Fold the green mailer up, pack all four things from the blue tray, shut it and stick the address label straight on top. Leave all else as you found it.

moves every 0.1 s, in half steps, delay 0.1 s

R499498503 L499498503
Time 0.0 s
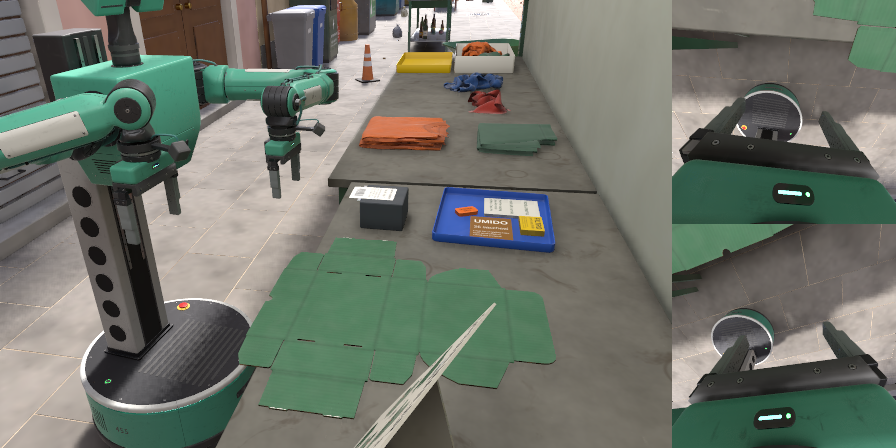C526 R415604461499600500469500405110e326569447 L464628561500600500468500405110e484583650

B501498500
B503492501
B507483503
B511474504
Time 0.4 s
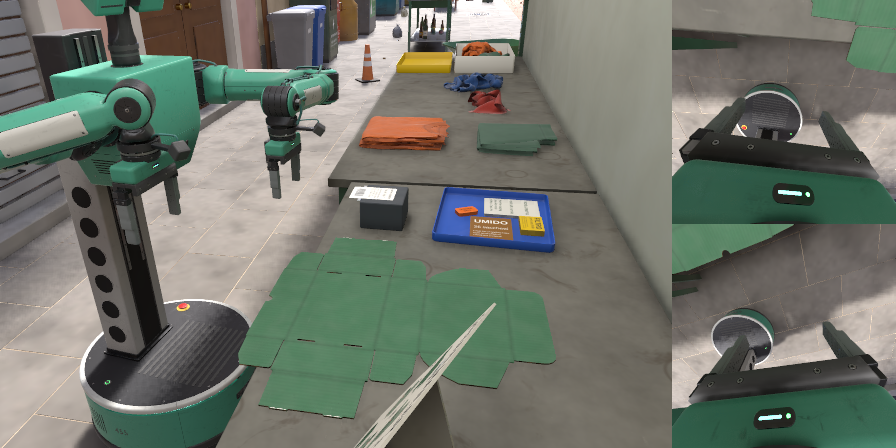C526 R416603460499600500469500405110e326569446 L464628560500600500469500405110e484583649

B514465505
B517458506
B519452508
B521447508
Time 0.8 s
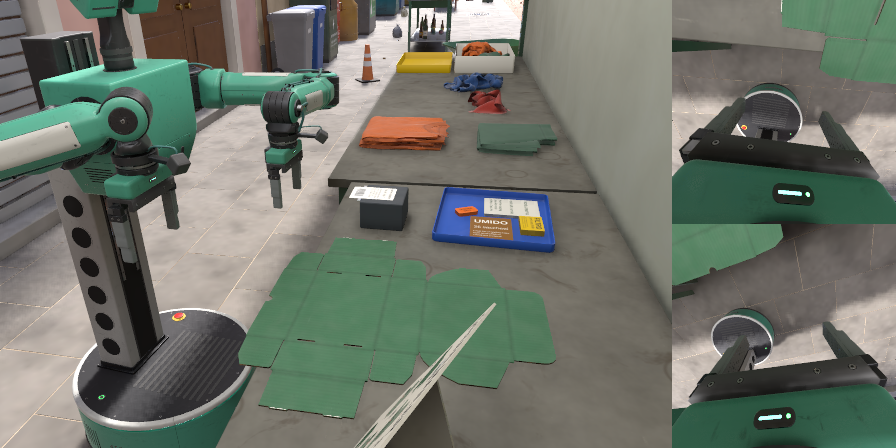C526 R419604443499600500471500404110e329569431 L466628544500600500470500405110e485583636

B523443509
B525439509
B526436510
B527435510
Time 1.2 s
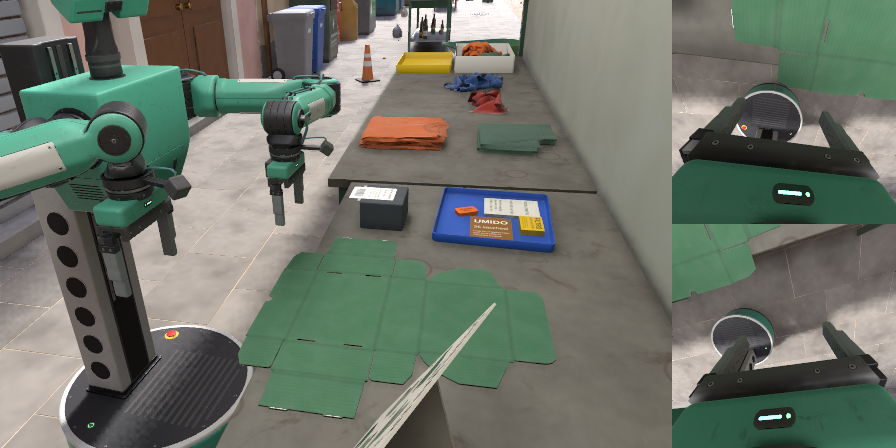C526 R426604418499600500473500404110e336569404 L470628520500600500473500404110e486583613

B527435510
B526436510
B525438510
B524442509
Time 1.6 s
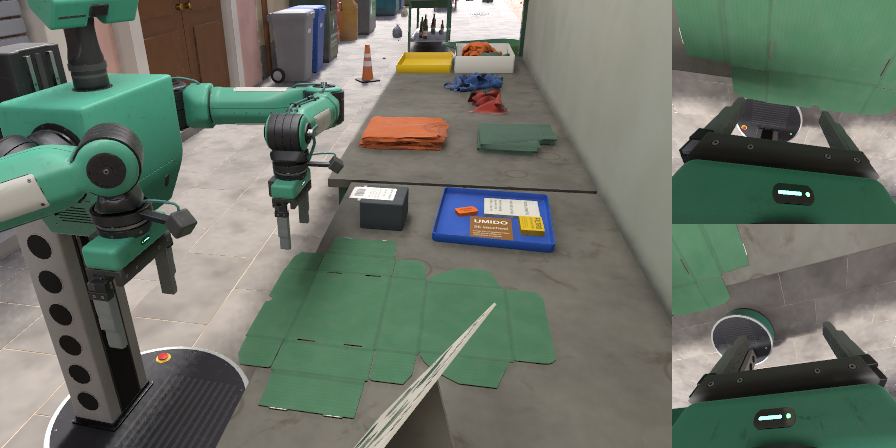C526 R434604390499600500476500403110e344569373 L475628494500600500476500403110e488583588

B522446508
B520451507
B517458506
B514465506
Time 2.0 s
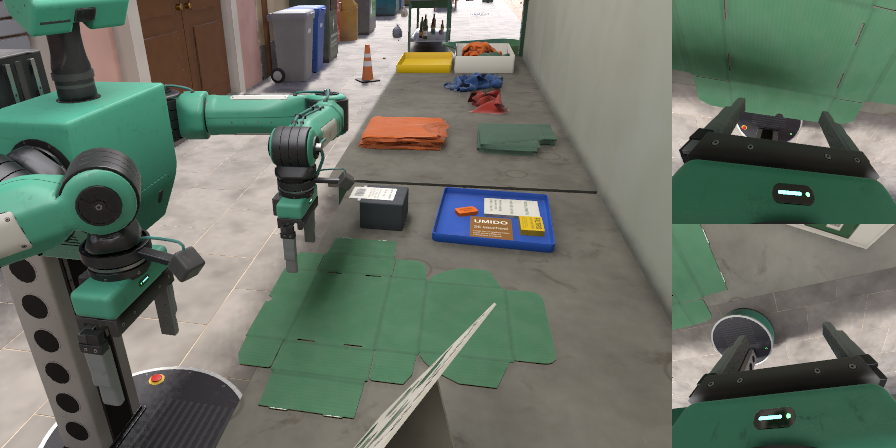C526 R441604368499600500478500402110e352569348 L479628472500600500478500402110e490583566

B511473505
B507482503
B504491501
hold
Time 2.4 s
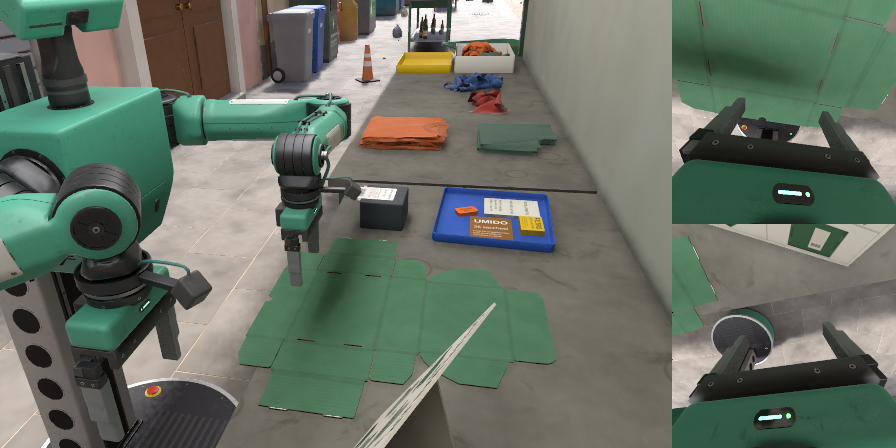C526 R444604358499600500480500402110e356569335 L481628463500600500479500402110e491583555

hold
hold
hold
hold
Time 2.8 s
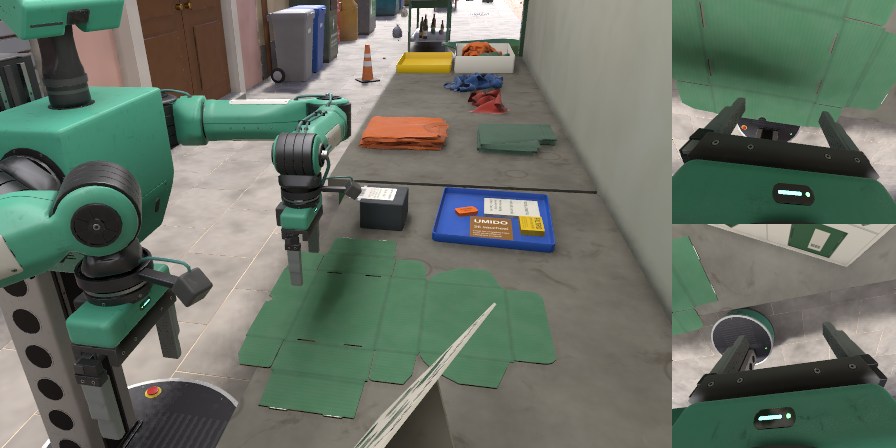C526 R444604359499600500480500402110e357569334 L481628463500600500479500402110e492583554

hold
hold
R516510535 L485508524500528500482
R534522567500500500493e547470501 L470520542500556500464
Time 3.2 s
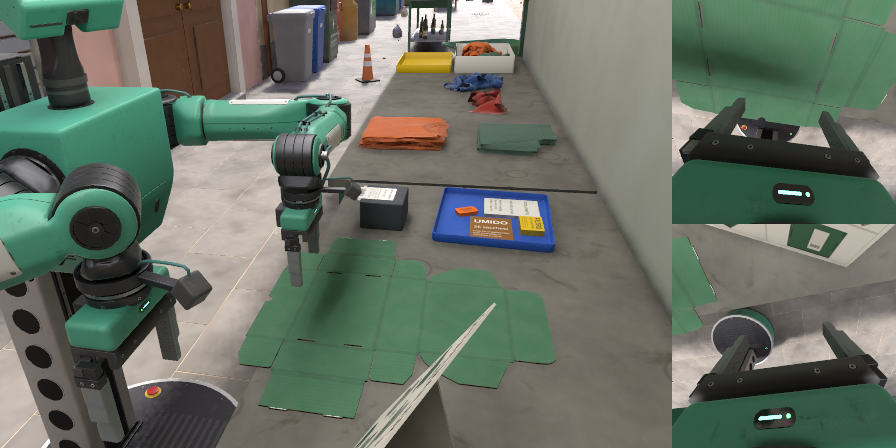C526 R444604359499600500479500402110e357569334 L481628463500600500477500403110e492583554

R545528588e565462503 L464526555500568500500
R549532591e575456508 L464526555500568500474
R549532591e582460512 L463526553500568500500
R547532592501500497492e586470515 L463526551500570500481
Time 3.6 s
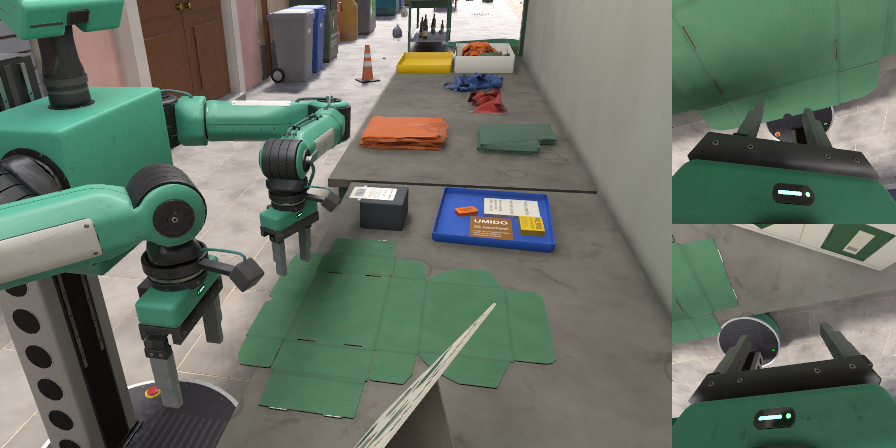C526 R454611377499600500480499402103e369561335 L474634474501600500433501425057e491586563

R547534592 L463526553500570500500
R549534591 L463524553500568500482
R549532593 L461524554500568500500
R549532593500500500492e600472537 L463528553500570500480
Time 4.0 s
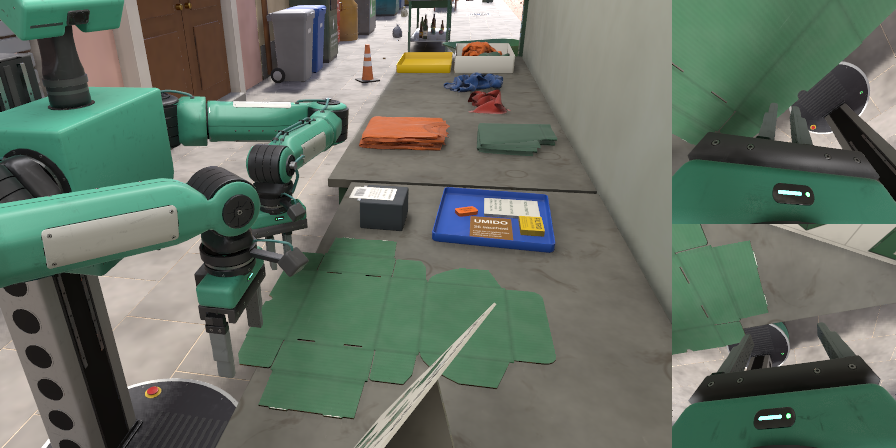C526 R464619396499600500480500402095e388555340 L466640485501600500405501468020e490589572

R549532591e600474546 L465530552500568500500
R549532591e600482550 L466534548501562502500
R549532591501500497500e597492553 L476546534500542500500
R548532589501500497492e594498558 L489552517500520500500
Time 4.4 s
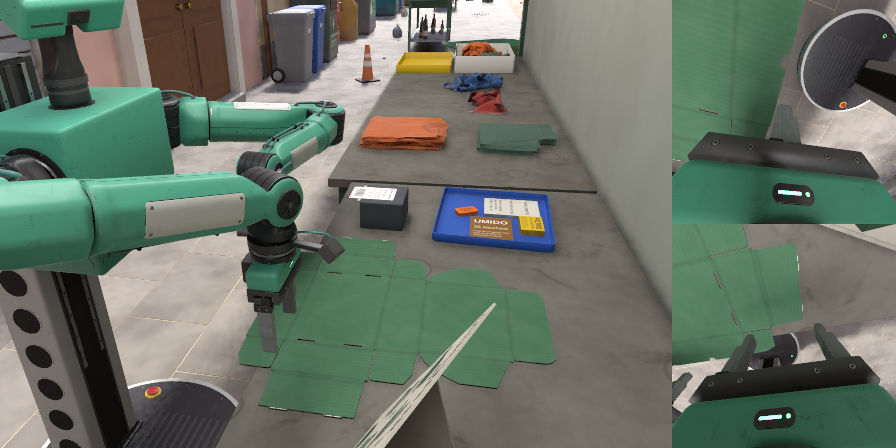C526 R475626415499600500480499402087e409550349 L458647495500600500401500515000e487593582

R548534589e592502563 L496544506
R548534589e589508569 L498528501500502500500
R549532591e584510570 L498514501
R548532589499500498491
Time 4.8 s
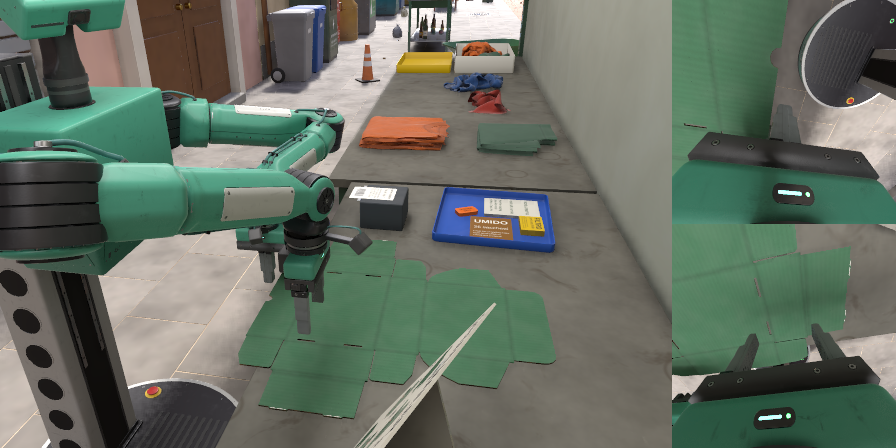C526 R485634435499600500479500402079e429550363 L458656496500600500402500521000e486598584

R548532589
R543536582
R532546561
R518556534
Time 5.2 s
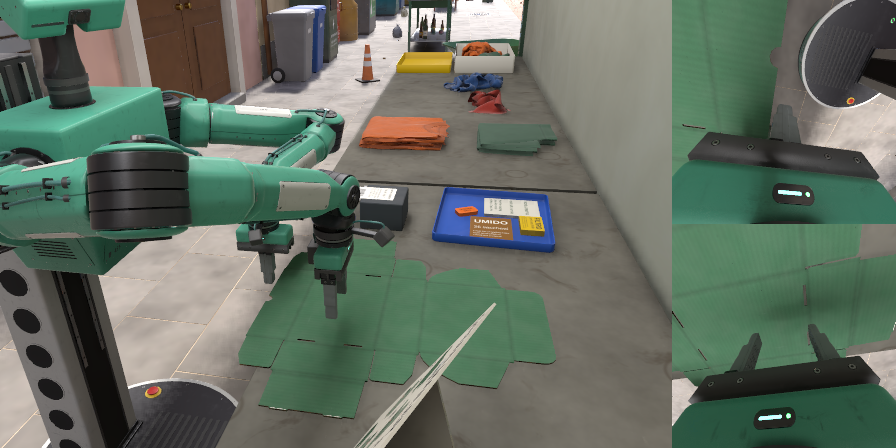C526 R495642453499600499479499402070e445554379 L458656496500600500402500521000e486598584

R506558513e522534520
R499554503e511524509
R497542499
R497528499
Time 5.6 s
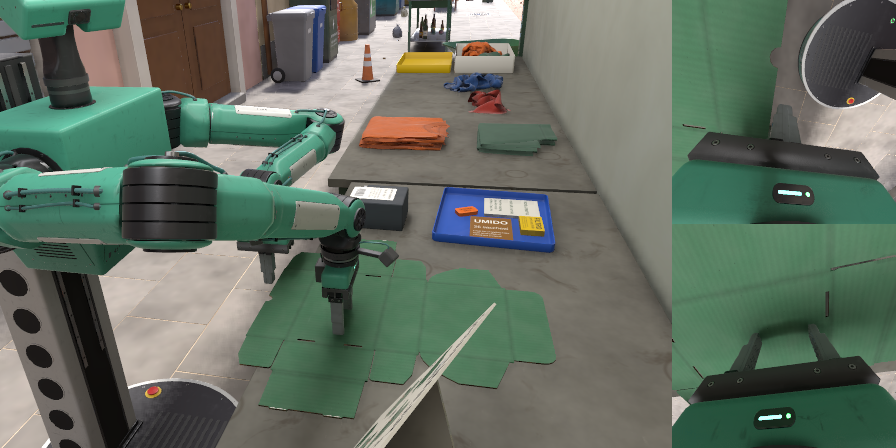C526 R497654456500600499479499402070e450560385 L458656496500600500402500521000e486598584

R499520498
hold
hold
hold
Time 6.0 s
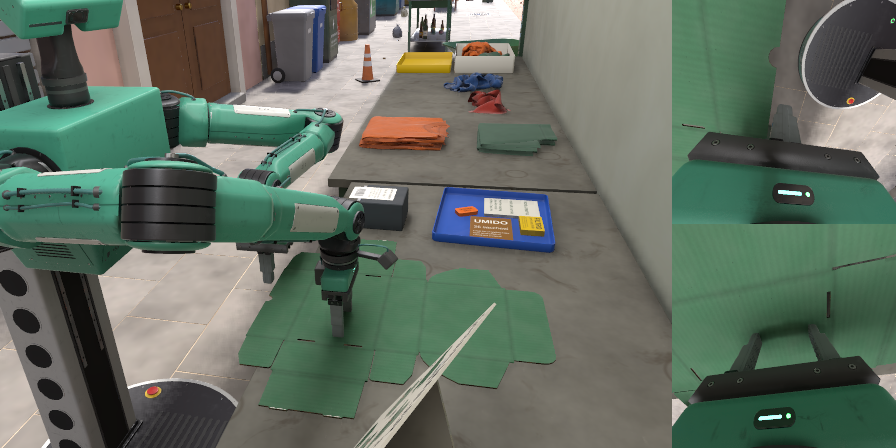C526 R497654456500600499479499402070e450561385 L457656496500600500402500521000e486598584

hold
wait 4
L513500495
L523504492
L519502493
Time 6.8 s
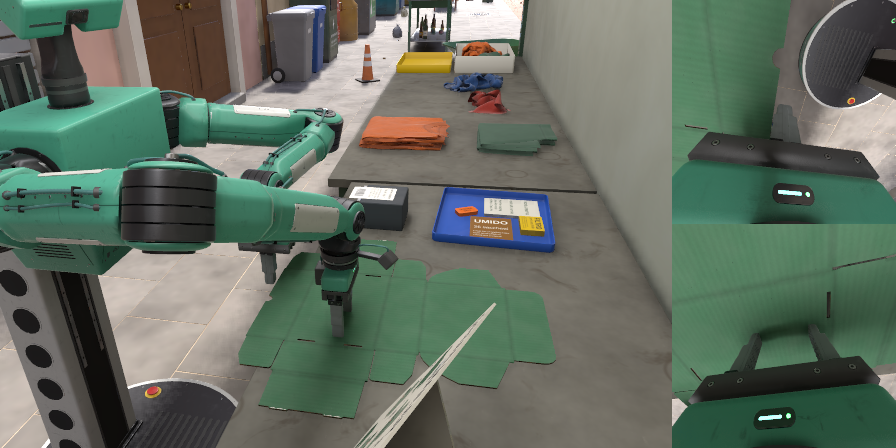C526 R497654456500600499479499402070e451561385 L459656496500600500402500521000e486598584

L509498497
L509488497
L509476497
R496520499 L509468497
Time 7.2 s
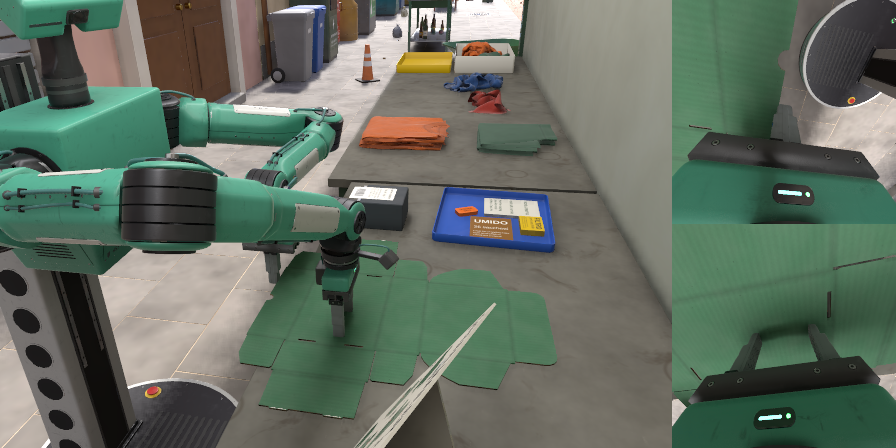C526 R497654456500600499479499402070e451561385 L461655496499600500402499521000e486598584

L511466496
L519458493
L529450492e504464499
L540452488
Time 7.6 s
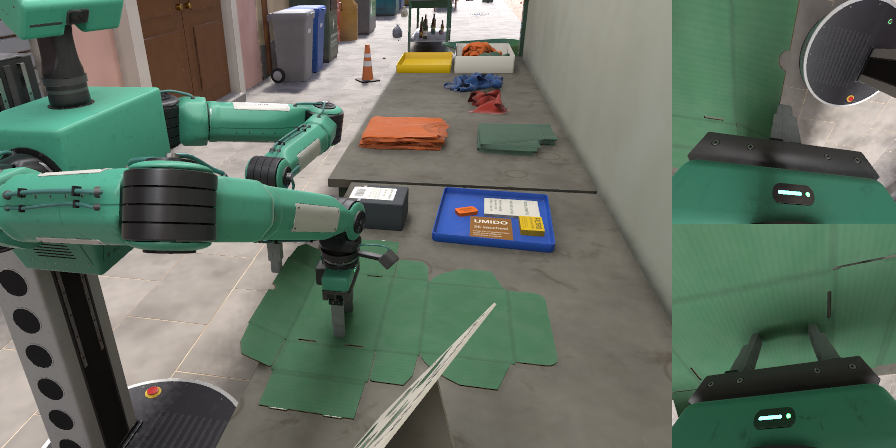C526 R497654456500600499479499402070e451561385 L463647495499600500402499521000e487594584

L552458486
L561468485
L566482483
L569500485
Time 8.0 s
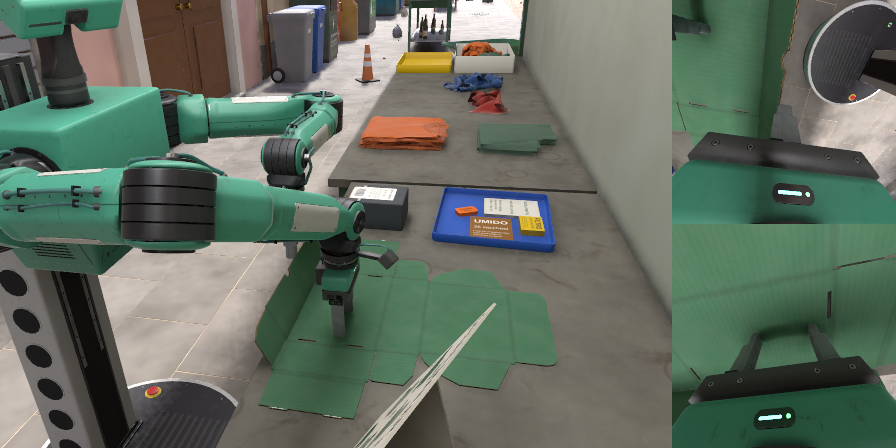C526 R497654456500600499479499402070e451561385 L473639493499600500402500521000e487587584

L565510486
L561518487
L557528487
L549542489
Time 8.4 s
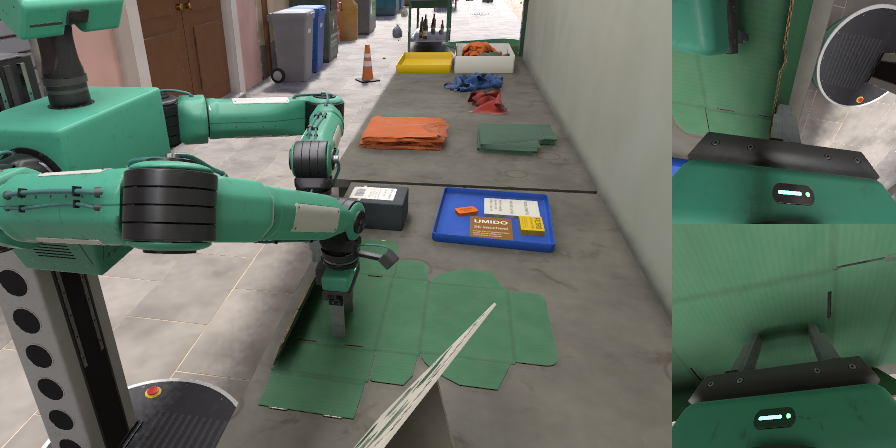C526 R497654456500600499479499402070e451561385 L487641490500600499402500521000e488588582

L539552491
L526554495e501518489
L518554498502496499500e500518494
L506522504503480501500
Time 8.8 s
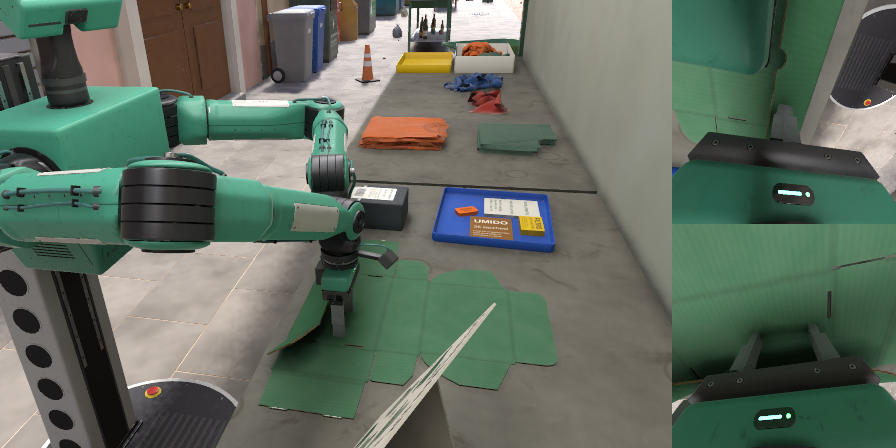C526 R497654456501600499479499402070e451561385 L493647489501600499402501521000e488591581

L494482515501460502500
L487442524500444500500
L478414533500436500500
L462426549500432500500e488464544
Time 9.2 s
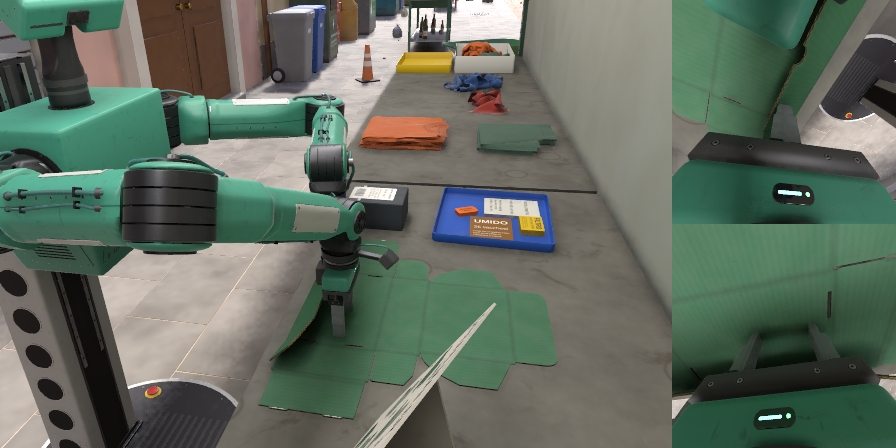C526 R497654456500600499479499402070e450561385 L491639491500600500400500490000e488589582

L450456568500432500500e479474567
L444480583500432500500
L442494590501434502500
L447508584501434502500
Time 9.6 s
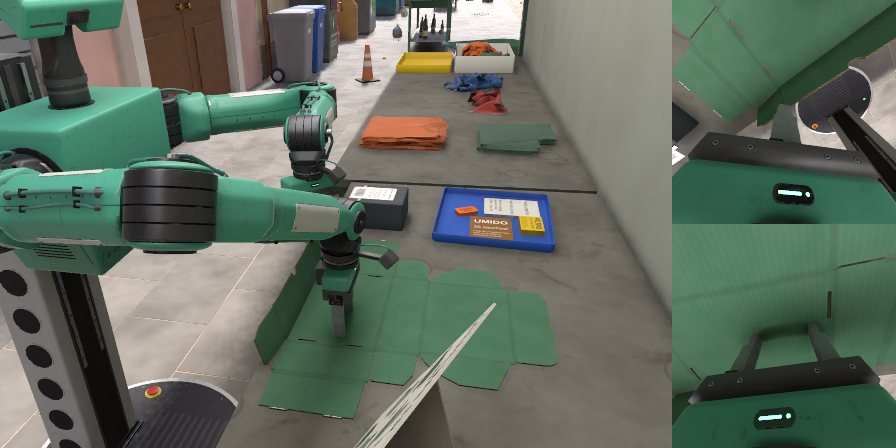C526 R497654456500600499479499402070e451561385 L481631506501600499418500443000e483583596

L453526573503432501500
L471554550503430501500
L488578527500434500500
L499582511500444500500e488534515
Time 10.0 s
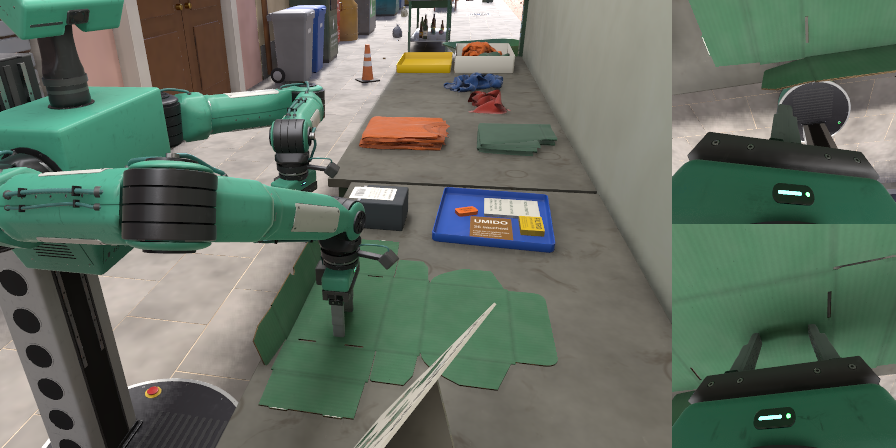C526 R497654456500600499479499402070e450561385 L472639520500600500455500411000e475586611

L503568501500458500500e496530499
L503538497500476500500
hold
hold
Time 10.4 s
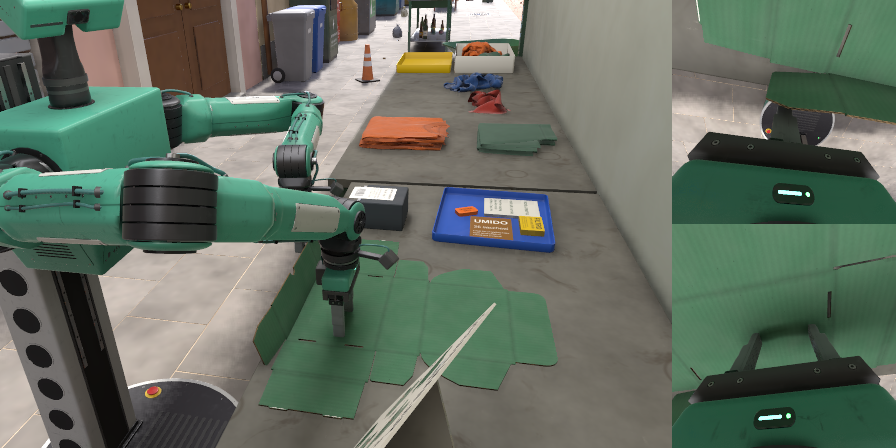C526 R497654456500600499479499402070e450561385 L473651520500600500480500402000e473593612

hold
hold
R496518499 L529502498
R496516499 L560504496
L573504492
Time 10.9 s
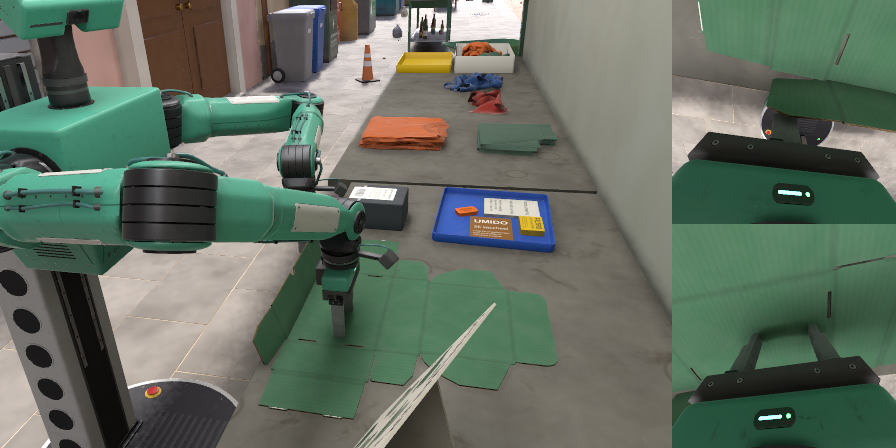C526 R497654456500600499479499402070e451561385 L477651520500600500480500402000e473593612

L572502488
L571492478
L564484465500500500500e526488459
L550484449
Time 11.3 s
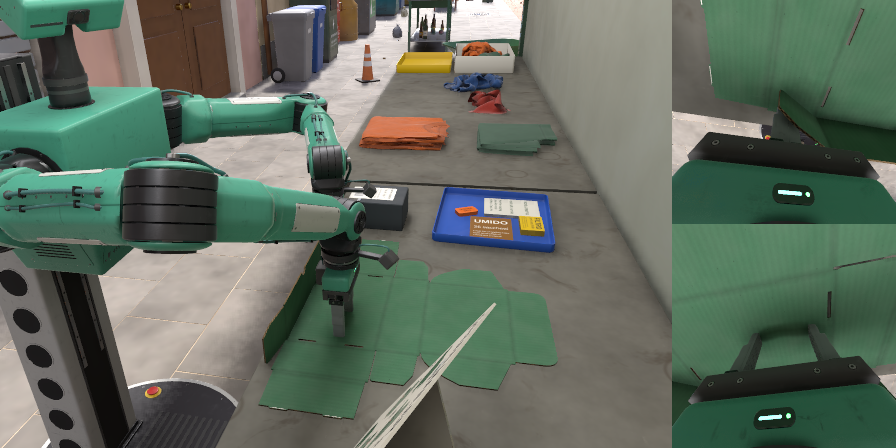C526 R497654456500600499479499402070e450561385 L492651517500600500479500402000e476593608

L535488435
L513494428
L495500425
L476508430
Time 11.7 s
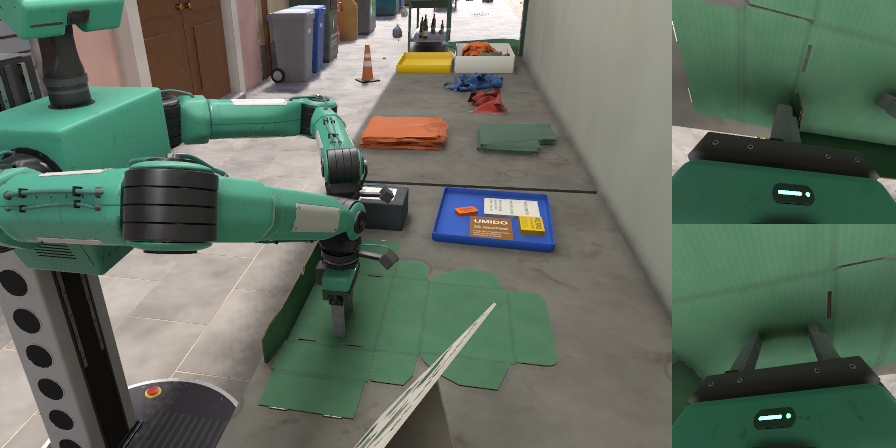C526 R497654456500600499479499402070e451561385 L499649503500600500479500402000e483592596

L458512440
L447514457
L452514472e506510475
L502510487e504500486
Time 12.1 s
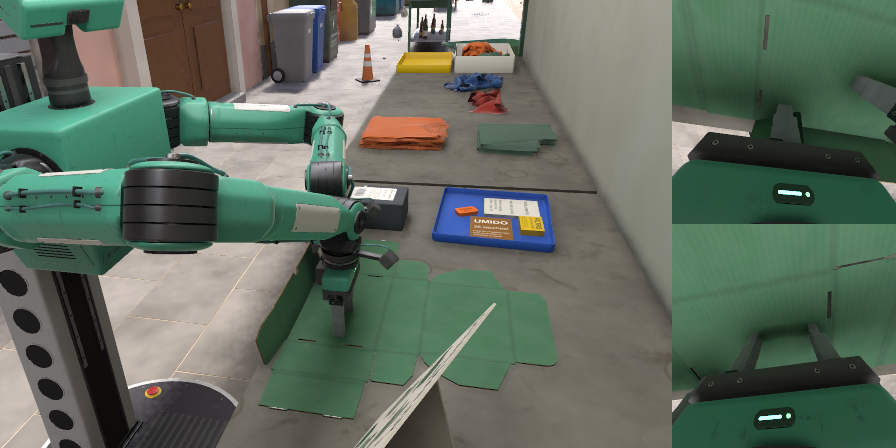C526 R497654456500600499479499402070e451561385 L490651492500600500479500402000e486595584

L554502496e502494495
L589498507e501496497
L601496516e501494502
L599496535e498494511
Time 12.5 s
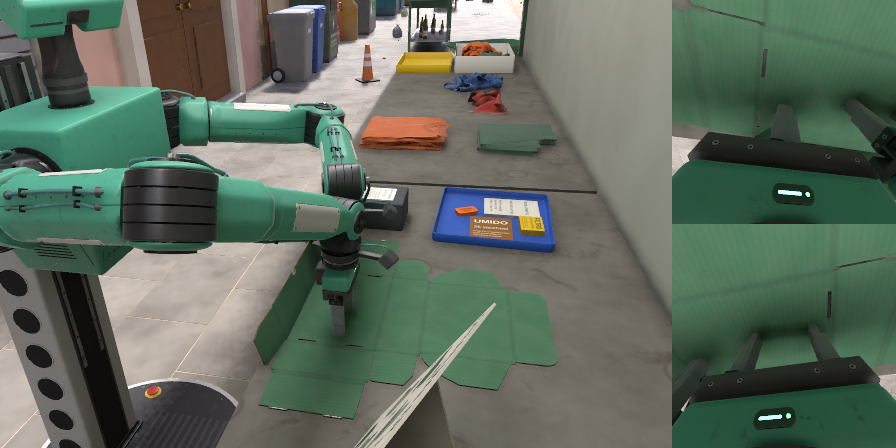C526 R497654456500600499479499402070e451561385 L503652492500600500479500402000e487594582

L592496553500500500500e494490525
L586496565
L582494571
L577494571
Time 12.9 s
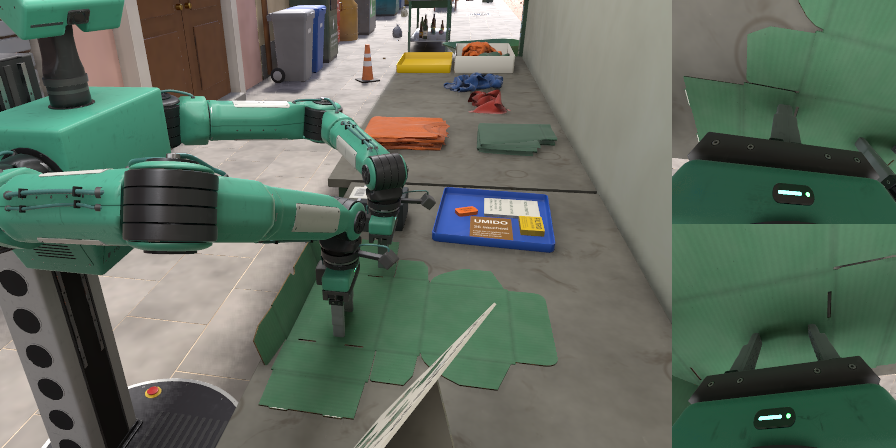C526 R497654456500600499479499402070e451561385 L522651504500600500479500402000e486592587

L574498566
L558508552
L540520535
L520526516
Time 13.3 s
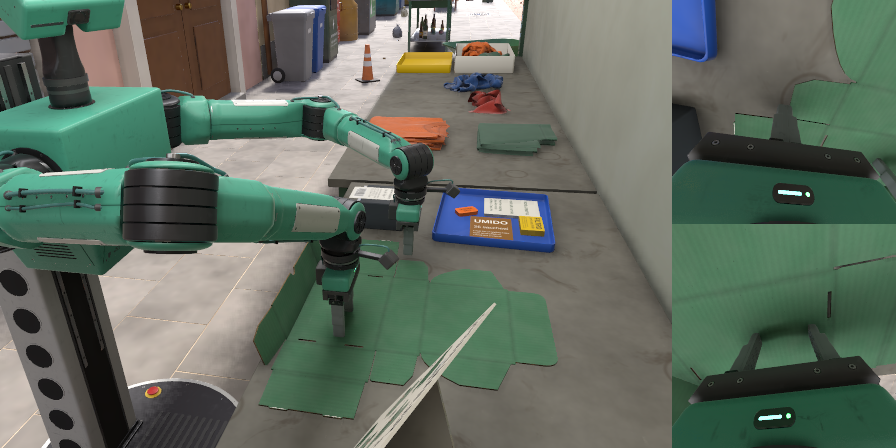C526 R497654456500600499479499402070e450561385 L536652516500600500480500402000e484592592

L506526506
L500516500
hold
hold
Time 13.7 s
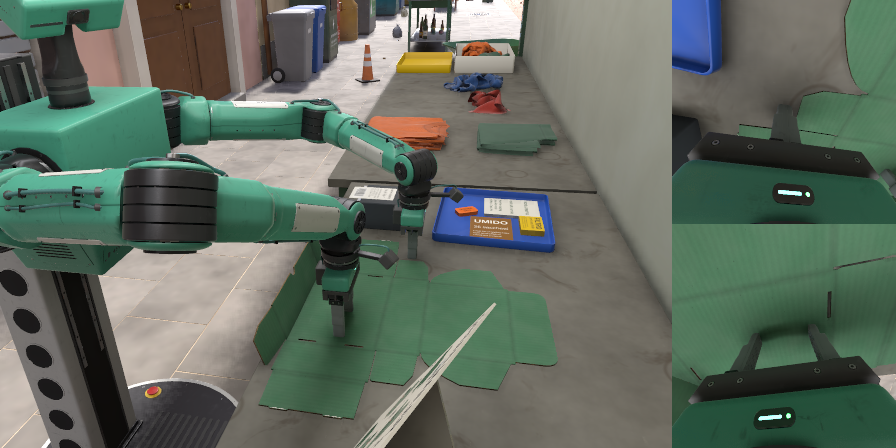C526 R497654456500600499479499402070e451561385 L538655518501600500479500402000e484594592

L498502488
L497498478
L497496478
L496492489e505492490
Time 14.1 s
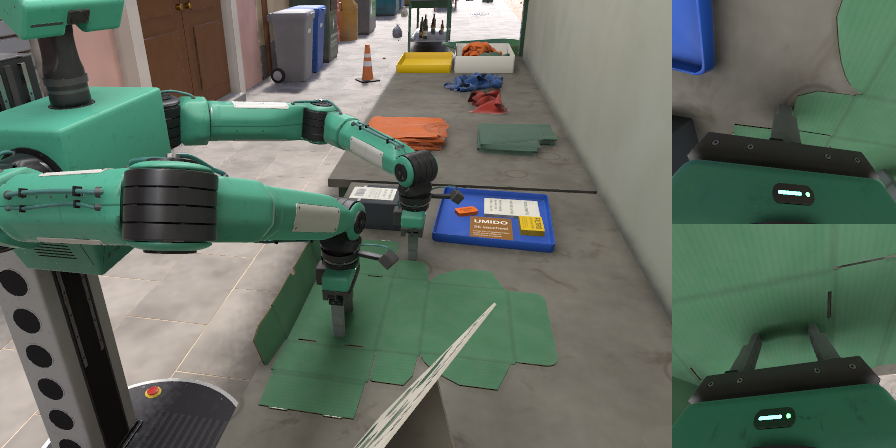C526 R497654456500600499479499402070e450561385 L538655515500600500479500402000e484594591

L496484495
L495474493
L497468491
L496466489
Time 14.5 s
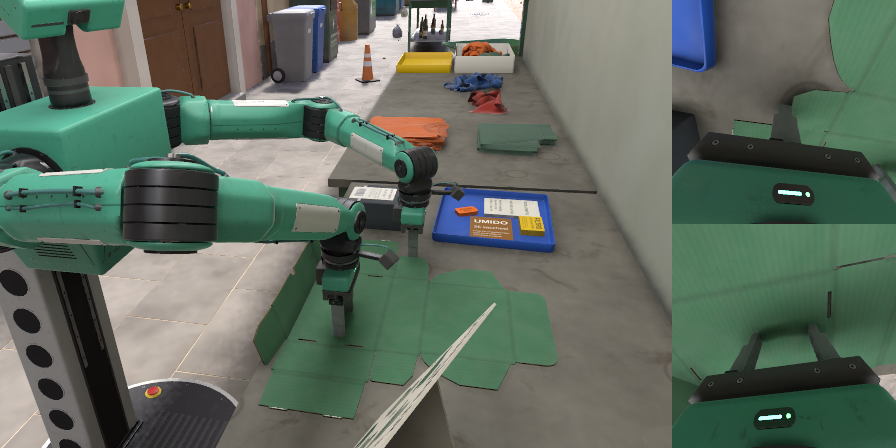C526 R497654456500600499479499402070e450561385 L538652515500600500480500402000e485592590

L493458479
L491452469
L487452458
L486460448
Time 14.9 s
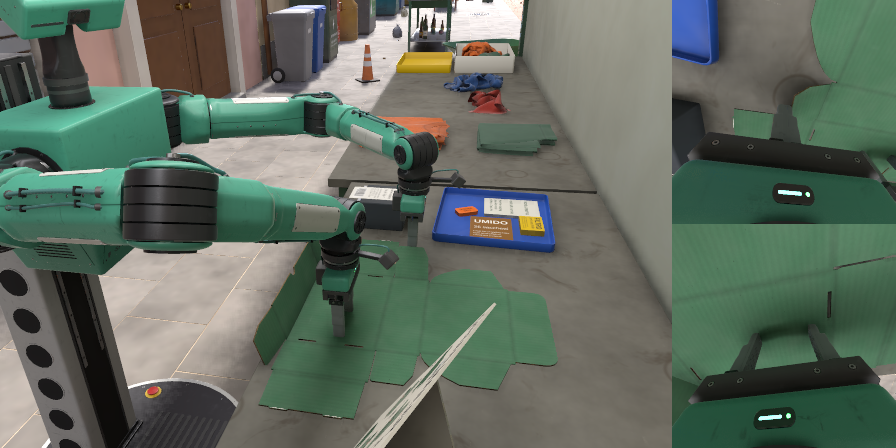C526 R497654456500600499479499402070e450561385 L537643511500600500480500402000e486589588

L483472440e514486455
L482484434e513492451
L481500433e512498449
L484508436498502501500
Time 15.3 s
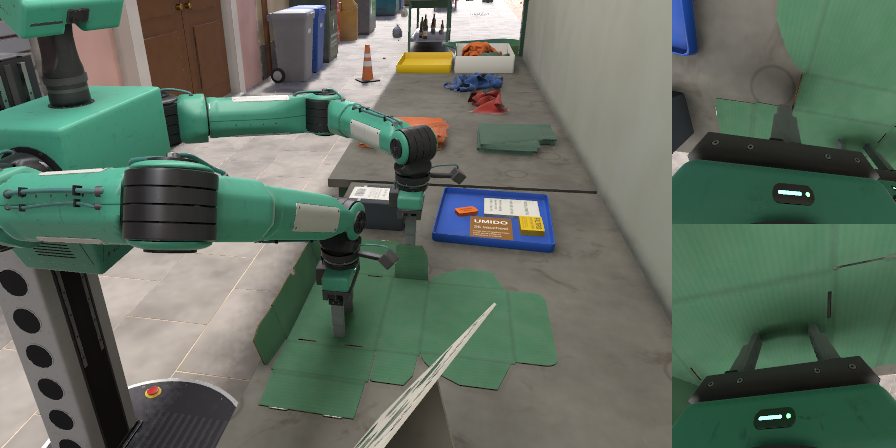C526 R497654456500600499479499402070e451561385 L534637498500600500480500402000e488585580

L483516440
L485526444
L487540451500502500500
L489548462
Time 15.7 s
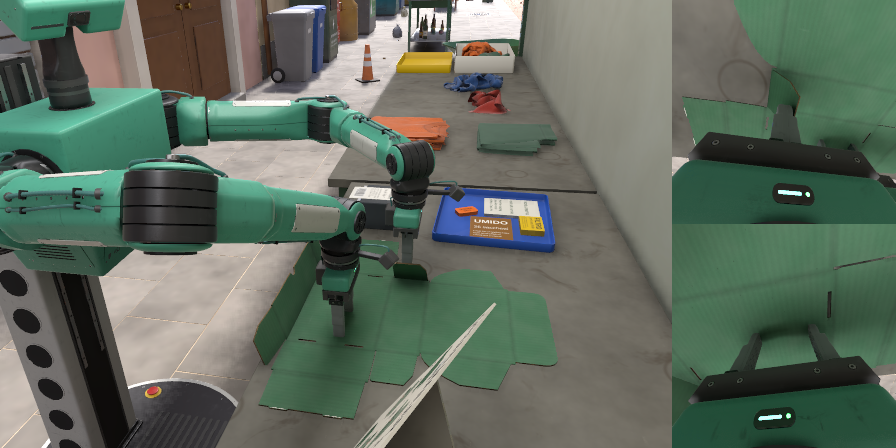C526 R497654456500600499479499402070e450561385 L531642486500600500479500402000e490587570

L493550475
L491546486
L476520504
L456496520e497496533
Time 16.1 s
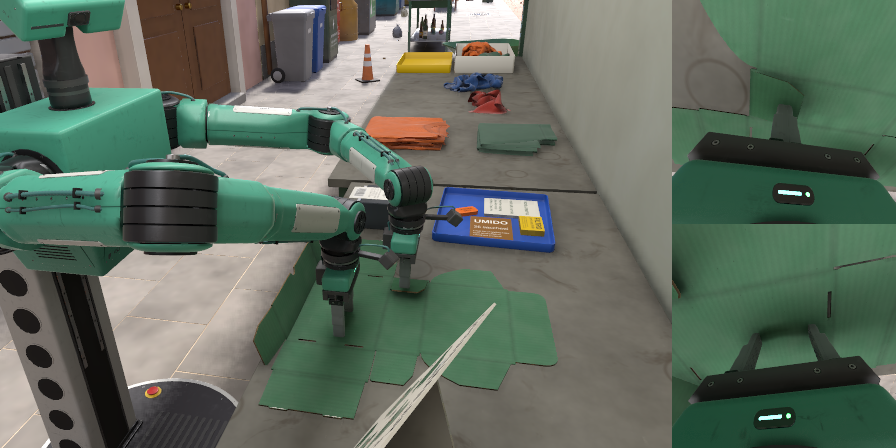C526 R497654456500600499479499402070e450561385 L529652481500600500478500402000e490593565

L448480528
R495510498 L446480527500500500513
R490486491 L452484521
R483454482500498500479 L458486513500500500523
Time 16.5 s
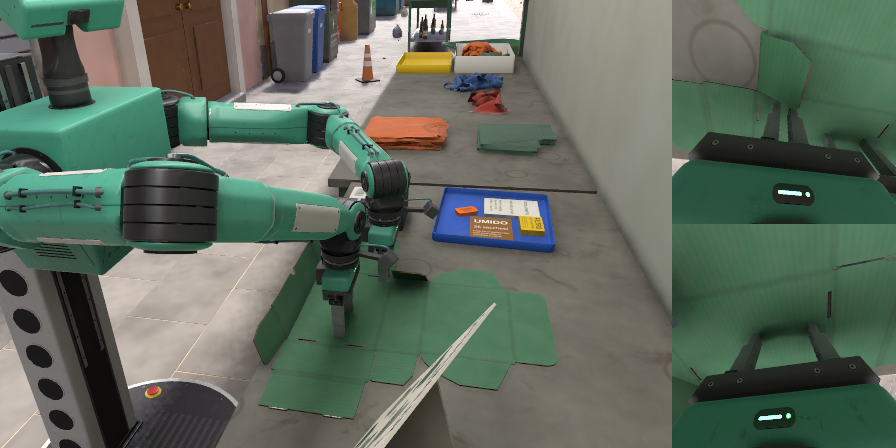C526 R497654456500600499479499402070e450561385 L518649486500600500478500402013e489592573

R471426466 L458492502
R457418449502500499461 L458500495500500500526
R450422441e439456441 L460514488
R449426444500500500485 L465524485500500500514
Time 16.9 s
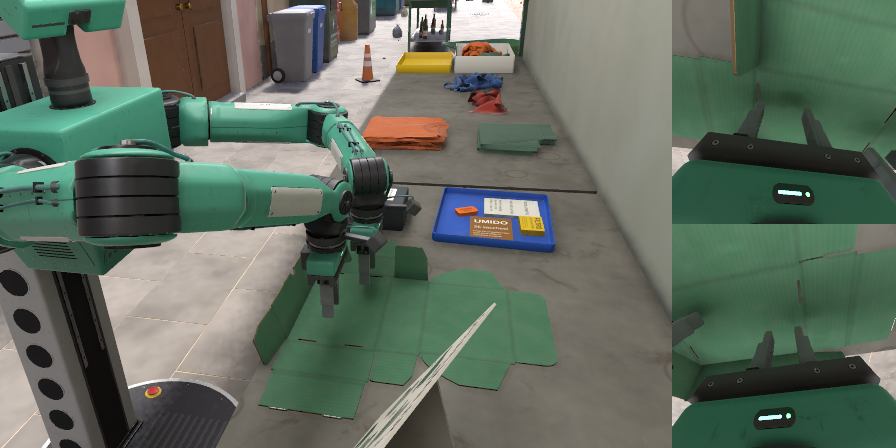C526 R490640447500600500479500402031e443554376 L510648487501600499478500402060e489592577

R437436452 L475528488
R421450462499500503493 L484524491
R405472478 L490524495e501510489
R397492491501500502492 L496522499e500506494
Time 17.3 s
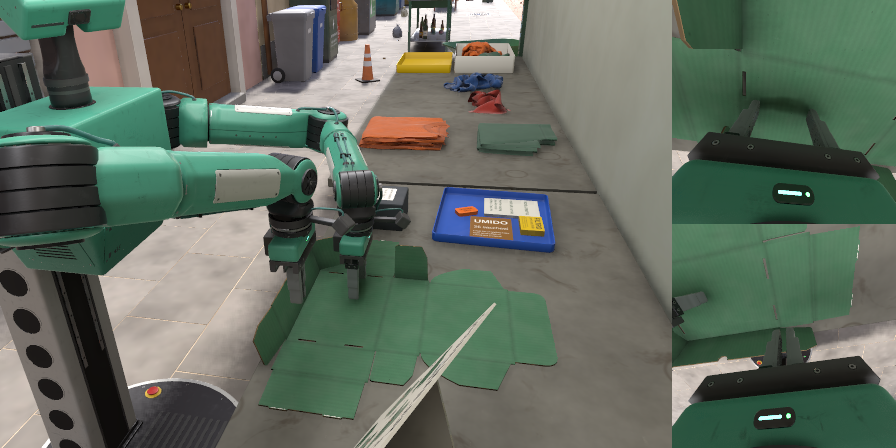C526 R476628437500600500479500402008e428546364 L505654484500600500478500402070e489595575

R399512495 L499514503
R411530495e471508476
R451562494
R492586494
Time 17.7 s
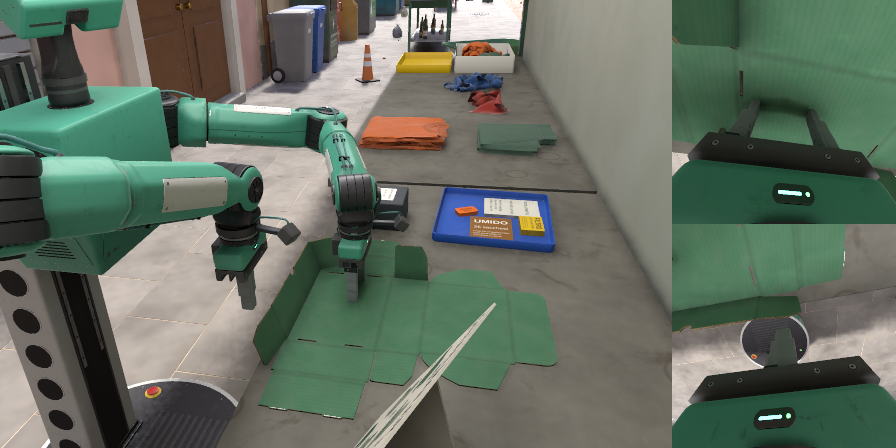C526 R456632436500600500480500402000e419546357 L505655484501600500478500402070e489595574

R511586496
R512566498e529532509
R506534500
hold
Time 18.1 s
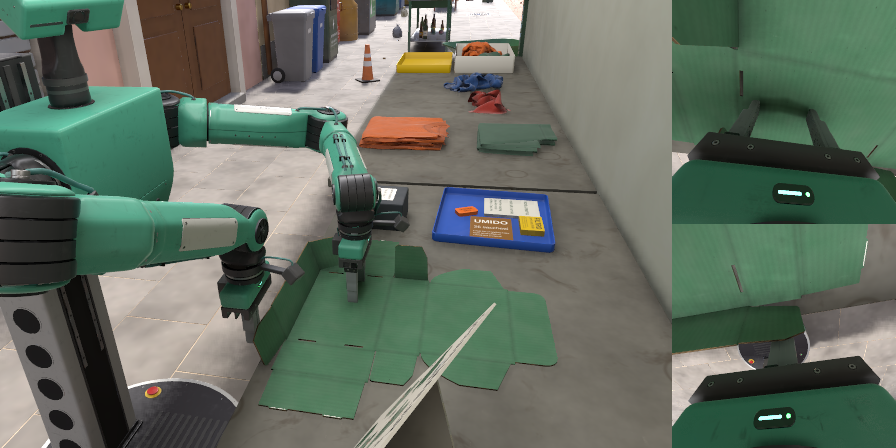C526 R458648435499600500479500402000e424554357 L505655484501600500478500402070e489595574

R500500500
hold
R504500499
R519504487
R538506476
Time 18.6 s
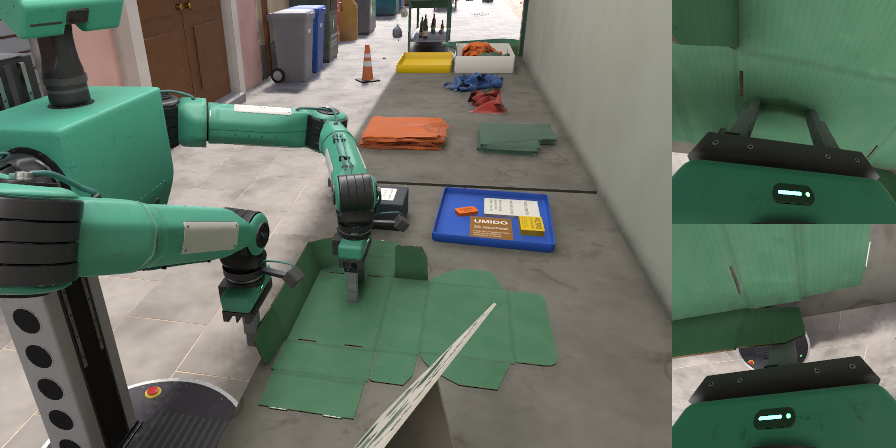C526 R458649434500600500479500402000e425555357 L505655484501600500478500402070e489595574

R553494482
R559478494
R561474511
R559478524499500498500e536486536
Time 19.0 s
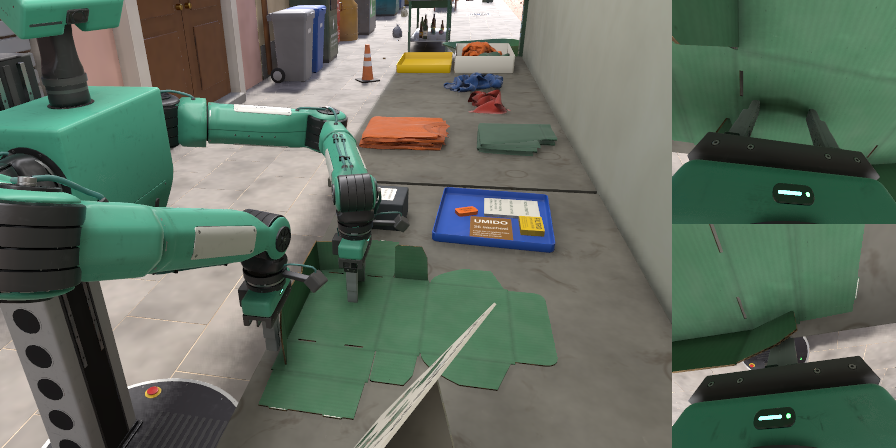C526 R468648431499600500480500402000e425556357 L505655484501600500478500402070e489595574

R554484539
R547488549
R533498558
R520510563
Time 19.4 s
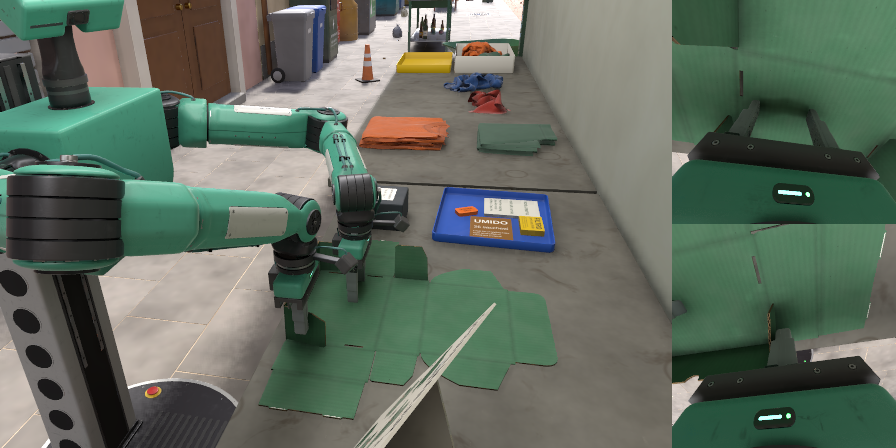C526 R480644438500600500480500402000e434554366 L505655484501600500478500402070e489595574

R503520564
R489524561
R475526551e530506536
R476524536
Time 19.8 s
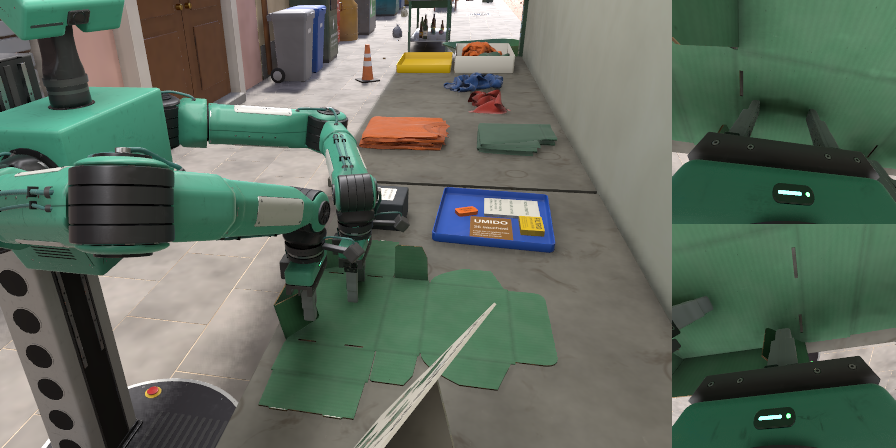C526 R481648451500600500479500402000e443556375 L505655484501600500478500402070e489595574

R513514506
R554506479
R580502455
R585500441
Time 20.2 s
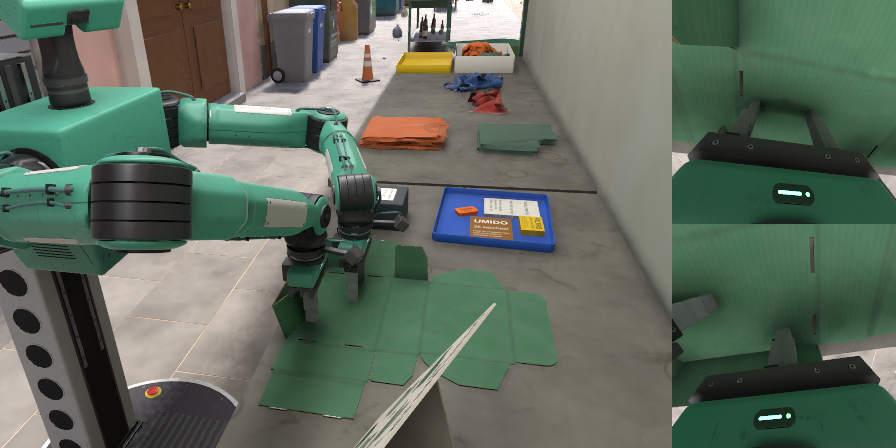C526 R484651454500600500480500402000e445557378 L505655484501600500478500402070e489595574

R578496424e492514484
R563494413
R549492403497500499500
R543494398
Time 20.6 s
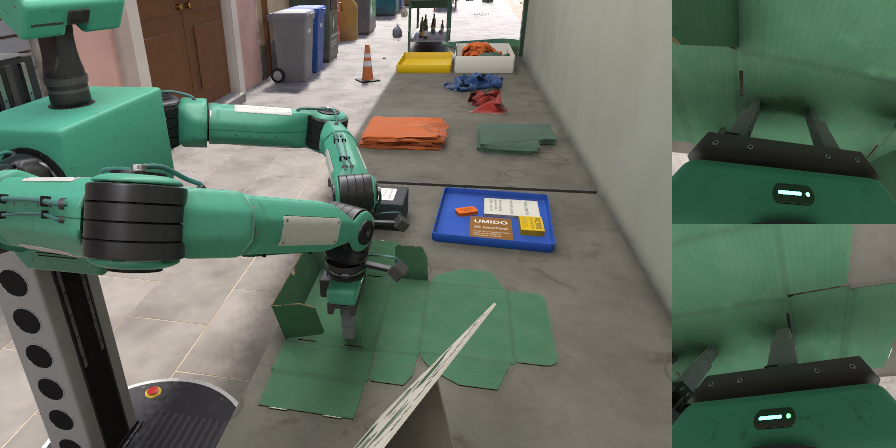C526 R501651439500600501480501402000e443561374 L505655484501600500478500402070e489595574

R539494400
R537496405
R529508426e491516486
R521520450e501516497
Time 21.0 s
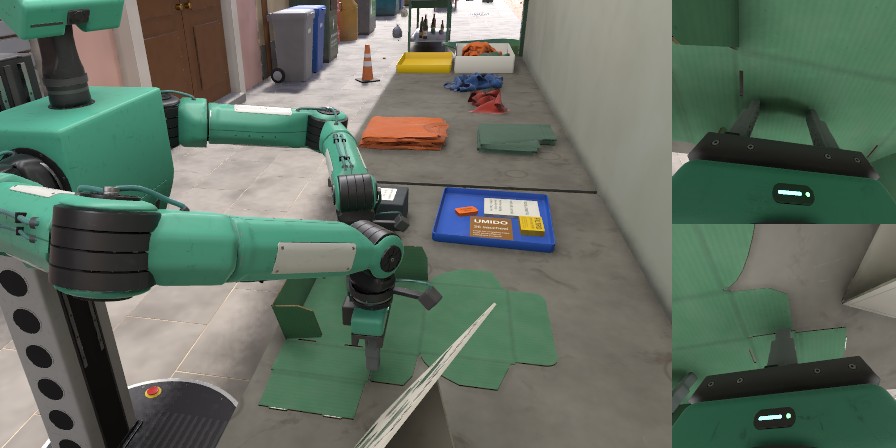C526 R510650417500600500480500402000e438564367 L505655484501600500478500402070e489595574

R512526475e505516502
R505524490
R500514500
R499504503
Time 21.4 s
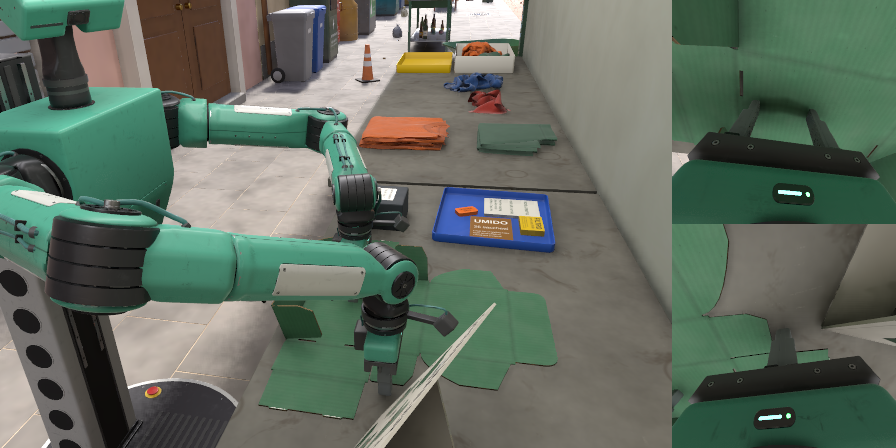C526 R513655410500600500480500402000e438566366 L505655484501600500478500402070e489595574

hold
hold
R503502514
R504500524
R504498524
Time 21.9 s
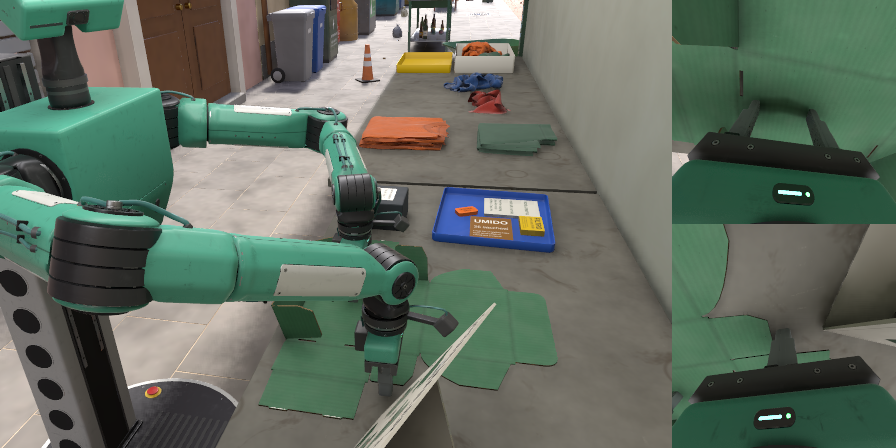C526 R514655411500600500480500402000e438567367 L505655484501600500478500402070e489595574

R501494515
R501484510
R501474510
R500468513
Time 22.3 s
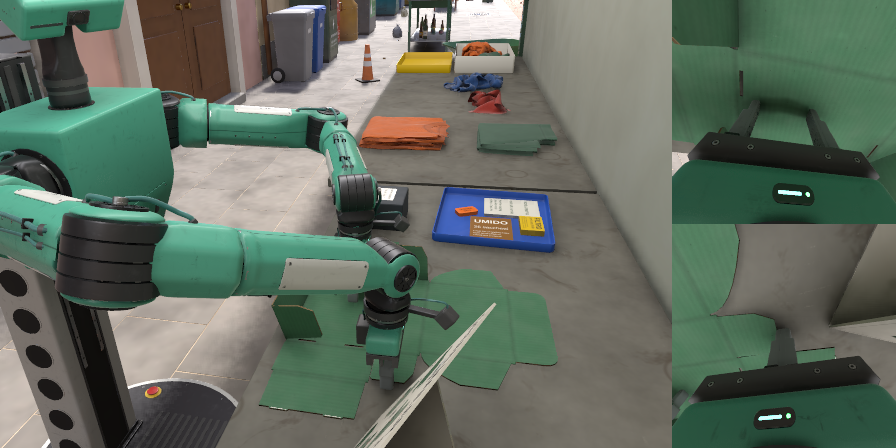C526 R514653413500600499479499402000e440566368 L505655484500600500478500402070e489595575

R501466515
R502458525
R505452534
R508452548
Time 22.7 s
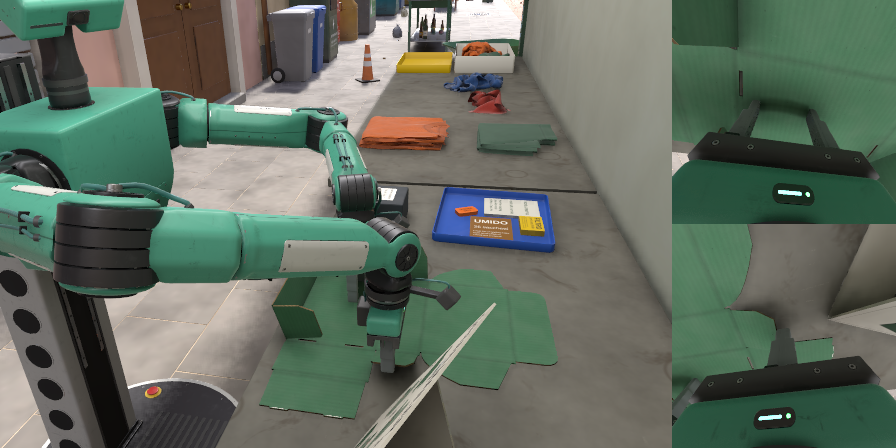C526 R515645416500600499479499402000e439563369 L505655484501600500478500402070e489595575

R509460556e521480531
R512474564e526484538
R513486568
R514494565
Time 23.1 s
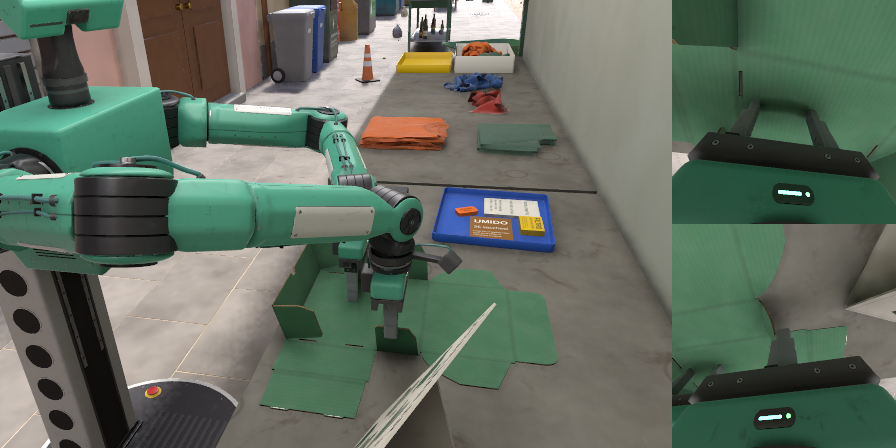C526 R517638427500600499480499402000e443558374 L505655484501600500478500402070e489595574

R513502563
R513516561
R511528557
R510540547
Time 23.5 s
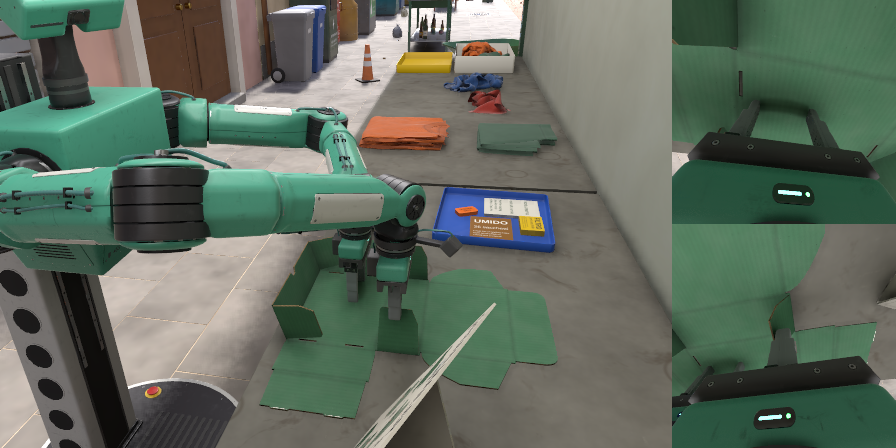C526 R520640440500600499480499402000e449559383 L505655484501600500478500402070e489595574

R507546538
R505550526
R501542516e515524520
R503502509502500506500e510508518
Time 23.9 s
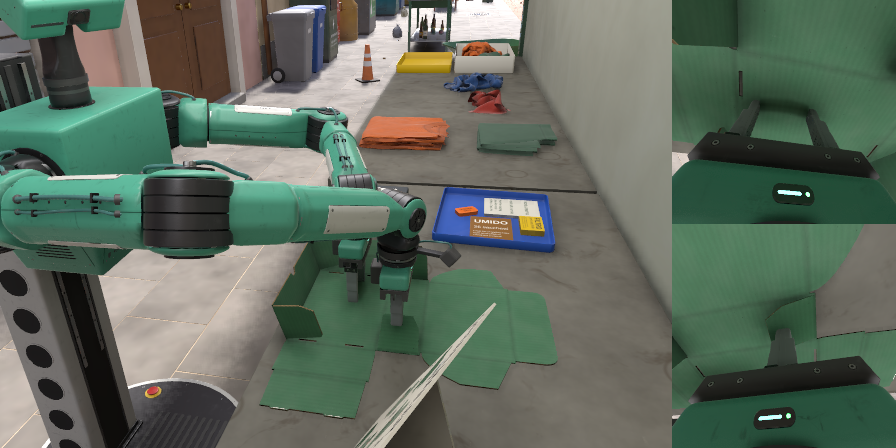C526 R521650447500600499480499402000e454565390 L505655484501600500478500402070e489595574

R507454502505500513512e508492518
R510424486505500520500
R510418469505500521532
R510430450506500523500
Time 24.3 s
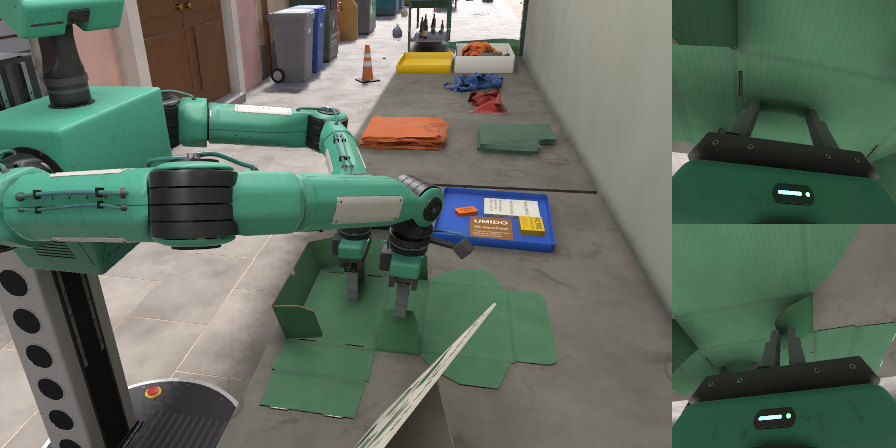C526 R523640446489599502480500402023e455563392 L505655484501600500478500402070e489595574

R508450438504502524518
R504476439503500520500
R499498449503500514500
R498506469501500508500
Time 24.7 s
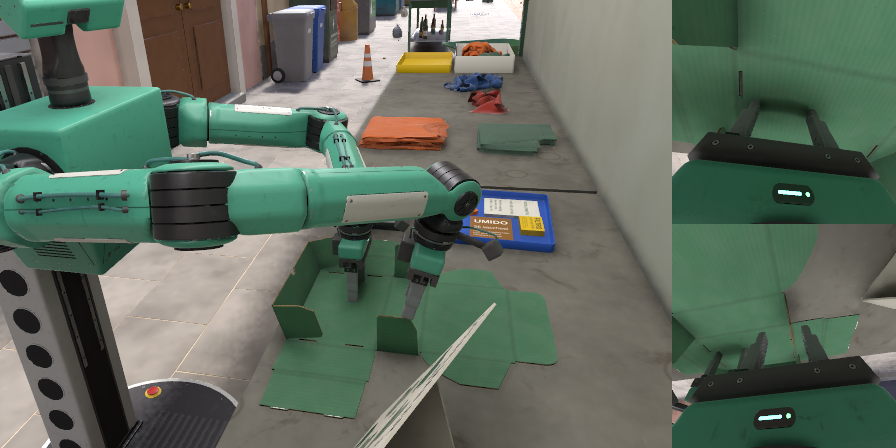C526 R525631434474596506480500402051e455564393 L505655484501600500478500402070e489595574

hold
hold
hold
hold
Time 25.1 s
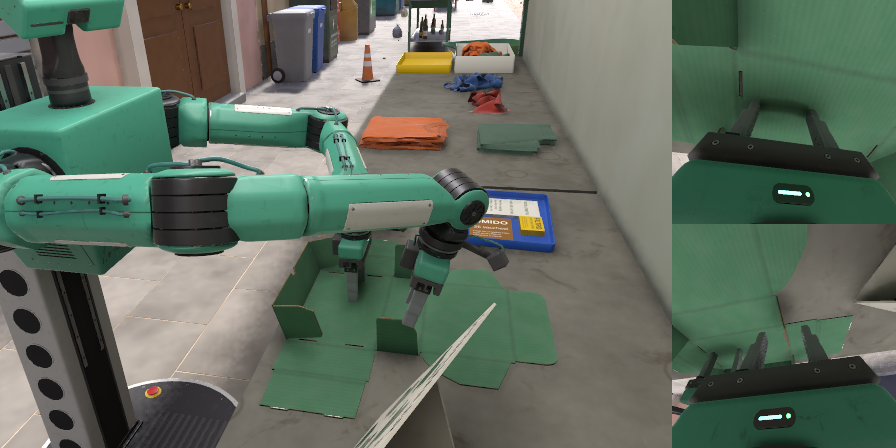C526 R525632431471596506479500402051e455565392 L505655484501600500478500402070e489595574

hold
R494522502500500500490 L498520501
R489544504500500500466 L498526501
R487552506 L498528501
R490544508500500500471
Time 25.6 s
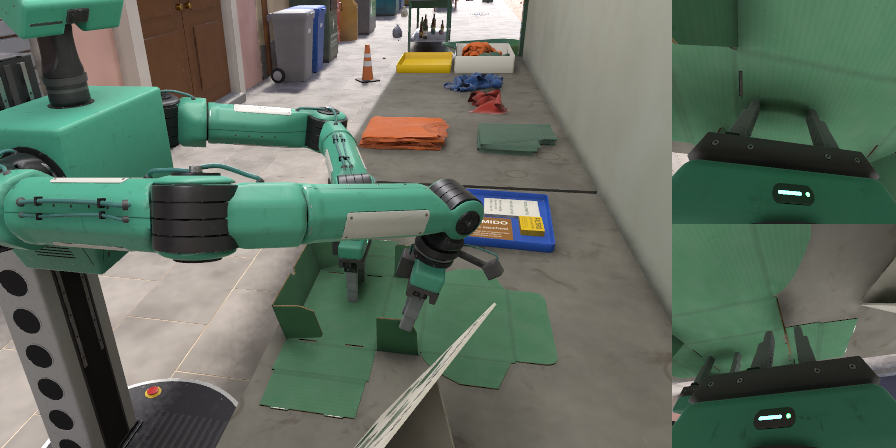C526 R523638432471596506479500402019e455567392 L505655484501600500478500402070e489595574

R494526506
hold
hold
R495512498499498498500
R490508501494498483500e486478477
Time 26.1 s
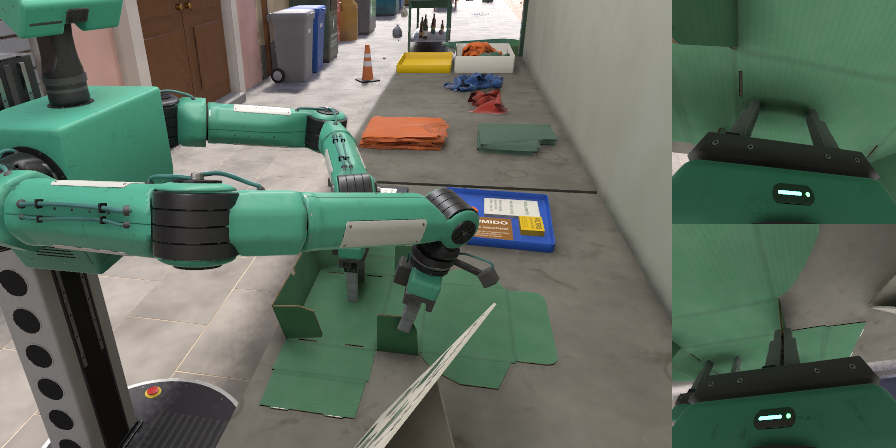C526 R523641433472596506479500402002e455570391 L505655484501600500478500402070e489595574

R483500506490500465500
R475496507489500455500
R471496508490498453500
R469498509491498455500
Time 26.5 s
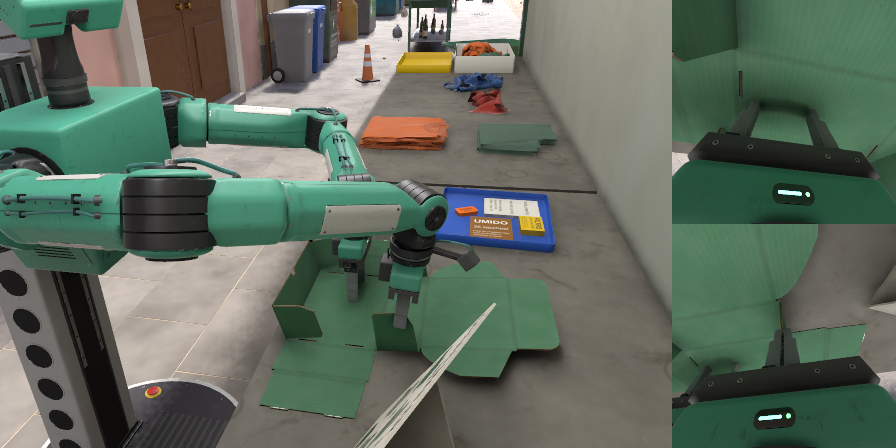C526 R520639434494600501479500402002e449561383 L505655484501600500478500402070e489595574

R469500509491498456500
R467502509491498456500
R465504510492498458500e473468482
R465508510493498460500e482478489
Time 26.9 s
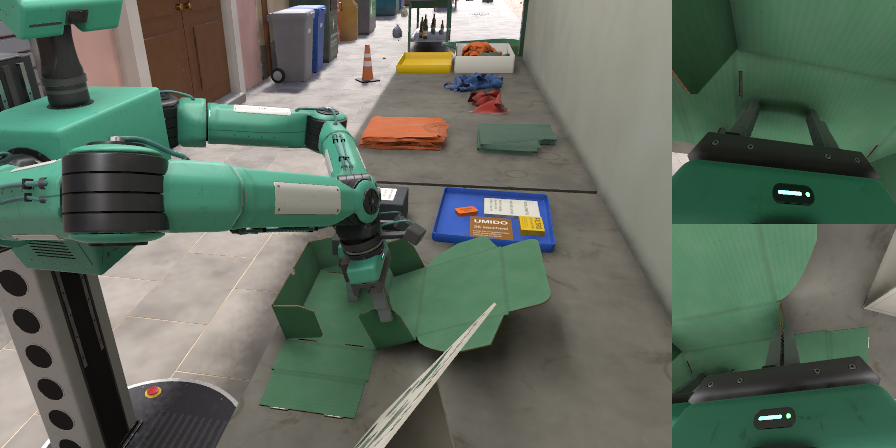C526 R515637435531595493479499402002e440552374 L505655484501600500478500402070e489595574

R463512511491498463500e490496489
R462516511495498472500e497510491
R460522512497498486500
R458528513501498497500
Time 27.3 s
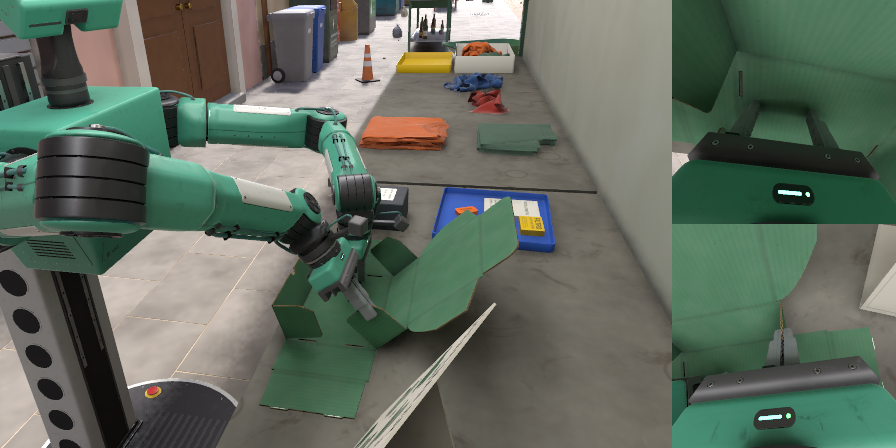C526 R509636436559579486478499402002e437549372 L505655484501600500478500402070e489595574

R460532512
R462538511
R468538511
R480530509
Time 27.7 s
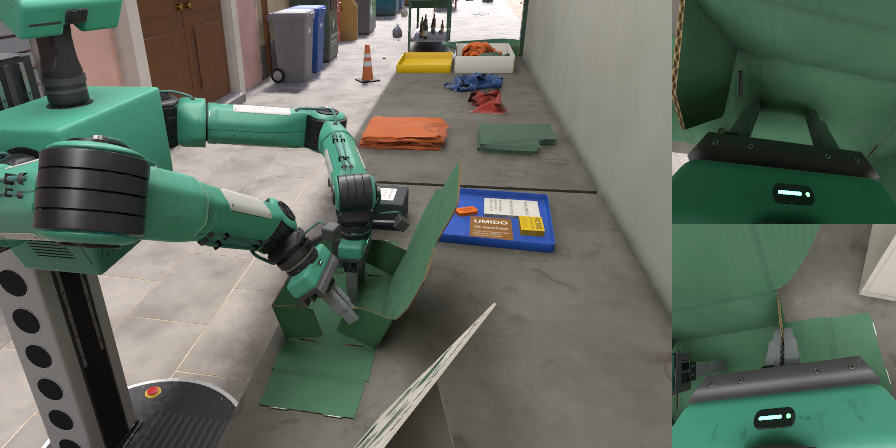C526 R501640438562577486478500402003e438551371 L505655484501600500478500402070e489595574

hold
R499514503
hold
L498522501501506502500
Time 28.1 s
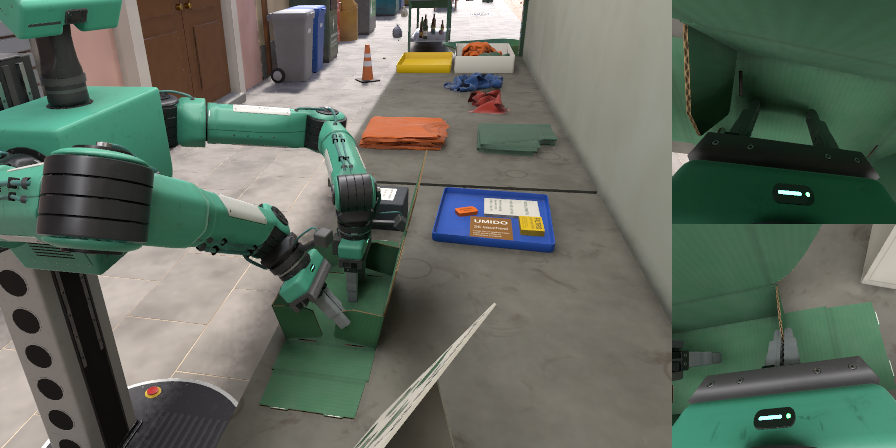C526 R499642438562577486478500402003e438553371 L505655484501600500478500402070e489595574

L498500501501528502500
L499472503501554502500
L498440505500568500500
R498510501501498504500 L493422509497574499510
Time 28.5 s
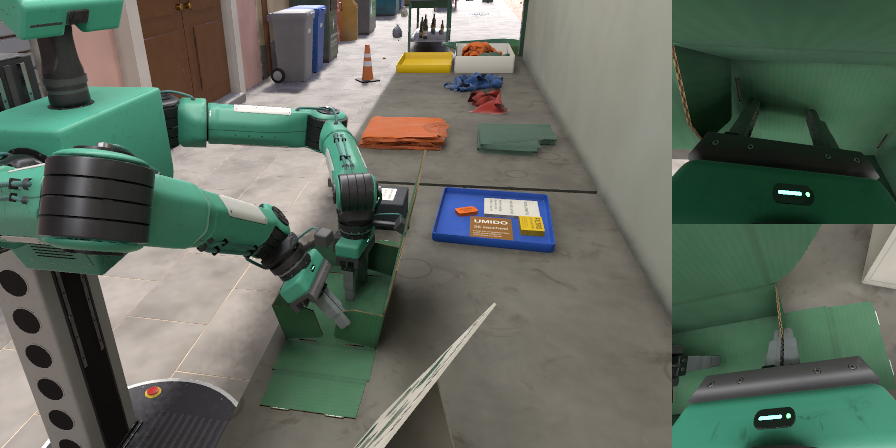C526 R499642439562578486479500402003e438553371 L505653484500600500460500408070e489594574

L489420512500576500500e501456515
L489426517500574500500e500454513
L491432522500574500500
L494444532500576500518
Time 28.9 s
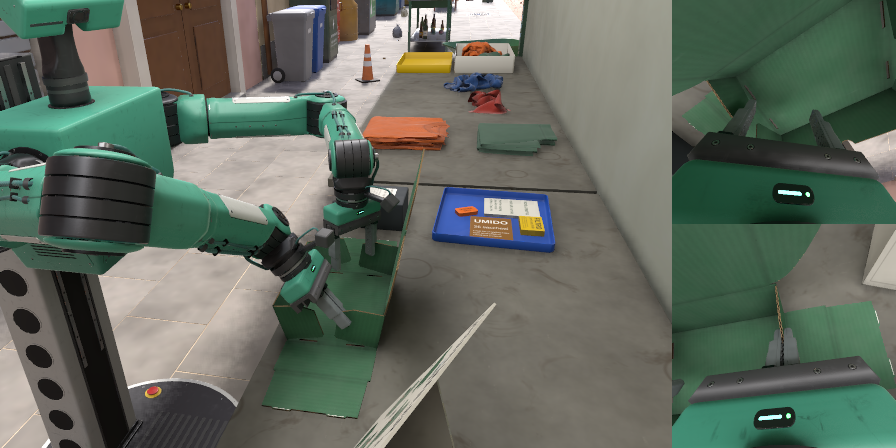C526 R499642438562578487479500402002e438553371 L503636486500600500418500443080e489585577

L503460546500574500500
L509478556500572500512
L511490562500566500500
L511496556500556500500e486498545
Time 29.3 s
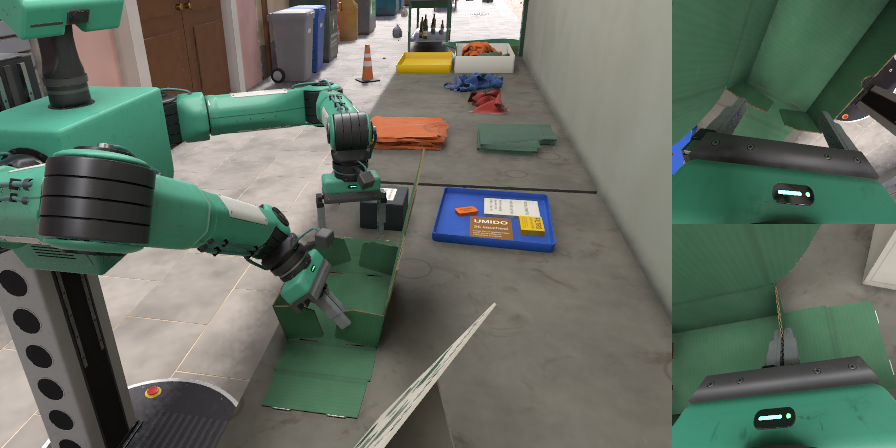C526 R499642438562577487479500402002e438553371 L504627495500600499400500494110e487581586

L507498533502534499500e490494527
hold
hold
hold
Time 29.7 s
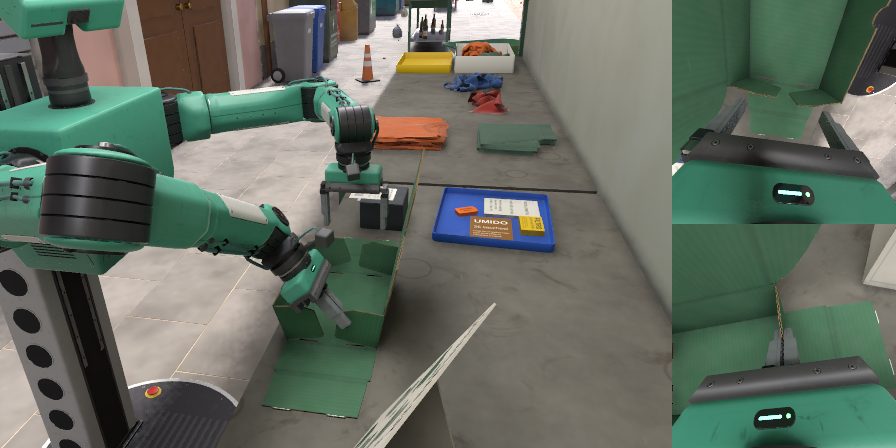C526 R499642439562577486479500402002e438553371 L505627503500600500402501521110e485580592

hold
hold
L498502501
hold
hold
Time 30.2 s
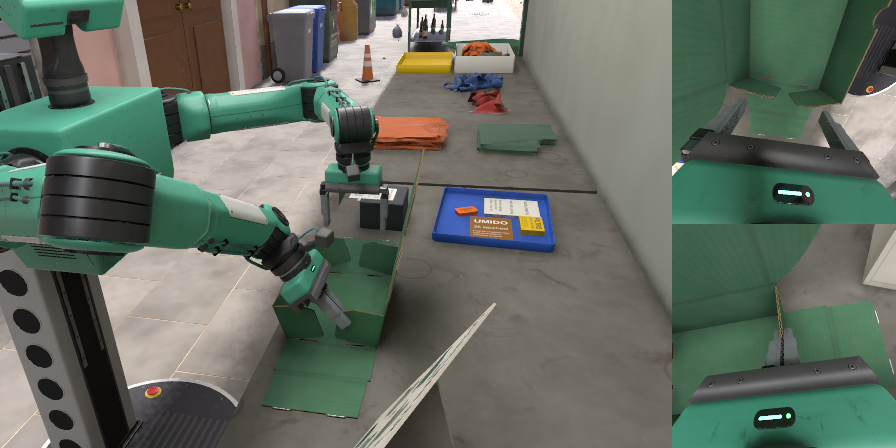C526 R499642439562577487479500402002e438553371 L505627503500600500402500521110e485580592

hold
L497520499499500503500
L495538498499498504500
L496540499
R498510501502500506500 L497532499
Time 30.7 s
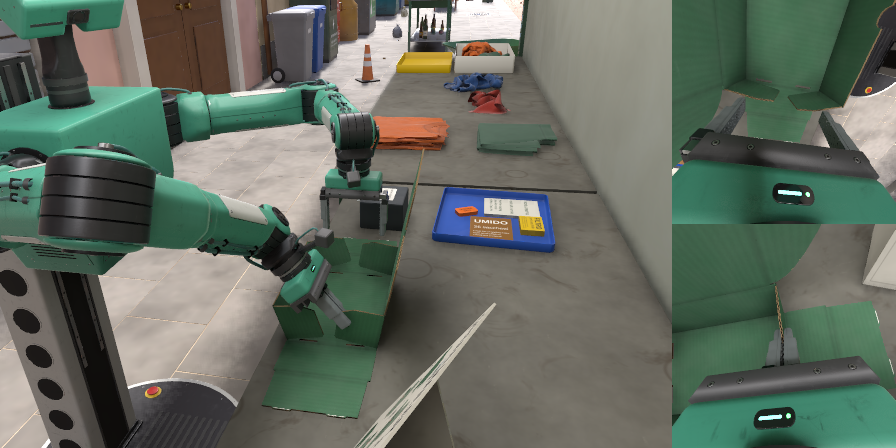C526 R499642439562577487479500402002e438553371 L504631503499600500402499520110e485583592

R494514502503500516500 L499522498
R490520501507498527500 L502516499500500500476
R488522502507498533500 L502524499499500498500
R491522503507498533500 L502530499501500496460
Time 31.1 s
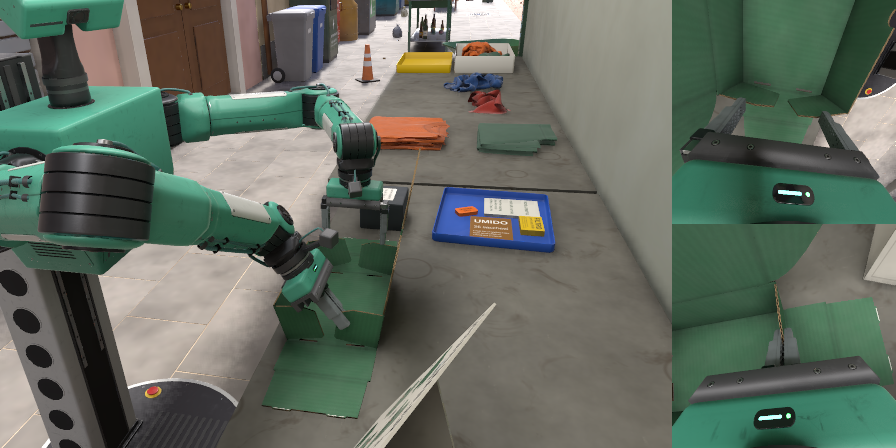C526 R498643439556582488479499402003e438552371 L505635502498600500402498520108e485585592

R492518503507500532500 L498524501501500496476
R490512501507500527521e505498507
R492510503505502520500 L495516504501500502500
hold
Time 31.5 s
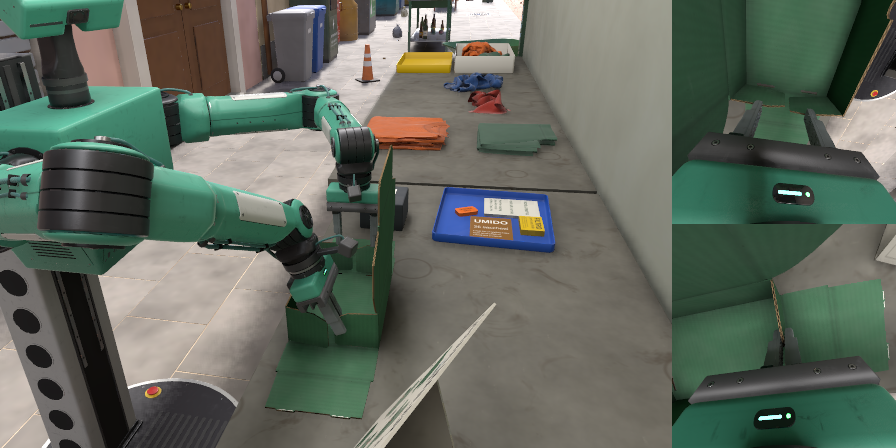C526 R496647439537592492480500402016e438551371 L506637502501600499402501520062e485586592

hold
R498498501500500500521
hold
hold
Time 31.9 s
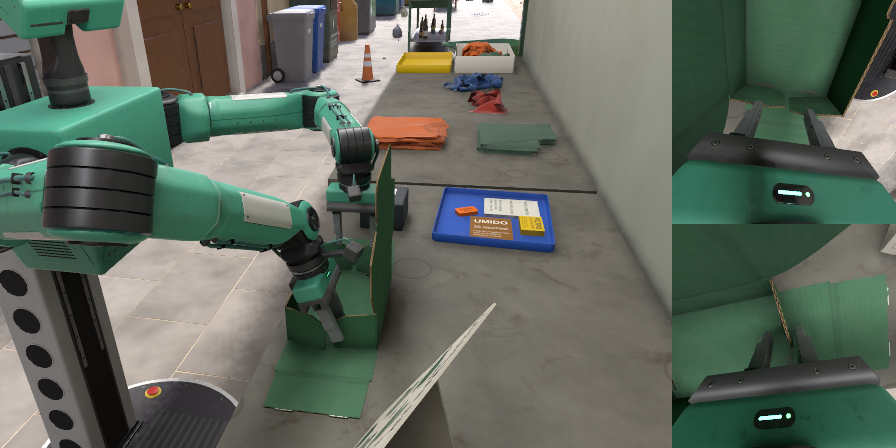C526 R496648439533594493479500402045e438551372 L505637502501600499402501520062e485586592

hold
R500494500
R496464495502500506500
R494432489503500514493 L496514501
R490412478505500520500
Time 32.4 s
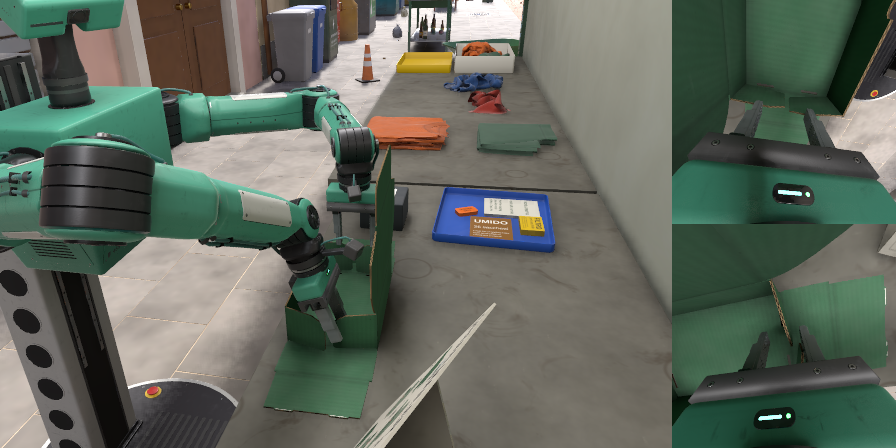C526 R496645439532595493480500402045e437550371 L505637502501600499402501520062e485586592

R488414466505500521471
R485442446505500521500 L494516494
R483480426503500522483e461508461 L493518486501500502510
R481516409503500520500e462522458 L491518480
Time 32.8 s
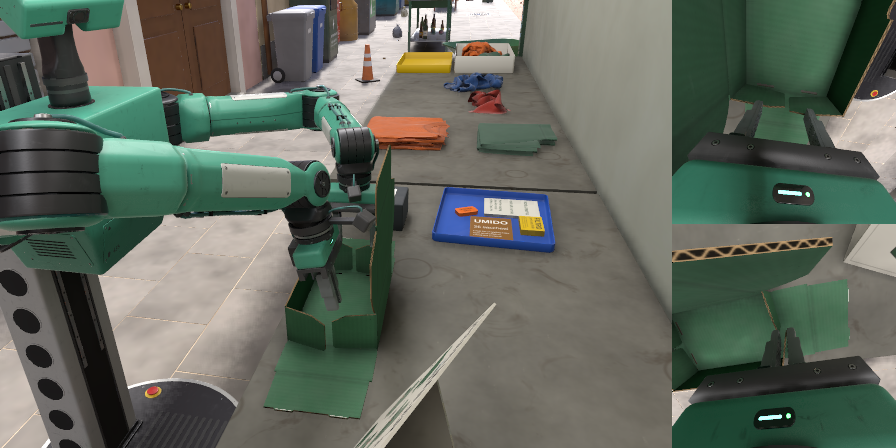C526 R493628432517598497480500402011e428544365 L505637502501600499402501520062e485586592

R479536403503500516500e459532455 L490520478
R477552404502500512500e459540455 L488526479
R479556408501500508500e463540460 L490526482
R481558414501500508500e466544463 L490524491
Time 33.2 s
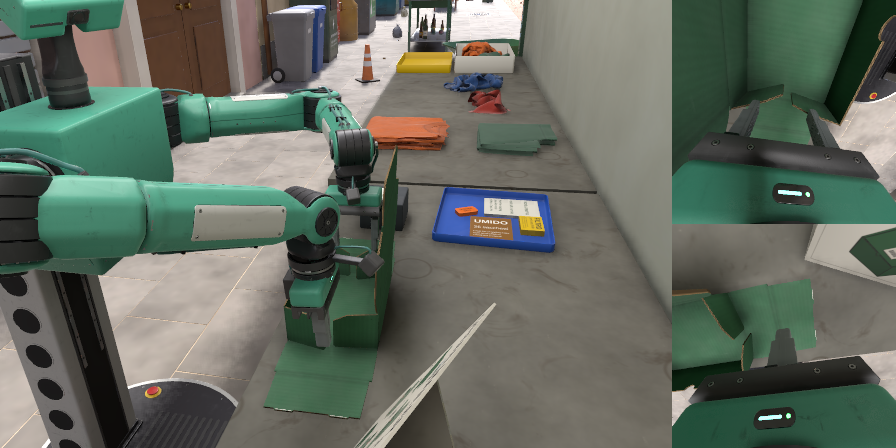C526 R489635412505600499480500402000e419550355 L505637497501600499402502520071e486586588

R482560424501500508500e471558466
R487562450e486556477
R494560477
R498546494
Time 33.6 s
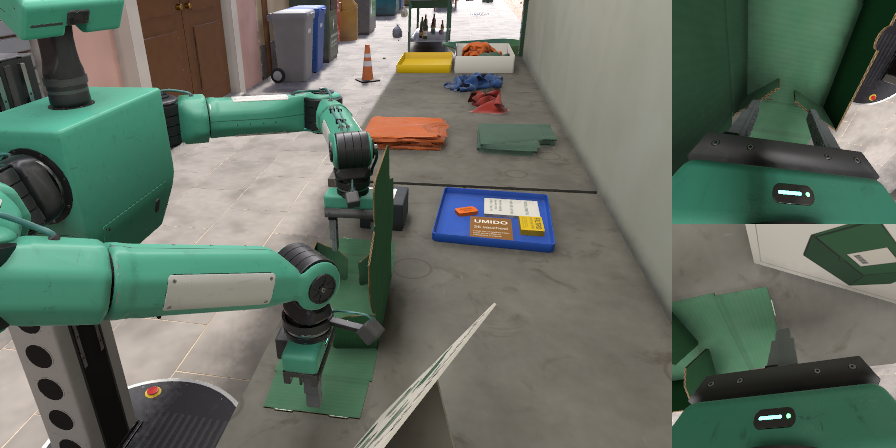C526 R486648396500600501480501402000e413561348 L505637496502600499402502520071e487586586

R498530501
R499514503
hold
hold
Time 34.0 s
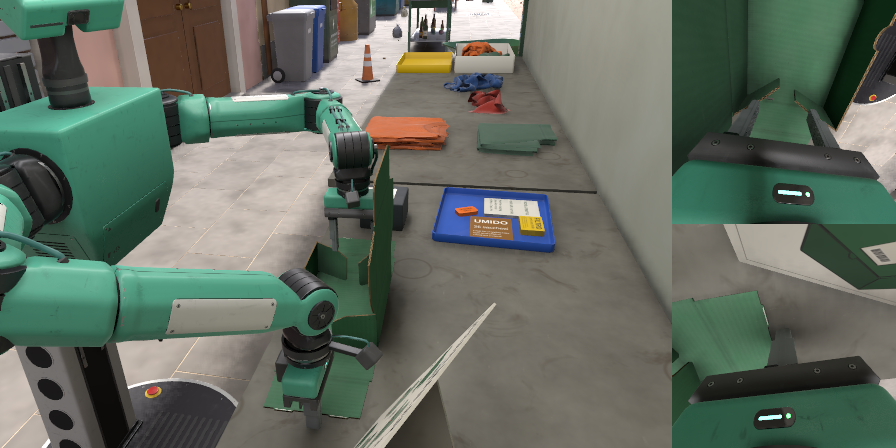C526 R486655395500600500480500402000e413565347 L505637496502600499402502520071e487586586

R505502513
R510500522
R510500524
R505496515
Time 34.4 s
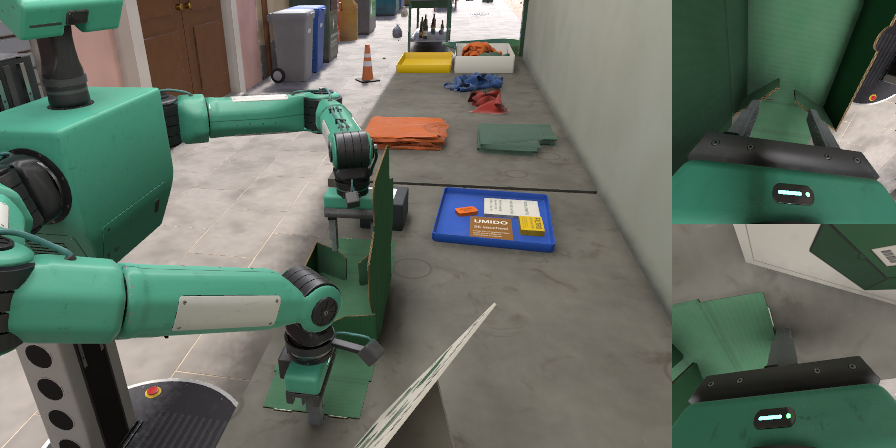C526 R487655397500600500480500402000e415565348 L504637495502600499402502520072e487586586

R503486509
R504474511
R503466514
R502462518502500499500
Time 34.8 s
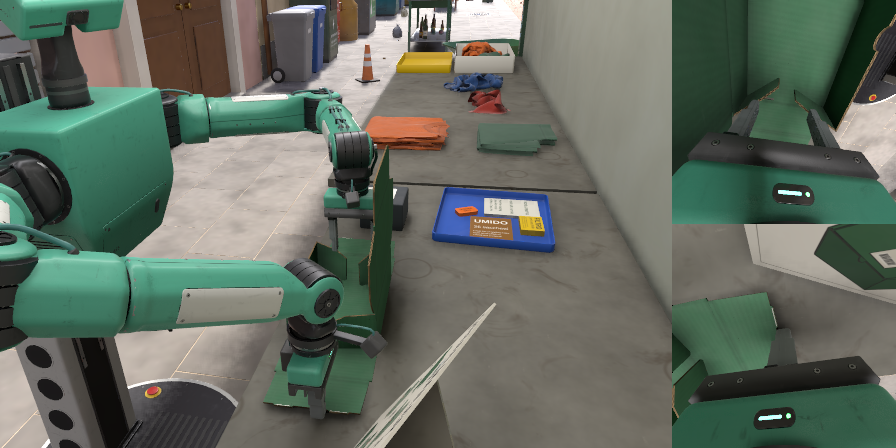C526 R487652398500600499480499402000e416564349 L504637495502600499402502519072e487586586

R505456526510500499500e499486503
R505454534521500495500e488490496
R507460540537500491500e473514482
R509470544549500489500
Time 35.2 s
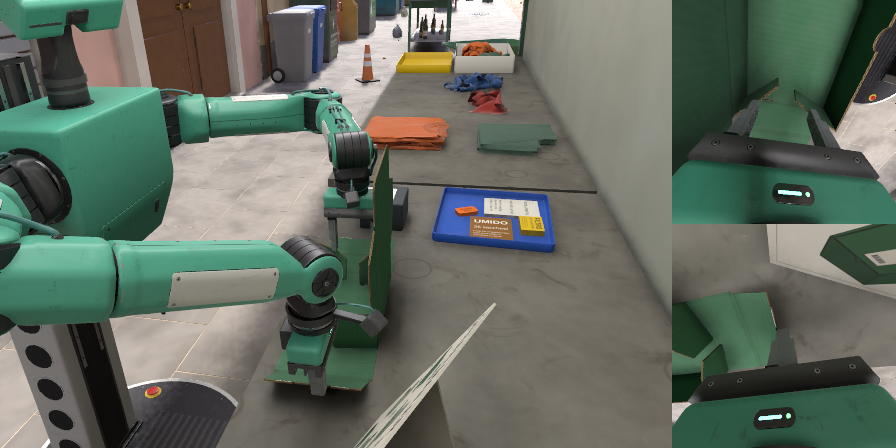C526 R488643402502600509480509402000e414561348 L504637496502600499402502519072e487586586

R508480542551500489500
R507488540547500490500
R506504530542500492500
R503524522533500493500
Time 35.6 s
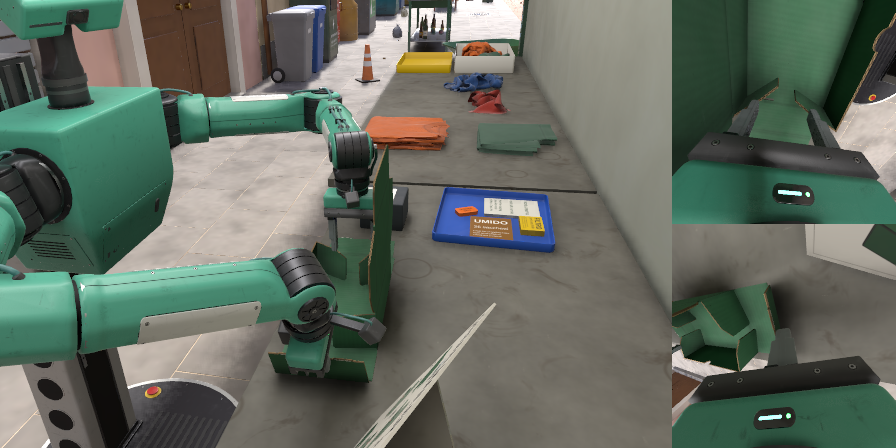C526 R490639410508590543482543412000e406568343 L504637496501600499402502519072e487586587

R502538518528500495500
R503542520523500494500
R502542518518500496500e504534501
R502534518514502497510e505520502
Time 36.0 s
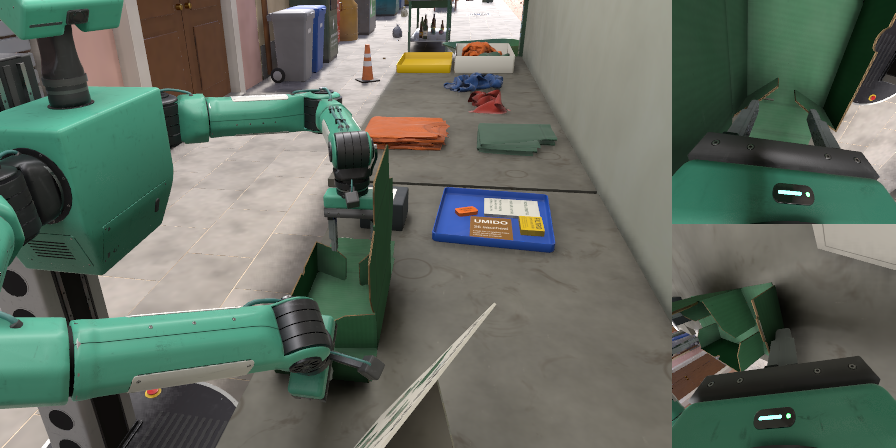C526 R490648413511580559484560422000e403578341 L504637496502600499402502519072e487586586

R502498518508500499507e507506502
R503462520502500499523e505492502
R505446526e505480502
R507446533500500500537e513476506
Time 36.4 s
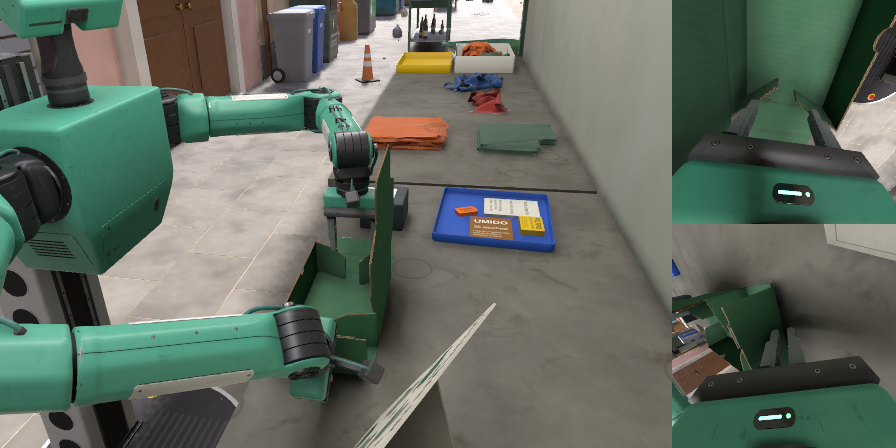C526 R491646416512577563484564425022e404579341 L504637496501600500402501519074e487586586

R509452545
R511460557498498501511
R514470565496498499500
R514482565494500500505
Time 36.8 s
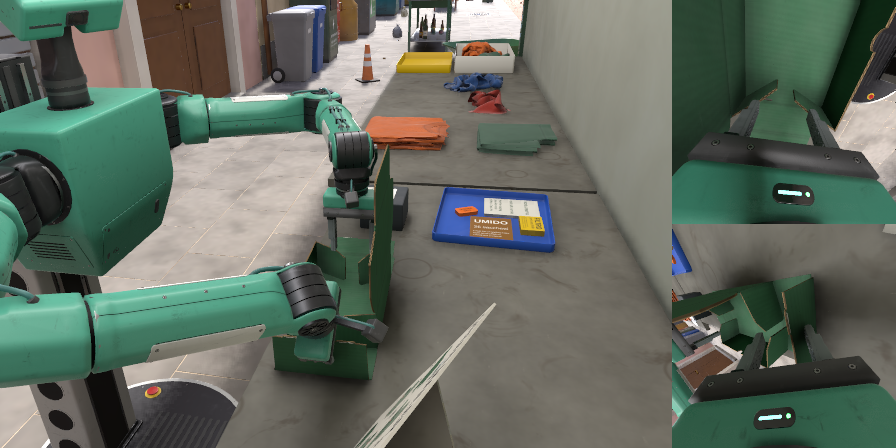C526 R492637425511578562485563424059e408575343 L504637495500600499402501520071e487586586

R513490563490500501500
R511498562486500503492e557466537
R511506556478500503500
R508512546470500506484
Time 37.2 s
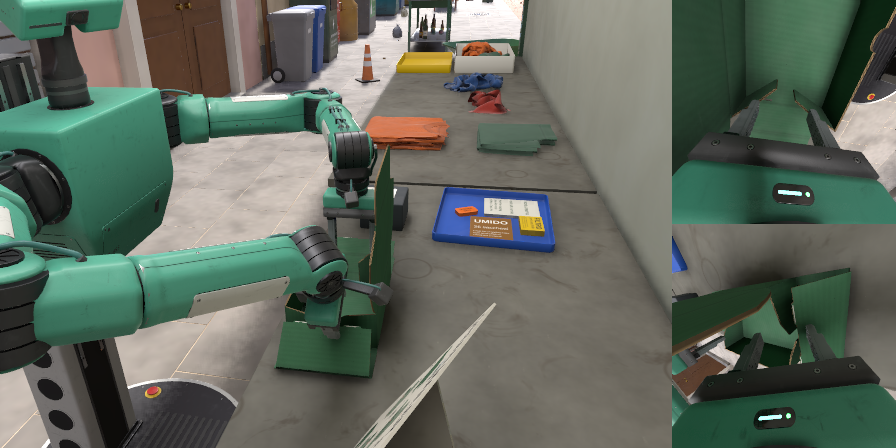C526 R495636438510583555484556418064e418569349 L504637495501600499402501520071e487586586

R505516532460500507500
R504518518453500506481
R507520508450502496500
R511524501452504483493e546436571
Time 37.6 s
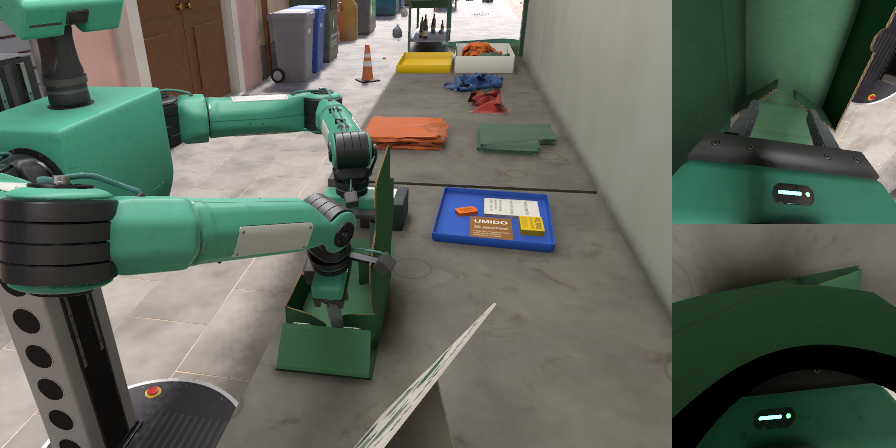C526 R496639443507596527482528406045e431558362 L504637495501600499402501520071e487586586

R514524493457506468500
R515522488465506459488e519470536
R519520487474504454500e513516508
R521520486477502453484e515534499
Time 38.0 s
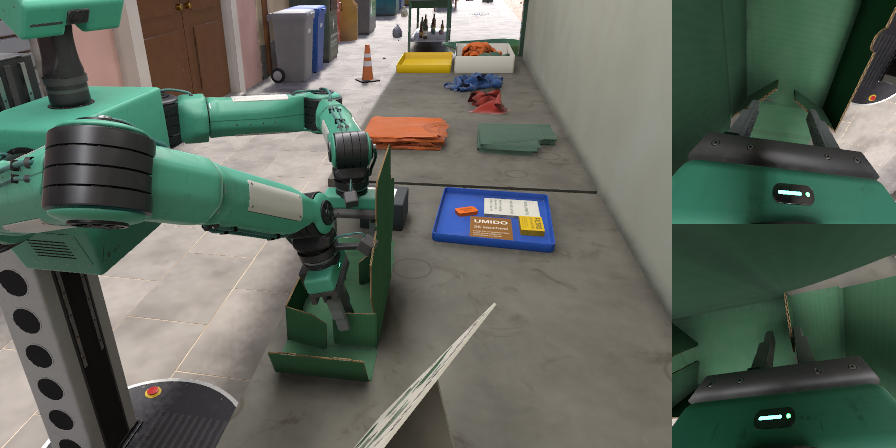C526 R499645442532595497482503402028e438547374 L504637495501600498402502520071e487586586

R516514480473504465500
R507508477468506481500e527512529 L498518505
R503502484476506491500e519510519 L498510505
R500502494e508512506 L498502505
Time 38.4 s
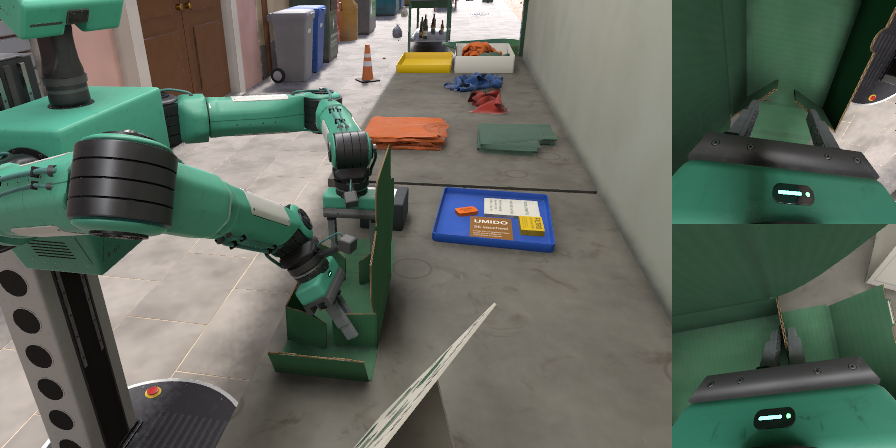C526 R502648437551584479478488403012e442551377 L504637495501600499402502520071e487586586

R499512498498500501500e504526494 L498500505
R497524499
R497518499
R498506501
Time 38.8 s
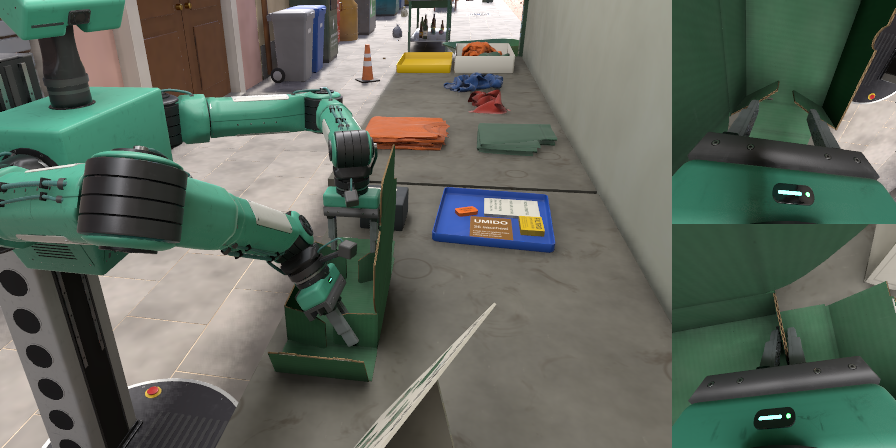C526 R502651437551583477478487403012e444556377 L504637496501600499402501520072e487586587

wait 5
R497498499
hold
hold
hold
L497514499
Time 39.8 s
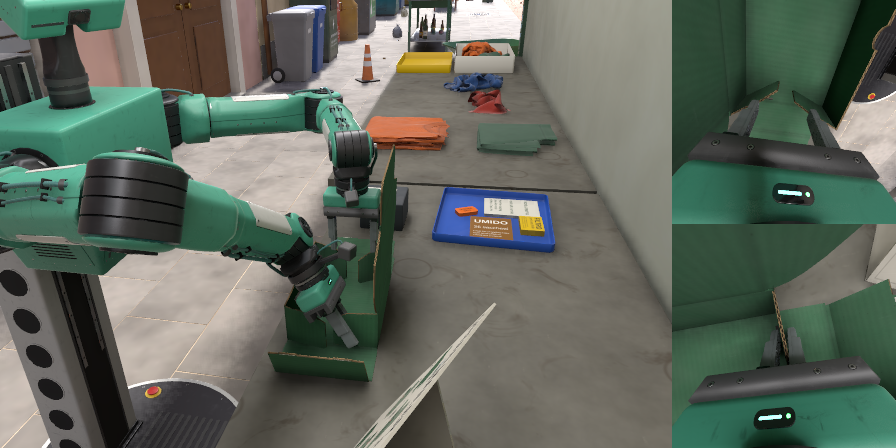C526 R502651437551583477478487403012e444556377 L504637496501600499402501520072e487586587

R498498501500500500518 L497522499
R498500501 L496524501
hold
hold
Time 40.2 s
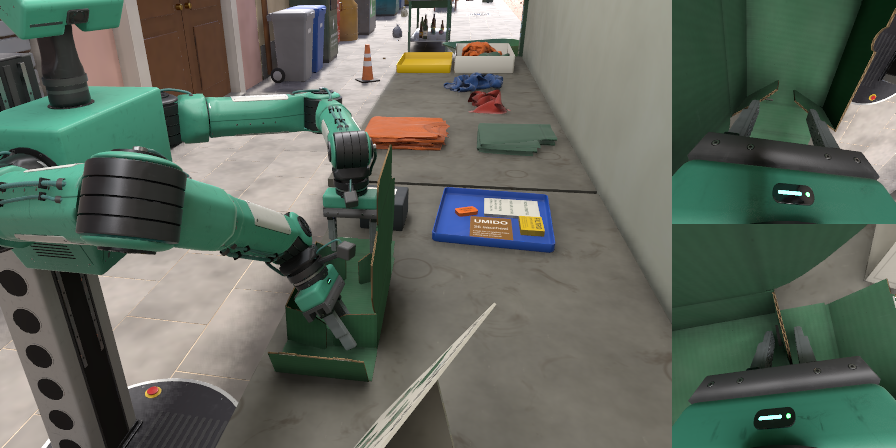C526 R502651437551583477478487403030e444556377 L504637495502600499402502520070e487586586

R499494503
R489472506508498506500
R479446512517498511500
R470426510524498521503
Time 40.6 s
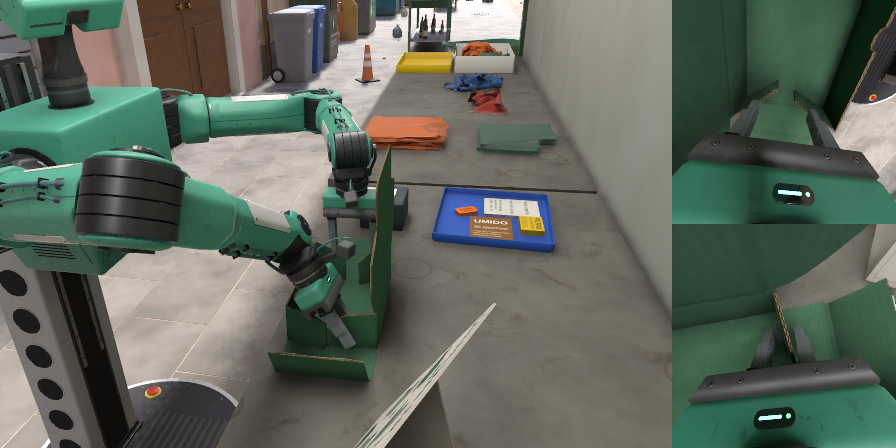C526 R501649437550584479479488403030e442555375 L504637495502600499402502520070e487586586

R467416509528496531500
R470416498531496536500
R470424481534496537500
R477454445532494531500
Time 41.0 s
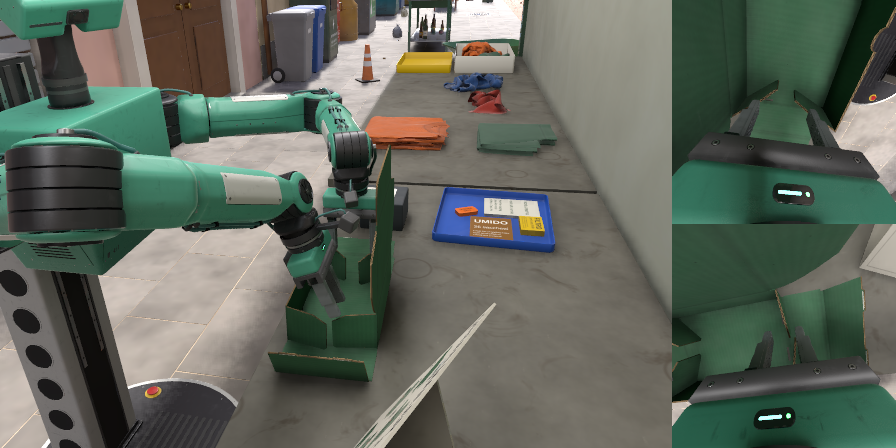C526 R494632438532595497482503402033e431548366 L504637495502600499402502520070e487586586

R485484414531494521507
R488502398529496515500
R488504398526498514500e428544445
R491504412522498514500
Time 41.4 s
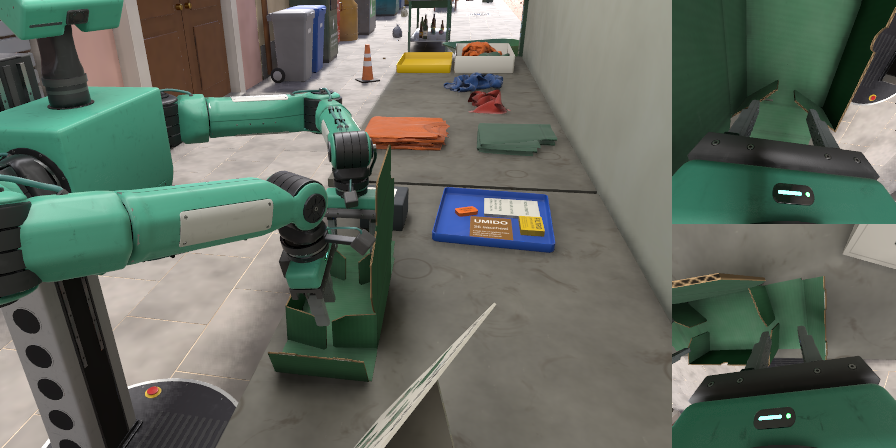C526 R490627423514597521483523404040e415556350 L504637495502600499402502520071e487586587

R493502432518498509500
R496500463510498505500
hold
hold
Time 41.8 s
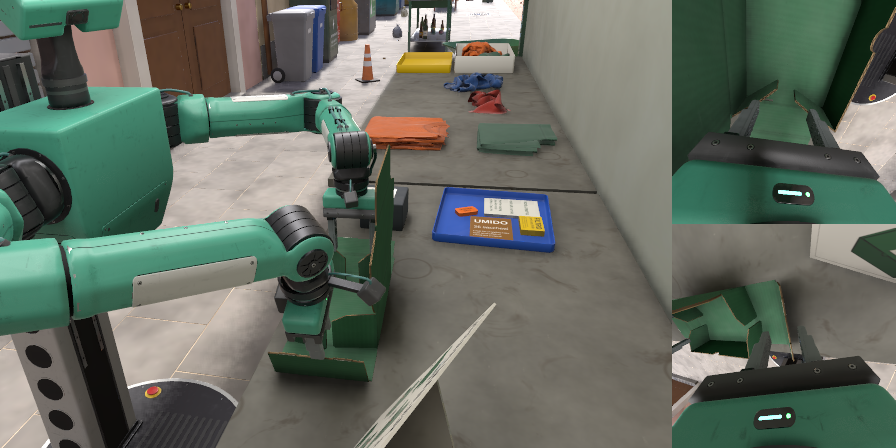C526 R489627408507594534483535408040e405563344 L504637495501600499402502520071e487586587

hold
R501500502
hold
R501500504
hold
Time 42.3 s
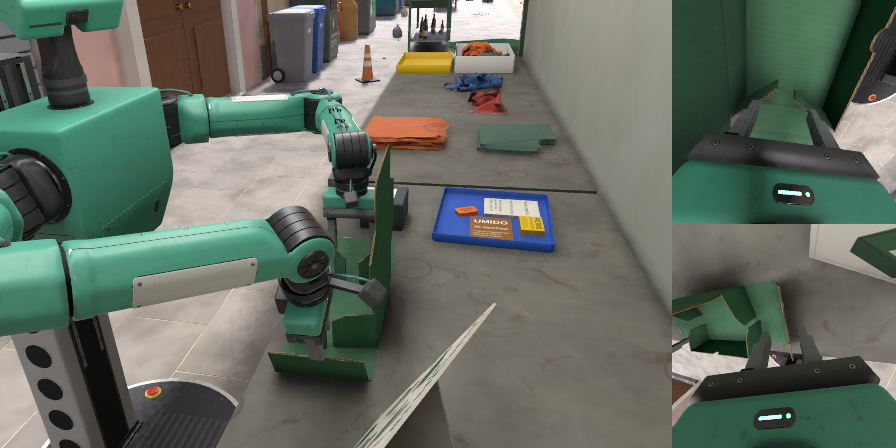C526 R489627408506594534483534408040e405563344 L504637495501600499402502520071e487586586

hold
hold
R500522506508500499495
R499544509516500497486
R501552515514500497500
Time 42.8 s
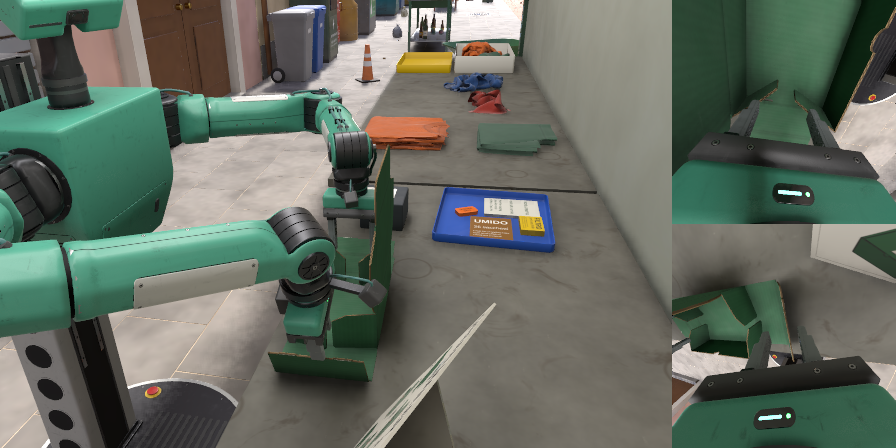C526 R489629409507593536483536408035e405564343 L504637495501600499402502520071e487586586

R503550522506500498494
R505548526e522512507
R503542522e522506509
R501524515
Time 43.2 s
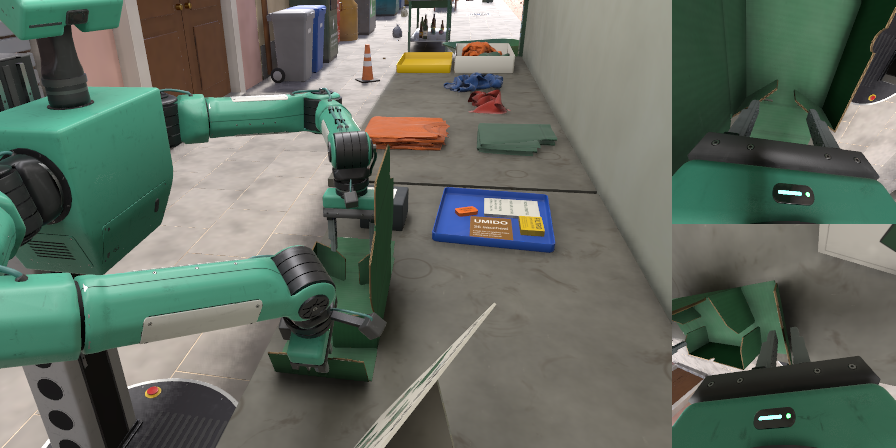C526 R490640412508591542484542411020e407569343 L504637495501600499402501520071e487586586

R500508506
hold
R501498502500500500480
hold
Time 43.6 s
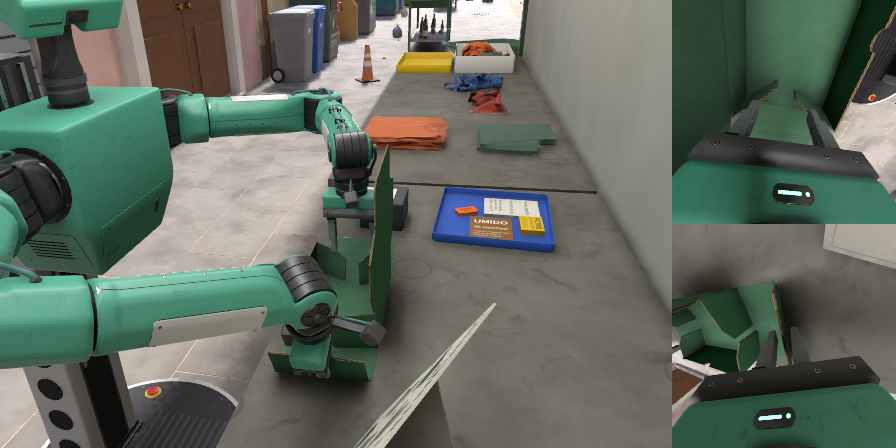C526 R490643414508591541484542411020e409570344 L504637495501600499402501520071e487586586

hold
hold
R499496503498500501500
R501480510486500503500
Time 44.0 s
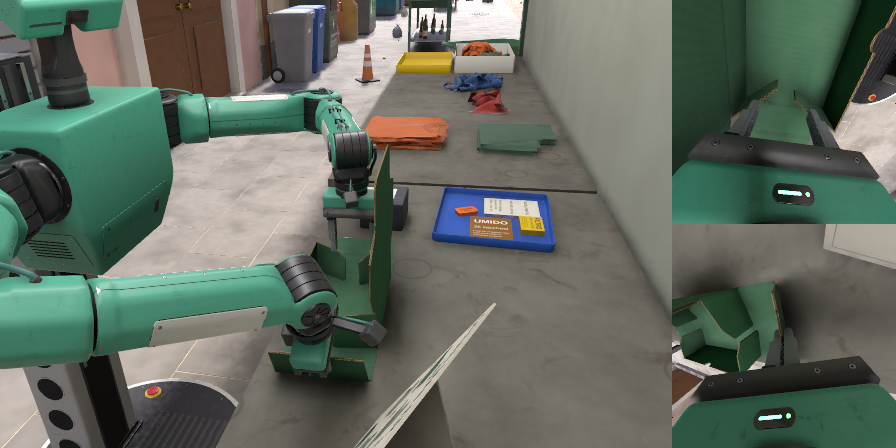C526 R490643414508591542484542411003e409570344 L504637495501600499402501520071e487586586

R504462518477500506500
R505452526472500505500
R506452530472500505500
R507454538474500505500
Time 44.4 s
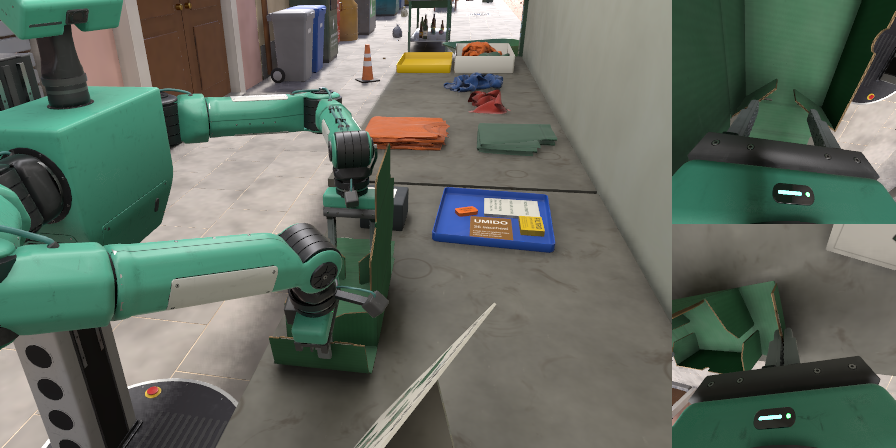C526 R490637416505596527482527405003e414562348 L504637496500600499402500520073e487586586

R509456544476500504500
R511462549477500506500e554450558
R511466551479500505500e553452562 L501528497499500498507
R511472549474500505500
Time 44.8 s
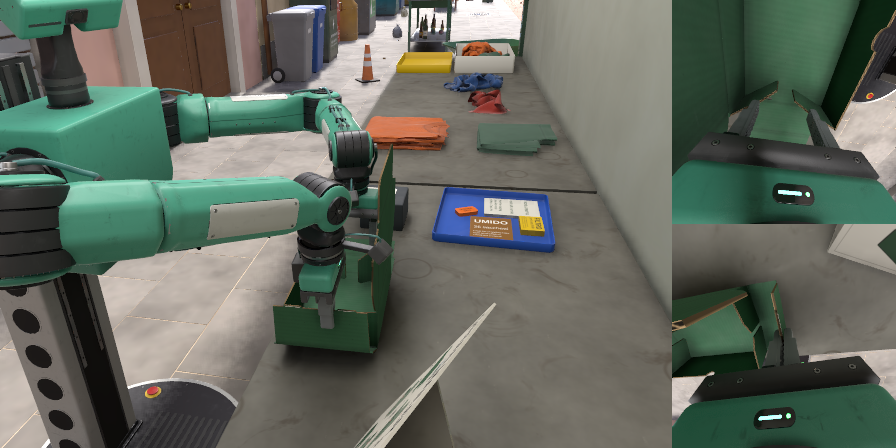C526 R492629423501600505481505402003e425551359 L504637495501600499402501520070e487586586

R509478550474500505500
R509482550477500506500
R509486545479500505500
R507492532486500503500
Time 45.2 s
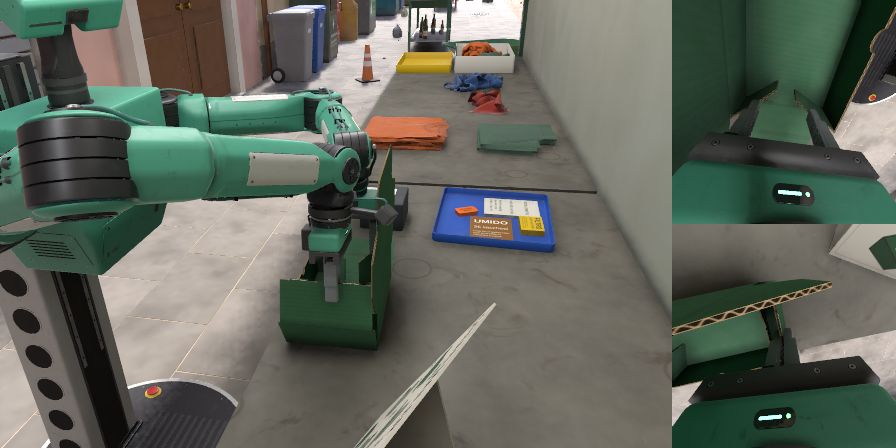C526 R493624433497599485482485403003e436543374 L504637495502600499402502520071e487586586

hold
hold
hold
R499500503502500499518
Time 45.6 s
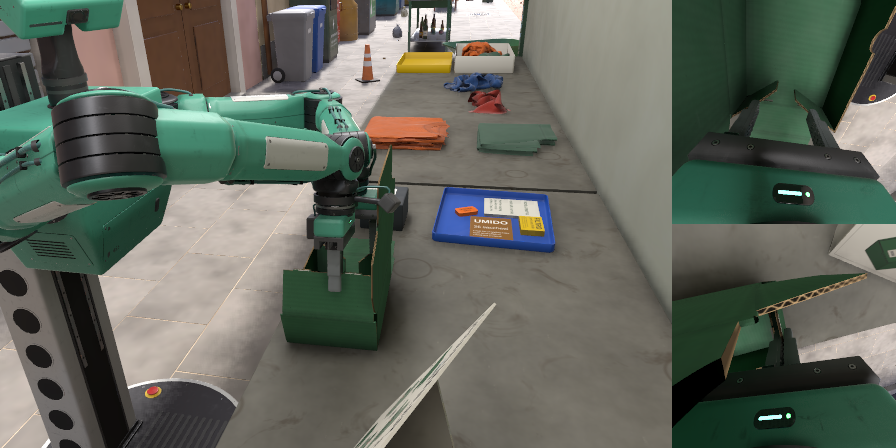C526 R494623436496598478482478404003e440541380 L504637495502600499402502520071e487586586

hold
hold
hold
R499494498502500499500
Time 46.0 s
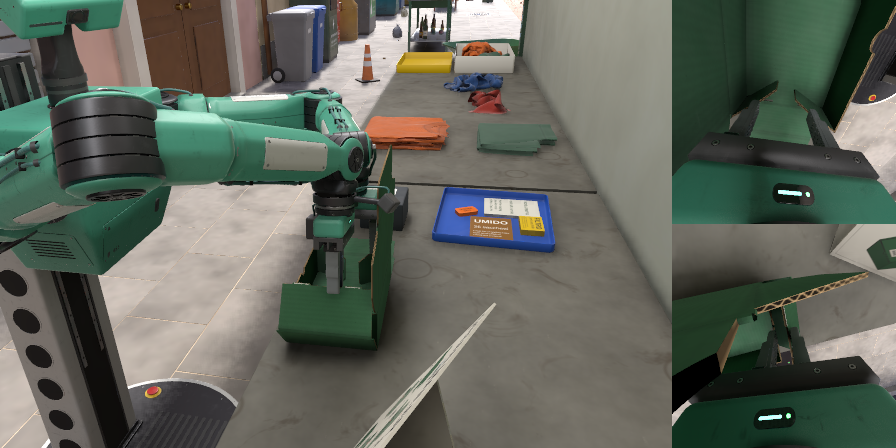C526 R494623436496598479482479404021e440541380 L504637495502600499402502520071e487586586

R497470486512500498500
R495448468524500496494
R489452444533500493500e426512414
R485472427540500493480e413532403
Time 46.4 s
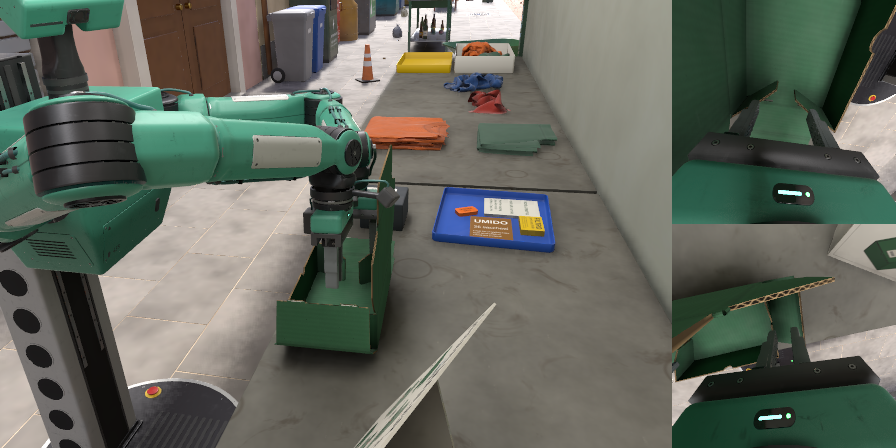C526 R494617433498599488482488402021e434541372 L504637495501600498402502520071e487586586

R482502417542500492500
R483528415542502492500
R487552431546500492500
R490568453550500491500
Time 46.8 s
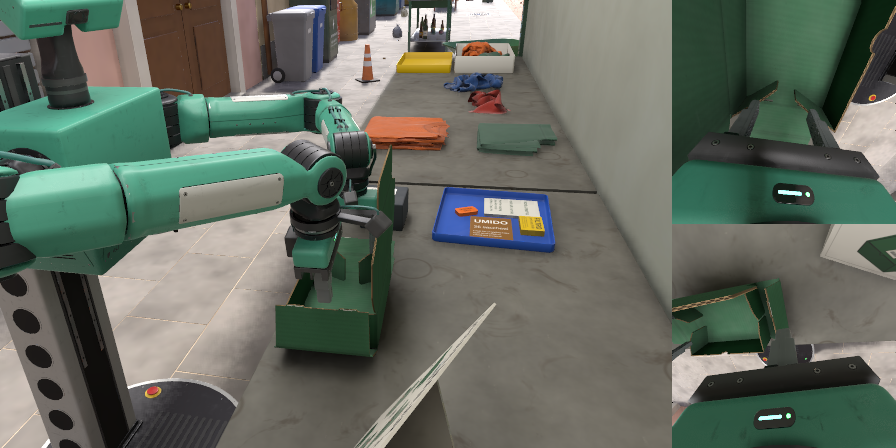C526 R490617416504598519482519403000e414552351 L504637495502600499402502520071e487586586

R496582482551500489500e448584459
R501588508547500490500
R505578526537500491500
R507560533526502495525
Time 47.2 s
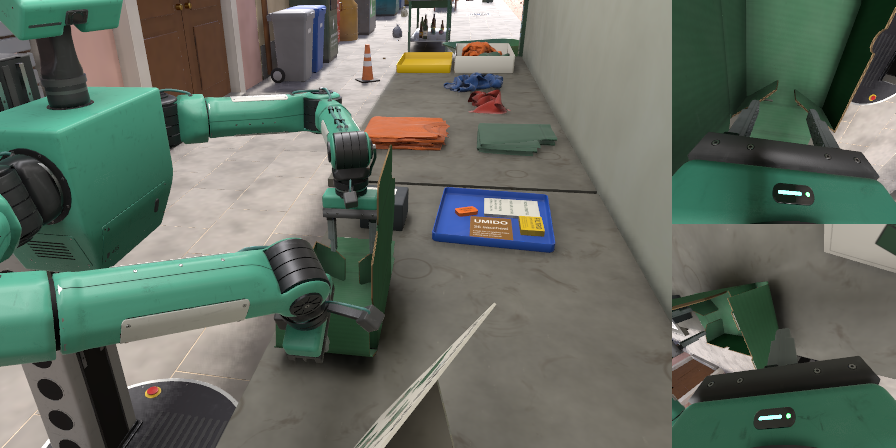C526 R489633411510584553485554417000e402570341 L504637495502600499402502520071e487586586

R506530536512500498500
R506504536504500499540
R509482544500500500525
R510470554498500501517e533478516
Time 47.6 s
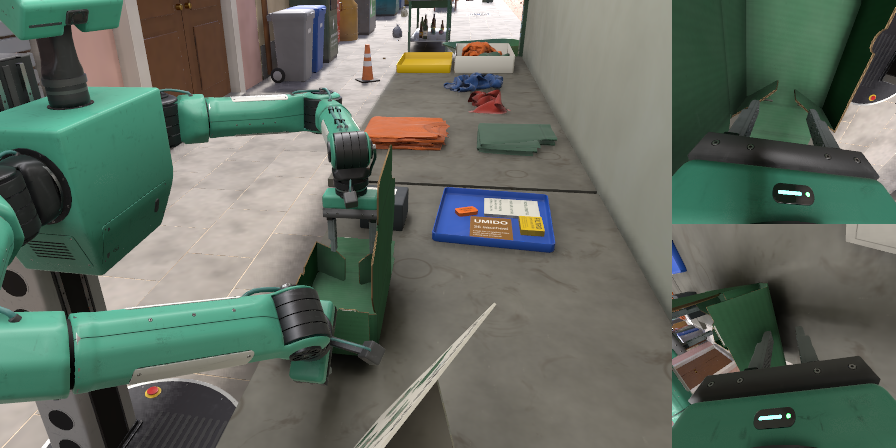C526 R491641418512577563486564425042e404577341 L504637495502600499402502520071e487586586

R512470564496500499500
R513476568494500500506
R512488566491500503500
R513498563489500504492
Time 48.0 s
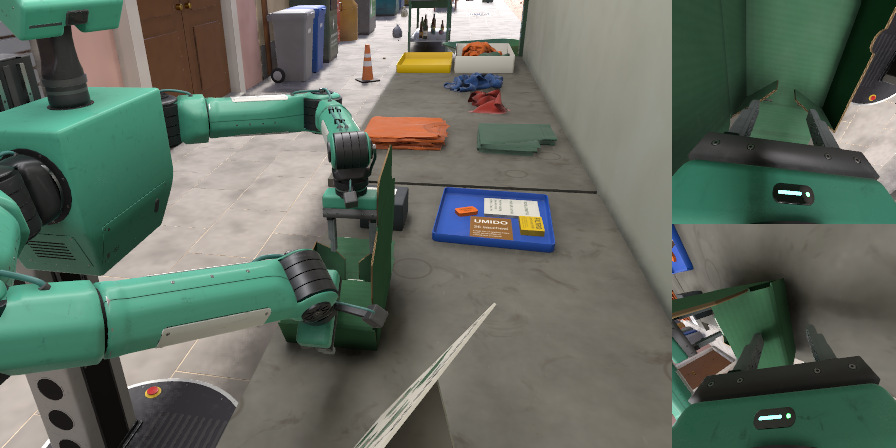C526 R493636430512578561486562423064e411572345 L504637495502600499402502520071e487586586

R511506557482500502500e562462544
R510512547472500505492e565450552
R506514536460500507500
R503518522452500508497
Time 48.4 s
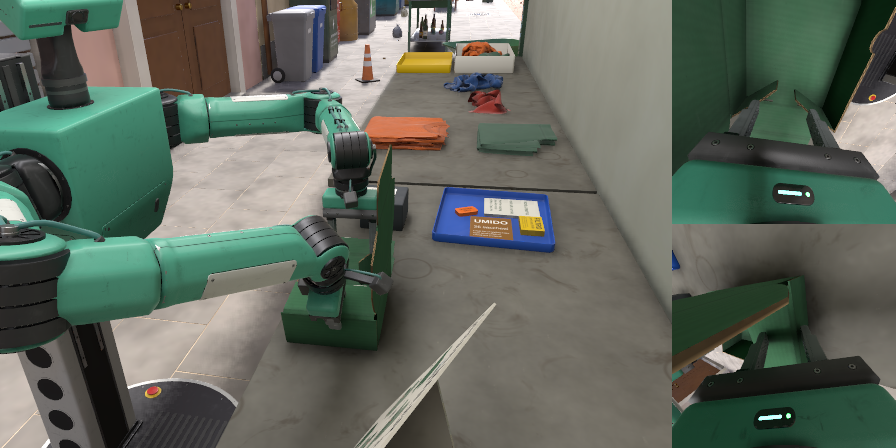C526 R495636442509587549484550415049e424564354 L504637495502600499402502520071e487586586

R506522511449502499500
R509526501449504486494
R513530495456506471500
R520530495465506459487e524480538
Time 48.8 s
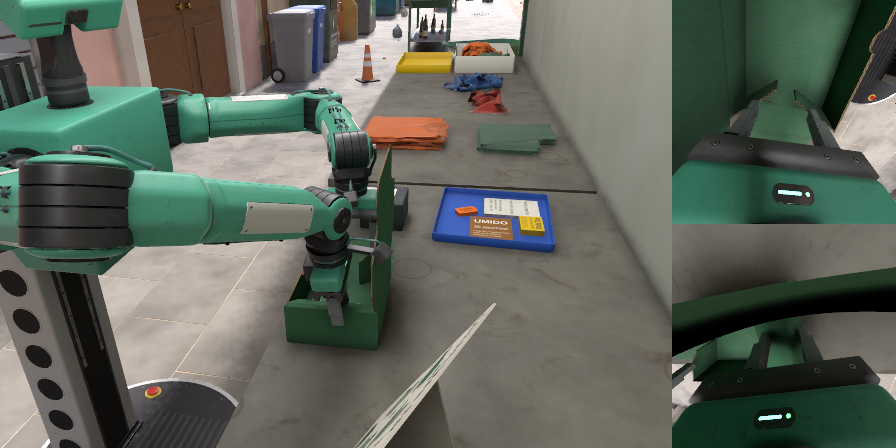C526 R496640443512598514482516403041e436551369 L504637495501600499402501520071e487586586

R522528490473504452500e518512515
R525526491479502450490e517538500
R518522483474504462484e523532511
R509518478469506479500 L499520503
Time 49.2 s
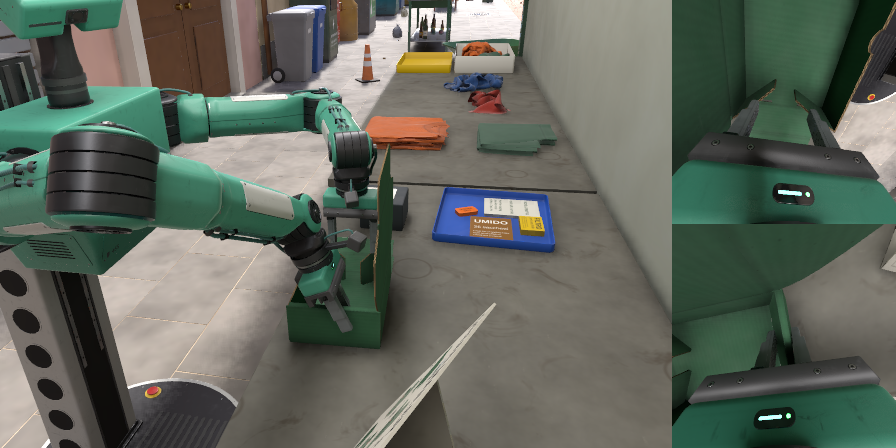C526 R500645441543590491481499402022e440550374 L504637496501600499402501520072e487586586

R506512485476506491500 L499510503
R502510493 L499502503
R502522493 L498500501
R500532494e509534495
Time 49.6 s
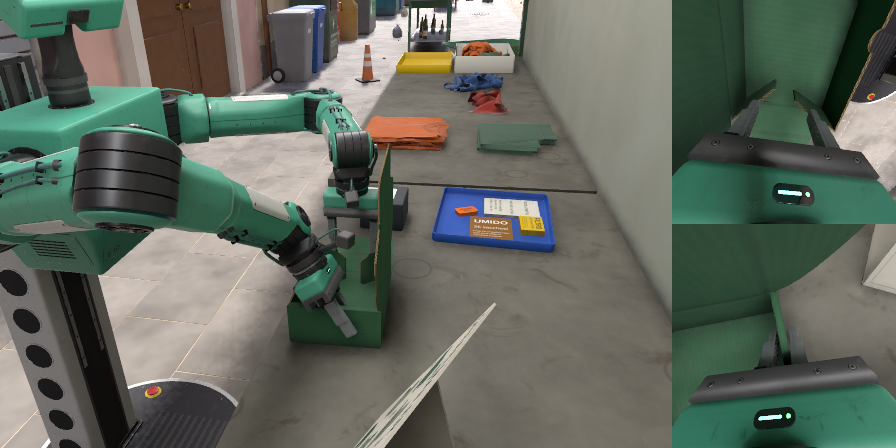C526 R502646438551583478479487403016e443550379 L504637496500600500402500520072e487586586

R498530494496502501494e509536497 Le497496499
R498524494
hold
hold
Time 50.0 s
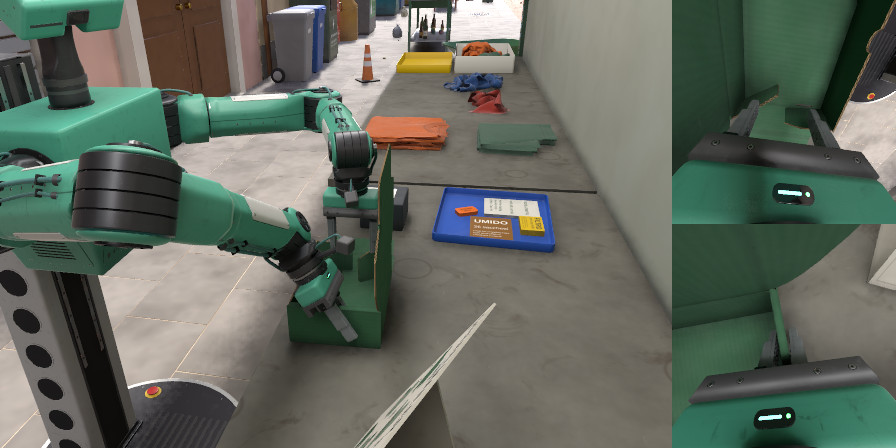C526 R502649438552583480480489403016e443554377 L504637496501600500402501520072e487585586

hold
hold
hold
R498526494 L501482502501472502500
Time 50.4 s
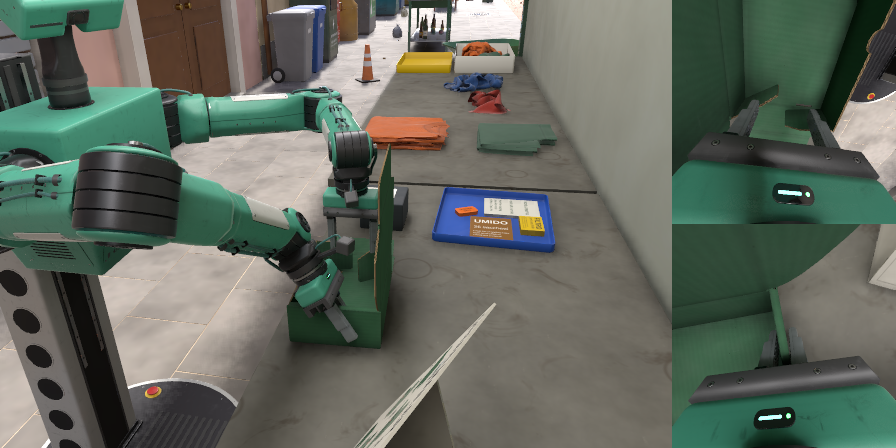C526 R502649438552583480480489403016e443554377 L504637496501600500402501520072e487585586

R499534496 L501464504501444502500
R499540498494502502500 L509458514500432500500
R500546500 L517466524500430500490
R500550500 L519476536500428500500e492484526
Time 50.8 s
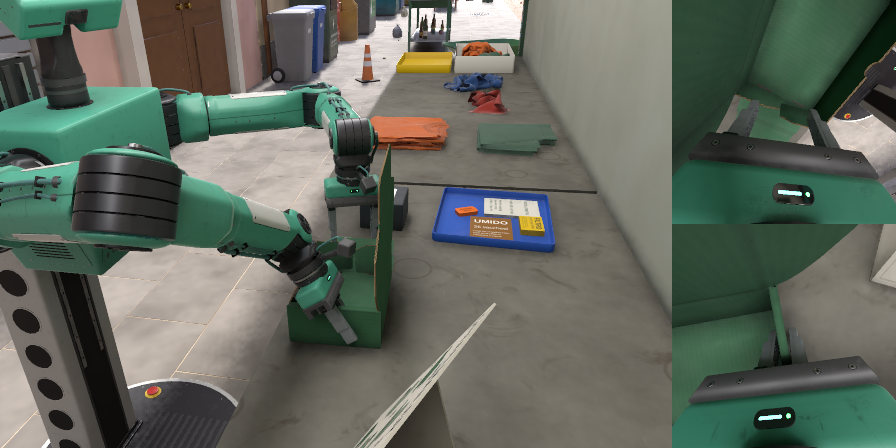C526 R502650438551584480480489403016e443555377 L505630498501600500402500481070e487583587

R503556501 L519486542500428500482e488486534
R503554501492502494500 L518492547500430500500
R503500501500500500500 L501504496500510500479
R504500501
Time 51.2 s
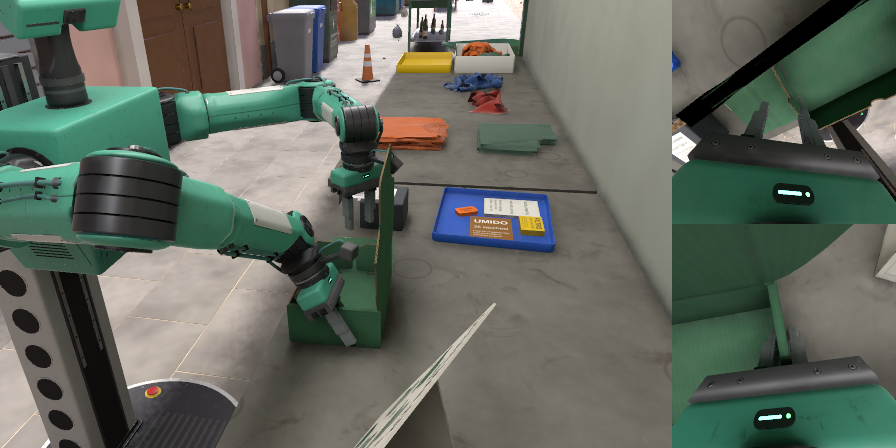C526 R501651439547586482481490402016e444556377 L508627506501600500421500438034e484581594

R503504497495500498500 L494500483
R493504498
hold
hold
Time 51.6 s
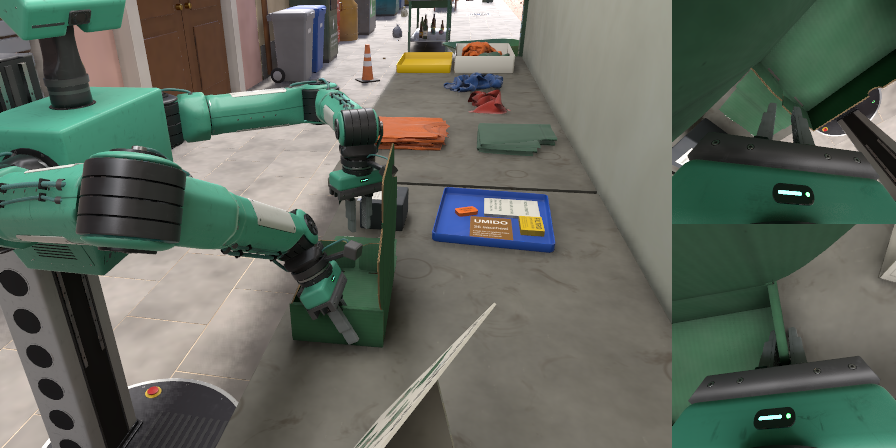C526 R502651440547586483481491402015e443555376 L507628502501600500412500453023e485581591

R499504492491502493500 L505500520500470500493
R502504487485502488500 L508498542500440500487e486496534
R502506480487502488500 L510498554500428500500
R499508473 L513498555500426500490
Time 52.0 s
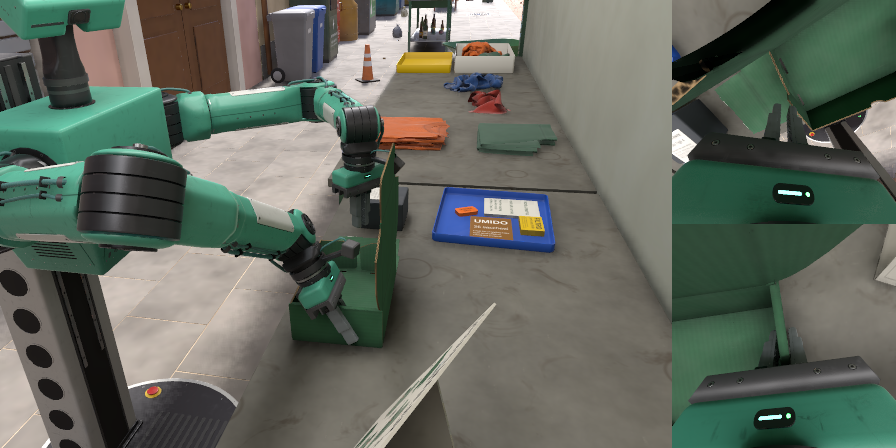C526 R502650439549585481481489402015e444555377 L508628508501600500428500431010e483581595

R495510461491502493500e491520480 L513504557501424502500
R495510455e484534465 L513512563501428502500
R494508458e482528466 L514534571500446500500
R496508465 L514558578500466500500
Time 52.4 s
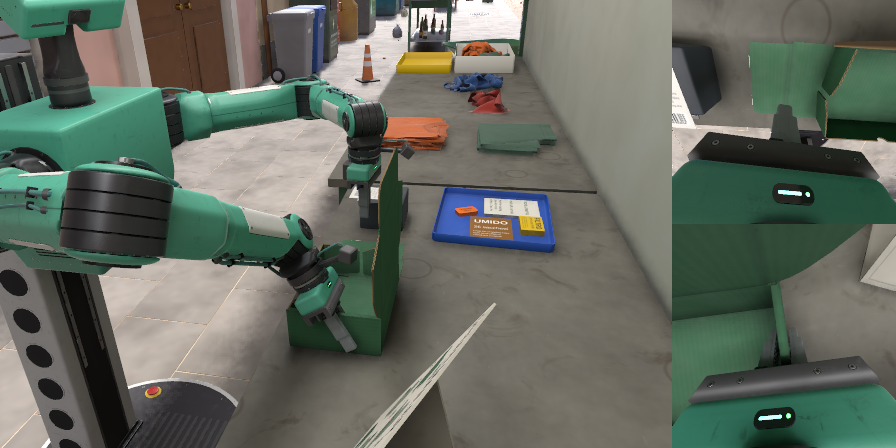C526 R501650433549585479479488403016e441557372 L511630521500600500473499404000e478582605

L512574578500484500500
R500508487 L511578568
L506574542502500499500e481522524
L502566518
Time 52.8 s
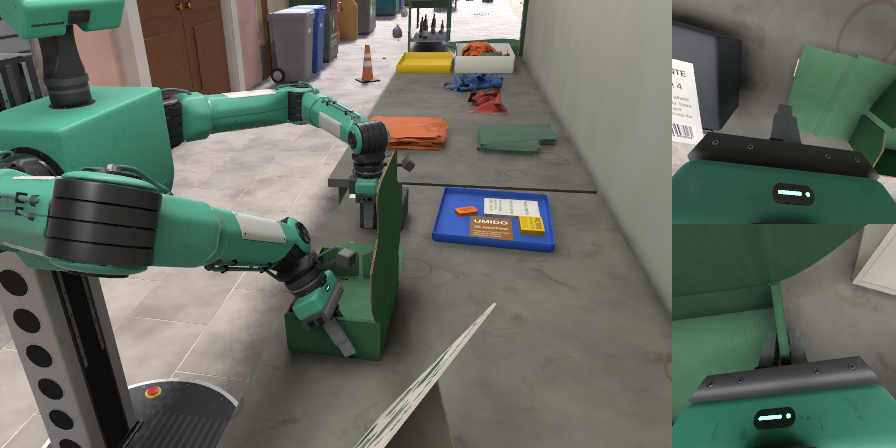C526 R501650431549584479479488403016e438558369 L514646537500600499484499401000e470588617

L501548504
L498534501
L497516499
hold
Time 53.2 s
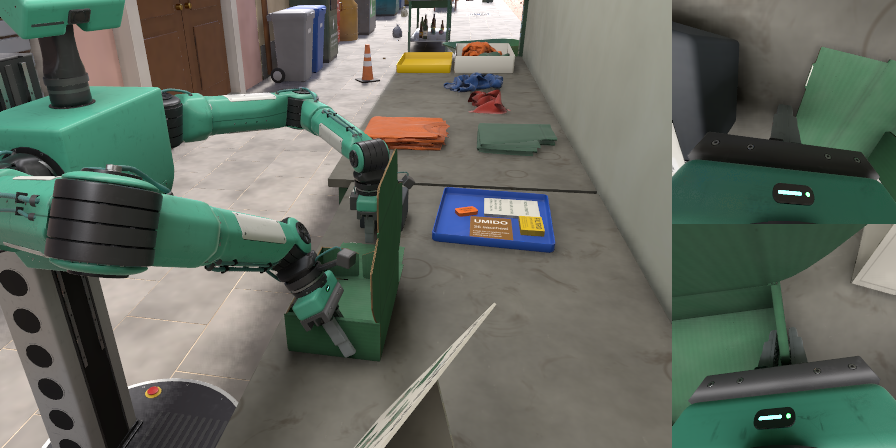C526 R501650430549584478479488403016e438558369 L514655538500600500484500401000e469591618

hold
R501518491 L497500486500506500500
R501524491 L496500476500512500500
L496498476500510500500
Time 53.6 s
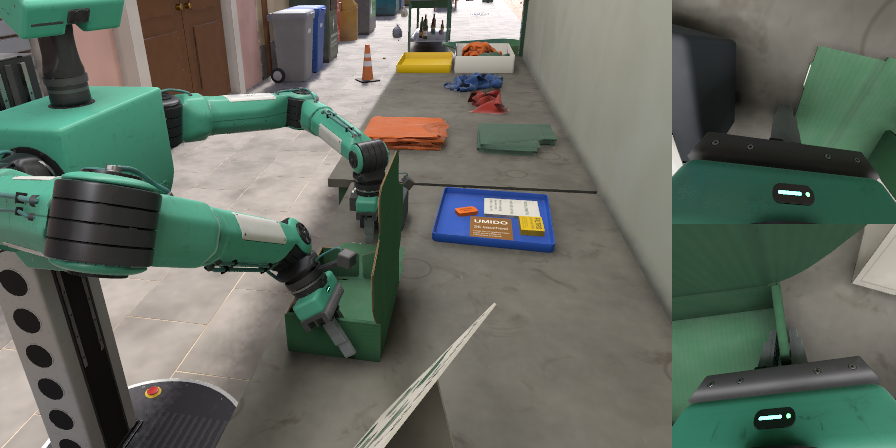C526 R501651430549584479479488403016e438558369 L514655537500600500481500402000e469591618

R499522490 L497496486
L499484490
L498472488
L497466486498502501500
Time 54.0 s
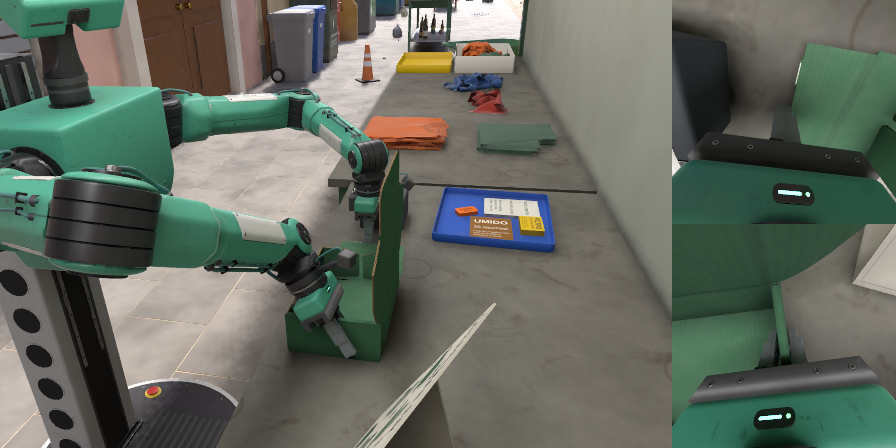C526 R501651430549584479479488403016e438559369 L514654536500600501478501402000e471591616

L496464482496502501500
L493458475490500501500
L493452467480500505500
L490458459463500509500e487498517
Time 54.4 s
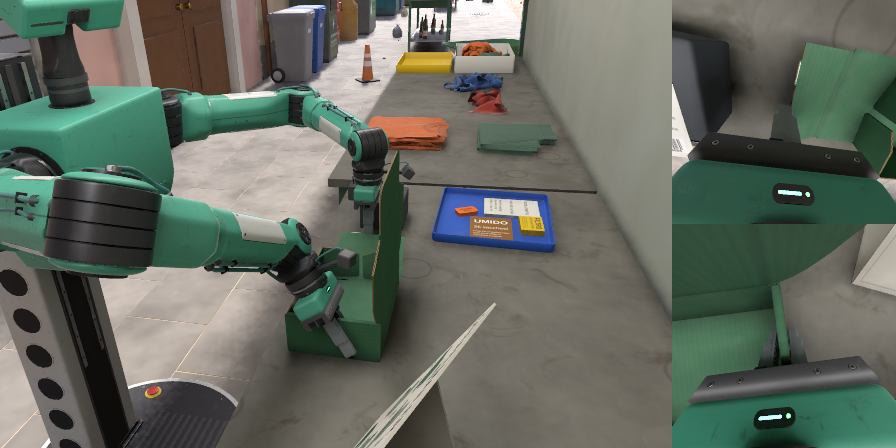C526 R501651430549584479479488403016e438559369 L513646533499600497478496403000e471589616

L489470457451500513500e476508529
L489480457447500512500
L489488457451500511500
L492512465457500511500
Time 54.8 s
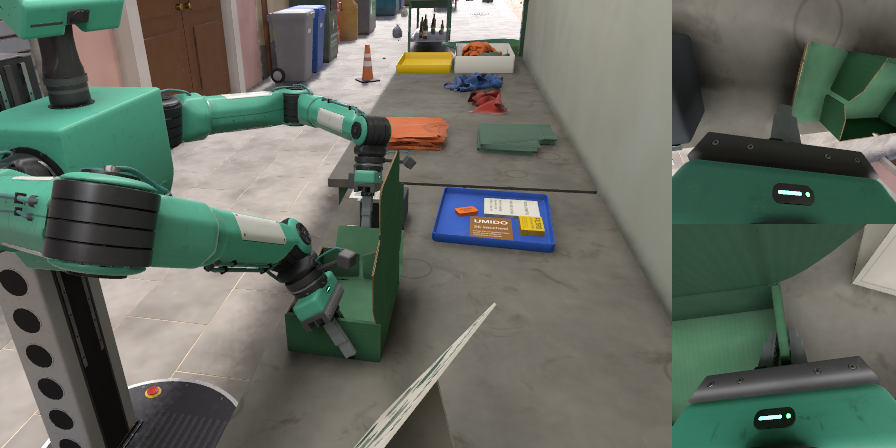C526 R501651430549584479479488403016e438559369 L511639526492593464479463409000e467590621

L493536473465500510500
L494552477473500507500
L495544480476500504500
L493542481482500504500
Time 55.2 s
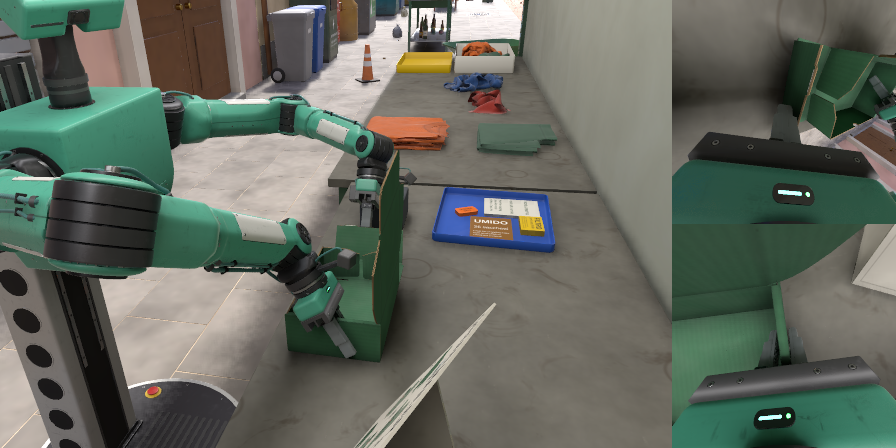C526 R501651430549584479479488403016e438559369 L510646521487581443482442421000e462598624

L493534481489500504500
L497508484494500502500
L497480486496500501510
L497464484
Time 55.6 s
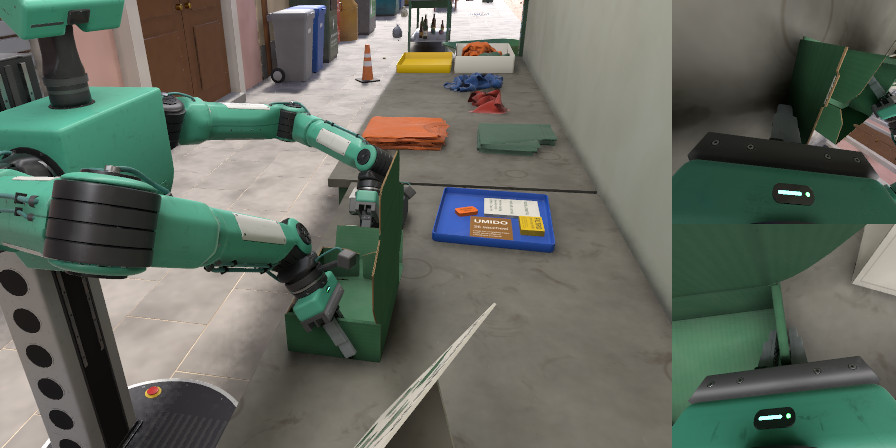C526 R501651430549584479479488403016e438559369 L510651518485577437483436425000e461602625

L499460484500500500516e511482494
L500462483
L503466484
L502478489
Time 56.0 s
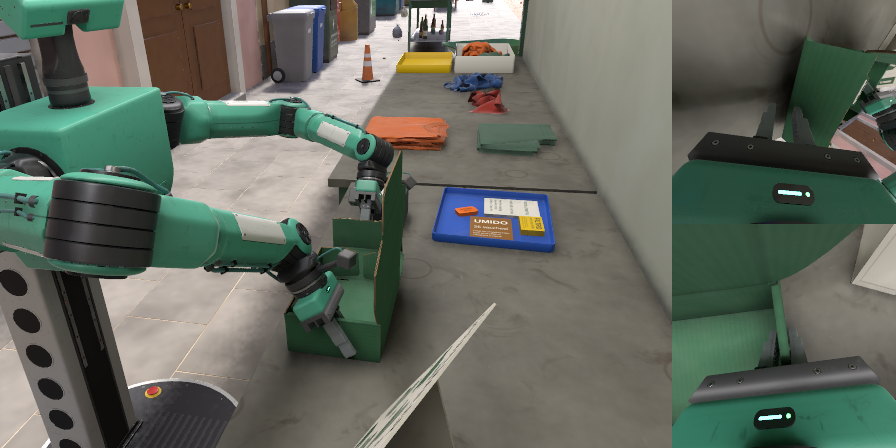C526 R501651430549584478478488403016e438559369 L510643516485576437483435426024e462600624

hold
hold
hold
L497484478499498498521
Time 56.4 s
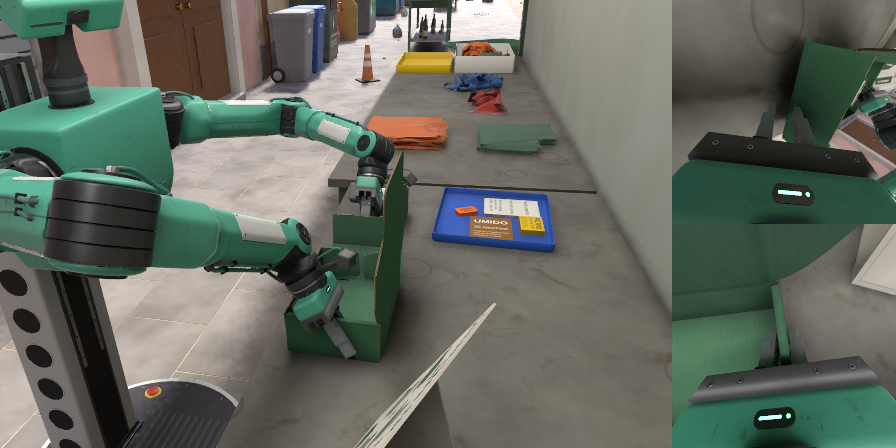C526 R501651430549584478478488403016e438559369 L510642515485576437483435426025e463599623

L494470460501498497534
L492468446
L492474439504500499506
L490484436508500499500
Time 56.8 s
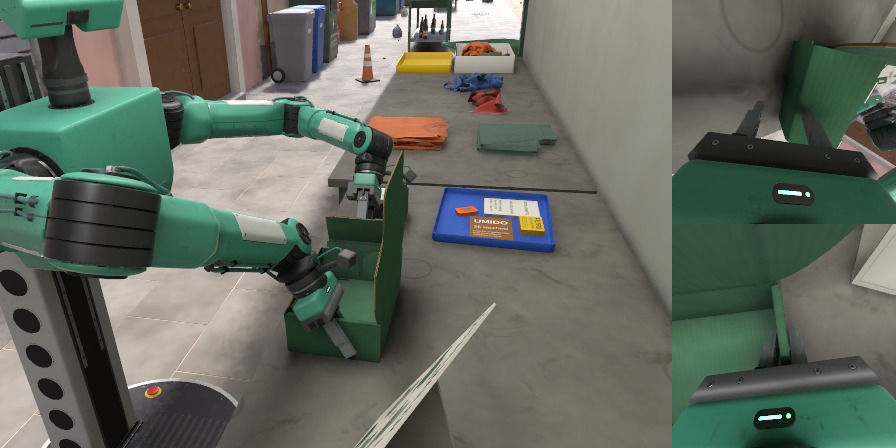C526 R501651430549584478478488403016e438559369 L509637507486577437483436425064e466598620

L491492437512498498494
L495500443514498497500
L498504450518500496500e538480445
L500510458525500493500
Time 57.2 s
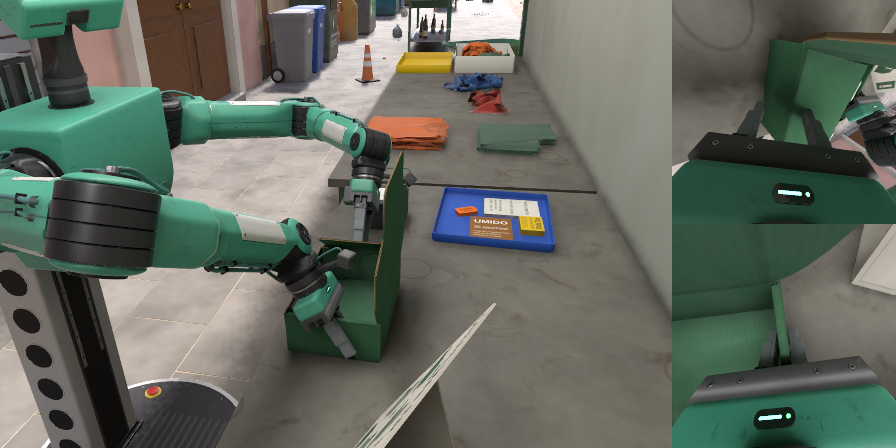C526 R501651430549584478478488403016e439559369 L507636495487582444482443420057e474597610

L500514462535500490491
L502520474544500487500
L507522485547498484492
L514522491541496473500
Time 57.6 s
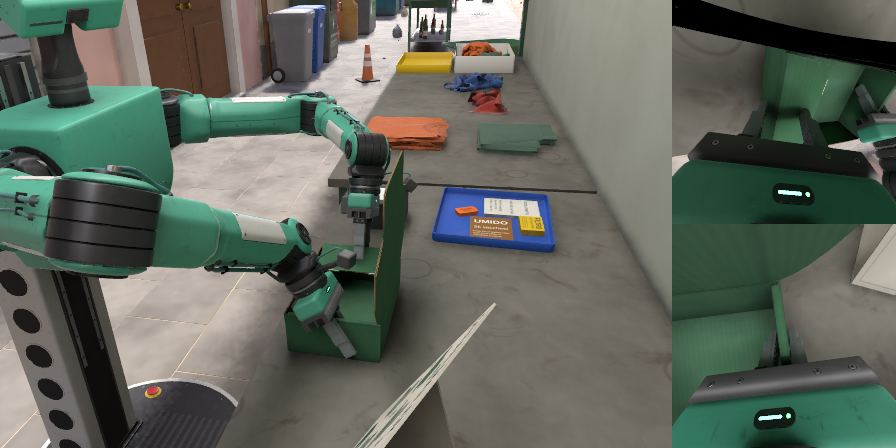C526 R501651430549584478478488403016e439559369 L508639489494595468479468408042e483590596

L519526493531494460493
L524530496518494454500
L526530495508496451492e504492488
L528526496501496447500
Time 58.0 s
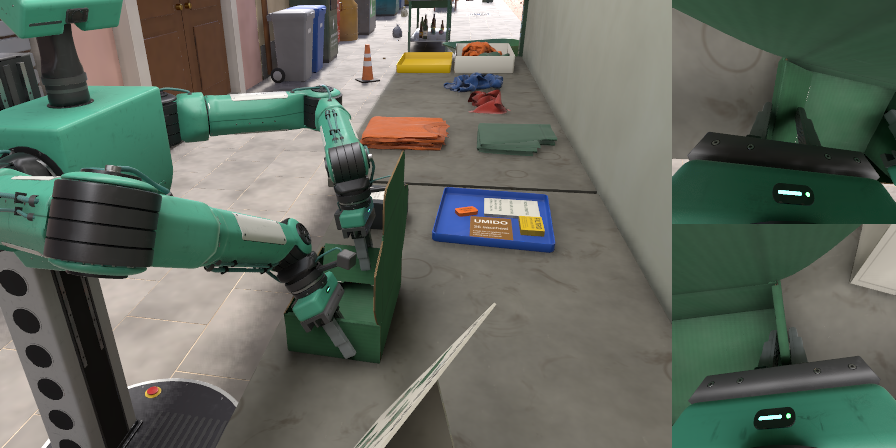C526 R501651430549584478478487403016e439559369 L512643489522597489478494403030e487584586

L527524497497498448490
L522520509509496459484
L517520518522492471500
R501516496 L513516512518492485500
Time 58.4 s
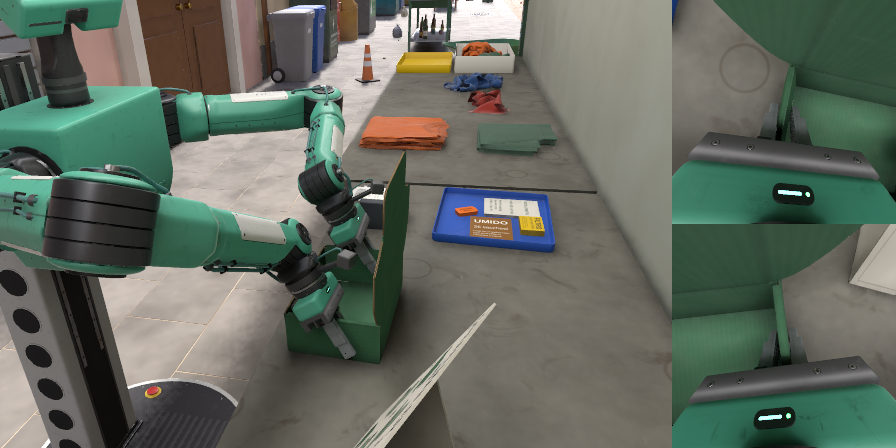C526 R501651430549584478477487403016e439559369 L516645490552585494479506402018e487584584

R499512496 L509520507
L506530506505496496494
R499510498 L506538506
L504538505
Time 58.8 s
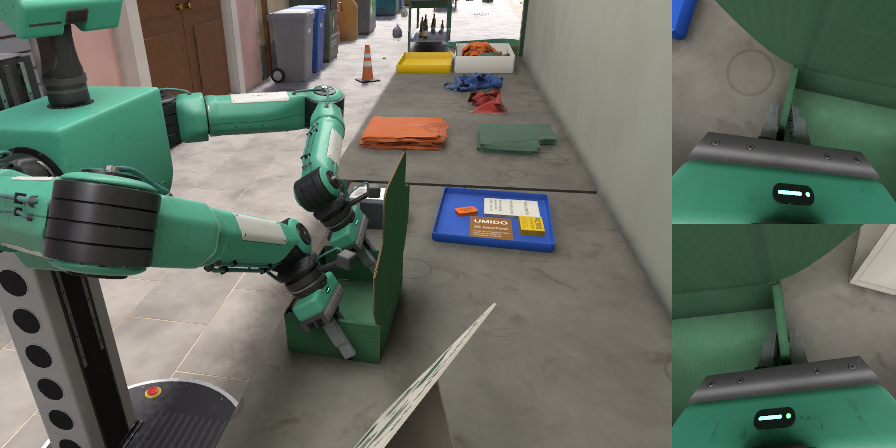C526 R501651430549584477477487403016e439559369 L517647491556583498481511402017e488584582

L501532504504496501500
L501524504
hold
hold
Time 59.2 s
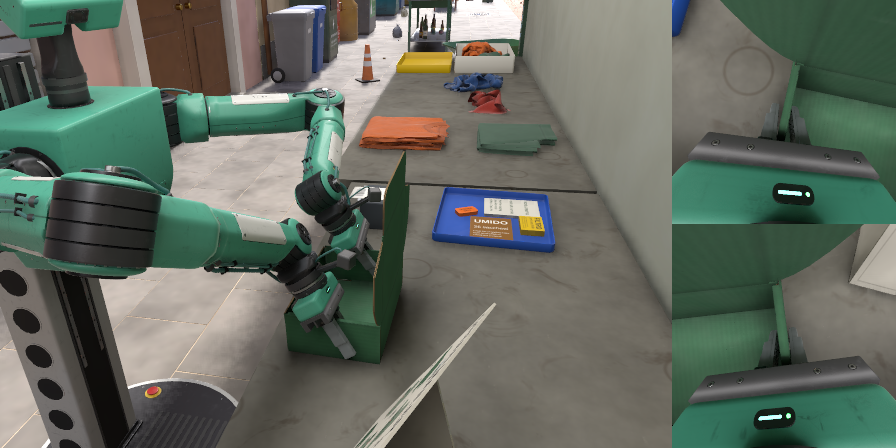C526 R501651430549584478477487403016e439559369 L517649491556583498480510402016e488585582

R503496503507496491510 L501528504e504506486
R503480508520498491517 L501538504
R491458510519498500500 L501542504
R475440509510500516500 L501548504
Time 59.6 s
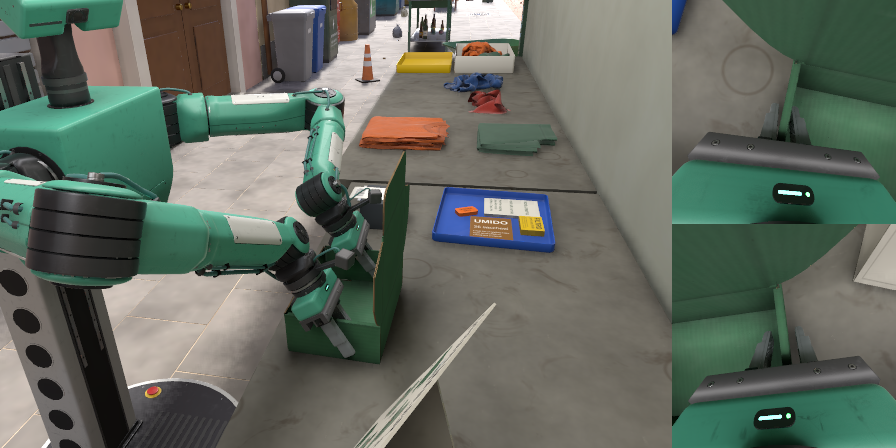C526 R501648431550585486477498403033e436559366 L517650491555584497480510402017e488585582

R467420509507500532500 L502548506
R460412507510500541500
R443422494511500538500
R421442481509500531500 L503536503
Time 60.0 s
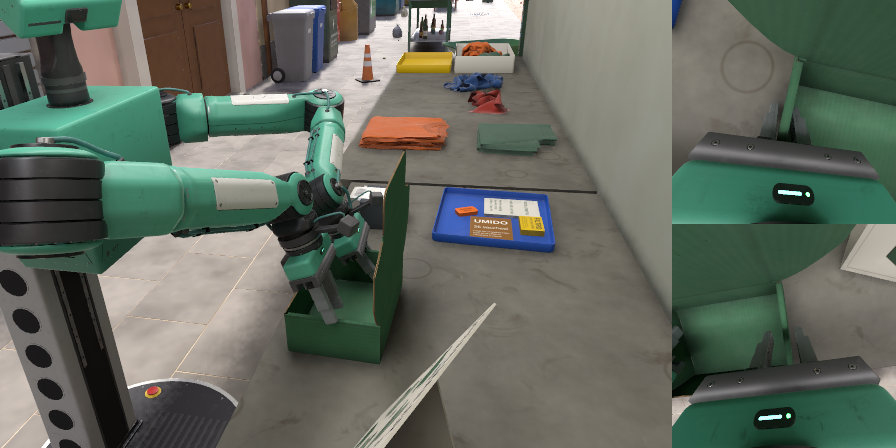C526 R492631433529595492477499403033e430550364 L517651491553585498481510402017e488586582

R407464469505500521500e437486458 L503520503
R400478461503500516500e426494452 L503506503
R397484459502500512500e422502451 L503502503
R393484459502500512500e415508449
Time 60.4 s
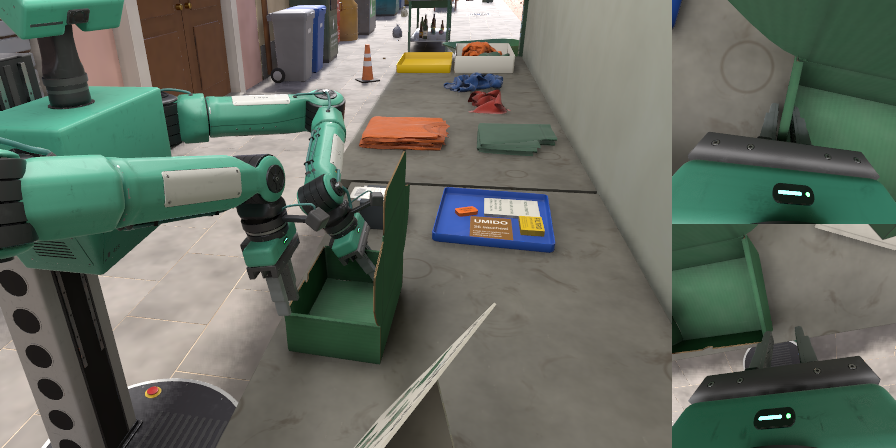C526 R473624425515599495478499402033e416546355 L517651491553584498481510402017e488586582

R391482460502500512500e411514450
R393484459502500512500e408522454 L499502504
R393486461502500512500e405528457
R396486462504500511500e400536463
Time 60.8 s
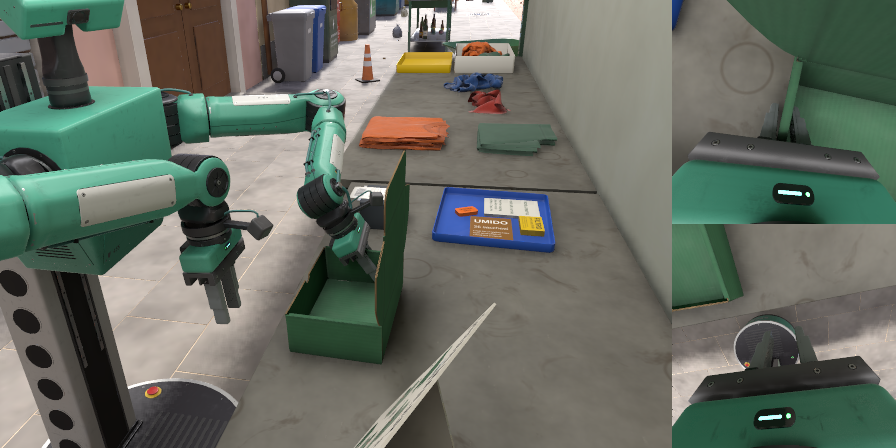C526 R451621416508600497478498402033e397549344 L518651491554584498481510402017e488585582

R405486465503500509500
R422490472501500508500
R454494484500500506500
R483498495
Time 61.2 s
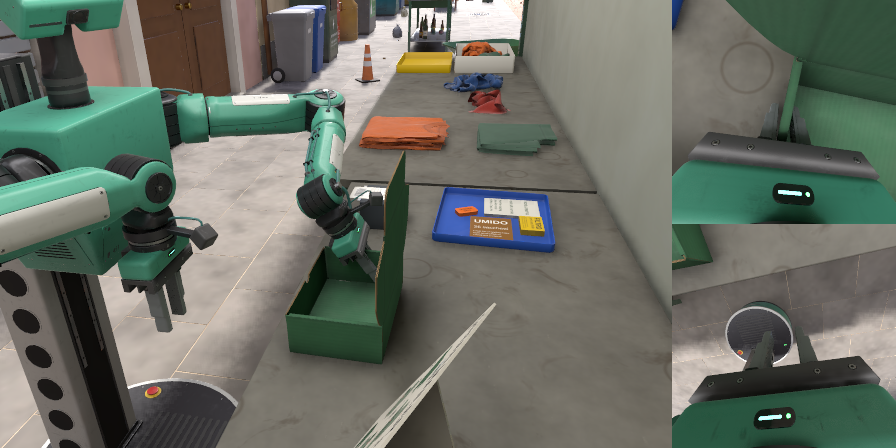C526 R433618409502600498479499402033e377557337 L517651491554584498481510402017e488586582

hold
hold
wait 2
R496498501
R496498499
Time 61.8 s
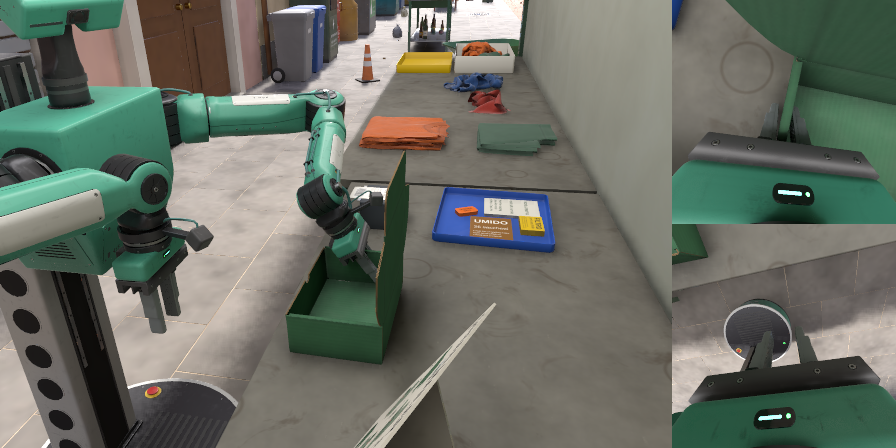C526 R432618409501600498479499402033e375559336 L517651491554584499481510402017e488585582

hold
hold
hold
L504492499491504499510
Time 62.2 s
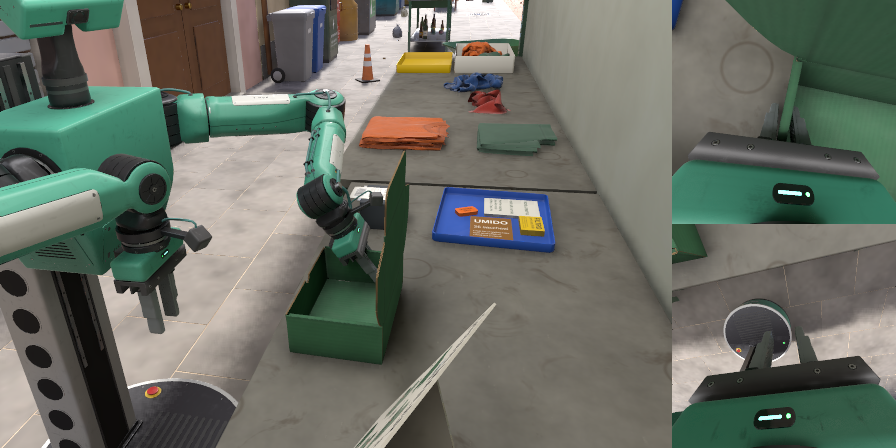C526 R432618409501600498479499402033e374559336 L517651491554584499481510402017e488585582

L504478492480508503515
L491462499486506509500e493482528
L475446507497502516500
L465428508507500527500
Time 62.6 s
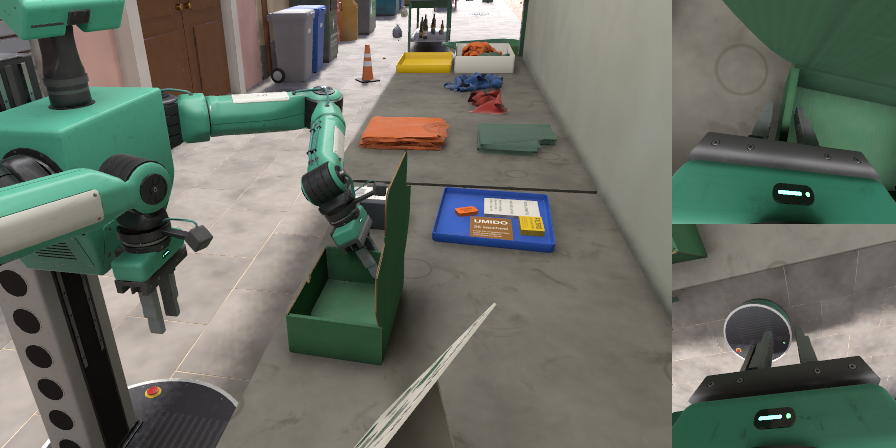C526 R432618409501600498479499402033e374559336 L517645490549587488477499403032e486584587

L462420511511500537500
L453420516510500541500
L441428527509500539510e496462506
L428446536508500529500e492470520
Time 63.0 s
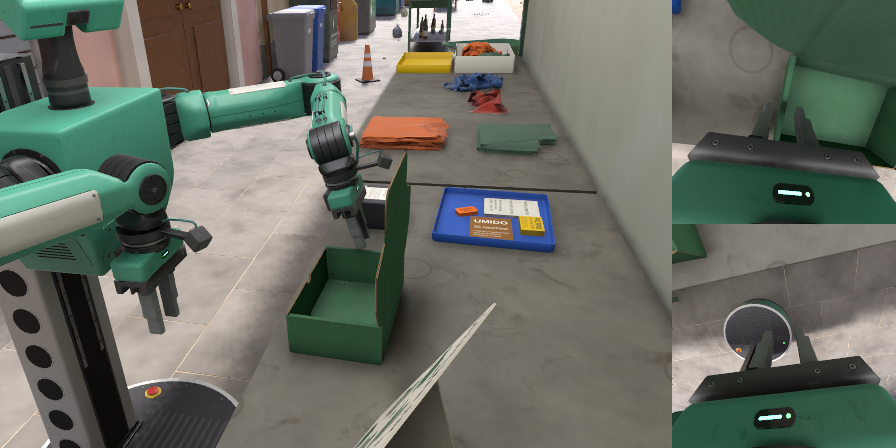C526 R432618409501600498479499402033e374559336 L508629492525597494477500403032e486575587

L416466544505500520511e487480530
L410478546503500514500
L411480548503500514507
L409480549503500516500
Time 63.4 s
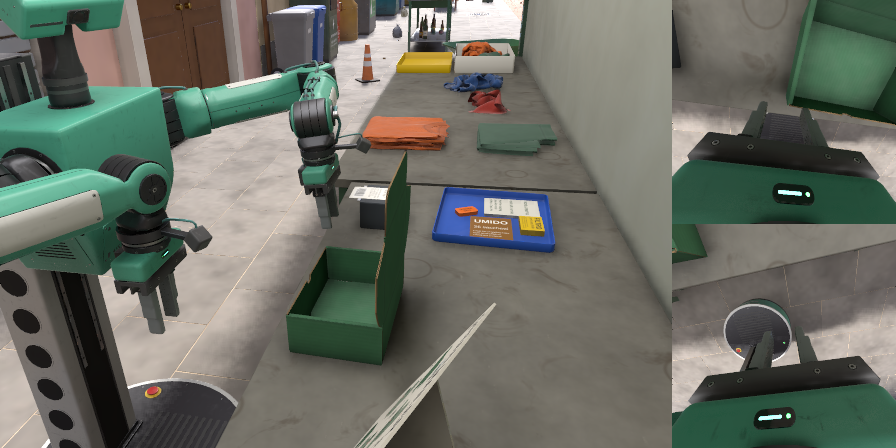C526 R432618409501600498479499402033e374559336 L490622501511599497477500403056e484570593

L412480545505500515504
L423482540504500511500
L439486532503500509500
L464492519
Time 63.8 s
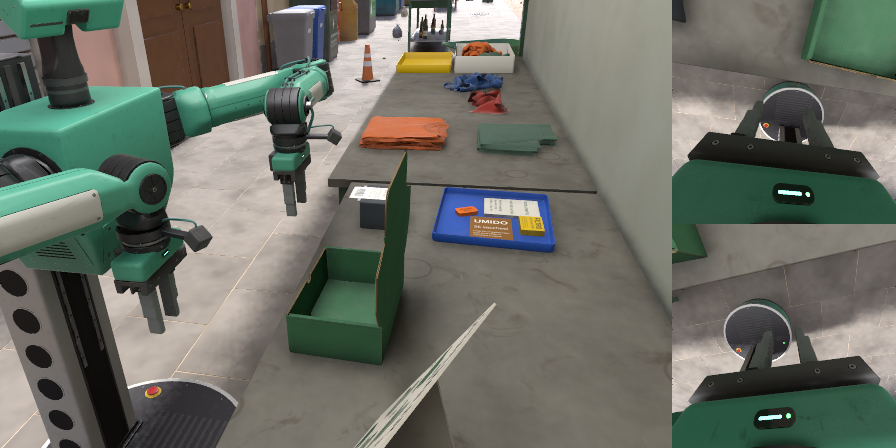C526 R432618409501600498479499402033e374559336 L473618509502600499477500403060e480569600

hold
hold
L499500503
B501500499
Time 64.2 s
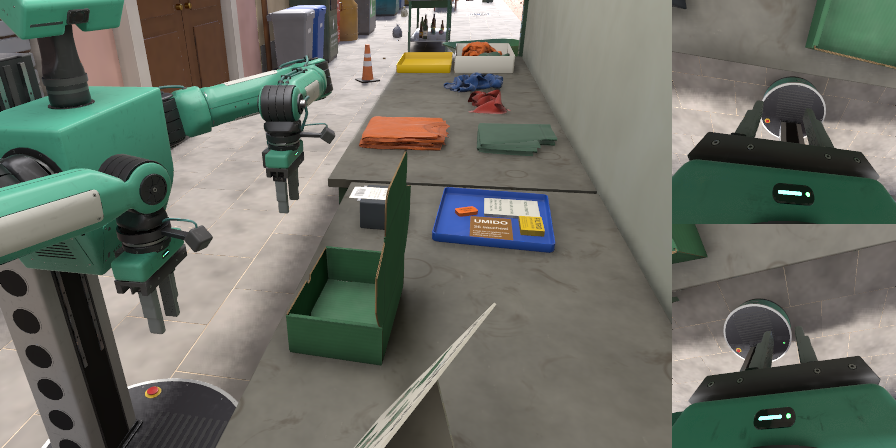C526 R432618409501600498479499402033e374559336 L470618511500600500477500403060e480569602

B508502496
B521507491
B535511486
L509504501499500503500 B545514482
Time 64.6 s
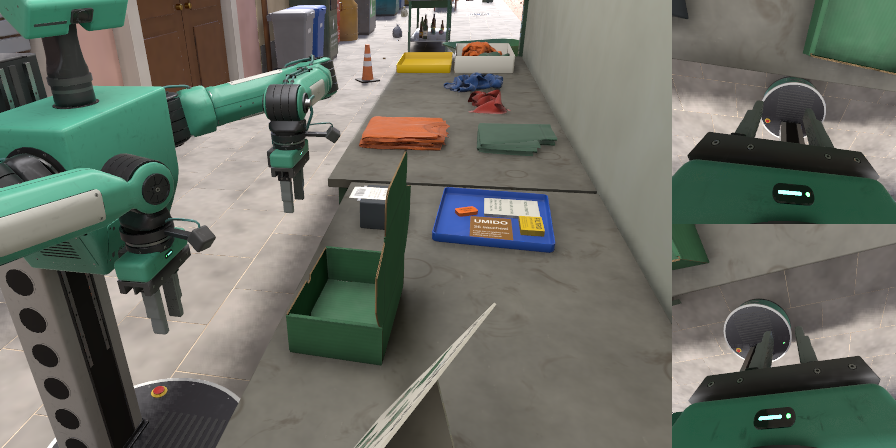C526 R435618408502600499477499403033e376559336 L475617509501600500475501403060e485569601

B549515480
B548515480
B541513483
B528509488
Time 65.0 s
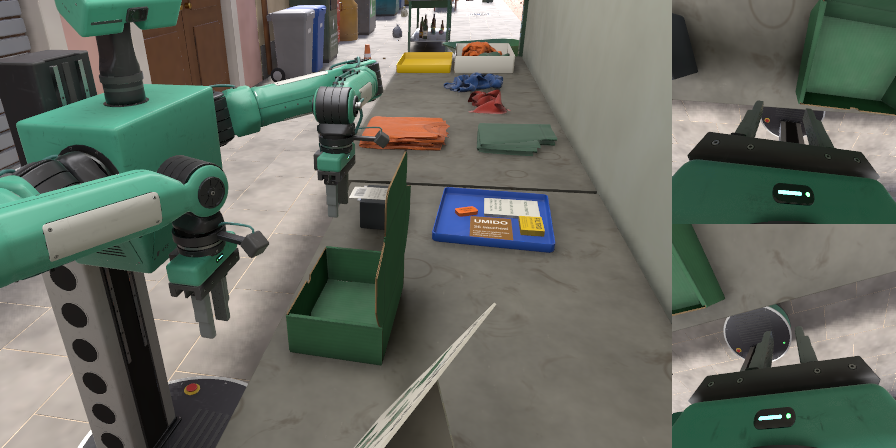C526 R453618405501600498471499404033e388559337 L499618504499600500470500405060e511569595

L492496503 B513504494
hold
hold
hold
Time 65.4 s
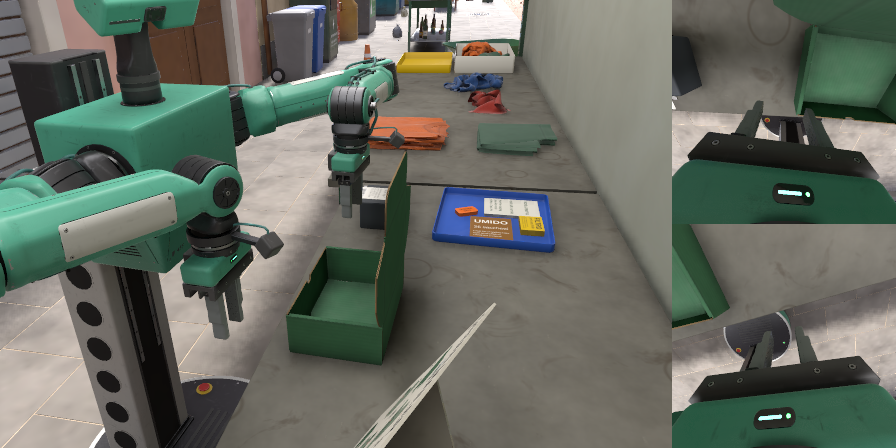C526 R456618405501600498470499405033e392559338 L503618503500600500468500405060e521569593

hold
hold
hold
hold
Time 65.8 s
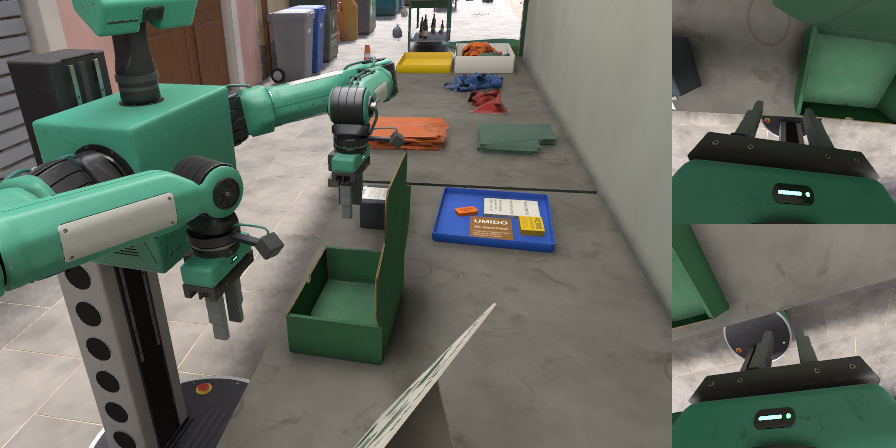C526 R456618405501600498470499405033e392559338 L504618503500600500468500405060e521569593

hold
hold
L508500535500494500500
L520500571500488500500
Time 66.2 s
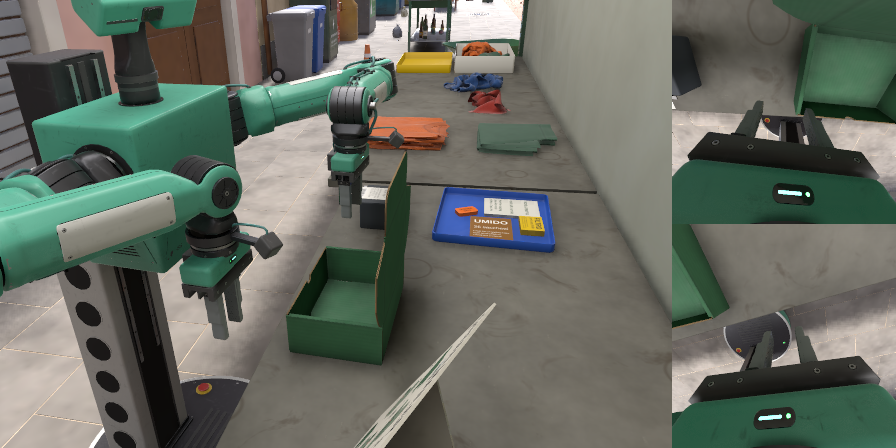C526 R456618404501600498470499405033e392559338 L503618503500600500469500405060e521569593

L542498596500482500500
L561496602500478500511
L583496592500476500500
L599498578502476499510e456508562
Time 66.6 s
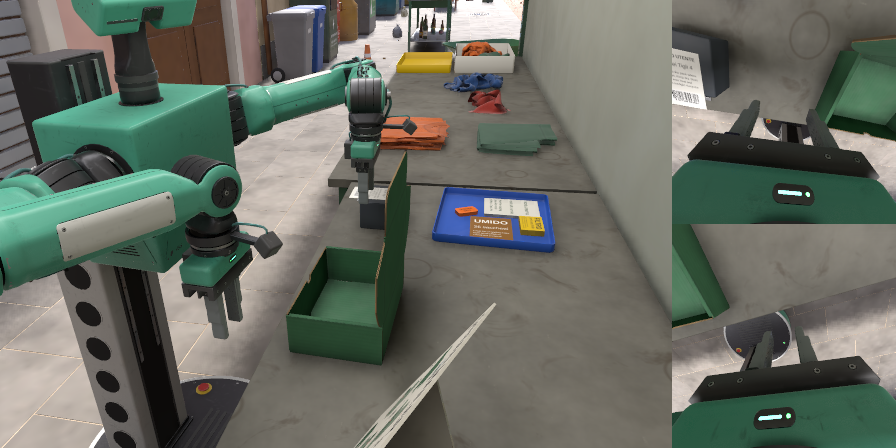C526 R456618405501600498470499405033e392559338 L514617523499600499482499402071e511572612

L608496568502476499500e470500536
L612494561502478499509
L613496558502478499500
L615496557501478497508
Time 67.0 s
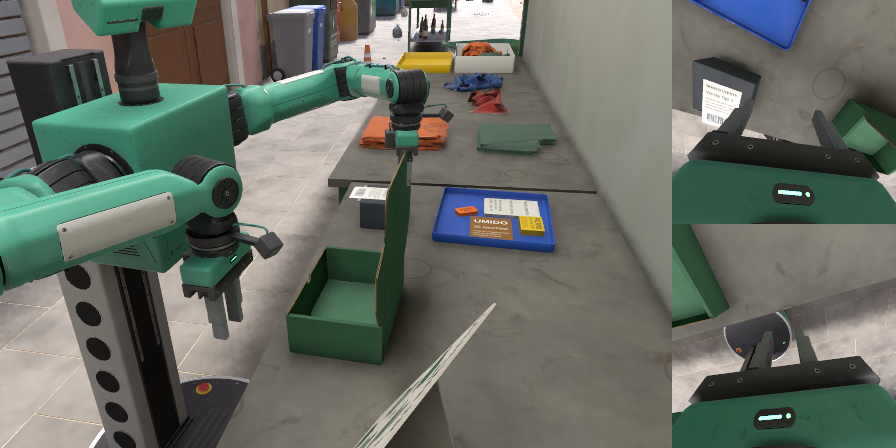C526 R456618405501600498470499405033e392559338 L537617537499600500499500400089e503573622

L615496556499478498500
L614494554499478498508
L614494554502478499500
L609496551502478499506e524492471
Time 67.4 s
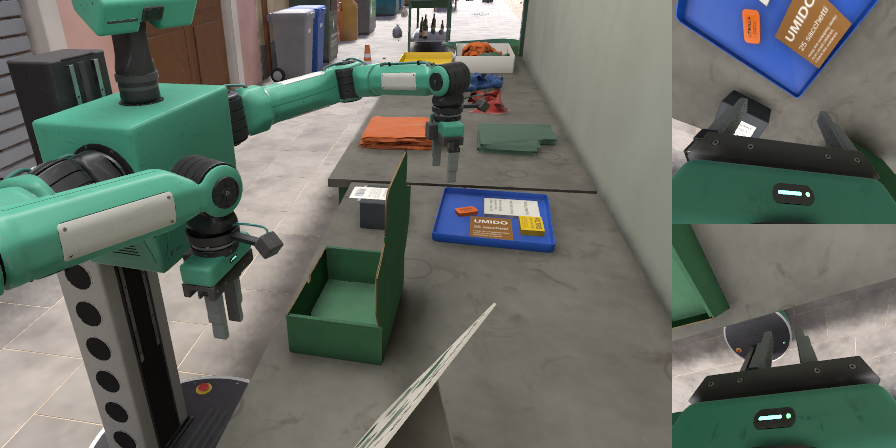C526 R456618405501600498470499405033e392559338 L562616550499600499516499401105e504575621

L593496542501482497500
L572494532501486497500
L539496516501492497500
L514498504
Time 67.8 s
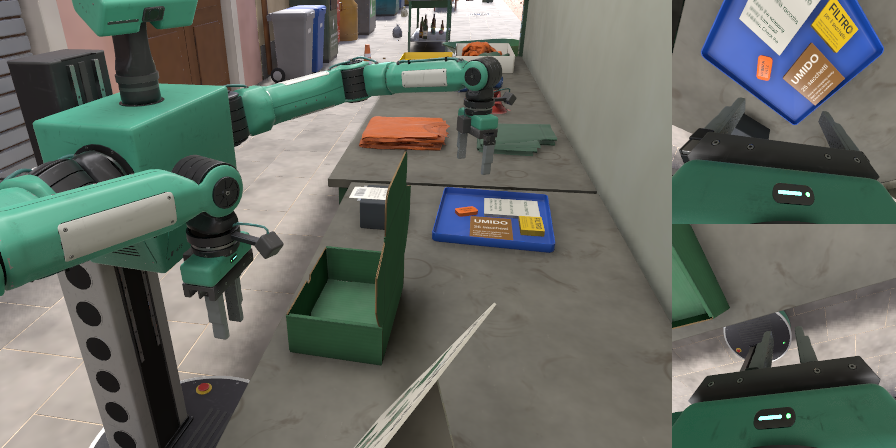C526 R456618405501600498470499405033e392559338 L580615559499600500528500404110e508574616

hold
hold
L497498499
hold
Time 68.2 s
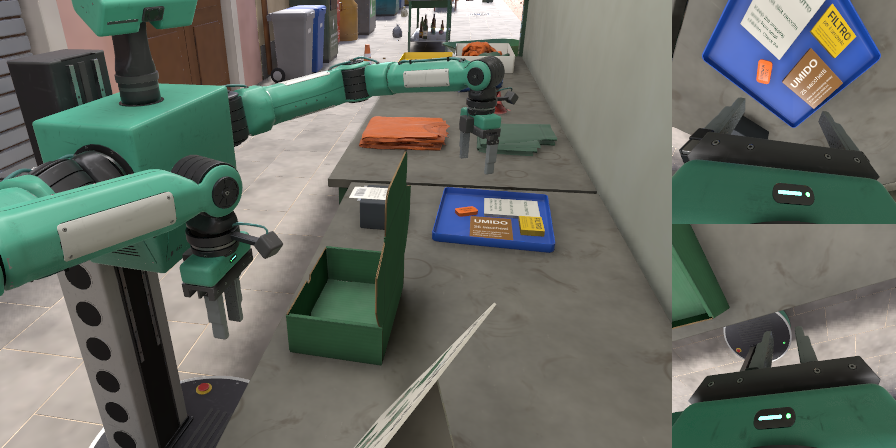C526 R456618405501600498470499405033e392559338 L580615559500600500529500404110e509574615

hold
L497496499
hold
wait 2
L522518516500512500500
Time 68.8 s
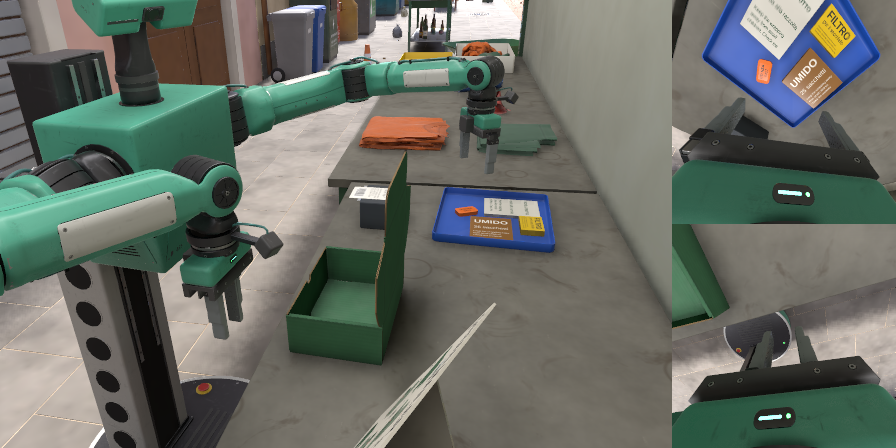C526 R456618405501600498470499405033e392559338 L580615559500600500529500404110e509573615

L551540531500524500500
L572560543498534501500
L584568547498540501500
L587572550500544500500
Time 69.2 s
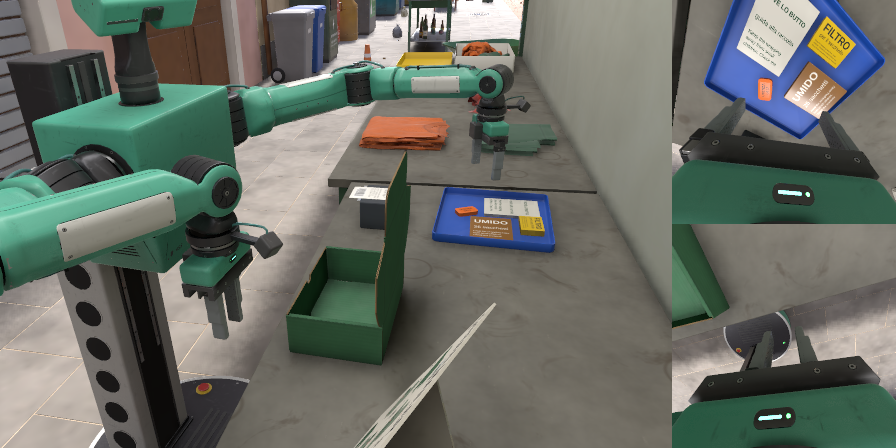C526 R456618405501600498470499405033e392559338 L590623564500600500514500401110e511576612

L584568547499542498500
L569558542499534498500e537520434
L552544533501526497500e528514441
L527522518501516497500
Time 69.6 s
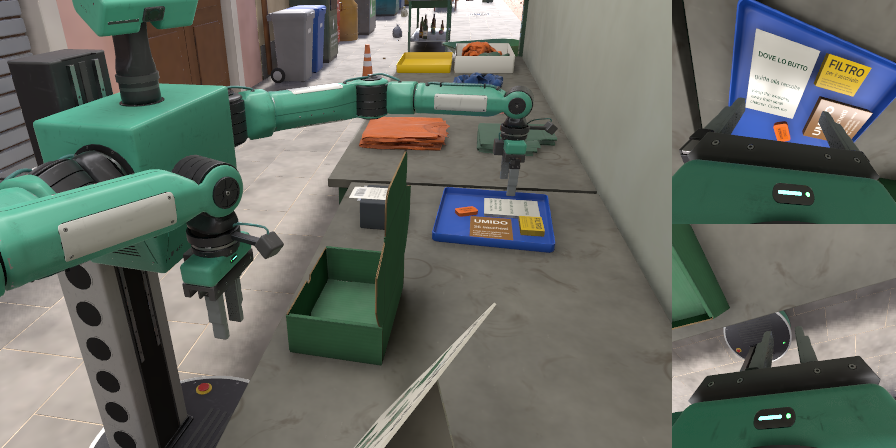C526 R456618405501600498470499405033e392559338 L608637574499600499484499401110e519582600

hold
L500496500
hold
hold
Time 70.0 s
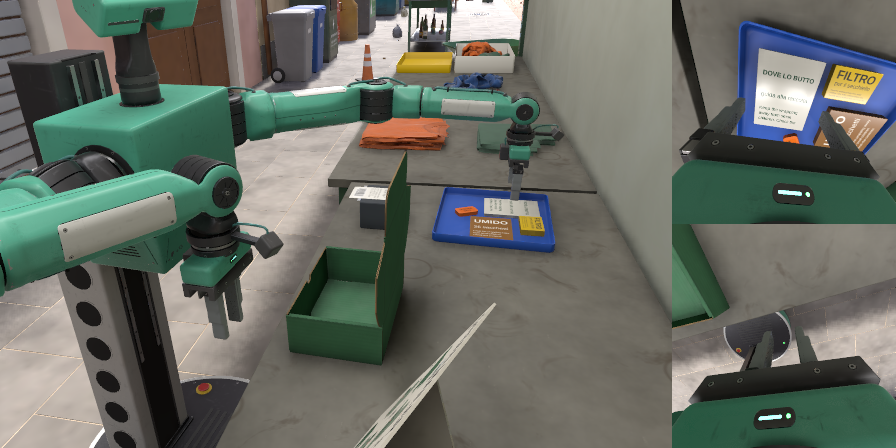C526 R456618405501600498470499405033e392559338 L611640577500600500477500403110e521583596

L499518498
L499540498500502500500
L499548498
L499540498
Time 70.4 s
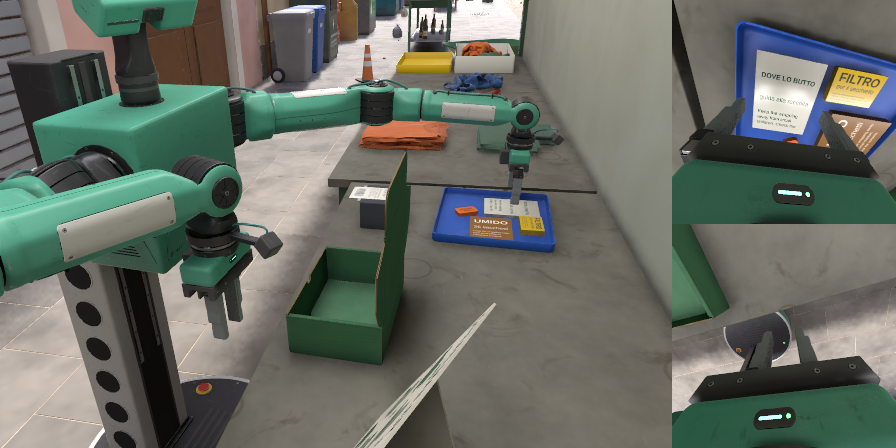C526 R456618405501600498470499405033e392559338 L612644577500600500477500403110e521585595

L497532499
L496524499
L496514499
hold
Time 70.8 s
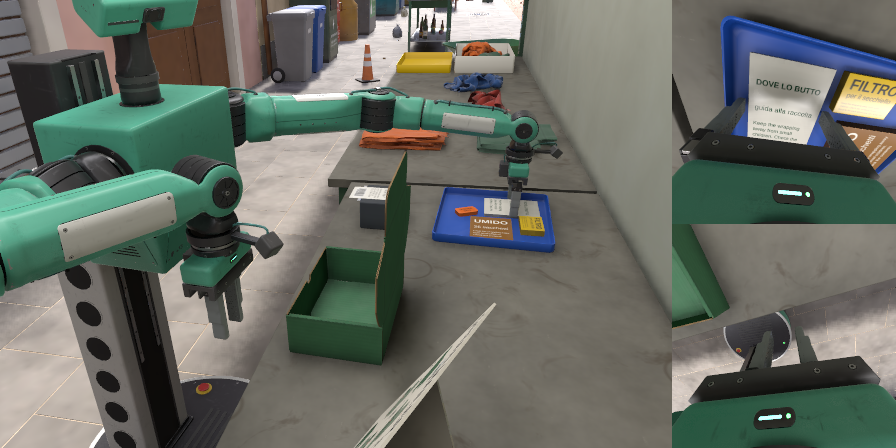C526 R456618405501600498470499405033e392559338 L612652576500600500477500403110e521589594

hold
L498496501500500500497
hold
L497496499499500498497
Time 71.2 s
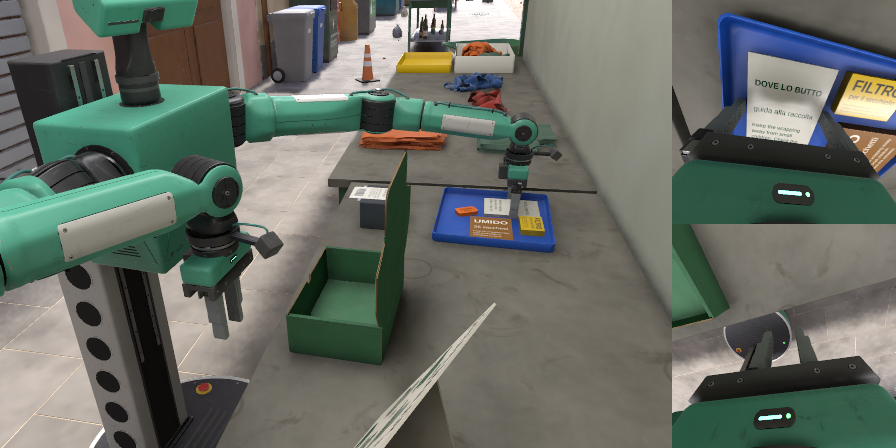C526 R456618405501600498470499405033e392559338 L612653576500600500477500403107e521589594

hold
L498498501500500500497
hold
hold
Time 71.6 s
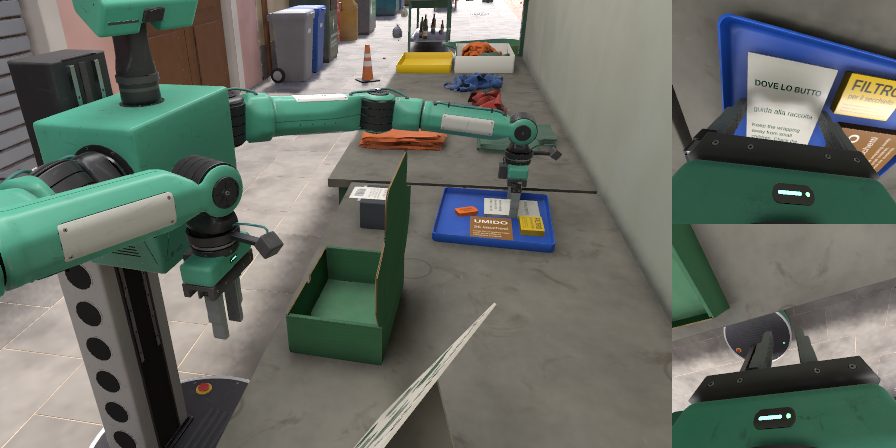C526 R456618405501600498470499405033e392559338 L612653576500600500477500403105e521589594

hold
L498468501500498500500
L498438501500496500500
L496406499500486500500e499456503
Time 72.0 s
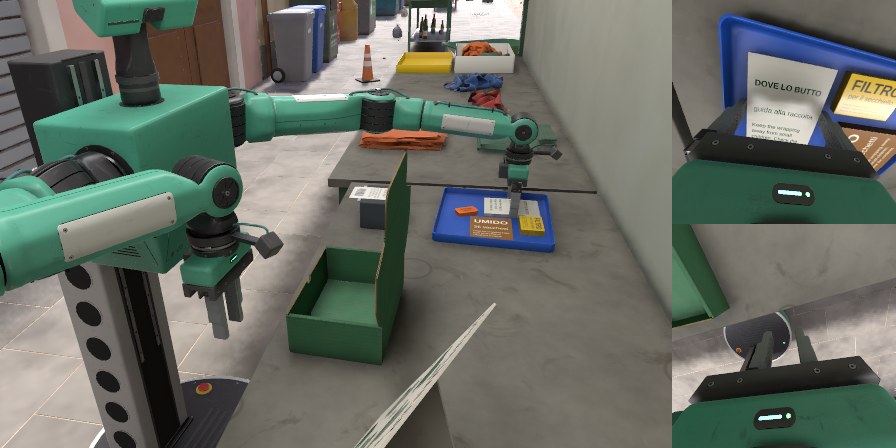C526 R456618405501600498470499405033e392559338 L612651576500600500477500403105e521588594

L489392498500476500500e496450508
L462396481500468500500e481456536
L429418465502462499500e468470562
L401452452502462499500e458482574
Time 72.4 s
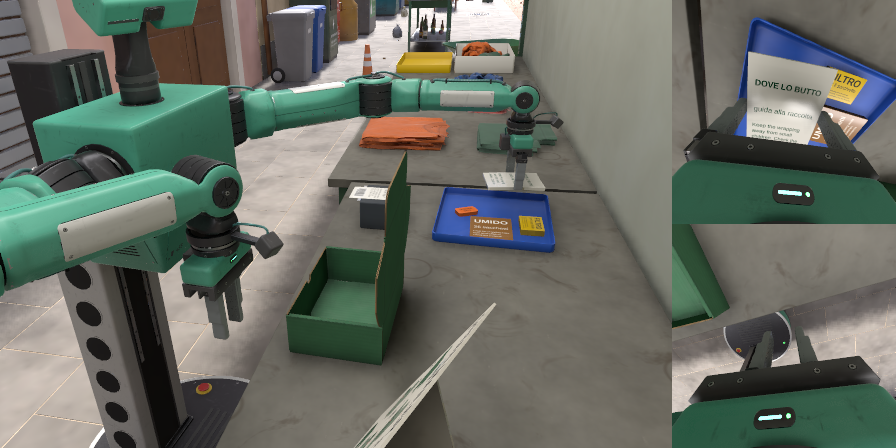C526 R456618405501600498470499405033e392559338 L609631575500600500493500400105e519579599

L385480444500464500500
L380496442498466501500
L380498440498468501500
L378500441501468502500
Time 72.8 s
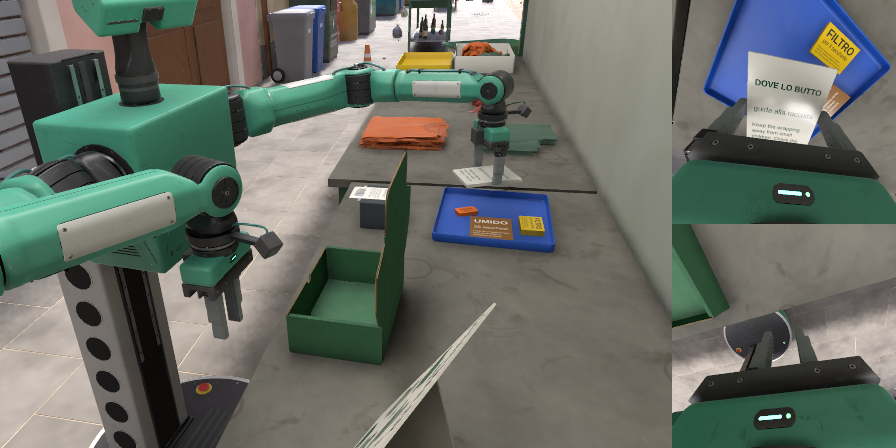C526 R456618405501600498470499405033e392559338 L586625563501600500520500402105e509577614

L380500440501468502500e478496527
L379502438499468503500
L379500438498468501500
L380500440500468500500
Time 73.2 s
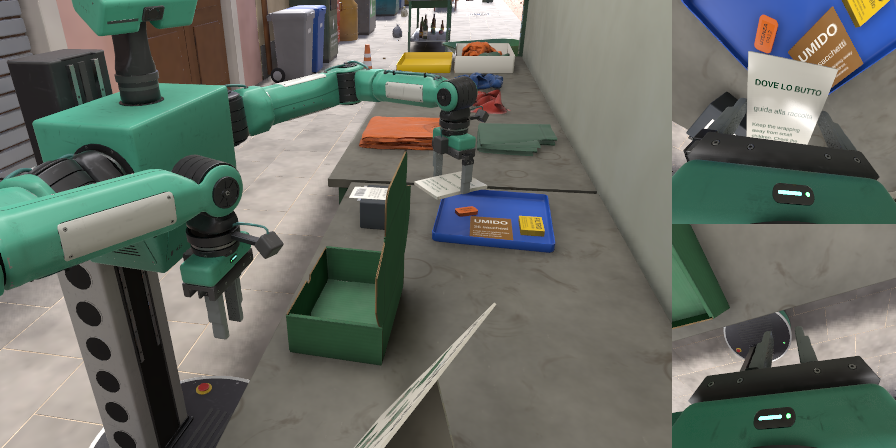C526 R456618405501600498470499405033e392559338 L561625550501600500543500410105e504576622

L379500438499466503500
L378500436499466503500
L380500436498468501500e515492482
L386502427500468500500e531488462
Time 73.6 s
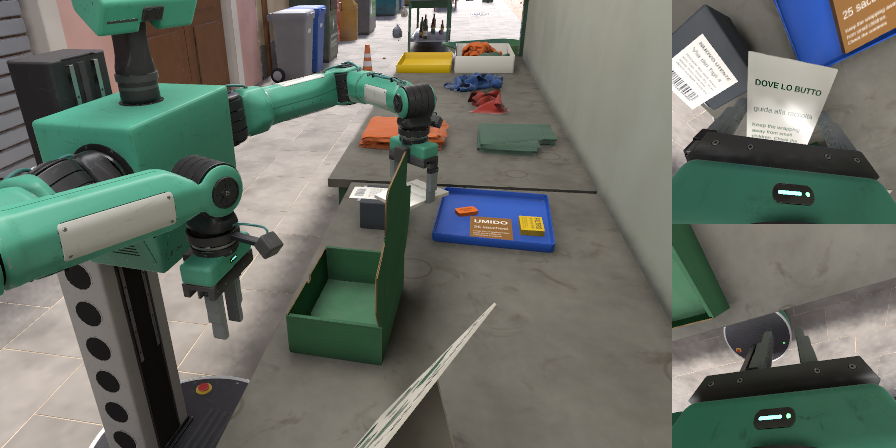C526 R456618405501600498470499405033e392559338 L536625537500600500564500423105e503577622

L393502418499466503500e544490444
L407502403499464503500
L424500391498464501500
L443502378498464501500
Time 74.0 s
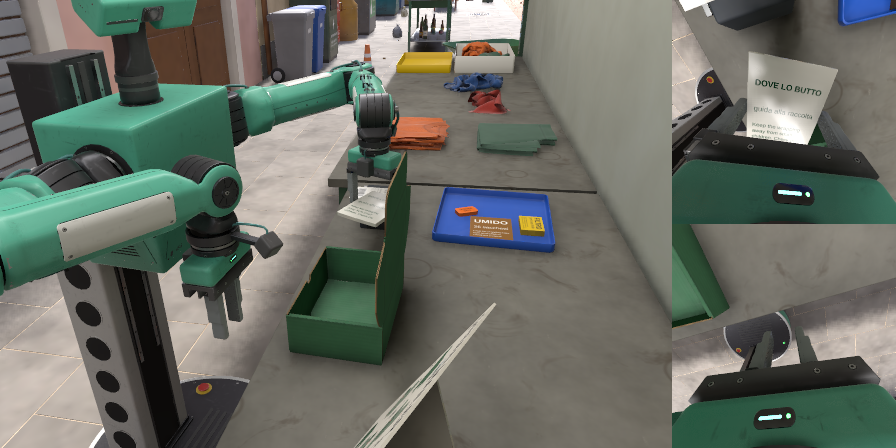C526 R456618405501600498470499405033e392559338 L514626520500600500581500441105e512574611

L460502378498468501500e559486365
L477500410499478503500e534458402
L487498450498488501500e508420442
L490500470498496501500e486372454
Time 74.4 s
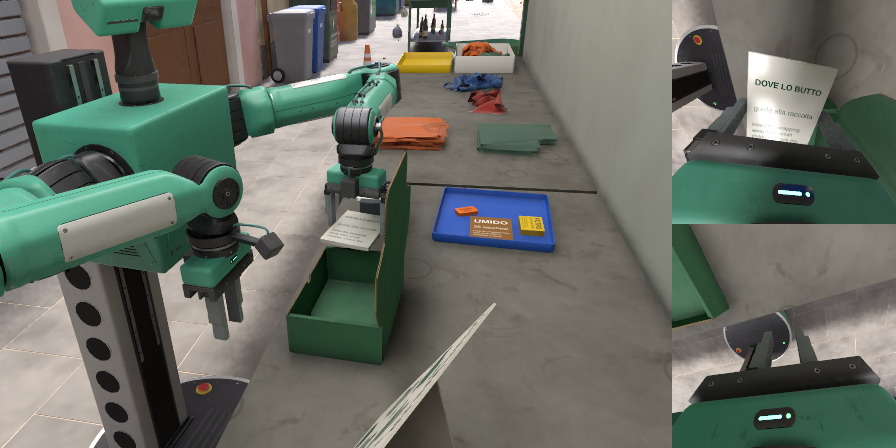C526 R456618404501600498470499405033e392559338 L506626496500600501592500461105e524569586

L494498477500494500500e470342449
L500496477499492498500e467372448
L500496477499492498500e473412452
L498500475498494501500e477432451
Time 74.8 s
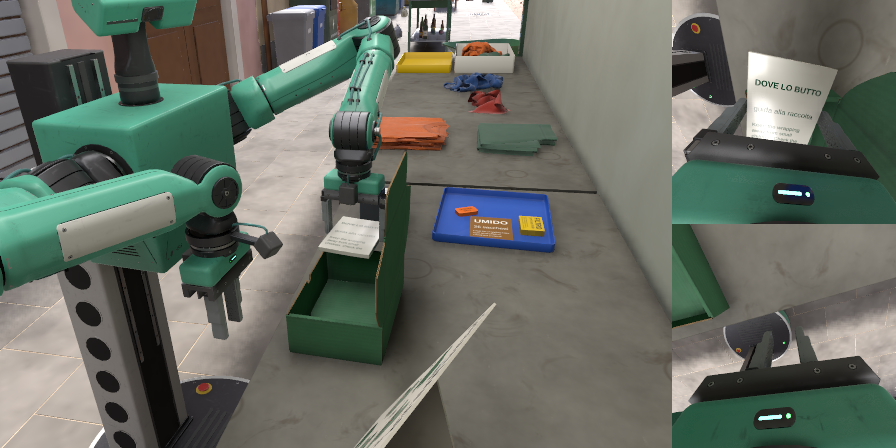C526 R456618404501600498470499405033e392559338 L505626490500600500594500466105e519541576

L496500476498494501500e473436448
L496498476500494500500e476446449
L495500466500494500500e474450437
L488506430500492500500e463442388
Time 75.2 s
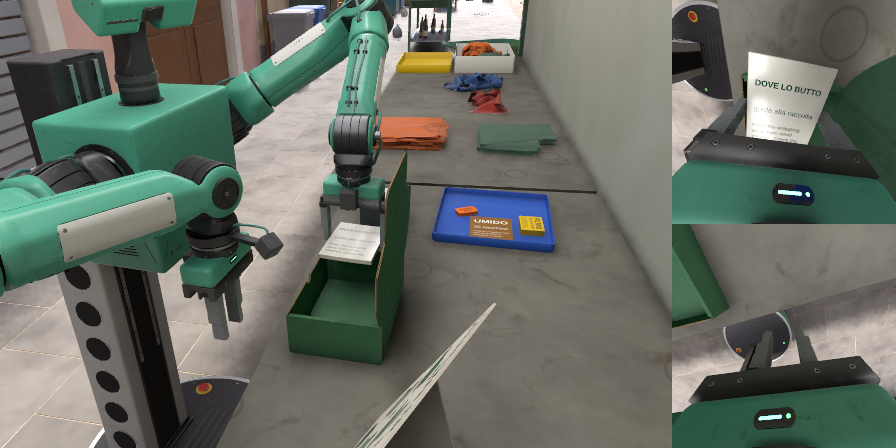C526 R456618404501600498470499405033e392559338 L505627484500600500596500471105e514528565

L482512400500490500500e456448354
L481514403e464476373
L484514429e482500417
L491508467
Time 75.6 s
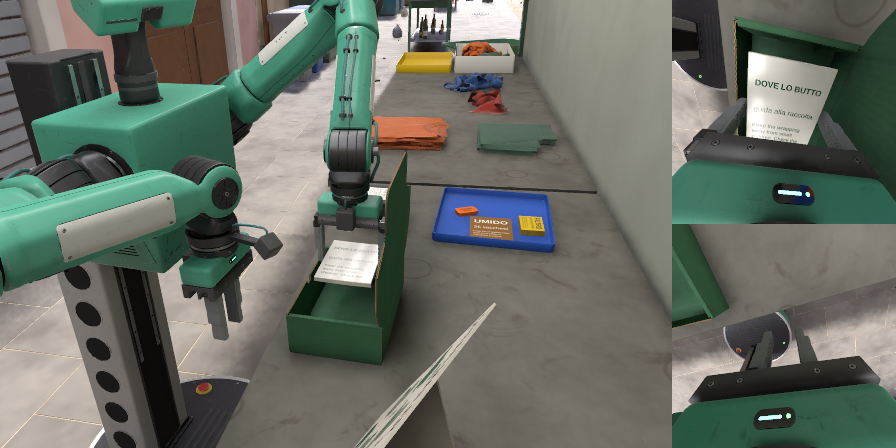C526 R456618404501600498470499405033e392559338 L502629466500600501597500477105e506518539

L498500494
hold
hold
hold
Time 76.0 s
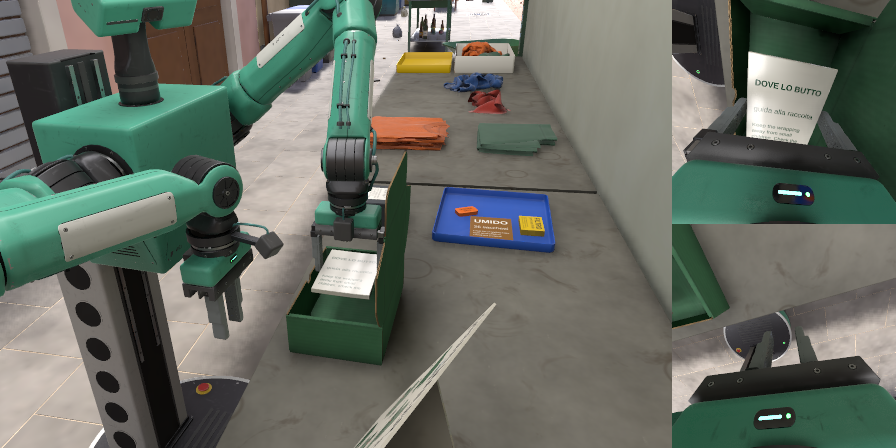C526 R456618405501600498470499405033e393559338 L502630462500600500597500476105e505518534

hold
L499498504
L498498507
hold
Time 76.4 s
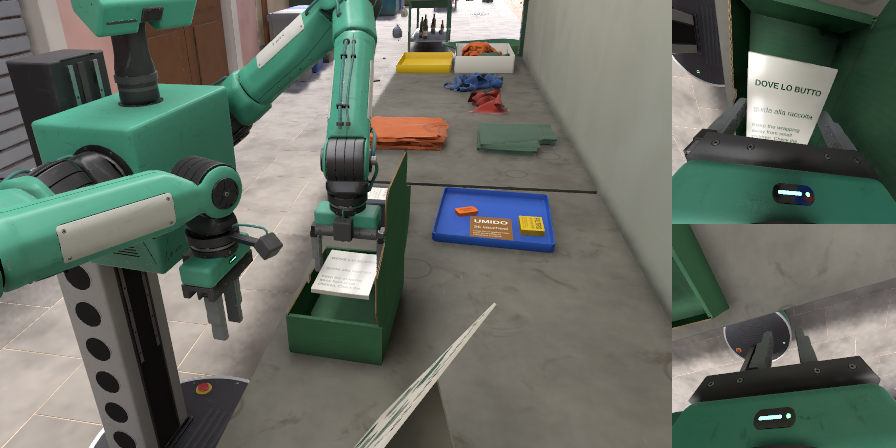C526 R456618404501600498470499405033e392559338 L502630462500600500597500476105e505519534

L499498503
hold
hold
L503516501
L506546498e509522471
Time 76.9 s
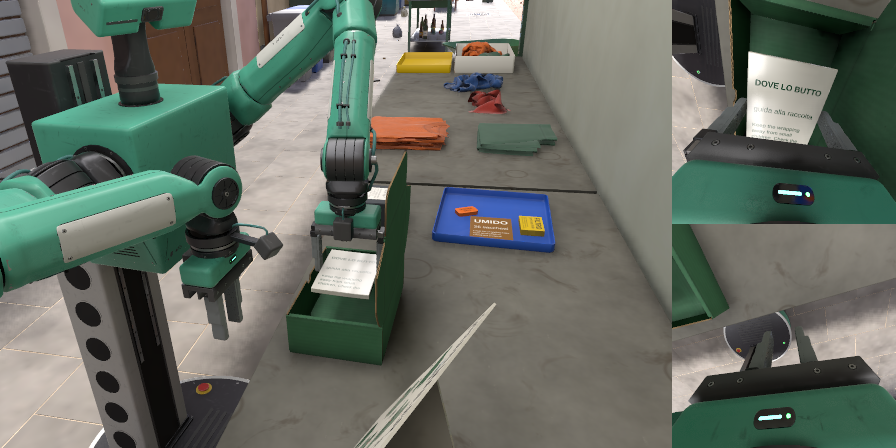C526 R456618404501600498470499405033e392559338 L502630462500600500597500476105e505518535

L503570497e508526455
L500578500e499524443
L499568503e494520447
L499552503499502498500e494516458
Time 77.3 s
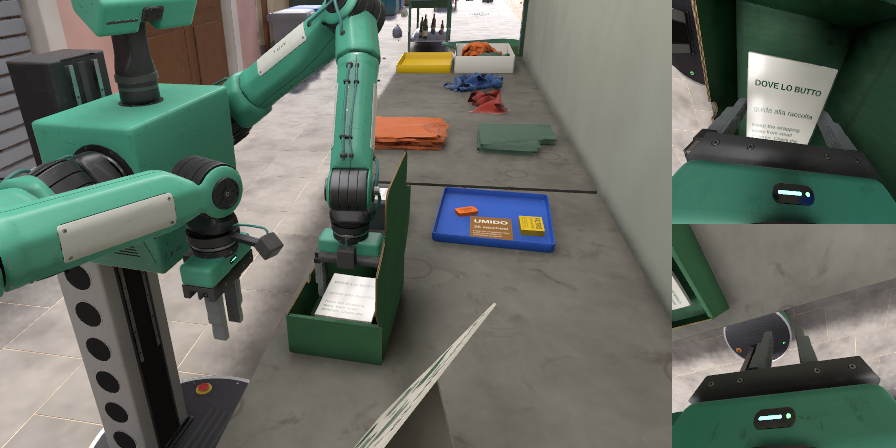C526 R456618404501600498470499405033e392559338 L503646462499600501597501476105e506523526

L499538503e497514467
L499530503498500501505e499514473
L498520501e500512483
L499508503e502508493
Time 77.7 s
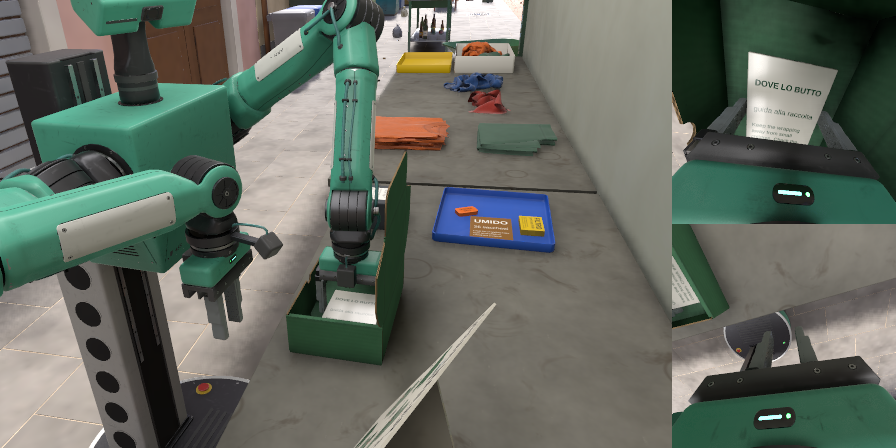C526 R456618404501600498470499405033e392559338 L503654462500600500597500476110e505526518

Le501506497
hold
hold
hold
L497472503
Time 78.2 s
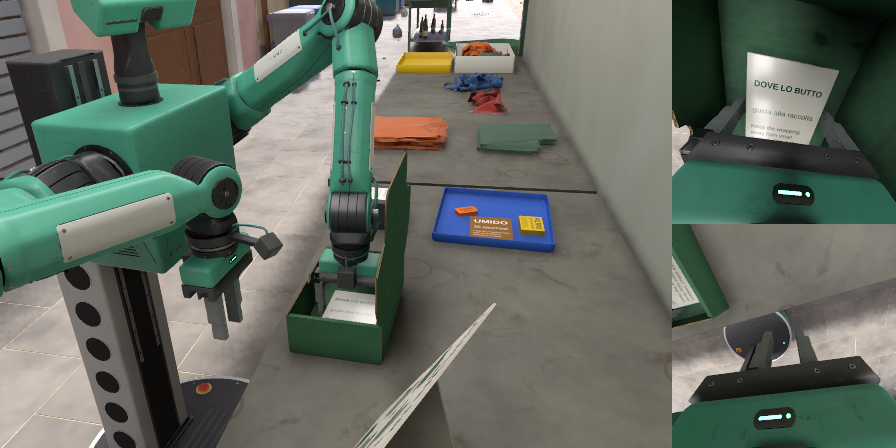C526 R456618404501600498470499405033e392559338 L503654462500600500597500476110e504526517

L497440503
L497408503500500500500
L495392510
L500398538
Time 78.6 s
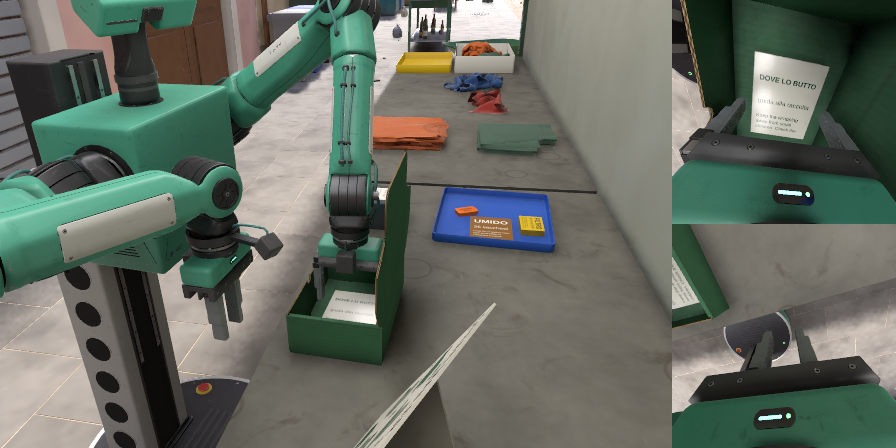C526 R456618404501600498470499405033e392559338 L503643462500600500597500476110e503520524

L508420573e486454594
L516456607
L519482627
L521496634502500499500
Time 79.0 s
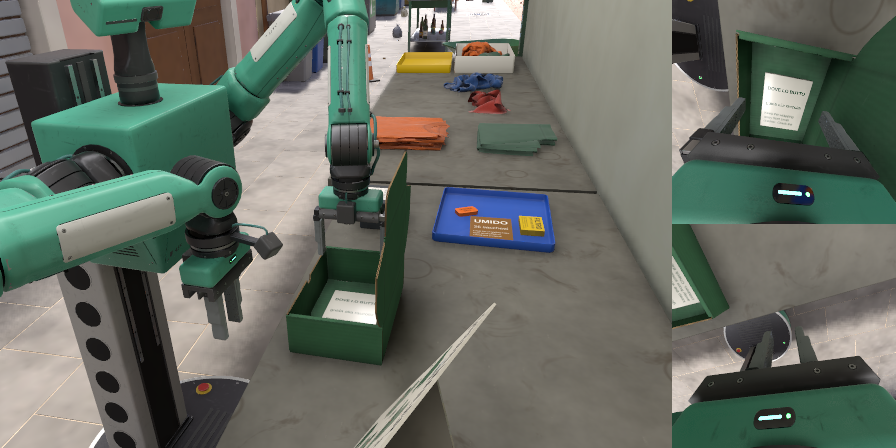C526 R456618404501600498470499405033e392559338 L504627475500600499597500476110e499510544

L524498636e487494617
L533496632502498499500e484502620
L546496628e497534643
L568498616e513568652
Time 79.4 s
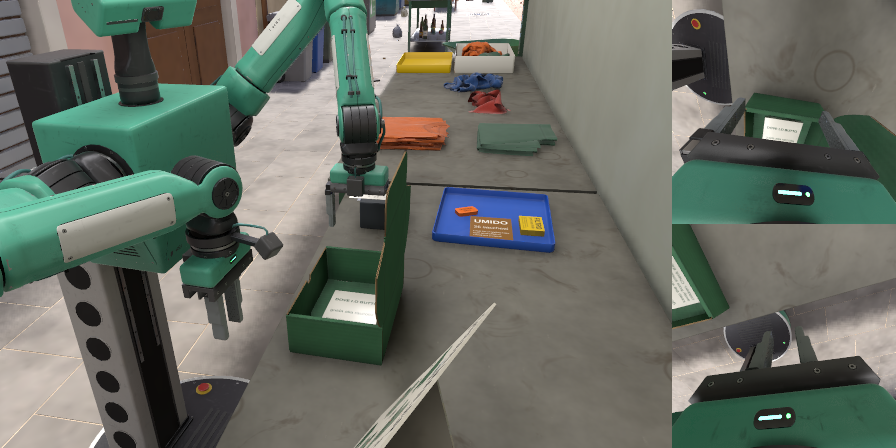C526 R456618404501600499470499405033e392559338 L509626503500600499597500476110e497509571

L589500603e517588640
L608498581e522602613
L620498560e531614584
L628500547e537614557
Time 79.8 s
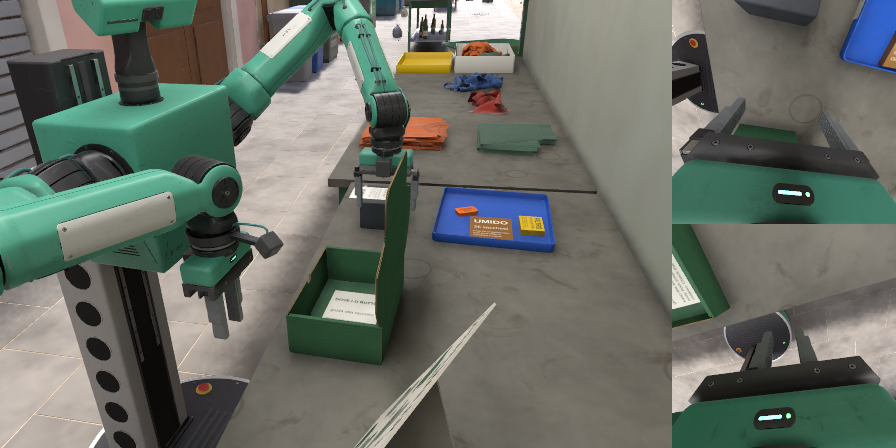C526 R456618405501600498470499405033e392559338 L526626524500600499597500476110e499526601

L630500540502498499500e538604531
L631500535e537588508
L630500533
L630502533
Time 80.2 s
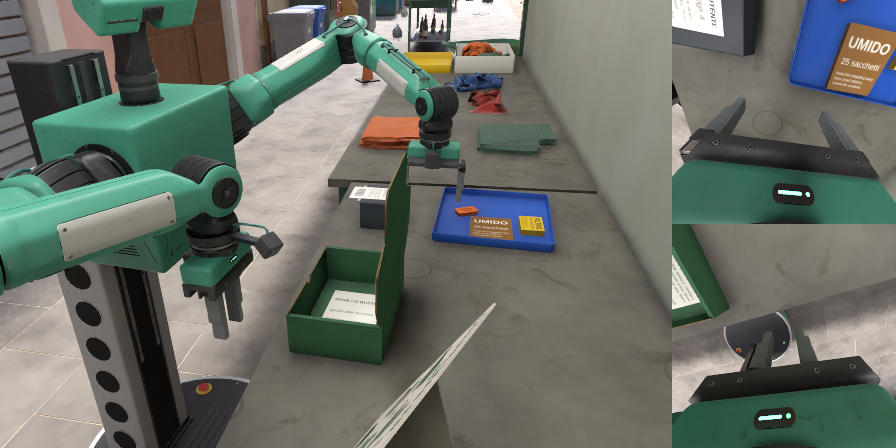C526 R456618405501600498470499405033e392559338 L553626533499600500597501477110e506548609

L629504531499498498500
L622518530
L608538526e540530444
L568556514e531530455
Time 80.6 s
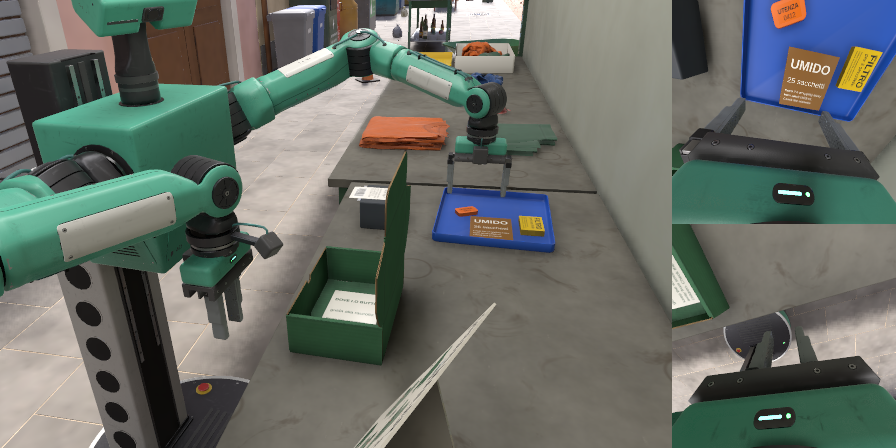C526 R456618405501600498470499405033e392559338 L580627541499600499597501478110e513554602

L527560503e519528476
L502538499
L497512499
L498500501
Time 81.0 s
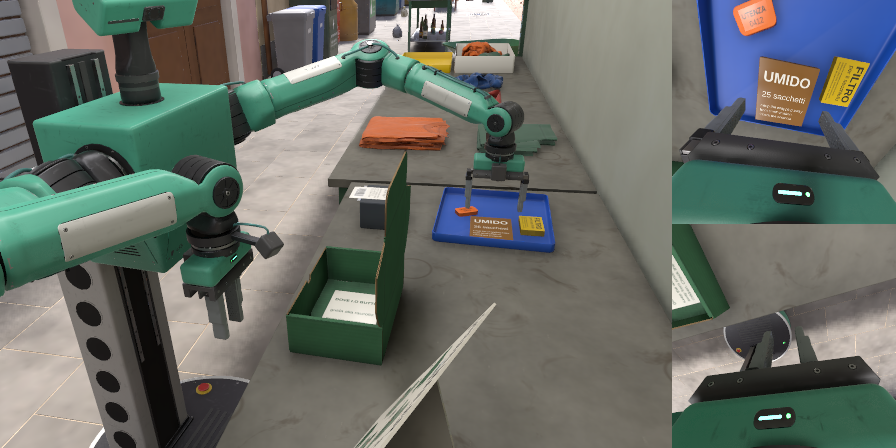C526 R456618405501600498470499405033e392559338 L589638543500600500597500478110e518559597

hold
hold
hold
L498524501
L498548501
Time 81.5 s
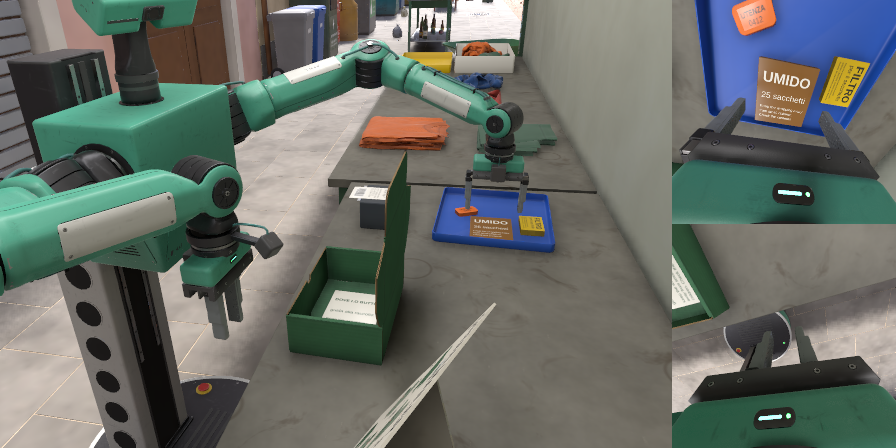C526 R456618405501600498470499405033e392559338 L589638543500600500597500478110e518559597

L499556503
L499548503500500500497e508538497
L498538501e506534498
L498528501e505524496
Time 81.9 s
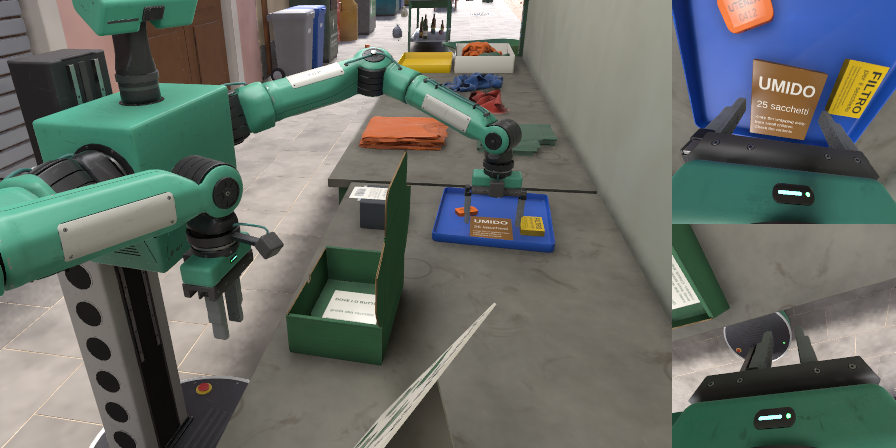C526 R456618405501600498470499405033e392559338 L589649543500600500597500478107e519565596

L498514501
hold
hold
L498498501500500500497
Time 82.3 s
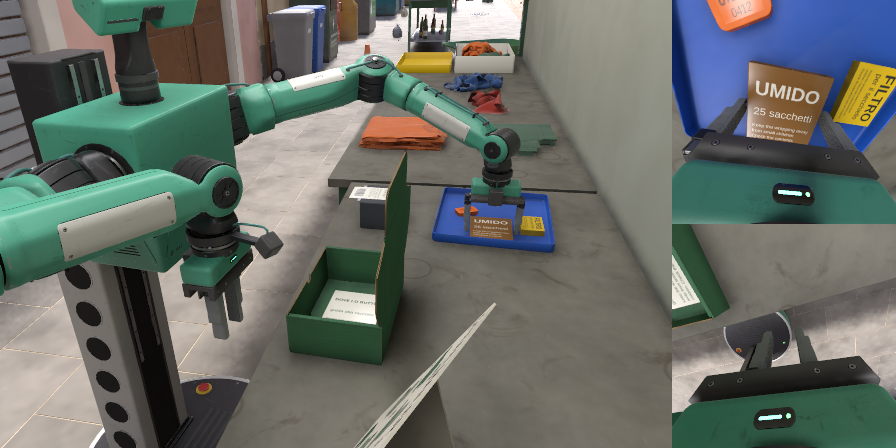C526 R456618405501600498470499405033e392559338 L589653544500600500597500478107e519568596

hold
L498498501500500500497
hold
L498498501500500500497
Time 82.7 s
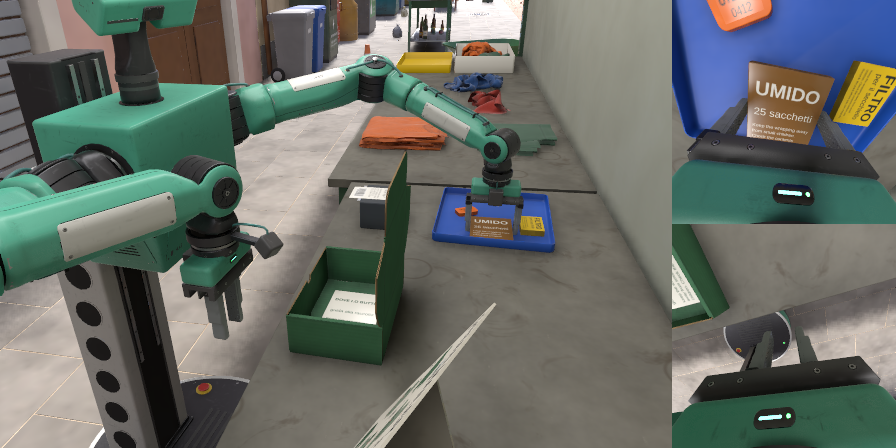C526 R456618405501600498470499405033e392559338 L589653544500600500597500478101e519568596

hold
L498498501500500500497
hold
L498498501500500500497
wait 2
L498470501
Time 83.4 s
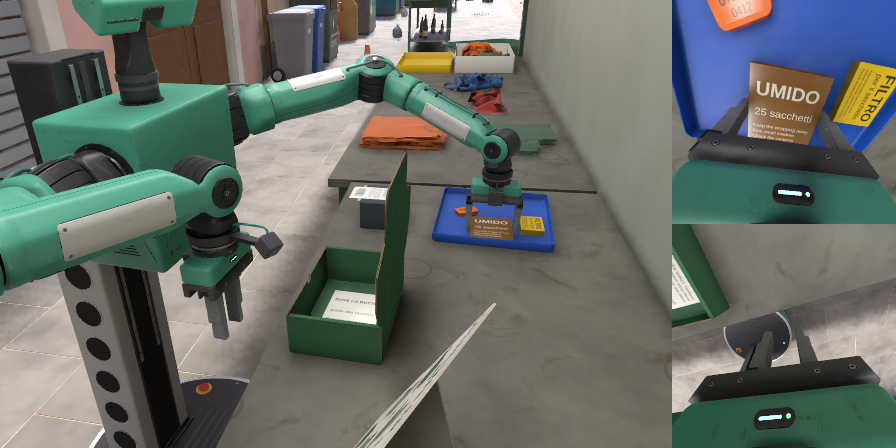C526 R456618405501600498470499405033e392559338 L589653544500600500597500478099e520568596

L498440501
L498412501
L491400499e491458503
L468398492e482452515
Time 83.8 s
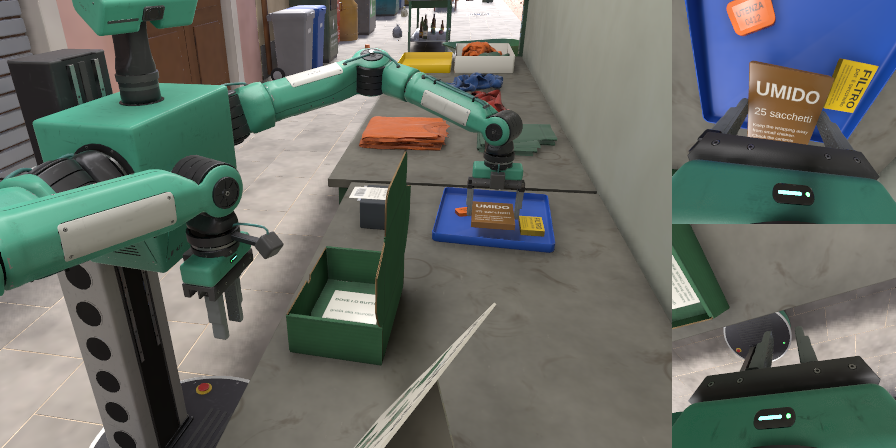C526 R456618405501600498470499405033e392559338 L589640544500600500597500478099e518564598

L435412484e474456528
L405444478e469470540
L386476472e469478540
L378494470500500500500
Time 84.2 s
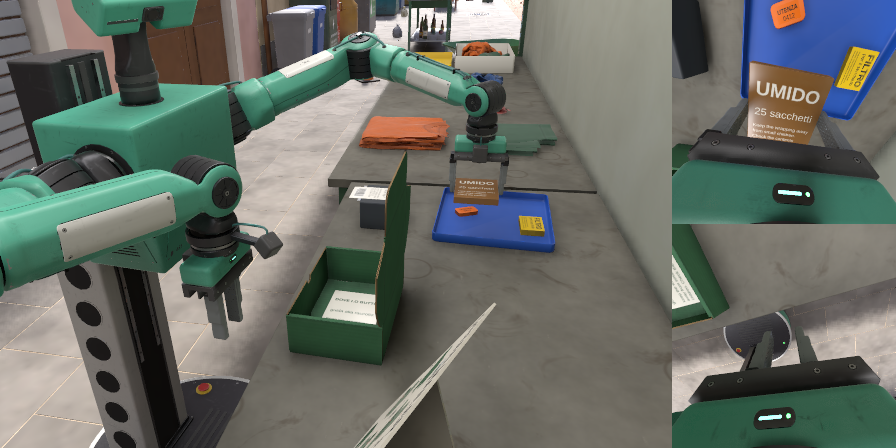C526 R456618405501600498470499405033e392559338 L574625539500600500597500478099e512555604

L377500469
L374502467500502500500
L375502469e484490516
L374500467e488486508
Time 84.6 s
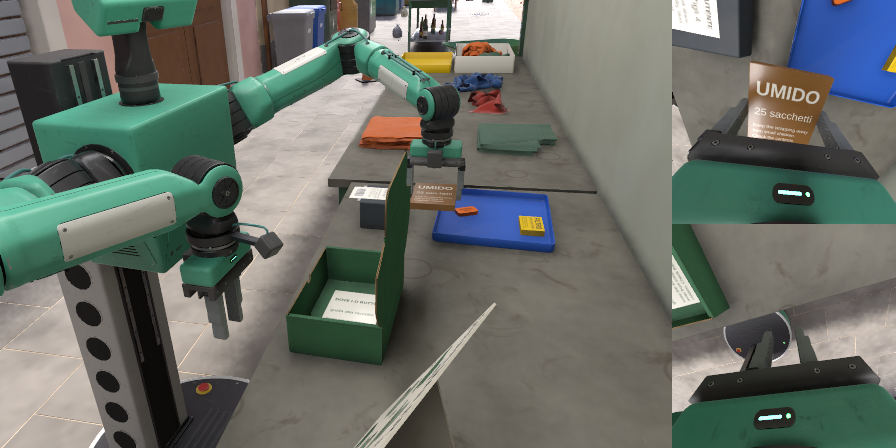C526 R456618405501600498470499405033e392559338 L548625532501600500597499477099e507553612

L375500463e497486497
L379502451e510484480
L389504437e524478454
L403504415e539470423
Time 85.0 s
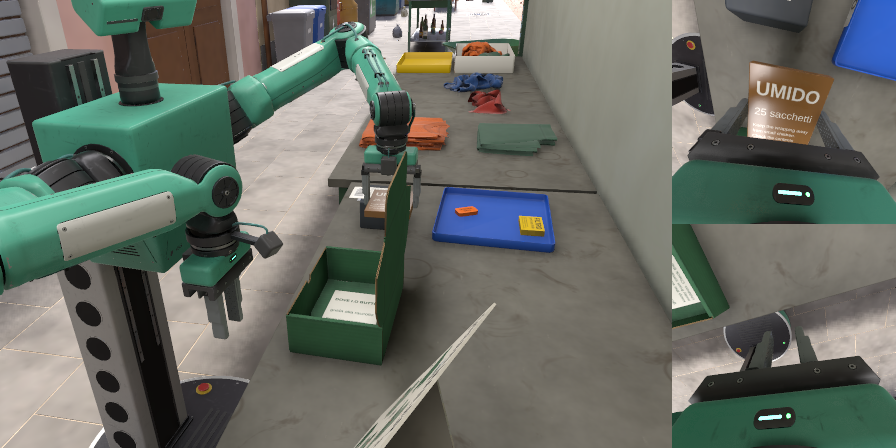C526 R456618405501600498470499405033e392559338 L523626523501600500597499477099e505550612

L420502398e548468394
L442502389499502503500e533428364
L462504384e502382336
L473502380e483380322
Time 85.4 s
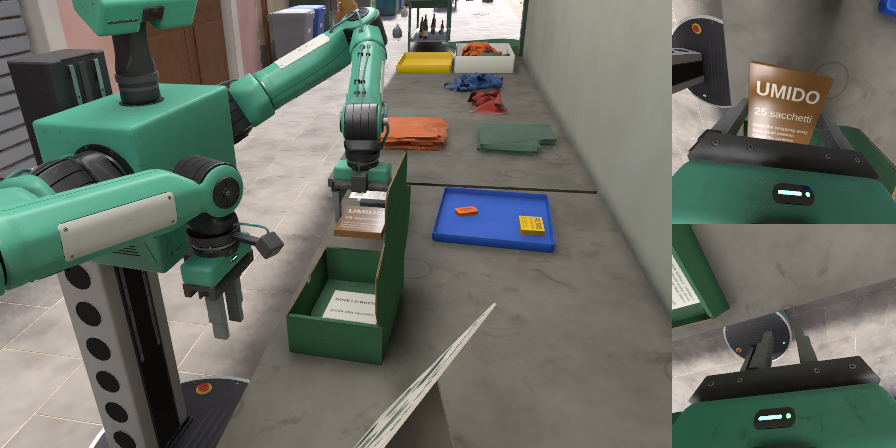C526 R456618405501600498470499405033e392559338 L509626502500600500597500476099e513540591

L478502374e481420329
L480508374e483456341
L481514379498502501500e481480354
L482516398e484494381
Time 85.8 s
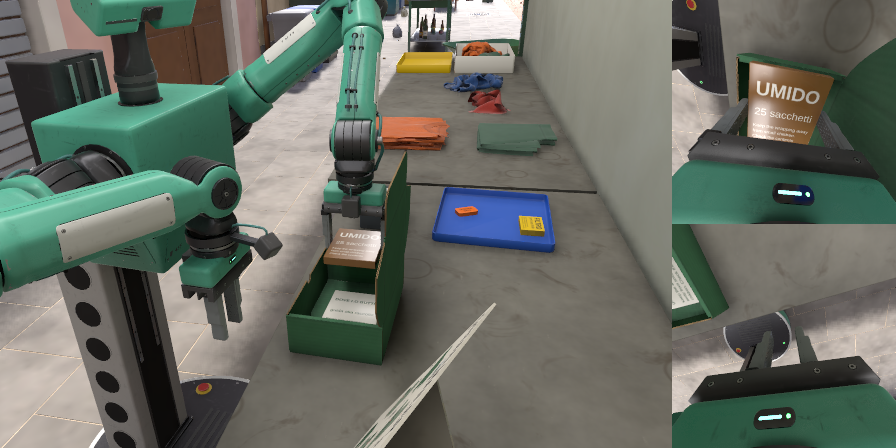C526 R456618404501600498470499405033e392559338 L505628476500600501597500476099e510521555

L484514423e489504413
L489508455
hold
hold
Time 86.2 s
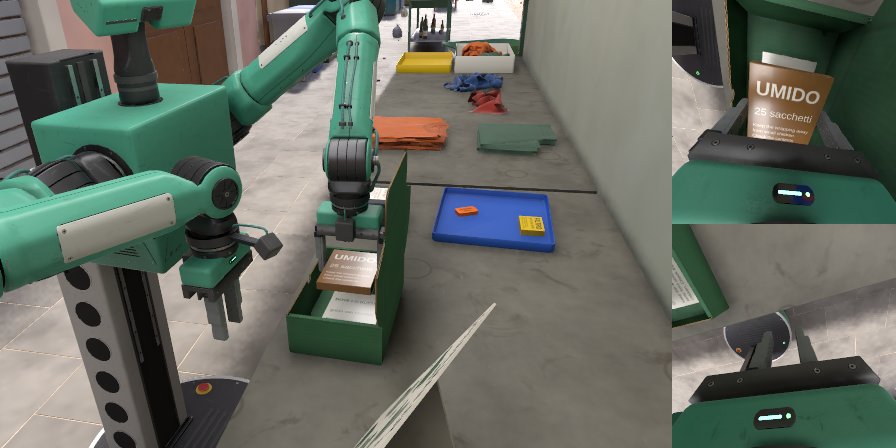C526 R456618404501600498470499405033e392559338 L503630462500600501597500476099e507520536

hold
L499526503e500506481
L499554503e498512463
L499570503e496516451
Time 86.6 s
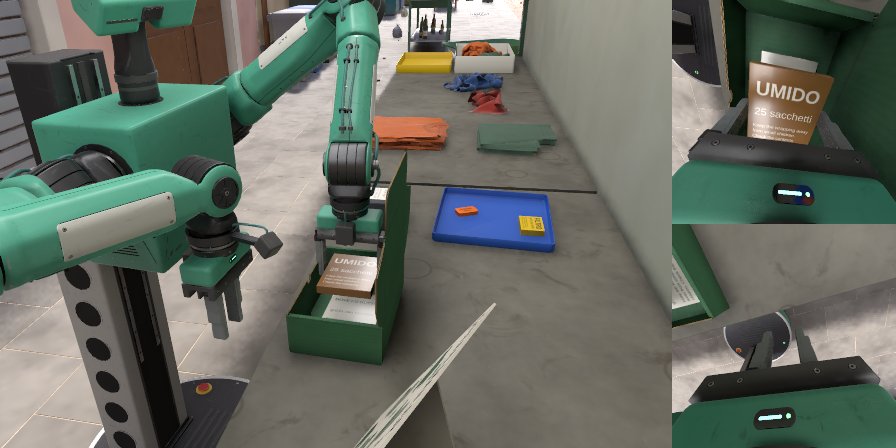C526 R456618405501600498470499405033e392559338 L503634462500600500597500476099e507521534

L499568503e495518449
L499554503e496516457
L499538503e497512467
L499528503e498512475
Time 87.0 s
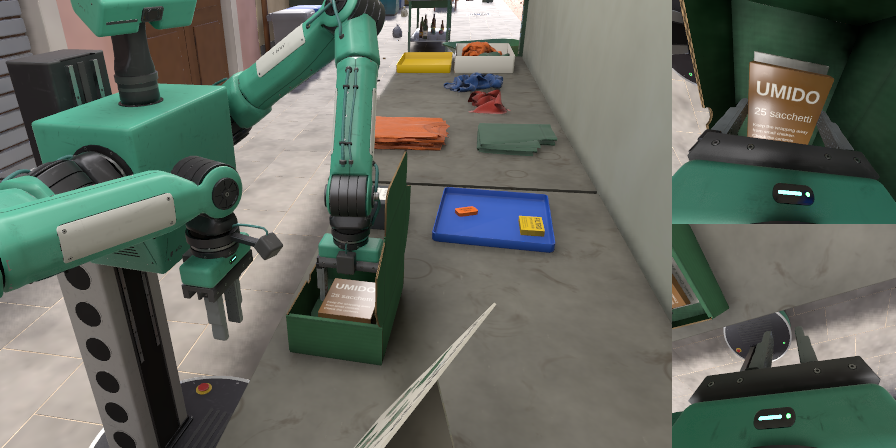C526 R456618404501600498470499405033e392559338 L503647462500600500597500476099e506524524

L499524503499500498511e499510479
L499514503e500508487
Le501504496
hold
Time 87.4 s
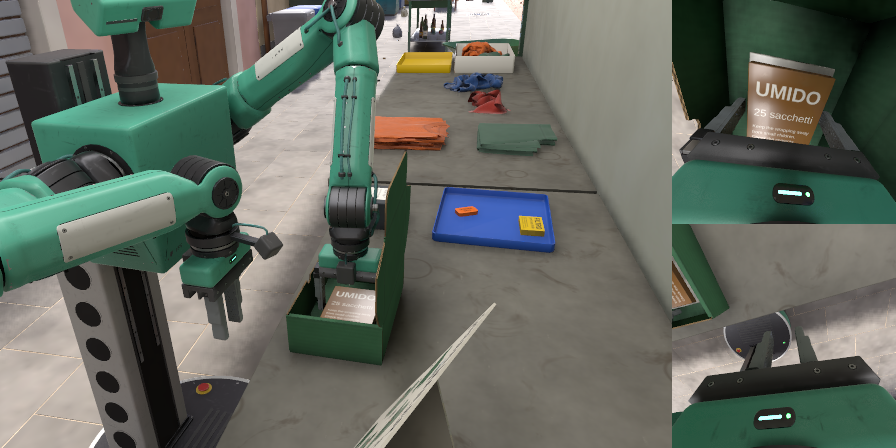C526 R456618404501600498470499405033e392559338 L503652462501600500597500476110e505525520

hold
hold
L498472501
L499440503
L496410506e487458549
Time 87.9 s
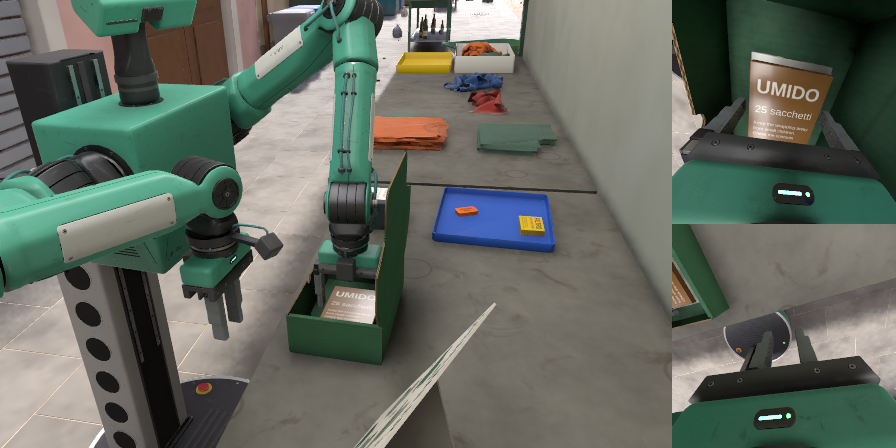C526 R456618404501600498470499405033e392559338 L503648461501600500597499476110e505524521

L494396513501502502500e484454558
L501410546501512502500e491458584
L511438587500522500500
L519468616500530500500
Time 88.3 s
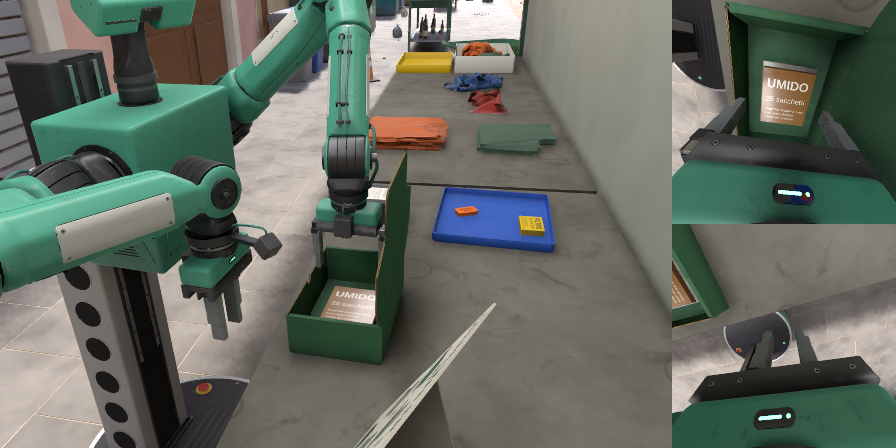C526 R456618404501600499470499405033e392559338 L503629468500600500595500470110e501514535

L522488630500532500500
L523496634500534500500
L524496631502534499500e513538652
L534496628502536499500e523582676
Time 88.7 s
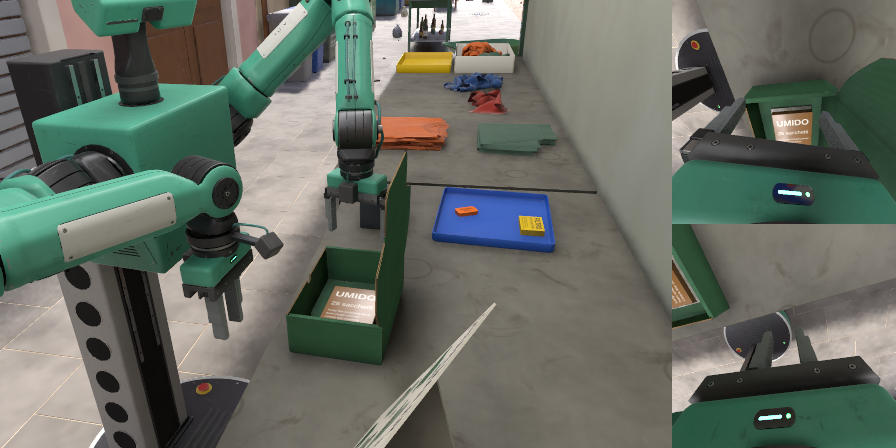C526 R456618405501600498470499405033e392559338 L507626495500600499585499448110e503513563

L551498624503538501500e522620687
L575500612503540501500e513638667
L593500597502540499496e500632629
L608500573502538499500e496590575
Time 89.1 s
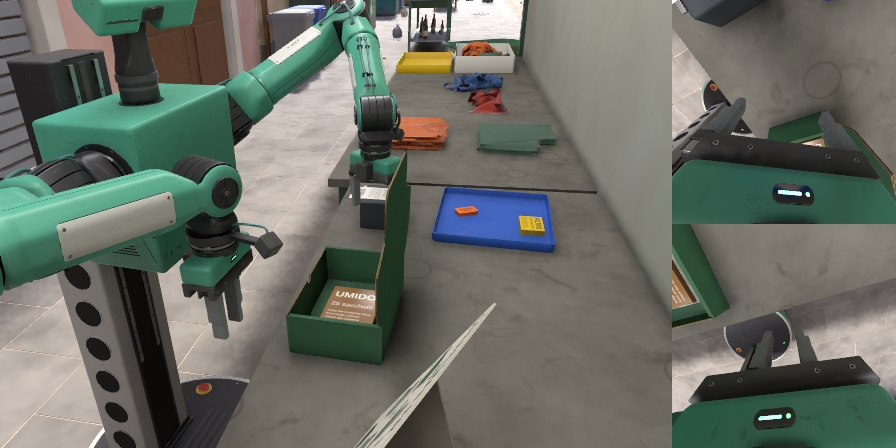C526 R456618405501600498470499405033e392559338 L519626519500600499567499425109e505535601

L618500554502536499500e502548529
L625498537502536499500e511524501
L628498532502534499495e519518483
L629500529500534500500e526516472
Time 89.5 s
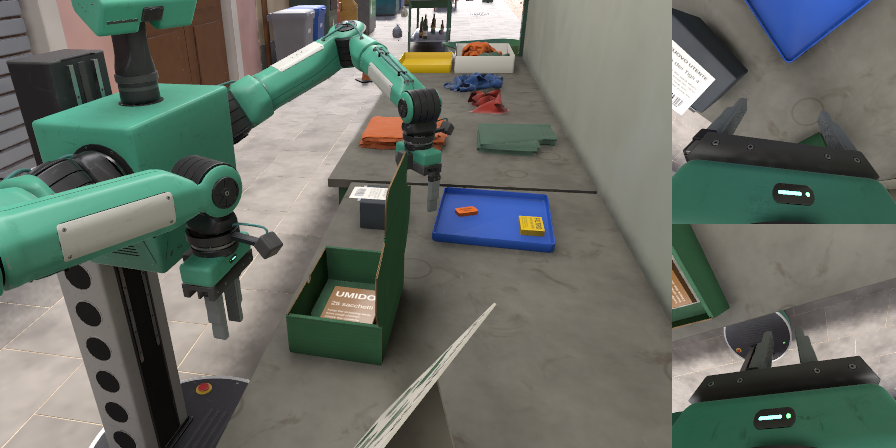C526 R456618405501600498470499405033e392559338 L544626530500600499544500410101e505549612

L629500529500534500500e529514467
L629500529499534498500e534514457
L628500528501534497496
L630500527501536497500
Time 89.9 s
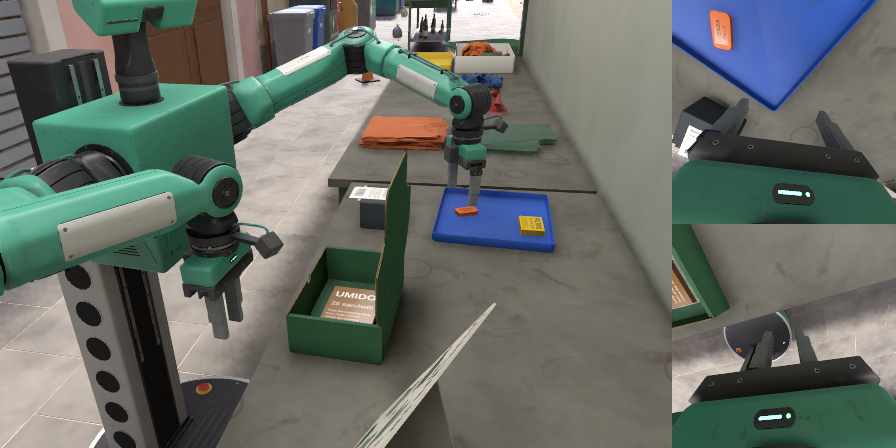C526 R456618405501600498470499405033e392559338 L571626537499600499520499402097e510552606

L630500527500536500495
L629502525500534500500e545532417
L625506524499534498500e547536403
L609522521499530498500
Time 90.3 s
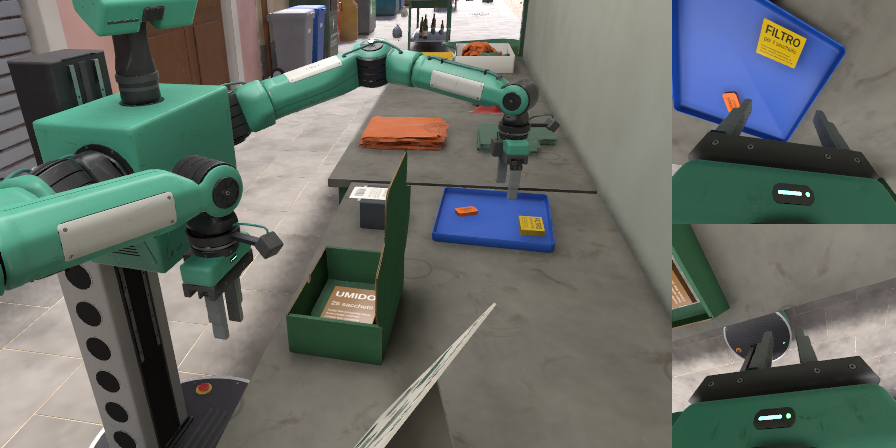C526 R456618405501600498470499405033e392559338 L599626544499600500494500400092e519558593

L593542518499526498500
L562558513499516498500
L525564504501506497500
L504546501
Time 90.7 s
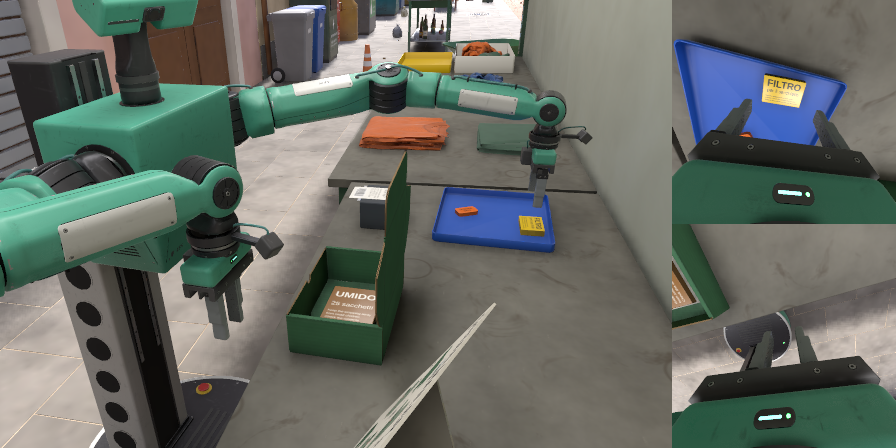C526 R456618404501600498470499405033e392559338 L616635548499600499479499402092e527570574

L497520499
L499502498499500498500
L497498499
hold
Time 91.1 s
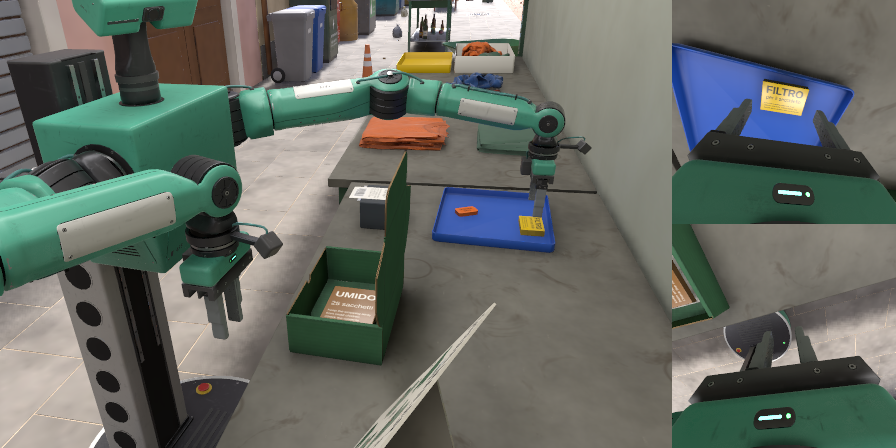C526 R456618405501600498470499405033e392559338 L616640548500600500479500402092e527573573

hold
L498514501
L498536501
L496550501500502500500
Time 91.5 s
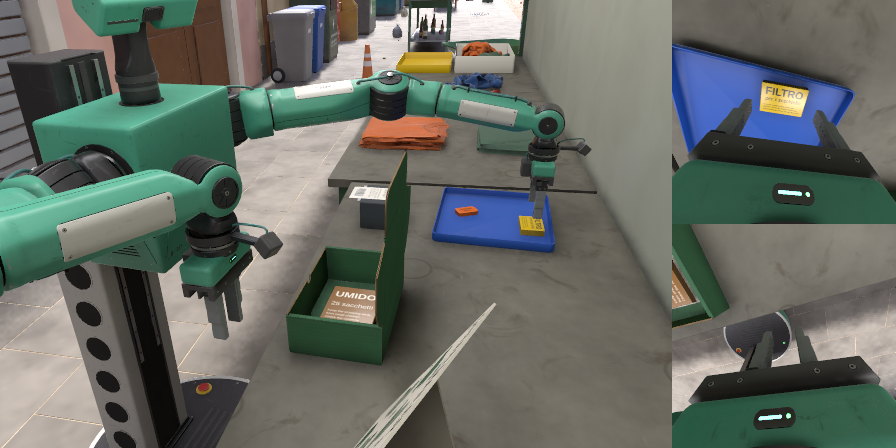C526 R456618405501600498470499405033e392559338 L616642548500600500479500402092e527574573

L499548503500502500497e502528482
L497538503e501520485
L496528501499500498497
L496516501
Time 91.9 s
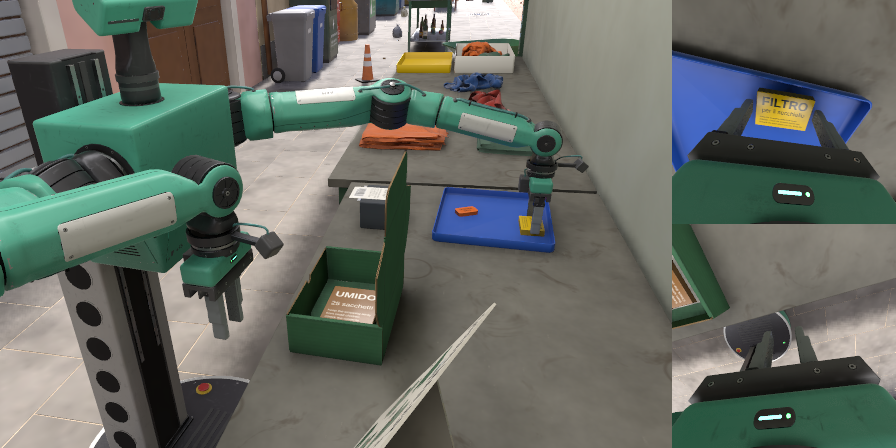C526 R456618405501600498470499405033e392559338 L616652548500600500478500403088e528579572

L498506501500500500500
hold
L498498501500500500497
L496496501
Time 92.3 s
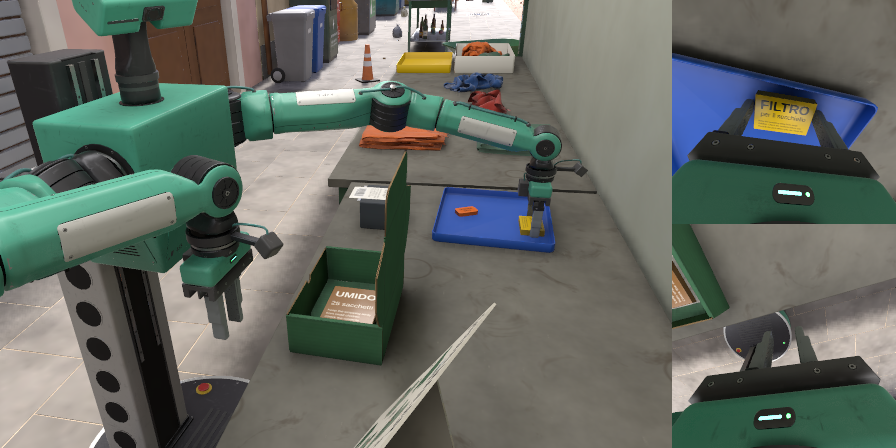C526 R456618405501600498470499405033e392559338 L617653548500600500478500403085e528580571

L496496501500500500497
hold
L496498501500500500497
hold
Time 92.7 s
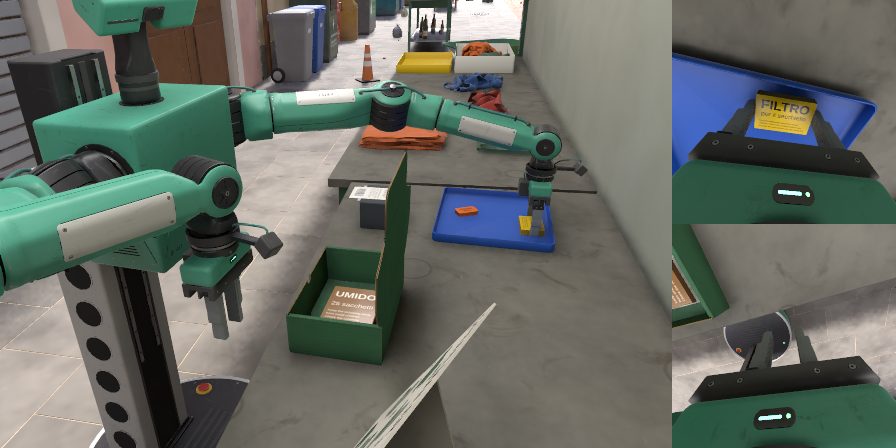C526 R456618405501600498470499405033e392559338 L617653548500600500478500403080e528580571

L498498501500500500497
hold
L496498499500500500497
hold
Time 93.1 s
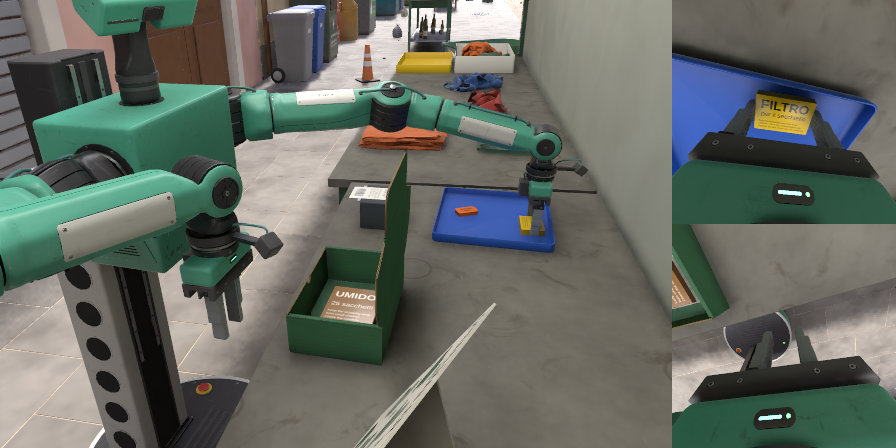C526 R456618405501600498470499405033e392559338 L617653548500600500478500402079e528580571

hold
L499470503
L499438503500500500497
L496408501
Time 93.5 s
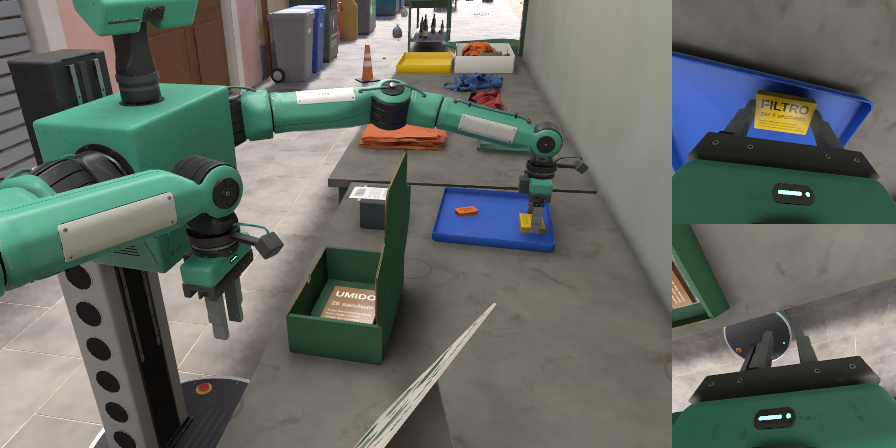C526 R456618405501600498470499405033e392559338 L617649548500600500478500403079e528579572

L489396499e494444506
L461400492
L429414484
L398446480
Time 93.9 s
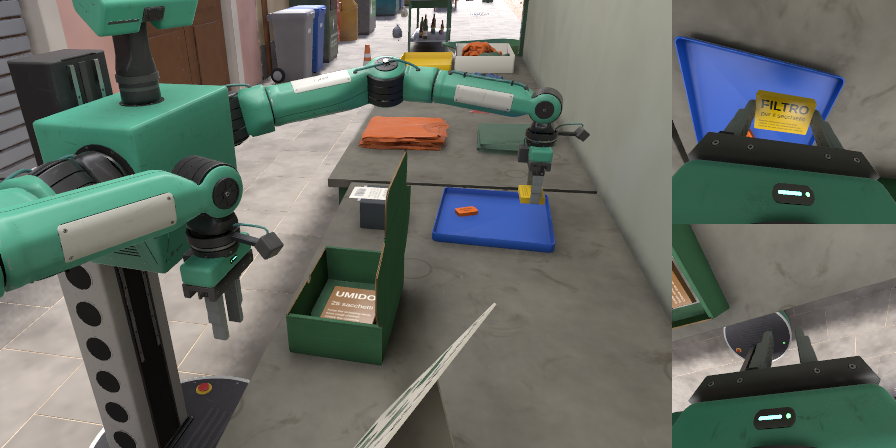C526 R456618404501600498470499405033e392559338 L611630547500600500478500402079e526567577

L379476474500502500500e459460590
L372496472e458470580
L369500471500500500500e462476566
L369500471e467486556
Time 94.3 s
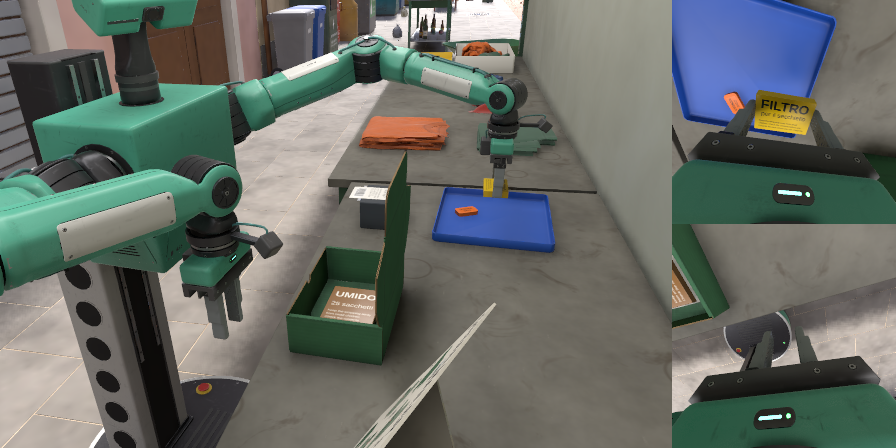C526 R456618405501600498470499405033e392559338 L586625541501600500477500403079e517556597

L369500469e470488547
L369502471e473492539
L369502471501502502500e477492531
L369500469e481490524
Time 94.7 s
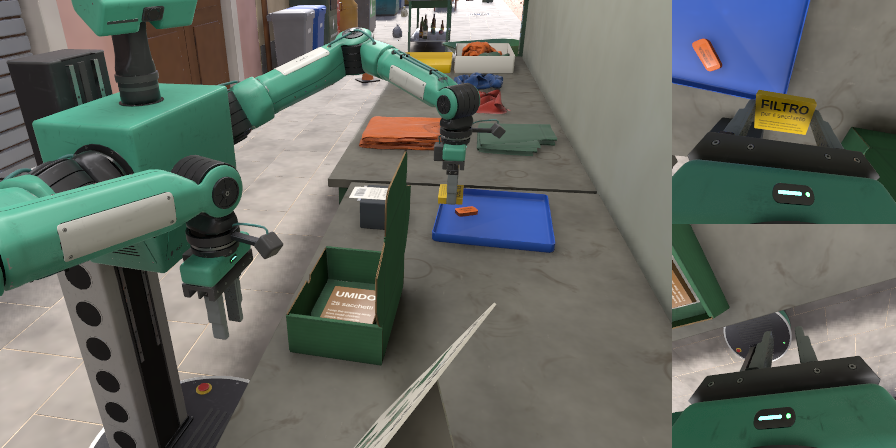C526 R456618405501600498470499405033e392559338 L558625534501600500477500403079e509553609

L369500469e484490516
L372502466e493492505
L373502457e502486493
L382502439498500501500e517478464
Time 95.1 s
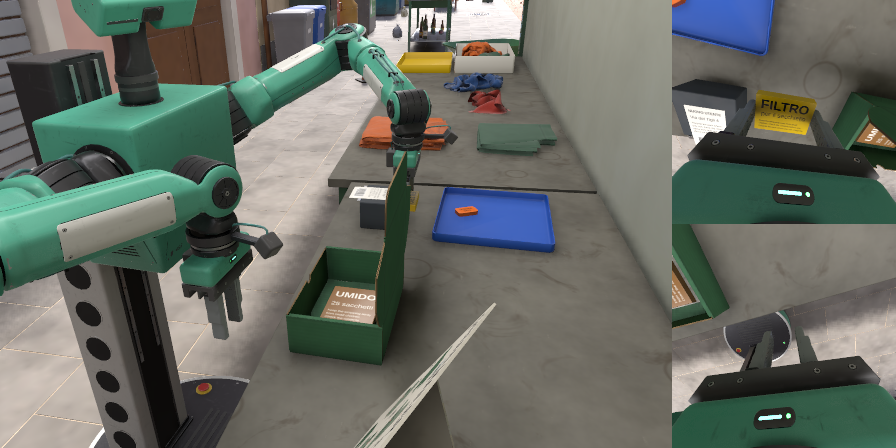C526 R456618405501600498470499405033e392559338 L531626527500600500477500403079e505551613

L392502421e533470429
L413502401e546466400
L432502384501502502500e552470370
L454502372e550478356
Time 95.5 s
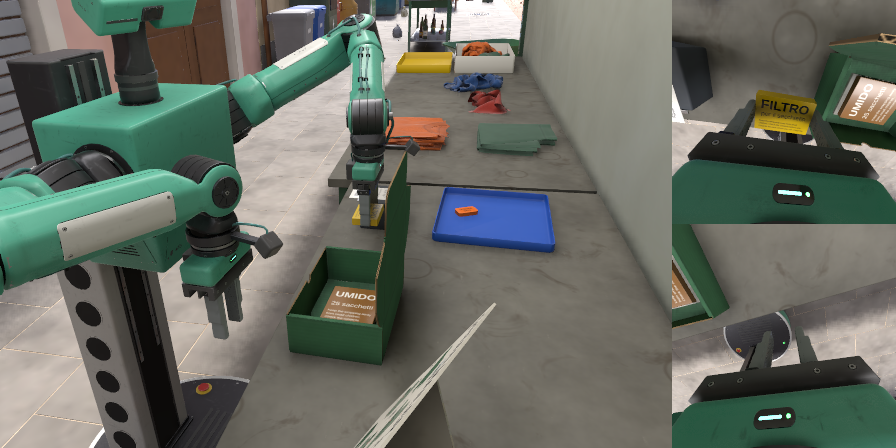C526 R456618405501600498470499405033e392559338 L511626509501600500477500403079e511544600

L467502368e541486355
L475502367496502501500e529494359
L477504366e519498360
L478508368
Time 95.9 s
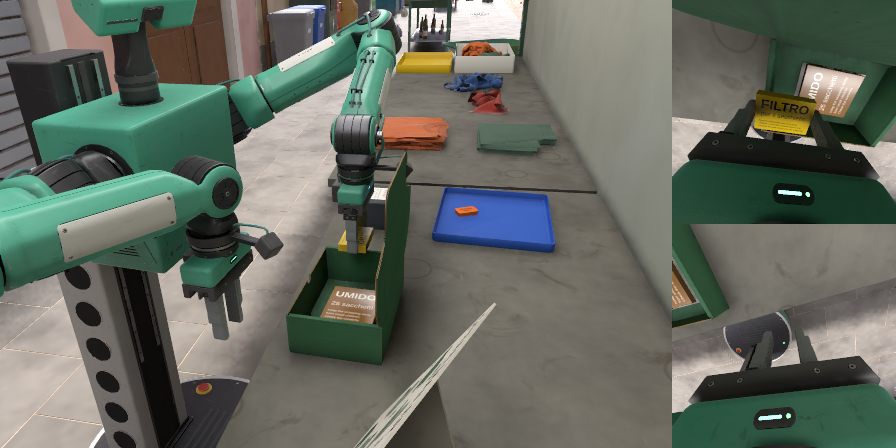C526 R456618404501600498470499405033e392559338 L505626481500600501475501403079e520540570

L476514371
L480516393
L483516421
L489508457e497510454
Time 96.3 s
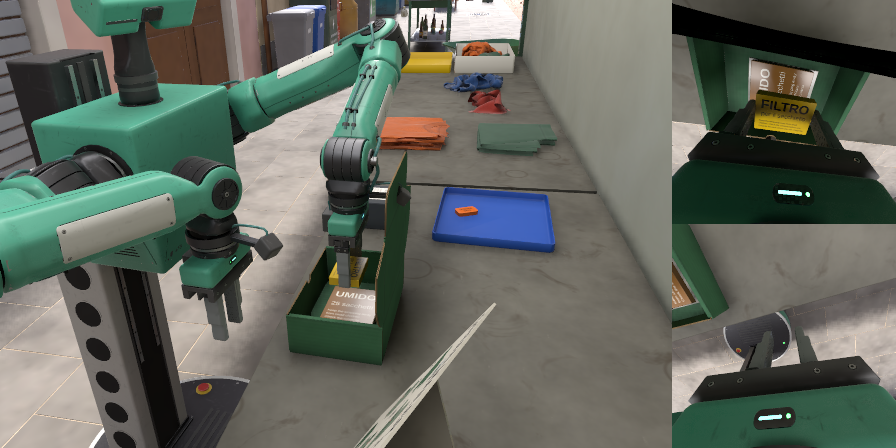C526 R456618404501600498470499405033e392559338 L502629457500600501475501403079e521542543

L495502485e498502482
hold
hold
L501530502
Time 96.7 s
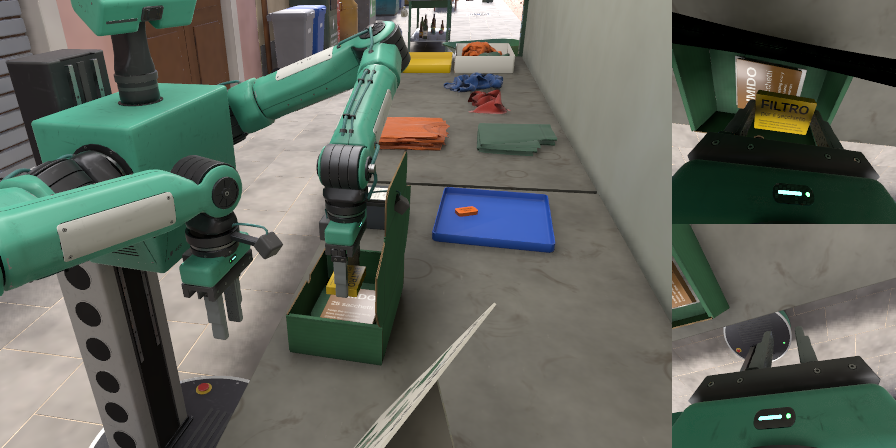C526 R456618405501600498470499405033e392559338 L501630453500600500475500403079e520543537

L503560501
L500568500
L501556502e505528483
L499542503
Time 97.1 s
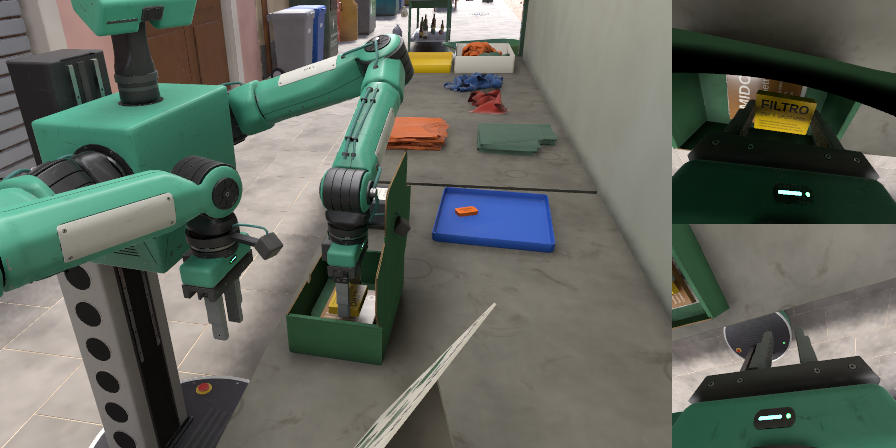C526 R456618404501600498470499405033e392559338 L502642453500600500475500403079e522549535

L497530503500498500514
L496516501
hold
hold
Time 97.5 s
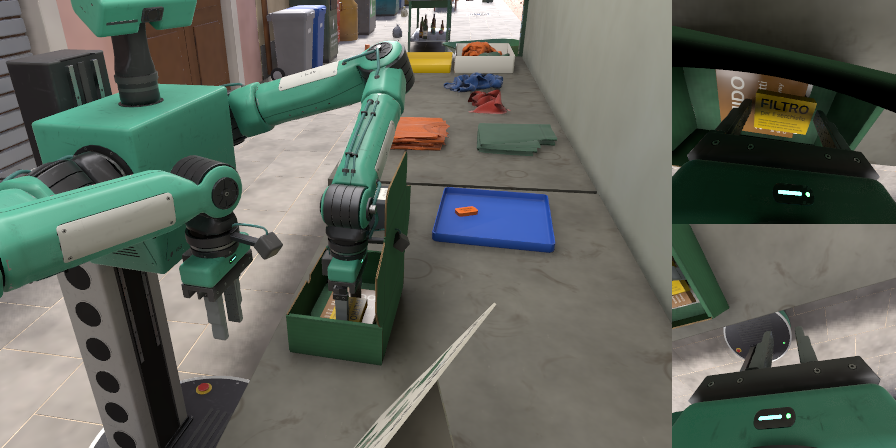C526 R456618404501600498470499405033e392559338 L502648453500600500476500403093e523552533

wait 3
L499470503
L499440504
L497412510e490454527
L495402523e488446538
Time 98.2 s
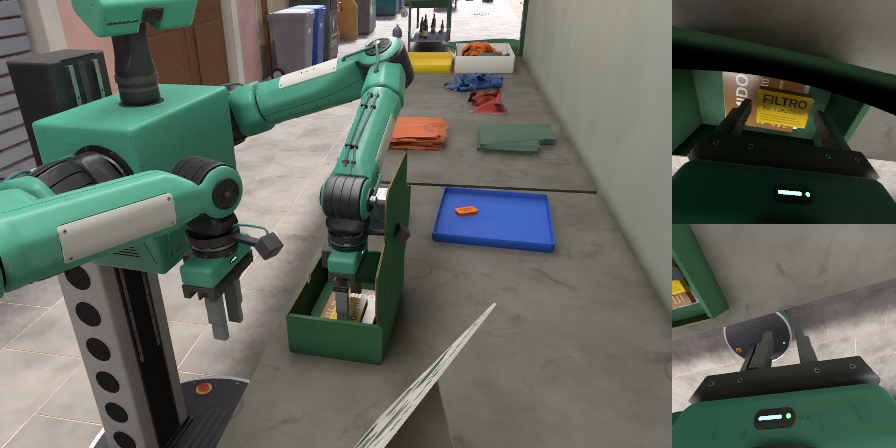C526 R456618404501600498470499405033e392559338 L502642453500600500476500403093e522550535

L505426564500496500500e496458573
L514462607500490500500e501474608
L522488630500488500500e500488627
L521496634500488500500e493496632
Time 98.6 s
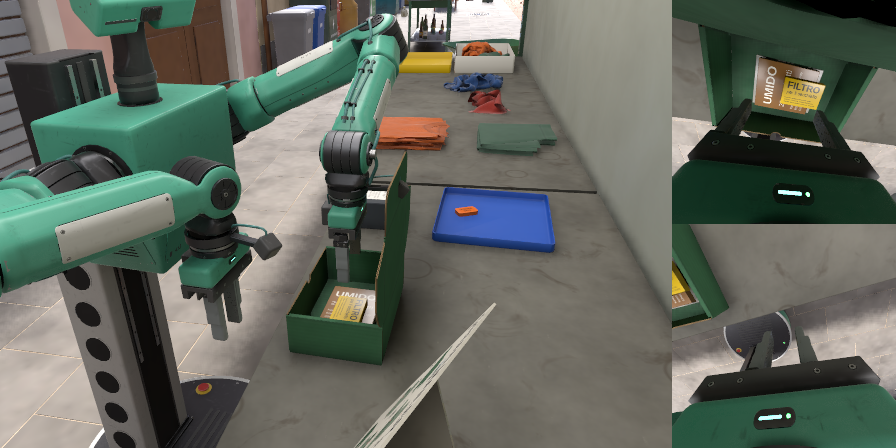C526 R456618404501600499470499405033e392559338 L502627465500600500479500402093e521540550

L521498633502488499500e486502632
L521498633502488499500e478508637
L527498633502488499500e468516638
L533498632502486499495e457524640
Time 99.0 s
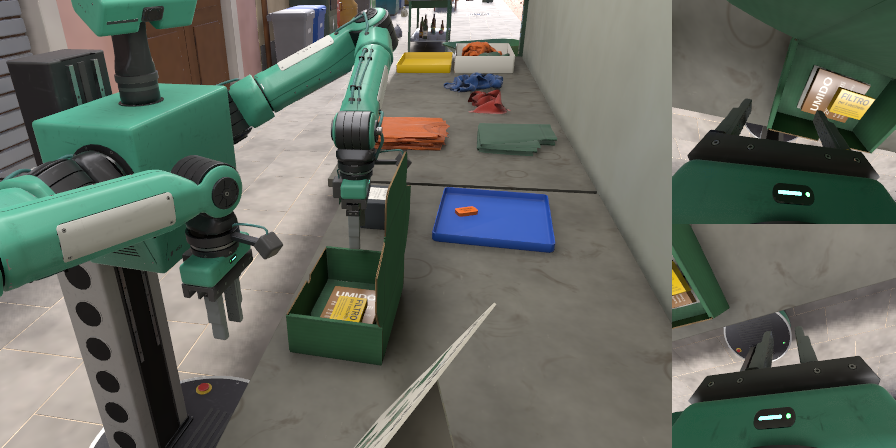C526 R456618404501600499470499405033e392559338 L506626493500600499488500401093e517540579

L546498628500486500500e449532634
L559498621500488500490e445536621
L573498612502488499500e448538601
L584500602503486501493e455538579
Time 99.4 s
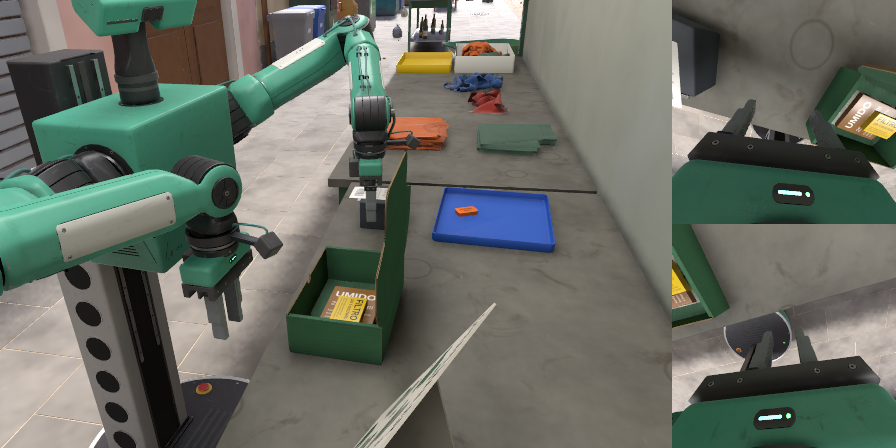C526 R456618405501600498470499405033e392559338 L515626520500600499497499400081e506546609

L598500593503486501500
L603500585502488499493e478546541
L607500582502488499500
L608500581502488499492
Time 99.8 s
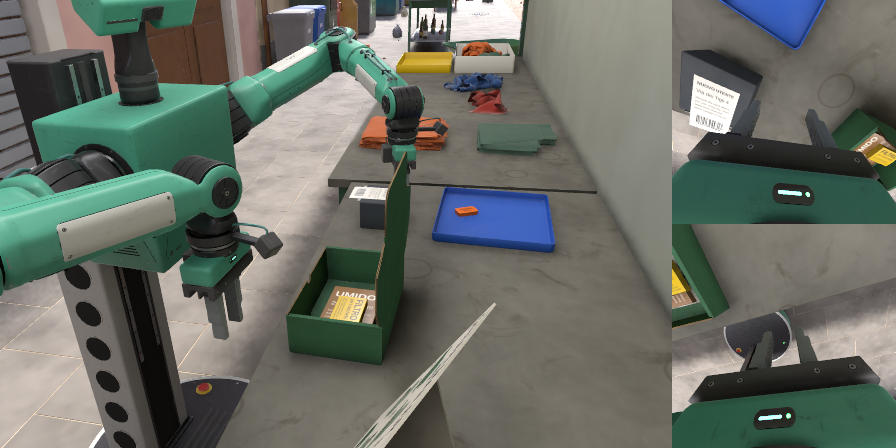C526 R456618405501600498470499405033e392559338 L535626540499600499507499400067e498555623

L608498579501488497500
L607500577501488497493
L607500577502488499500e514502487
L607506575502488499494e522498478
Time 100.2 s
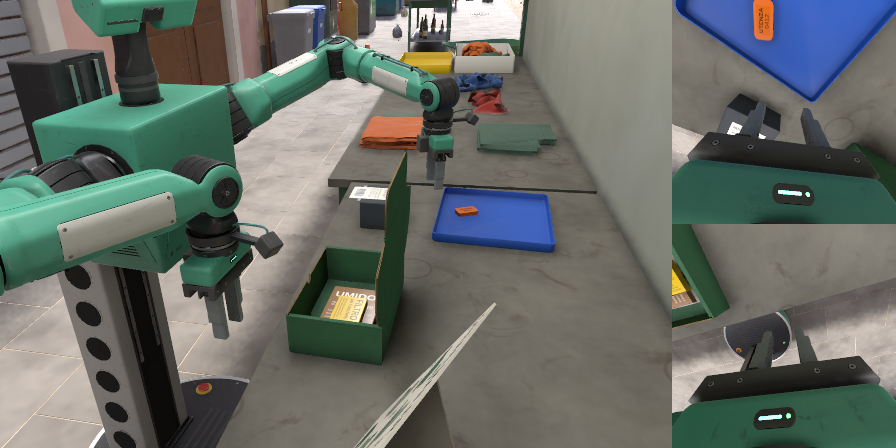C526 R456618405501600498470499405033e392559338 L558626557500600499516499401052e497560625

L598526570501488497500e526508476
L584548560501490497500e531516472
L550562535
L517562513
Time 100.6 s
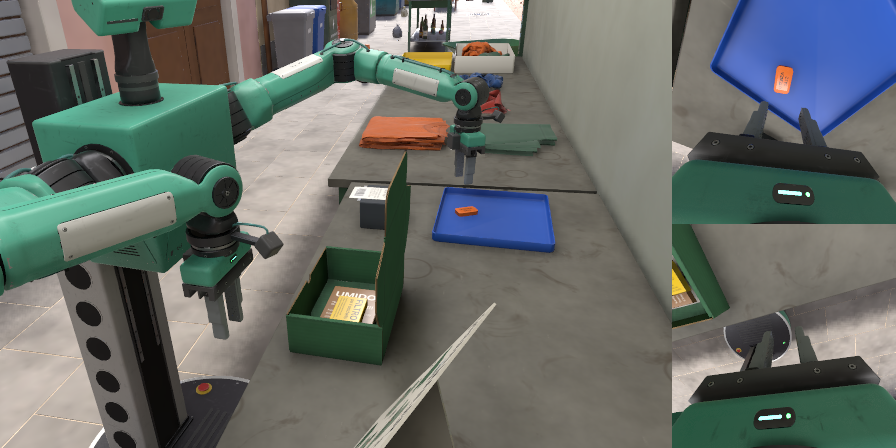C526 R456618405501600498470499405033e392559338 L578631572499600499524500403046e502561621

L501540502
hold
hold
hold
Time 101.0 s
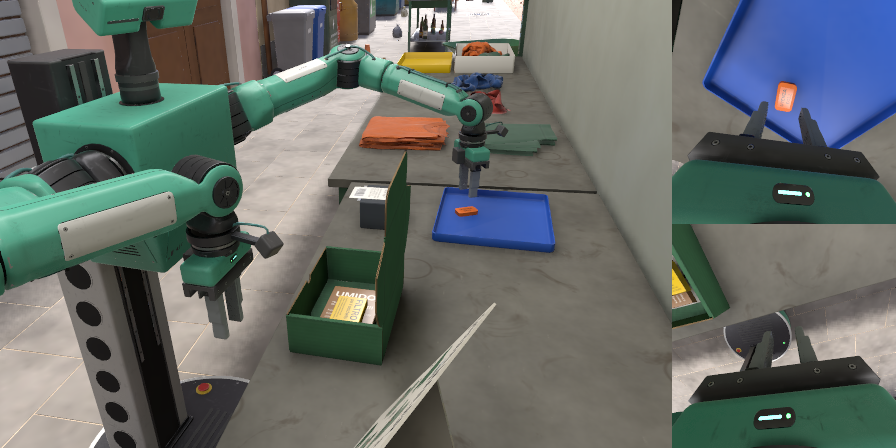C526 R456618405501600498470499405033e392559338 L580640573500600500524500403046e503564620

hold
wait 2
L499498498
hold
hold
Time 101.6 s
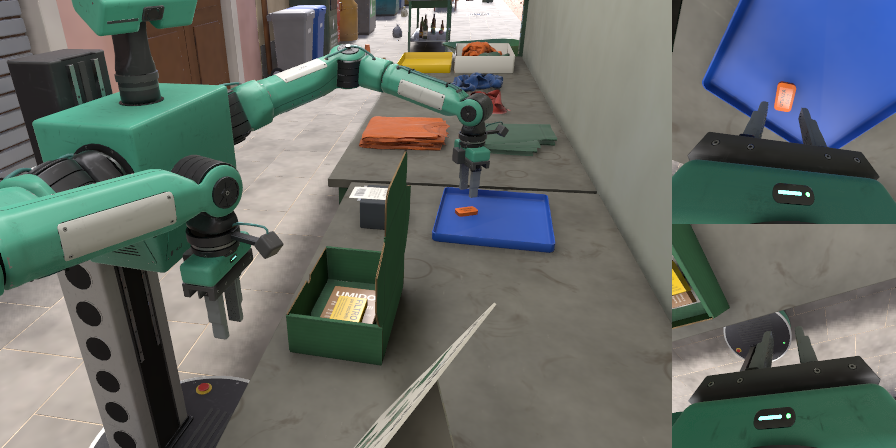C526 R456618405501600498470499405033e392559338 L580640573500600500524500403046e503564620

hold
L498520501
L497542499
L497550499
L497544499498500501497
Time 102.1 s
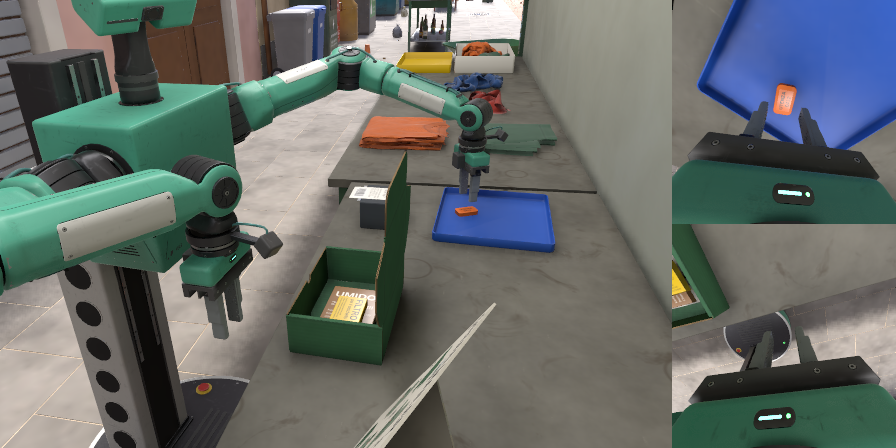C526 R456618405501600498470499405033e392559338 L580645573500600500524500403046e504566620

L498536501
L498528501500500500497
L498514501502500499497
hold
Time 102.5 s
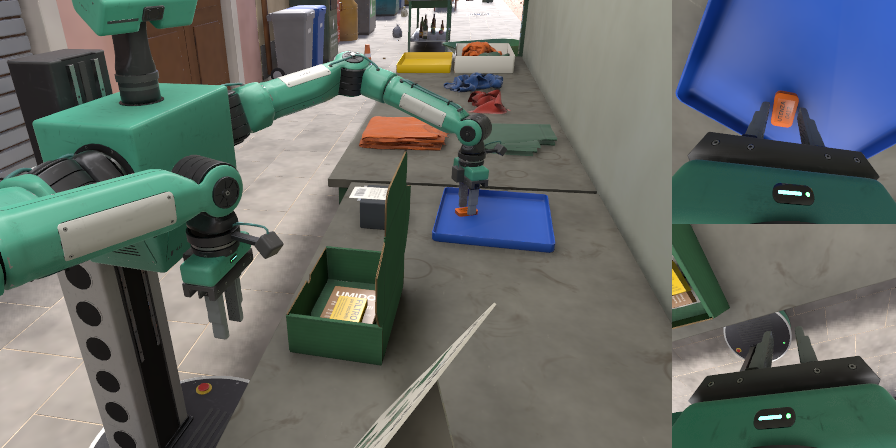C526 R456618405501600498470499405033e392559338 L581653573500600500524500403042e505569619

hold
L497496499499500498497
hold
L498498501500500500497
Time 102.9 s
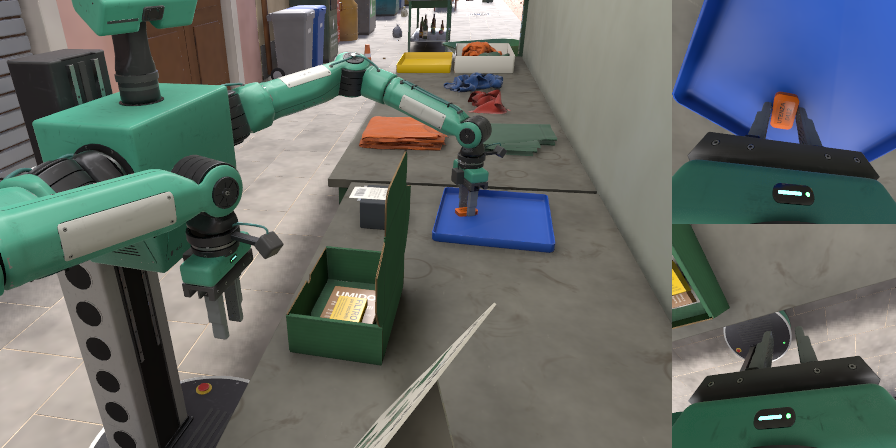C526 R456618405501600498470499405033e392559338 L580654573500600500524500403037e505570619

hold
L498498501500500500497
hold
L498498501500500500497
hold
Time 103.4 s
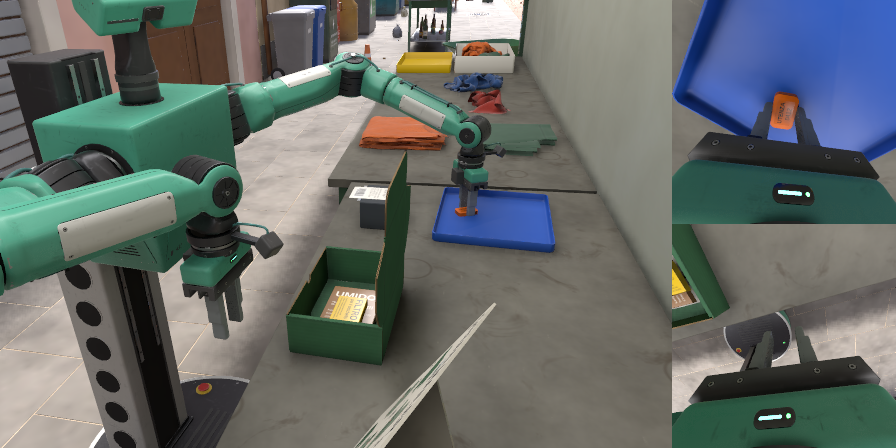C526 R456618405501600498470499405033e392559338 L580654573500600500524500403034e505570619

L497498499
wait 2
L498470501
L498442501
L498416501500504500500
L495404498500508500500e491468503
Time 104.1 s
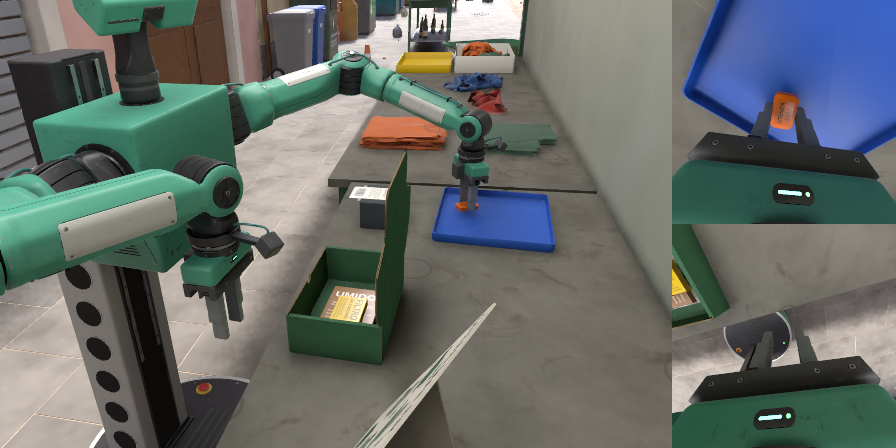C526 R456618405501600498470499405033e392559338 L580648573500600500524500403034e504568620

L476400485500512500500
L451408468500514500500
L425440450500514500500
L408472435500514500500e484490514
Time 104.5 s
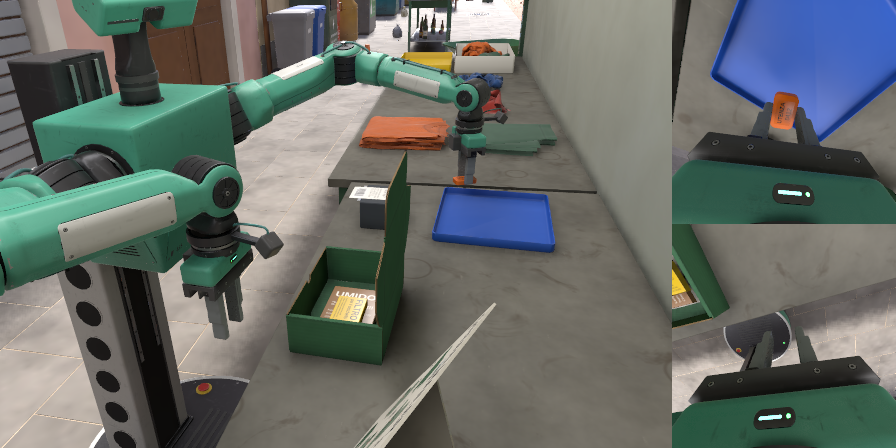C526 R456618405501600498470499405033e392559338 L576628569500600500516500401034e500562623

L399492429501512502500e487490511
L397498428501512502500e493492505
L394502427500512500500e499492498
L396502426498512501500e504488492
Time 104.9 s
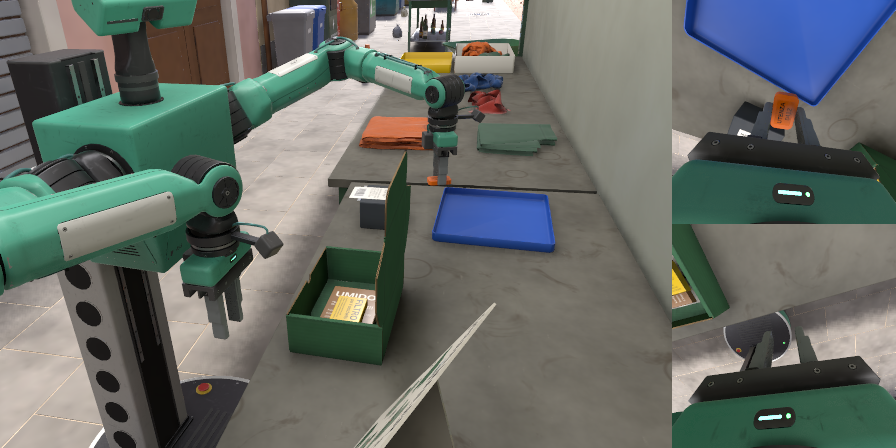C526 R456618405501600498470499405033e392559338 L555625555500600500506500400034e497560625

L396502426498512501500
L395502424499512503500
L398502421501514502500
L402502418500514500500
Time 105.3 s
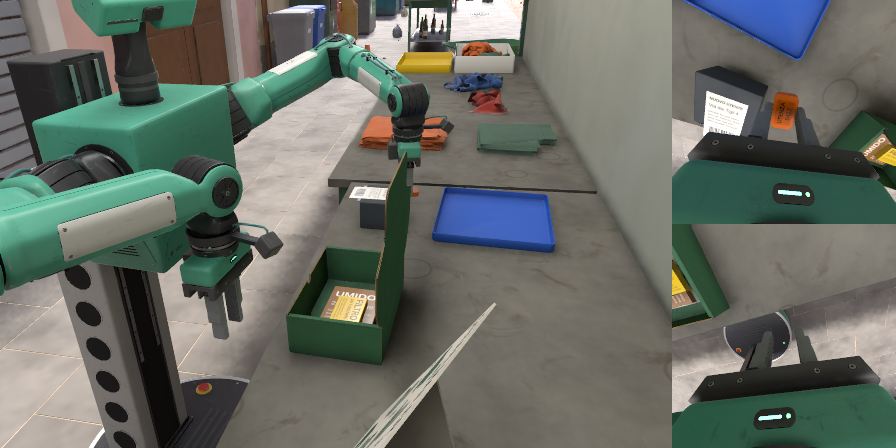C526 R456618405501600498470499405033e392559338 L534625539501600500498500400034e499557623

L409502409498512501500e545468434
L421502400499512503500e554462411
L439502390499514503500e559466390
L455504382498514501500e559474376
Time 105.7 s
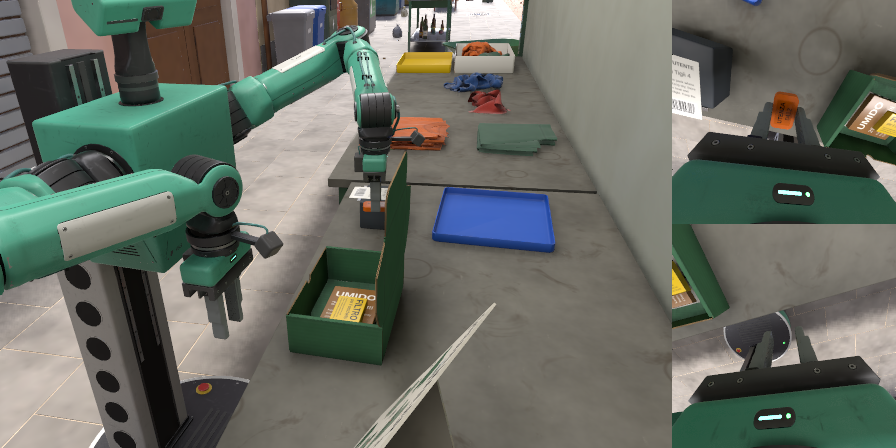C526 R456618405501600498470499405033e392559338 L515625520501600500488501401034e508551609

L472504376498512501500e553480367
L484506374498512501500e546488363
L486510374498510501500e537498362
L482516381498506501500e528506374
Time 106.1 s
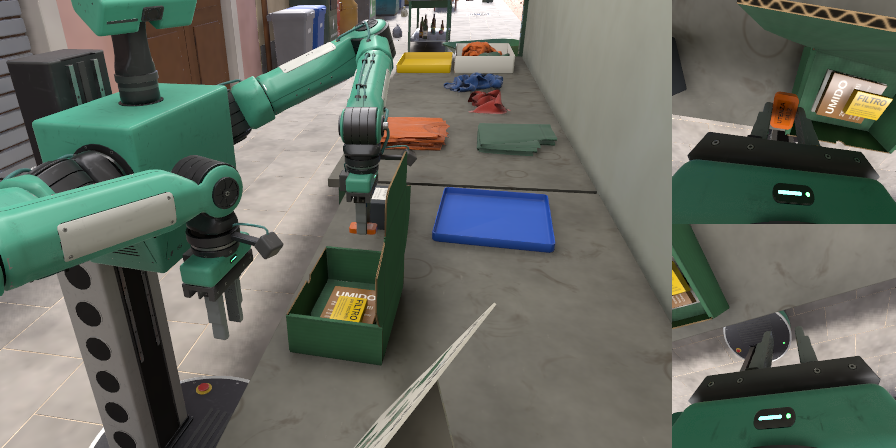C526 R456618405501600498470499405033e392559338 L509626494501600501478501402034e519546582

L483516402e518508399
L487514431e511510427
L494508464e506508462
Le502504489
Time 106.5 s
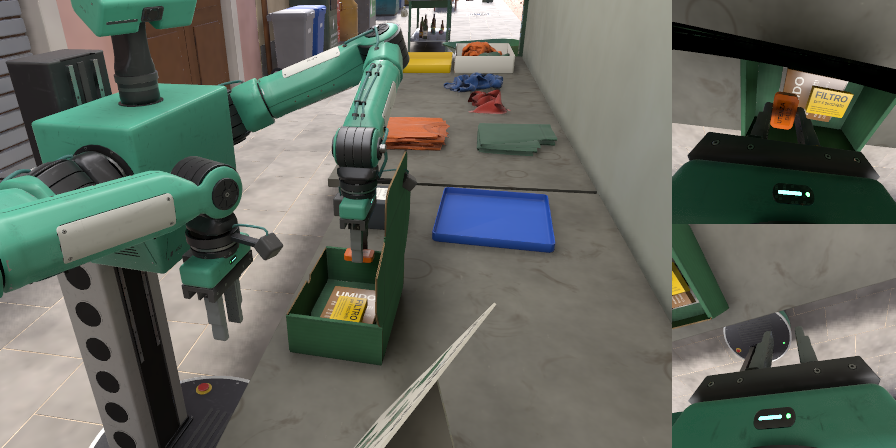C526 R456618404501600498470499405033e392559338 L507630474500600501476501403034e523547559

L500500500498500501500
hold
L498504501
L497530503
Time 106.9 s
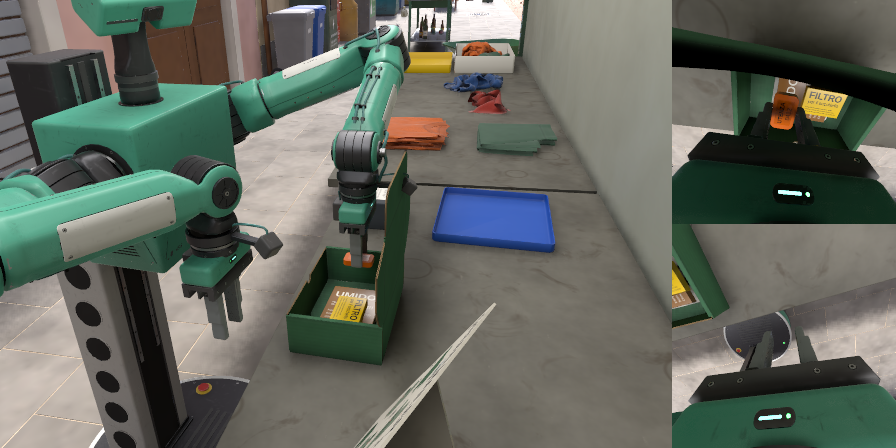C526 R456618405501600498470499405033e392559338 L506630472500600500476500403034e524547558

L497558503
L499566503
L498556501e510532486
L499544503e506524487
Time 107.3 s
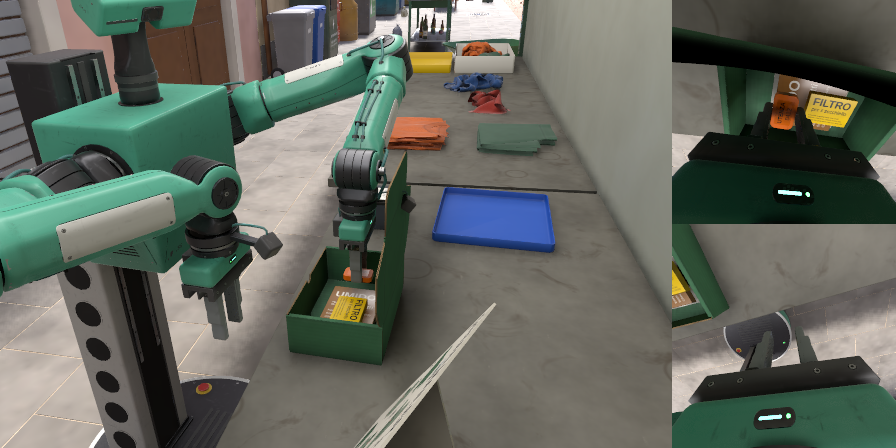C526 R456618404501600498470499405033e392559338 L506640472500600500476500403034e525553556

L499532503497502499513e504516492
L499518503
L499504503500500500500
hold
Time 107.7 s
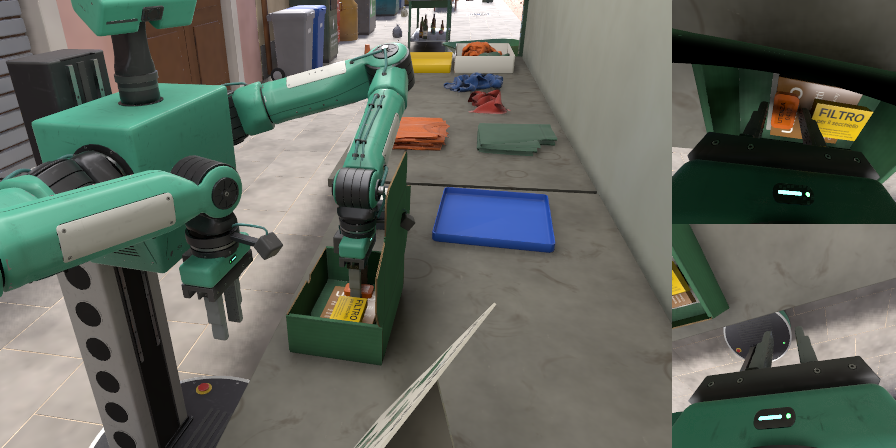C526 R456618404501600498470499405033e392559338 L506648472500600500475500403047e526556554

hold
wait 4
L499498504
hold
hold
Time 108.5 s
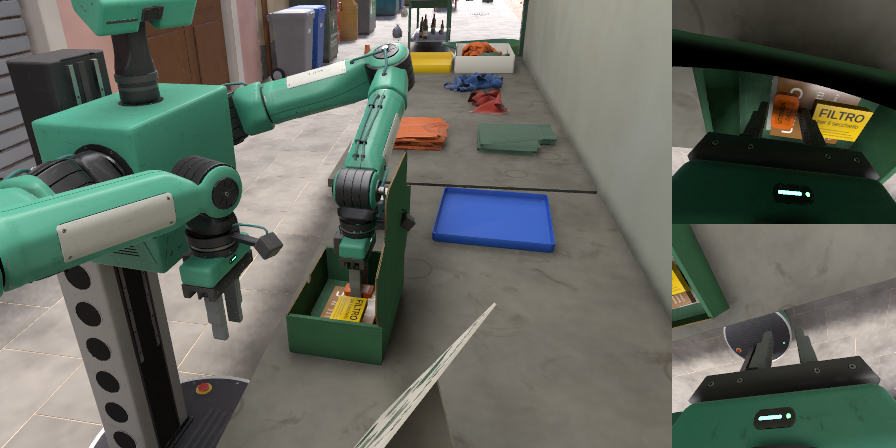C526 R456618404501600498470499405033e392559338 L506648472500600500475500403047e526556554

hold
L498472501
L497444503
L495420504
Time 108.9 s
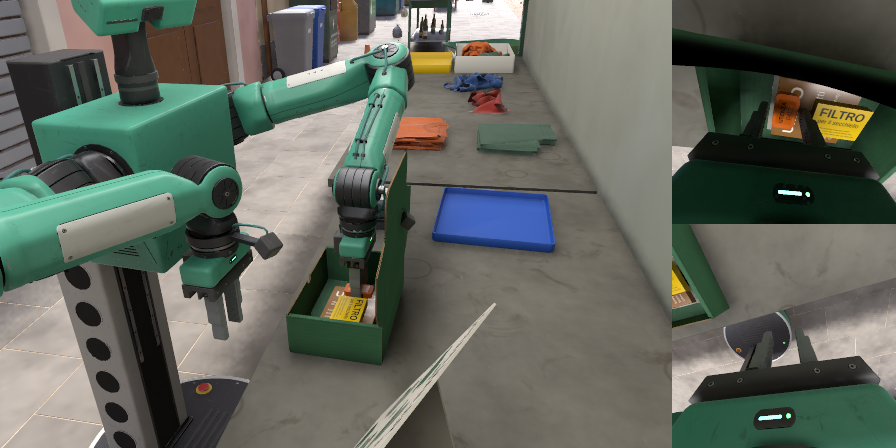C526 R456618404501600498470499405033e392559338 L506646472500600500475500403047e526555555

L491408510e484452522
L479408526e480448534
L466418543e480456545
L463436547e482466546
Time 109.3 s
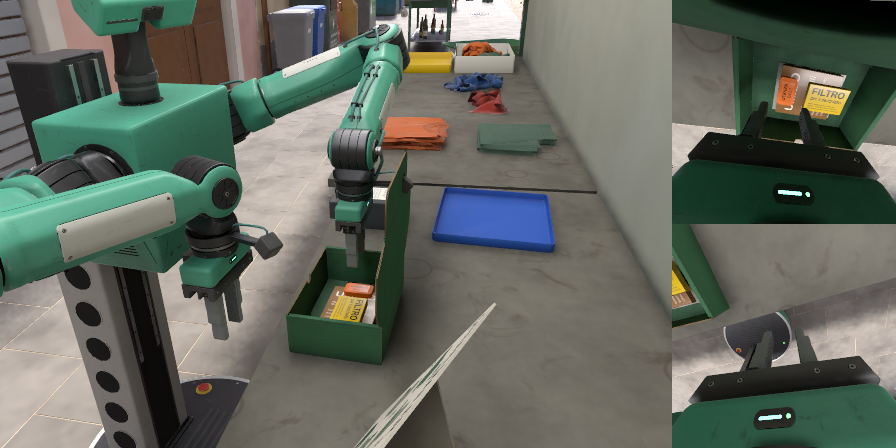C526 R456618404501600498470499405033e392559338 L504628474500600500475500403047e523545560

L468456543e486476539
L481478526
L493492511
hold
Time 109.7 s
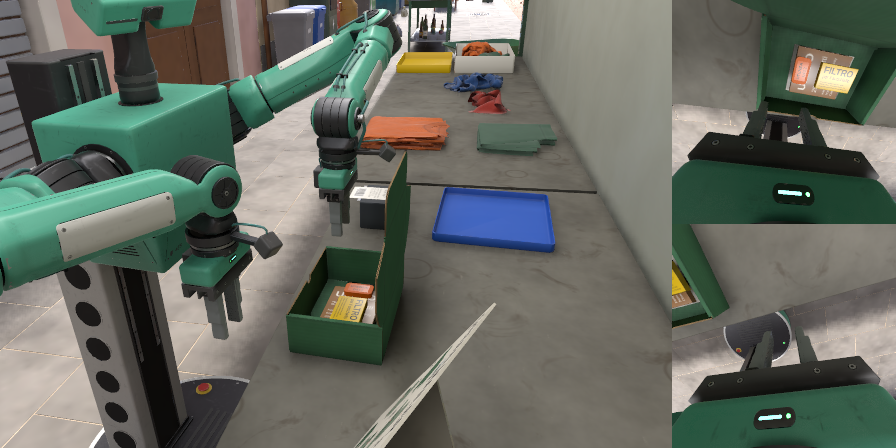C526 R456618405501600498470499405033e392559338 L498618482500600499475500403047e519539569

hold
hold
B495495503
B486488509
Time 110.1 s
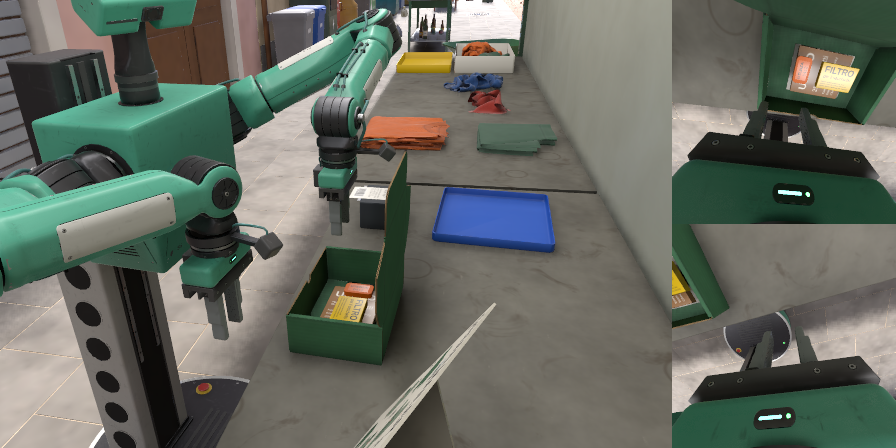C526 R456618404501600498470499405033e392559338 L498618482500600500475500403047e519539569

B476479515
B467471519
B460464523
B456460527
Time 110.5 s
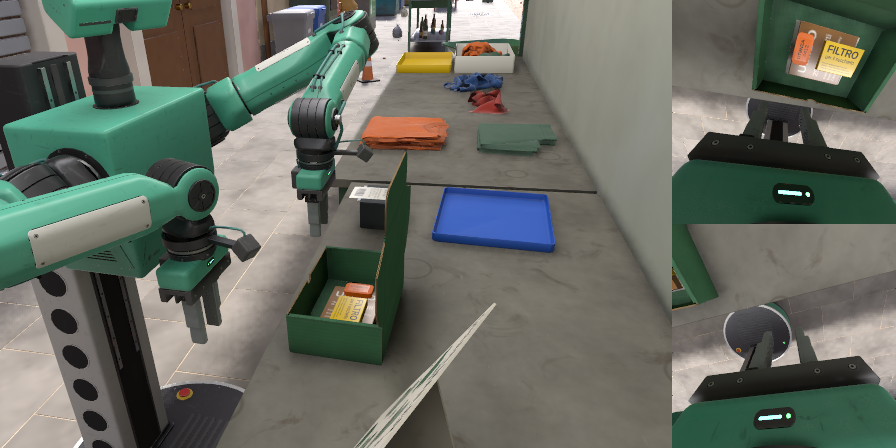C526 R447618402501600498474498403033e387559333 L485618481500600500480500402047e505539569

B454457529
B454458528
B456460527
B461465524
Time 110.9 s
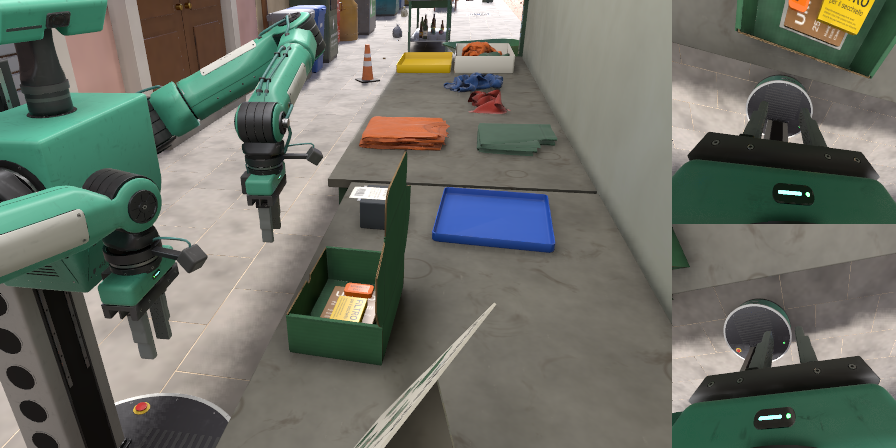C526 R431618394501600499483499402033e378559321 L462618477500600500488500401047e476539566

B467470520
B475478515
B485486509
hold
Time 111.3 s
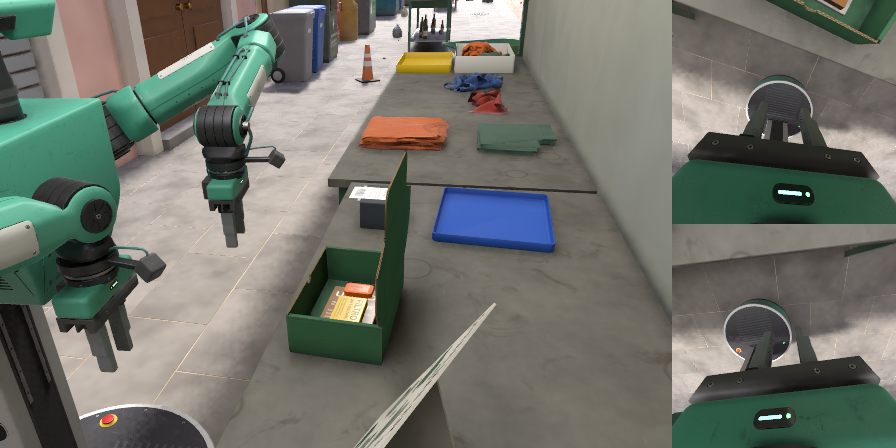C526 R421618389501600499488499401033e371559312 L447617473500600500494500400047e454540563

hold
hold
L496498501
hold
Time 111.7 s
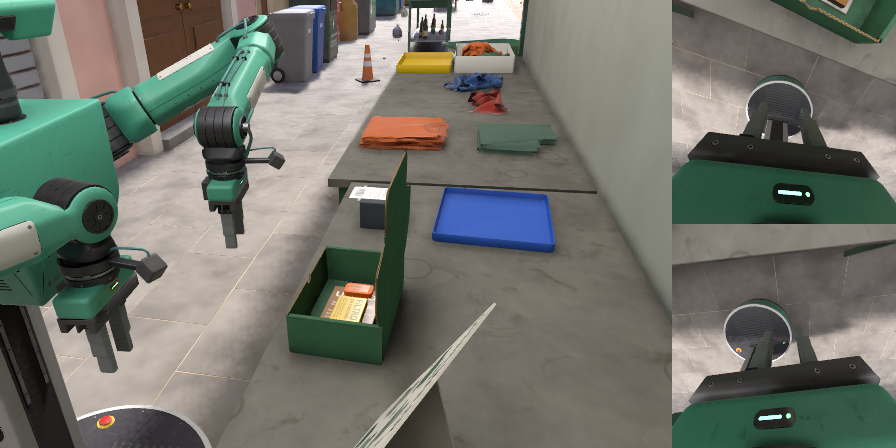C526 R421618389501600498488499401033e371559311 L448618473500600500494500400047e452540562

hold
hold
hold
R532488514499492498500 L529492517497512499500
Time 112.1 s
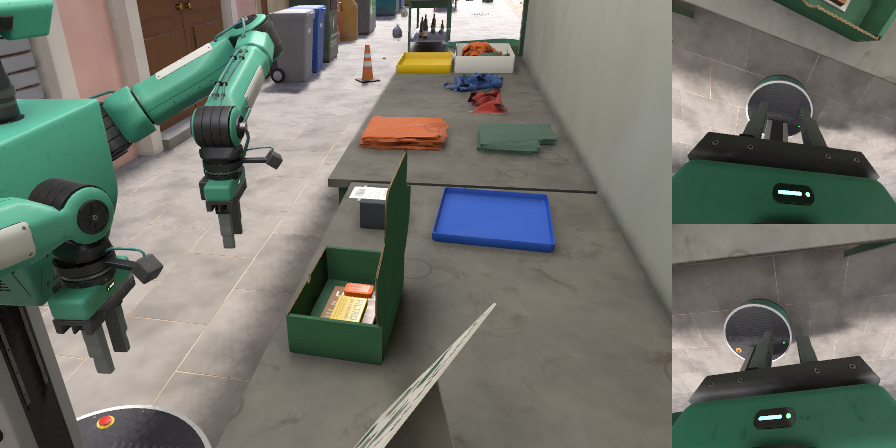C526 R421618389501600499488499401033e370559311 L447618473500600500494500400047e452539562

R565478524501484497504 L562484532497522499500
R588470533501480497500 L585482545497528499500
R595470535501478497500e576456537 L593480548497532497500e489522548
R595468535502476495500e574458542 L592478546497534497500e487518543
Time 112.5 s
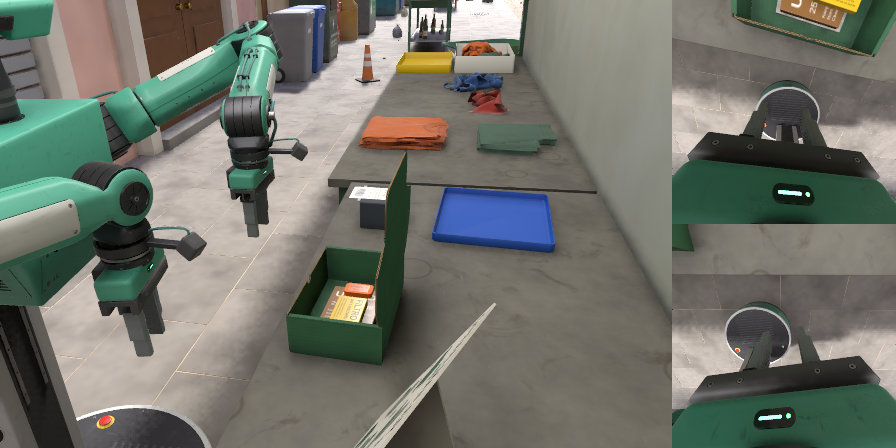C526 R435614394503600500500500400037e381553315 L461615480501600498477498403047e451543569

R595468535502476495505e572466543 L590476547497534497506
R596468532501478496500e573474547 L592478546497534497500
R597468534501478496500e569478546 L592478546498534494500
R597468534502476493500e565482547 L592478544498534494500
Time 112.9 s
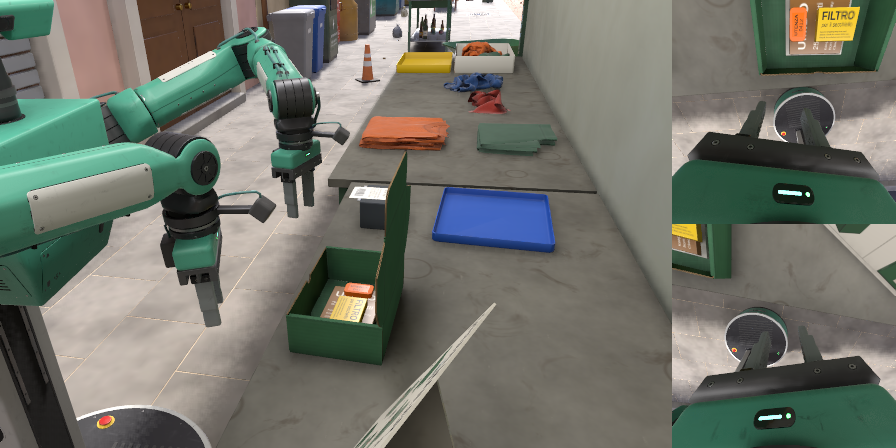C526 R456607401504600502517501401042e396545324 L481610490502600495454497411053e448547578

R596468532502476493504e563486548 L592478544498534494500
R596470532501478496500e565490552 L592474538498534494500
R596470532501478496505e563494554 L594468533498536494500
R596468532500478494500e559496556 L593460523498536494500
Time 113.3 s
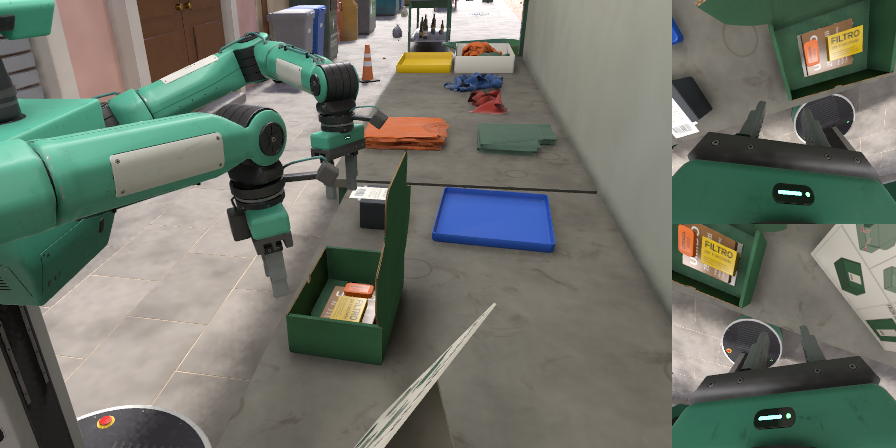C526 R477601409507600504534501406051e410542335 L501605499504600493433497426053e448550580

R595468530500478494500e559498560 L591456513498534494500
R595474530500480494500e560504562 L592458502498530494500
R593482525500482494500e557510561 L590466490498526494500
R584496515e551514556 L576484476499518496500
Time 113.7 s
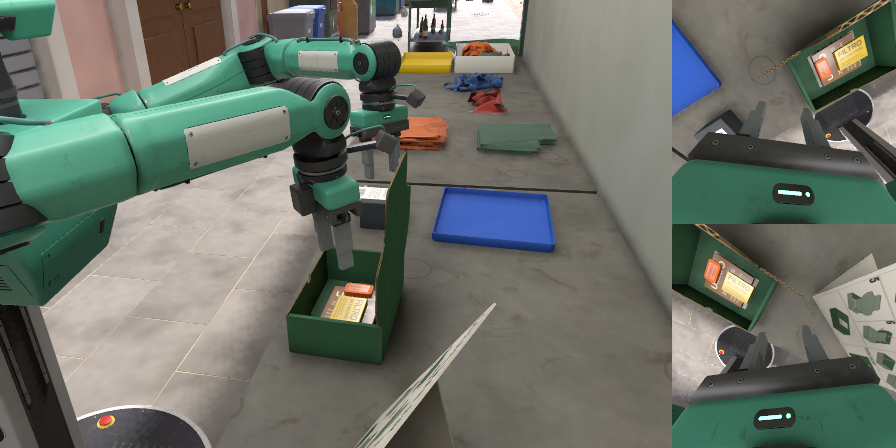C526 R498595416509599506548500412051e422541348 L522597502505599490417499444053e452551573

R564508507499496498500e541518545 L555504470
R534508501e524512526 L526506478
L505500490
hold
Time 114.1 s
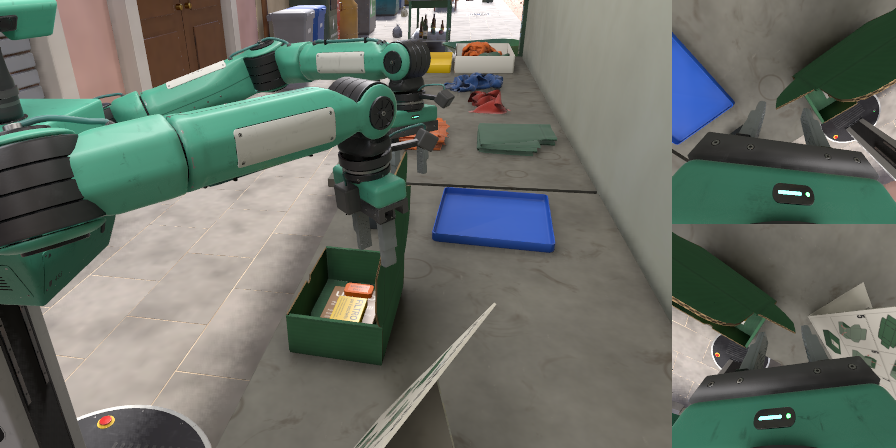C526 R510596417510599506551500414051e430543357 L533597497505599489414499449053e457552561

hold
hold
L500500500
R500500500 L499500498
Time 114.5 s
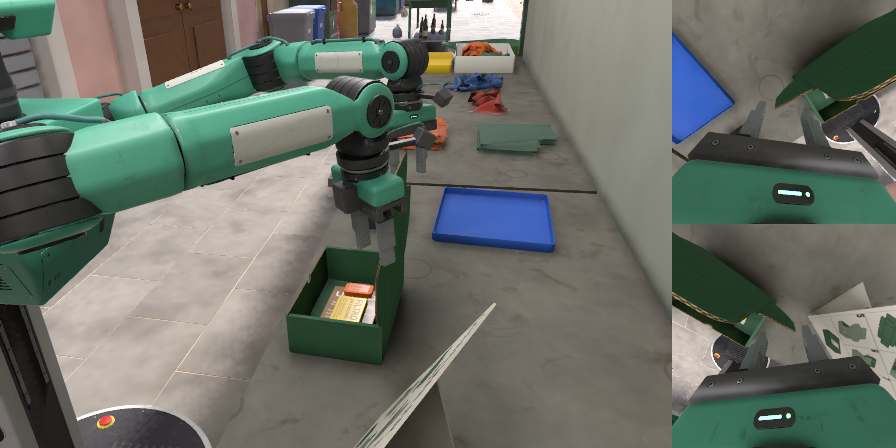C526 R510596417510599506551500414051e430543357 L532597497506599489414500449053e457552561

hold
L497498499
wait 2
R498516501501500497500 L497516497499500498497
R501534502 L496532495
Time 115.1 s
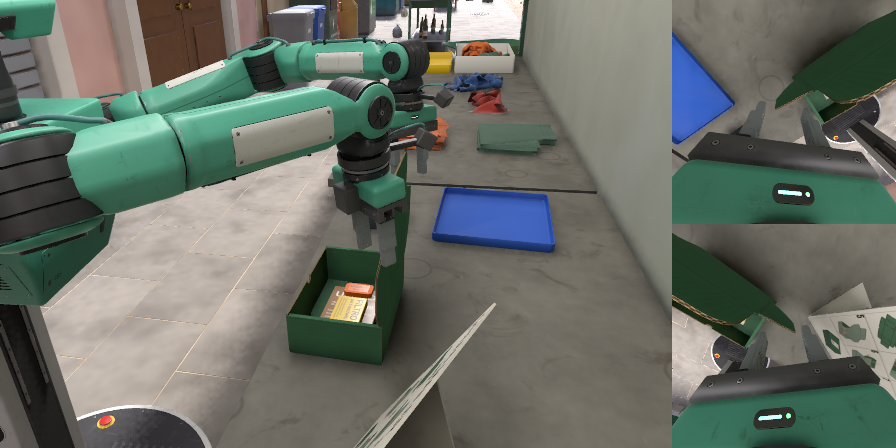C526 R510596418510599506551500414051e430543357 L532597497506599489414500449053e457552561

R503542501499500498500 L496542495499500498500
R501540504499500498495 L499540496499500498495
R492536507 L490534497
R484528510500500500486 L480526498499500498488
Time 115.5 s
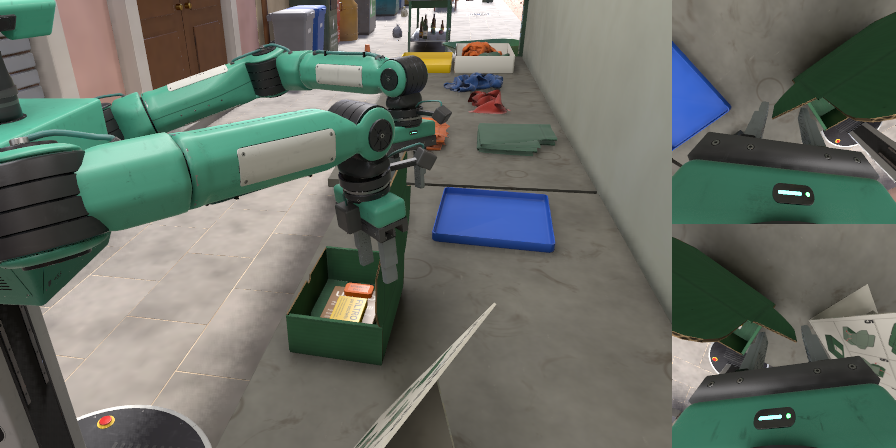C526 R511604418512599506551499414046e431547356 L532605496507599489414500449045e458556562

R476516515500500500500 L472514497
R472504518500500500468 L468504498500500500468
R479498514 L476498498
hold
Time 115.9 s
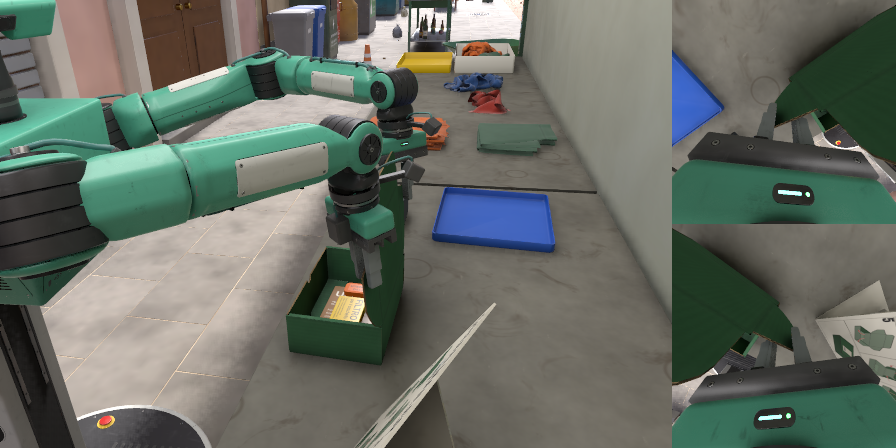C526 R507609421512599506551499414014e431548355 L527609495508599489414501449014e457558566

hold
R499500490500506500500 L501498508500494500500
R492500501500516500500e500492506 L491498503502482499500e497492499
R485500512500530500500 L480498498502468499500e494486502
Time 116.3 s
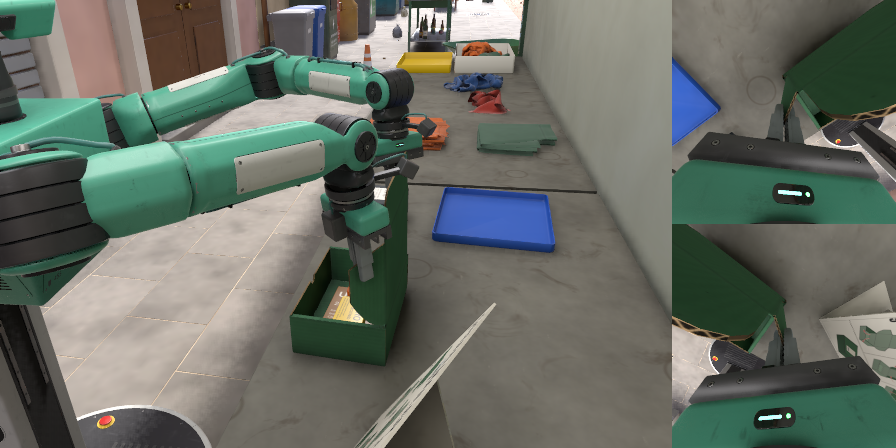C526 R506609423512599506552499415003e431548355 L526609494507599489413501450004e457558566

R483500519500544500500 L480498496500456500500e496488501
R488498521500550500500 L480498492500448500500e500488494
R492498520503552501500 L485498488501446502500e502490487
R494498519503552501500 L486498484501446502500e502488482
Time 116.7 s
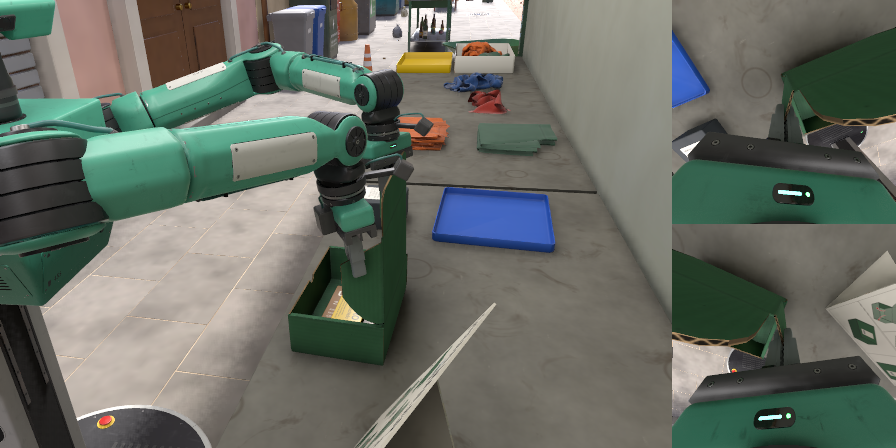C526 R503609426514599503526499404003e431544358 L522609492511599491431501428002e456554567

R496498520502552499500 L488498483500448500500e504488480
R499498522502552499500 L488498483500448500500e505488477
R501498521502550499500 L489498481500448500500e505488473
R500500519501548497500 L490500482499452498500
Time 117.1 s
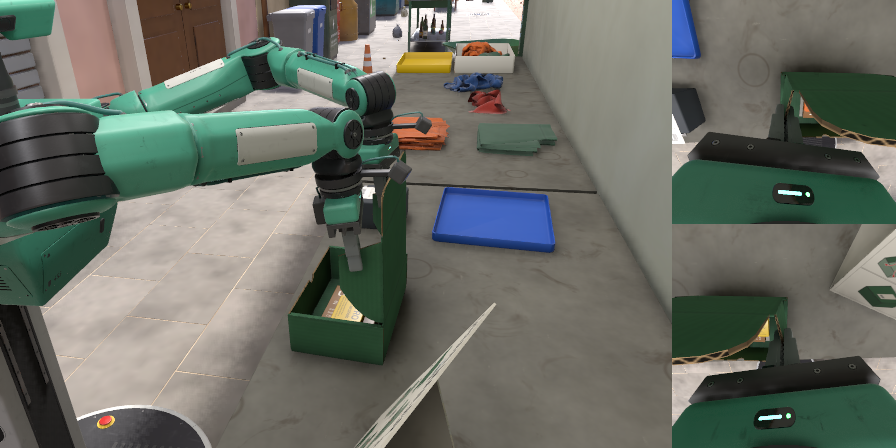C526 R503609430514599498488500401003e432540364 L520609489513599495464500407002e456551564

R487510517499530484500 L482508491494470483500
R471520514493510468500 L471518502491490467500
R462528513490500459500 L463526509490500459500
R462530513490498459500 L463530511490502459500
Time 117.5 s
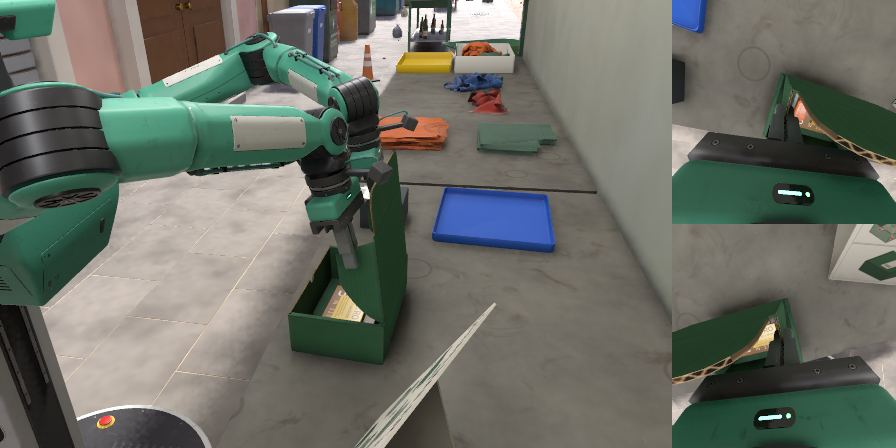C526 R501610433525596491465501406002e431535366 L516611487526596495487498401002e454549568

R466534512491498461500 L467532507492500458500e480506545
R465536510491498461500 L468534507493500460500e485514537
R467540509491498461500 L470536506493500460500e492526530
R470542510491498463500 L475538507493500460500e498540526
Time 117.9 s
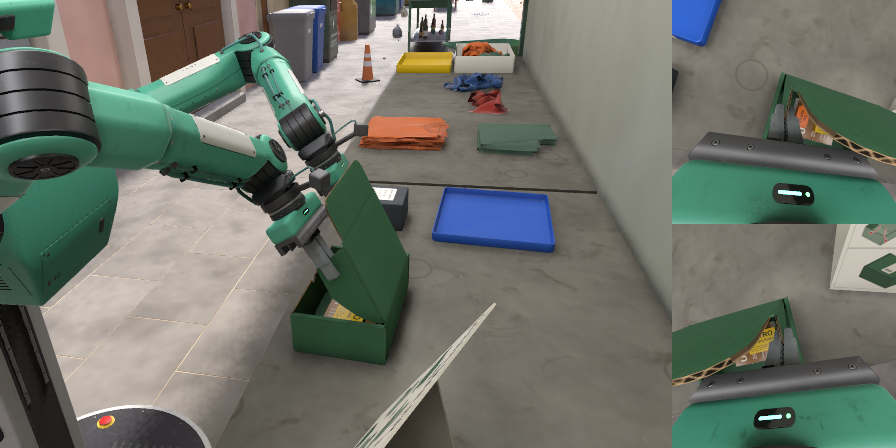C526 R494617435555582483466504406003e429529369 L509617489556582487485494401002e448551580

R474542509491498463500 L479538505493500462500e505550515
R477538508493498467500 L482534502495500466500e509552507
R483526506496496482500 L487522500497500480500e507534502
hold
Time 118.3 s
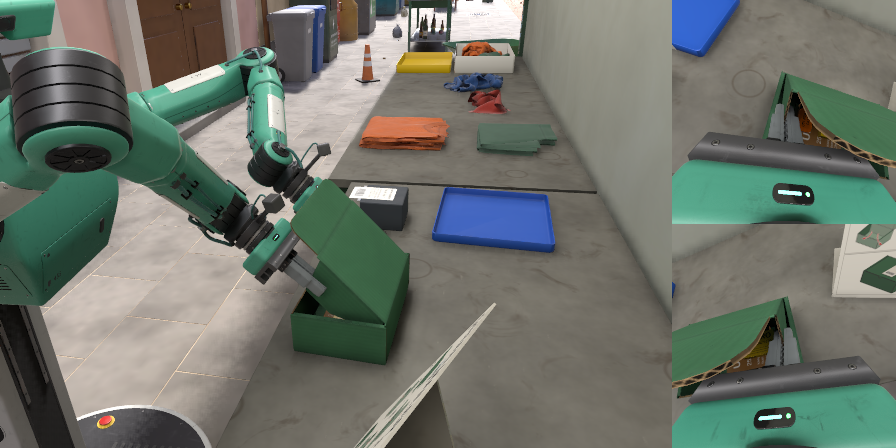C526 R489624436577560478467507406003e434532378 L504625490577561481483492402002e448561586

hold
hold
L491490505512508498514
L481480513520516497500
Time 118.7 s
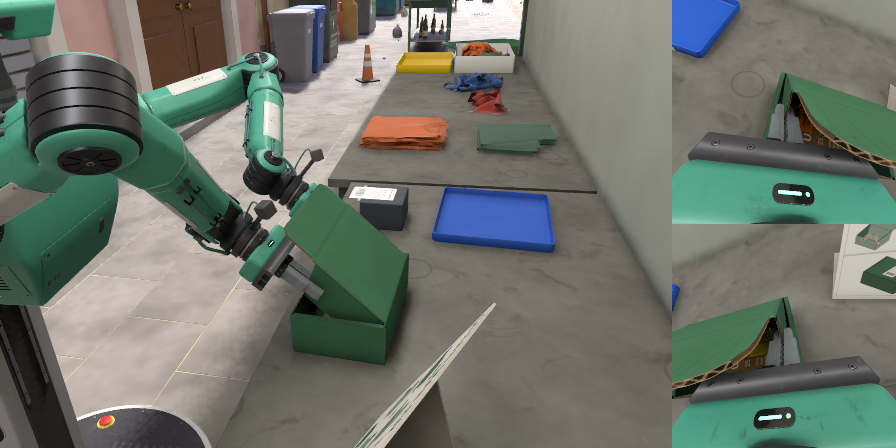C526 R489625436579557478468507406003e435533379 L503626490579558481483491402002e448563586

R496504501501498504500 L470466523525520498500
L466460535526520502491
L482462559521512518500e447446544
L505464575516502539486e444442539
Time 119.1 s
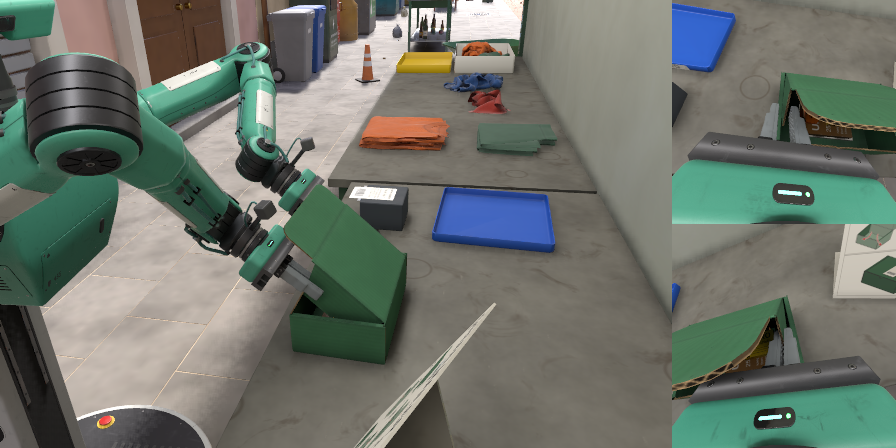C526 R489625437579558478469508405003e435533379 L498620495577560479469506405014e442556592

L516456554511496551500e468460517
L517446518511496557500e502466480
L516436484515496561500
L510430461515496562500
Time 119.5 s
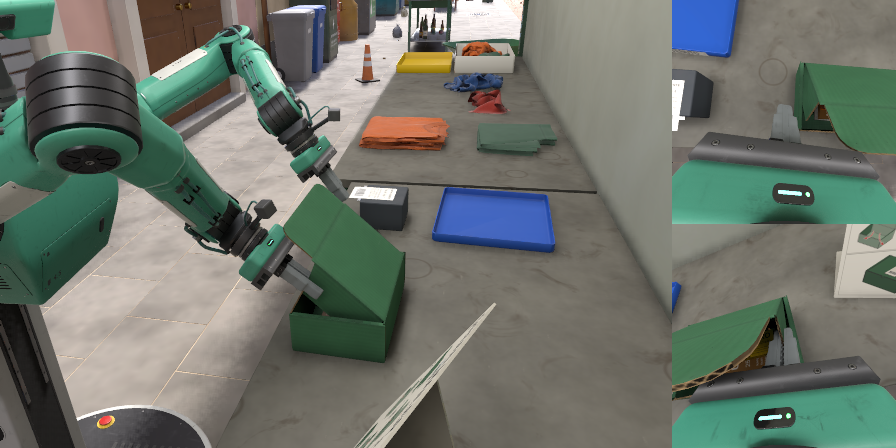C526 R488625437579558479469507405003e435533379 L500611506553584486467504406000e435546596

L499438435514494559500
L488458415511494549500
L479480402508492535500e551482385
L473498399505492521500e540488395
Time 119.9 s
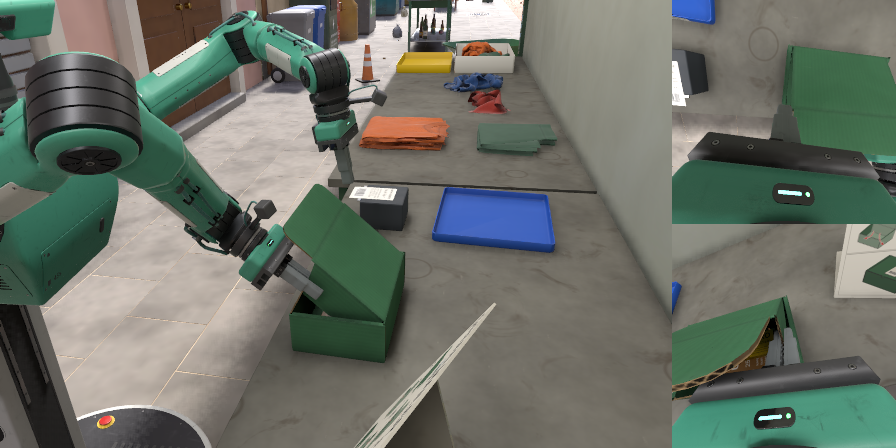C526 R488625437579558479469507405003e435533379 L502599494514599496470500405000e446538574

L474510405505494513500e532496409
R497502499501500502514 L476516417504494511500e526506421
R489496498495494504500 L483526445e520512449
R477484495487488506500 L491536475e516520478
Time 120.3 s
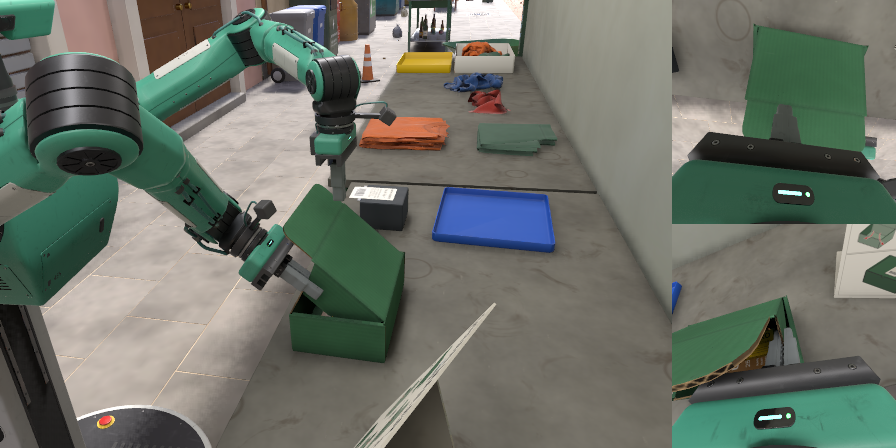C526 R488625437579558479469508405004e435533379 L497600474501600500475500403000e453536555

R465468495481482507500 L494528496498500501500e509516495
R454462495478478510491
R455464469486482522500e452472436 L497500503500500500500
R466468438499490534485e439500379
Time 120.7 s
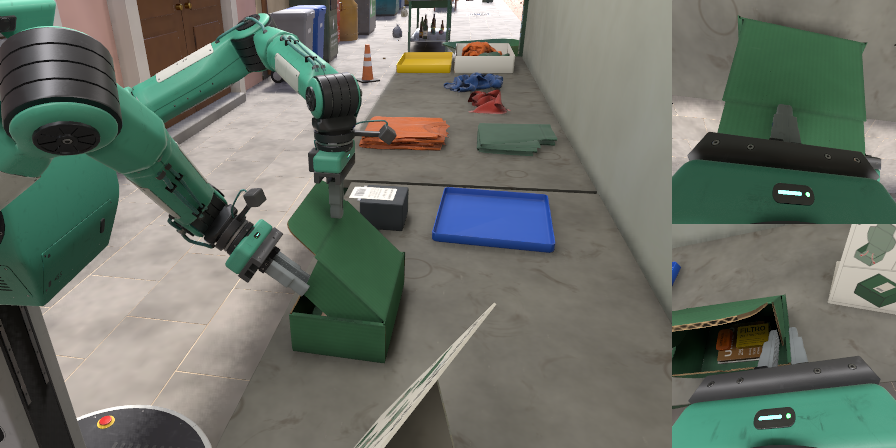C526 R482620435578560481481494402015e430525377 L496605471500600500476500403000e454538552

R500478428508496546500e440516377
R537488441512498553500e459520419
R568494464512500553500e494526464 L491512503
R584500486513500549500e527538499 L480526509
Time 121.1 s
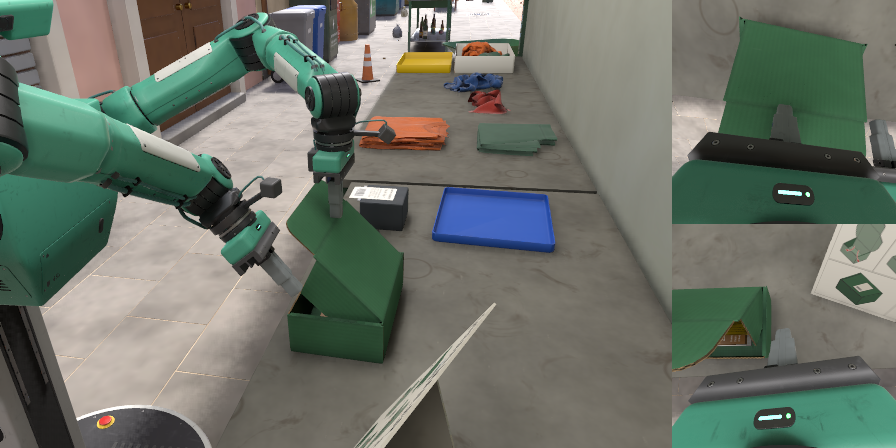C526 R481616423556582487488492401000e418526355 L496605471500600500476500403000e454538552

R587508508511498545500 L474536511
R587514525509498544500 L474538509
R577520545507498538500 L475536507
R568524563506498530500 L477538508
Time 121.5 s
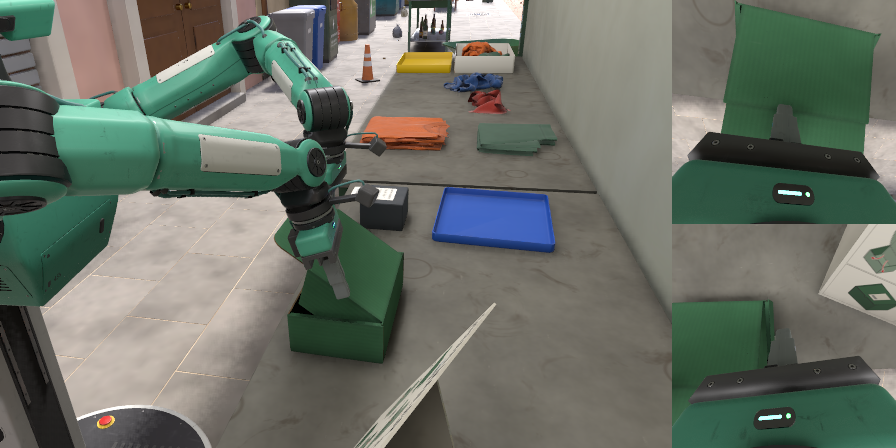C526 R500617423524597495491497400000e428536360 L492612472500600500476500403000e455540555

R562528568506498523500 L479538507
R555530568505500521500 L480540505e505514502
R543538557503500514500 L482540504e506512498
R528544545502500506500 L486540503
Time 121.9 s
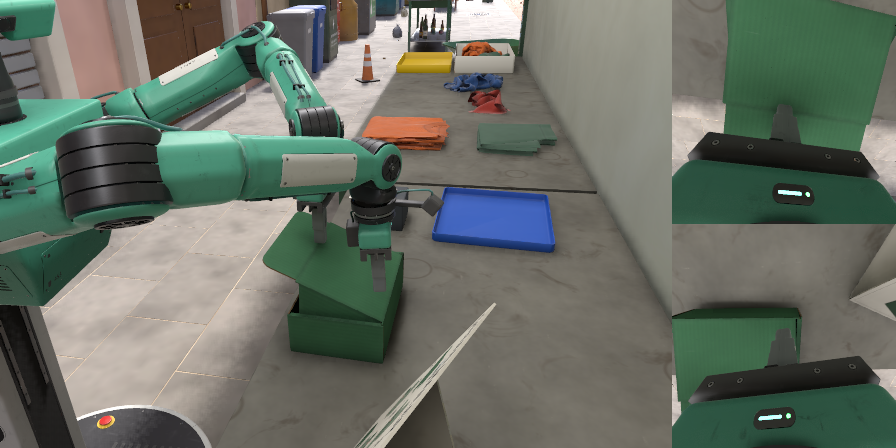C526 R514623437503600499492500400000e442549378 L488621473500600500476500403000e455543556

R514544529501500502500 L488540502
R506540517 L488538502
R503536508 L492526501
R501532504
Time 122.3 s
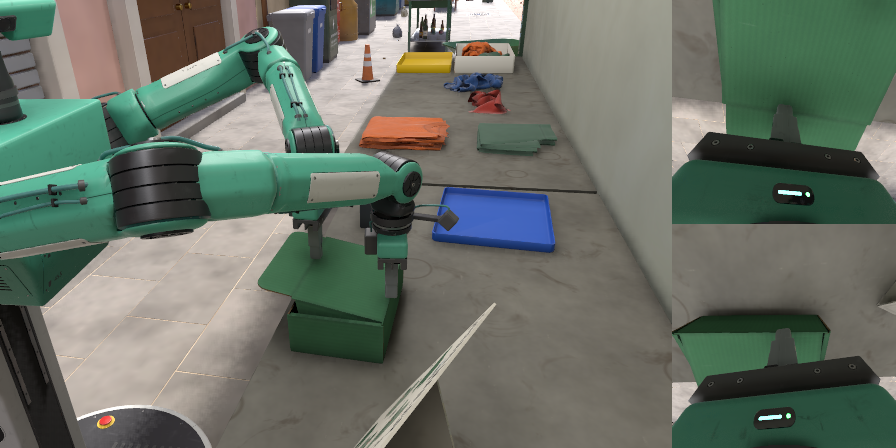C526 R518633445499600500493500400000e447557388 L485629474500600500476500403000e457546557

R498520501 L497500499
hold
R498520501
hold
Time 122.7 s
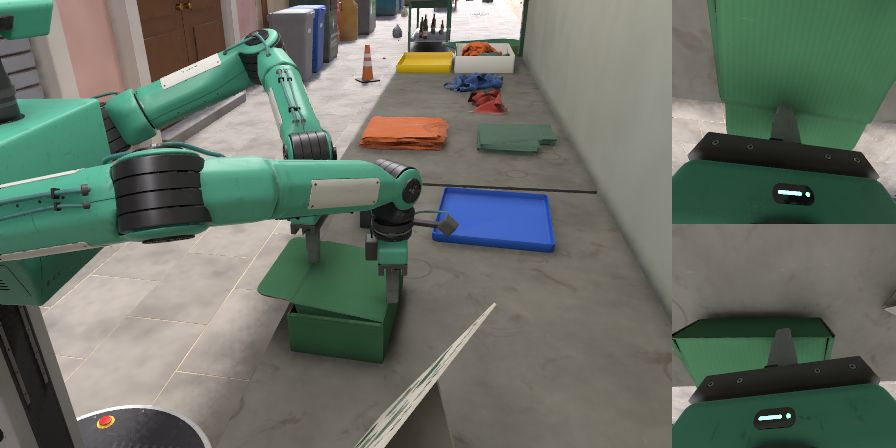C526 R519635445500600500493500400000e448559388 L485631474500600500476500403000e457547556

L498500501
L484504508
L464508517
L452512521e491492522
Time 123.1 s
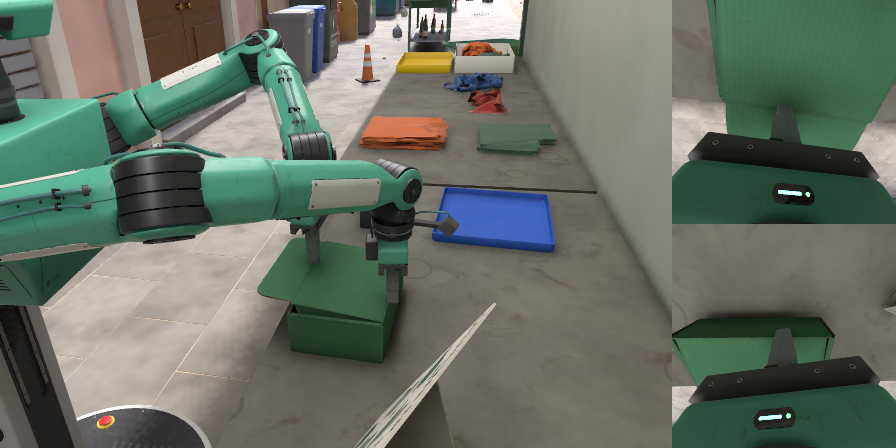C526 R519635445500600500493500400000e448559388 L483631474500600500476500403000e457547557

L448514520
R498520501 L446520516
L448526514500500500500
L465538508
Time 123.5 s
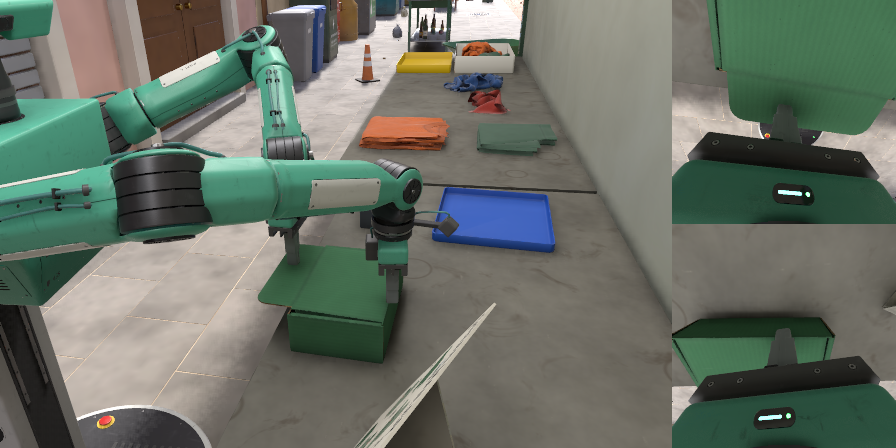C526 R519635445500600500493500400000e448559389 L472634478500600500476500403000e455546562

L480550505
L492560503e514526485
L498558501
L508530497
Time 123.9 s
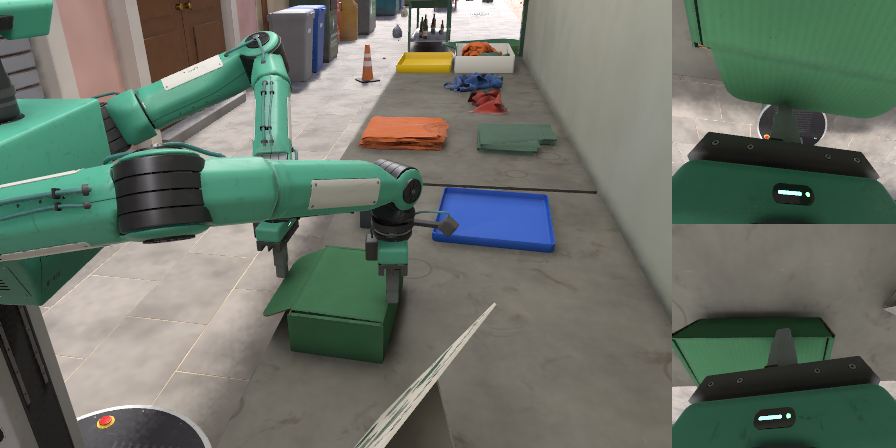C526 R519635445500600500493500400000e448559389 L467643480501600500476500403000e456549562

L521494495
R496518501 L531468491
R494516502 L537458489
R492514503 L537458489
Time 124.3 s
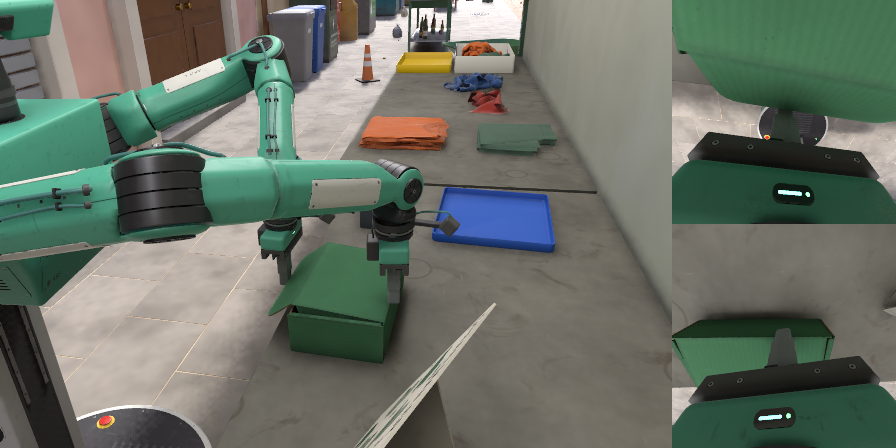C526 R519635445500600500492500400000e448559389 L470645479499600500476500403000e457551561

R492514503e502502506 L535458490
L535460490
L535464490
L538474489
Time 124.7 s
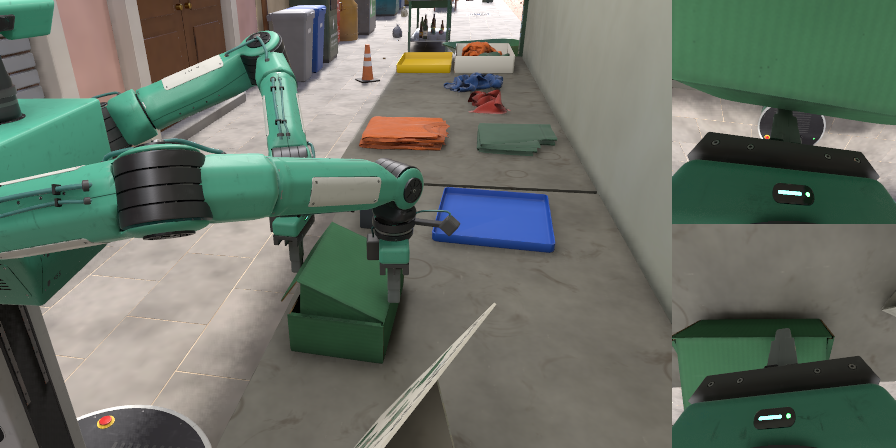C526 R519635445500600500492500400000e448558389 L476637477500600500476500403000e456548560

L542484487
L531502491e507506483
L513518495e506508487
L504516499
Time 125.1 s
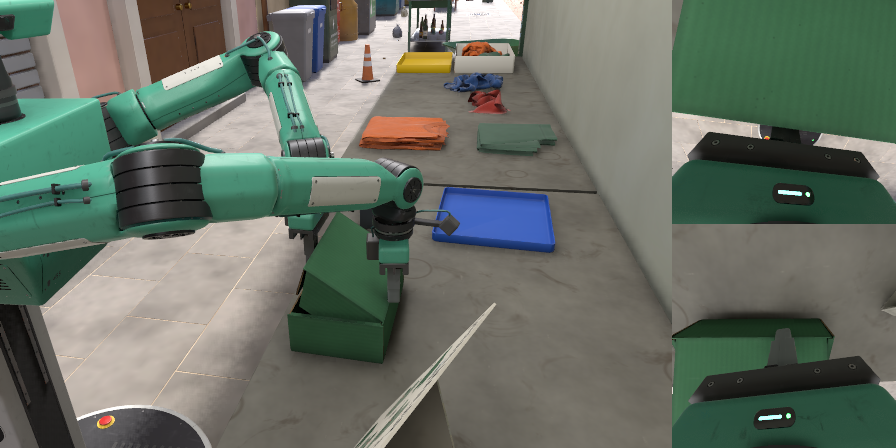C526 R519635445500600500492500400000e448558389 L484635476500600500476500403000e457548558

L502508499
hold
hold
R489486498500494500500
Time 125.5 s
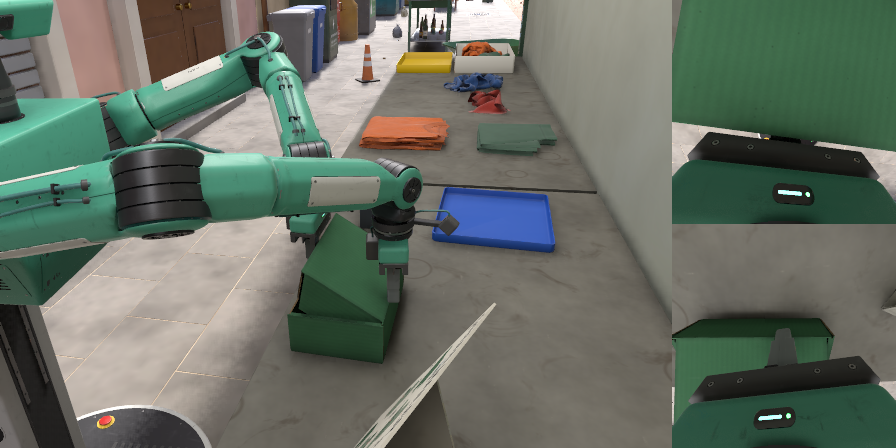C526 R519635445501600500492500400000e448558389 L484636476500600500476500403000e457549557

R478458493500488500500
R456434488500482500500
R436430486500480500500
R433446489500482500500
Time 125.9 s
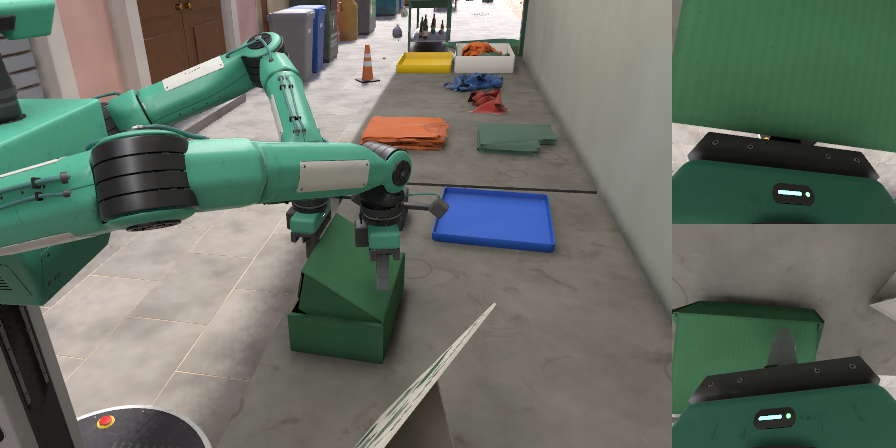C526 R513625443501600500502500400000e445552384 L484636476500600500476500403000e457549557

R439466496501486502500
R446488502e484478478
R451506506
R462520507
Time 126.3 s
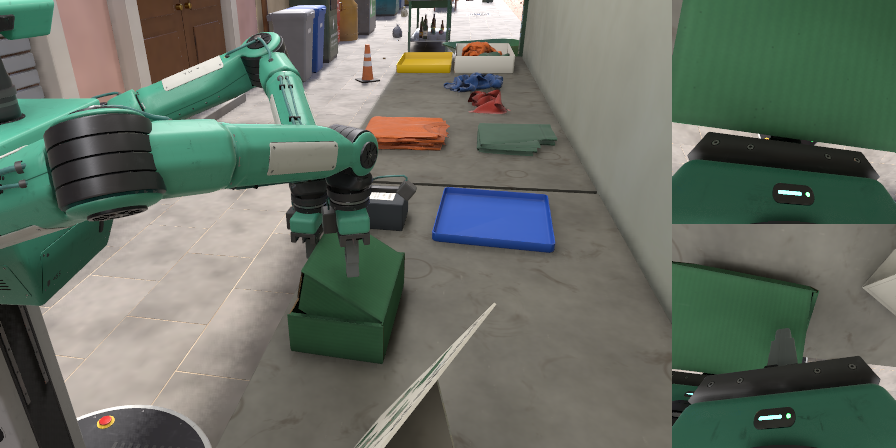C526 R501620443500600500511500401000e440544375 L484636476500600500476500403000e457549557

R474532505 L498504501
R486540503 L495488504
R490546501 L487470511
R496542499 L472450535499504498500
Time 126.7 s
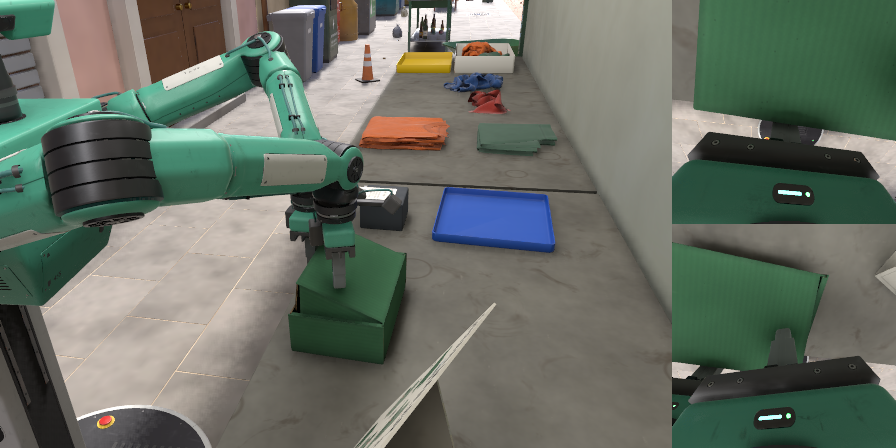C526 R496627444500600500510500401000e439545373 L484634476500600500476500403000e457548558

R497540499 L462440562499510498500
R498536501 L489446591501528496500e456482587
R500530500 L525460608501548491500e452500595
R500518500e505508507 L547472617502558487500e450516600
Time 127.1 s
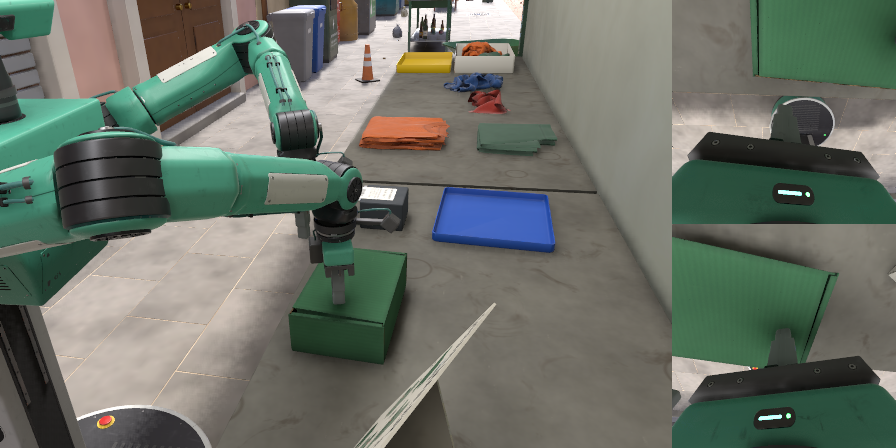C526 R495635444500600500510500401000e441549373 L480624491503600499461501408000e450543572

R499502498 L548480619503558484510e446524599
R499474496500504500500 L538486616503556478500e439528598
R500446487500508500522 L531492614502556470511e425534602
R498430463499510498500 L522496611505552465500e416542601
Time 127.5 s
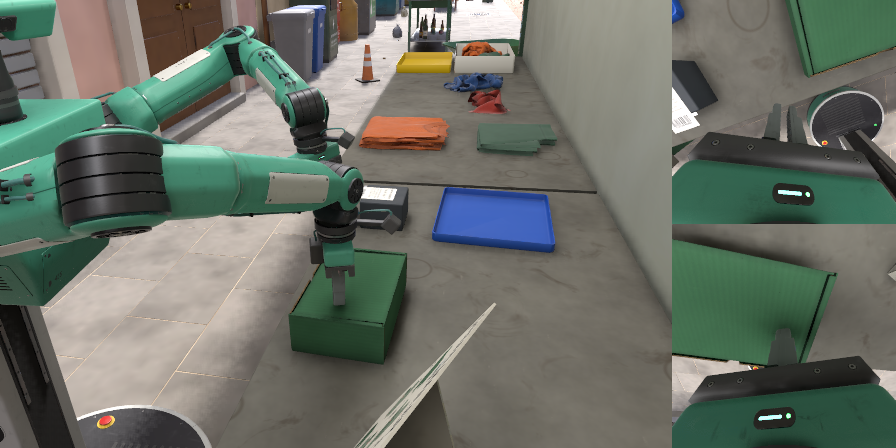C526 R496632443500600500508500400000e441549374 L489620516517599496427510432019e437548594

R493432437500512500540 L515500609507548459511e409550593
R495438417502514499540 L513504605511546458500
R497444412500512500540 L515504605513546457511
R497448412500512500540 L513504605515544459500
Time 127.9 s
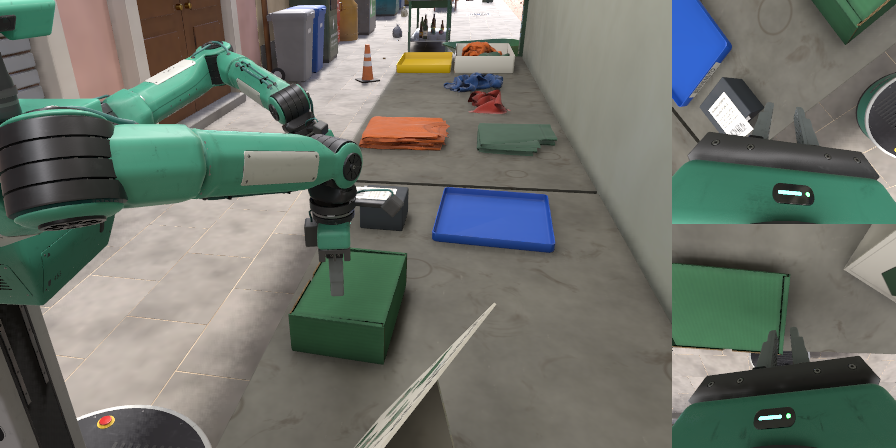C526 R495619429501600500499500400030e434542364 L492621539543590490415537463041e416558615

R496450417500512500540e461482454 L512506608519542457510
R493456426500512500500 L512504608520540455500
R495464443500508500500 L512504602523538456508
R496482465498504501500 L511504593524530460500
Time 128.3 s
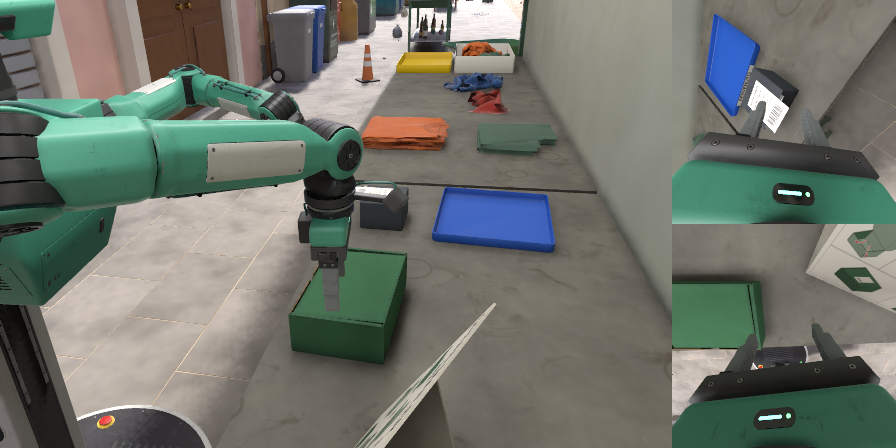C526 R495609413501600500491501400080e425538354 L495622562566574484425566495060e391576628

R499494485 L509504575520524467500
L504500543512514481500
hold
L499496498
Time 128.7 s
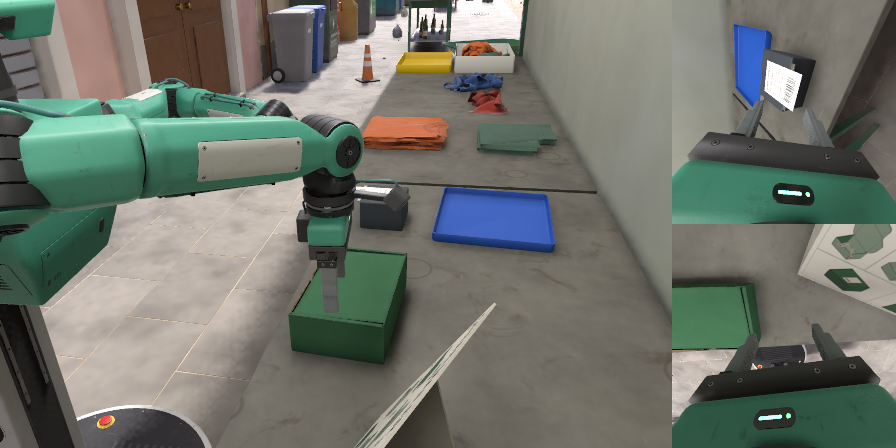C526 R495607410500600500490500401080e423538351 L497623575577562482440579514061e375585631

hold
L497498499
hold
L495496498
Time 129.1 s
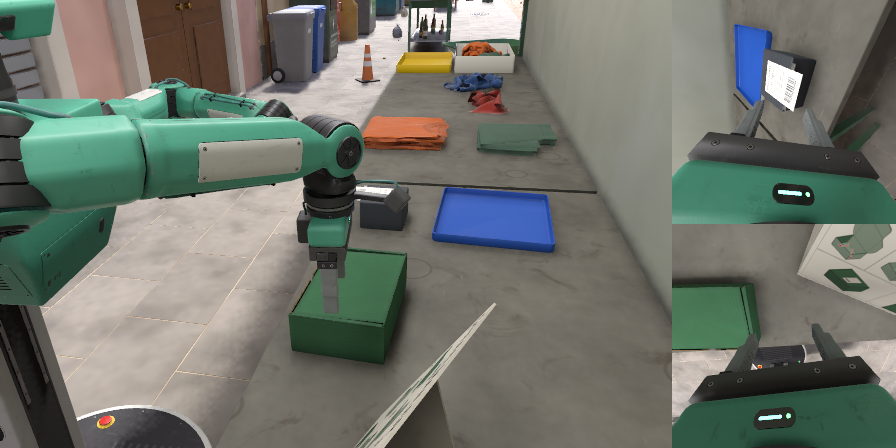C526 R495607410500600500490500401080e423538351 L497623575577562483440579514061e375585631

R496498499
hold
hold
hold
L514514487499504498500
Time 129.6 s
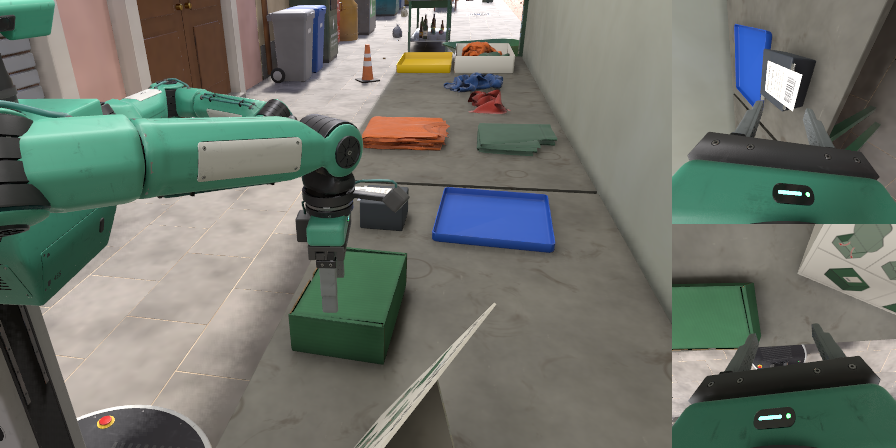C526 R494607411500600500490500401080e423538351 L497623575577562483440579514061e375585631

L530528477499506498500
L535532477
L532528483
L530524488
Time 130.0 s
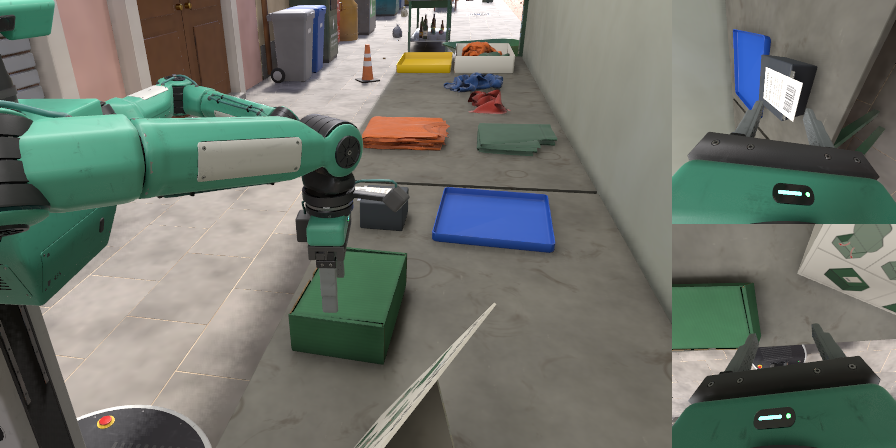C526 R494607410500600500490500401080e423538351 L502628572577561480441579515061e382582630

L526520491
L517510494
hold
hold
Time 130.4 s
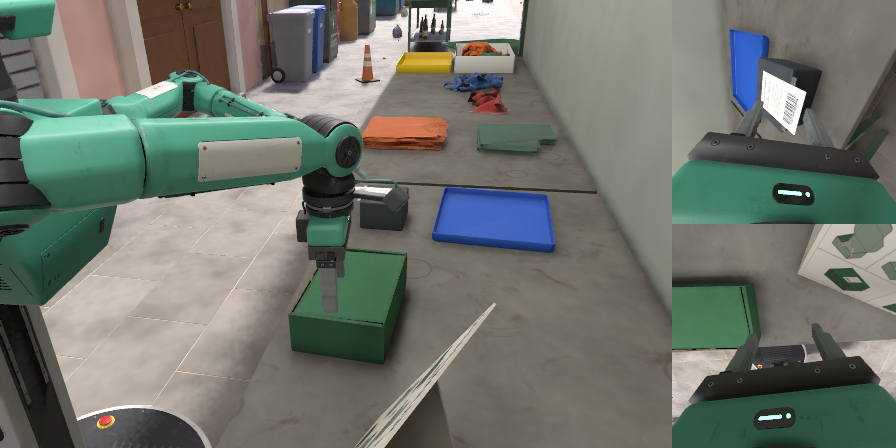C526 R494607411500600500490500401080e423538351 L508633570576561480440579515061e389579629

L497496499500500500460
L497496499500500500460
R499498498 L497498499500500500460
L497498499500500500465
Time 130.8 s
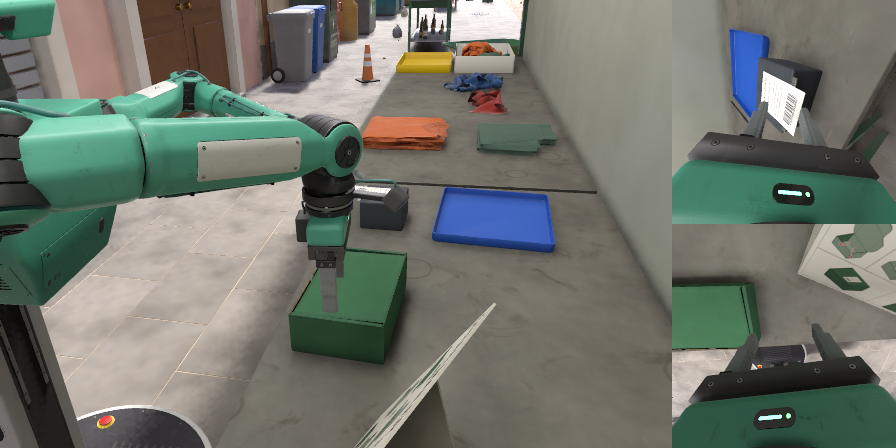C526 R494607411500600500490500401080e423538351 L508633570576561480440579515035e389579629

hold
hold
hold
hold
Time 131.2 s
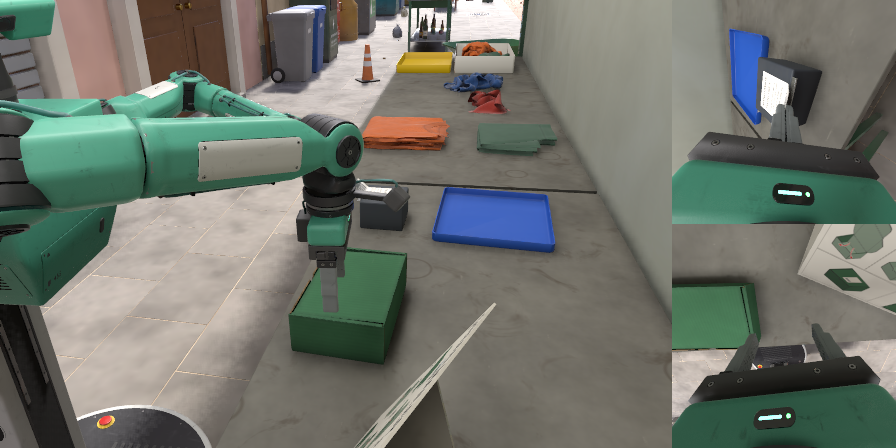C526 R495607411500600500490500401080e423538351 L508633570576562480440579515000e389579629

hold
L499496498
hold
hold
hold
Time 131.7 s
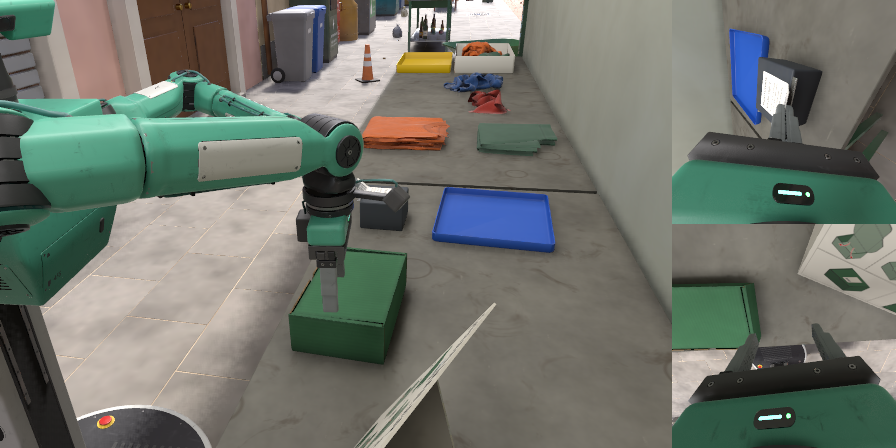C526 R494607411500600500490500401080e423538351 L508632570576562480440579515000e389579629

L501480497
L501464497
L503458497
L501456497
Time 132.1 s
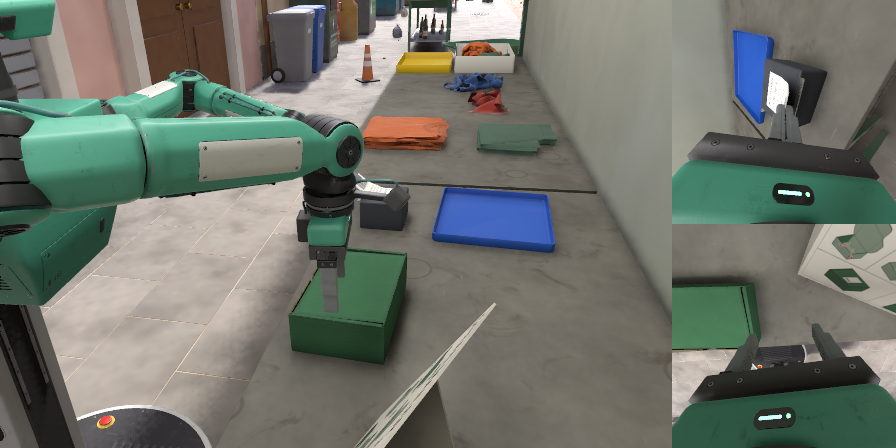C526 R495607411500600500490500401080e423538351 L509629570576562480440579515000e389579629

L503450497
L507442495
L509440495
L509444489
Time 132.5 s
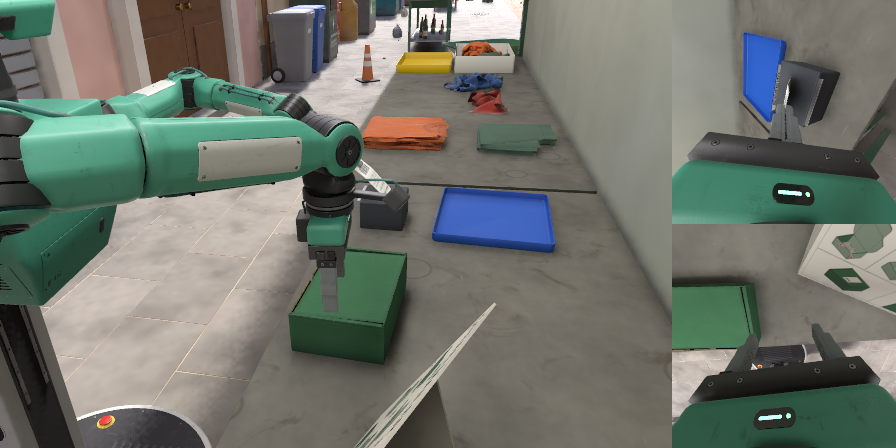C526 R494607411500600500490500401080e423538351 L510617570576562480440579515000e389578629

L501464455
L492486416
L485496391
L483496379
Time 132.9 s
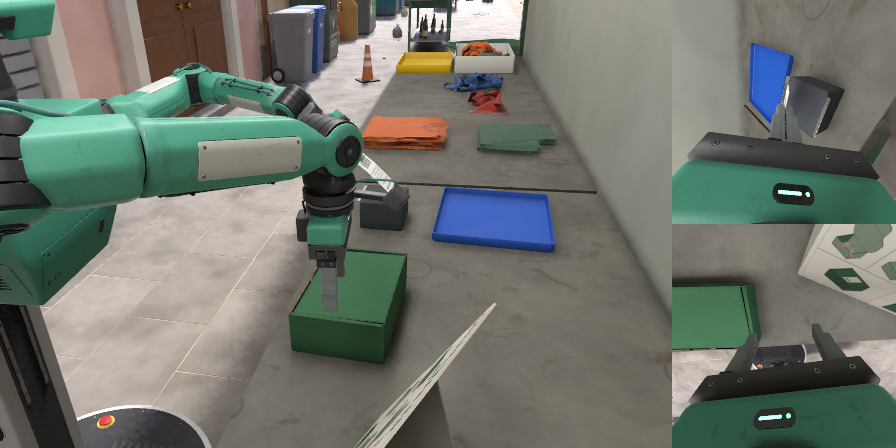C526 R494607411500600500490500401080e423538351 L510612558576562480440579515000e395574627

L485496376
L484496374e587464457
L482496375e593464444
L482496375499502498500e592462436
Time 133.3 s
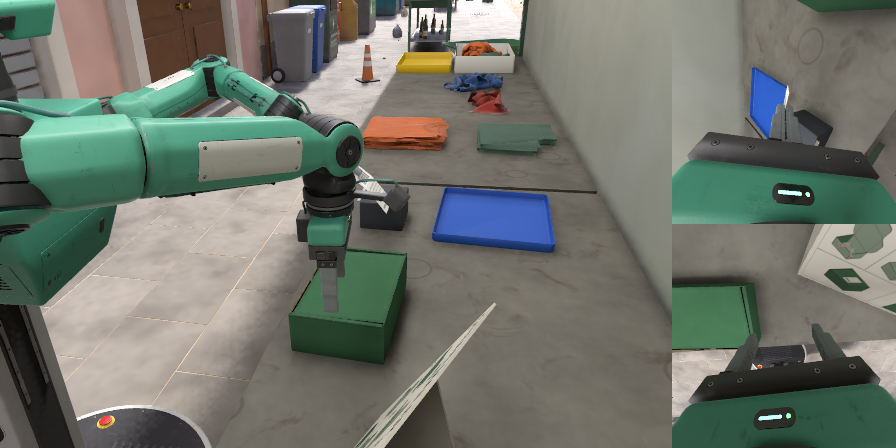C526 R495607411500600500490500401080e423538351 L507611532576562481440579515000e411568620

L485498376
L482496375
L482496375
L483496377498500501500e586476400
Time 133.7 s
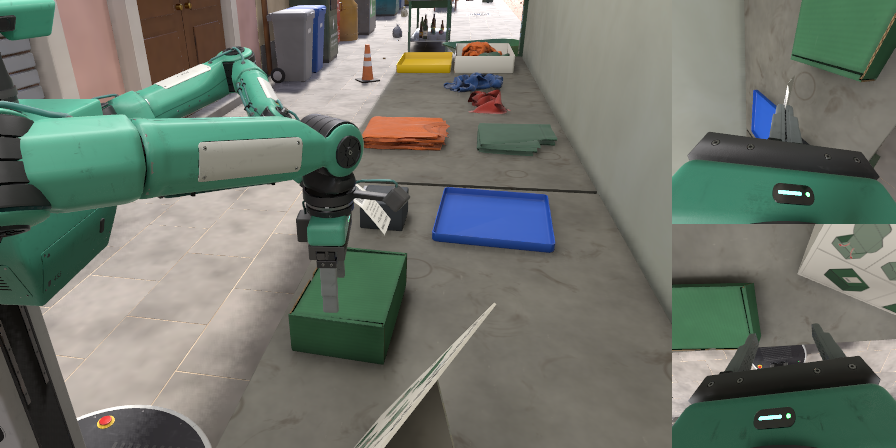C526 R495607410500600500490500401080e423538351 L505611505576561480441579516000e431561604

L483496377e580478394
L483496377e573482388
L481498379e565488382
L483496383e555490384
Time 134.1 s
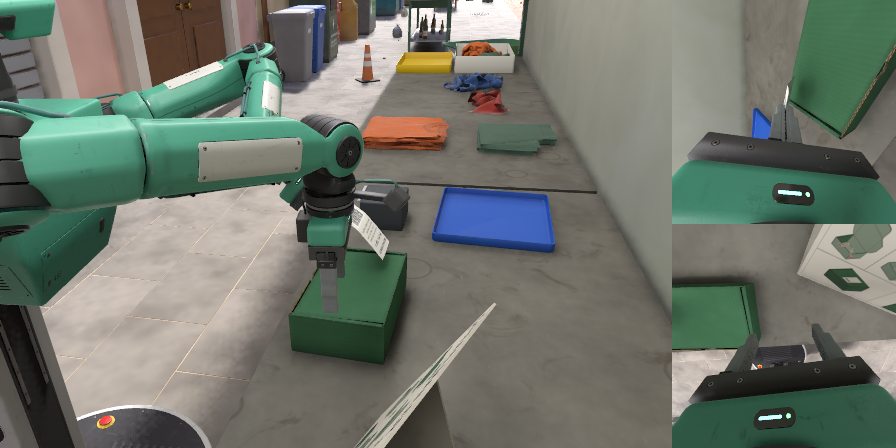C526 R495607410500600500490500401080e423538351 L502611479576562480440579515000e449556582

L484498398e542496396
L486496418e529498414
L490498453
hold
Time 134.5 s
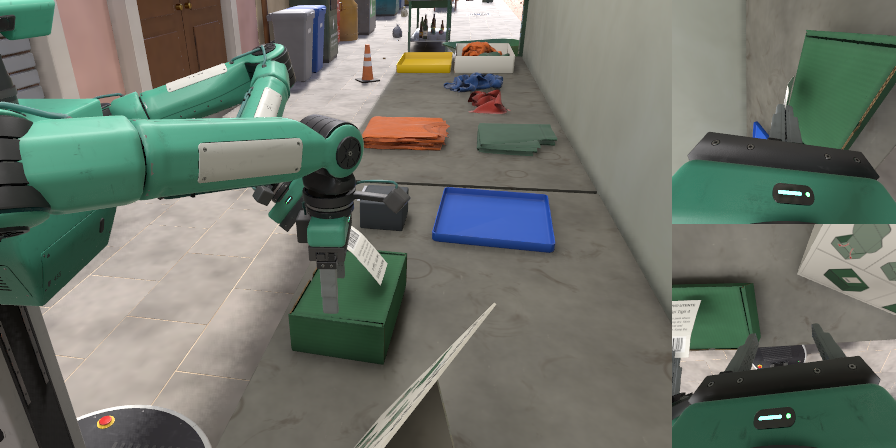C526 R495607410500600500490500401080e423538351 L500610459576562481440579516000e458554560

hold
hold
hold
hold
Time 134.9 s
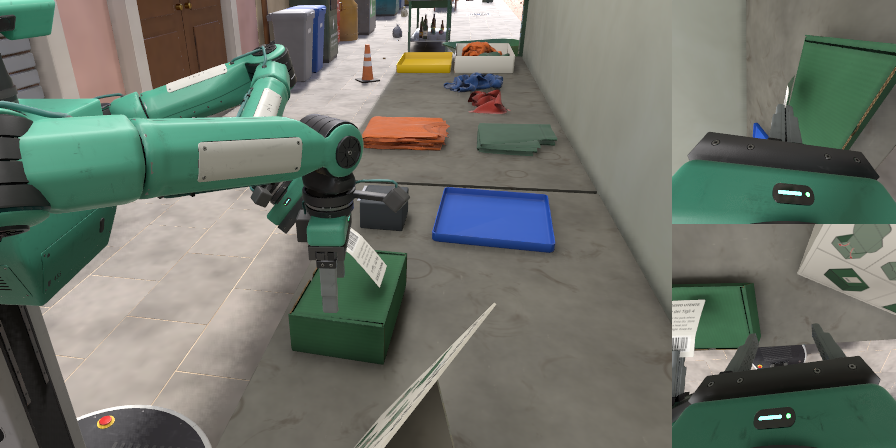C526 R494607410500600500490500401080e423538351 L500611458576562480440579516000e459554558

hold
hold
L499498503
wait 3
R508508529503504508489 L496520499
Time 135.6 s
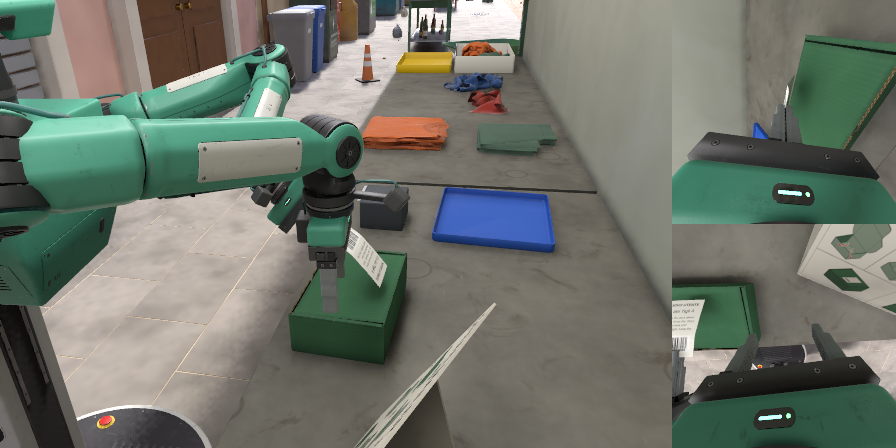C526 R494607410500600500490500401080e423538351 L500611459576562480440579516000e459555559

R520518559505508513473 L491540499
R532528580504512518500e565526579 L484550503
R535530588505512520485e568532591 L477544508
R532530593505512521500e568544599 L471542508
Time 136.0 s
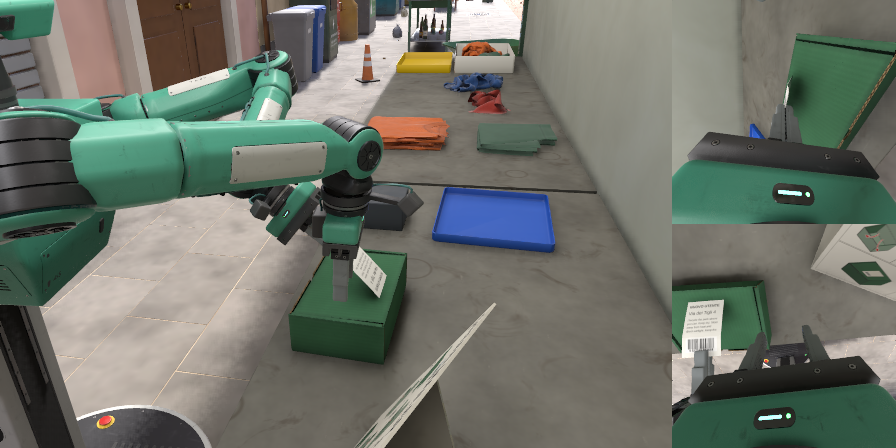C526 R499611420492600502485501401053e431541361 L498617458576562480440579516000e460559558

R531530591505512521490e563552601 L471542508
R527536590504512518500 L477544506
R522544588502508512500 L482540504
R511550581500504506500 L488524502
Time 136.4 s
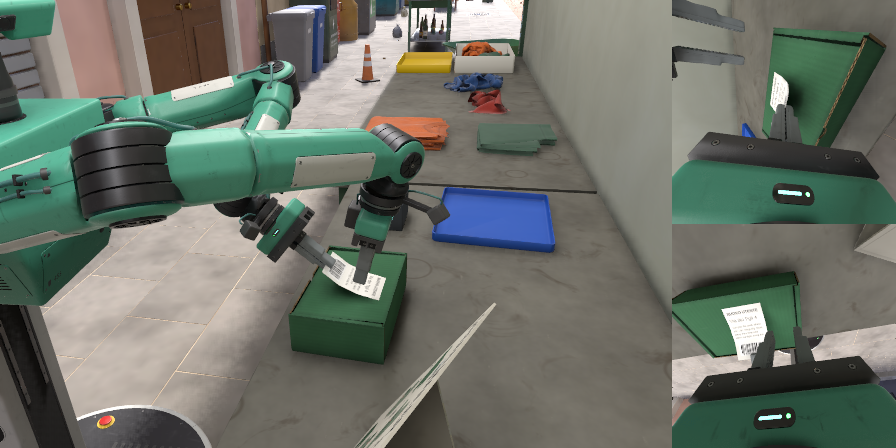C526 R506618440476597507476501403028e444550382 L493627460576562480440579516000e461564557

R503552571
R497548547
R498542524
R499536509 L497498499
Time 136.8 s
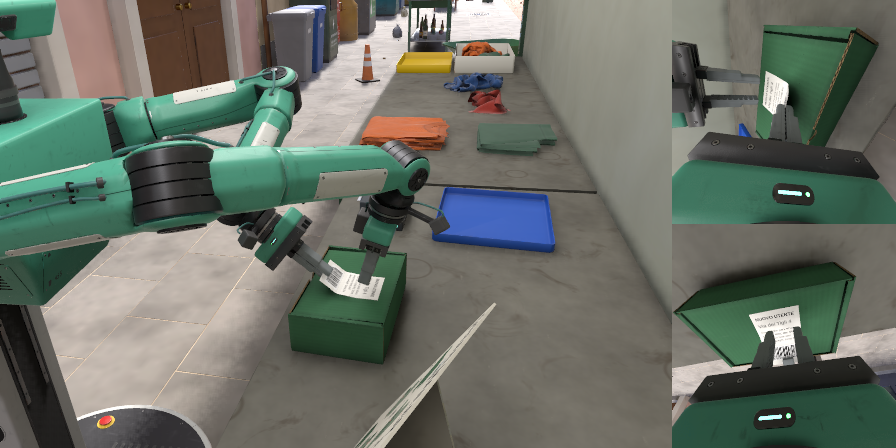C526 R507629455473596507474500403028e449559395 L492630460576562480440579516000e462567557

R498532501e506520511
R497520499e503512508
hold
L497500499500500500500
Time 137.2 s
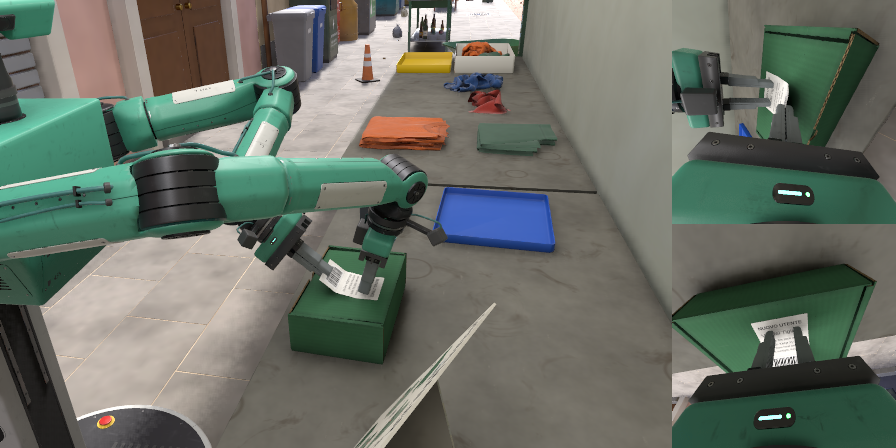C526 R507634456474596507474500403028e450562396 L492630460576561480441579515000e462567557

hold
L497498499500500500514
hold
hold
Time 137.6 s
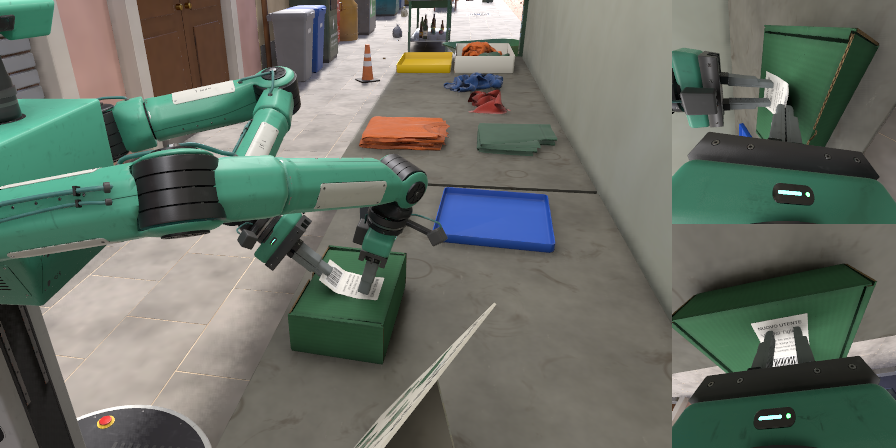C526 R507634456474596507474500403028e450562397 L492630460577561480441579515002e462567557

hold
L498498501
L483486506496496501500
L469472515491492505508e493484517
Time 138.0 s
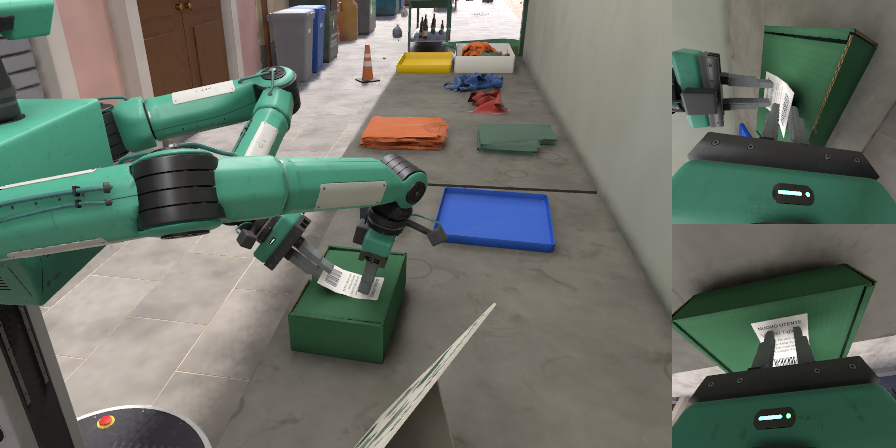C526 R507634456474596507474500403028e450562397 L491630460576561480441579515014e462567557

L473466537488488513500
R496510499 L486468562489486523521
R485496501 L495472584490484531500
R472482505 L500472593490480533512e453484597
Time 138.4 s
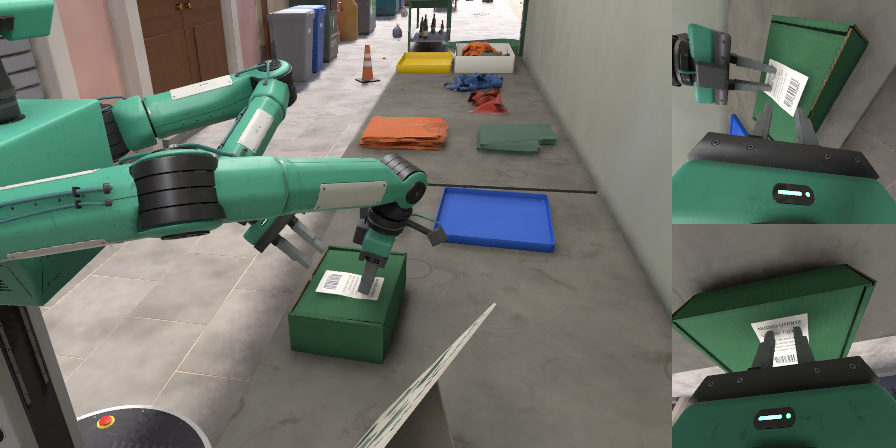C526 R507634456474596507474500403028e450562397 L486624468572567481433574504035e458564566

R455480511 L500472597493478534500e448484594
R445486513 L498470598493480536512e443488587
R443498513 L498472598493478536500e442494584
R450506513 L501474599495476535512e446498570
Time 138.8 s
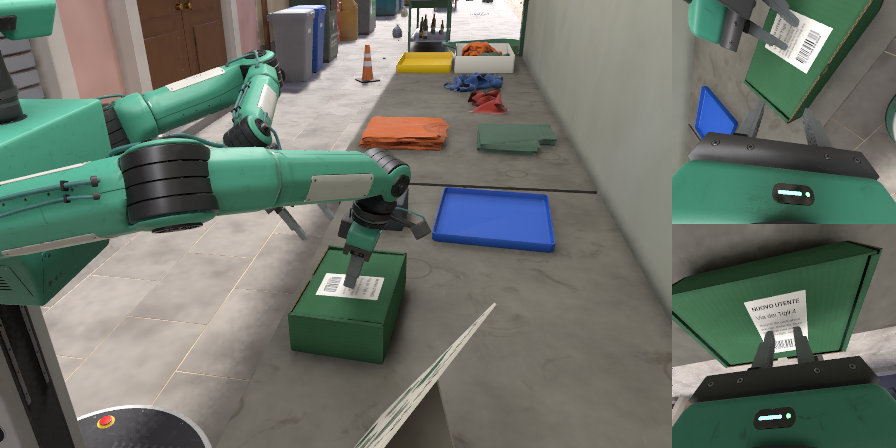C526 R499632458474596507474500403028e448557392 L486618489555582485417554489059e447561587

R467518509 L502474597497476535500e449498560
R486524503 L501474595498476532509
R495518498 L499476583502478529500
R497506497 L500480568502482525500
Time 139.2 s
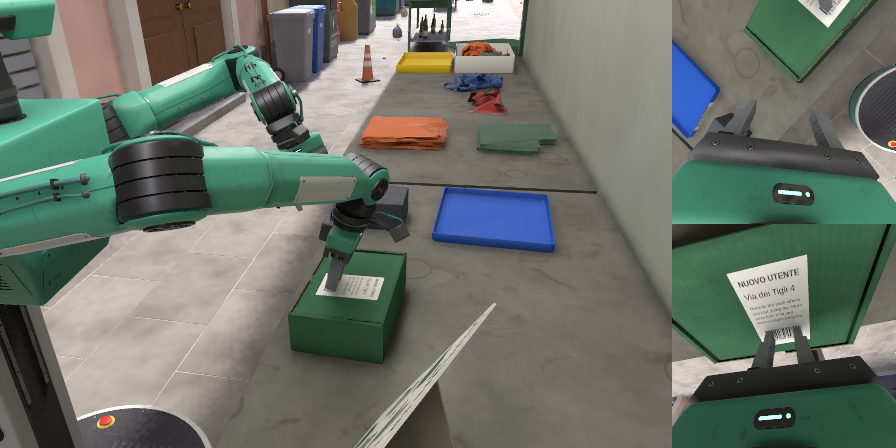C526 R492635460474596507474500403028e447556389 L486613510535593490409531471080e435560601

R495480493 L500488538501490515500
R496450482502500499512
R498434452500496494500e479458465 L497498497502498499500
R500440422498494488523e470454445
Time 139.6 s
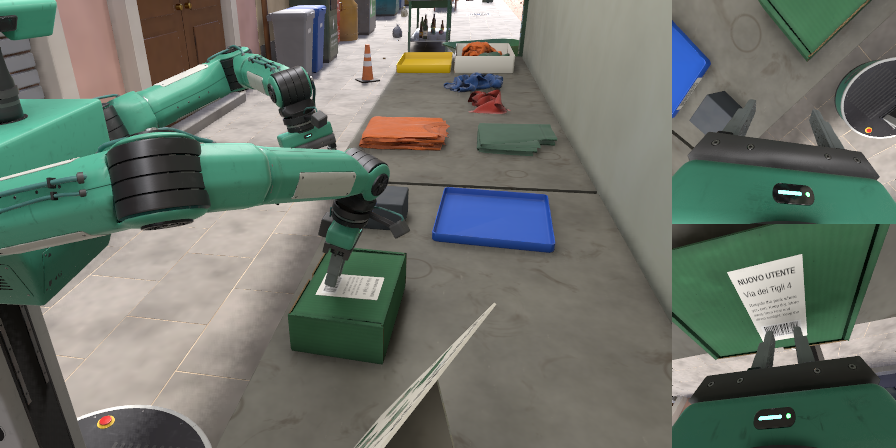C526 R492631459474596507474500403028e446553387 L487611519524597492409520464080e431561605

R501452406497494486500e466462431
R501458400497492484534e462470426
R503460399497492484500e458472428
R501458400497492484524e457476432
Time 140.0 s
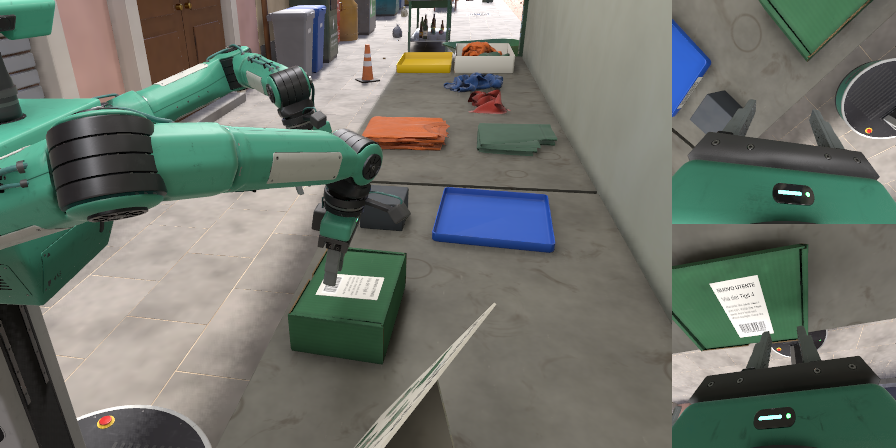C526 R493620441484599504479501402049e438544373 L486611519525597493409521463080e431560605

R501458400497492484500e454476435
R501460404495492487507
R502464415495494487500
R502472432496494489500
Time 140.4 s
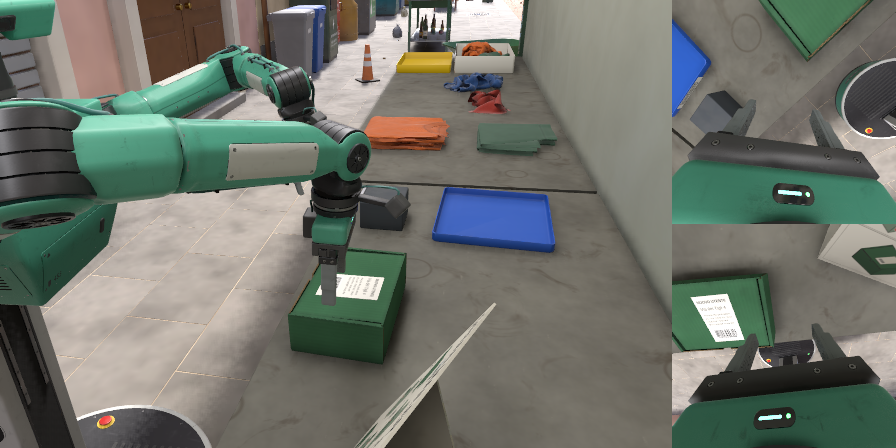C526 R494611420495600502485501401080e428538358 L486611519525597493409521463080e431561605

R499484460
L498498501
hold
hold
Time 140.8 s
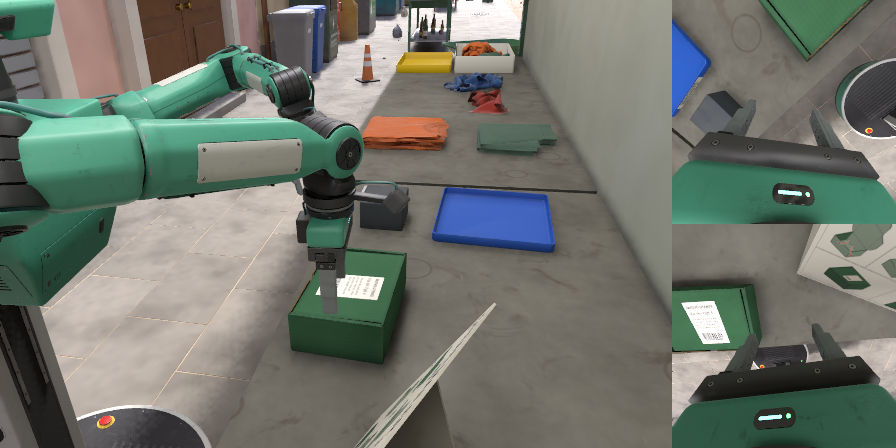C526 R495608410500600500488500401080e423538351 L486610519525597493409521463080e431561605

hold
R497498499
hold
hold
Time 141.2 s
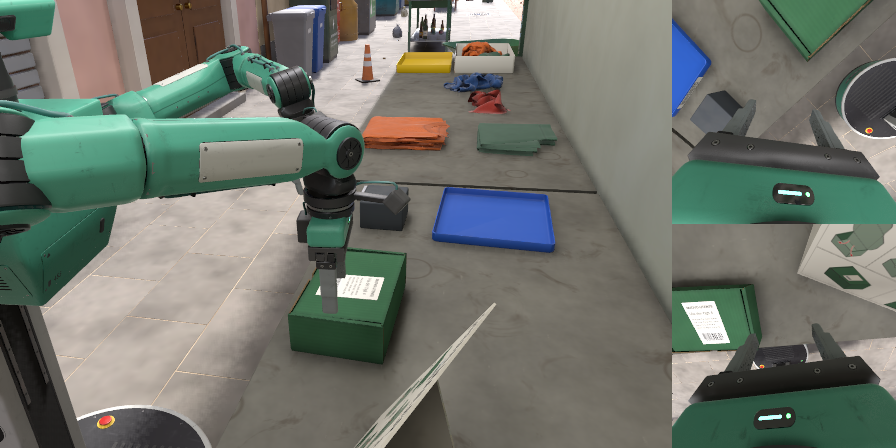C526 R495608410500600500488500401080e423537352 L486610519525597493409521463080e431561605

hold
hold
hold
hold
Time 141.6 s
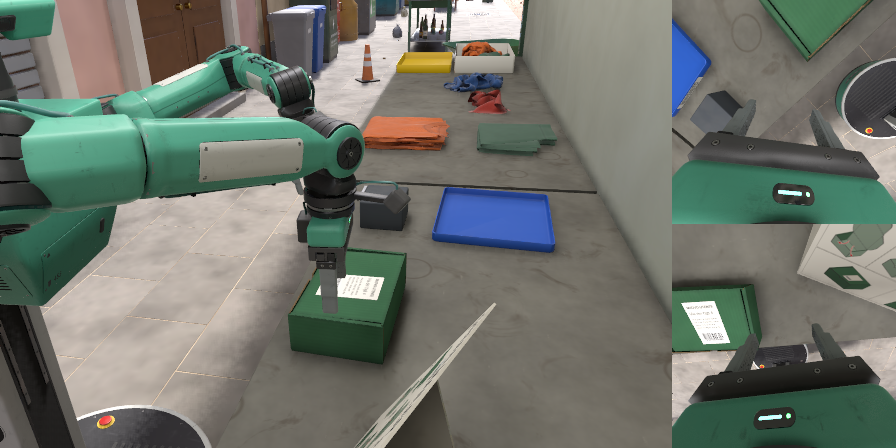C526 R495608411500600500488500401080e423537352 L486610519525597493409521463080e431561605

done
